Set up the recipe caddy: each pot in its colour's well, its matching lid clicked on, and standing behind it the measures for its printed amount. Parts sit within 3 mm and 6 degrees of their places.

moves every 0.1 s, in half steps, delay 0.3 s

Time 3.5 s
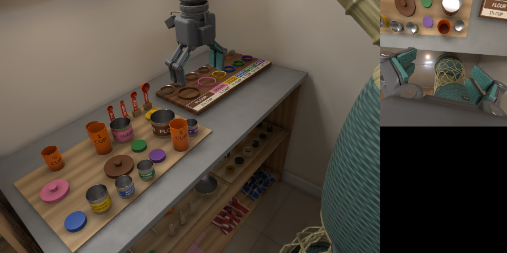C536 R496574401500600500582500558112e591521473

hold
B500500502
B500500507
B500500515
B500500524
R499500498 B500500531
B500500537
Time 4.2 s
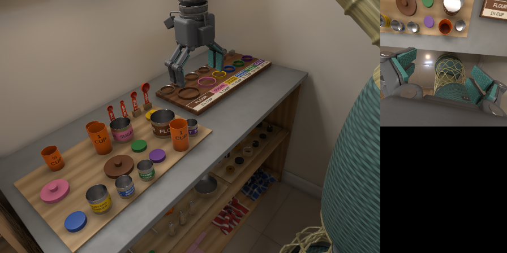C536 R495574399500600500581500559112e590521473

R500500497 B500500544
B500500551
R497500497 B500500557
B500500562
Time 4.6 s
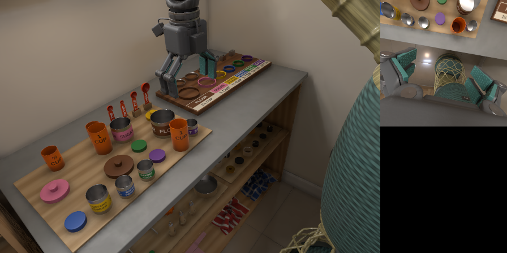C536 R489574387500600500574500567112e578521470

B500500567
B500500572
B500500575
R502500499 B500500578
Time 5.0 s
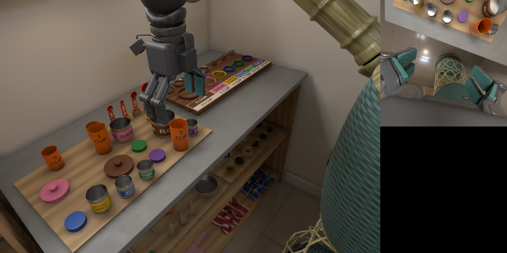C536 R483574363500600500561500579112e556521461

B500500579
B500500581
B500500584
B500500585
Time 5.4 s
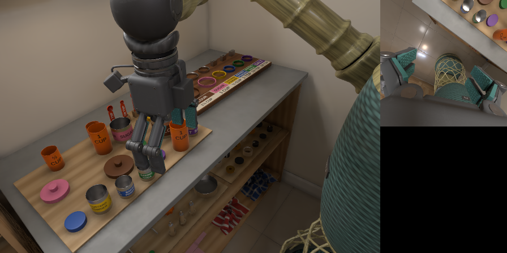C536 R480574331500600500542500591112e530521444

B500500584
B500500581
B500500580
B500500577
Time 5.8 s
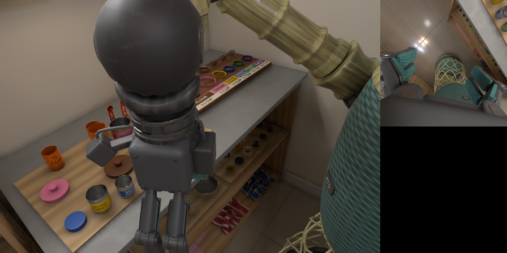C536 R487574297500600500517500598112e506521419

B500500573
B500500570
B500500565
B500500561
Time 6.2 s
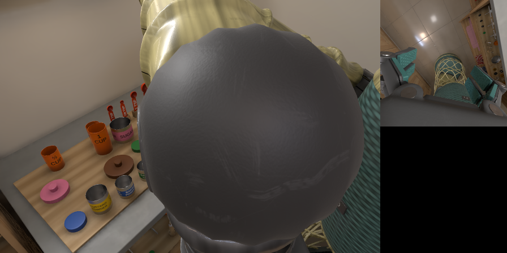C536 R500574267500600500493500600112e490521390

B500500554
B500500549
B500500543
R498500501 B500500536
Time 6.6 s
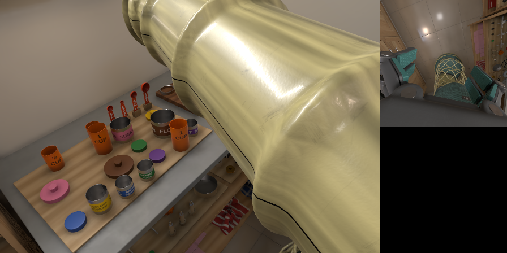C536 R516574245500600500474500597112e482521363

B500500529
B500500521
B500500513
R500498503 B501500505
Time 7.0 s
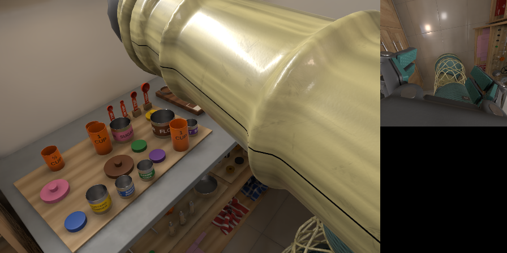C536 R528575234500600500463500593112e480521345

B506500501
R498500501 B516500500
B529500499
B541500499
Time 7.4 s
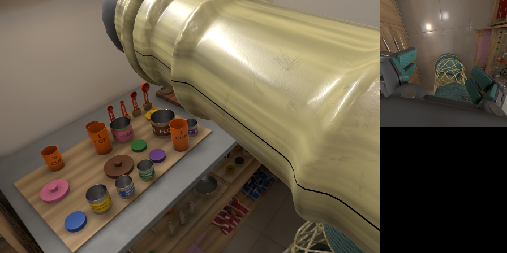C536 R531574231500600500460500591112e479521339

B551500499
B558500499
B561500499
B563500499
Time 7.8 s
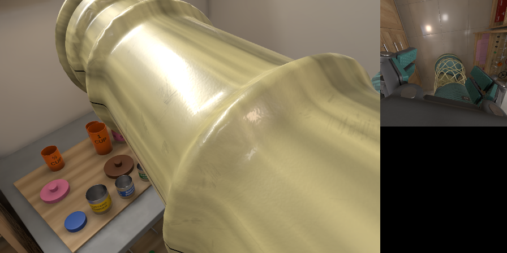C536 R518574225500600500460500592112e469521335

B562500499
B557500499
B550500499
B541500499
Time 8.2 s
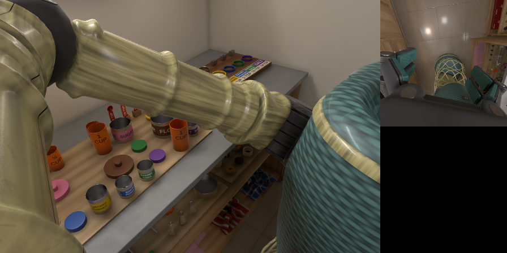C536 R493575215500600500460500592112e445521324

B529500500
B516500500
B504500498
B500500493
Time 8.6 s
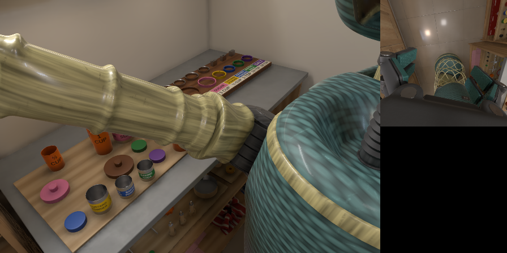C536 R474575207500600500460500592112e425521316

B499500485
B500500477
R498500501 B500500469
B499500462
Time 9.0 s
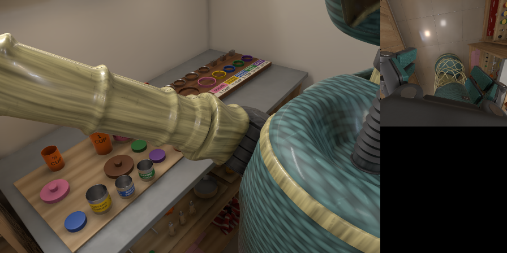C536 R471574207500600500461500592112e421521315

B499500455
B500500449
R498500501 B500500442
B500500437
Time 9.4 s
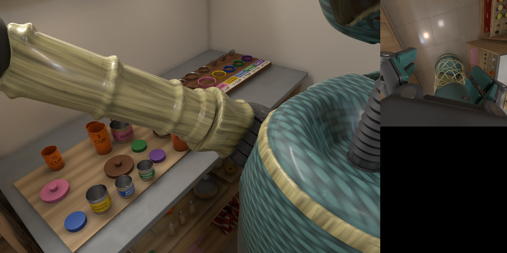C536 R461574217500600500471500596112e422521328

B500500432
R500500500 B500500428
B500500423
B500500420
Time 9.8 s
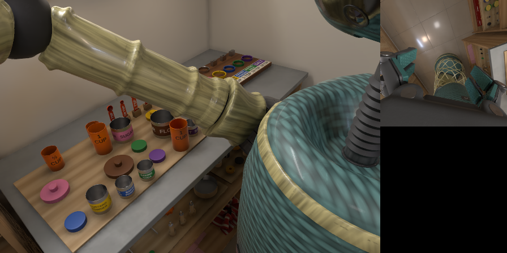C536 R445574236500600500489500599112e427521351

R501498502 B500500419
B500500417
B500500417
B500500418
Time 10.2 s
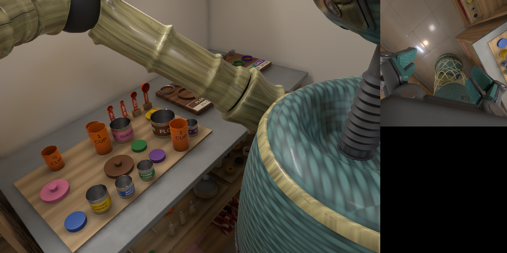C536 R430574265500600500512500599112e439521380

B500500419
B500500420
B500500423
B500500424
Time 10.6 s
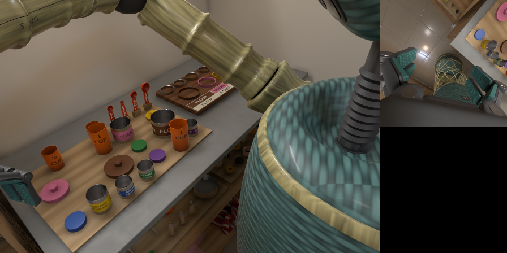C536 R423574299500600500537500593112e460521408

B500500430
B500500434
B500500440
B500500445
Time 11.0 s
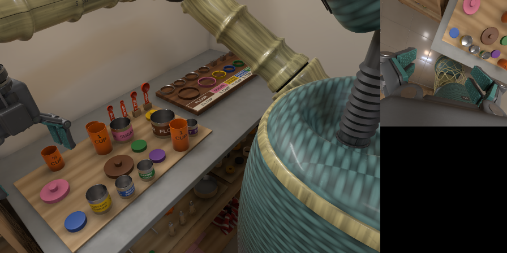C536 R423574331500600500557500582112e486521429

B500500452
R500500497 B500500459
B500500465
R499500498 B500500473
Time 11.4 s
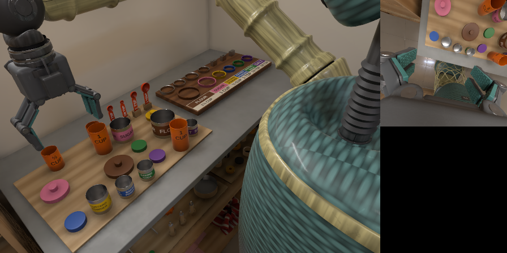C536 R429574355500600500571500571112e509521441

R499500498 B500500481
B500500489
R497500497
hold
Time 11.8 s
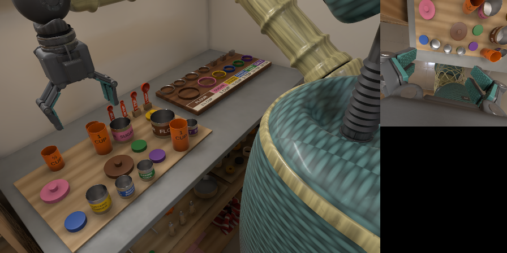C536 R434574367500600500577500563112e523521445

hold
hold
R505506509
R511512522
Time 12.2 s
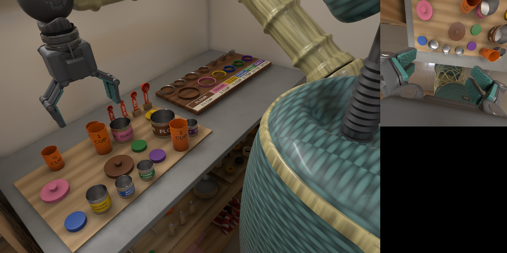C536 R434574368500600500578500562112e526521446

R516520539
R520526553500500500497
R527536568500498500500
R533544584500498500496
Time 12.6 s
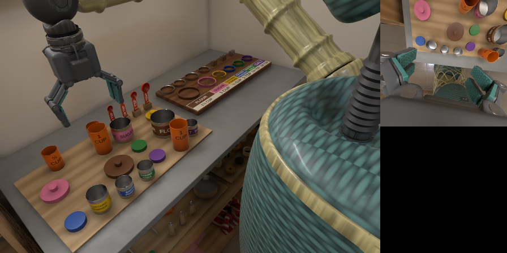C536 R435576371500600500578500563112e527522447

R539550595
R543554602
R542556605
R542556605500498500497
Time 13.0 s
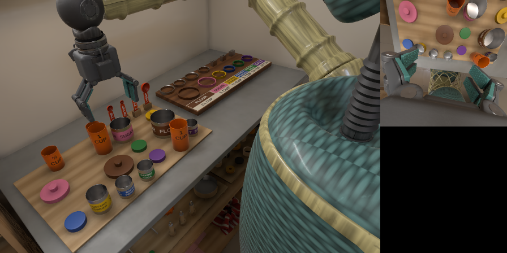C536 R442585387500600500577500563107e536528458

R543558602
R543560602502498499500
R540560596
R535560587502500499497
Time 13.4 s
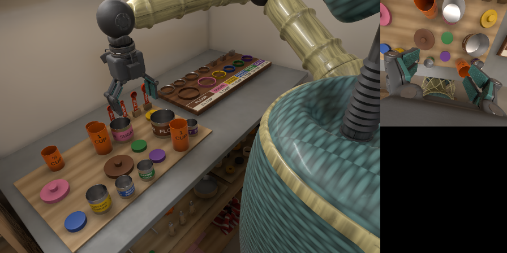C536 R451597410499600499577501564104e552538471

R528556572
R524552558
R516542536
R507532518
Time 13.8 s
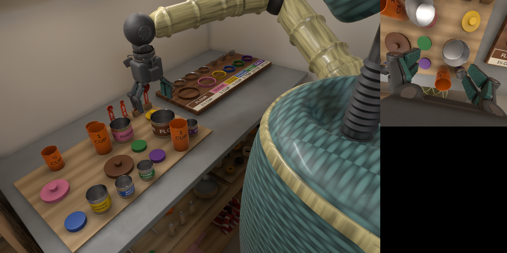C536 R459611430500600499576500565101e567548480

R501522504
R500514500
R500506500
hold
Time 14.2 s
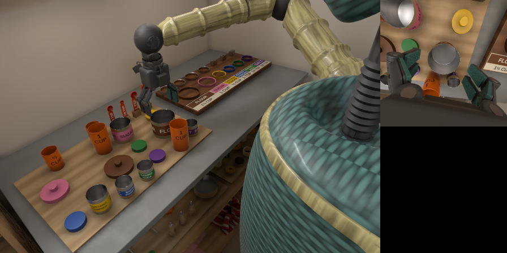C536 R462619438500600500576500564101e573554483

hold
hold
R500508500
R500520500500498500500
R500532500
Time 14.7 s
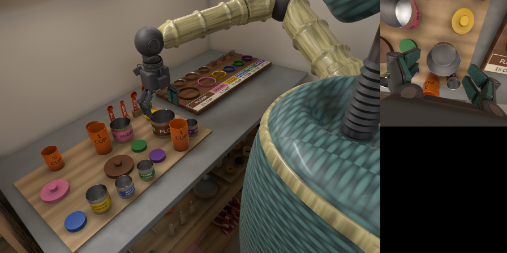C536 R462621438500600500576500564101e573555483

R500540500
R500542500e495526507
R500540500
R502530499
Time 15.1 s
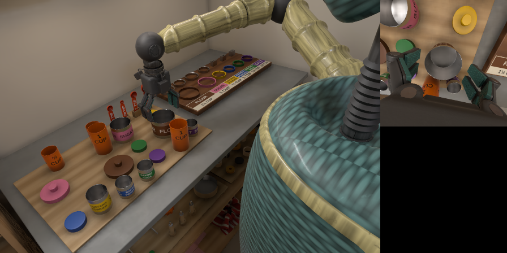C536 R462626438500600500576500565101e573556483

R502520499
R499510498
hold
hold
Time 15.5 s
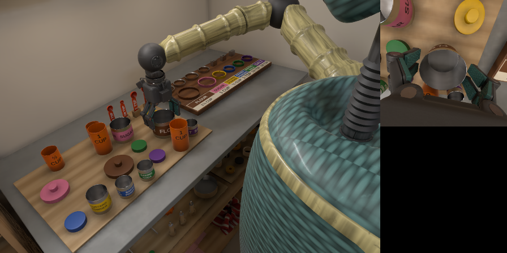C536 R462634438500600500576500565101e572561485

R502498499500500500476
hold
hold
hold
hold
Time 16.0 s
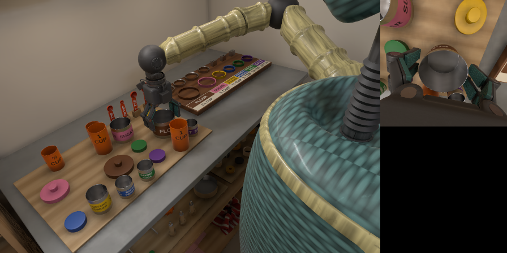C536 R462634438500600500576500565101e572562485

hold
R500488500
R500476503
R507464518
R515460537
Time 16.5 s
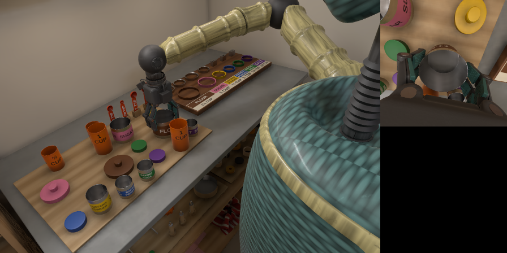C536 R462634438500600500576500565086e572561485

R527460561500498500500
R533462579500496500500
R540466596500496500500e568508507
R542470605500494500500
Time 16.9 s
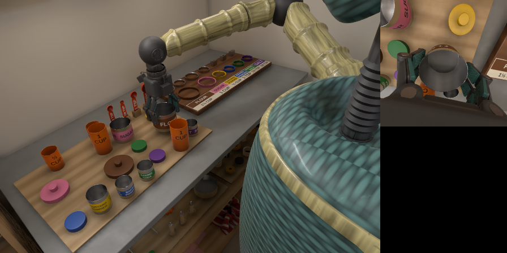C536 R464628442500600500576500565086e576559485

R543476609
R544476611503496500500
R544482604503494500500
R543486599
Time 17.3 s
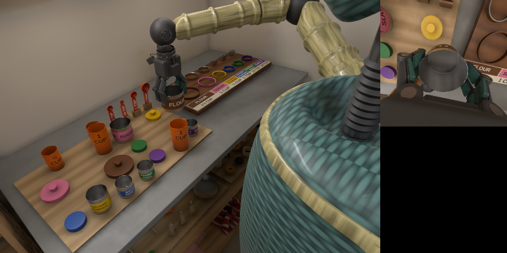C536 R472620462500600499573501568086e590560486

R536498585502496499500
R527508568e523520502
R516516541e513520503
R507522521
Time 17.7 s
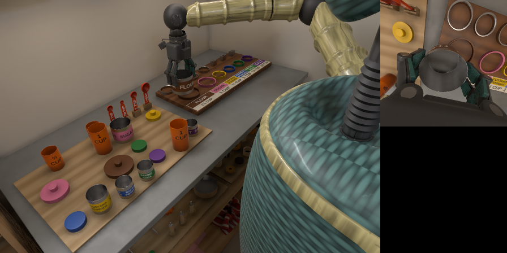C536 R482617485499600499571501570086e602561486

R502518506
R500510500
R497504497500498500500
hold
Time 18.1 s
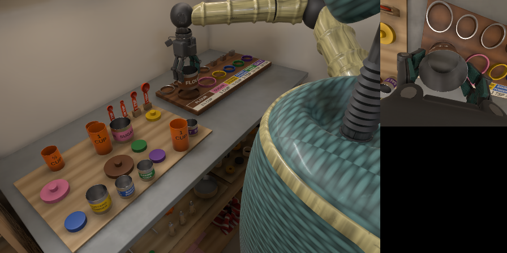C536 R486620496500600500570500571086e605565486

R499498498500500500500
hold
hold
R499500498
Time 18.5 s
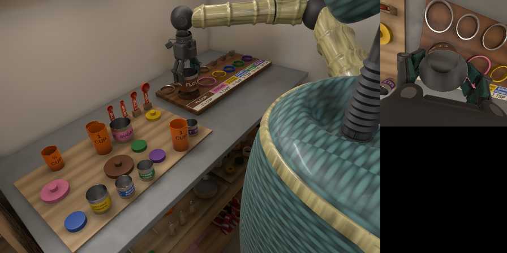C536 R486622496500600500570500572086e605566486

hold
R500502497
R500506497
R499510496
R499510496
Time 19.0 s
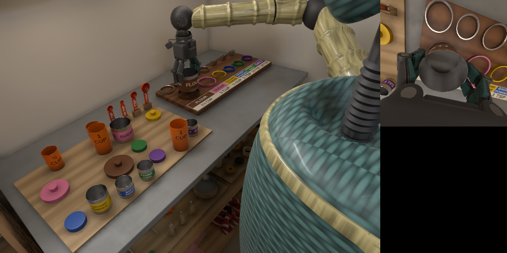C536 R486622496500600500570500572086e605566486

R500508497
R500508497
R499510498
R499512498
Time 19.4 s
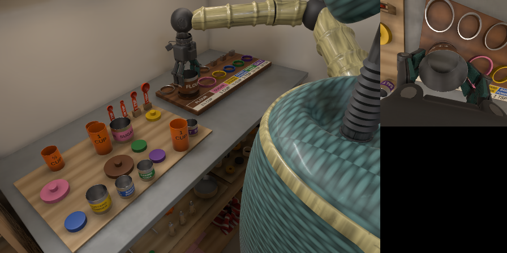C536 R486624495500600500570500572086e605566487

R500510500
R500508500
R500510500
R499510498
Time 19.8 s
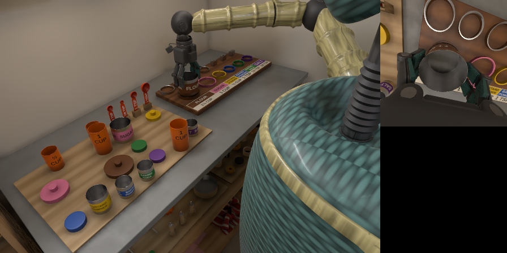C536 R486626495500600500570500572086e605567487

R500510497
R500508497
R500508500
R500508500
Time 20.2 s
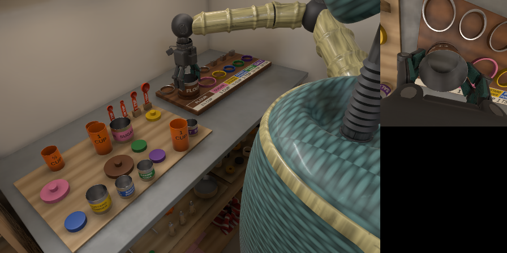C536 R486629495500600500570500572086e605568487

hold
hold
R500500500
hold
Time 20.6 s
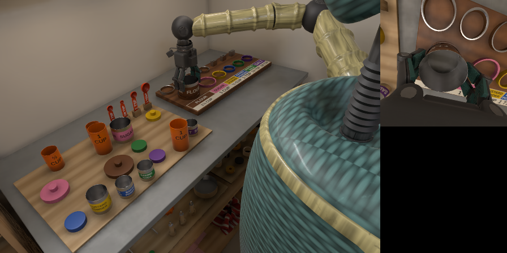C536 R486630495500600500570500572086e606569487

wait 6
R500500500500500500512
hold
hold
R499498498
R499496498
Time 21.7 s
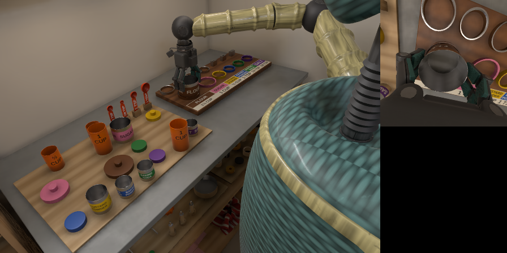C536 R486630495500600500570500572095e606569487

R499488498
R499476498
R495456494500502500500
R487440485500506500500
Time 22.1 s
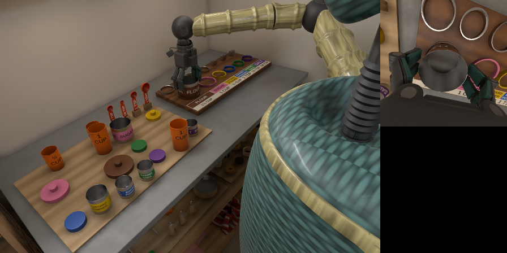C536 R486630495500600500570500572098e606568487

R465438464500514500500
R442442442500524500497
R422456421500530500500
R415468412500534500500e414468493
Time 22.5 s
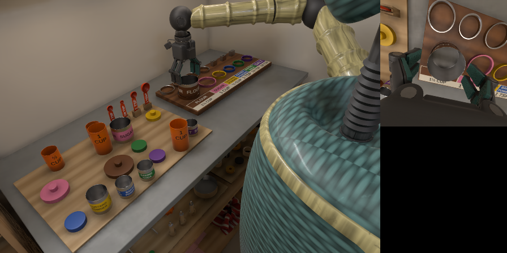C536 R484620493499600500572500569098e605565486

R411480410500536500500e404472491
R408486410500536500496e403472486
R408490407500538500500
R410492406498538501500
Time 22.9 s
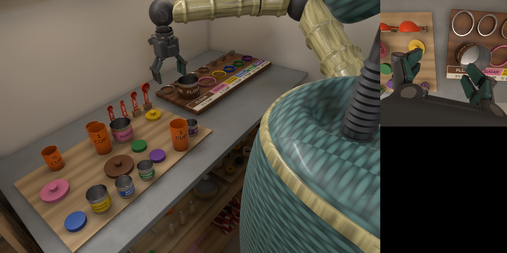C536 R467611476500600500586500550095e590556485

R408496407498536501500
R411502410498536501497
R412512412498536501500
R418522419501532502500
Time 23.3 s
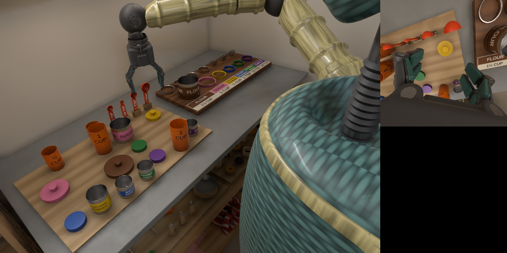C536 R448609456500600500597500524091e568550480

R437538436501526502500
R455548454498518501500
R477550475498510501500
R491540492
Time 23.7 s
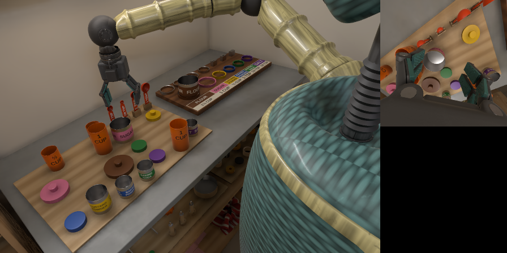C536 R429612437501600501600499499088e546545472

R499524498
R500514500
hold
hold
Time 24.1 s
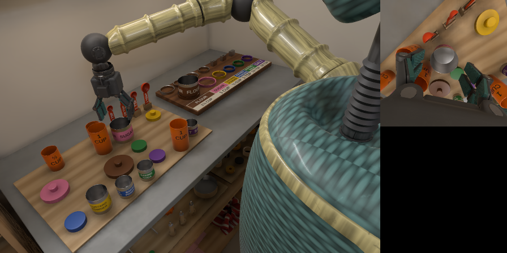C536 R425622433500600500600500492088e538549470

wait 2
R500502500
R502508499
R502516499
R502526499
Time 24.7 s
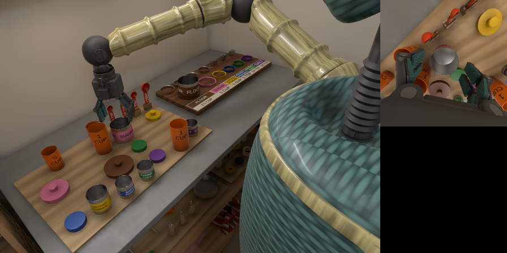C536 R425623433500600500600500492088e538550470

R502532499
R500534500
R500532500
R500526500
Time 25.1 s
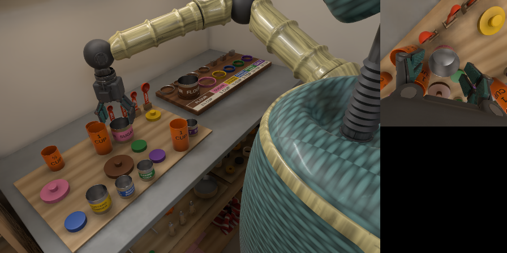C536 R425626433500600500600500492088e537551471

R500518500e499518506
Re501512504
R500502500
hold
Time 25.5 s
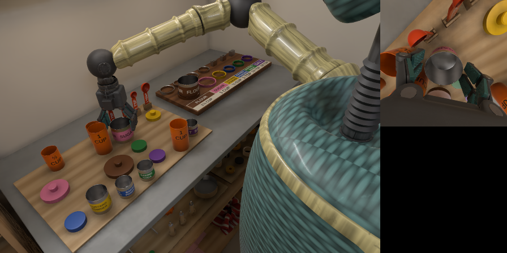C536 R425633433500600500600500492088e537554471

R499500498500500500475
R500500500
hold
hold
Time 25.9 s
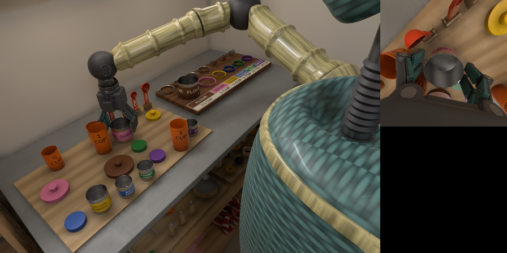C536 R425634433500600500600500492088e537556472

hold
R499500498500500500491
hold
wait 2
R500486500
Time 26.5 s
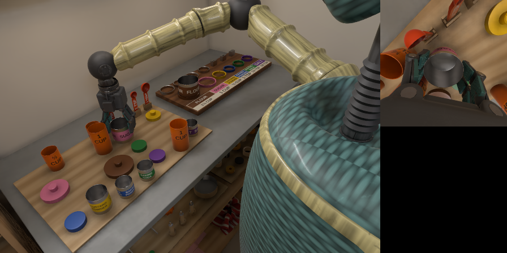C536 R425634433500600500600500492071e537556472

R501470502
R504450502
R508432506
R518416519
R531410531
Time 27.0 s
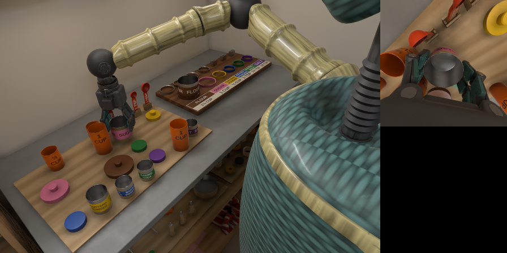C536 R425632433500600500600500492071e537554472

R552414551
R570424569500498500500
R583446582
R588464588500496500500
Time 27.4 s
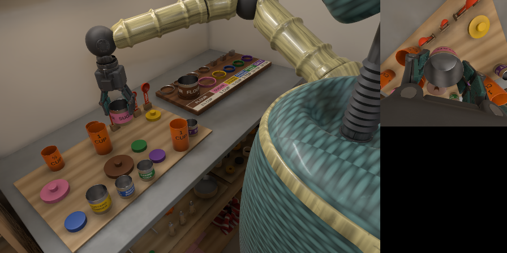C536 R429615437500600500600500492071e544547472

R589484590
R592494593500498497500
R593500592500498497500
R592500593502496499500e596526517
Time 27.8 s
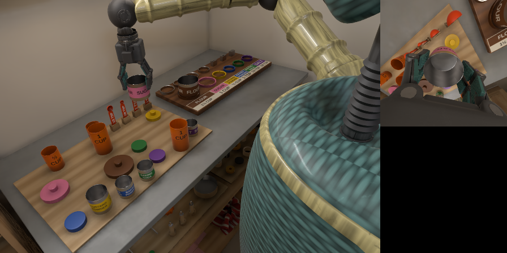C536 R446602454499600500600501494071e564543477

R590502591
R592504593502498499500
R590502591502498499500
R591502589502496499500
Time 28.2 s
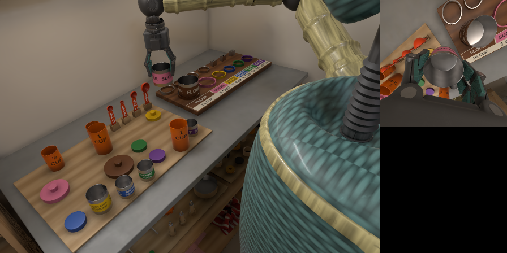C536 R466602474499600500600501496071e586548482

R592504590
R589508590499498498500
R581526583499498498500e562538500
R570550572502498499500e555542501
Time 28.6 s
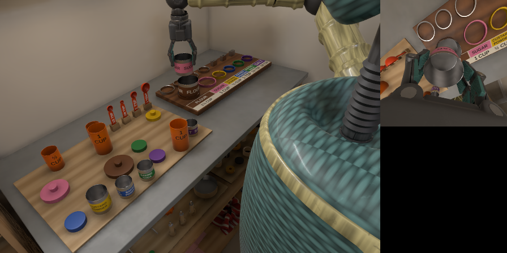C536 R486602494499600500600501499071e605553483

R549568550
R527572527
R509560511
R503542503
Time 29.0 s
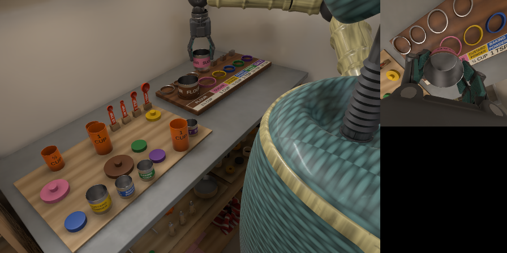C536 R504609513500600500600500500071e620560483

R500526500
R500514497
R499506498
hold
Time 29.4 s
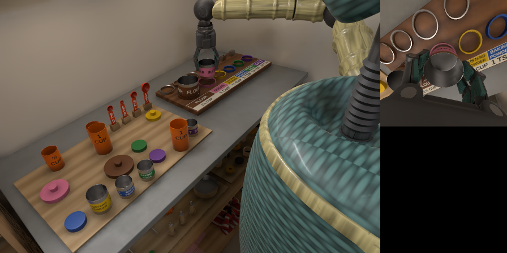C536 R508622517500600500600500501071e623565483

hold
hold
hold
hold
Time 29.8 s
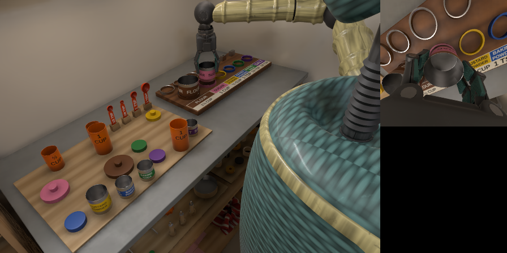C536 R508624517500600500600500500071e623566483

R497498497
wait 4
R499504498
R497508497
R497508497
R499508498
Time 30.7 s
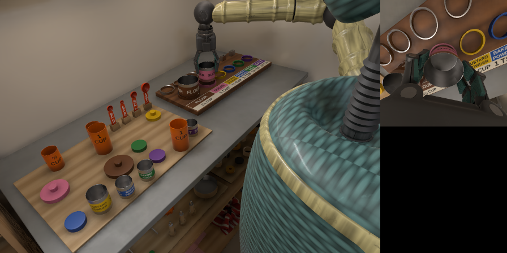C536 R507624517500600500600500500071e623566483

R499508498
R499508498
R499508498
R500508497
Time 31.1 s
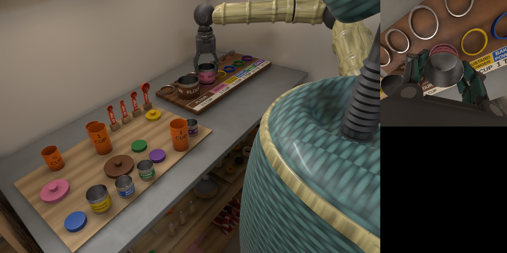C536 R507626516500600500600500500071e623566483

R502508499
R500508500
R499508498
R499508498
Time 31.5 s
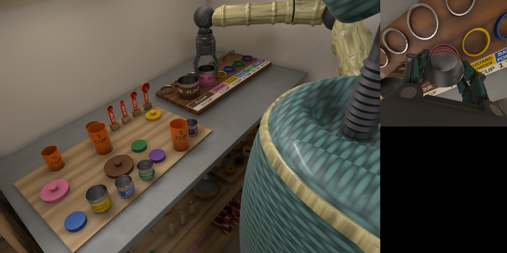C536 R507628516500600500600500500071e623567484

R499506498
R499504498
hold
hold
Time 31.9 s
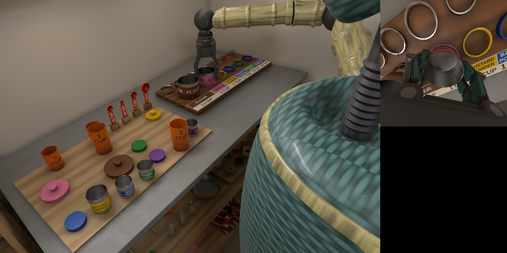C536 R507630516500600500600500500071e623568484

R500500500
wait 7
R499500498500500500513
hold
hold
R500498500
R500496500
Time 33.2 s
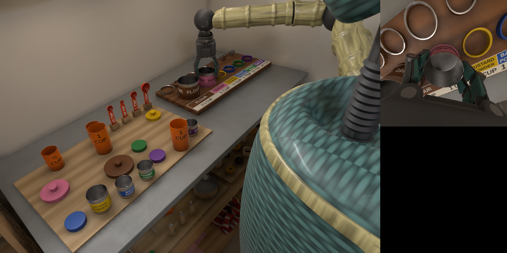C536 R507630516500600500600500500072e623568484

R499488498
R496474495
R494456489
R488446476
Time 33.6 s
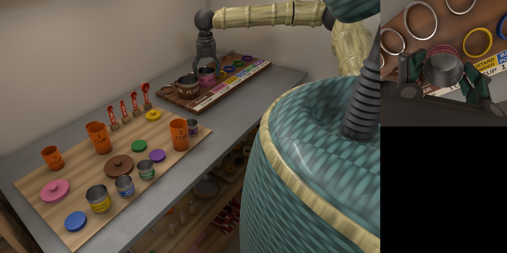C536 R507630517500600500600500500084e623568484

R472448448500502500500
R457458419500506500497
R446470399500506500500
R441478390499506498500e456476503
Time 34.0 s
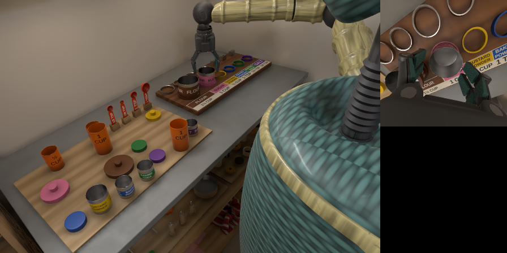C536 R506622514500600500600500500084e622564483

R439486387499508498500e450482505
R437490386498508501500e443478503
R437494386498506501500
R439494385498506501500
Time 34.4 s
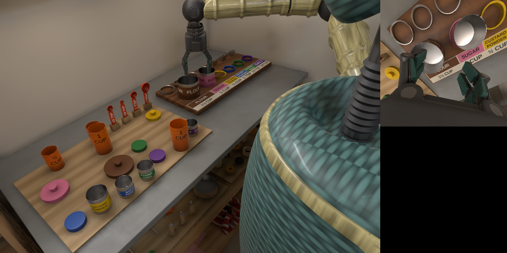C536 R495615494500600501600500496081e615558483

R437496386497508500497
R437498386497508500496
R436500384498508501500e413476491
R437500386498506501500e410478488
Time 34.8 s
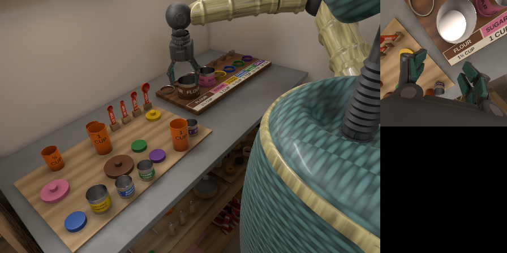C536 R482613469500600501600500491081e601552483

R439502387498506501500e406476484
R437502386498508501500e403476479
R437504386498508501497e400476473
R439504385498506501500e398478467
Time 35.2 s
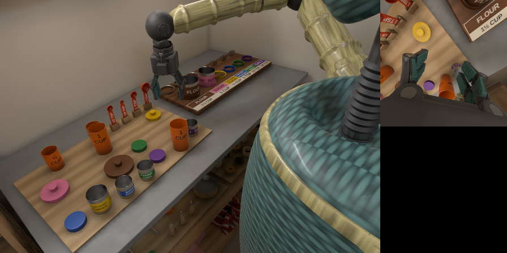C536 R469613444500600501599500485077e582546481

R437504386498506501500e397480463
R439504387498508501500e396480456
R437506386498508501500e397482450
R437506386498506501497e396486446
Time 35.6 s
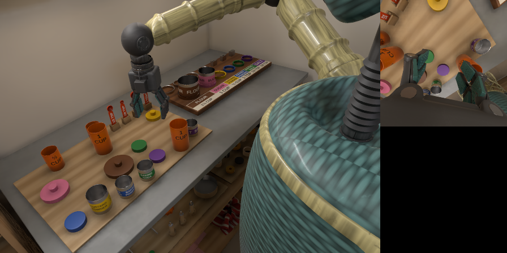C536 R456614419500600501598500479074e561540475

R439508387500506500500
R439508387498508501500
R440510389498508501500
R443512396498506501500
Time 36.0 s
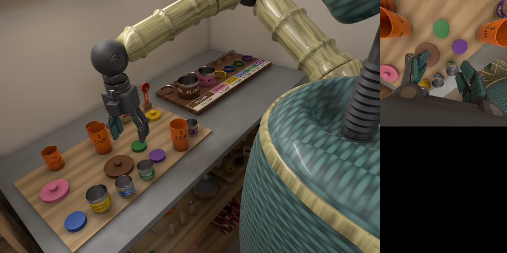C536 R442615394500600500597500474071e538536463

R449516410498504501500
R459520428500504503500
R475522453500504503500
R485520476
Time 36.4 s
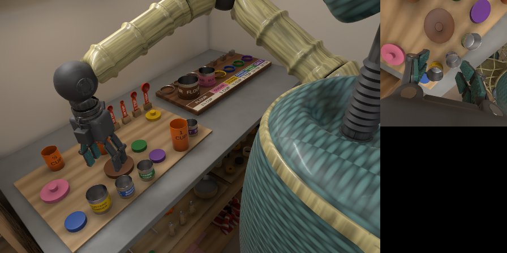C536 R430617370501600500595499469071e517534448

R492516491
R497512497
R500506500
R500502500
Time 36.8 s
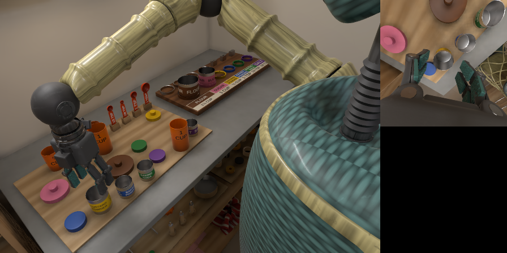C536 R424622359500600500594500466071e507535440

hold
hold
hold
hold
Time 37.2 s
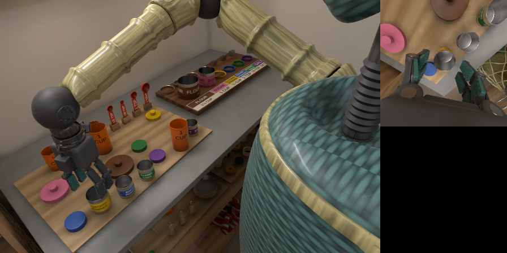C536 R423623358500600500594500466071e506536440

hold
R501502502
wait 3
R502506499
R503516500
R501526502
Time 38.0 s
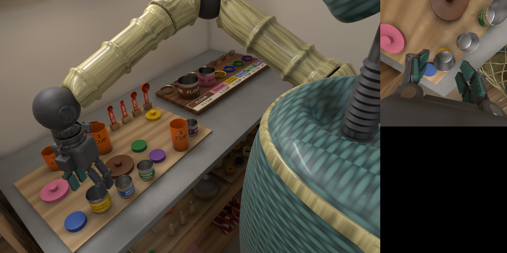C536 R423624359500600500594500466071e506536440

R500532500
R500536500
R500534500
R500524500
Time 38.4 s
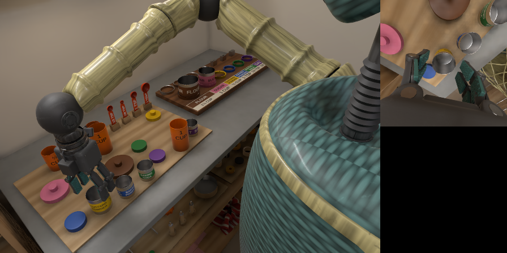C536 R424628359500600500594500466071e506538441

R502516499
R502508499
hold
hold
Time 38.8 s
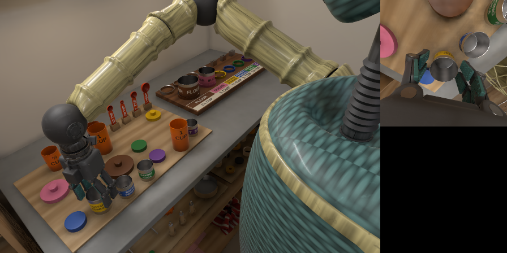C536 R424634359500600500594500466071e504541441

R500500500500500500474
hold
hold
hold
hold
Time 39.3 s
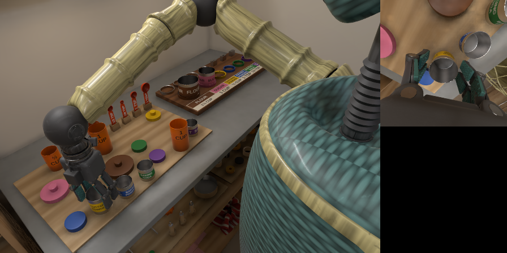C536 R424635359500600500594500466070e504541441

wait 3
R500486500
R500470500
R504450507
R510436518
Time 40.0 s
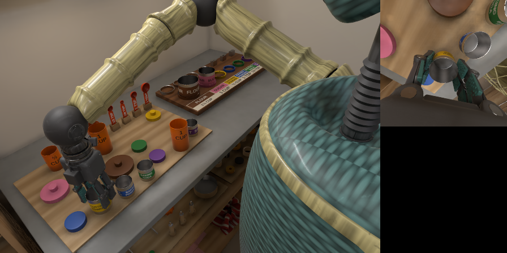C536 R424635359500600500594500466053e504541441

R524428542
R538428565
R550438586
R558450600
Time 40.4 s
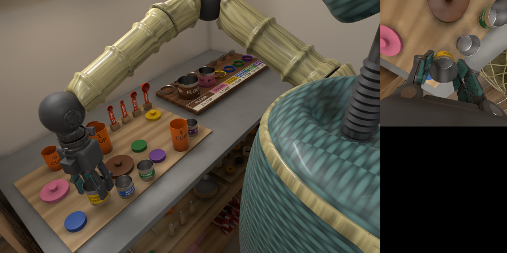C536 R425625360499600500594501466053e508537442

R563460609500502497500
R565470614
R564480613
R565486614
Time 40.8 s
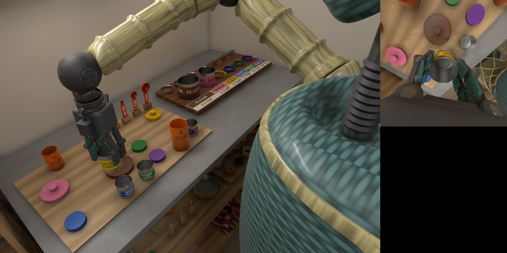C536 R433613375499600500594501466053e526532454

R565490614
R565494614
R567496616502502499500
R567498616
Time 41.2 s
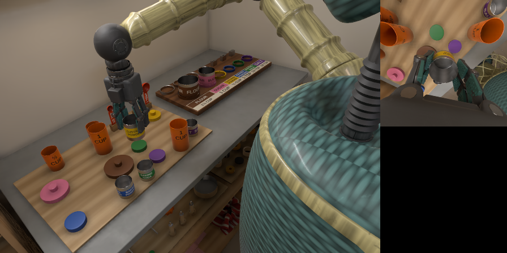C536 R449607403500600500594500466053e549533467

R565500614
R565500614e600534524
R565500614
R567500616
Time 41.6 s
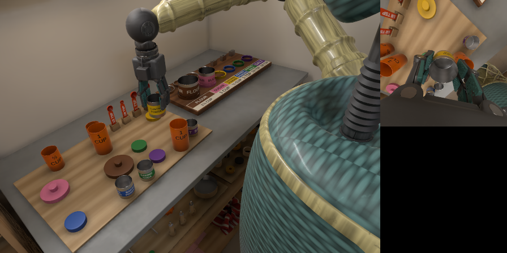C536 R463606428500600499594500465053e573538476

R565500614502502499500
R567500616
R565500614
R565498617e572534503
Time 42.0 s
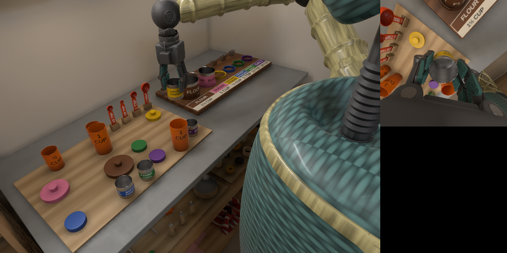C536 R477606453500600499594500465053e594545480

R565498614
R565500614
R564500616502502499500
R565500617
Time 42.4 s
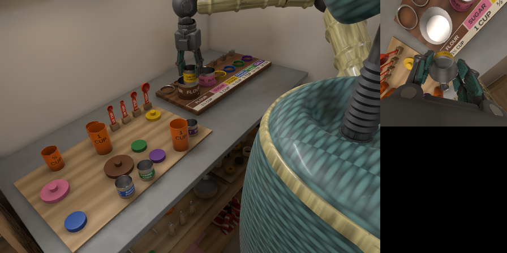C536 R492605478500600499593500464053e612551481

R565500617
R567502616
R563518609e528530500
R556538599503502500500e523532502
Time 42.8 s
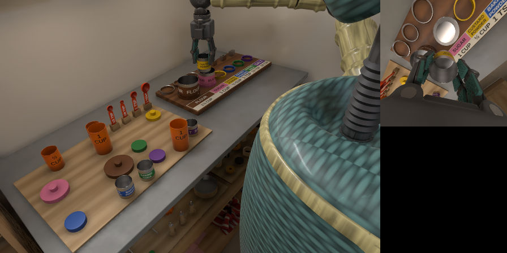C536 R506605503500600499593500463053e623556481

R540558574e515528503
R524568545
R511562520
R504546507
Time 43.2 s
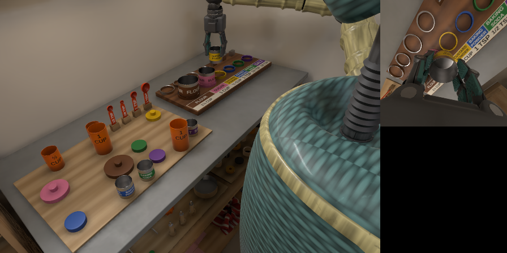C536 R519609526500600499593500463053e630562480

R500530500
R499516498
hold
R499500498
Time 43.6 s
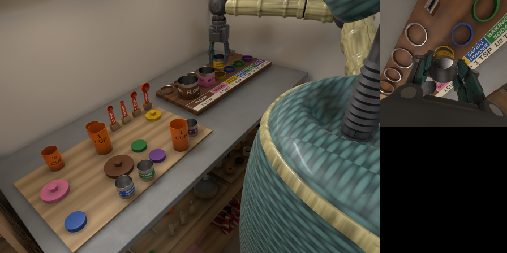C536 R523622533500600500593500463053e631566481

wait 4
R497498497
hold
hold
hold
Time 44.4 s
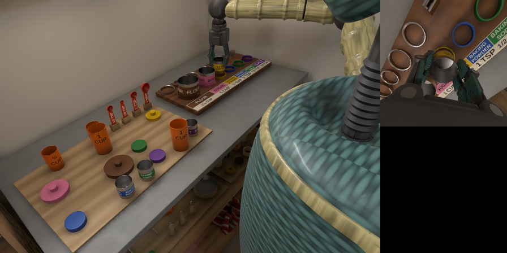C536 R523624533500600500593500463053e632567481

R499500498
R500504500
R500508500
R500508500
R499508498
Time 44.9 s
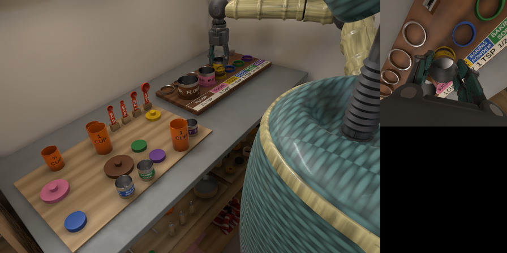C536 R523625532500600500593500463053e631567481

R499508498
R499508498
R502508499
R502508499
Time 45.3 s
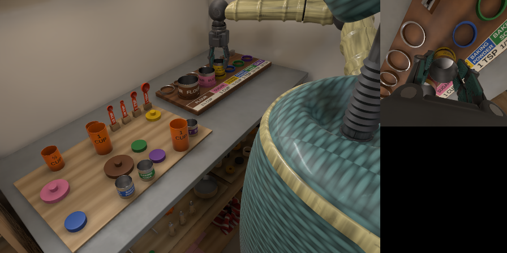C536 R523627533500600500593500463053e631568481

R499508498
R499508498
R499508498
R499508498
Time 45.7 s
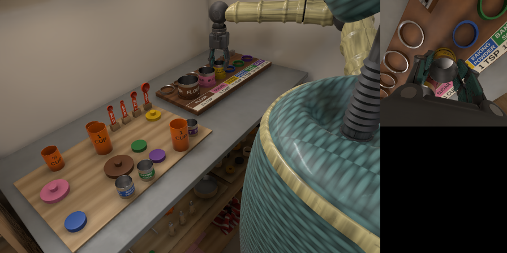C536 R523629533500600500593500463053e632568481

R499508498
R499506498
hold
hold
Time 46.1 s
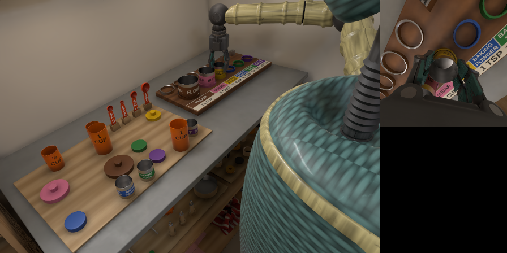C536 R523631533500600500593500463053e632569481

R500500500
hold
hold
R499500498
R499498498
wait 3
R500498500500500500513
hold
hold
R499500498
R499498498
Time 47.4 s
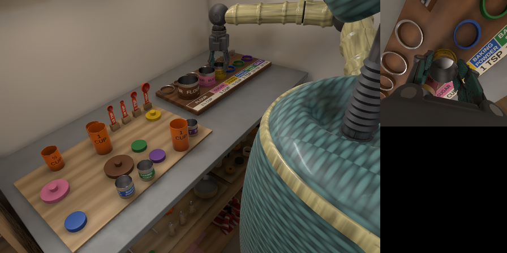C536 R523631533500600500593500463057e632569481

R500490497
R499476496
R495456491
R489444480
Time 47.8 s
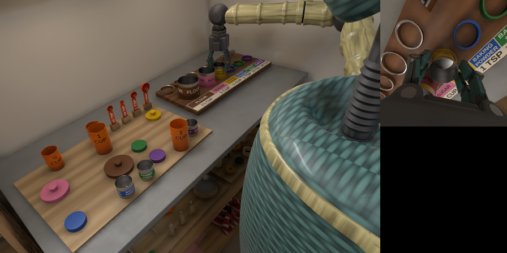C536 R523631533500600500593500463066e632569481

R475446453
R460454426
R450470404
R444480394500498500500
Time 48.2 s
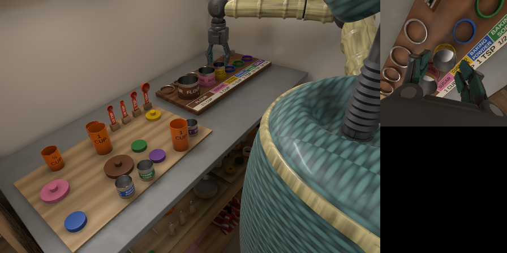C536 R521621530499600500593501462066e631566481

R441488388e471488506
R441494388
R441498388
R440496386
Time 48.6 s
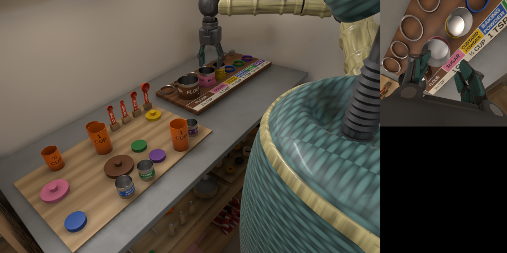C536 R510615509500600501593501463066e628561481

R440496386497498500500
R440496386497498500497
R440498386e433476503
R439498385e427476503
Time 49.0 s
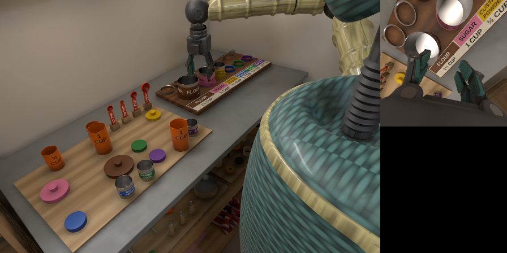C536 R498614484500600501593500464066e620556482

R439496385e420476501
R440496386
R441498388
R439498387498498501500
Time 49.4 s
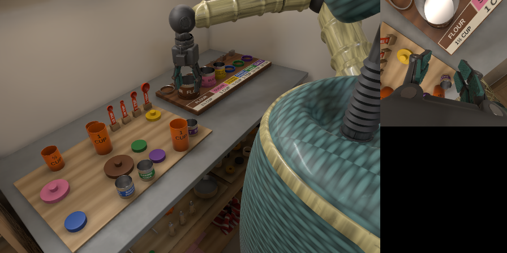C536 R485614460500600501593500464063e605550482

R439498387
R440500386
R440502386e397478476
R440502386e393482471
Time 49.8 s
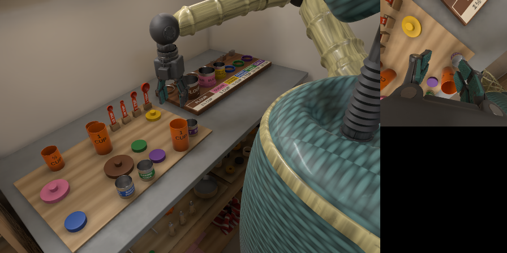C536 R473613435500600501594500465063e586543480

R440504386498498501500
R441506388
R440510386
R440514389
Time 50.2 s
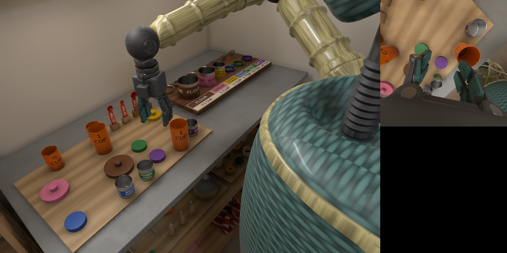C536 R460613411500600501594500465063e563537474

R441518393
R448522403498498501497
R456528417
R466534437
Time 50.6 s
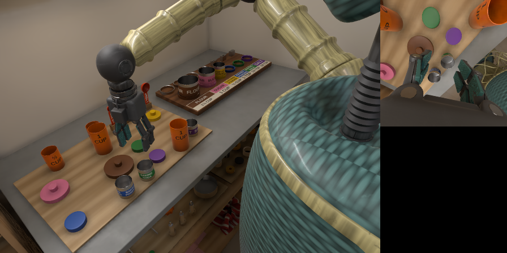C536 R448616386500600501594500466063e540533463

R480536462
R490532482
R496522495
R499512498
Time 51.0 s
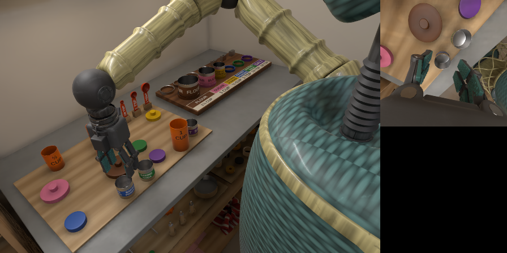C536 R440622370500600500594500466060e523534453

R500506500
hold
hold
hold
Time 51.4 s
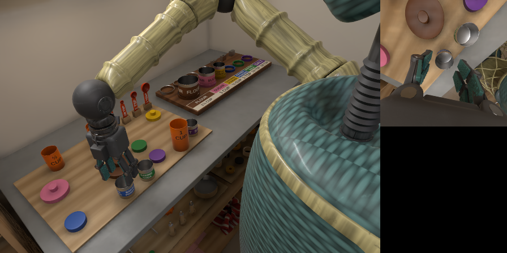C536 R439626369500600500594500466060e519536452

hold
hold
R501500502
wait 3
R499508498
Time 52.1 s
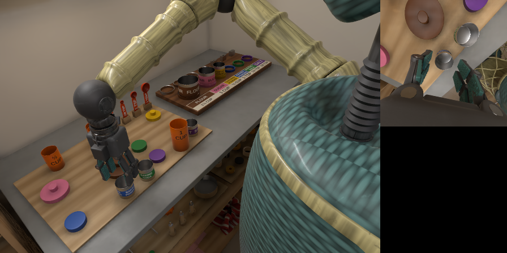C536 R439627369500600500594500466060e519536452

R500518500
R502528499
R502532499
R500532500
R500532500
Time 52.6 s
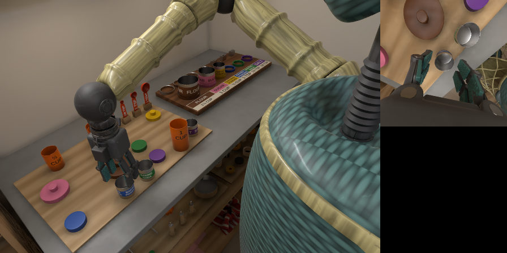C536 R439629369500600500594500466060e519537452

R500526500
R502518499
hold
hold
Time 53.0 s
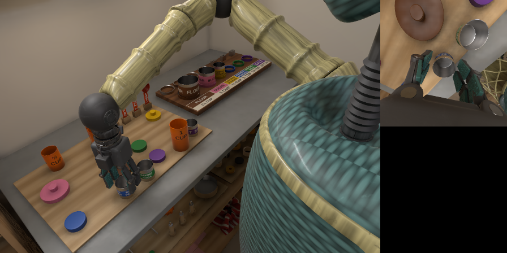C536 R439636369500600500594500466060e517540452

R499500498500500500477
hold
R500500500
hold
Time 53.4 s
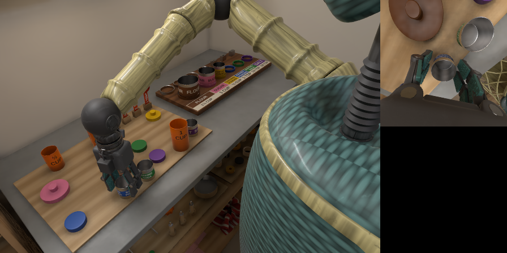C536 R439638369500600500594500466060e516541453

hold
R500500500500500500491
hold
hold
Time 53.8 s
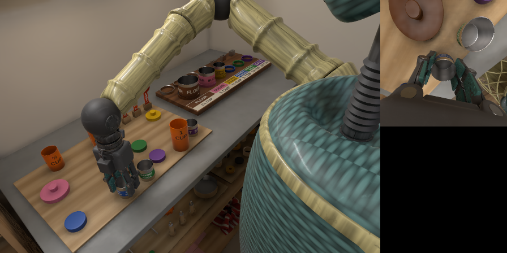C536 R439638369500600500594500466044e516541453

R500486500
R500472500
R504452505
R509440514
R517428533
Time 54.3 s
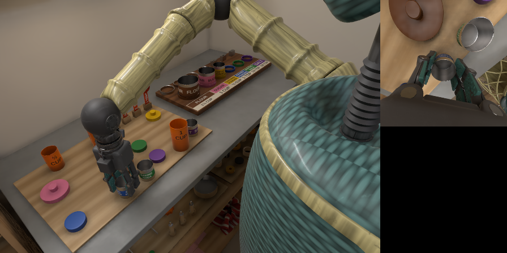C536 R439637369500600500594500466044e517541453

R529424551
R542430577
R552440592
R555454602500502497500e604500551
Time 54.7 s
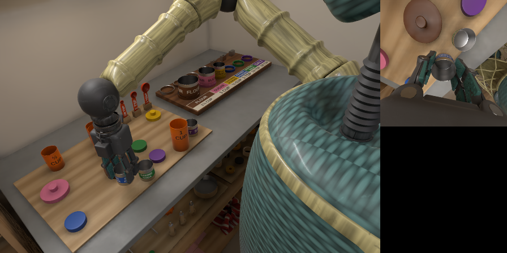C536 R441625373500600500594500466044e523535454

R559464607e606510550
R560474611
R560480611
R560488611
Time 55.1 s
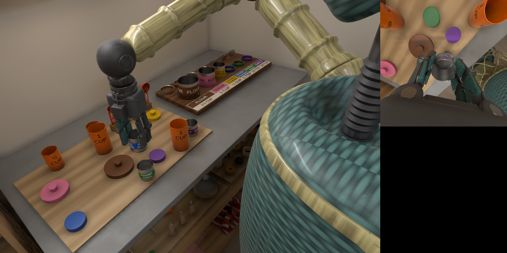C536 R451611391499600499594500466044e544532465

R563492611
R563494611502502499500
R561496613
R561500613e599536520
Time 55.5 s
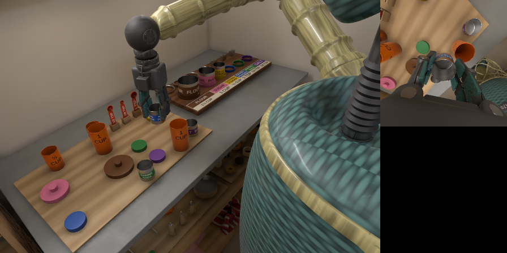C536 R464607416500600499594500466044e568536474

R563504614
R561506613
R561504613
R560504611
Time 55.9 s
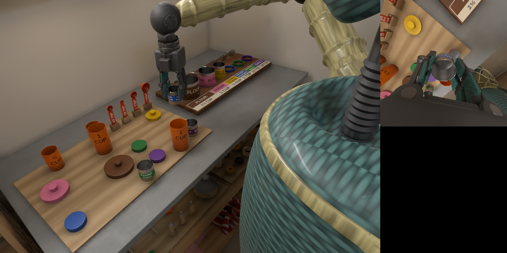C536 R478606440500600499594500465044e591542480

R561506613502502499500
R561508613e567536499
R561508613e563534498
R560508611e556530496
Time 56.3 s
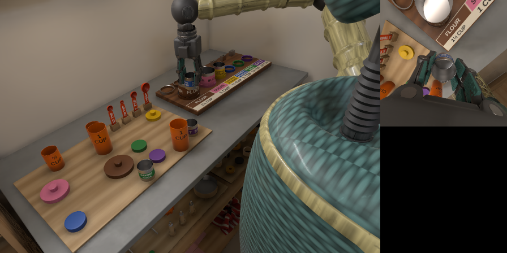C536 R491607464500600499594500465044e610549481

R561506613e550528495
R561508613
R561508613503502500500
R560506611
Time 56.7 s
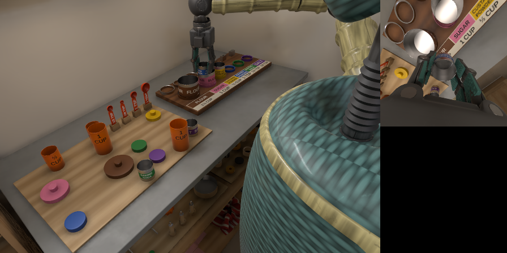C536 R505608488500600499593500464044e624557481

R560506611
R561506613
R561508613
R556516606502502499500e504516502
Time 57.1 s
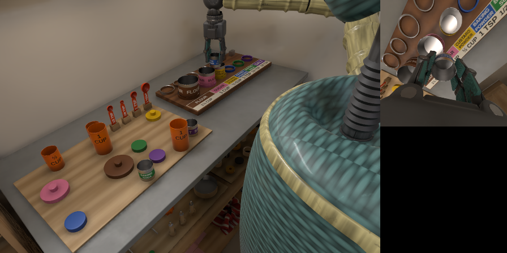C536 R518610513499600499593500464044e633561479

R549528594e499522506
R535548567
R519562536
R507558515
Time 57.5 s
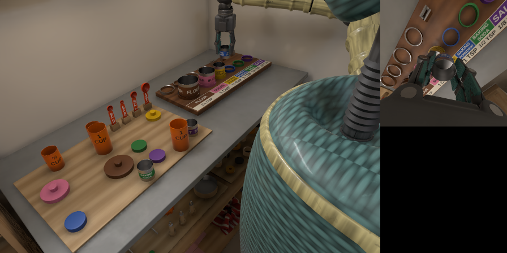C536 R531612537499600499593500463044e636564479

R501542504
R500526500
R499512498
R499504498
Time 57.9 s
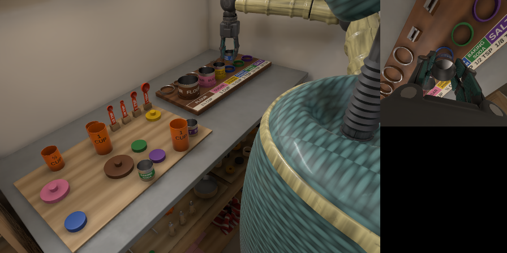C536 R537623547500600499593500463044e636569480

R499502498
hold
hold
hold
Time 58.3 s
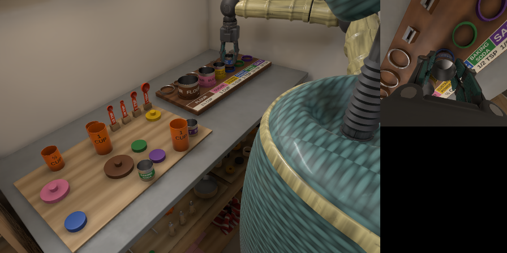C536 R537627547500600500593500463044e636570480

hold
hold
R497496497
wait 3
R500500500
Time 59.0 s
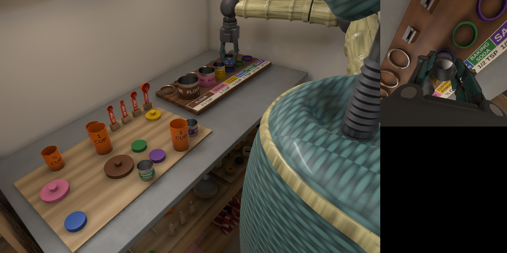C536 R536627547500600500593500463044e636570480

R502504499
R502508499
R500508497
R500508497
R500508500
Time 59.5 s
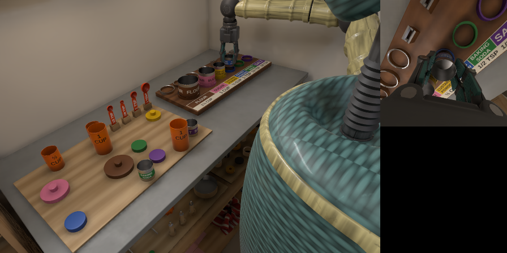C536 R537628547500600500593500463044e636570480

R500508500
R499510498
R499510498
R499508498
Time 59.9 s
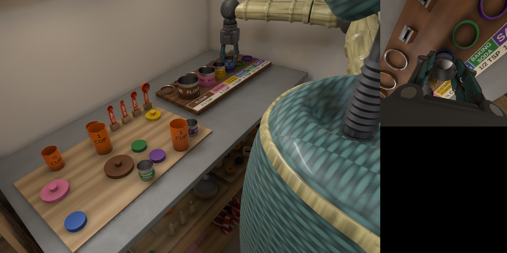C536 R537630547500600500593500463044e637571480

R499508498
R502508499
R502508499
R499508498
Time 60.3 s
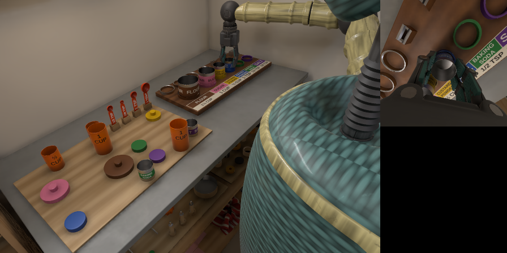C536 R537632547500600500593500463044e637572480

R499506498
hold
hold
R500500500
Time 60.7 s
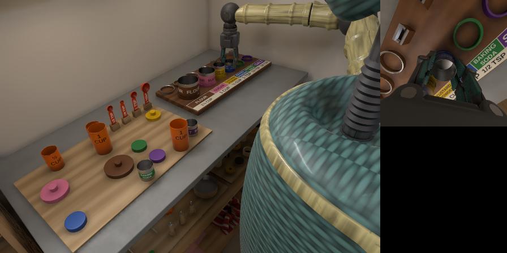C536 R537634547500600500593500463044e637572480

hold
hold
R499500498
R499498498
hold
hold
hold
R500498500500500500513
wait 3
R499496498
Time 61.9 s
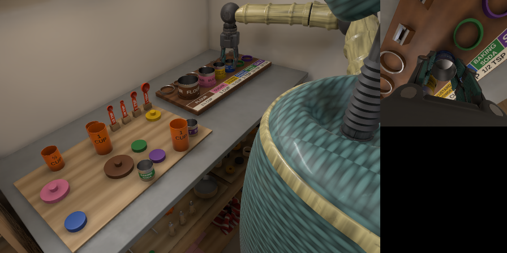C536 R537634547500600500593500463047e637572480

R499488498
R497474497
R498454494
R494438487
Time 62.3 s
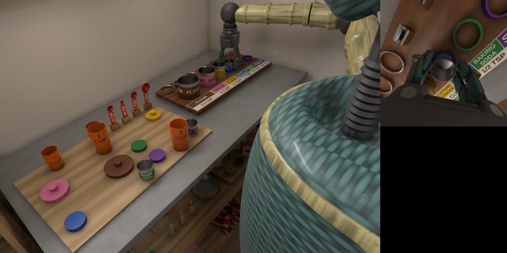C536 R537634547500600500593500463057e637572480

R481430464
R465434438
R452454413
R444476394
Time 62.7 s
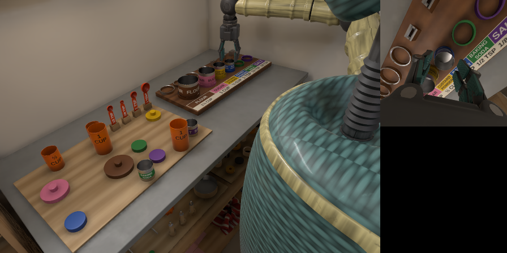C536 R536623545500600500593500463057e637569480

R440492386500498500500e493492501
R439498385e483492504
R438500383e477490506
R438498383
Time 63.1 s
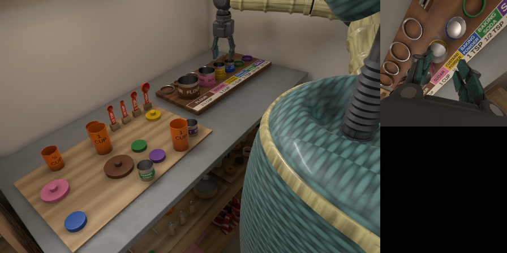C536 R526615525500600501593500463057e636564479

R439498385497498500500
R439500385
R437500386
R438498383
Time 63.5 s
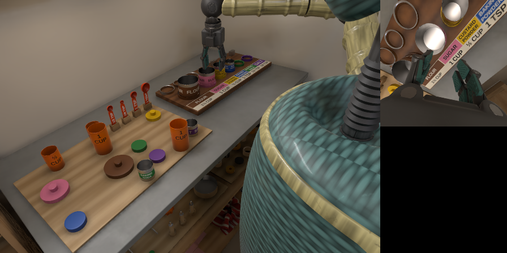C536 R513614500500600501593500464057e632562480

R439498385e437478508
R438500383498498501500e430480509
R438500383
R439498385498500501503
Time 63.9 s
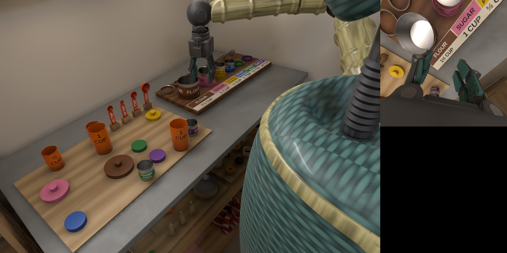C536 R502614478501600501593500464057e621555481

R438498383
R437500386497498500500
R438500383e397472491
R438500383e396474487
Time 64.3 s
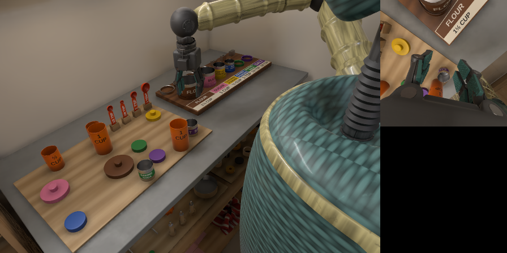C536 R487613450500600501593500464061e605549482

R438500383e393472479
R439498385e390472474
R437500386498498501500e388474468
R439504385e386478462
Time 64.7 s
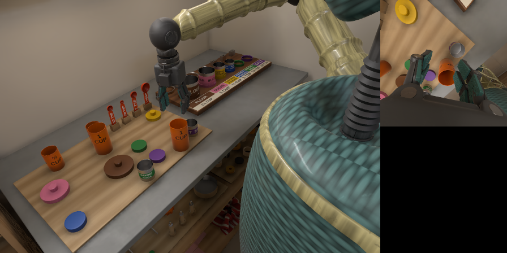C536 R474613425501600500594499465060e583542479

R440514389e389484459
R443524396e393492458
R456536417e412504466
R469544440e431514476
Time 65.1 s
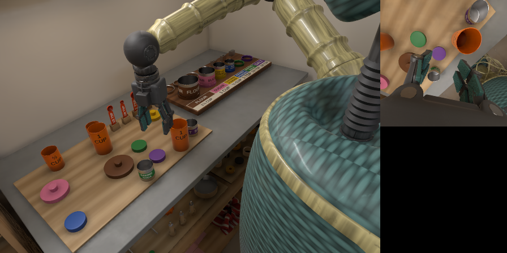C536 R461614401501600500594499466060e559536472

R482544468
R491538486
R496524495
R499514498
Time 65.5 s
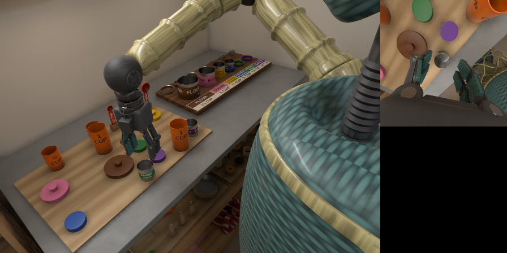C536 R453622385501600500594499466060e539535464

R500506500
R500502500
hold
hold
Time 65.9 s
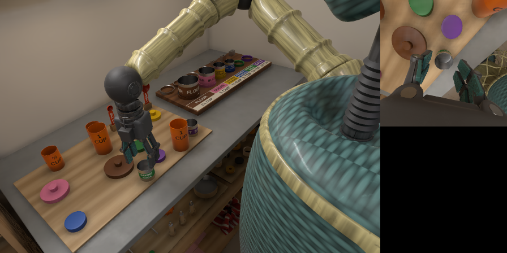C536 R452627384500600500594499466060e536538464

hold
hold
R501500502
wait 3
R500508497
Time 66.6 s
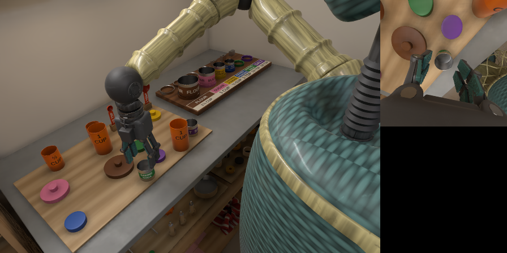C536 R452627384500600500594500466060e536538464

R500516497
R499526498
R500532500
R500536500
R500532500
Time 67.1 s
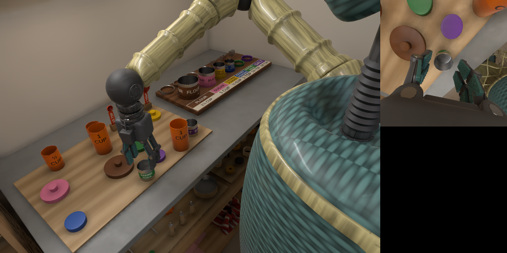C536 R453629384500600500594500466060e535539464

R500524500
R502516499
hold
hold
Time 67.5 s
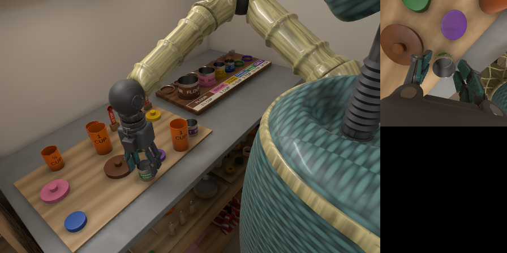C536 R452636384500600500594500466060e533542465

R499500498500500500476
hold
R500500500
hold
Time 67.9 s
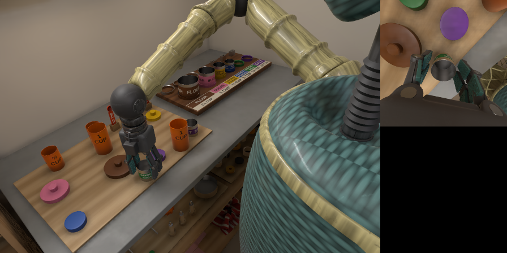C536 R453638384500600500594500466060e533543465

hold
hold
R500486500
R500472500
R503452503
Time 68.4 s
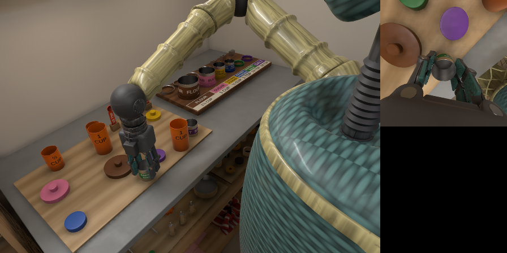C536 R453638384500600500594499466044e533543465

R505438509
R512424524
R522416539
R536418563
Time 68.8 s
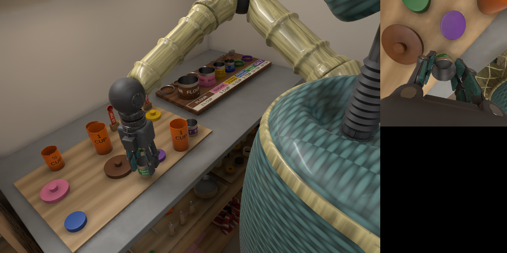C536 R453632384500600500594500466044e535540465

R549430584e598492531
R556448599e610504536
R558464605e610512534
R560476608502502499500e611518531
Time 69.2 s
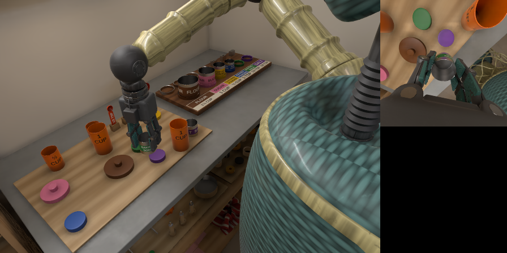C536 R457615393500600500594500466044e549534467

R560486608e605524527
R560496611e606530525
R561502613e602534520
R563504611e597534514
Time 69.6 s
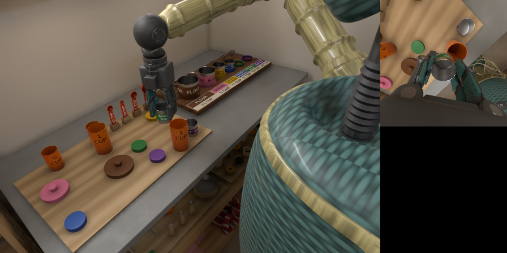C536 R470606415500600499594500466044e573536475

R561504613e596536509
R560504611e590536506
R561504613502502499500e585536503
R561504613
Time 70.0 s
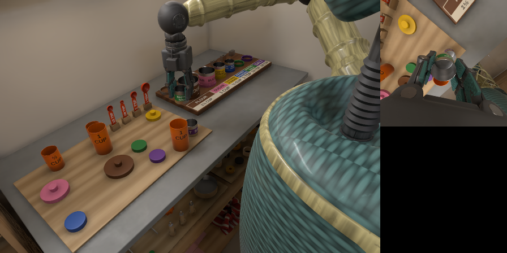C536 R483606439500600499594500466044e596543480

R561504613
R561504613
R560504611
R561504613
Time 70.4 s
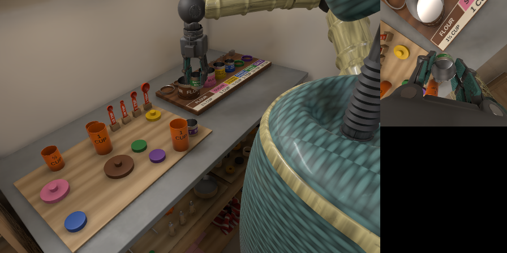C536 R496606464500600499594500465044e615551481

R561504613e549530493
R560504611503502500500e543528493
R561504613e538524492
R560504611
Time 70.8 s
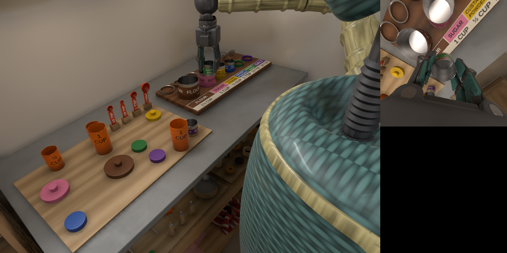C536 R510607488500600499594500465044e629557479

R560506611
R559508610
R560510611503502497500
R560514611
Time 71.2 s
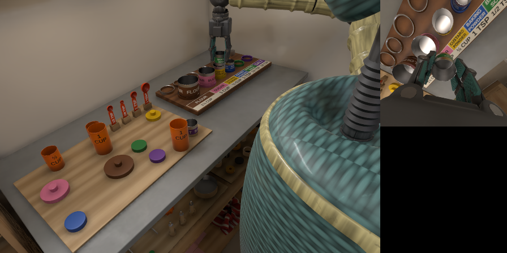C536 R523608512499600499593500464044e638563478

R559520610
R554528603e495520507
R550536596
R539546576
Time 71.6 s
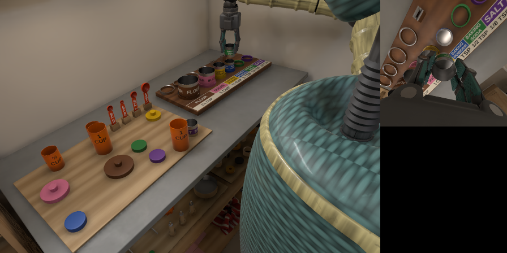C536 R537610537500600499593500463044e640565477

R529552554
R514546530
R506538513
R498524504
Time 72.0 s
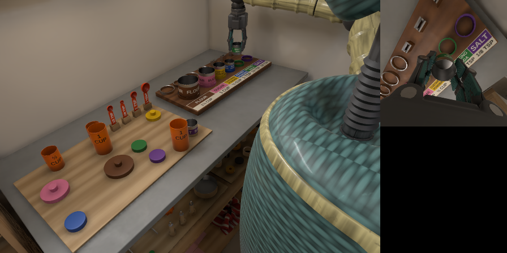C536 R548618557500600499593500463044e639569479

R497512500
R499504498
R499502498
R499500498
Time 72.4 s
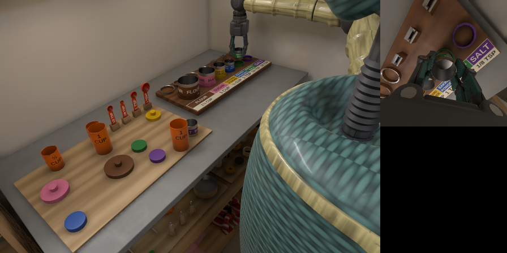C536 R550626561500600500593500463044e638572480

hold
hold
hold
hold
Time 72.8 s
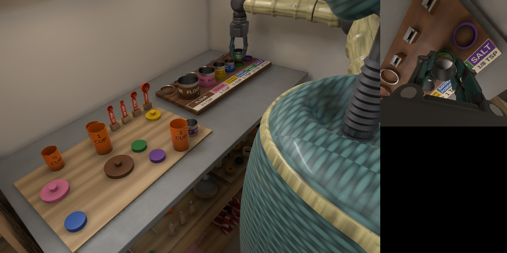C536 R550627561500600500593500463044e638572480

R497496497
hold
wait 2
R499500498
R502502499
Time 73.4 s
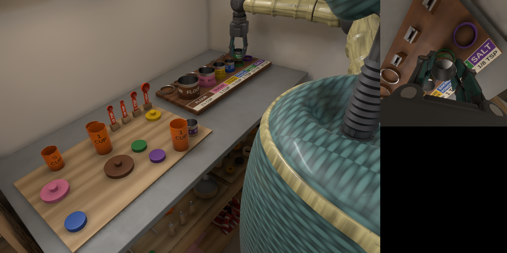C536 R550627561500600500593500463044e638572480

R502506499
R503508497
R502508499
R500506497
R500508497
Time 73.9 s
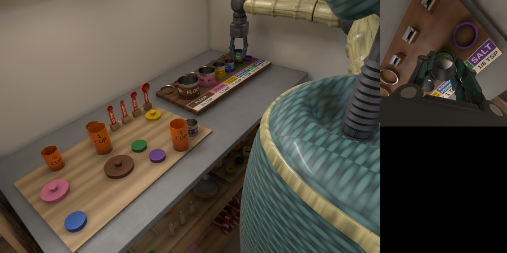C536 R550628561500600500593500463044e638572480

R499508498
R500508500
R499506498
R499506498
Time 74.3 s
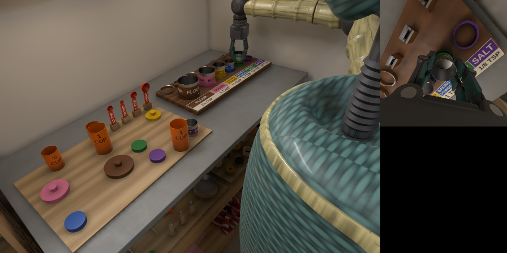C536 R550630561500600500593500463044e639573480

R499508498
R499508498
R499508498
R502508499
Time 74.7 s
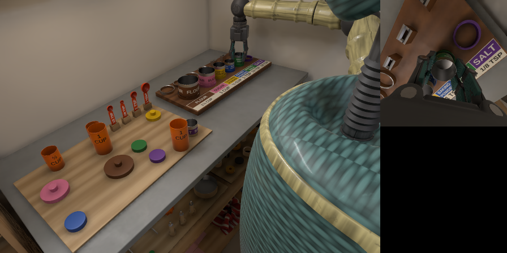C536 R550632561500600500593500463044e639573480

R502508499
R499506498
R499508498
hold
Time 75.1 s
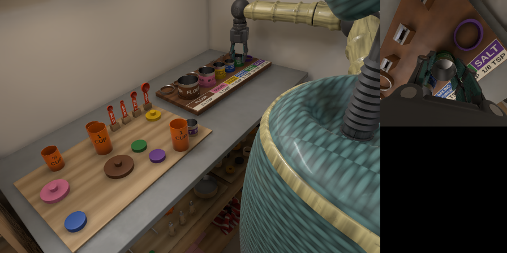C536 R550634561500600500593500463044e639574480

R500500500
R499500498
hold
hold
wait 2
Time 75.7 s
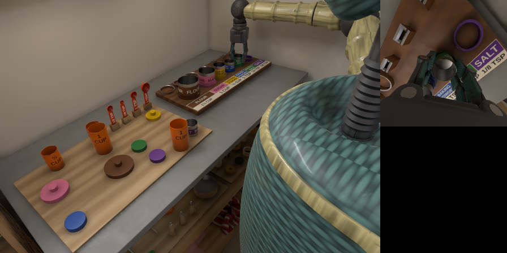C536 R550634561501600500593500463044e639574480

R499500498500500500513
hold
hold
hold
hold
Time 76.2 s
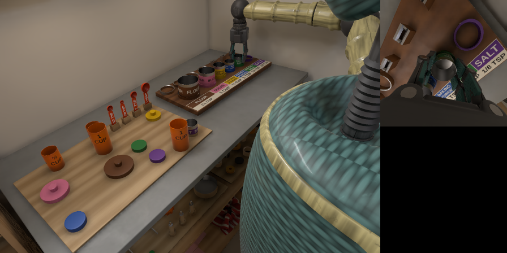C536 R550634561501600500593500463047e639574480

R500488500
R499474498
R494456492
R487444485500502500500
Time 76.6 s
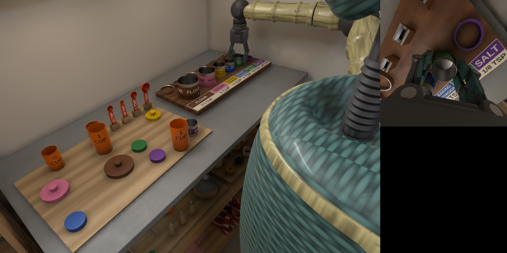C536 R550634561501600500593500463058e639574480

R468444464
R446454441
R430464421500502500500
R422472409
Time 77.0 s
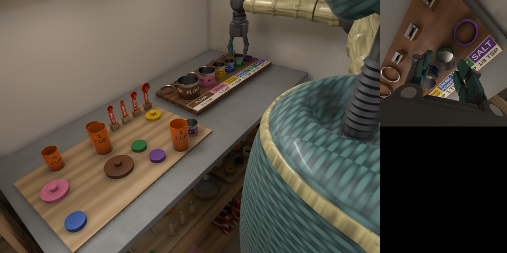C536 R549625559500600500593500462058e639571479

R419480401
R420488400497502500500e477490506
R421490397e477490506
R424494394498502501500e472488507
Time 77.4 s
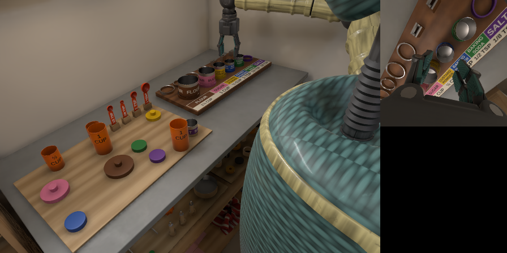C536 R533617541500600501592500462058e637567479

R427496392498504501500
R430498389498504501503
R437498389
R442500385
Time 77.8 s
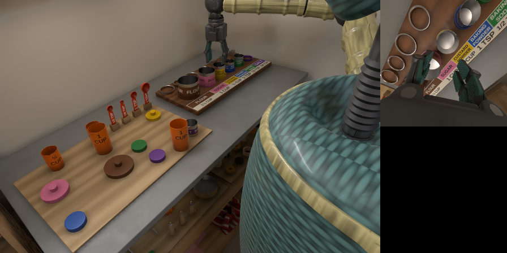C536 R519616522500600501592500460058e631564480

R446500381498502501500e464488506
R449502381
R455504379497502500500
R458502377497504500500
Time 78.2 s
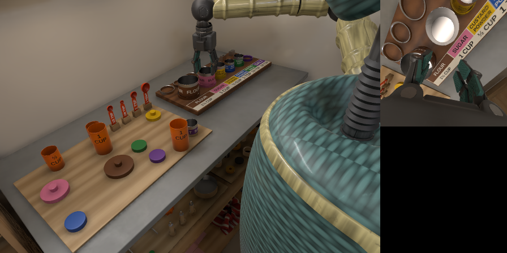C536 R504616494500600501591500459061e624559481

R463504376
R467508377498502501500
R469512380498502501500e446484503
R473514385e442486501
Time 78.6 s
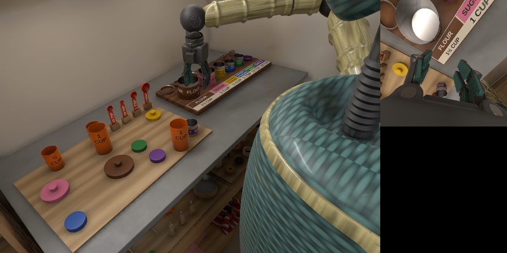C536 R495616468501600500590500456061e615555482

R477522400e444488502
R481526417498502501500e449492501
R487528443
R495530468
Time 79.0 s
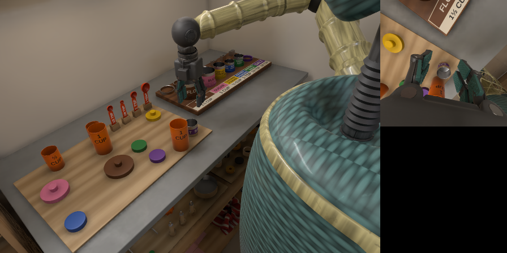C536 R489619443500600501589500455061e603550482

R498524488
R499516496
R499508498
hold
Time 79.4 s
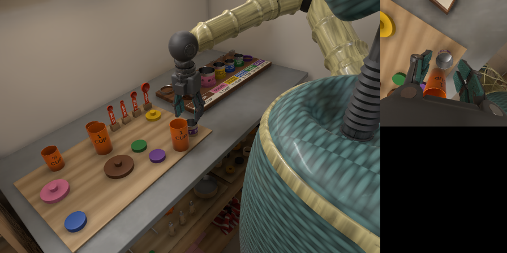C536 R487625432500600500589500454061e594549482

hold
hold
hold
hold
R500500500
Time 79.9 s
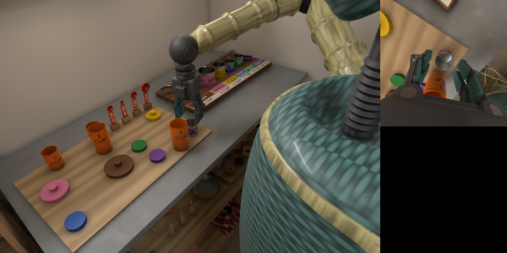C536 R487627432500600500589500455061e594550483

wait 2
R500508500
R502518499
R502526499
R500532500
R499534498
R499532498
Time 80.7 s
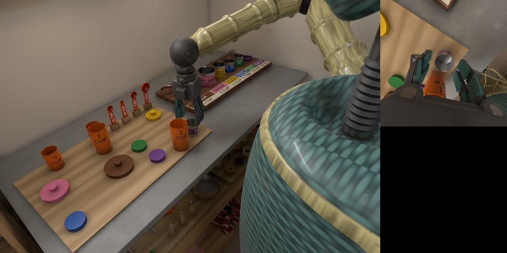C536 R487629432500600500589500455061e594551483

R500524500
R500516500
hold
hold
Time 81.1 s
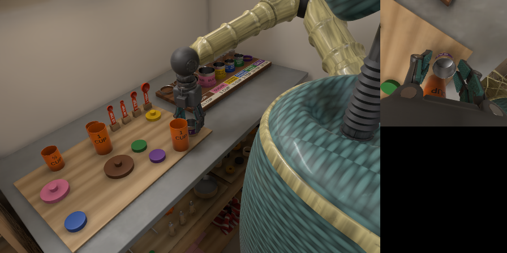C536 R487636432500600500589500455061e592554484

R500500500500500500476
hold
hold
hold
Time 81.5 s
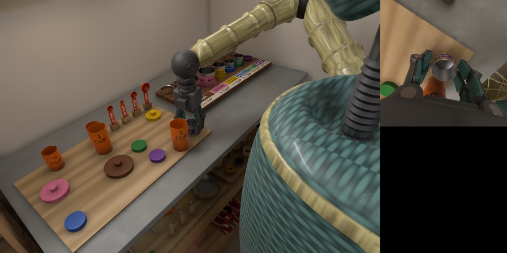C536 R487638432500600500589500455061e592555484

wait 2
R500486500
R504472505e512496498
R515466524
R527468548
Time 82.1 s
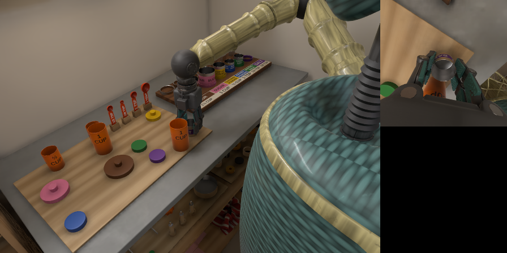C536 R487638432500600500589500455045e592555484

R540468574
R551468590
R557470604502502499500
R560472611e592526489
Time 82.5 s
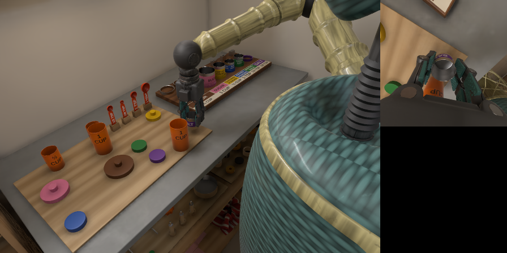C536 R490632438500600500589500455045e599554484

R561472613
R563474614
R561476615502502499500
R561476615
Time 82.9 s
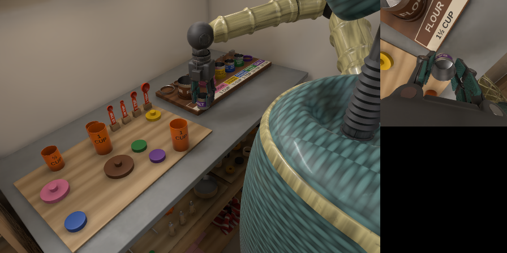C536 R502625459500600500589500454045e619558482

R561476615
R564478616
R563478614502502499500e534520491
R561478615
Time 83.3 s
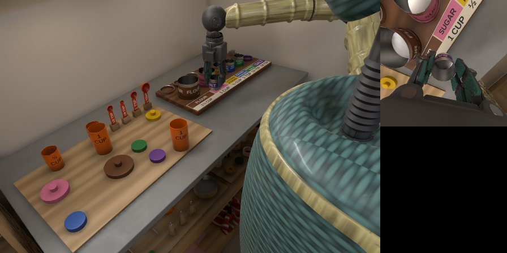C536 R515620484500600499588500453045e635562479

R563482614
R561482615
R561484615
R562488617
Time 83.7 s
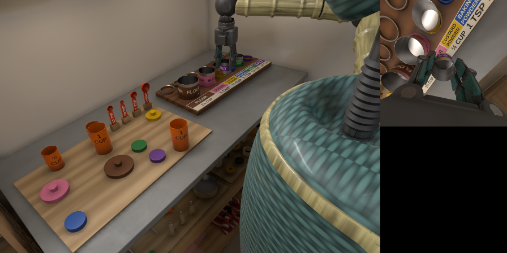C536 R529615510500600499588500452045e644566476

R562492617502502499500
R561496615
R559502612e482508510
R558510608
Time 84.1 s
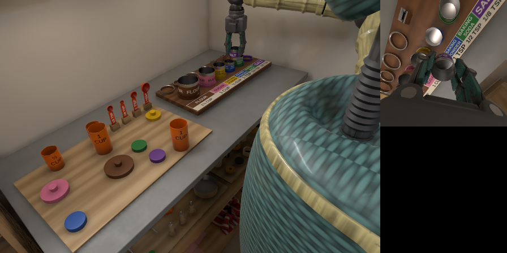C536 R543612535500600499588500452045e646566475

R552522597504502499500
R542530582
R528538560
R519546542
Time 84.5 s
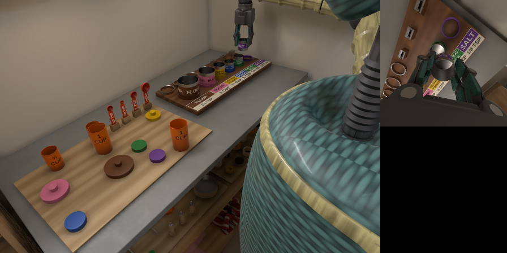C536 R556613560500600498588500452045e642568477

R508544522
R502534509
R500520500
R497508497
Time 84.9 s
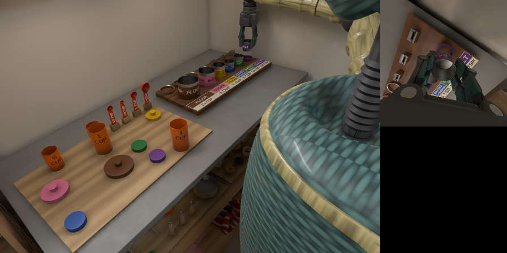C536 R564621574500600499587500451045e638570479

R497504497
hold
hold
hold
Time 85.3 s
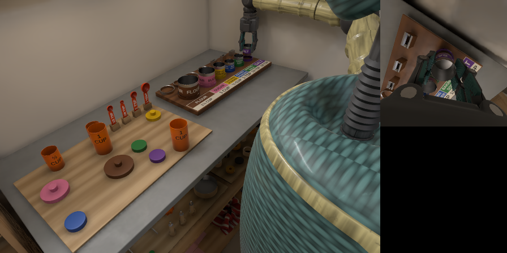C536 R564627575500600500587500451045e638572480

R499500498
R499504498
R499508498
R500510500
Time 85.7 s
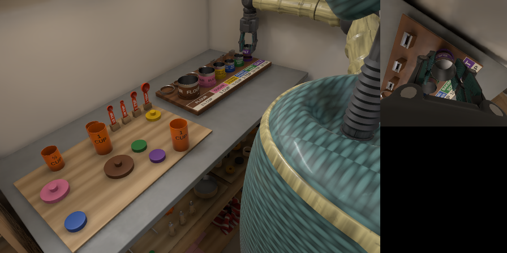C536 R564627575500600500587500451045e638572480

R499508498
R499508498
R499508498
R499508498
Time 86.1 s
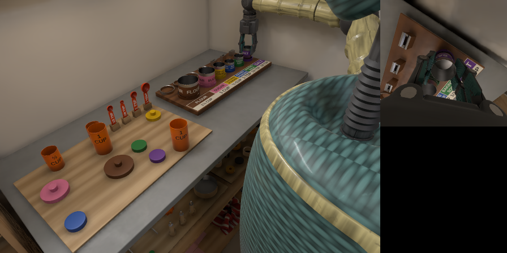C536 R564629575500600500587500451045e638572480

R499508498
R499508498
R499508498
R499508498
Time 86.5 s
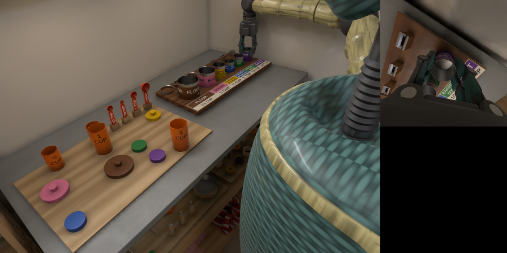C536 R564632575500600500587500451045e638573480

R500508497
R500508497
R499508498
R499510498
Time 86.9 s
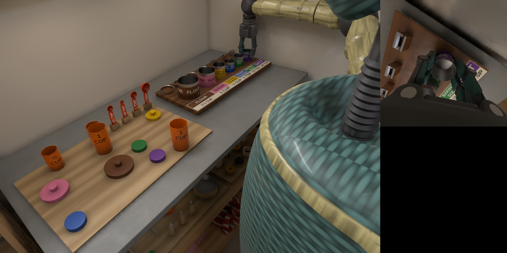C536 R564634575500600500587500451045e638574480

R500500500
hold
hold
hold
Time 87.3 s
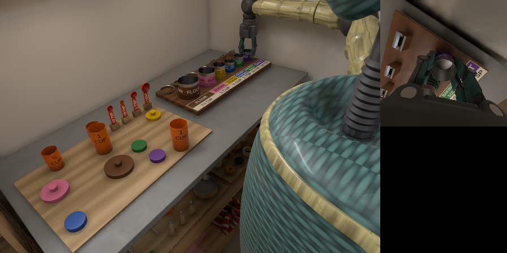C536 R564634575500600500587500451045e638574480

hold
hold
R499500498500500500512
hold
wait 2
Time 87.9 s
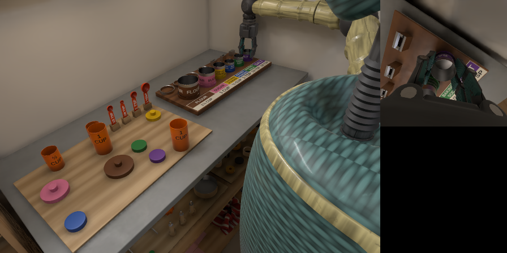C536 R564634575500600500587500451046e638574480

R500490497
R500478497
R494462492
R484450480
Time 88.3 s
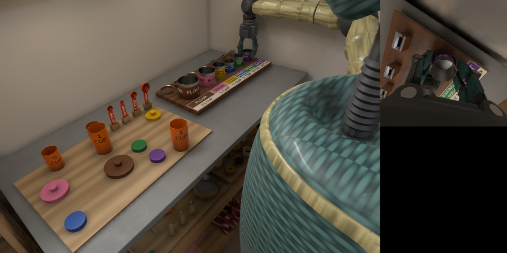C536 R564634575500600500587500451057e638574480

R469450459
R450458433
R433466412
R424474402
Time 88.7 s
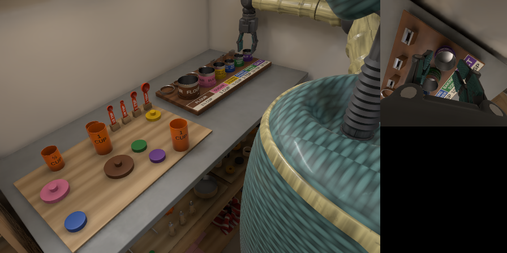C536 R562626572500600500587500451057e638571480

R422480399499498498497
R421484394
R421488394498500501497e491492502
R417492392e484494506
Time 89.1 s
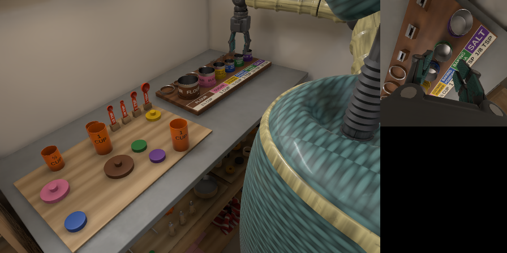C536 R548619553500600501587500451057e641568478

R418494394e475488507
R417494392497498500500e466484509
R419494395
R418496394
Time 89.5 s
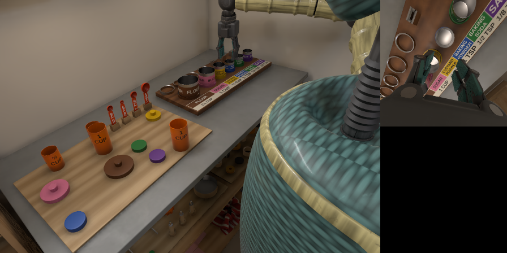C536 R531617530500600501587500451053e640565478

R419496395498500501497
R418496394
R417498392498498501496
R418500394e432480512
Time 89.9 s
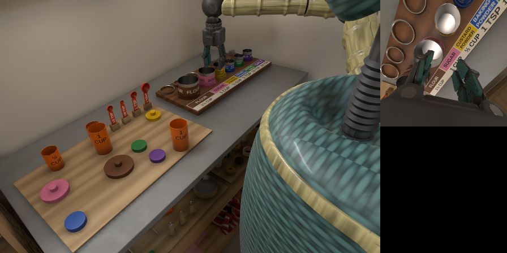C536 R514616508501600501588500452053e631561480

R418500394e426482511
R420502393e418478508
R417500392e413474504
R418500394498500501497e408474501
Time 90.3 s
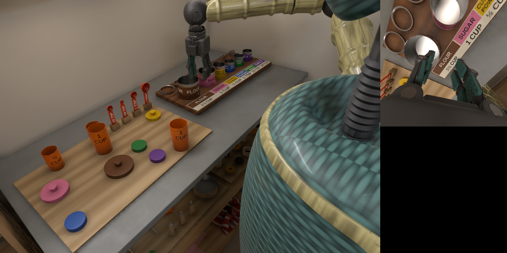C536 R499616488501600501588500453049e618555482

R418502394e402476497
R418504394498498501500
R418504394
R418504394
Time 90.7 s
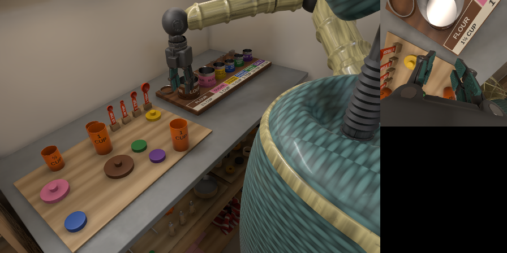C536 R479616462501600501588500453046e599550482

R418506394
R419508395498500501497e390490476
R421510394
R419512395498498501500
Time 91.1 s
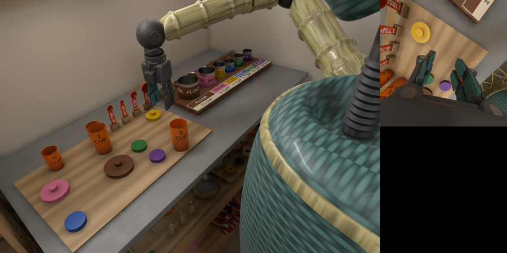C536 R462617439501600501589500453046e576544480

R419514395
R423518400
R431522409
R439526423
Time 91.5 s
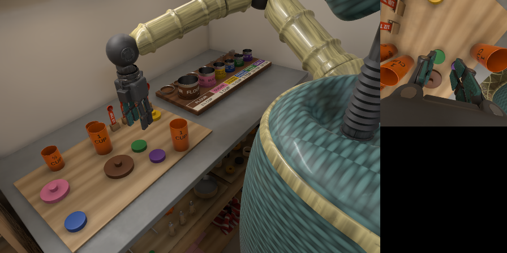C536 R445619416501600500589499454043e552541473

R456530443498500501497
R472532466
R487528485
R496518495
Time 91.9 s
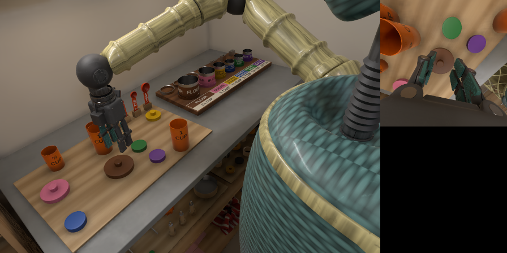C536 R431624397501600500589499454043e530541463

R500510500
hold
hold
hold
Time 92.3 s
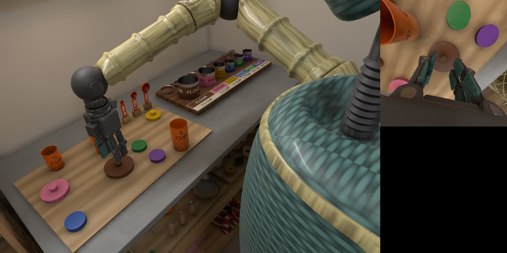C536 R428629394501600500589499454040e524544460

R500510500
R500522500
R500534500
R500538500
R499532498
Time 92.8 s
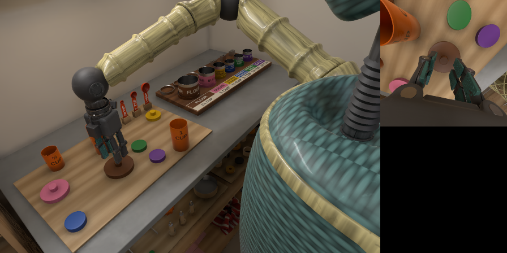C536 R429630394500600500589500454040e524544460

R500524500
R500512500
hold
R500500500500500500470
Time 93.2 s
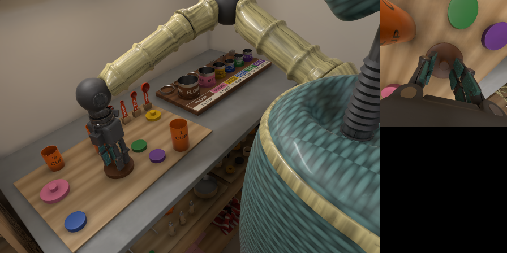C536 R428638394501600500589499454040e522548461

hold
hold
hold
hold
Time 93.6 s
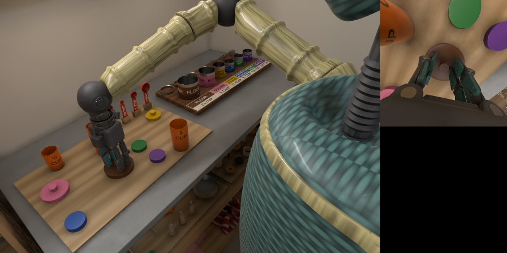C536 R428639394500600500589500454036e522548461

hold
R500488500
R504474505
R515464524
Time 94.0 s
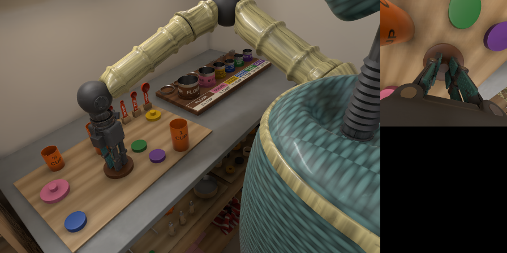C536 R428639394500600500589500454020e522548461

R527462545500498500500
R540460571
R548462587500498500500e584496542
R558464600500496500500
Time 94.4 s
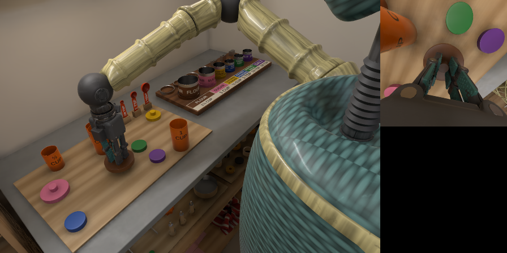C536 R431634398500600500589500454020e525546462

R562468607502496499500
R563468611
R564468610502498499500
R564470610502496499500
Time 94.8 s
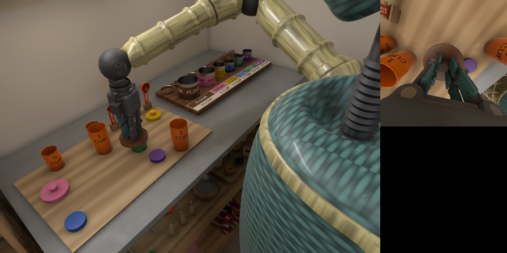C536 R442626418499600500590500457019e544545471

R564472610
R563472611502498499500e592514520
R564472613502496499500
R564474613
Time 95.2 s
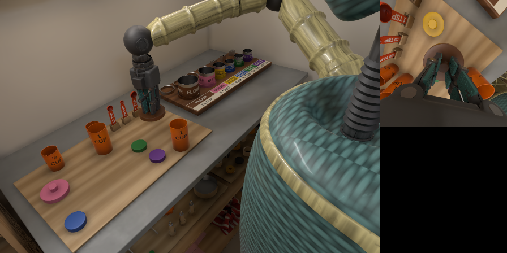C536 R456619442500600500591500458019e566545478

R563476611502498499500
R563478611502496499500
R560482608
R553490596
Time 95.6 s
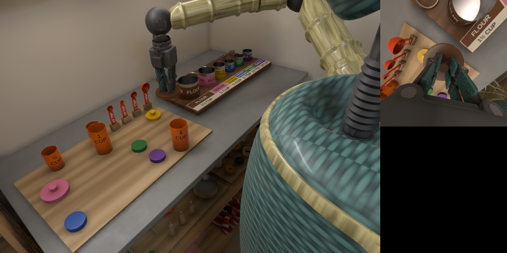C536 R470613467500600500592500460019e586548482

R543500578502498499500
R530512553e527522504
R517520530
R507520515
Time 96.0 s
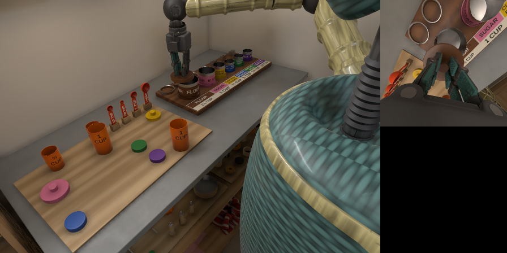C536 R482611489500600500593500462019e601551483

R500512503500500500500
R499506498
R499504498
hold
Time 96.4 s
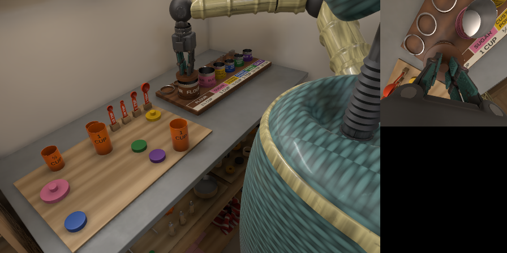C536 R486614495500600500593500463019e605555484

hold
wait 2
R502504499
R503506500
R503508500
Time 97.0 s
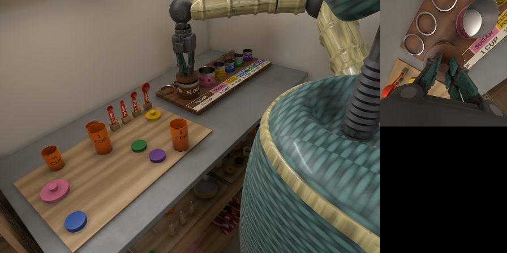C536 R486615495500600500593500463019e605555484

R502506499
R499508498
R499508498
R499508498
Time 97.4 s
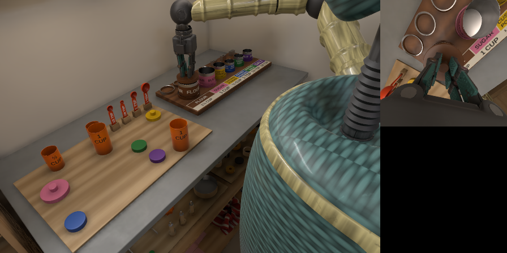C536 R486617495500600500593500463019e606555484

R500504500
hold
hold
hold
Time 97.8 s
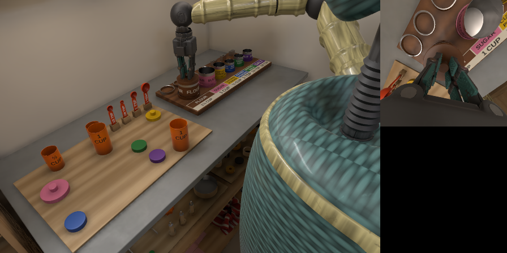C536 R486619495500600500593500463019e606556484

R499500498
R499506498
R499510498
R499510498
R502508499
R502510499
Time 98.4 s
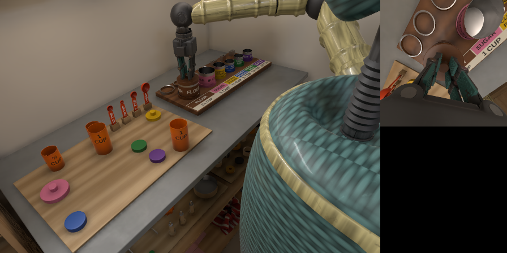C536 R486619495500600500593500463019e606556484

R500514500
R500518500
R500522500
R500526500
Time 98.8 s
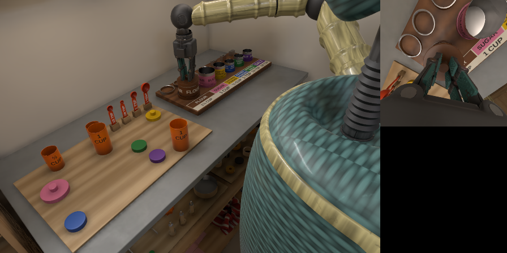C536 R486620495500600500593500463019e606557484

R500530500
R500502500
hold
hold
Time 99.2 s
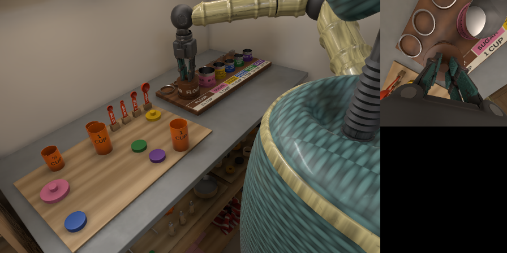C536 R486621495500600500593500463019e605557484

hold
hold
hold
R500500500
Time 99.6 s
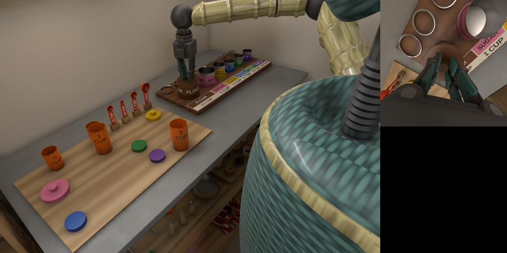C536 R486621495500600500593500463019e606557484

hold
hold
hold
R500500500500500500518
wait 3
R499498498
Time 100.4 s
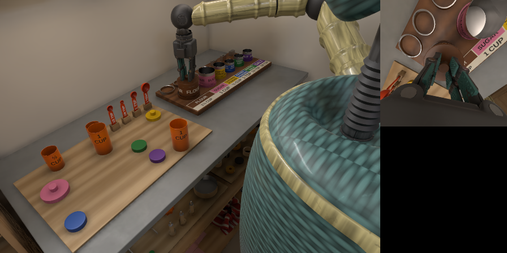C536 R486620495500600500593500463031e606557484

R499488498
R498476494
R486466480500498500500
R471464464502496499500
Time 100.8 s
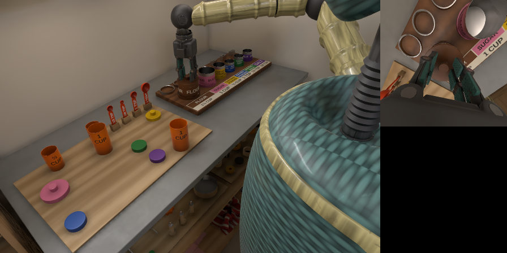C536 R486620495500600500593500463038e606557484

R453470446502494499500
R439480429500492500500
R429488413500492500500
R423496406500490500500
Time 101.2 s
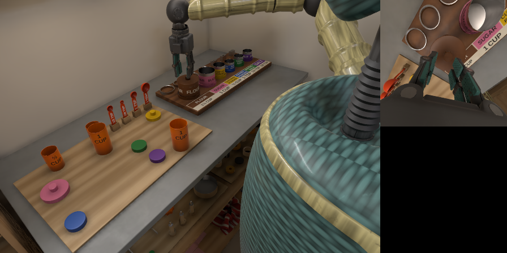C536 R482613490500600500594500465038e603553483

R420500403500490500500e414488493
R420500403498490501500
R420500405498490501500
R420500405498490501500
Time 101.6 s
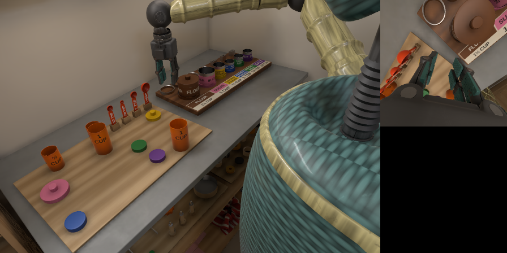C536 R466611471500600501596500471038e588548482

R420502405500490500500
R420502403500490500500
R419502401498490501500
R420502403498490501500
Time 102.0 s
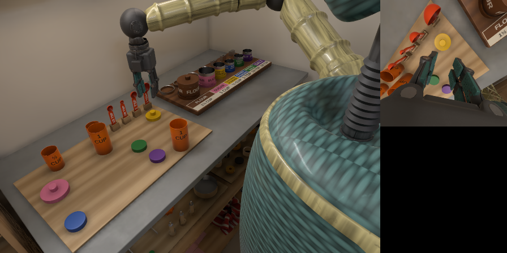C536 R449611450500600500598500478038e568545479

R421502404498492501500e404502462
R420504405500492500503e403506458
R420506405501490502500
R421506404500490503500
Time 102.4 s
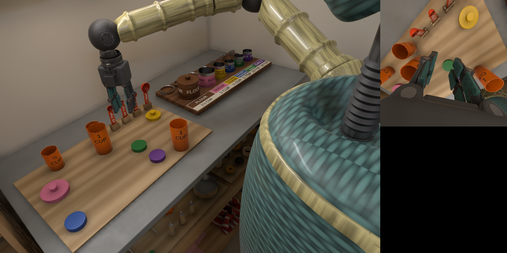C536 R431612428501600500599499486038e546542471

R421508404498490501500
R421512407498490501500
R421516404500490503500
R423518406501490502500
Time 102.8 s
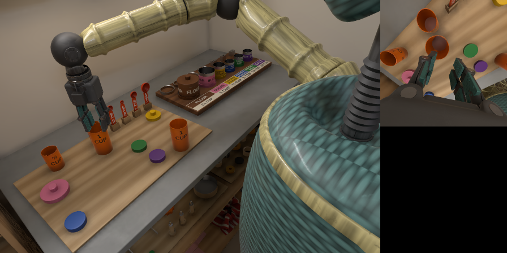C536 R414613408501600500600499493041e524543460

R426524410501490502500
R430532418500492503500
R444540435498494501500
R459544453
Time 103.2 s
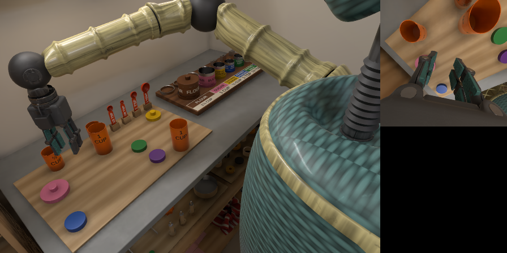C536 R397616387501600500600499500041e504546445

R477540475501498502500
R491534489
R497522497500498503500
R500512500
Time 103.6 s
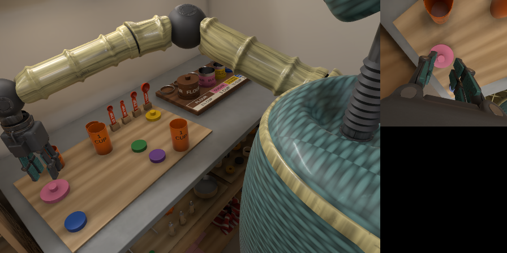C536 R386625373501600500600499504041e491553432

R501506502
hold
hold
hold
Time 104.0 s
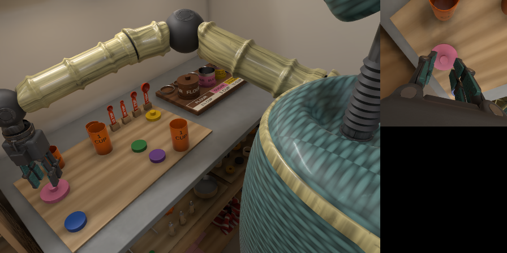C536 R385630373500600500600500505041e489556431

hold
R498510501
R497522503
R497534503
R498538501
R500532500
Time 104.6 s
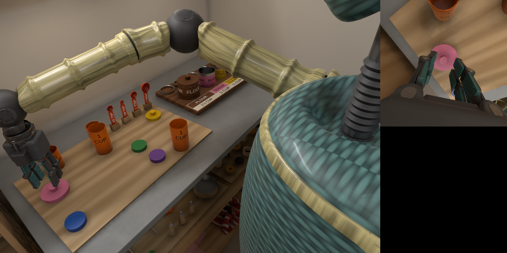C536 R385631373500600500600500505041e489556431

R500522500
R500510500
R500504500
R500500500500500500470
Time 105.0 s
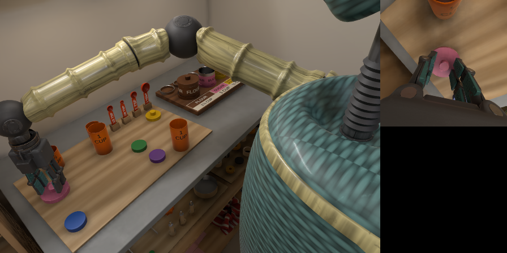C536 R385638373500600500600500505041e488560432

hold
hold
hold
hold
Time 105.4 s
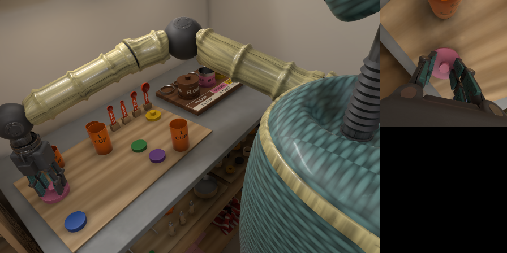C536 R385639373500600500600500505041e488561432

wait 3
R500488500
R501472502
R507450505
R512434511
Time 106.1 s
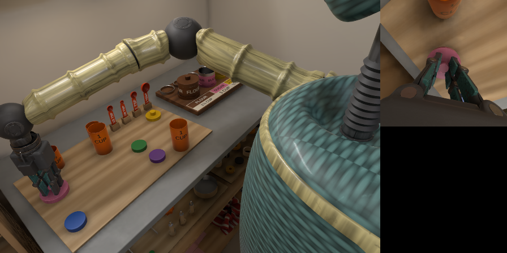C536 R385639373500600500600500505020e488561432

R524422529
R541420547
R559424568
R573436582499498498500e579458565
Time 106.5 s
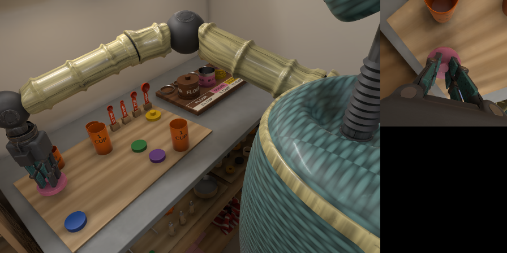C536 R386630375500600500600500505020e490556433

R579448593
R583460595500498497500
R583470595
R583478598500498497500
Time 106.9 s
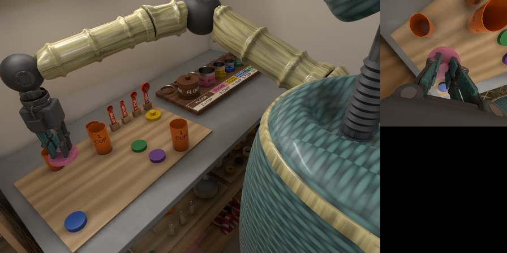C536 R398614388499600500600501506020e504546444

R585484601
R587488599500498500500
R586492598
R587494599500498497500
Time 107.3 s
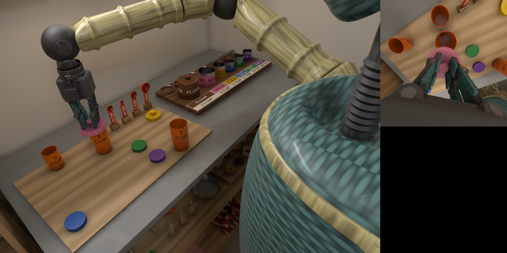C536 R416607409500600500600500507020e525542460

R584496599500498497500
R585498601
R585500601502498499500
R588502601
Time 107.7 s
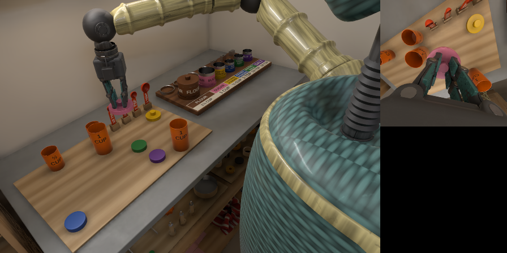C536 R434604431499600500600501509020e547543472

R586502598
R584502596499498498500
R583502598e592530518
R585502601502498499500
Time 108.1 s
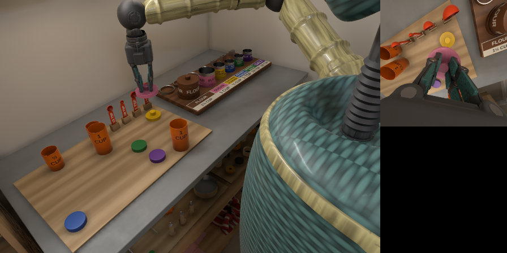C536 R451604450499600500599501510020e570546479

R585502601
R584500596502498499500
R584502596
R583506598502498499500
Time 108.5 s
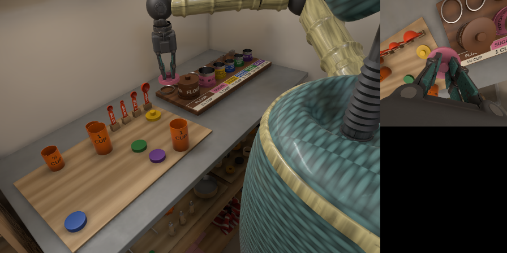C536 R472605475500600499599500511020e591552483

R583512598e568530498
R576516590
R568520579502498499500
R555524564
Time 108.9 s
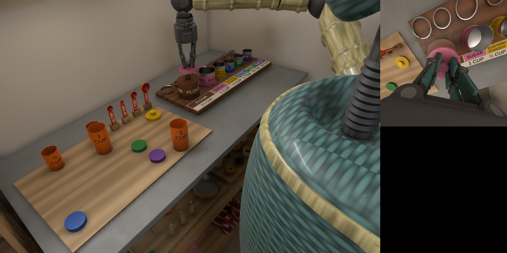C536 R490606497500600500599500513020e609556484

R536528540
R516530520
R505522506
R500514500500500500500
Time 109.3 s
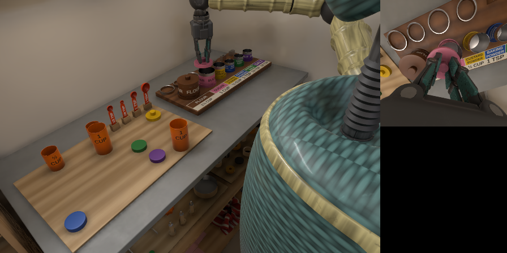C536 R505610514500600500599500514020e620562483

R499506498
hold
R499500498
hold
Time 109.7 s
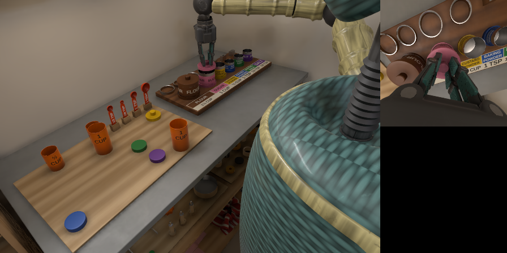C536 R508616517500600500599500514020e622564483

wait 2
R497502497
R498504494
R499506496
R499506498
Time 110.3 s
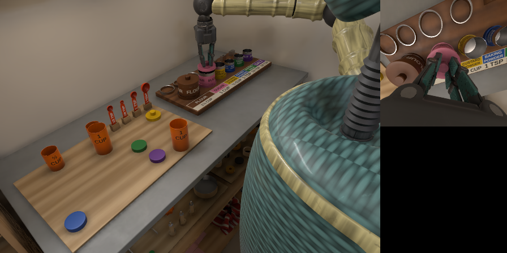C536 R508616517500600500599500514020e622564483

R499508498
R499508498
R499506498
R499506498
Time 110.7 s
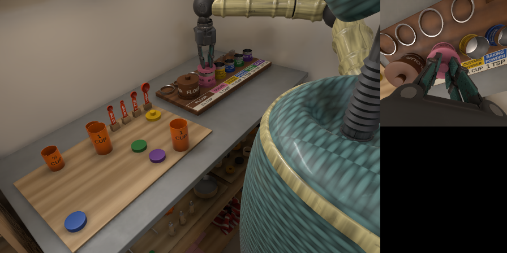C536 R507618517500600500599500514020e622564483

hold
hold
hold
R500502500
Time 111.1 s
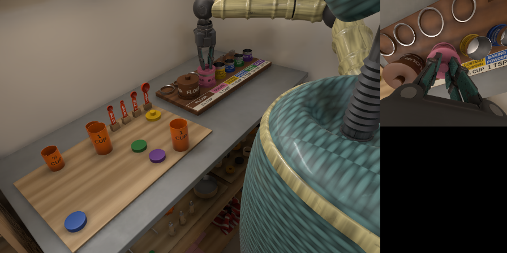C536 R507619517500600500599500514020e622565483

R500506500
R499508498
R499508498
R499510498
R500510497
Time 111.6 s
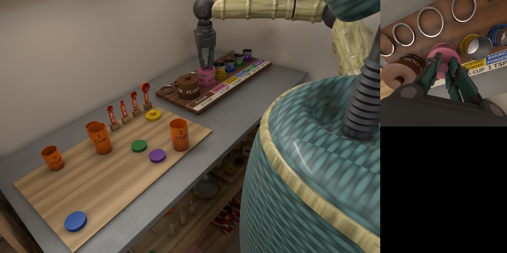C536 R507620517500600500599500514020e622565483

R500514497
R500518500
R500522500
R500528500
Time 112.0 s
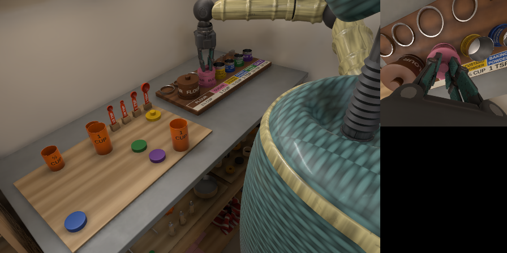C536 R507621517500600500599500514020e622566483

R500532500
R498500501
hold
R499500498
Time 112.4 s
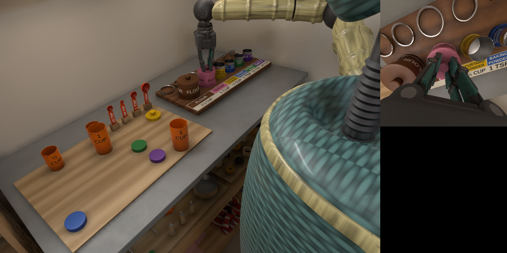C536 R507621517500600500599500514020e622566484

hold
hold
hold
R500500500500500500518
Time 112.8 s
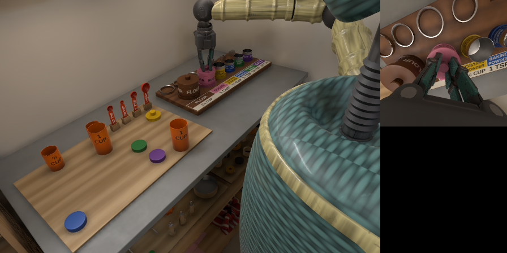C536 R507622517500600500599500514020e622566483

hold
R499500498
hold
R500494497
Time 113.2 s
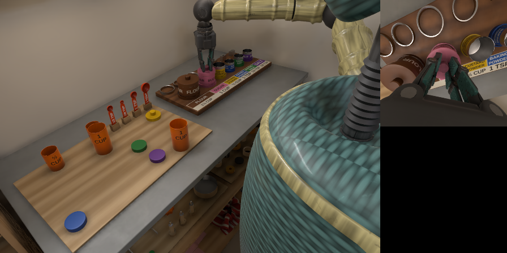C536 R507621517500600500599500514026e622566483

R499482498
R491470492500504500500
R477462478500512500500
R460462461500520500500
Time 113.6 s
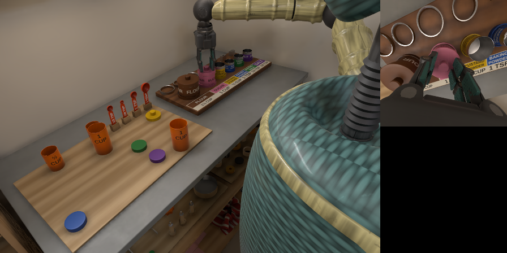C536 R507621516500600500599500514038e622565483

R440466443500528500500
R424474430500536500500
R413480419500542500500e429472504
R411484413500544500500e424472503
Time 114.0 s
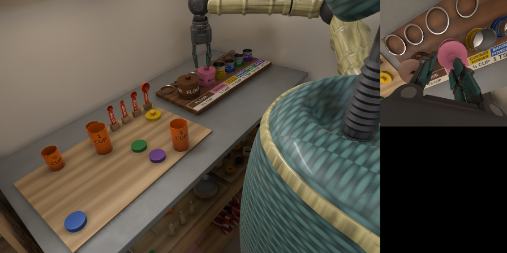C536 R501613511500600500600500503038e619561483

R411484413500546500500e419468499
R409482414500546500500
R408484413498546501500
R408488413498546501503
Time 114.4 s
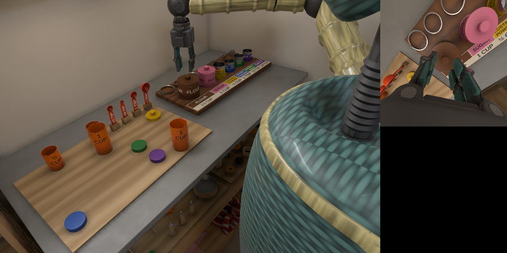C536 R482609493500600500596500472038e604555484

R409492414500546503500
R418514422501542502500
R436554438500532500500
R458582462498520501500e451530504
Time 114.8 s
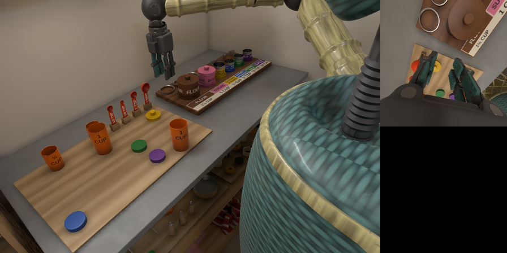C536 R463606474500600500580500440038e585547481

R479586484498510501500e475540510
R494574492498504501500
R499552498
R500534500
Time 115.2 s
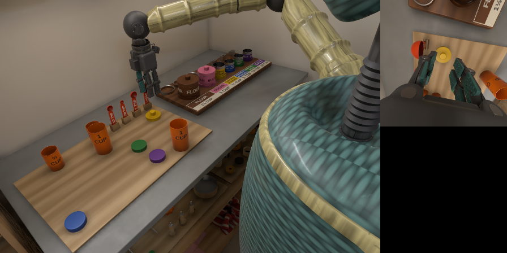C536 R450618462501600500566500425041e569546479

R500520500501500502500
R500510500
hold
R502502499
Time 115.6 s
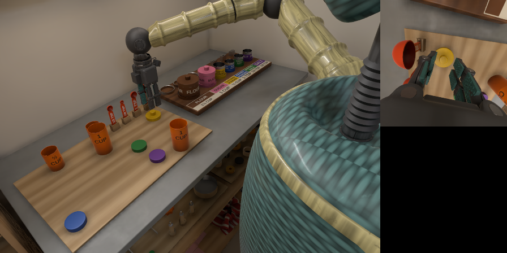C536 R450629462500600500565500424041e567551481

hold
hold
hold
R497510500
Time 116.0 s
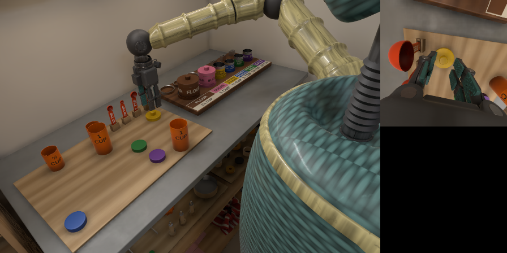C536 R450630462500600500565500424041e567552481

R497522500
R497534500
R498538501
R500534500
R500522500
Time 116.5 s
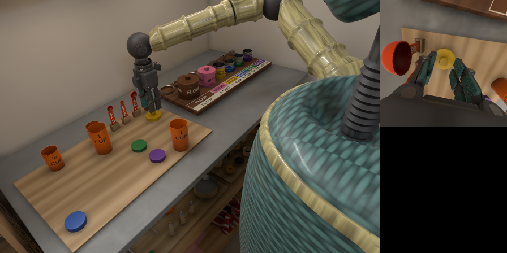C536 R450633462500600500565500424041e566553481

R499510498
R499504498
hold
R500500500500500500470
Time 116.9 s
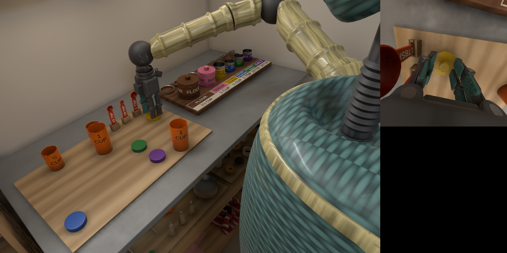C536 R450639462500600500565500424041e565556482

hold
hold
hold
hold
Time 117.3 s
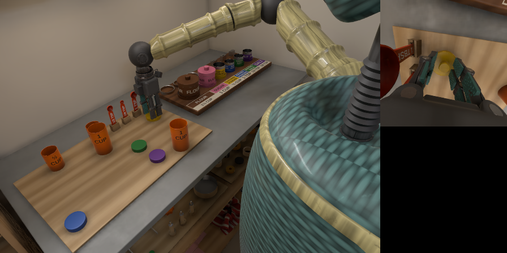C536 R449639462500600500565500424031e565556482

hold
R500486500
R502470499
R504448502
R510432510
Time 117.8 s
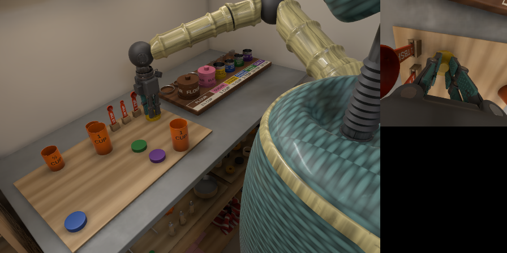C536 R449639462500600500565500424019e565556482

R525420524500502500500
R542414538
R560418557e569482503
R577430572
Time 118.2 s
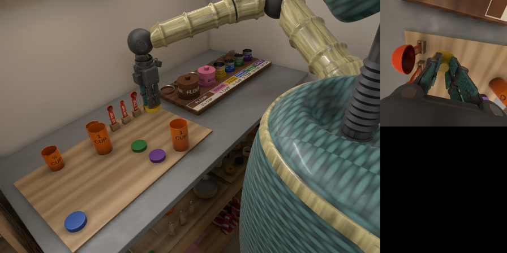C536 R451627464500600500565500424019e568552481

R589450583499502498500
R592462587
R594476589
R595484590502502499500
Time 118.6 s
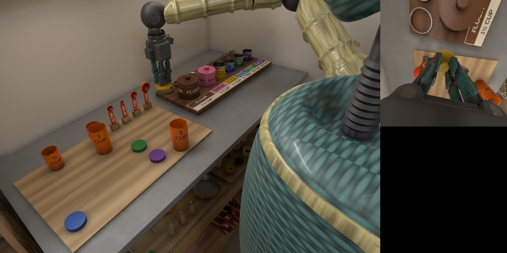C536 R465611477499600500564501423019e583547481

R595490590
R596494592502502499500e577526499
R595500590
R595504590500502497500
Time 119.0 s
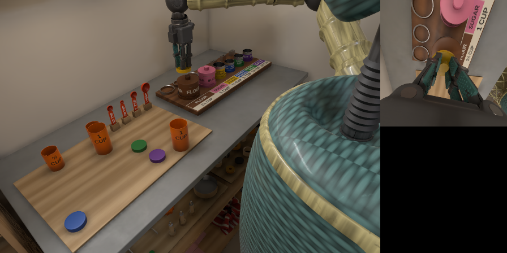C536 R486606497499600500563500423019e603549482

R592508587
R589514583502502499500
R577524572
R561534559
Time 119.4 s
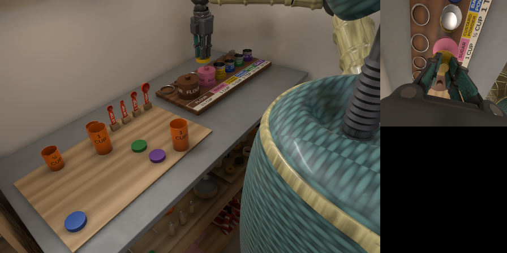C536 R506606517500600499562500422019e619554481

R534538535
R516536516
R505526503
R500514500
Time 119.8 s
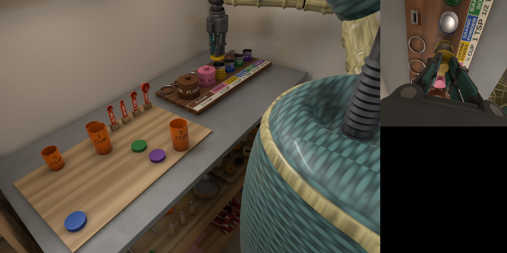C536 R522612531500600500562500421019e630559480

R499506498
Re501508502
hold
hold
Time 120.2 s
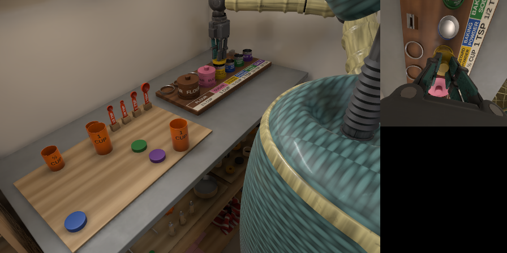C536 R523617533500600500562500421019e631561480

hold
R499500498
R497502500
R497506500
R497508500
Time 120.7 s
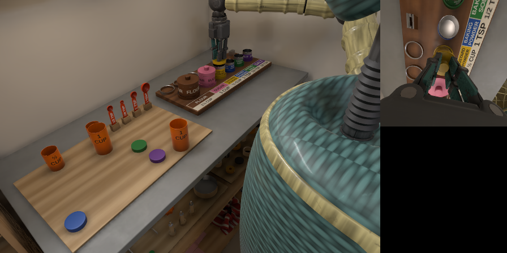C536 R523617533500600500562500421019e631562480

R499508498
R499508498
R499508498
R499508498
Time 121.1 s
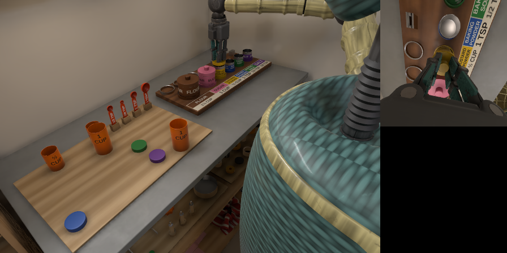C536 R523619533500600500562500421019e631563480

R500506497
hold
R500500500
hold
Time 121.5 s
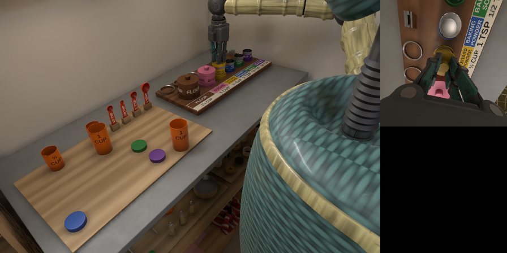C536 R523621533500600500562500421019e631563481

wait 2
R499502498
R499506498
R499510498
R499510498
R499508498
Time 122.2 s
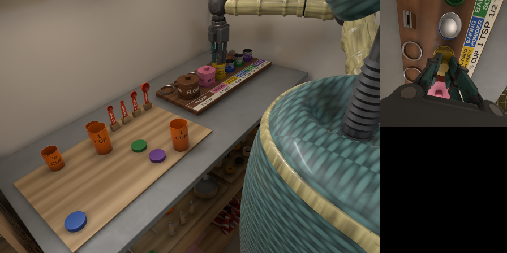C536 R523621533500600500562500421019e631563481

R499512498
R500516500
R500520500
R500526500
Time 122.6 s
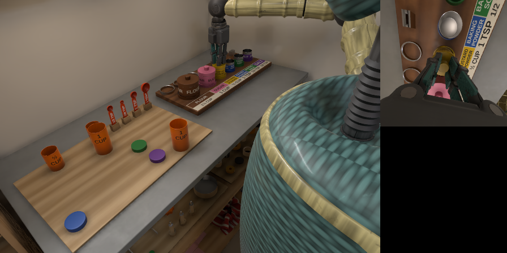C536 R523623533500600500562500421019e631564481

R500530500
R498500501
hold
hold
hold
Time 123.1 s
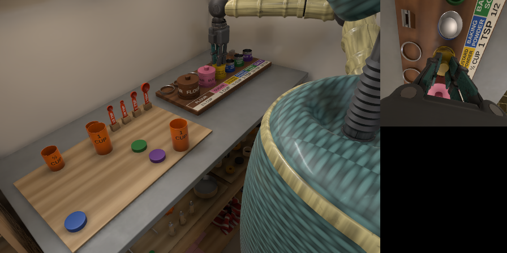C536 R523623533500600501562501421019e631564481

hold
hold
R500502497500500500518
hold
hold
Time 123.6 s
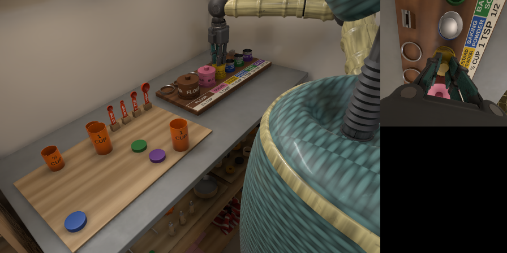C536 R523623533500600500562500421019e631564481

hold
R499498498
R499488498
R497474497
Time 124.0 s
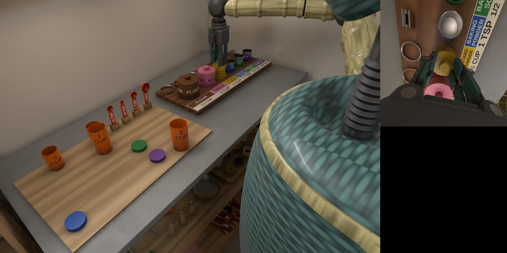C536 R523623533500600500562500421037e631564481

R490460482
R478456464500500500503
R463460440
R450468420
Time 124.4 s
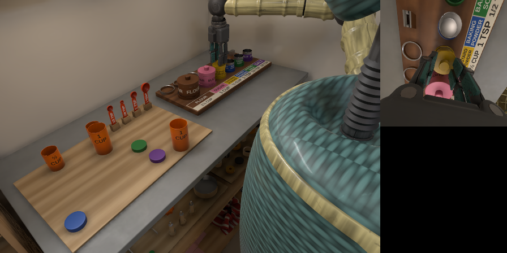C536 R523621533500600500562500421038e631563480

R438476403
R435484396500500500503
R431490391e461482506
R432494392e457484507
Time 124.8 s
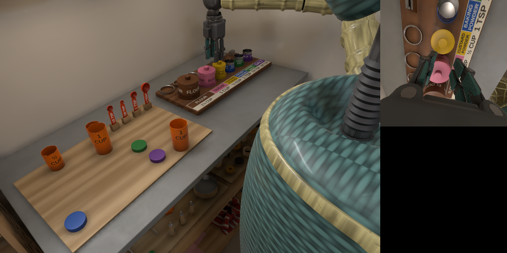C536 R515612521500600500562500421041e628558480

R433498390497498500500e450480505
R433500390498498501504e443476503
R431502391e439478504
R432504392
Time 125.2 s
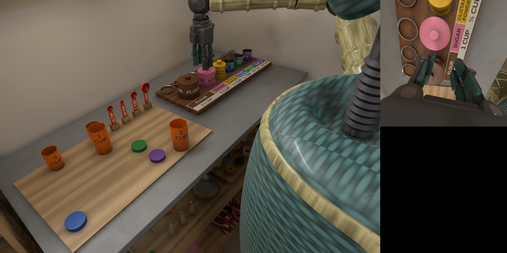C536 R503610500500600501562501421044e620553481

R432506392
R431506391497498500504
R433506390
R432508392
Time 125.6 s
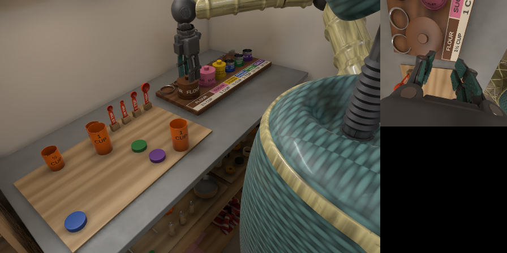C536 R487610474500600501562501422047e607548481

R433510390e406482489
R430510389498500501503e403486486
R431510394e401484480
R432510392e399482474
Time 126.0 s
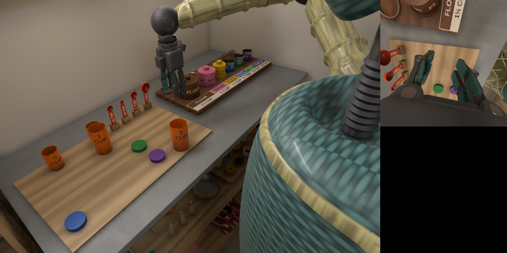C536 R473612450501600500563500422052e588541479

R432510392e398484470
R433512390498498501504e394488465
R431512391e395490460
R432514392e395492454
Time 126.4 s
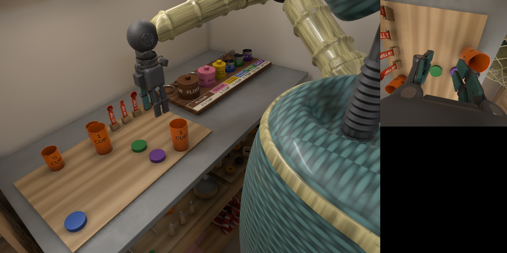C536 R458614427501600500563500422055e566537475

R432514392e396494449
R432514392500500503504e397498444
R433516390
R434518391500498500500
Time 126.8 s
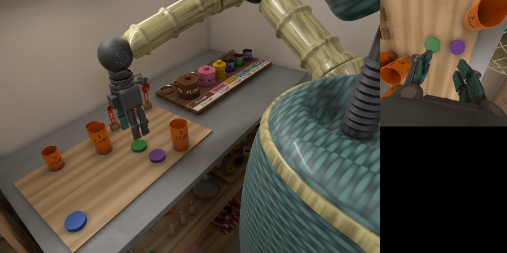C536 R444617403501600500564500423059e543534465

R434518394
R432520395498500501503
R435524398
R440526405
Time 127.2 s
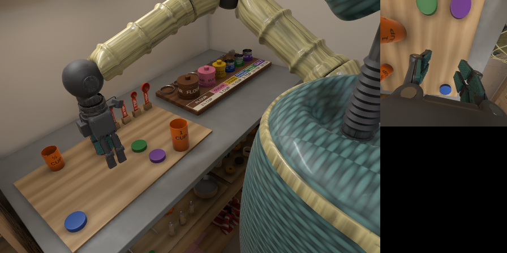C536 R429620379501600501564500423063e520534452

R448528418500498503500
R458530436
R473530460
R486528480
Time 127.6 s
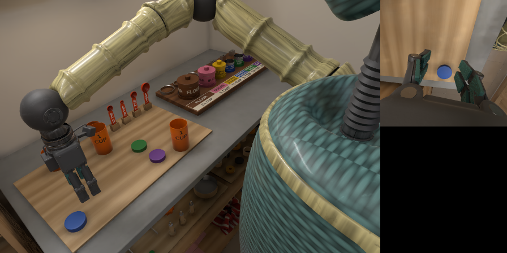C536 R416625357501600500564499423066e501537435

R494520492
R497512500
R500506500
hold
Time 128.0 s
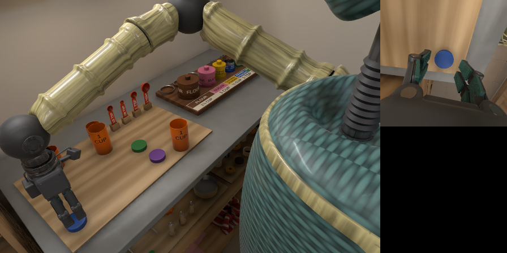C536 R410632347500600500565500424066e492541427

R500500500
hold
hold
hold
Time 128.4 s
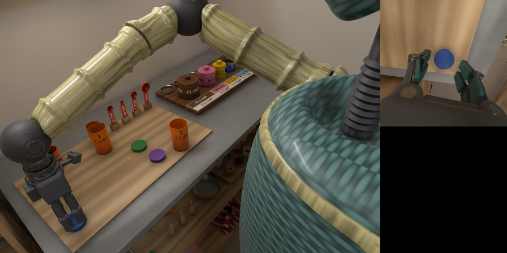C536 R409634346500600500565500424066e492542427

R501510502
R503522503
R501532502
R500536500
R500532500
R500522500
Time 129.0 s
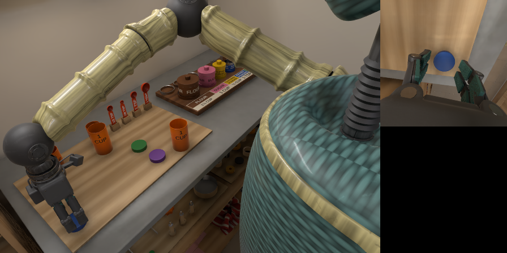C536 R409637347500600500565500424066e491543427

R500512500
hold
hold
R502498499500500500476
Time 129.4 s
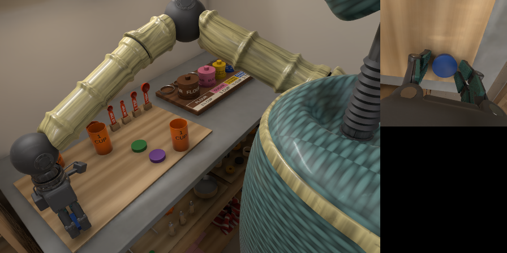C536 R409643347500600500565500424066e490546427

hold
hold
hold
hold
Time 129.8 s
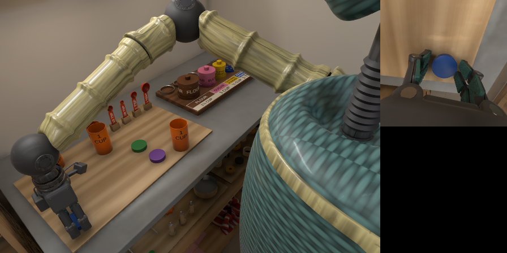C536 R409643347500600500565500424058e490547427

hold
R500486500
R501472504
R510456515
R520446530
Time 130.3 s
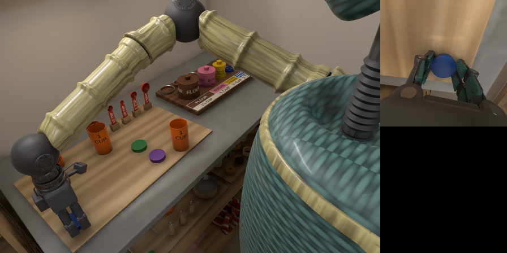C536 R410643347500600500565500424051e490547427

R534442555
R549446576
R561452593
R567458603
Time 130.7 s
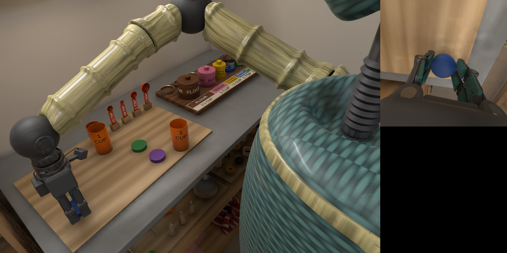C536 R412633351499600500565501424051e494542430

R569466606
R570470608500502497500
R572474609
R570478611
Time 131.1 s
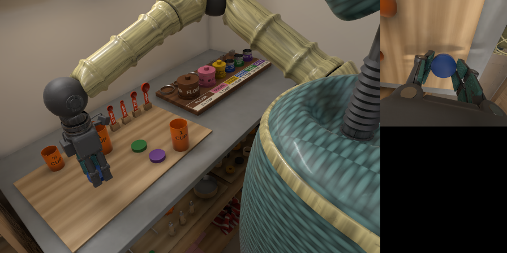C536 R426623372499600500565500424051e512536446

R571480612
R571480612
R571482612
R570484611502502499500
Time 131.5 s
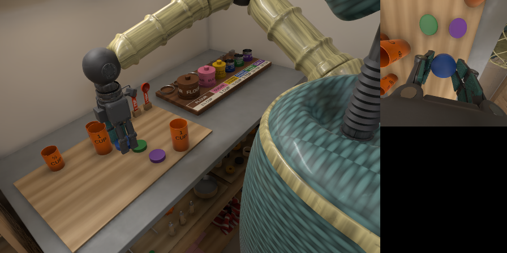C536 R441617396499600499564500423051e534534461

R571486612
R571486612
R573488611
R571488612
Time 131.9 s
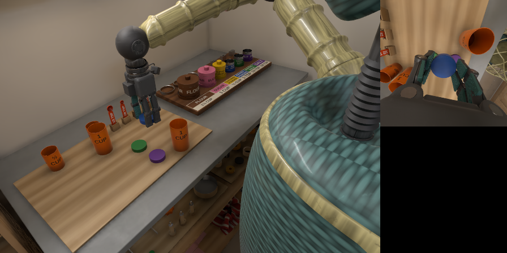C536 R456614420499600500563500423051e559536472

R571490612e603528519
R570490611e597530514
R573490614e594528508
R573490614502502499500e591526503
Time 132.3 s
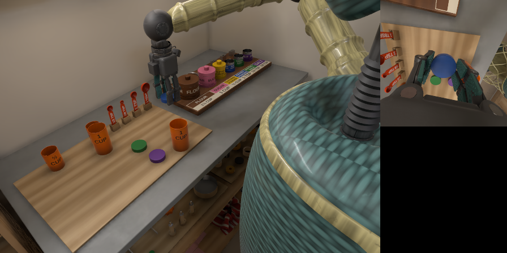C536 R472611444499600499563500423051e583539478

R573492614e584528501
R570494611
R571496612
R571496612
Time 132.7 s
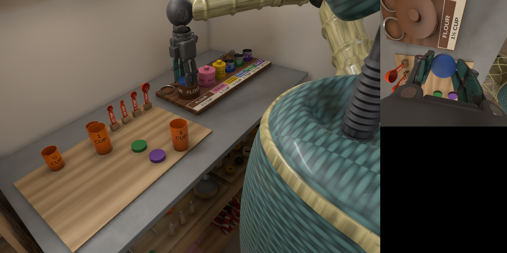C536 R487609468499600499563500422051e604546481

R571498612
R571500612502502499500
R571500612e547528495
R571502612e539528497
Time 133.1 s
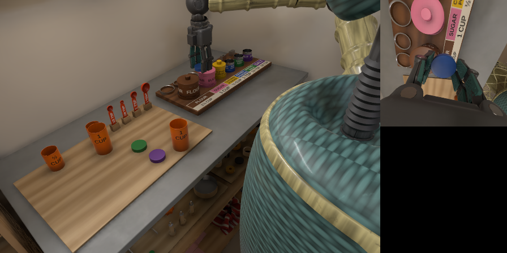C536 R503608493499600499563500422051e620552480

R571508612
R570514611
R568520608
R562528601
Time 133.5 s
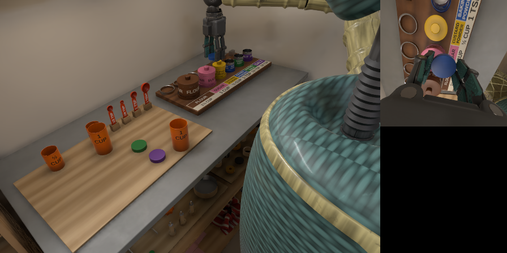C536 R518608517500600499562500422051e631557479

R554536585
R542544567
R526544541
R511540520
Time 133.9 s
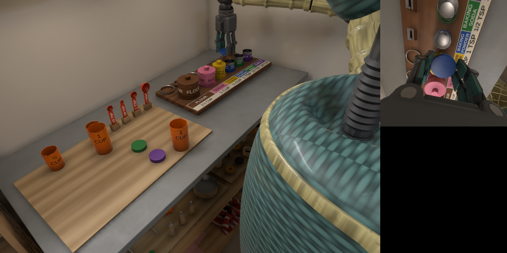C536 R532613540500600499562499422051e635561479

R502528506
R500516500
R499506498500502500500
hold
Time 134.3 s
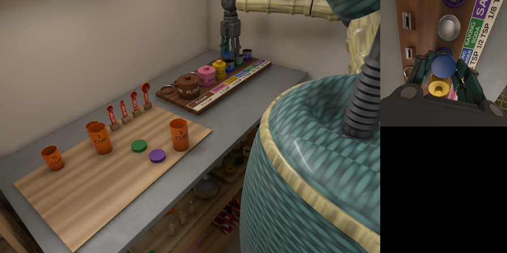C536 R537622547500600500562500422051e636565479

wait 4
R497498497
hold
R499498498
hold
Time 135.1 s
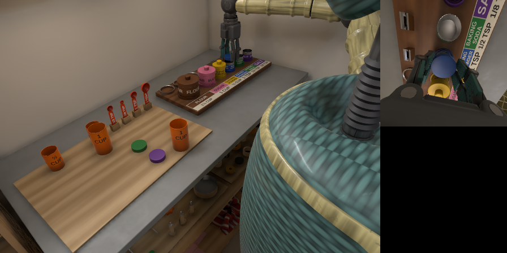C536 R537624547500600500561500421051e636566479

hold
R499500498
R497504497
R497508497
R499508498
R499506498
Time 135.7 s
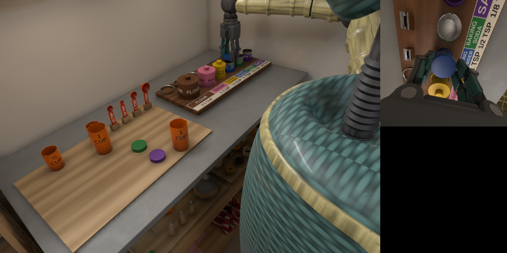C536 R537624547500600500561500421051e636566479

R499506498
R499508498
R499508498
R499506498e501510502
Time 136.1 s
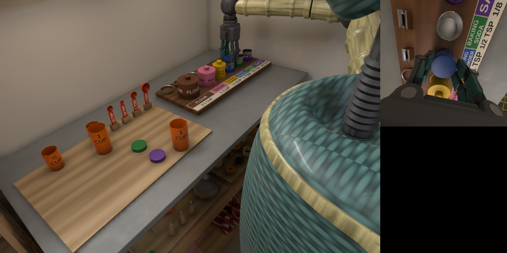C536 R537626547500600500561500421051e636566479

hold
hold
hold
hold
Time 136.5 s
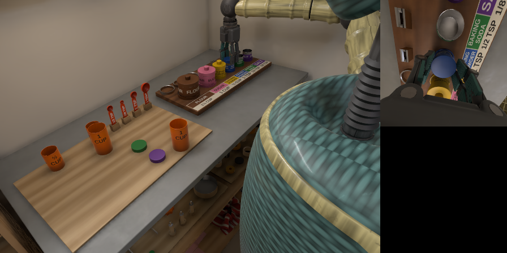C536 R537628547500600500561500421051e636567480

R500502500
R500506500
R499508498
R499508498
R500508497
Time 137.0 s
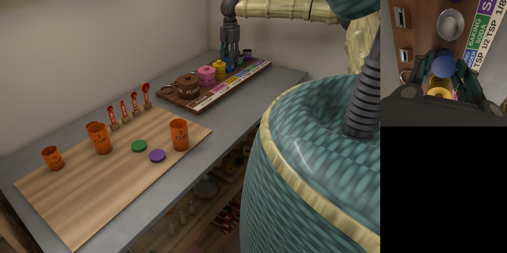C536 R537628547500600500561500421051e636568480

R500510497
R500514500
R500518500
R500522500
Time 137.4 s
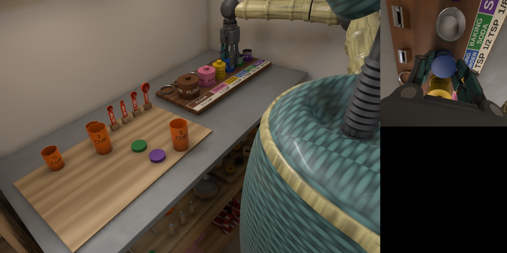C536 R537629547500600500561500421051e636568480

R500526500
R499528498
R498502501500500500500
R500502500
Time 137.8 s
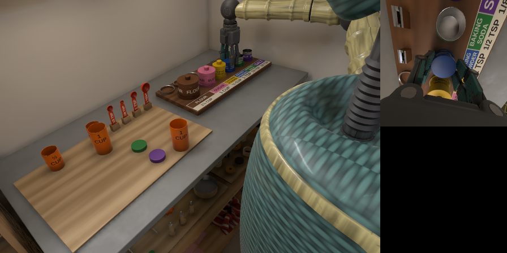C536 R537630547500600500561500421051e636568480

hold
hold
hold
hold
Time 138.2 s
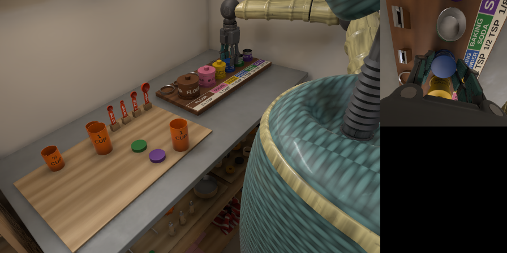C536 R537630547500600500561500421051e636568480

R499500498
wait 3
R500500500500500500513
hold
hold
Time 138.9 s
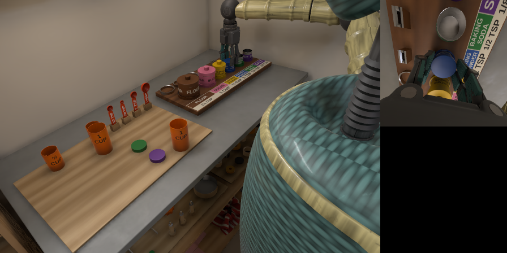C536 R537630547500600500561500421051e636568480

R499498498
hold
R499490498
R500480497
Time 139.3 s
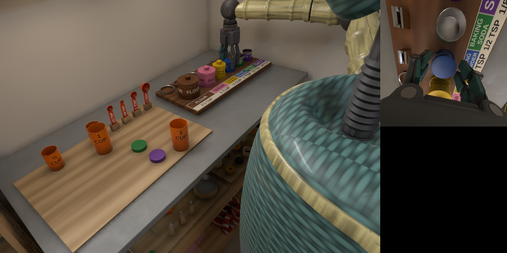C536 R537630547500600500561500421064e636568480

R494464489
R485450479
R470444460
R454446437500498500500
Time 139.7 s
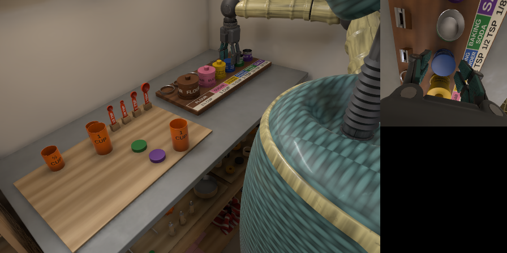C536 R537627547500600500561500421064e636568480

R439456416
R429466403
R425478399e471484506
R422486396
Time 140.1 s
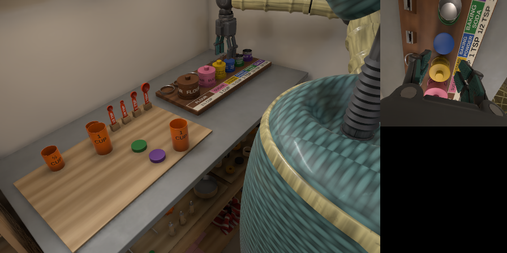C536 R529616536500600500562501422064e635563479

R422492396497498500500
R421494394
R421498394
R422502396
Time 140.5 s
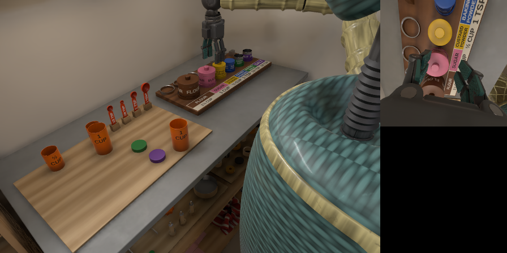C536 R513611514500600501562501422064e629558480

R422506396
R421506394498498501500e428482507
R421508394e424484505
R422510396498498501503e417482503
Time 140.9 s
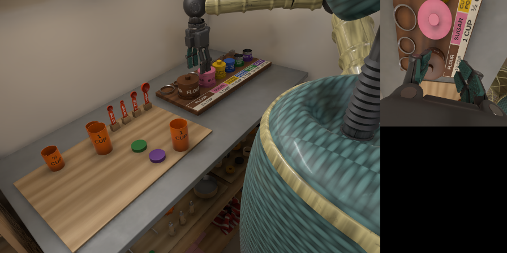C536 R496611492500600500563500422064e618552481

R422512396498500501503e412480500
R421512397498500501500e408480495
R422514396e403482492
R422516396e400486489
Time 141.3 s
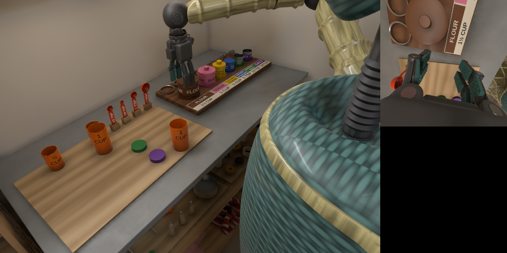C536 R480613469500600500564500423067e601547482

R423520397500498500500e398488486
R422524396
R423528400
R428534406
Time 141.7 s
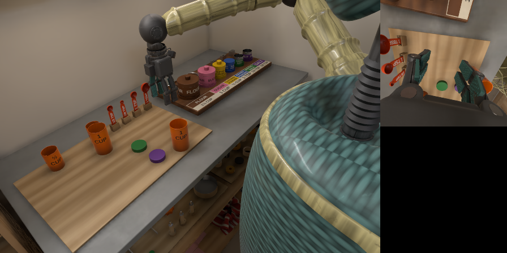C536 R463616446500600500564500423067e580543480

R438542419
R451546434498498501500
R467546457
R482540478
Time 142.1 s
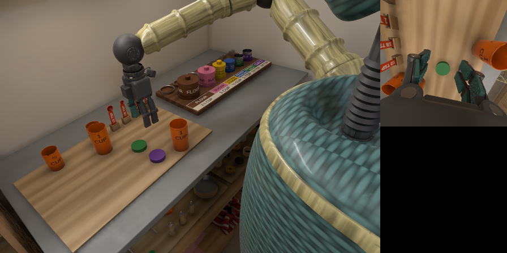C536 R448623425501600501564500423067e557541474

R494530492
R499518498
R500510500
hold
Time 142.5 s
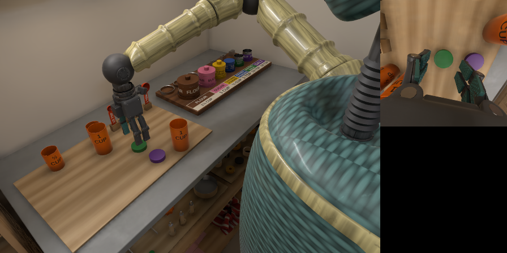C536 R441632417501600500565500424067e544544471

R500502500
hold
hold
hold
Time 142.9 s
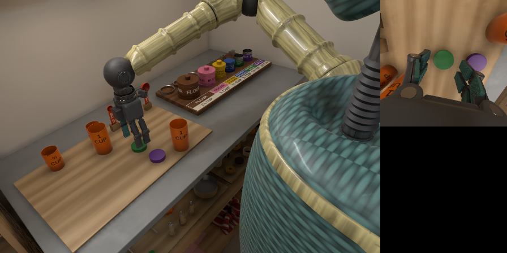C536 R441634417500600500565500424067e543545471

hold
hold
R500502500
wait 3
R501508502
R501518502
R500530500
R500534500
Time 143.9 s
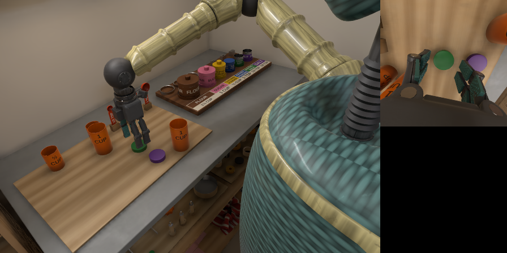C536 R441634417500600500565500424067e543545471

R500530500
R500520500
R499510498
hold
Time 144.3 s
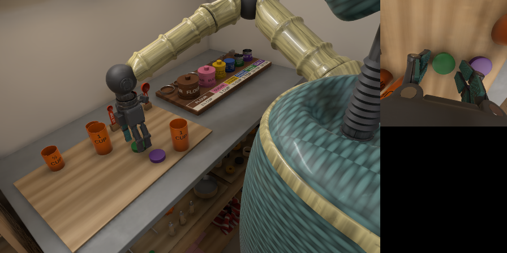C536 R442640417501600500565500424067e542548472

R500500500
R500500500500500500475
hold
hold
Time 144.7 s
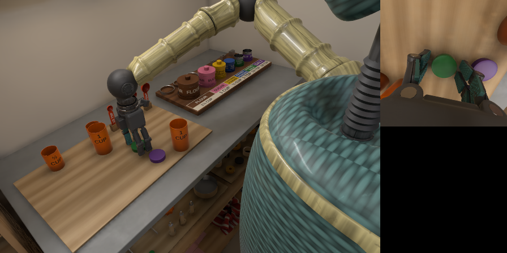C536 R441643417500600500565500424067e542549472

hold
hold
hold
hold
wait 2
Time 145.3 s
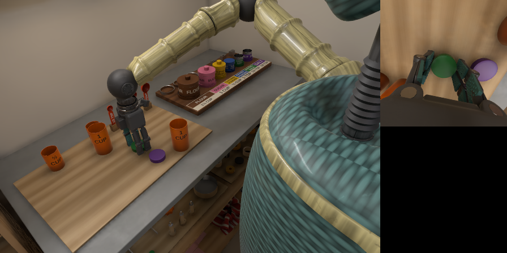C536 R441643417500600500565500424051e542549472

hold
R500486500e507502505
R501472502e510494502
R505456506
R510442512
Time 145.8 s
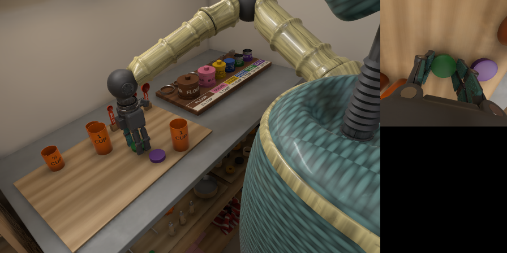C536 R441643417500600500565500424051e542549472

R525430531
R541428549
R556434571500502500500
R564444584
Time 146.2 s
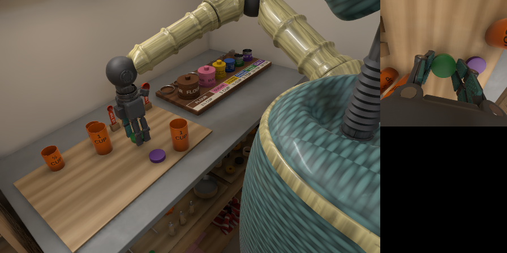C536 R443632420500600500565500424051e545546472

R571456592
R573464595
R574474597e601516518
R576480598
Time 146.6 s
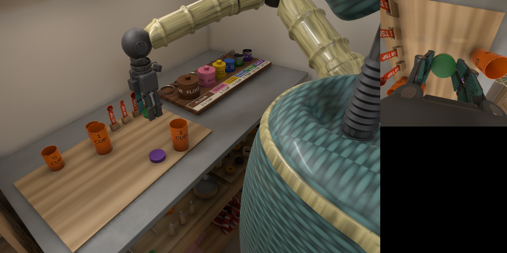C536 R455619436500600500564500423051e564541476

R577484600
R576486598502502499500
R576490598
R575494601
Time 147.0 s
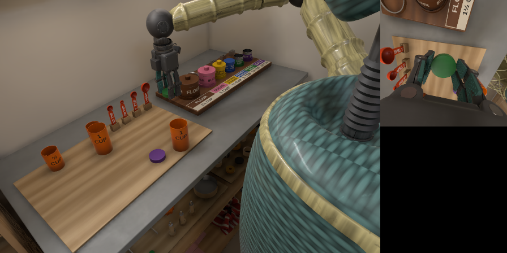C536 R472613457500600500564500423051e587544480

R577496603e581530501
R577498600
R576498598500502500500
R576498598
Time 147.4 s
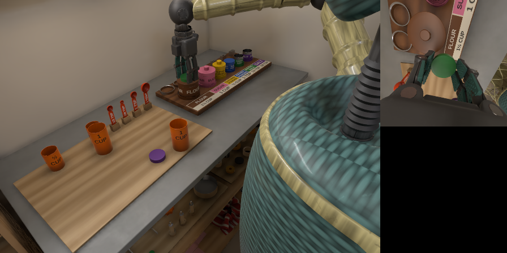C536 R488611479500600500564500423051e606548481

R577498600
R575500601
R575502601e545526494
R574504597503502497500e537526495
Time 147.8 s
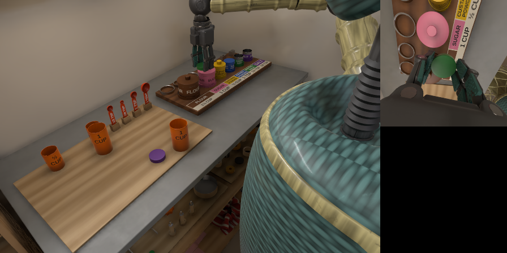C536 R505611501499600499563500422051e622554480

R576506598
R577506600
R573506598
R571510597
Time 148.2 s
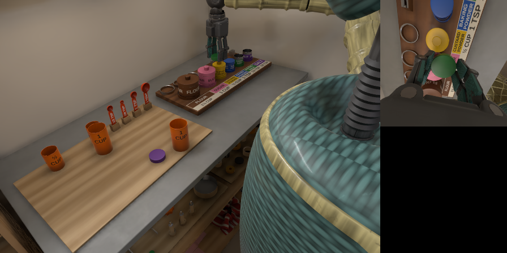C536 R522612523500600500563500422051e632559479

R571516592502502499500
R567520588
R557526575
R543530558
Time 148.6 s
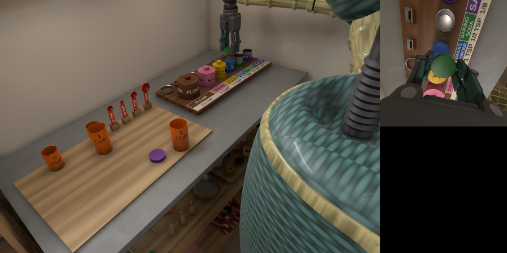C536 R538614545500600499562500422051e637563478

R525530537
R511528517
R501520504
R497512500
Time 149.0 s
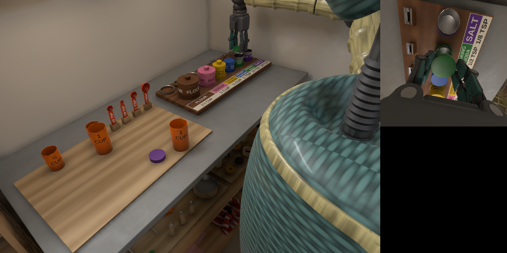C536 R550620560500600500562500421051e638565478

hold
R499500498
hold
hold
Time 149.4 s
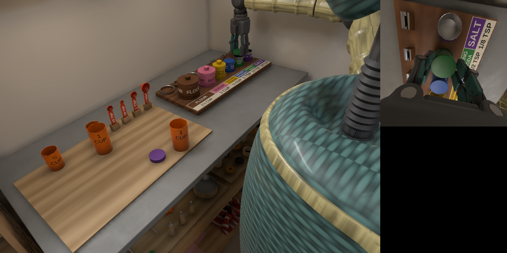C536 R551624561500600500562500421051e638567479

hold
hold
R497498497
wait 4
R497502497
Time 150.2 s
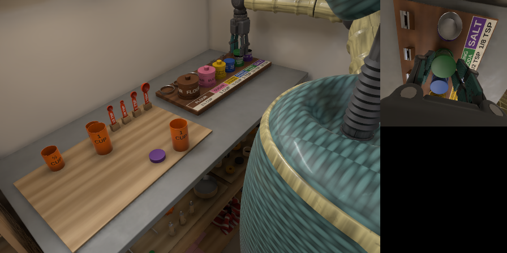C536 R550624561500600500562500421051e638567479

R496506495
R497508497
R499506498
R499506498
R499508498
R499508498
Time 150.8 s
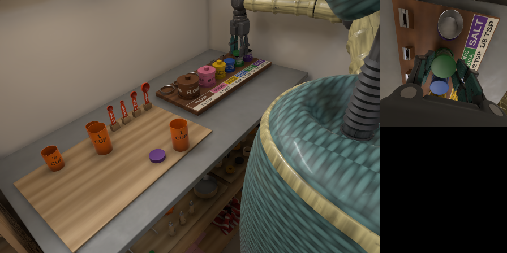C536 R550625561500600500562500421051e638567479

R500506497
hold
hold
hold
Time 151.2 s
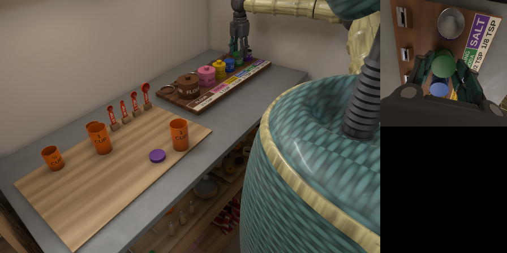C536 R550627561500600500562500421051e638568479

R496496498504500492500e493502504
R492492496507500484500
R491494495508500481500
R493498495509500482500
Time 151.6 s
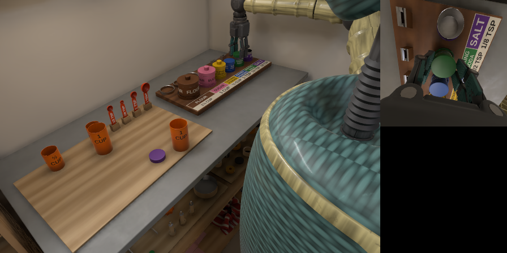C536 R550627561501600501562500421051e638568479

R499500498
R507500502502500496500
R510500502
hold
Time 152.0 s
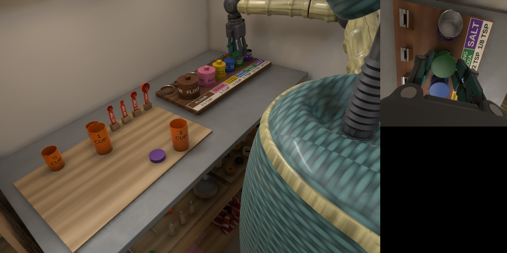C536 R549626560514599507562497421051e634566480

R502500499497500505500
R500504500493500514500
R501506502492500519500
R500504500491500520500
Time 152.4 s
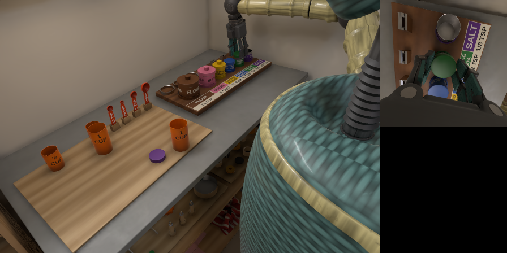C536 R550627561514599507562497421051e634566480

R499500498494500515500
hold
hold
hold
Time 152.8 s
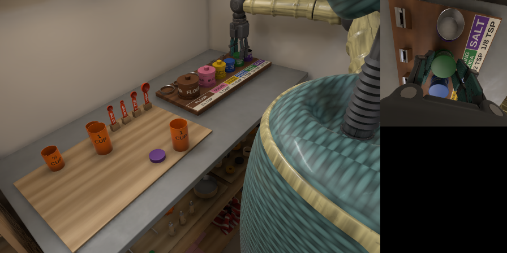C536 R550628561501600500562500421051e638569479

hold
R499502498
R499506498
R499508498
R502508499
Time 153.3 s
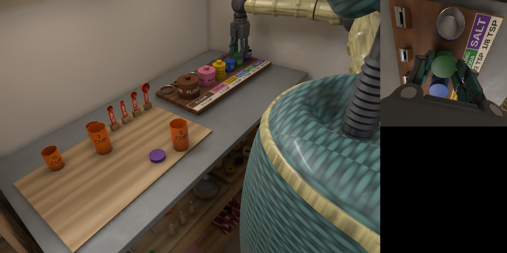C536 R550628561500600500562500421051e639569479

R502508499
R499512498
R499516498499500498500
R500520500
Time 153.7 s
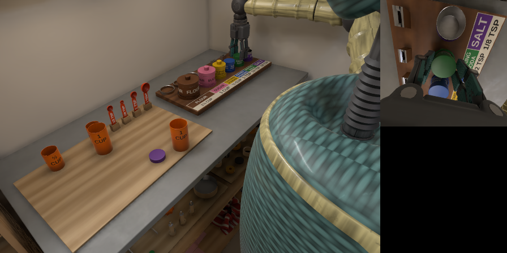C536 R550629561499600500562501421051e639570479

R500524500
R502528499
R502530499
R498502501
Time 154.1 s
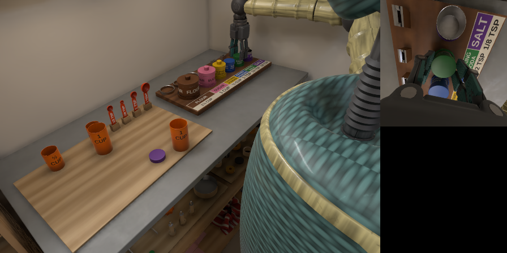C536 R550630561500600500562500421051e638570479

hold
R500504500
hold
hold
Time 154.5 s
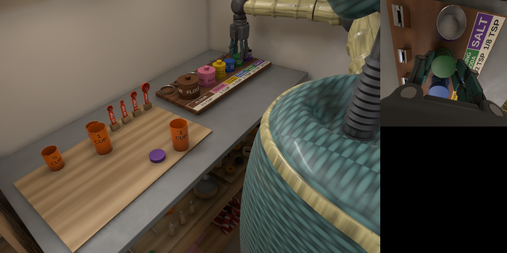C536 R550630561500600500562500421051e638570479

hold
R500500500
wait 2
R499500498
R499500498500500500513
hold
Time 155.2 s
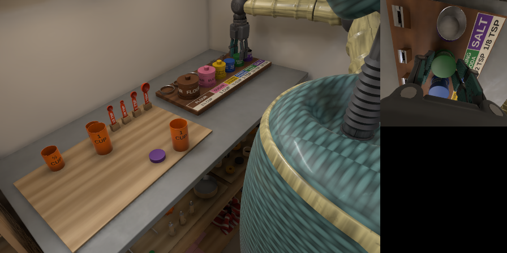C536 R550630561500600500562500421051e638570479

hold
hold
R499496498
R500488497
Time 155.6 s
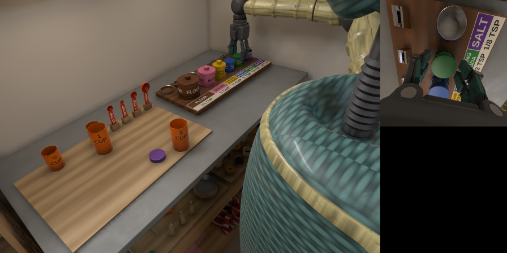C536 R550630561500600500562500421064e638570479

R498476494
R490462482
R479452465
R467452441
R452456420
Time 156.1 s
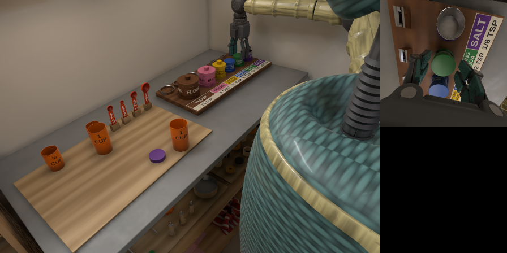C536 R550628561500600500562500421064e638569479

R443466405
R437474394
R433482387500498500500
R432486385e488490502
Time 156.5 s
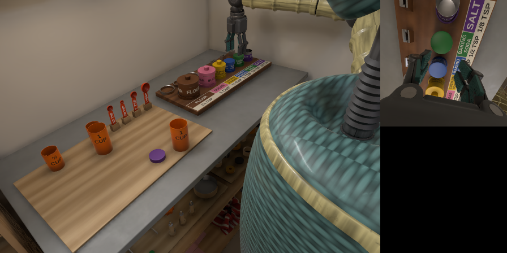C536 R544618549500600500562500421064e640565478

R433490387
R432494385
R432496385
R432494385497498500500
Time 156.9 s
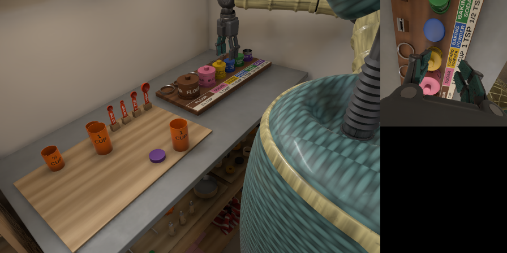C536 R530613525500600501562501422064e640562477

R430494387e456480510
R430494387
R430496384
R432494385
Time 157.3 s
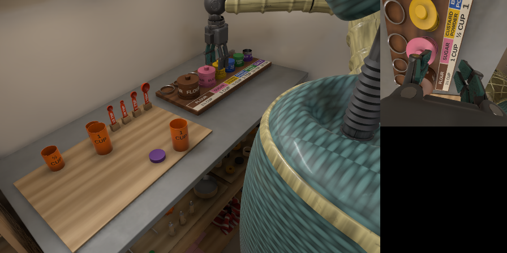C536 R516612501500600501563501422064e633557478

R432494385498498501500
R432494385498498501503e424470505
R430496387e419472505
R431496388e412468500
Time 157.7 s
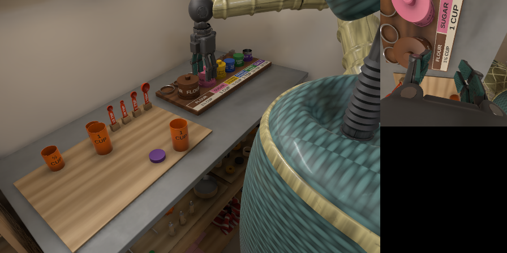C536 R501611477501600501563500422064e621550479

R430496384e405466495
R430496384
R432494385498498501500
R432494385
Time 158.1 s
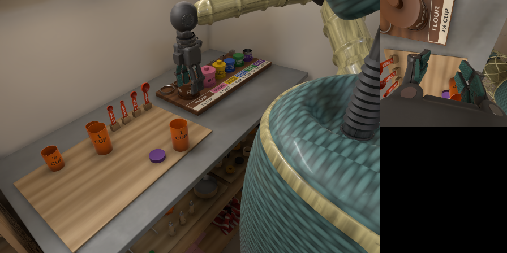C536 R487610452500600501564501423067e603543480

R432500385
R431510388
R440540402e395500480
R454572422497498500500e407522491
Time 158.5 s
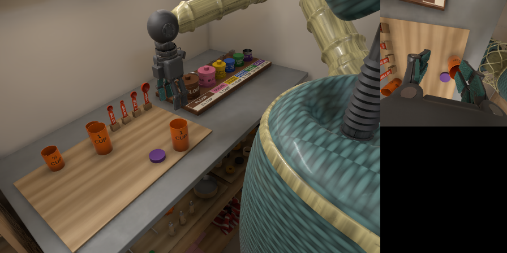C536 R473609428500600501564501423067e581534476

R471586452
R484584474
R494566489
R499550496
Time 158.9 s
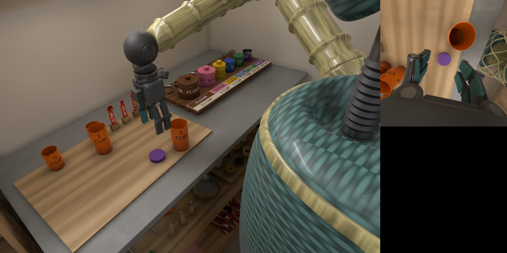C536 R461617407501600501565500424067e558533471

R499530498500500503500
R499516498
R498508501
hold
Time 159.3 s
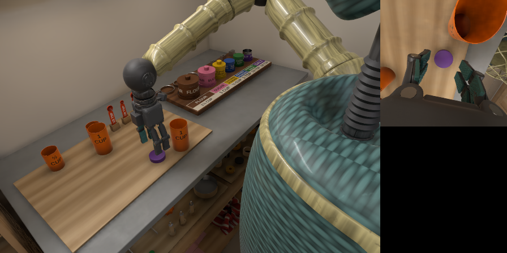C536 R459631403501600500565500424067e551538471

hold
hold
hold
hold
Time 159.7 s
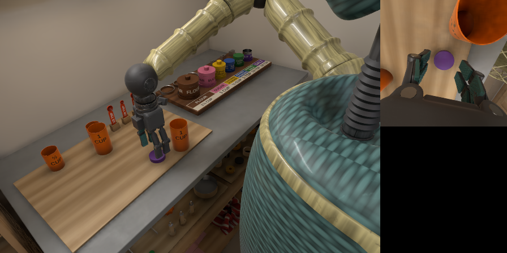C536 R458634403500600500565500424067e550540471

hold
R503502500
hold
R500500500
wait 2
R499510498
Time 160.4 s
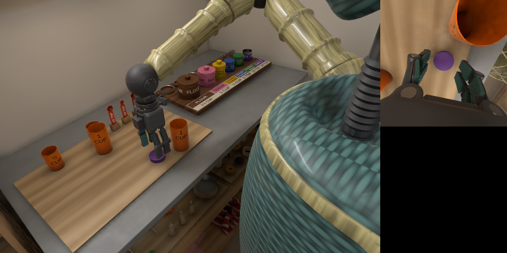C536 R459634404500600500565500424067e551540472

R499520498
R497530500
R497534500
R499530498
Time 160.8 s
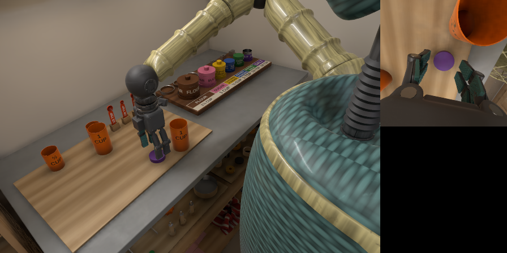C536 R459636403500600500565500424067e550540472

R502522499
hold
R500502500
hold
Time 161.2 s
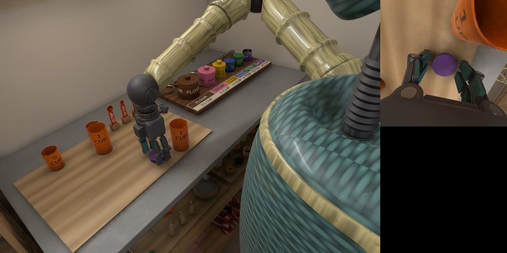C536 R458642403500600500565500424067e548543472

R499500498500500500475
hold
hold
hold
hold
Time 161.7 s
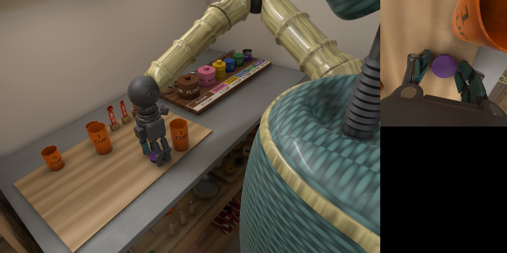C536 R458643403500600500565500424067e547544472

hold
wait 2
R500486500
R500470500
R501450502
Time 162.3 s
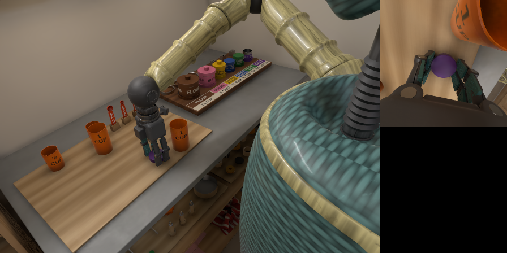C536 R458643403500600500565500424051e547544472

R503436503
R506414511e534470498
R512400518
R523398538
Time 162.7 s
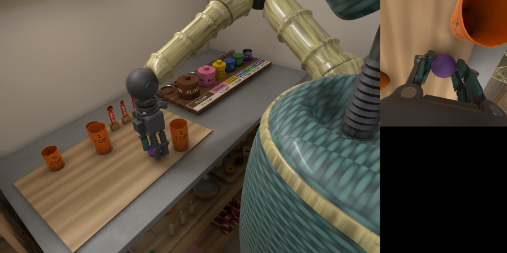C536 R458635404500600500565500424051e549541472

R538406559
R553436583
R562470601
R567494610
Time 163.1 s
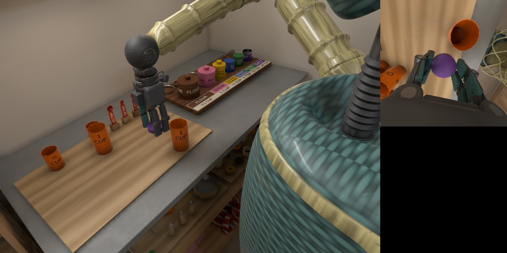C536 R462614410499600500565500424051e560533472

R570504611502502499500e608538525
R570508611502502499500
R569508609
R567508610
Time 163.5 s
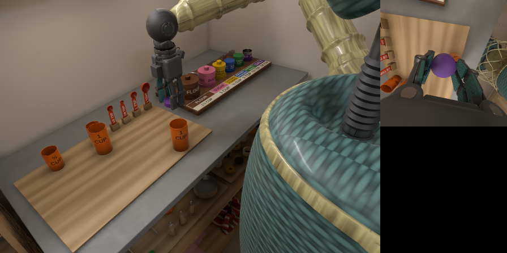C536 R476608432499600499565500424051e583535476

R569506609
R570508613502502499500e588540500
R569508612e581542498
R569508612e571538496
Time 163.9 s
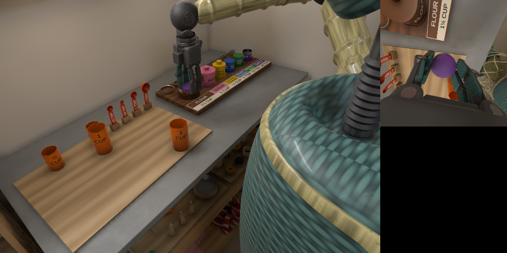C536 R490609456499600499564500423051e606543480

R567506610e566532492
R567506610e560530492
R567506610e552530491
R567506610502502499500e545528492
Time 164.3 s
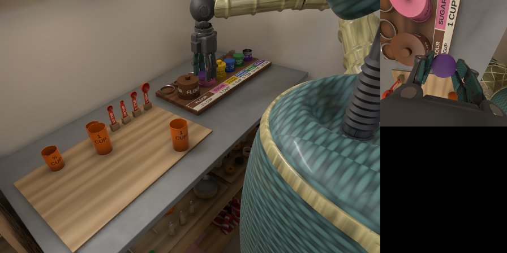C536 R505610480499600499564500423051e624552479

R569508612
R567508610
R567508610
R567506610
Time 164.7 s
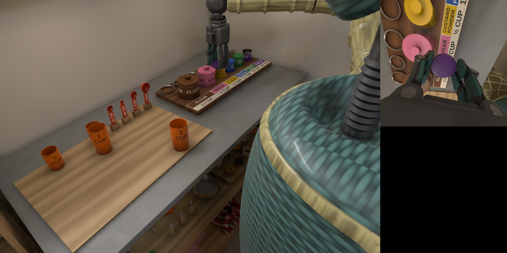C536 R520612504499600499563499422051e636559477

R567508610
R567510610503502497500
R567512610
R566512609e497516505
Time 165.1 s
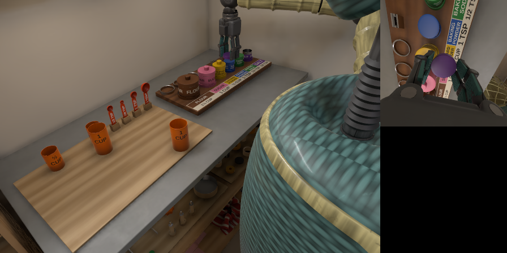C536 R535613528499600499563499422051e643563476

R565514607
R560516598
R554516588503502500500
R543514571
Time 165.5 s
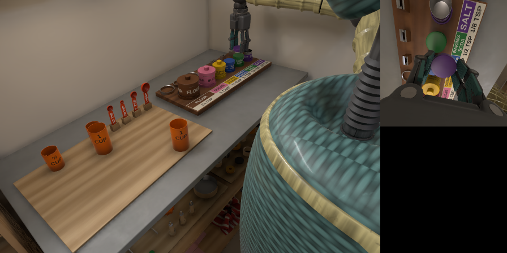C536 R548615549500600499562499422051e643565476

R534518560
R520520540
R511522522
R503516510
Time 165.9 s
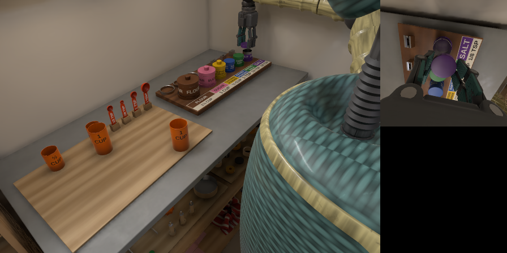C536 R561619569499600499562500421051e639567478

R500510503
hold
R497502497
hold
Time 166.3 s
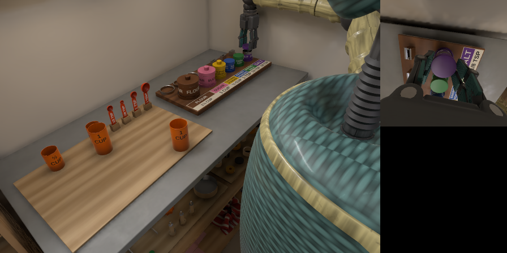C536 R564624575500600500562500421051e637568480

hold
hold
hold
R499496498
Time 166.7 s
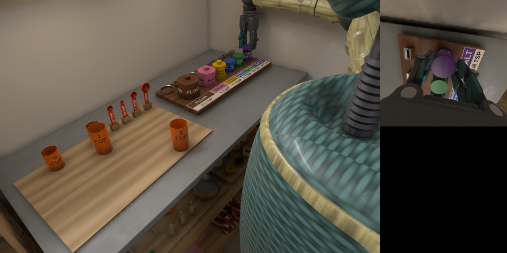C536 R564624575500600500562500421051e637569480

hold
R499496498
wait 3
R499500498
R499504498
R500506497
R500508497
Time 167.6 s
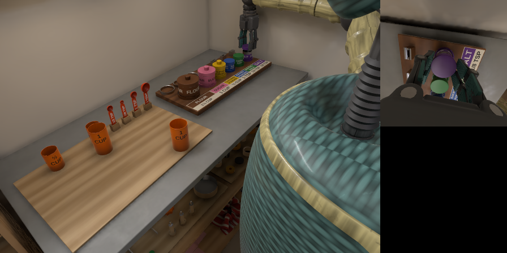C536 R564624575500600500562500421051e637569480

R499508498
R499508498
R499506498
R502506499
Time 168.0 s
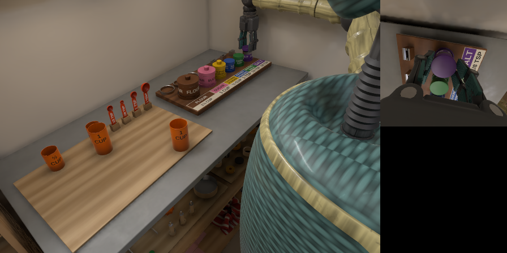C536 R564626575500600500562500421051e637569480

R499504498
R499504498
hold
hold
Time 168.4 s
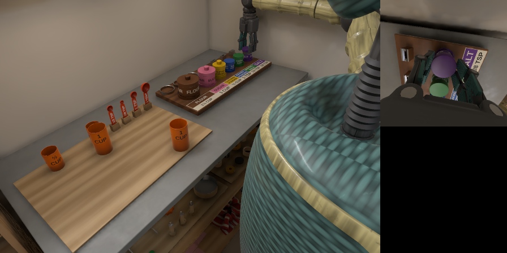C536 R564627575500600500562500421051e637570480

R496498498500500490500
R493492498502500480500
R490494498502500477500
R492496496502500480500
R499498498501500489500
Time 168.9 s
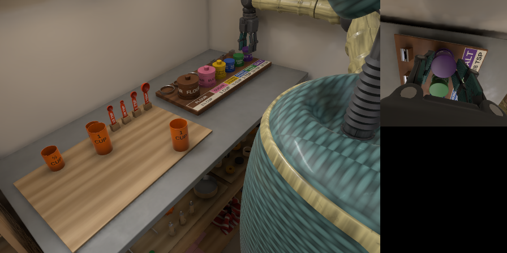C536 R564627575502600500562499421051e636569480

R506500501
R510502500
R507500499
R502500499501500507500
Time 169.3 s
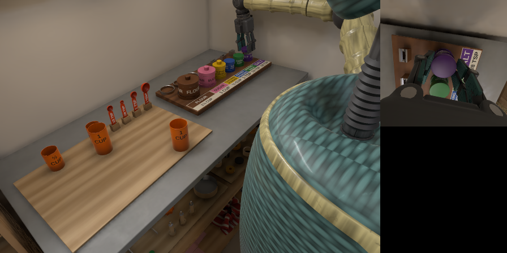C536 R562626575516599501561491421051e630566481

R499502498499500514500
R502502499498500520500
R502504499498500523500
hold
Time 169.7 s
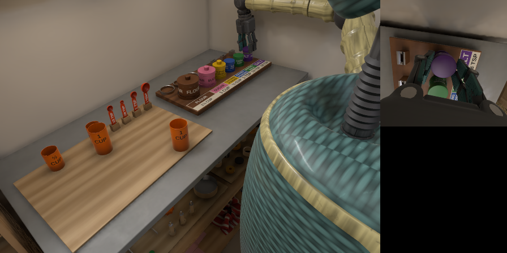C536 R564627575514599501561493421051e632567481

R499498498499500506500
hold
hold
hold
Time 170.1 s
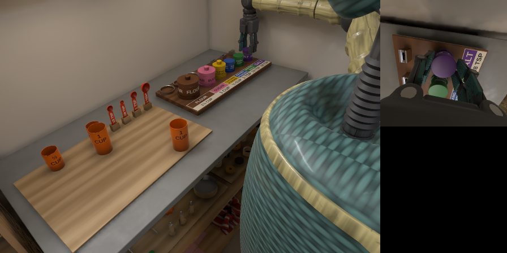C536 R564628575500600500562500421051e637570480

hold
R500502500
R500508500
R499510498
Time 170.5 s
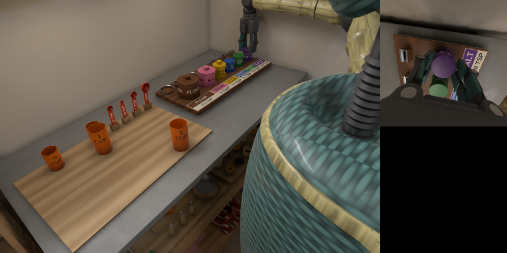C536 R564628575500600500562500421051e637570480

R499508498
R500506497
R500510497
R499514498
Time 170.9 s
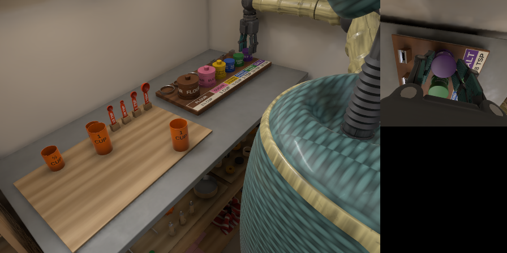C536 R564630575500600500562500421051e637570480

R500518500
R500522500
R500526500
R500530500
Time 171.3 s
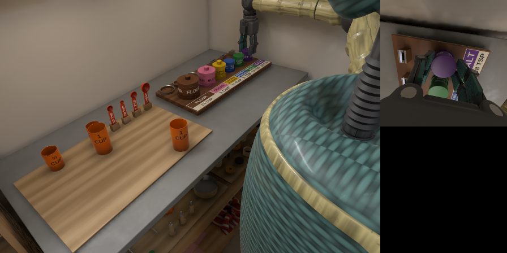C536 R564630575500600500562500421051e638570480

R498502501500500500500
hold
R500504500
hold
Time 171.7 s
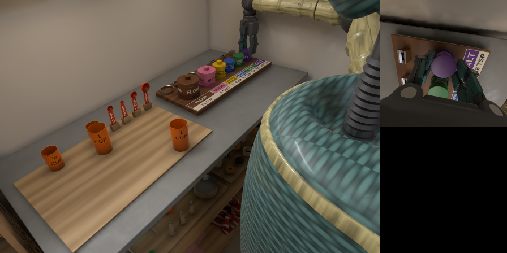C536 R564630575500600500562500421051e637570480

hold
hold
R500500500
hold
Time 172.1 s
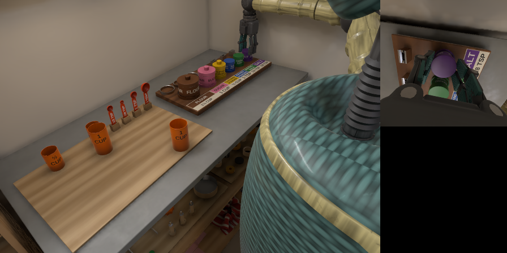C536 R564630575500600500562500421051e637570480

hold
hold
R499498498
hold
hold
hold
R500498500500500500513
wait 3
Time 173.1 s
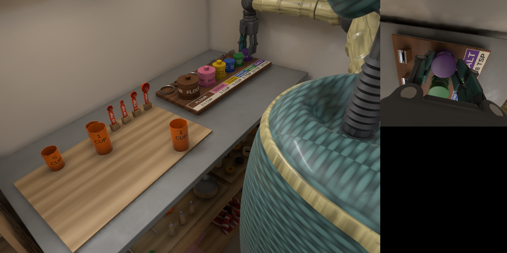C536 R564630575500600500562500421051e638570480

hold
R497492497
R498482494
R487470485
R470462473500498497496
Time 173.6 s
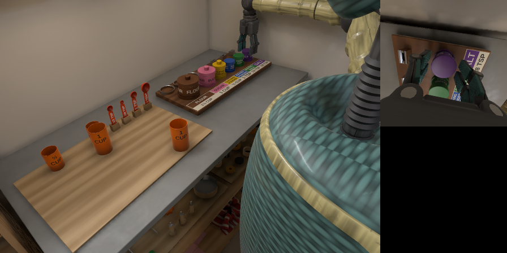C536 R564630575500600500562500421064e637570480

R446460456502498496500
R428462440502498496493
R413466426503496497500
R404468421503496497500
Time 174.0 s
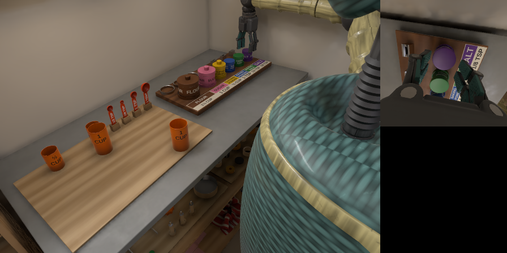C536 R561624572500600500562500422064e637568479

R402476418502496496500
R402480418502496496495
R400482416502496496500e458482509
R399482415502496496497
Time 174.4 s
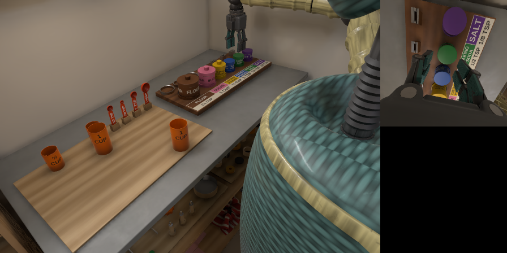C536 R544617557503600503564500423057e634563479

R399484415502496496500
R400486416503496497500
R399486415503496497500
R400486416502496496495
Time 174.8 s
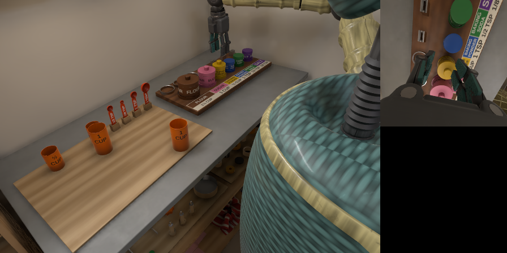C536 R522613539506600505566500425049e625558481

R399486415502496496500
R399486415503496497497e416476502
R399486415503496497500e413478499
R400488416503496497500e408476495
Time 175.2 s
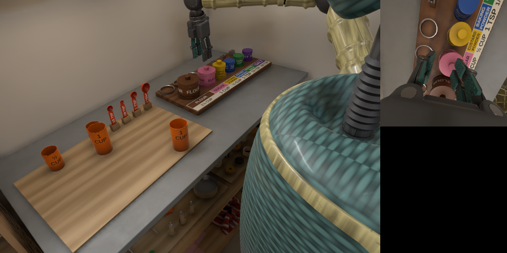C536 R501610521509599508568500427044e610551482

R400490416503496497500e406474489
R399490415503496497495e400476486
R402490418505496496500e399480482
R400492416505494496497
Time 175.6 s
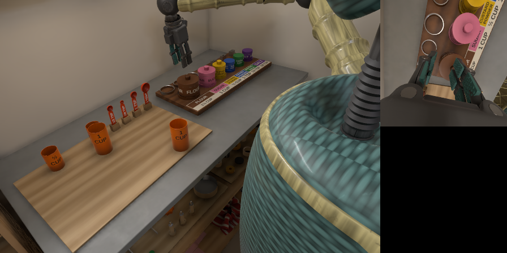C536 R479607503511599511570500429041e591545481

R400496416503494497500
R399498415503496497500
R402502418503496497500
R403506419503496497496
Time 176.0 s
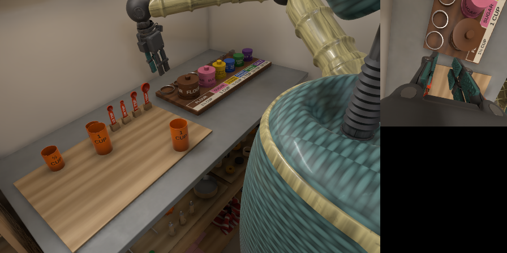C536 R457605484514598515573500432032e569540477

R415512428503496497500
R429518439
R450526458503498500500
R470530476
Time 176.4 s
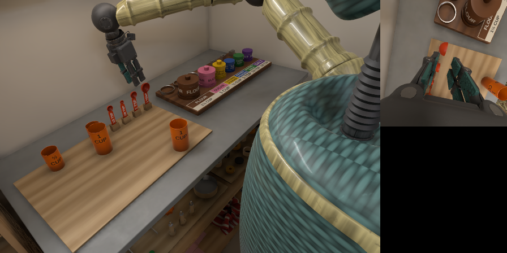C536 R435606466516597517575499434028e545537468

R485526489
R497516497
R502510499
R501504502
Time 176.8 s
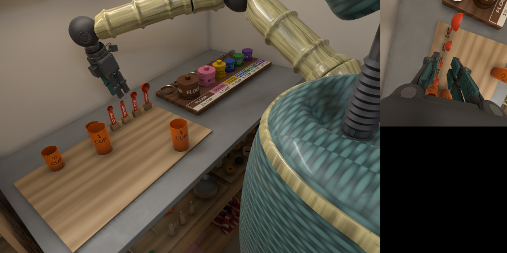C536 R424611456517597520576500435029e532539462

R500502500
hold
hold
hold
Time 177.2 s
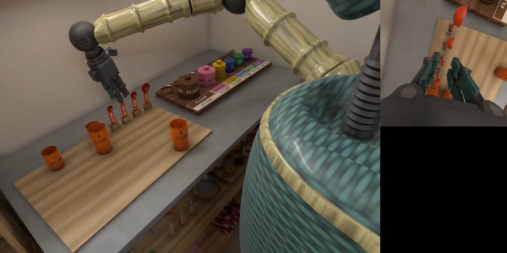C536 R423614456517597520576500435029e531540463

hold
hold
R501500502
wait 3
R500510500
R500522503
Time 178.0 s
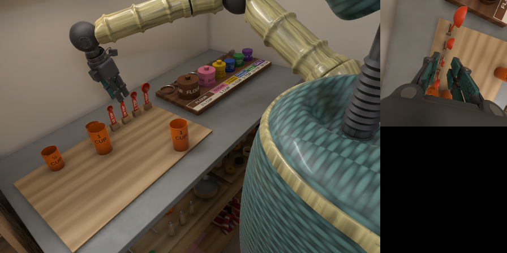C536 R423614456517597520576500435029e531540463

R500534503
R498536501
R499530498
R500520500
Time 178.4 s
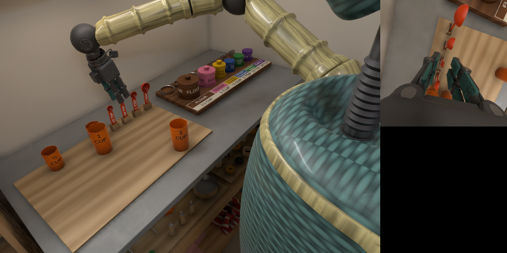C536 R423616456517597520576500435029e531542463

R500512500
hold
hold
R500498500500500500471
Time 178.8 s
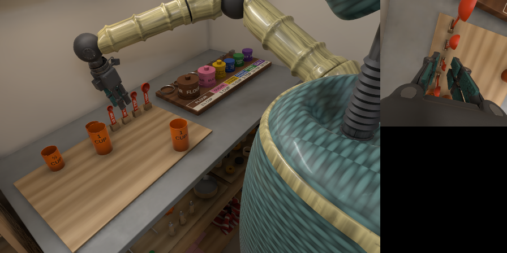C536 R423623456517597520576500435029e530544464

hold
hold
hold
hold
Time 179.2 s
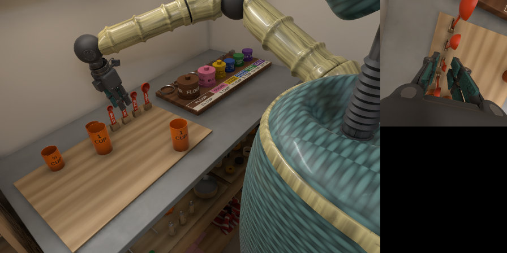C536 R423623456517597520576500435025e530545464

hold
R502488499
R500472500
R500450500
R500434500
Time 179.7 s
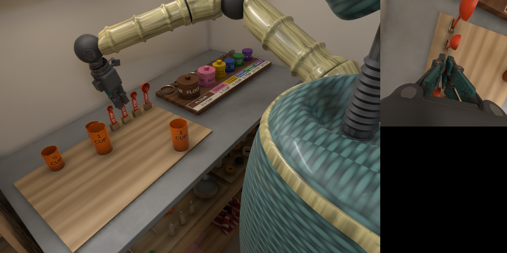C536 R423623456516597520576500435004e530545464

R504414502
R510402510e516464492
R523394525
R539398541
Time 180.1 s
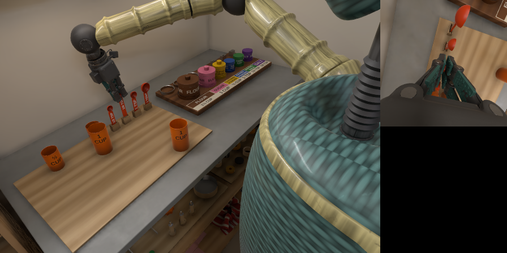C536 R423614457516597520576500435004e531540463

R558416561
R572442578500502497500
R581474589
R585496594502502499500
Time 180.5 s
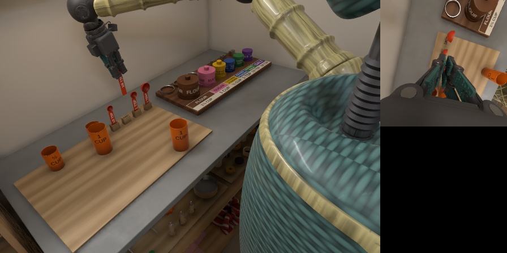C536 R428592462516597519576500435004e538532462

R586506595
R585510591500502500500
R583514592
R585514594
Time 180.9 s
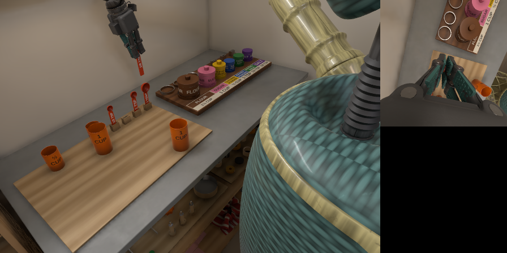C536 R445584481517597519575500434004e555530468

R586512592e574526524
R585512591502502499500
R586514592
R585512591
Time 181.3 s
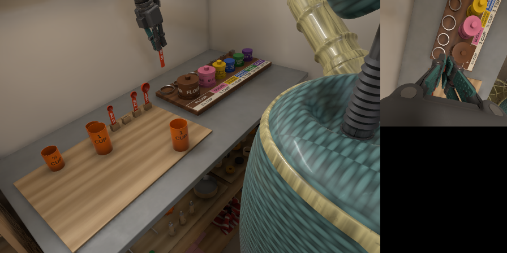C536 R464587501517597519575500434004e573533474

R586510592500502500500
R585512594
R583514592
R583514592
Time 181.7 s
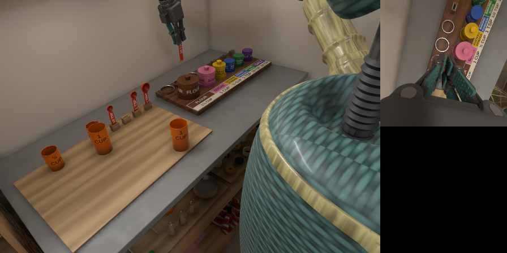C536 R482590522518597519574500433004e588539478

R585512591503502500500
R585512591e540530508
R583514592502502499500e534530506
R585518594
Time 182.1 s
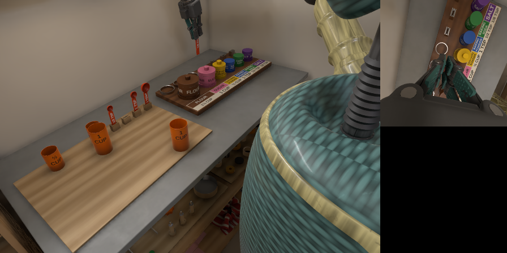C536 R501593542518597518574499432004e599543480

R583518592
R582518588
R580520587503502500500
R574522584
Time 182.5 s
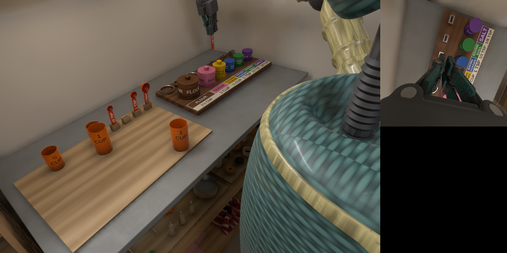C536 R520597563518597518572499431004e606549482

R564522572
R551522556502500499500
R533522537
R518522522
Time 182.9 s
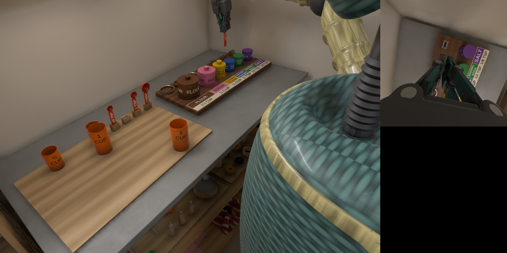C536 R538601582518597518572500430004e608554483

R506518508
R500510500
R497504497
hold
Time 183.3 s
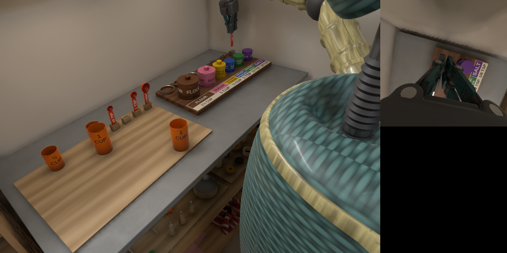C536 R546607592518597518572500430004e607558484

hold
hold
hold
hold
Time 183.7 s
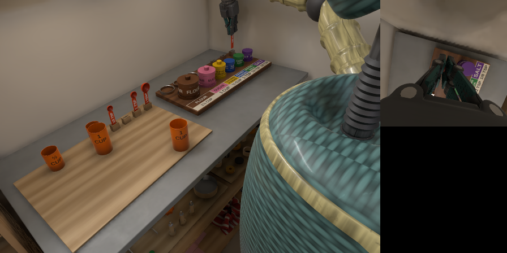C536 R546609592518597519572500430004e607558485

R497496497
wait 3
R499500498
R497504500500502500500
R497508500
R499510498
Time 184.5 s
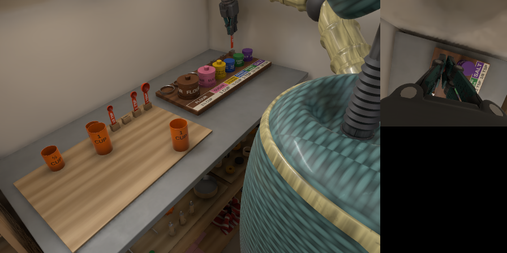C536 R546608592518597519572500430004e607558485

R500510497
R500508497
R499508498
R499510498
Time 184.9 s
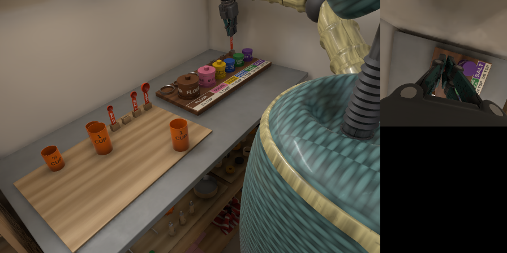C536 R546611592518597518571500430004e607559485

R499510498
R499508498
R499508498
R499512498
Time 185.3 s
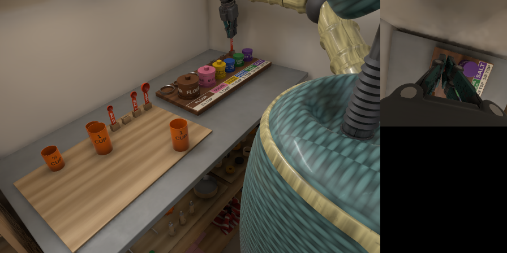C536 R546613592518597518571500430004e607560485

R499512498
R499508498
R499508498
R499508498
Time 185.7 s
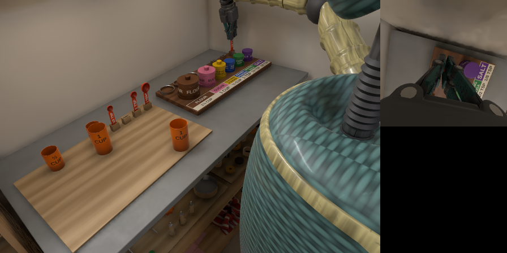C536 R546615592518597518571500430004e608561485

R499508498
R499508498
R499508498
R499508498
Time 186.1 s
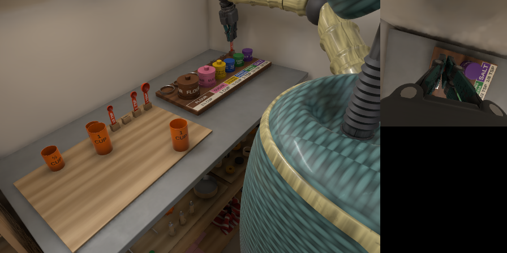C536 R546618592518597518571500430004e608562485

R499506498
hold
hold
R500500500
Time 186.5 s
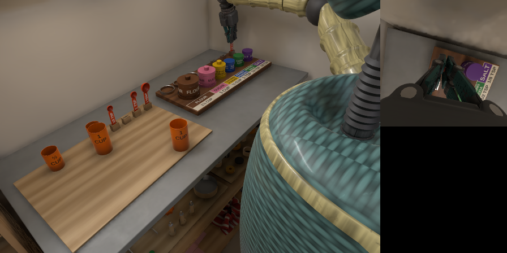C536 R546619592518597519571500430004e608562486

hold
hold
R499500498
R499500498502500499519
hold
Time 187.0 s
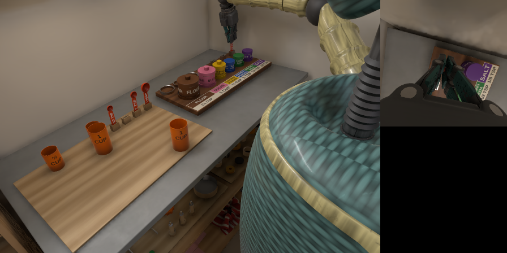C536 R546619592518597518571500430004e608562486

hold
hold
hold
R497490497
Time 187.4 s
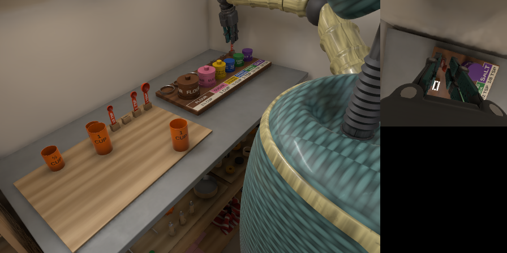C536 R546619592519596519571500430025e608562486

R497480497498500501500
R491466489
R484454480
R463456458
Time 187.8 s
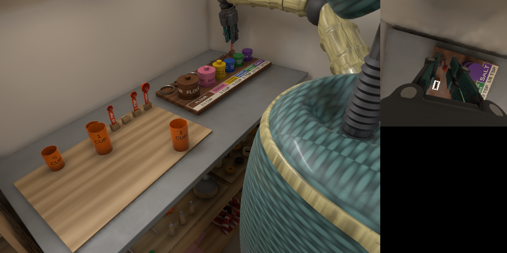C536 R546618592519596519571500430025e608562485

R441470435
R424480417500498500500
R417486408
R413488403500498500500
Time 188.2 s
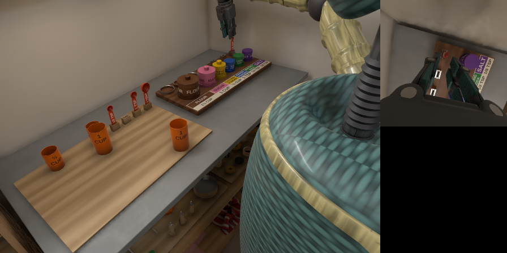C536 R540610585518597518571500430025e608558484

R410490403499498498503
R410492403
R409494401
R412494402e466488499
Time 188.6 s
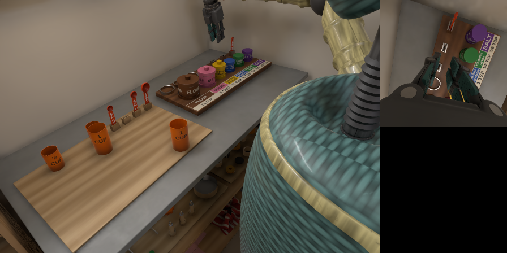C536 R522607566518596520572501431025e609553483

R413494403498498501500
R410498403
R410498403
R410496400
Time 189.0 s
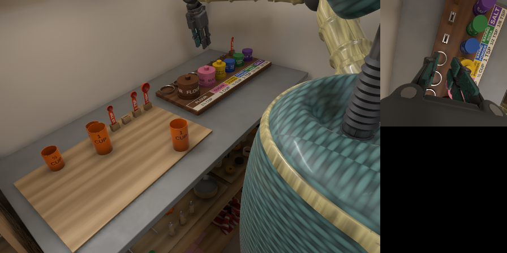C536 R503606545518596519573500431028e602549482

R412496402498498501500
R413496403
R410496403e430488490
R410498403500498500500e426490488
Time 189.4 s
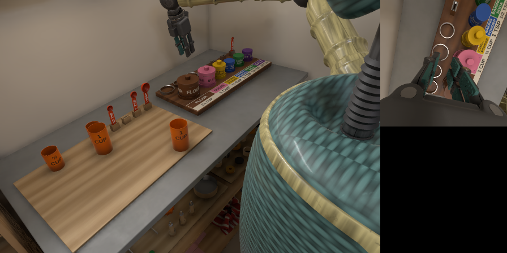C536 R484605523518596519573500432028e591544481

R413500403e422490487
R413498403
R411500405498500501503
R410500403498498501500
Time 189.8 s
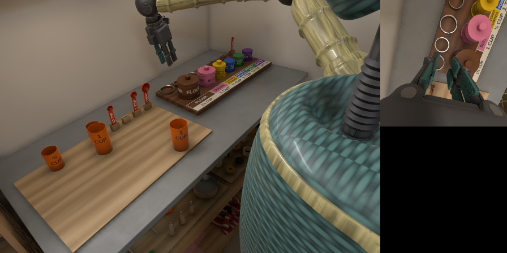C536 R465604502518596520574500433028e576541478

R413500403
R413502403500498500500
R413504403
R415506406
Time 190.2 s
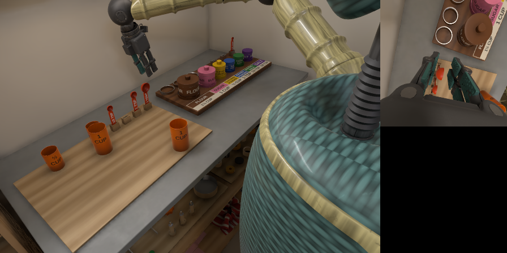C536 R446604481517597520575500434031e558538473

R418506410
R426510419498498501500
R437514433
R455518449
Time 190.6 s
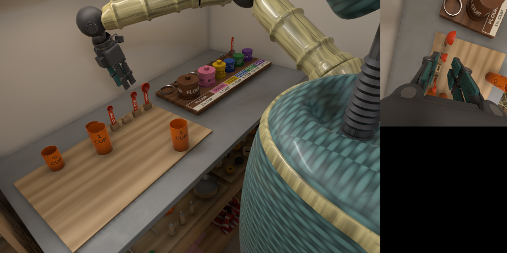C536 R427605461518596520575500434031e538537465

R473520468
R487518485
R496514495
R500508500
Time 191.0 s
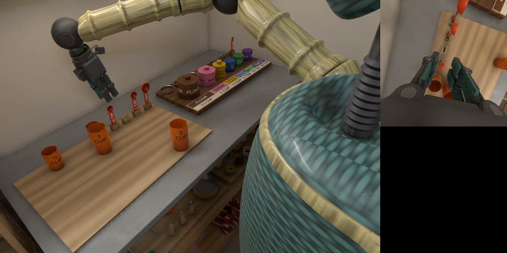C536 R415609447517597519576499435031e524538457

hold
hold
R500500500
hold
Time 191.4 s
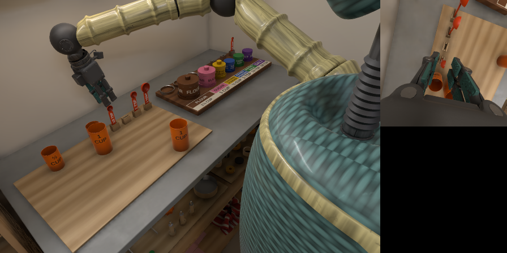C536 R414611446517597519576500435031e521540456

hold
R501502502
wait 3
R502506499
R502516499
R500526500
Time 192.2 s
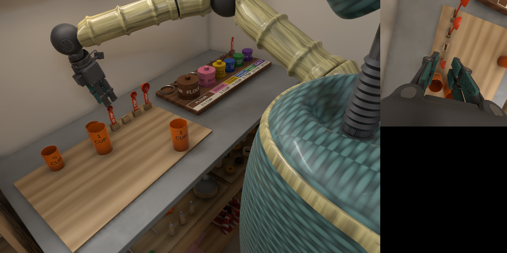C536 R414612446517597519576500435031e522540457

R499532498e495520507
R499534498e496522508
R500532500
R500524500
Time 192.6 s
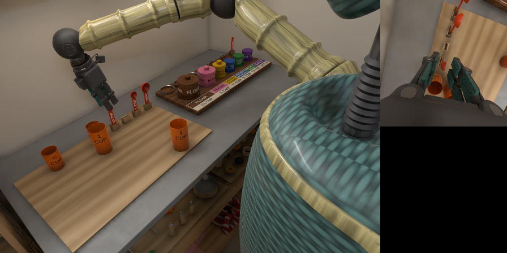C536 R414616446517597519576500435031e521541457

R500516500
R500508500
hold
hold
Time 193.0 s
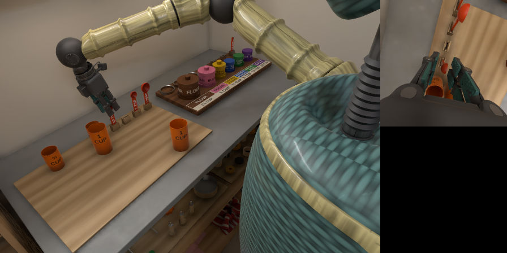C536 R414622446517597519576500435031e520545458

R500498500500500500469
hold
hold
hold
hold
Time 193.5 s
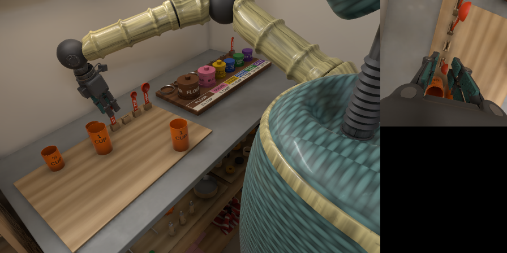C536 R414623446517597519576500435030e520546459

hold
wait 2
R499488498
R499472498
R500450500
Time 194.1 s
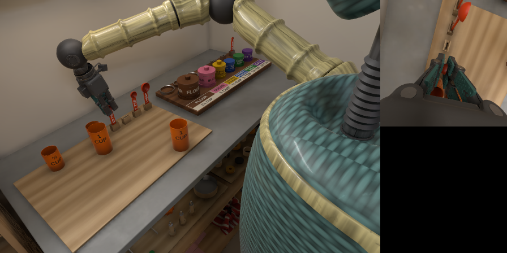C536 R414623446517597519576499435009e520546459

R501432502
R509414508
R518402519
R537400539
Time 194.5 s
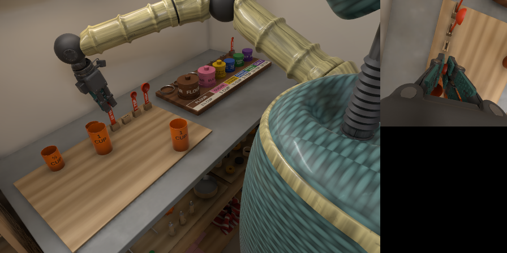C536 R414617446517597519576499435009e521543458

R554408559
R571428577
R580450587502502499500
R583470592
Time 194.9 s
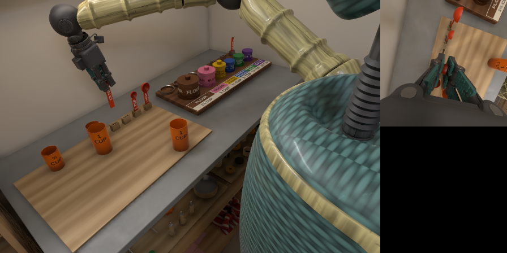C536 R419597451517597519576500435009e528534457

R585484594
R586494595500502500500
R586500595
R587506597502502499500
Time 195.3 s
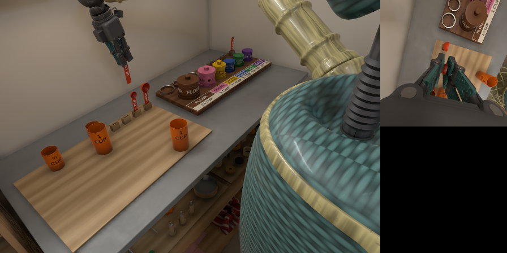C536 R435585469517597520576500434009e545530464

R586510595
R586514595e577524527
R586514595500502500500e573528526
R585516594e572526521
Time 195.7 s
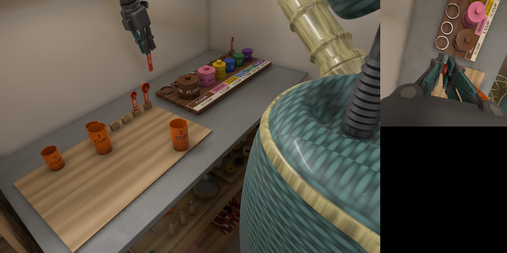C536 R454585490517597520575500434009e564531472

R586514592
R587514594502502499500
R585514594
R583516595
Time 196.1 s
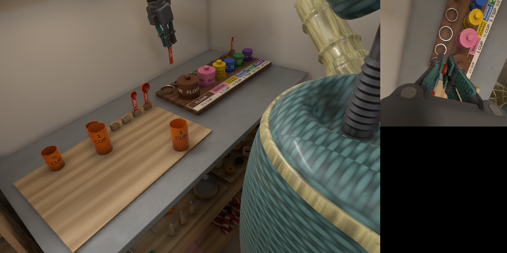C536 R473588511517597519574500433009e580537477

R585518594502502499500
R586518595
R585518594
R585520594500502500500e538530508
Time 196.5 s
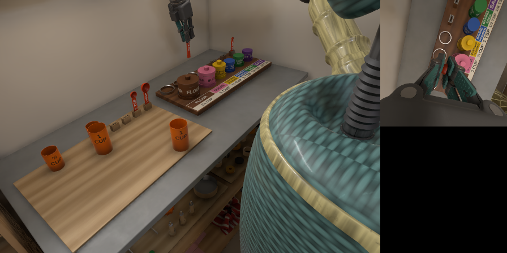C536 R491592532517597519573500432009e594542480

R585520594e533534509
R582524590e526526507
R578524586e519520505
R567524572e514524507
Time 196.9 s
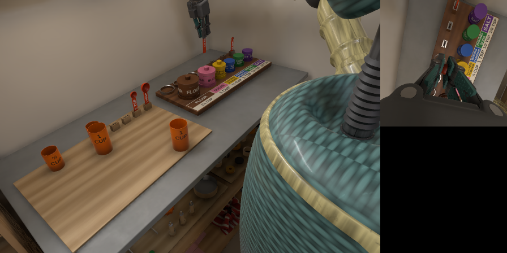C536 R510596553518597518572500431009e603547481

R554524559502502499500e507520505
R534524542
R519524523
R506518508
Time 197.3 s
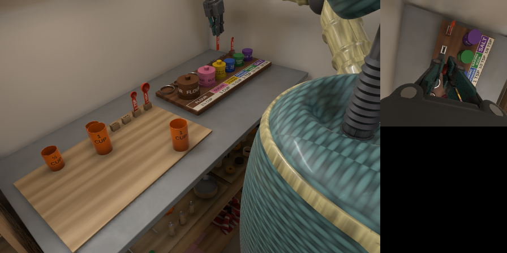C536 R527602572518597518572499431009e608553483

R501512502
hold
R497500497
hold
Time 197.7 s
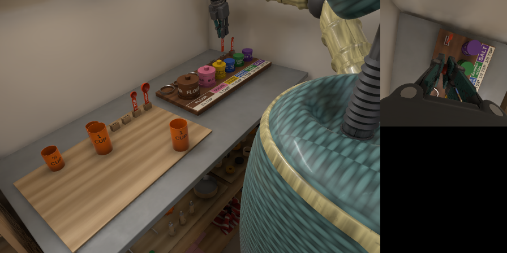C536 R533607578518597518572499430009e608556484

hold
hold
hold
hold
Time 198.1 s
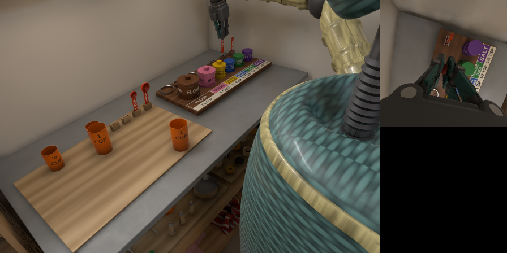C536 R533608578518597518572500430009e608556484

R497498497
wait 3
R500500497
R502502496
R503506495
R503508497
R502508499
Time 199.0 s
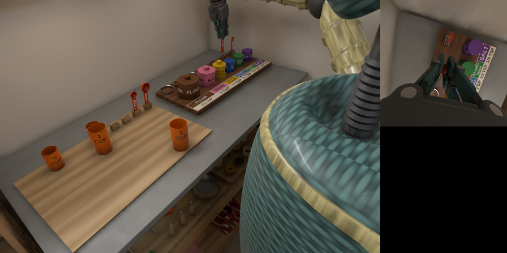C536 R533608578518597518572500430009e608556484

R500508497
R500508497
R499508498
R499510498
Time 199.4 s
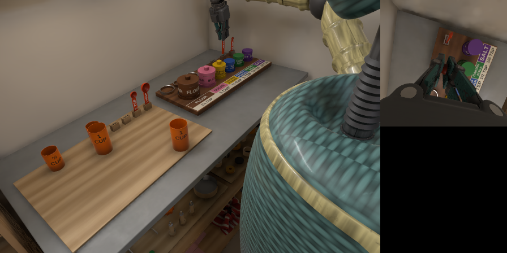C536 R533610578518597518572500430009e609556484

R499510498
R499508498
R499508498
R499510498
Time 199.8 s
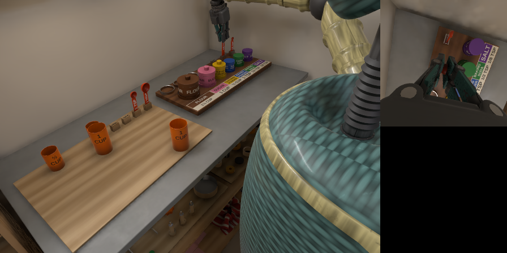C536 R533612578518597518572500430009e610557484

R499510498
R499510498
R499508498
R499508498
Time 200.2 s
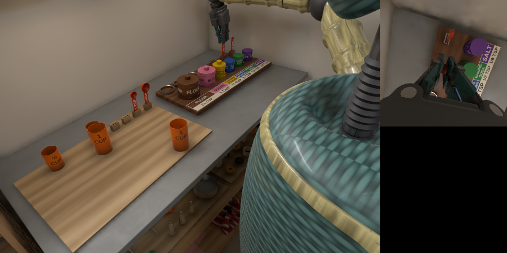C536 R533614578518597518572500430009e610558484

R499508498
R499508498
R499508498
R500508497
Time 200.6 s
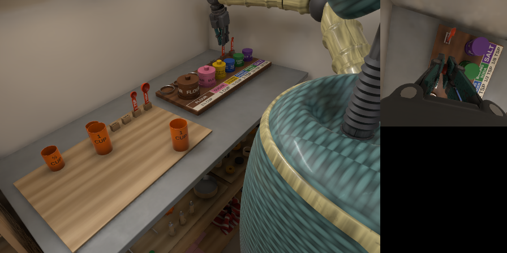C536 R533617578518597518572500430008e610559484

R500508497
R499506498
hold
hold
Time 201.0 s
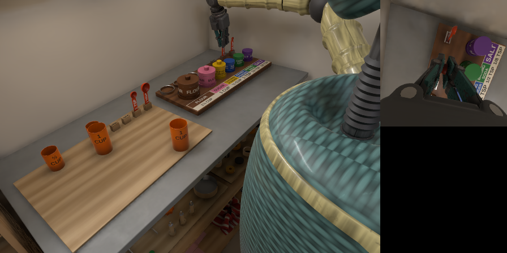C536 R533619578519597518572500430009e610560485

R500500500
hold
hold
R499500498
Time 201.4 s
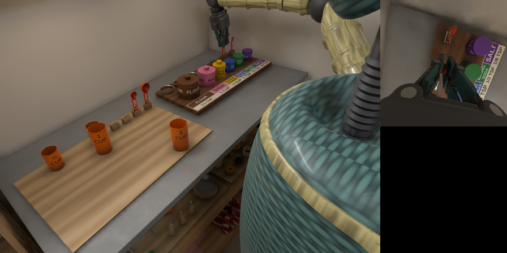C536 R533619577519596519572500430008e610560485

R499500498502500499520
hold
hold
hold
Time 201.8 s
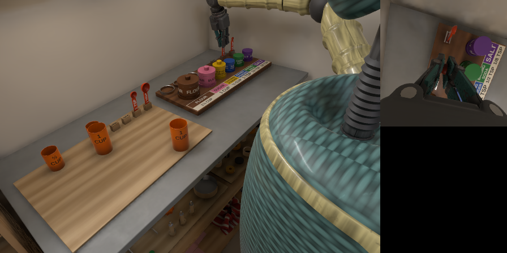C536 R533619578519597518572500430008e610560485

hold
R499490498
R499482498500500503500
R496464495
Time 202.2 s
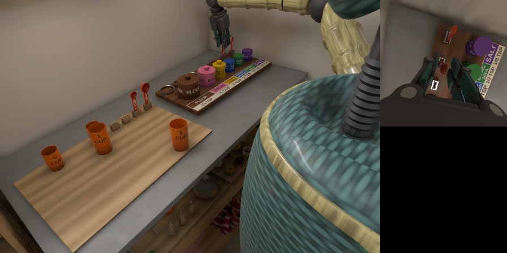C536 R533619578519596519572500430029e610560485

R492448491500500500500
R471448467
R445462439
R426474419502498499500
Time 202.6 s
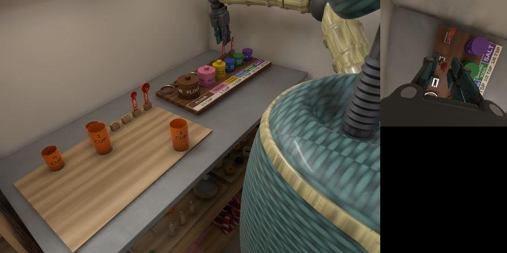C536 R533614577518597519572500430029e610558484

R417482408500498500503
R415486406
R413490403497498500500
R410492403e463488499
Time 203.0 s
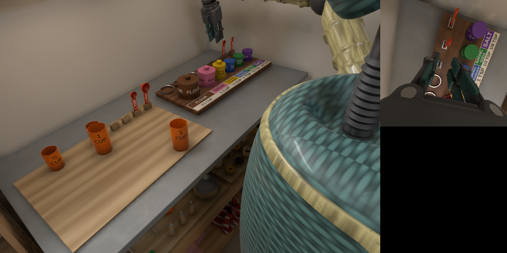C536 R520606563518596520572501431029e608553483

R410492403500498500500
R413496406
R412496402498498501500
R411496405
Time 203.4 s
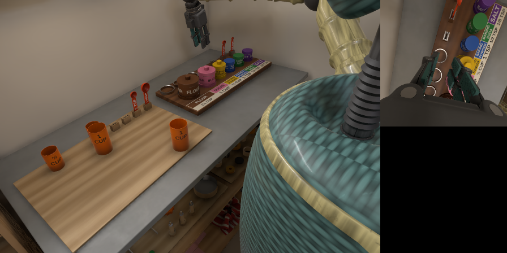C536 R502604543518596519573500432032e602548482

R411496405
R414496405500498500500
R413496403500498500503
R413498406498498501500e429490489
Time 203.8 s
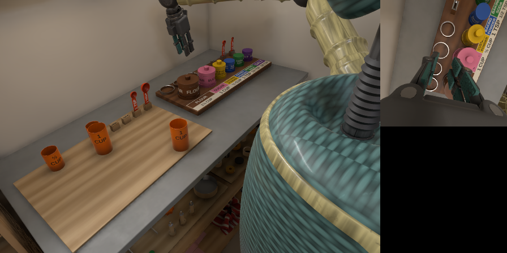C536 R483603522518596520574500433032e591544481

R411500405e423494488
R413502403e419492484
R414502405500498500500
R415506406
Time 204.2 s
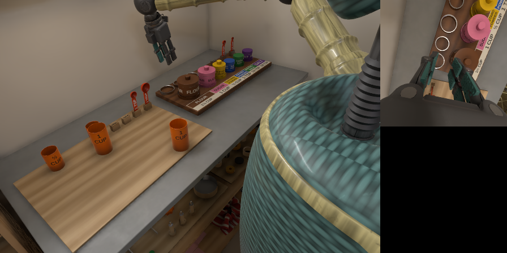C536 R464603501517596520575501434035e576540478

R418508410
R427510420498498501500
R440512433
R458518455
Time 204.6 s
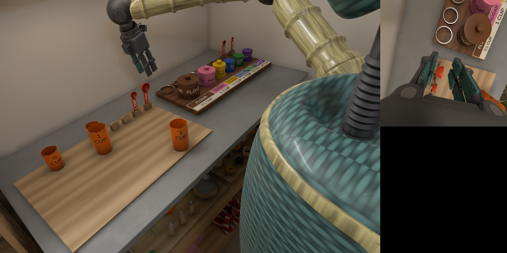C536 R446604480517596520575500434035e558538473

R474524472
R487522487
R496514495
R500506500
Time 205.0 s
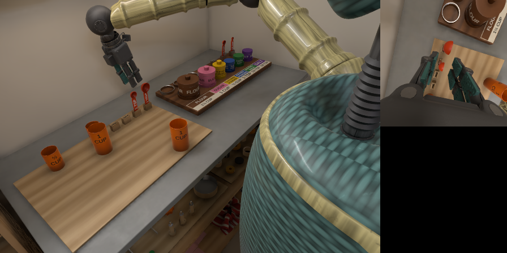C536 R434607468517596520576500435035e544538468

hold
R500500500
hold
R502500499
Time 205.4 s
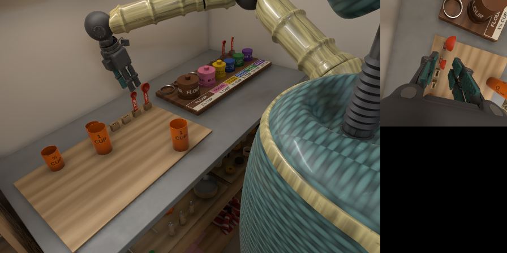C536 R433610467517597520576500435035e542539468

hold
R500500500
hold
hold
R500500500
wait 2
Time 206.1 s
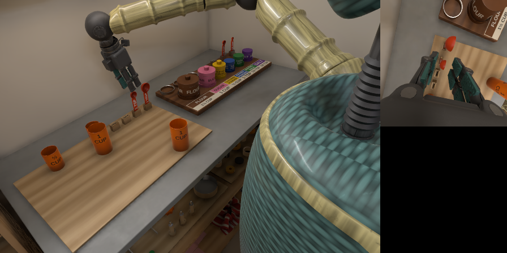C536 R433610467517597520576500435035e542540468

R498508501
R496518501
R496530501
R496538501
R497540500
R499538498
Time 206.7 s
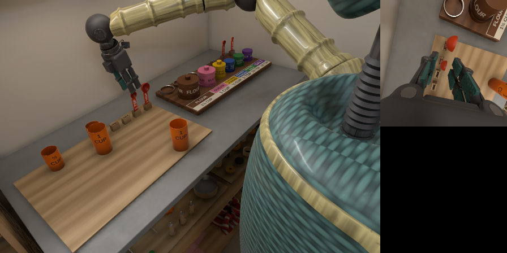C536 R432613467517597520576500435035e541540468

R500528500
R500518500
R502510499
hold
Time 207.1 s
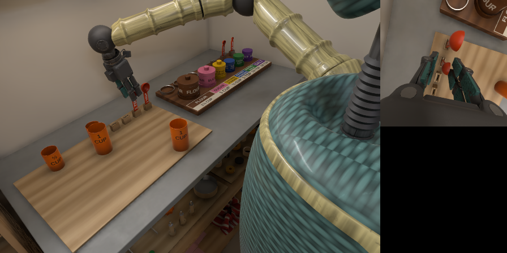C536 R432621467517597520576500435035e540544469

R500500500
R500498500500500500473
hold
hold
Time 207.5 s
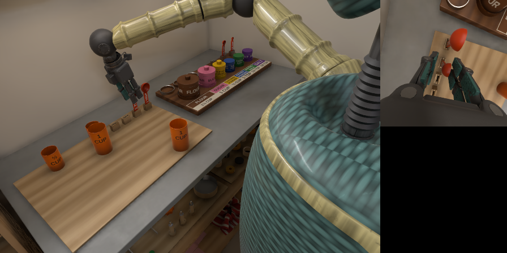C536 R432623467517597520576500435035e540545470

hold
hold
R498500501500500500495
hold
hold
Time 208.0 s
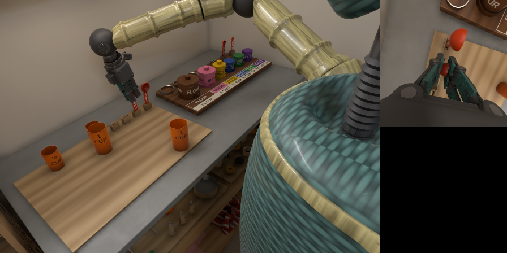C536 R432623467517597520576500435012e540545470

hold
R500488500
R500470500
R499448498
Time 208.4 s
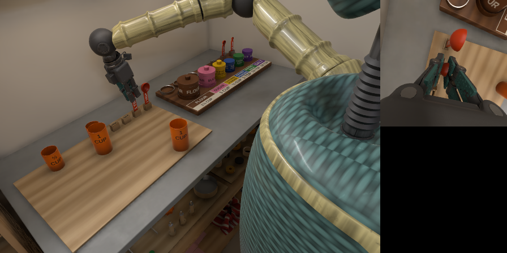C536 R432623467517597519576499435012e539545470

R500432500e509476492
R504412502e512468490
R509396508e517458486
R521384522e527456488
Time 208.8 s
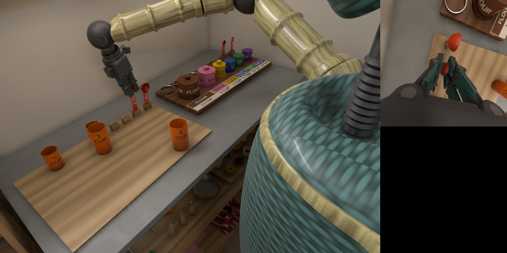C536 R432615467517597520576500435012e540543469

R536390538
R558420564
R574454584502502499500
R586488595
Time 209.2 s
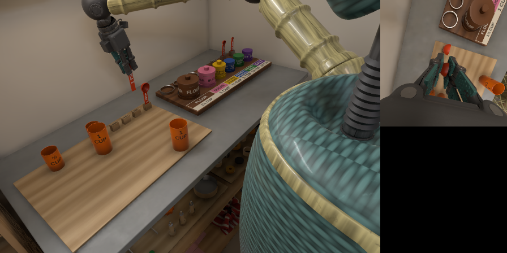C536 R435592470516597520576500435012e545535467

R587510597500502500500
R586518595500502500500
R586518595
R585518594502502499500
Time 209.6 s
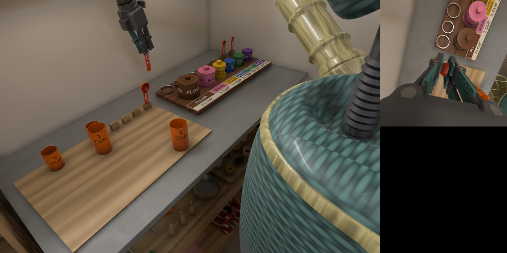C536 R452584489517597520575500434012e560531470

R586518595
R587520597500502500500
R586520595500502500500e565530516
R586520595502502499500e560532516
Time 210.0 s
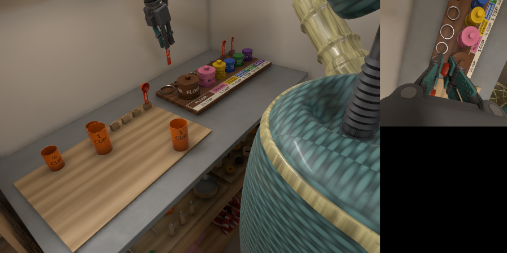C536 R470589510517597520574500433012e576536476

R586520595502502499500
R585522594
R583524592502502499500
R583526592
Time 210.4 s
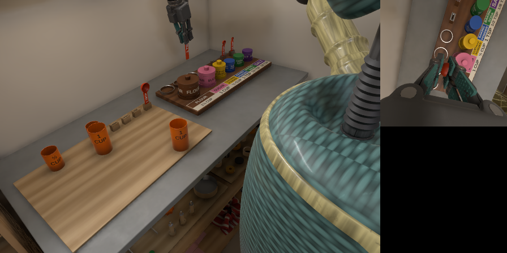C536 R489593531517597519574500432012e591542480

R578526586502502499500
R565528573
R554528559501502502500
R536528540
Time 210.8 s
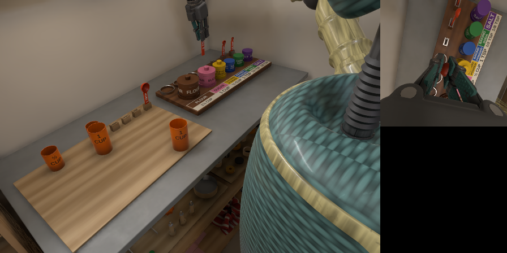C536 R508599552518597518573500431011e601547482

R521526522
R506520508502500499500
R500512500
R497506497
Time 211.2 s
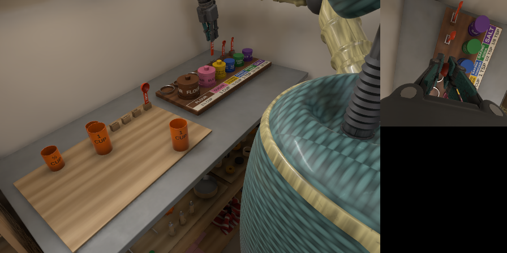C536 R518605563517597518572500430011e605552483

R499502498
hold
hold
hold
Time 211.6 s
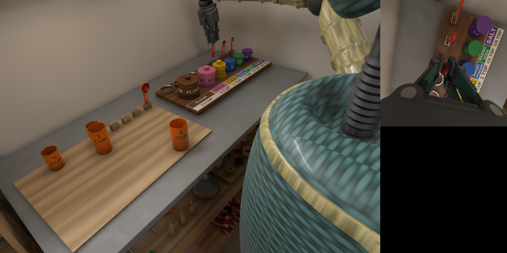C536 R519608564518597519572500430011e606553483

hold
hold
R497498497
hold
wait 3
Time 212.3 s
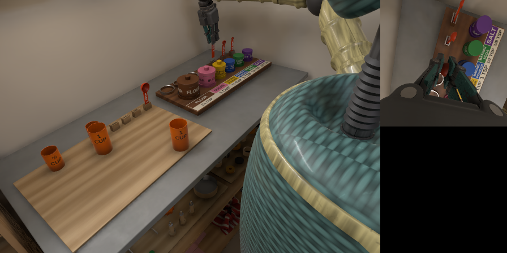C536 R519608564518597519572500430011e606553483

R502502496
R503506495
R505506496
R503508497
R500508497
R500508497
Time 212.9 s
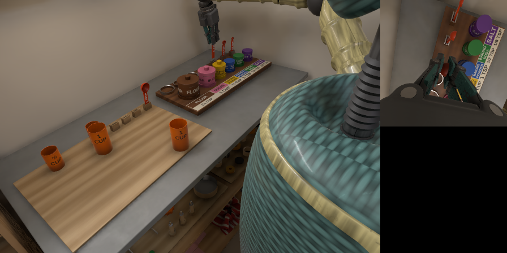C536 R519609564518597519572500430011e607553483

R500508497
R499510498
R499510498
R499510498
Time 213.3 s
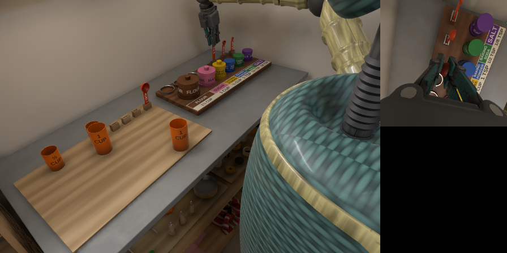C536 R520611564518597519572500430011e607554483

R500508500
R500508500
R499508498
R499508498
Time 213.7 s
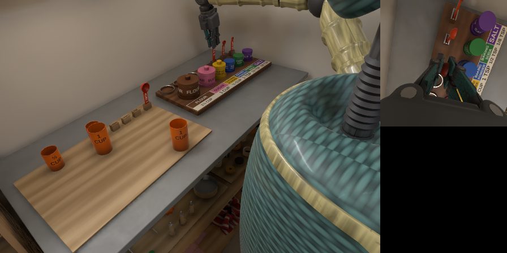C536 R520613564518597519572500430012e608555484

R500508500
R500508500
R500510497
R500510497
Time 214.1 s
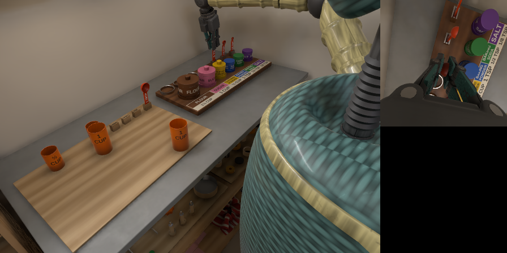C536 R520615564518597519572500430011e608556484

R499508498
R499508498
R499510498
R500508500
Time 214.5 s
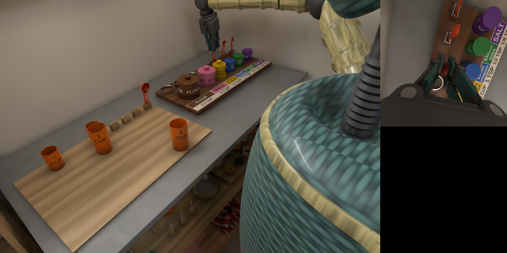C536 R520618564518597519572500430011e608556484

R500508500
hold
hold
R500500500
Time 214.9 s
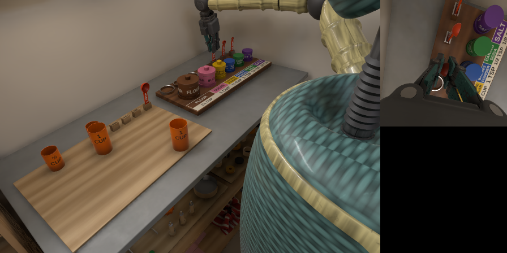C536 R520619564518597519572501430011e608557484

hold
hold
hold
R499500498500500500520
hold
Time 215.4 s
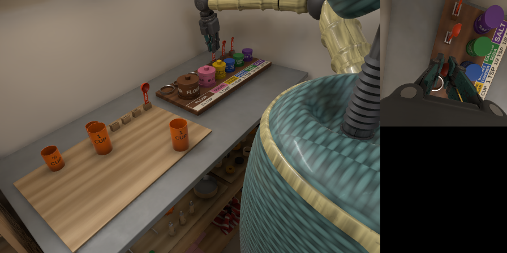C536 R520619564518597519572500430011e608557484

hold
hold
hold
R499492498
R499484498
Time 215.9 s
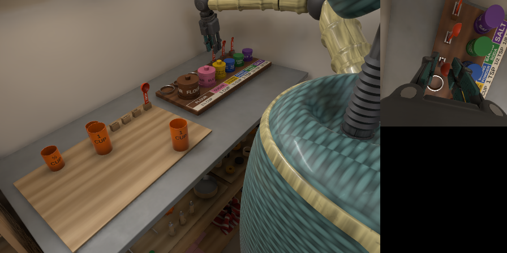C536 R520619564518597519572500430032e608557484

R500464497
R499442496500500500503
R478442474
R449458444498500501500
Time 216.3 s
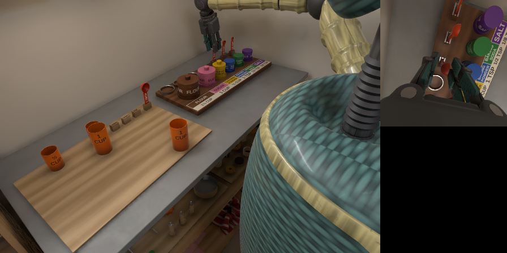C536 R520618564518597519572500430032e608556484

R426474419
R415482406497500503503
R414490402495500504500
R413494403495498504500
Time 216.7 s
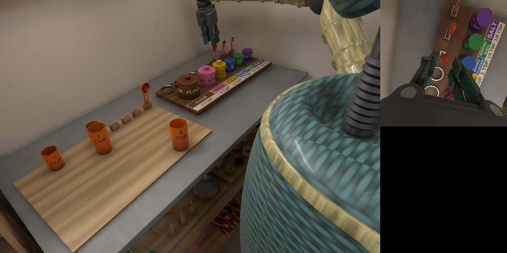C536 R515607558517597518572500430035e606551483

R413498403e456492500
R413498403495500504504
R414500402
R414502402495500504500
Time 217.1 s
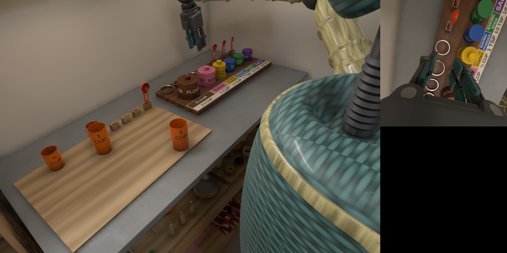C536 R497605537515597516572501431038e599547482

R413502403495498504500
R414502405495498504503
R413502403495500504500
R412502402495500504500
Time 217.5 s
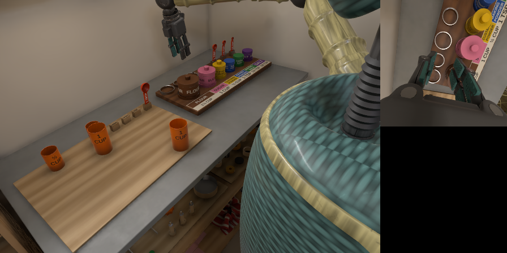C536 R478604516513598514572501431042e587544481

R413502401495498504500
R414504402495498504504e426500486
R415504406495500504500e425502484
R414506405495500504500e421500479
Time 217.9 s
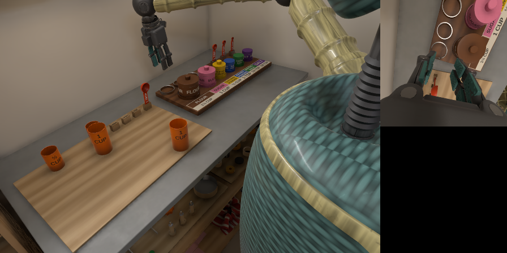C536 R459605495511599512573500431045e572541478

R413506403
R416504404498500504504
R415504406497500505500
R415506406495498504500
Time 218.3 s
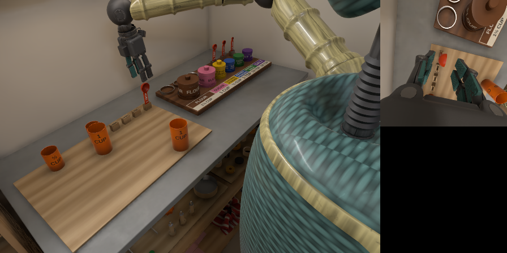C536 R440606474509599509573500432049e555541474

R413508403495498504500
R414510402497500505504
R416510404497500505500
R416508404
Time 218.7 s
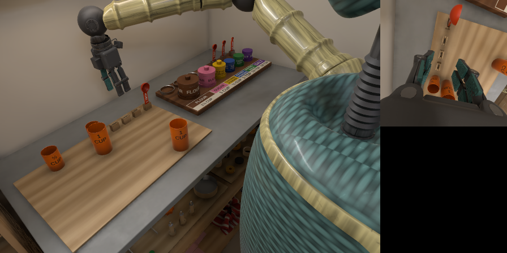C536 R422607453506600507573500432053e537540466

R413512403495498504500
R414516405497498505504
R418518407497500505500
R421518410498500504500
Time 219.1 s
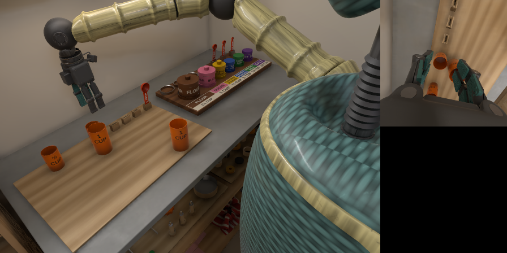C536 R403609432504600504574500432057e518542455

R430522421498498504500
R441528435497498503500
R460528458497500503500
R477528475
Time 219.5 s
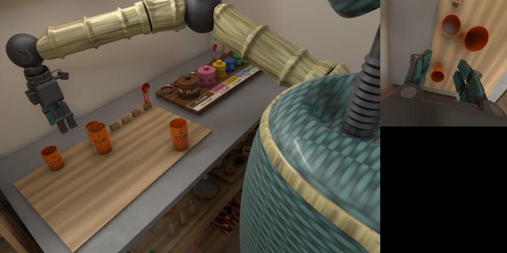C536 R385613411502600502574500433061e500547441

R490524490
R497516497
R500508500
hold
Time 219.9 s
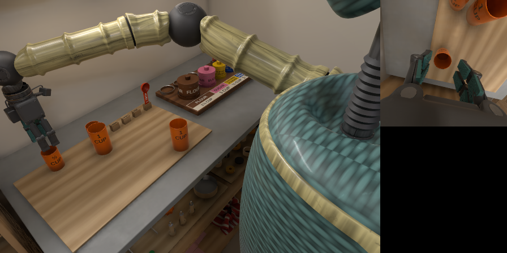C536 R376619400501600500574500433061e491552433

hold
hold
hold
hold
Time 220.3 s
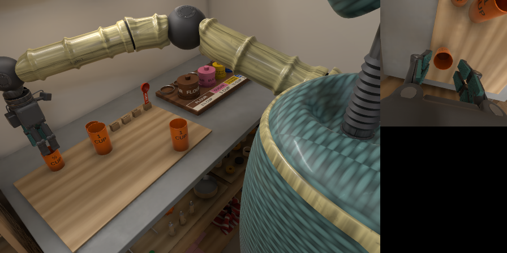C536 R375621400500600500574500433061e490554432

R501500502
hold
R501500502
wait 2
R500508500
R497518500
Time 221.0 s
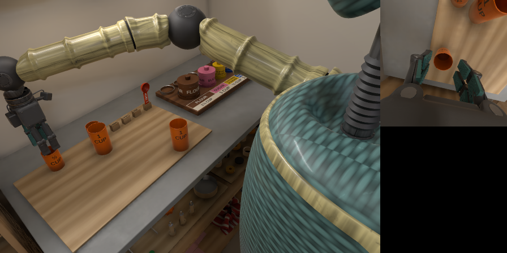C536 R376621400500600500574500433061e491554433

R497528500
R498534501
R500538500
R500536500
R500528500
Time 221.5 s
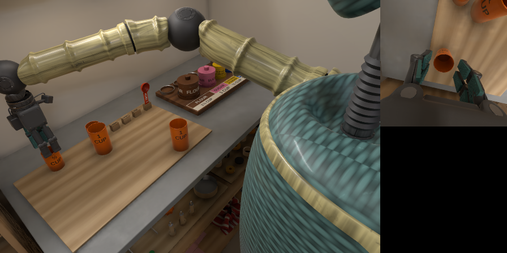C536 R375625401500600500574500433061e490555433

R500518500
R502508499
hold
R500500500
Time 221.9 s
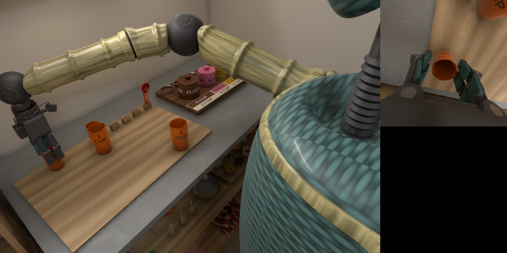C536 R375632401500600500574500433061e489559434

R500500500500500500478
hold
hold
hold
hold
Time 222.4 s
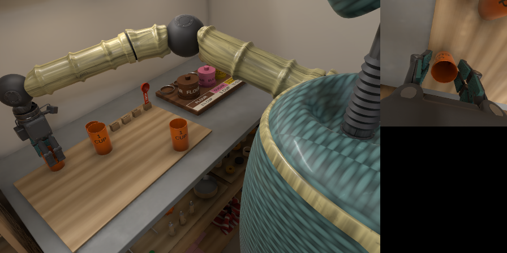C536 R375633401500600500574500433061e489560434

hold
hold
hold
R500486500
R501470502
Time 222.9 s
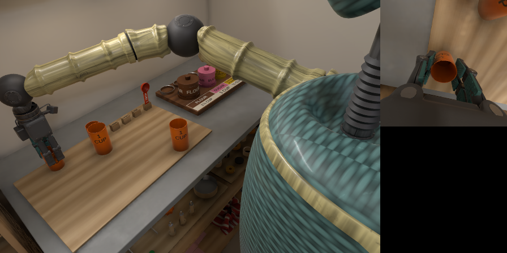C536 R375633401500600500574500433047e489560434

R507450505
R512434511
R527422530
R543418550
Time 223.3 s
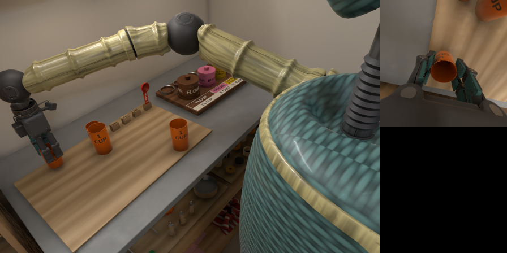C536 R375629401500600500574500433047e490558434

R560422570500498500500
R573434582
R579446590
R583458595499498498500
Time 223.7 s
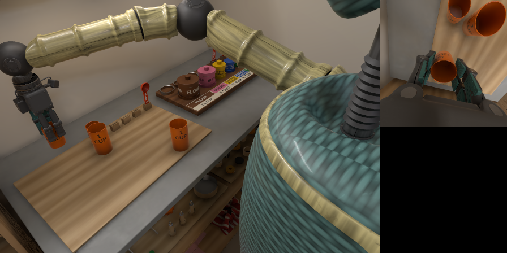C536 R382613409500600501574501433047e497550438

R586466598
R586474598499498498500
R587480599
R588484598502498499500
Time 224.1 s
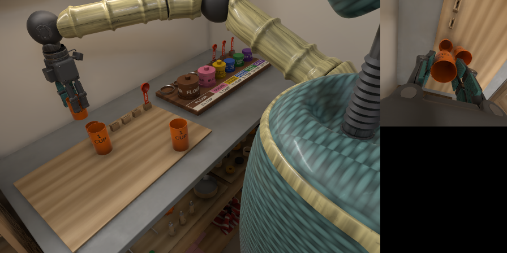C536 R399602429499600500575501434047e515543453

R587486599502498499500
R586488598
R586492598499498498500
R587496599
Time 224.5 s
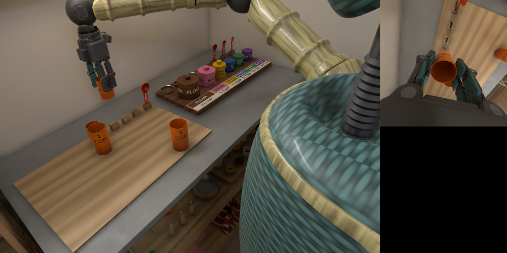C536 R418597450499600500576501435047e535541466

R588498601
R587498599502498499500
R586498598
R587500597
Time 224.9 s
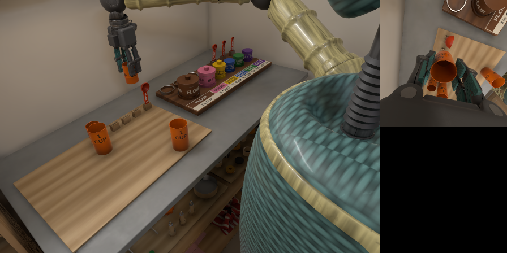C536 R437596472499600500577500436047e555542474

R588502598502498499500
R587504599
R587506599
R586508598500498500500
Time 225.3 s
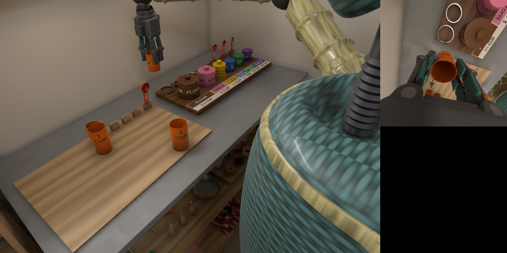C536 R456596494499600500578500437047e573545480

R586512598
R586518598502498499500
R583524595e550530508
R582530593
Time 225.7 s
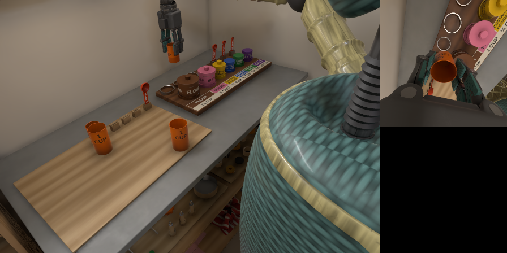C536 R475598516499600500579500439047e589549483

R578544589500498500500
R573552582
R556560562
R538564544502500499500
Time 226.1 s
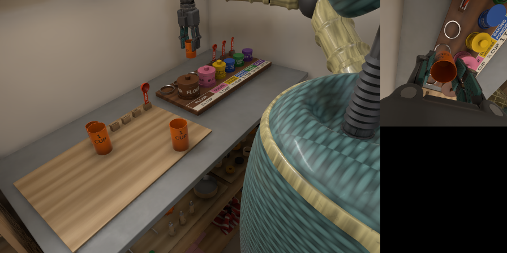C536 R493604537500600500580500439047e600555484

R519556523
R508544509
R501526502
R499514498
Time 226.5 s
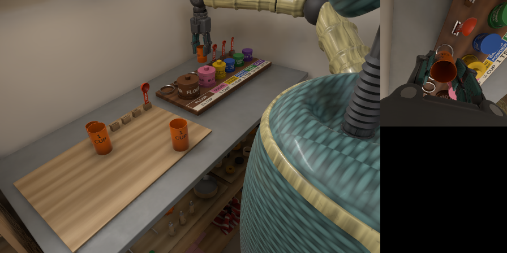C536 R505617550500600500580500440047e606561486

R497506497
hold
R499500498
hold
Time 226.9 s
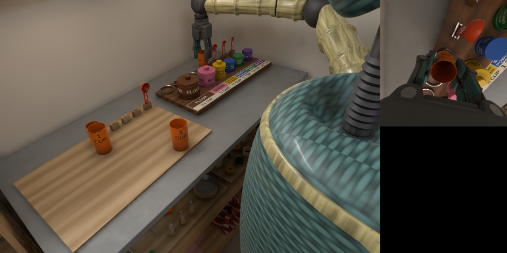C536 R505623550500600500580500440047e607564486

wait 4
R499498496
hold
R499498498
hold
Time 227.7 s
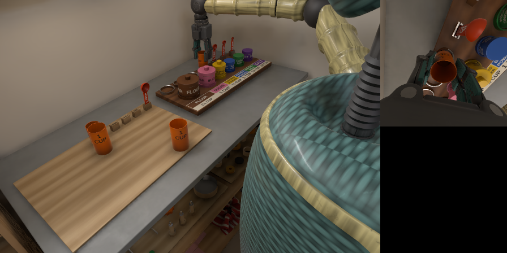C536 R505623550500600500580500440047e607564486

hold
hold
R502502499
R502506499
R502510499
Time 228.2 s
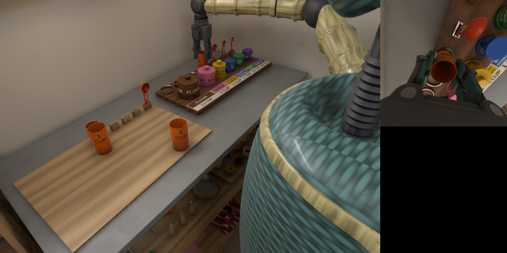C536 R505623550500600500580500440047e607564486

R502510499
R502508499
R502508499
R499508498
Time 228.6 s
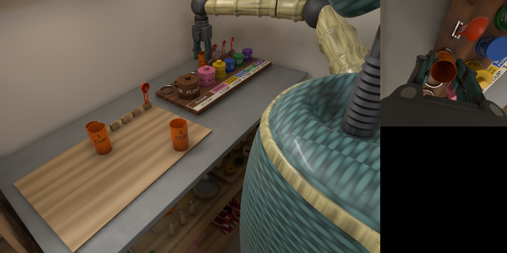C536 R505624550500600500580500440047e607565486

R499508498
R499508498
R500508500
R500508500
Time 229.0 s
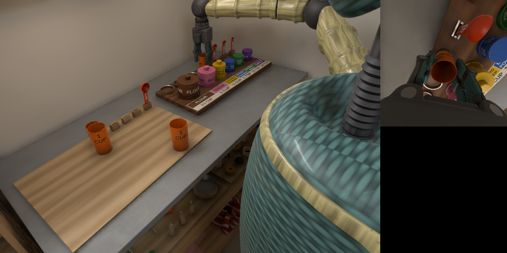C536 R506627550500600500580500440047e607566487

R499508498
R499508498
R499508498
hold
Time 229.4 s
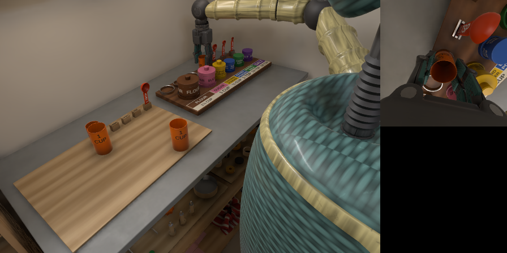C536 R506629550500600500580500440047e608566487

hold
R500500500
hold
hold
hold
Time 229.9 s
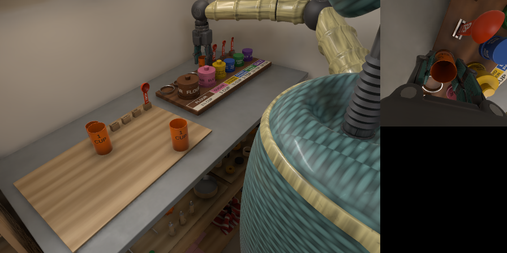C536 R505629550500600500580500440047e607566487

hold
hold
R499500498500500500512
hold
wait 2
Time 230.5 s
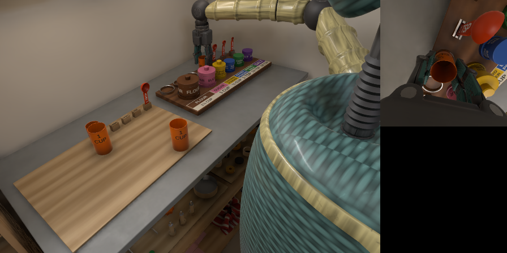C536 R506629550500600500580500440047e607567487

R500492497
R500478497
R500460497
R498440494500498500500
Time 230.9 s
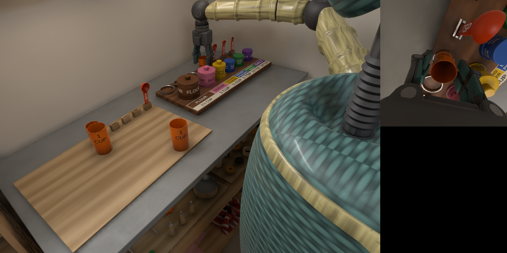C536 R506629550500600500580500440059e607567487

R492434471500492500500
R486440436500484500500
R481456404502476499503
R476474383502470499500
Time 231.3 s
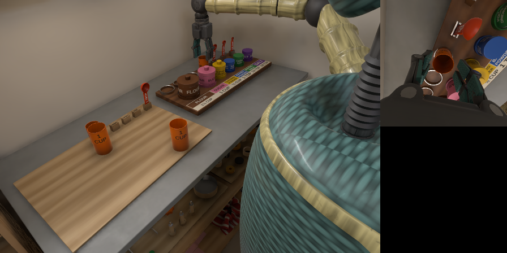C536 R505620549500600500581500441059e608563486

R471488374499468498500
R472494371497466500500
R472494368497466500500e509498498
R472494368497466500500
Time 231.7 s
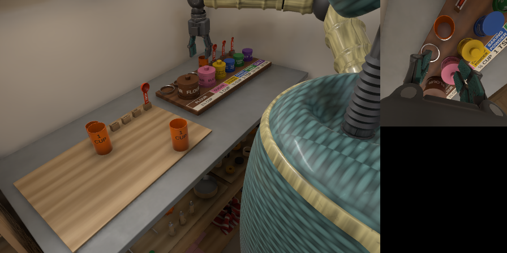C536 R501612528500600501590501457062e612558484

R472494371497466500503
R470494369498466501500
R472494368498466501503
R472494368499466498500
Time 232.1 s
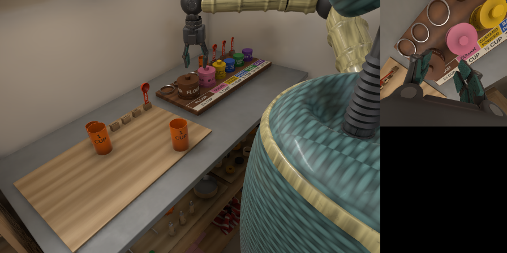C536 R495610500500600501598500482062e614556483

R472494368499466498500
R472496368497466500500e454486501
R473498369497466500500e447488502
R470500369497466500500e439480498
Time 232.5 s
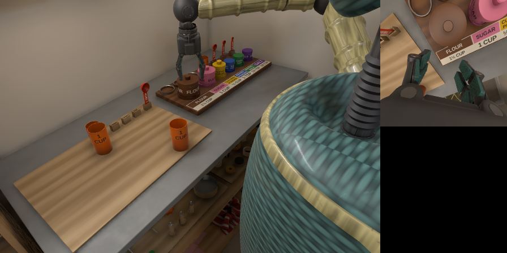C536 R490609471500600502600500507067e610552483

R472502371497468500503e432480496
R473502372497468500500e425482494
R474508384497470500503e425486494
R477512400497474500500e430490493
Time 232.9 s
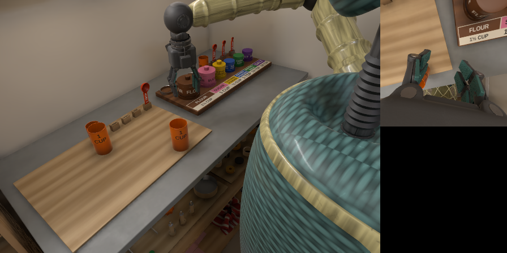C536 R485608447500600501596500529067e599548482

R482518424497480500500e445496496
R488522450498488501500e462504498
R496522473498494501500
R498516488
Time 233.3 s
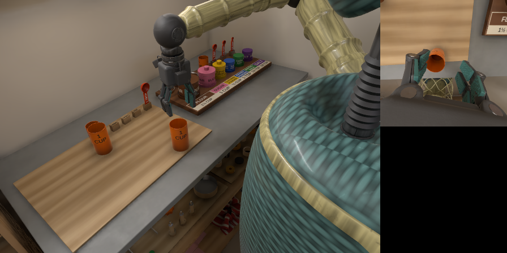C536 R479610420500600501586499551071e584544481

R497510497
R499506498
R500502500
hold
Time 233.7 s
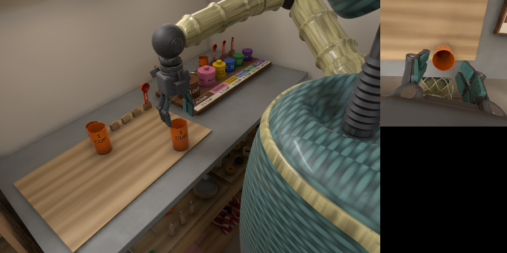C536 R478614415500600500584500554071e578545480

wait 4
R500502500
hold
hold
hold
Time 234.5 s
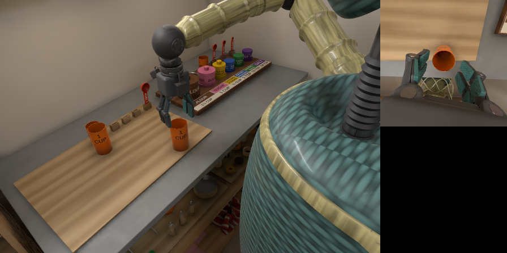C536 R478615415500600500584500554071e578545481

R498508501
R498516501
R497528500
R499536498
R500538500
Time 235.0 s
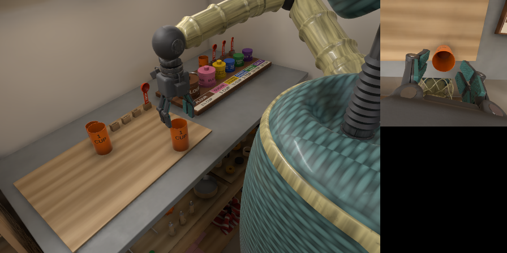C536 R478615415500600500584500554071e578546481

R500534500
R500526500
R500518500
R499508498
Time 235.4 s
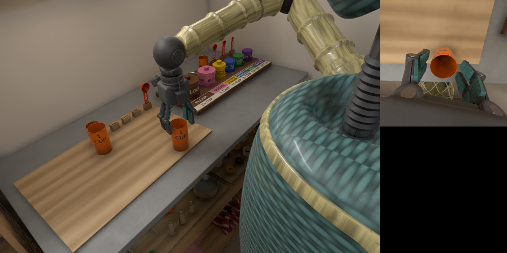C536 R478623415500600500584500554071e576549482

hold
hold
R500500500500500500478
hold
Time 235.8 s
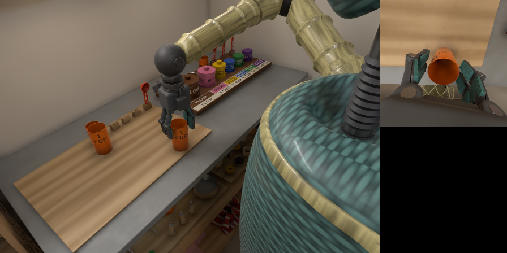C536 R478627415500600500584500554071e576551482

hold
hold
hold
R500500500500500500493
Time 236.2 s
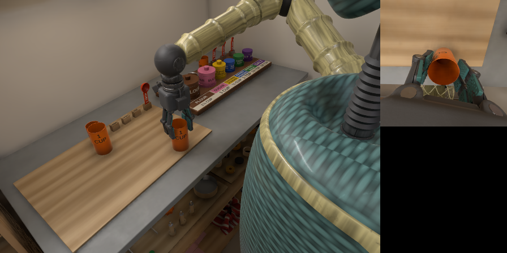C536 R478627415500600500584500554055e576551482

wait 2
R500486500
R500472503
R502462519
R505458540502498499500
R508454566e545500504
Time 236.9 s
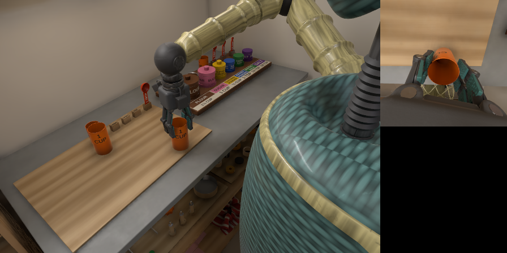C536 R478625416500600500584500554054e576550482

R509450586500498500500
R510450603
R510450613500498500500
R511454618502498499500
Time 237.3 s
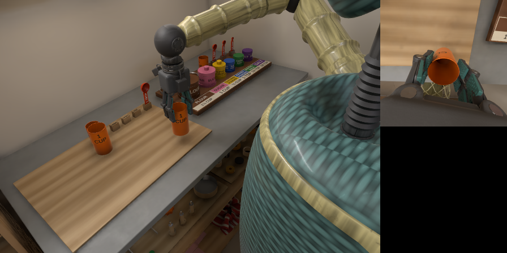C536 R479615426500600500583500555054e583548482

R511456618503498500500
R511458618503496500500
R512458619
R512460619502498499500e521508501
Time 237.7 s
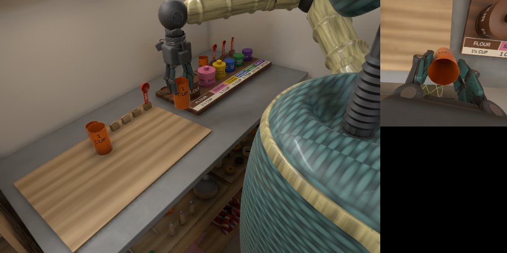C536 R481605451500600499582501557054e596549483

R512462622502498499500e514510501
R511468620503498500500
R511470623503498500500
R511478623503496500500
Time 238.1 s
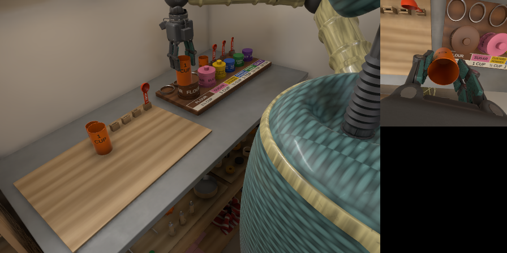C536 R484596477500600499581501558054e603551483

R512490625
R511508623503498500500
R510526619503498500500
R508552605
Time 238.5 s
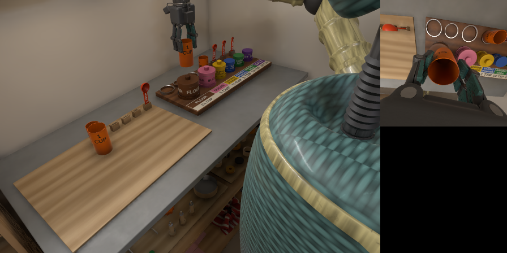C536 R486590504500600499580501560054e603552483

R505574581504498499500
R502584553
R500576526
R499560508
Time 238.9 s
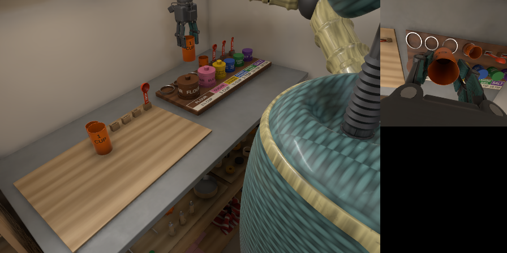C536 R489598529500600499579501561054e600556485

R498542501e501526507
R497526500e501518504
R499514498
R499506498
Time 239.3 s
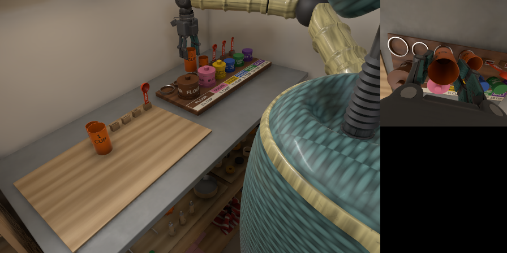C536 R489613534500600501579500562054e599562486

hold
hold
hold
hold
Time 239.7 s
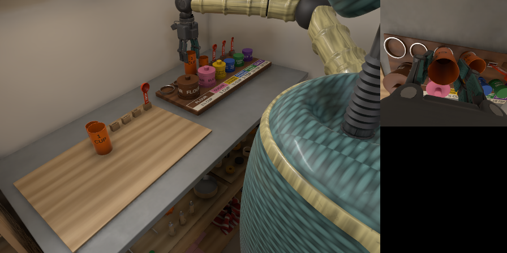C536 R489616534500600501579500562054e600565487

R500500497
R502504496
R502508496
R502510496
R500510497
R500508500
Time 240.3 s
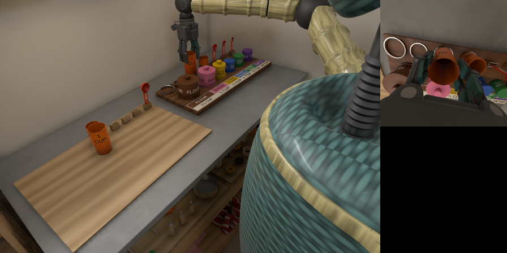C536 R489617534500600501579500562054e600565487

R500508500
R500508500
R499508498
R499508498
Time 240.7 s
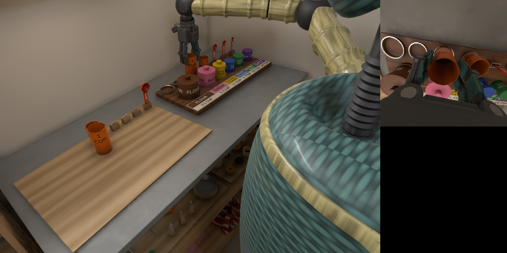C536 R490619534500600501579500562054e600566487

R499510498
R502510499
R502508499
R499508498
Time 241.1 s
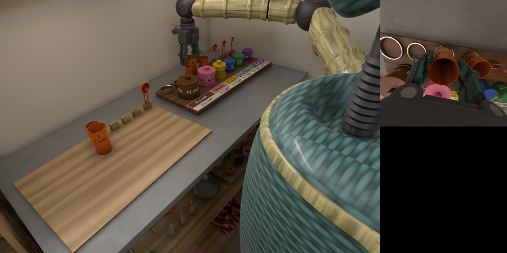C536 R490621534500600501579500562054e600567487

R499508498
hold
R500500500
R499500498
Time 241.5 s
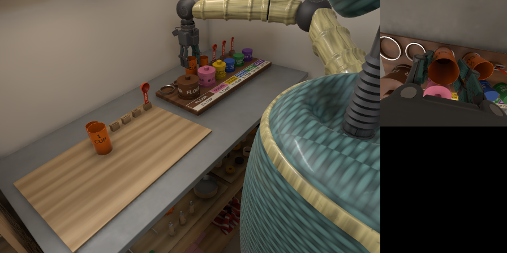C536 R490623534500600501579500562054e601567488

hold
R499500498
hold
hold
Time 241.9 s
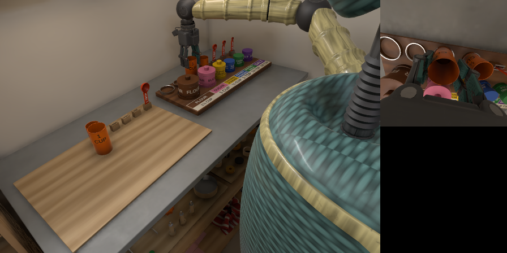C536 R490623534500600501579500562054e601567488

R499500498500500500513
hold
hold
hold
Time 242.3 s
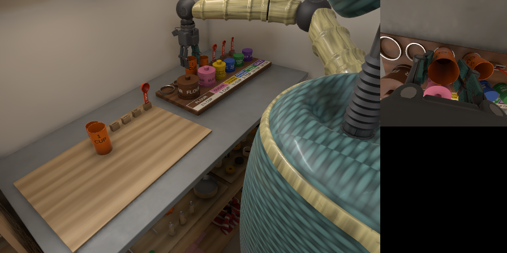C536 R490623534500600500579500562055e601567488

hold
R499490498
R499476498
R497456497
R494438492
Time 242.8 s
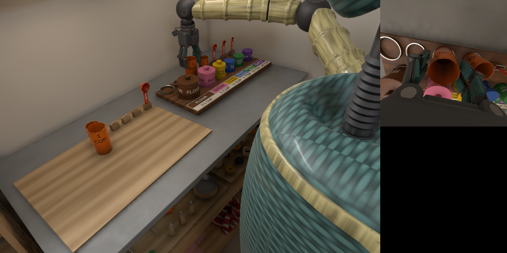C536 R490623534500600500579500562068e601567488

R475440469
R448456439
R427474418499502498500
R417486405
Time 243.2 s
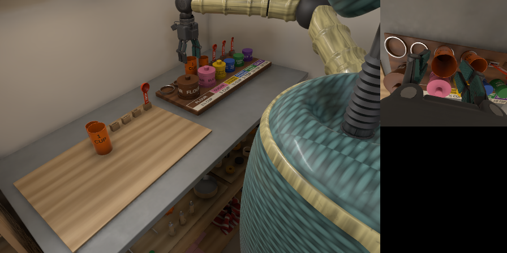C536 R489614533500600500579500562068e600564487

R415494399500502500500
R413494398500502500497e437490495
R412494399500502500500
R413496401498502501500
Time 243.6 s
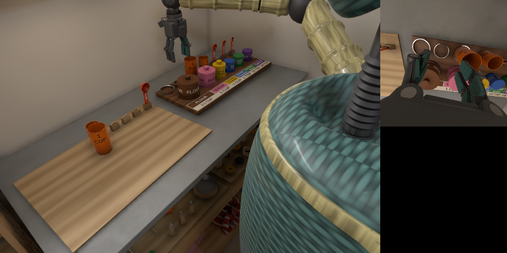C536 R475608517500600500579500561068e591558486

R415496399498504501500
R415494399
R413494401500502500500
R413496401500502500500
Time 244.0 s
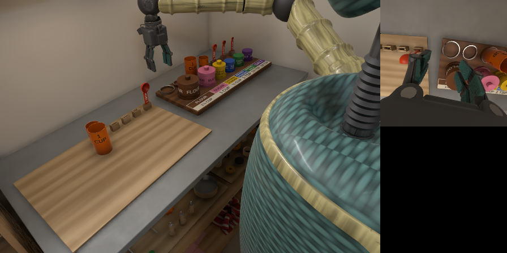C536 R456607495500600500580500559065e576555484

R413498401498502501500
R414500402498502501500
R415506399e410500466
R413510398500502500497e409504461
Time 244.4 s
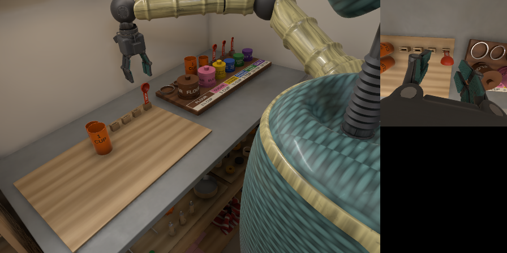C536 R438606473501600500582499558065e557551479

R416516404500504500500
R421522407
R431532419500502503500
R445542436
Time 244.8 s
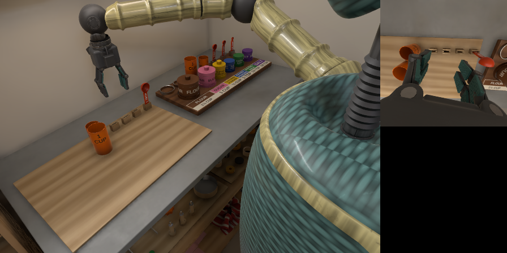C536 R419607451501600500583499556063e537550471

R466544458
R484542480
R493530495
R500518500
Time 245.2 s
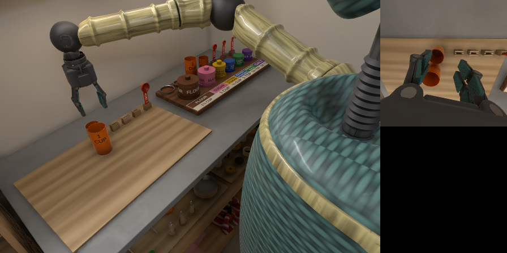C536 R404613433500600500584500555062e520553462

R500508500
hold
hold
R499508498
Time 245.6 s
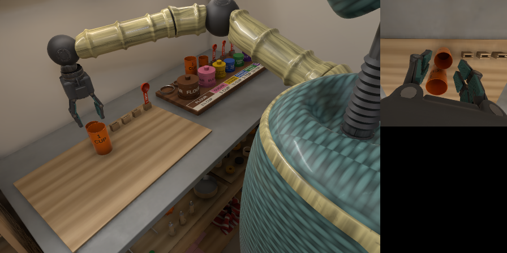C536 R402620431500600500584500555062e518556461

R499518498
R497530500
R498538501
R500540500
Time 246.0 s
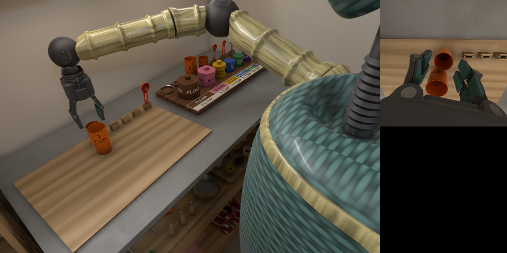C536 R401622431500600500584500555062e517557461

R500536500
R500526500
R502518499
R502510499
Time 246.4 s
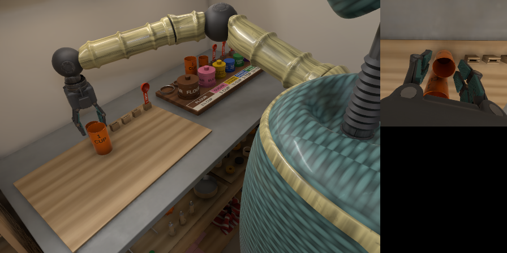C536 R401630431500600500584500555062e517560462

hold
hold
R500498500500500500477
hold
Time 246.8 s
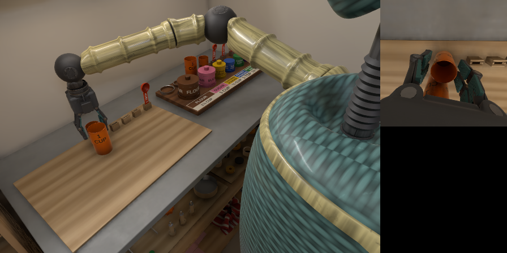C536 R401634431500600500584500555062e516562462

hold
hold
hold
R499500498500500500492
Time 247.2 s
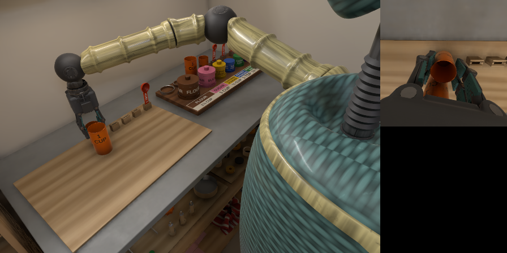C536 R401633431500600500584500555046e516562462

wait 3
R500486500
R501470502
R503450503500502500500
R508434506
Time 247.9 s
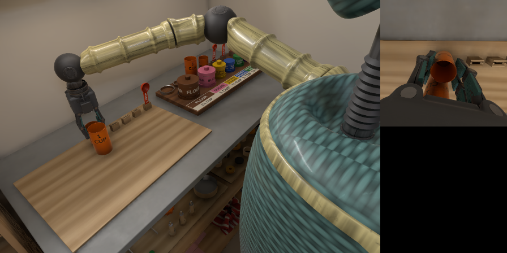C536 R401633431500600500584500555046e516563462

R515416519500504500500
R528406531500508500500
R543408550500512500500
R560416570500516497500
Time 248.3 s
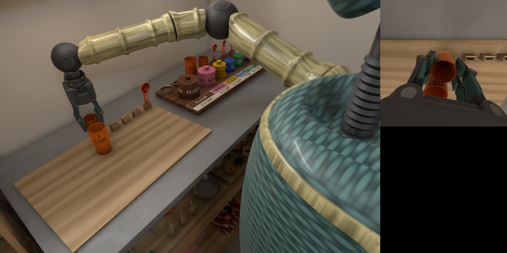C536 R402624432500600500584500554046e518558462

R571432584499518498500
R578448591500520500500
R581466596500522500500
R583476598500522497500
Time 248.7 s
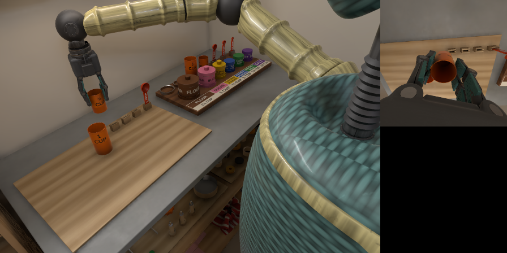C536 R411604442500600500588500547046e529548465

R583486598500522497500
R583492598502524499500
R584498599500522500500
R585504601500522500500
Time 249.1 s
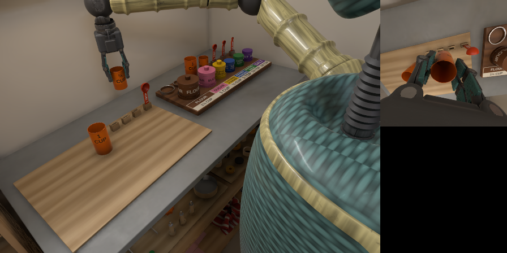C536 R428596463500600500595500532046e548545473

R584510599500522500500
R581514596502522499500
R580524595502522499500
R579536593502522499500
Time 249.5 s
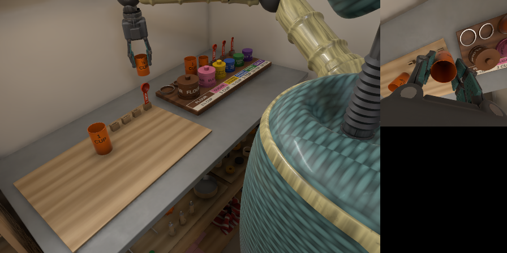C536 R446595485500600500599500515046e566546479

R573552585500520500500
R562566576500518500500e550542516
R544572554502512499500
R527574532502508499500
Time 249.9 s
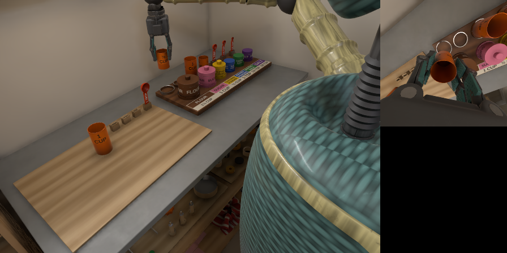C536 R464601506500600500600500499046e582550483

R513560513
R505542503
R500526500
R499516498
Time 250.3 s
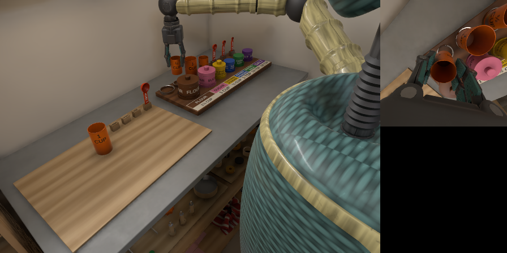C536 R475616519500600500599500489046e590558486

R499506498
hold
R499500498
hold
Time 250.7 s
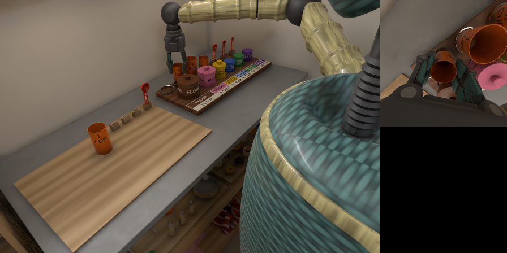C536 R475623519500600500599500488046e591561486

hold
hold
hold
R499502498
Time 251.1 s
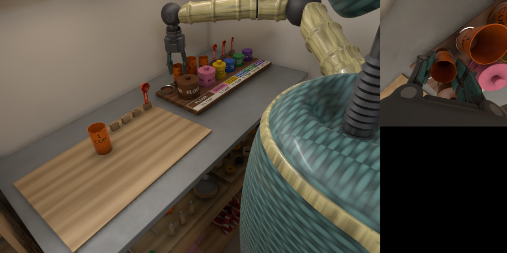C536 R475624519500600500599500488046e591561486

R500506497
R502508499
R502508499
R499510498
R499510498
R499508498
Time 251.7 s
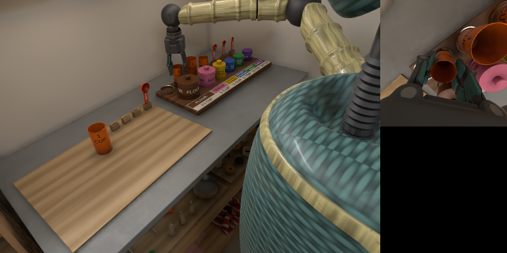C536 R475625519500600500599500488046e591562487

R500508500
R500510500
R500510500
R499508498
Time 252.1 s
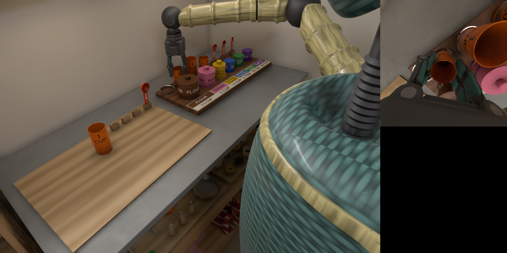C536 R475627519500600500599500488046e591562487

R500508497
R500510497
R500510500
hold
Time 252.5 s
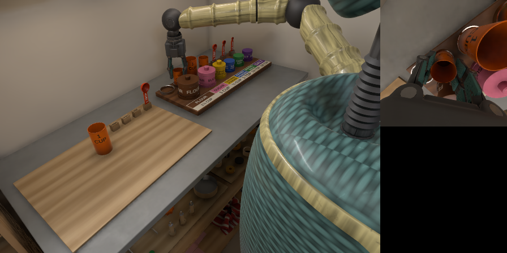C536 R475629519500600500599500488046e591563487

R500500500
hold
hold
hold
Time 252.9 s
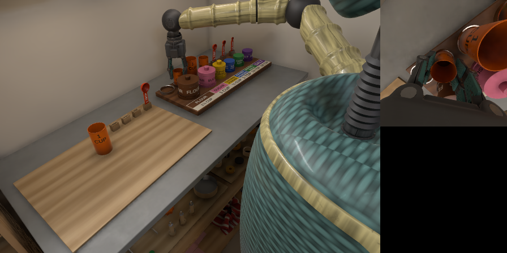C536 R475629519500600500599500488046e591563487

hold
hold
R499500498500500500513
hold
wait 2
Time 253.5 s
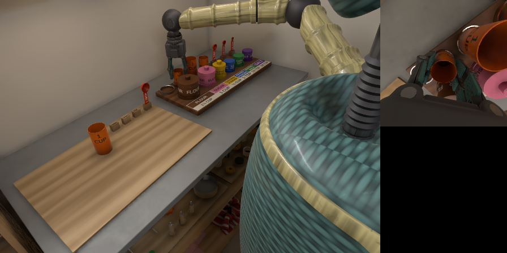C536 R475629519500600500599500488046e591563487

R500492500
R500480500
R497464497
R496444493
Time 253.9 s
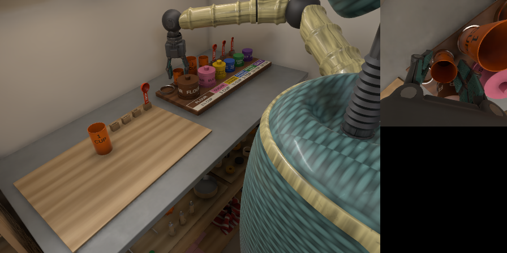C536 R475629519500600500599500488059e591563487

R487432477
R469430453500502500500
R453438427500502500503
R439454407500502500500
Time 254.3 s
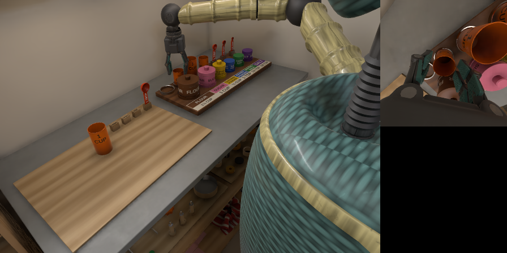C536 R475622519500600500599500488059e591560486

R431468394500502500500
R430480392499504498500
R430490392499504498504
R427496389e432488486
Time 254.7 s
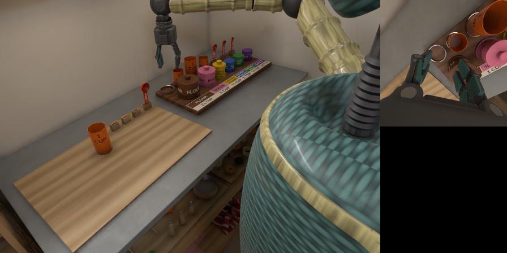C536 R466609504500600500599500487059e584552484

R427498389500502500500
R428498391
R430500389498504501503
R430500389
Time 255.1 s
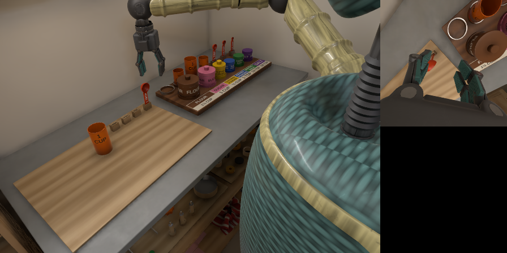C536 R450606480501600500599499485064e570547480

R428500391498502501500
R428502391500502500500
R430506392500504500503
R434508394
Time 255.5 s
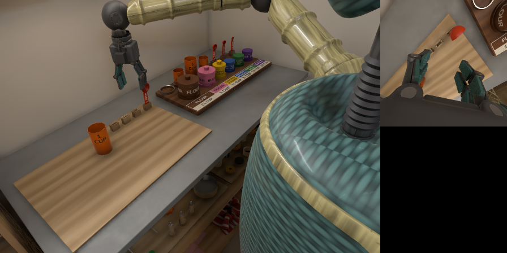C536 R435606456501600500598499482067e553544475

R438512403498502501500
R447516419
R459520438
R474524459500502503500
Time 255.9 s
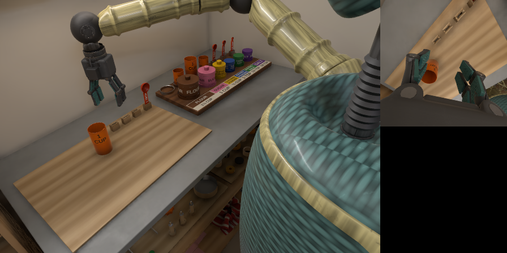C536 R420607432501600500598499480070e534541465

R488524479
R495518494
R499510498
R500504500
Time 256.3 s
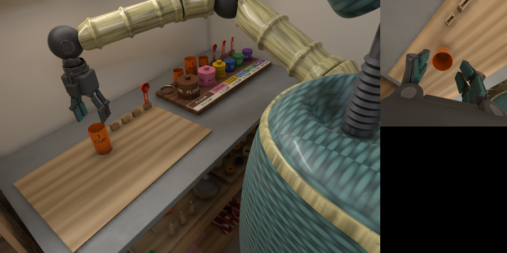C536 R411612418500600500598500479070e523542459

hold
R500500500
hold
hold
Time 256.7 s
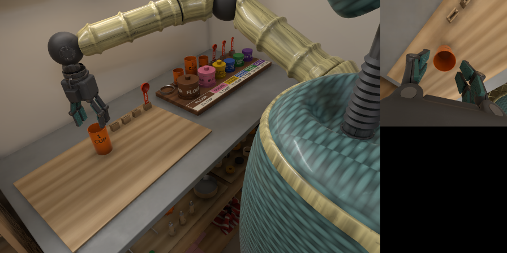C536 R410614417500600500598500479070e522544459

hold
R502508499
R502518499
R501530502
R501536502
R502538499
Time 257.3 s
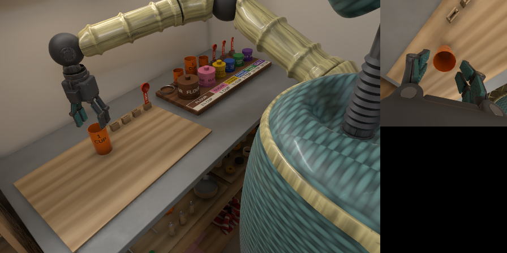C536 R410615417500600500598500479070e522544459

R500536497
R499526498
R500518500
R500508500
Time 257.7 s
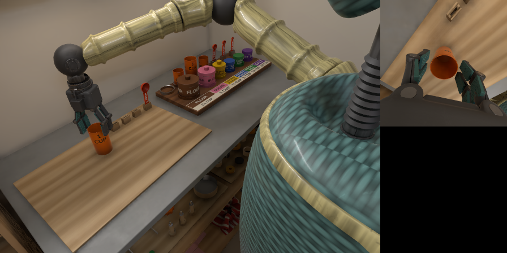C536 R410623417500600500598500479070e521547460

hold
R500500500500500500478
hold
hold
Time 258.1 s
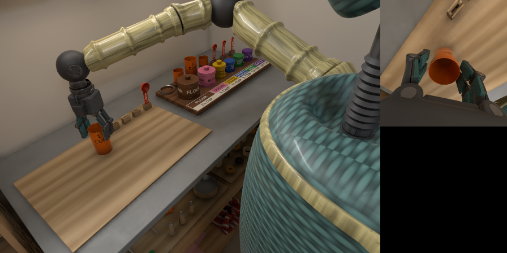C536 R410627417500600500598500479070e521549461

hold
hold
R500500500500500500493
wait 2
R500486500
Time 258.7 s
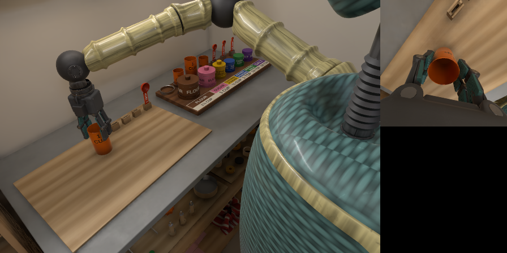C536 R410627417500600500598500479054e521549461

R501470502
R508450509
R514438520
R526430544500502500500
R538426565500504497500
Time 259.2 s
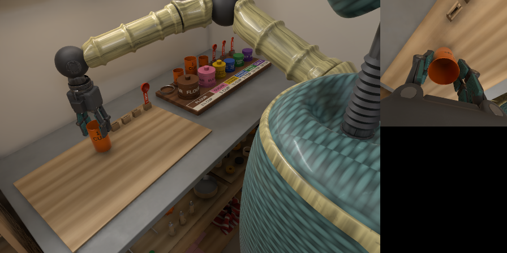C536 R411623418500600500598500479054e521548460

R549428582499506498500
R555434592500506500500
R560440601500506500500
R561446603502506499500
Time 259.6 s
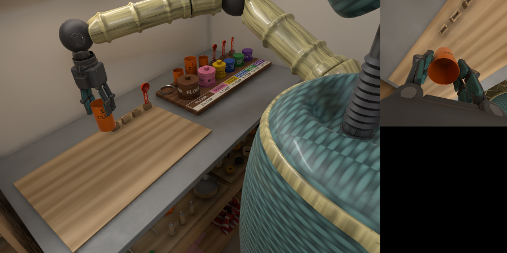C536 R416609427500600500597500477054e530542463

R561450605502506499500
R561454605502506499500
R562460607502506499500
R564466610500506500500
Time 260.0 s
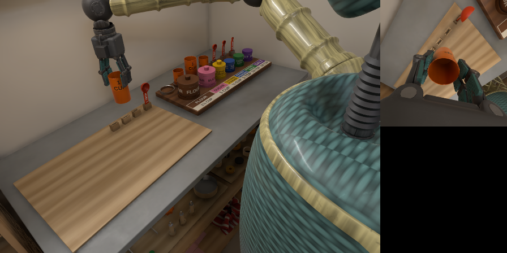C536 R430595451500600500596500472054e547538469

R564476610500506500500
R564490610502506499500
R562512607502506499500
R560536601502506499500e550536523
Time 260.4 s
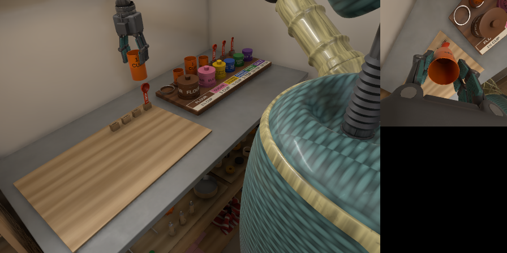C536 R444586475499600499595500468054e562537474

R550568586
R538592565500504500500
R522596536
R511586517
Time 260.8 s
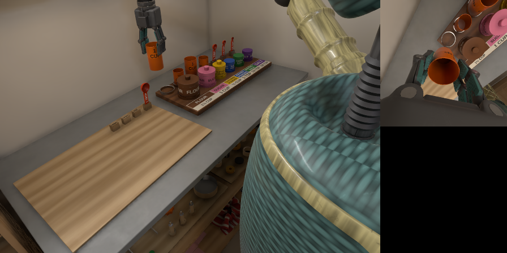C536 R457591498500600500593500464054e574542479

R502564506
R501548502
R500526500
R500514500
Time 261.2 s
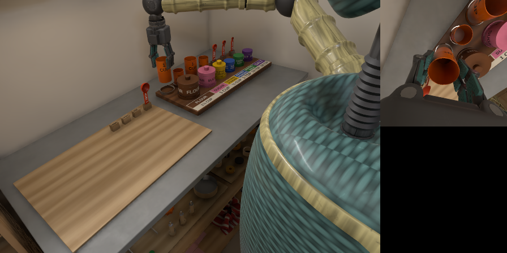C536 R461611505500600500593500463054e579552483

R499506498
R499504498
hold
hold
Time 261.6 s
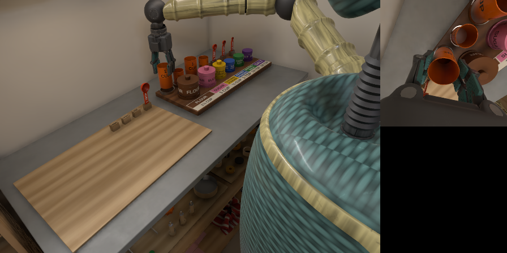C536 R462616506500600500593500463054e580555484

hold
R500500497
R500504497
R502508499
R502510499
R500510497
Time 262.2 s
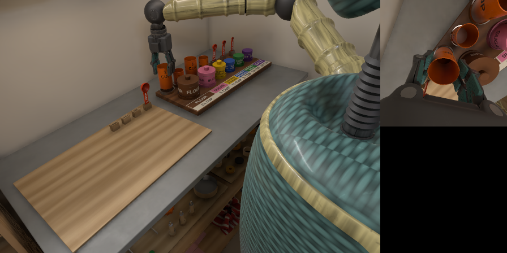C536 R461617505500600500593500463054e580555484

R500508497
R499508498
R500508500
R500510500
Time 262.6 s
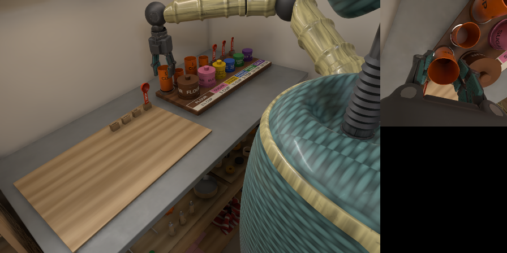C536 R462619505500600500593500463054e580556484

R499508498
R499508498
R499508498
R500510500
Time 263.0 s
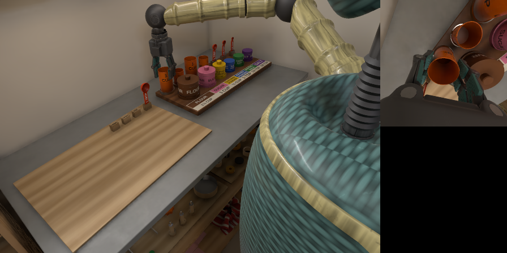C536 R462621505500600500593500463054e580556485

R500508500
R500510500
hold
R500500500
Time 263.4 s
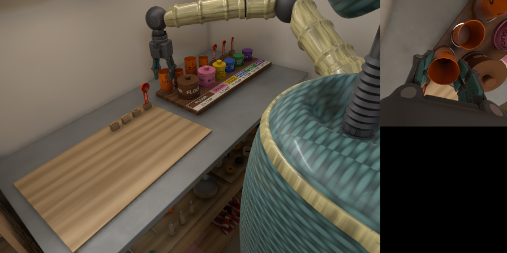C536 R462623505500600500593500463054e580557485

hold
hold
hold
hold
hold
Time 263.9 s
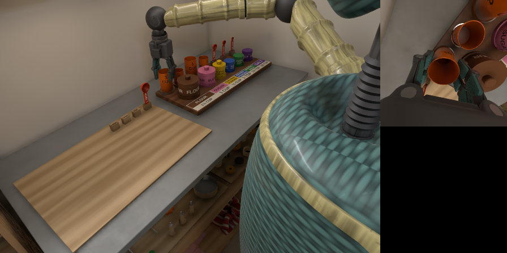C536 R462623505500600500593500463054e580557485

R499500498500500500513
hold
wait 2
R500492500
R500480500
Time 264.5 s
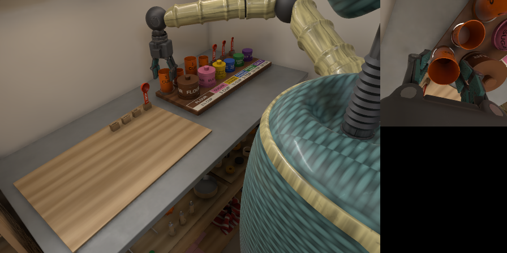C536 R462623505500600500593500463068e580557485

R503462497502500499500
R506446495503500497500
R525436487510498497511
R553434477522496492500
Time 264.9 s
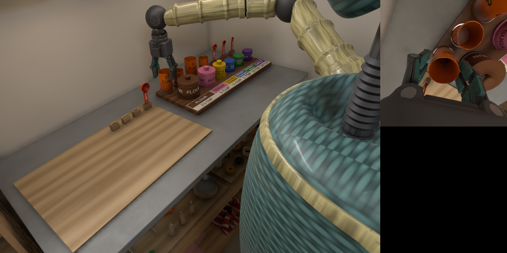C536 R462621505500600500593500463068e580556485

R580434468531494487518
R596436460539492484500
R602442457543492483513
R602446457541492484500e579454474
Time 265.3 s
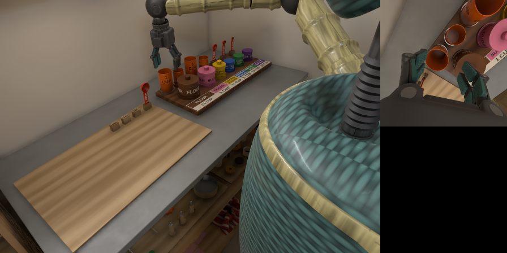C536 R468608503503600509593500464079e585548482

R595456461538492487510e569468477
R583472468534494488500e560476479
R562492475525496490503e541486487
R537512482515498493500
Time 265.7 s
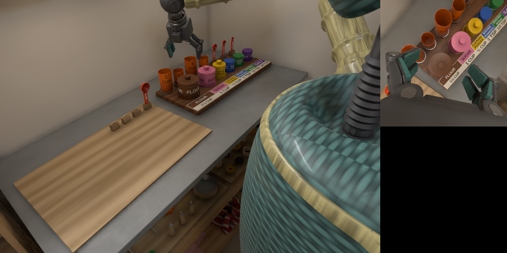C536 R489596494511592538595501470102e602536477

R518522493507500496500
R506518498503500497500
R502508499
R499504498
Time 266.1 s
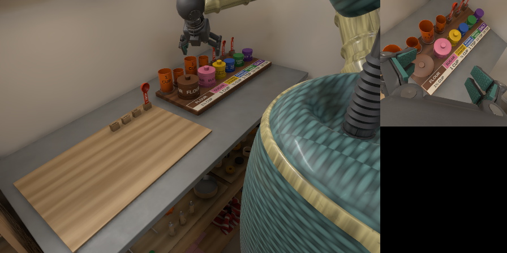C536 R503593489514582556597501474112e612533474

hold
hold
hold
hold
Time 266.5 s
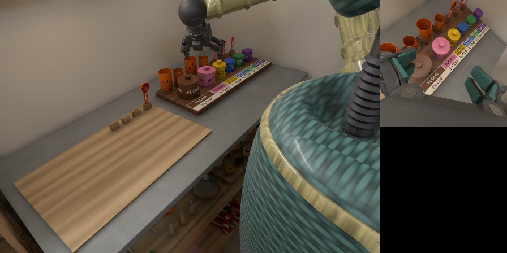C536 R504596488515581557597500474112e613534474

hold
hold
hold
hold
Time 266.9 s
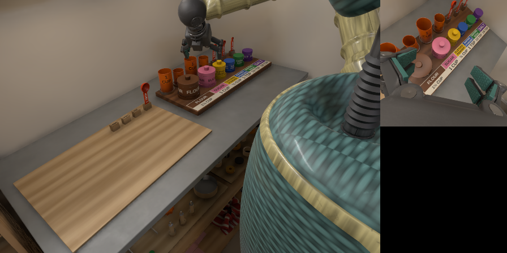C536 R504596488515581557597500474112e613534474

hold
hold
hold
hold
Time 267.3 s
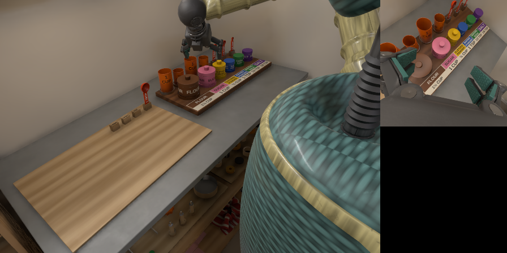C536 R504596488515581557597500474112e612534474

done
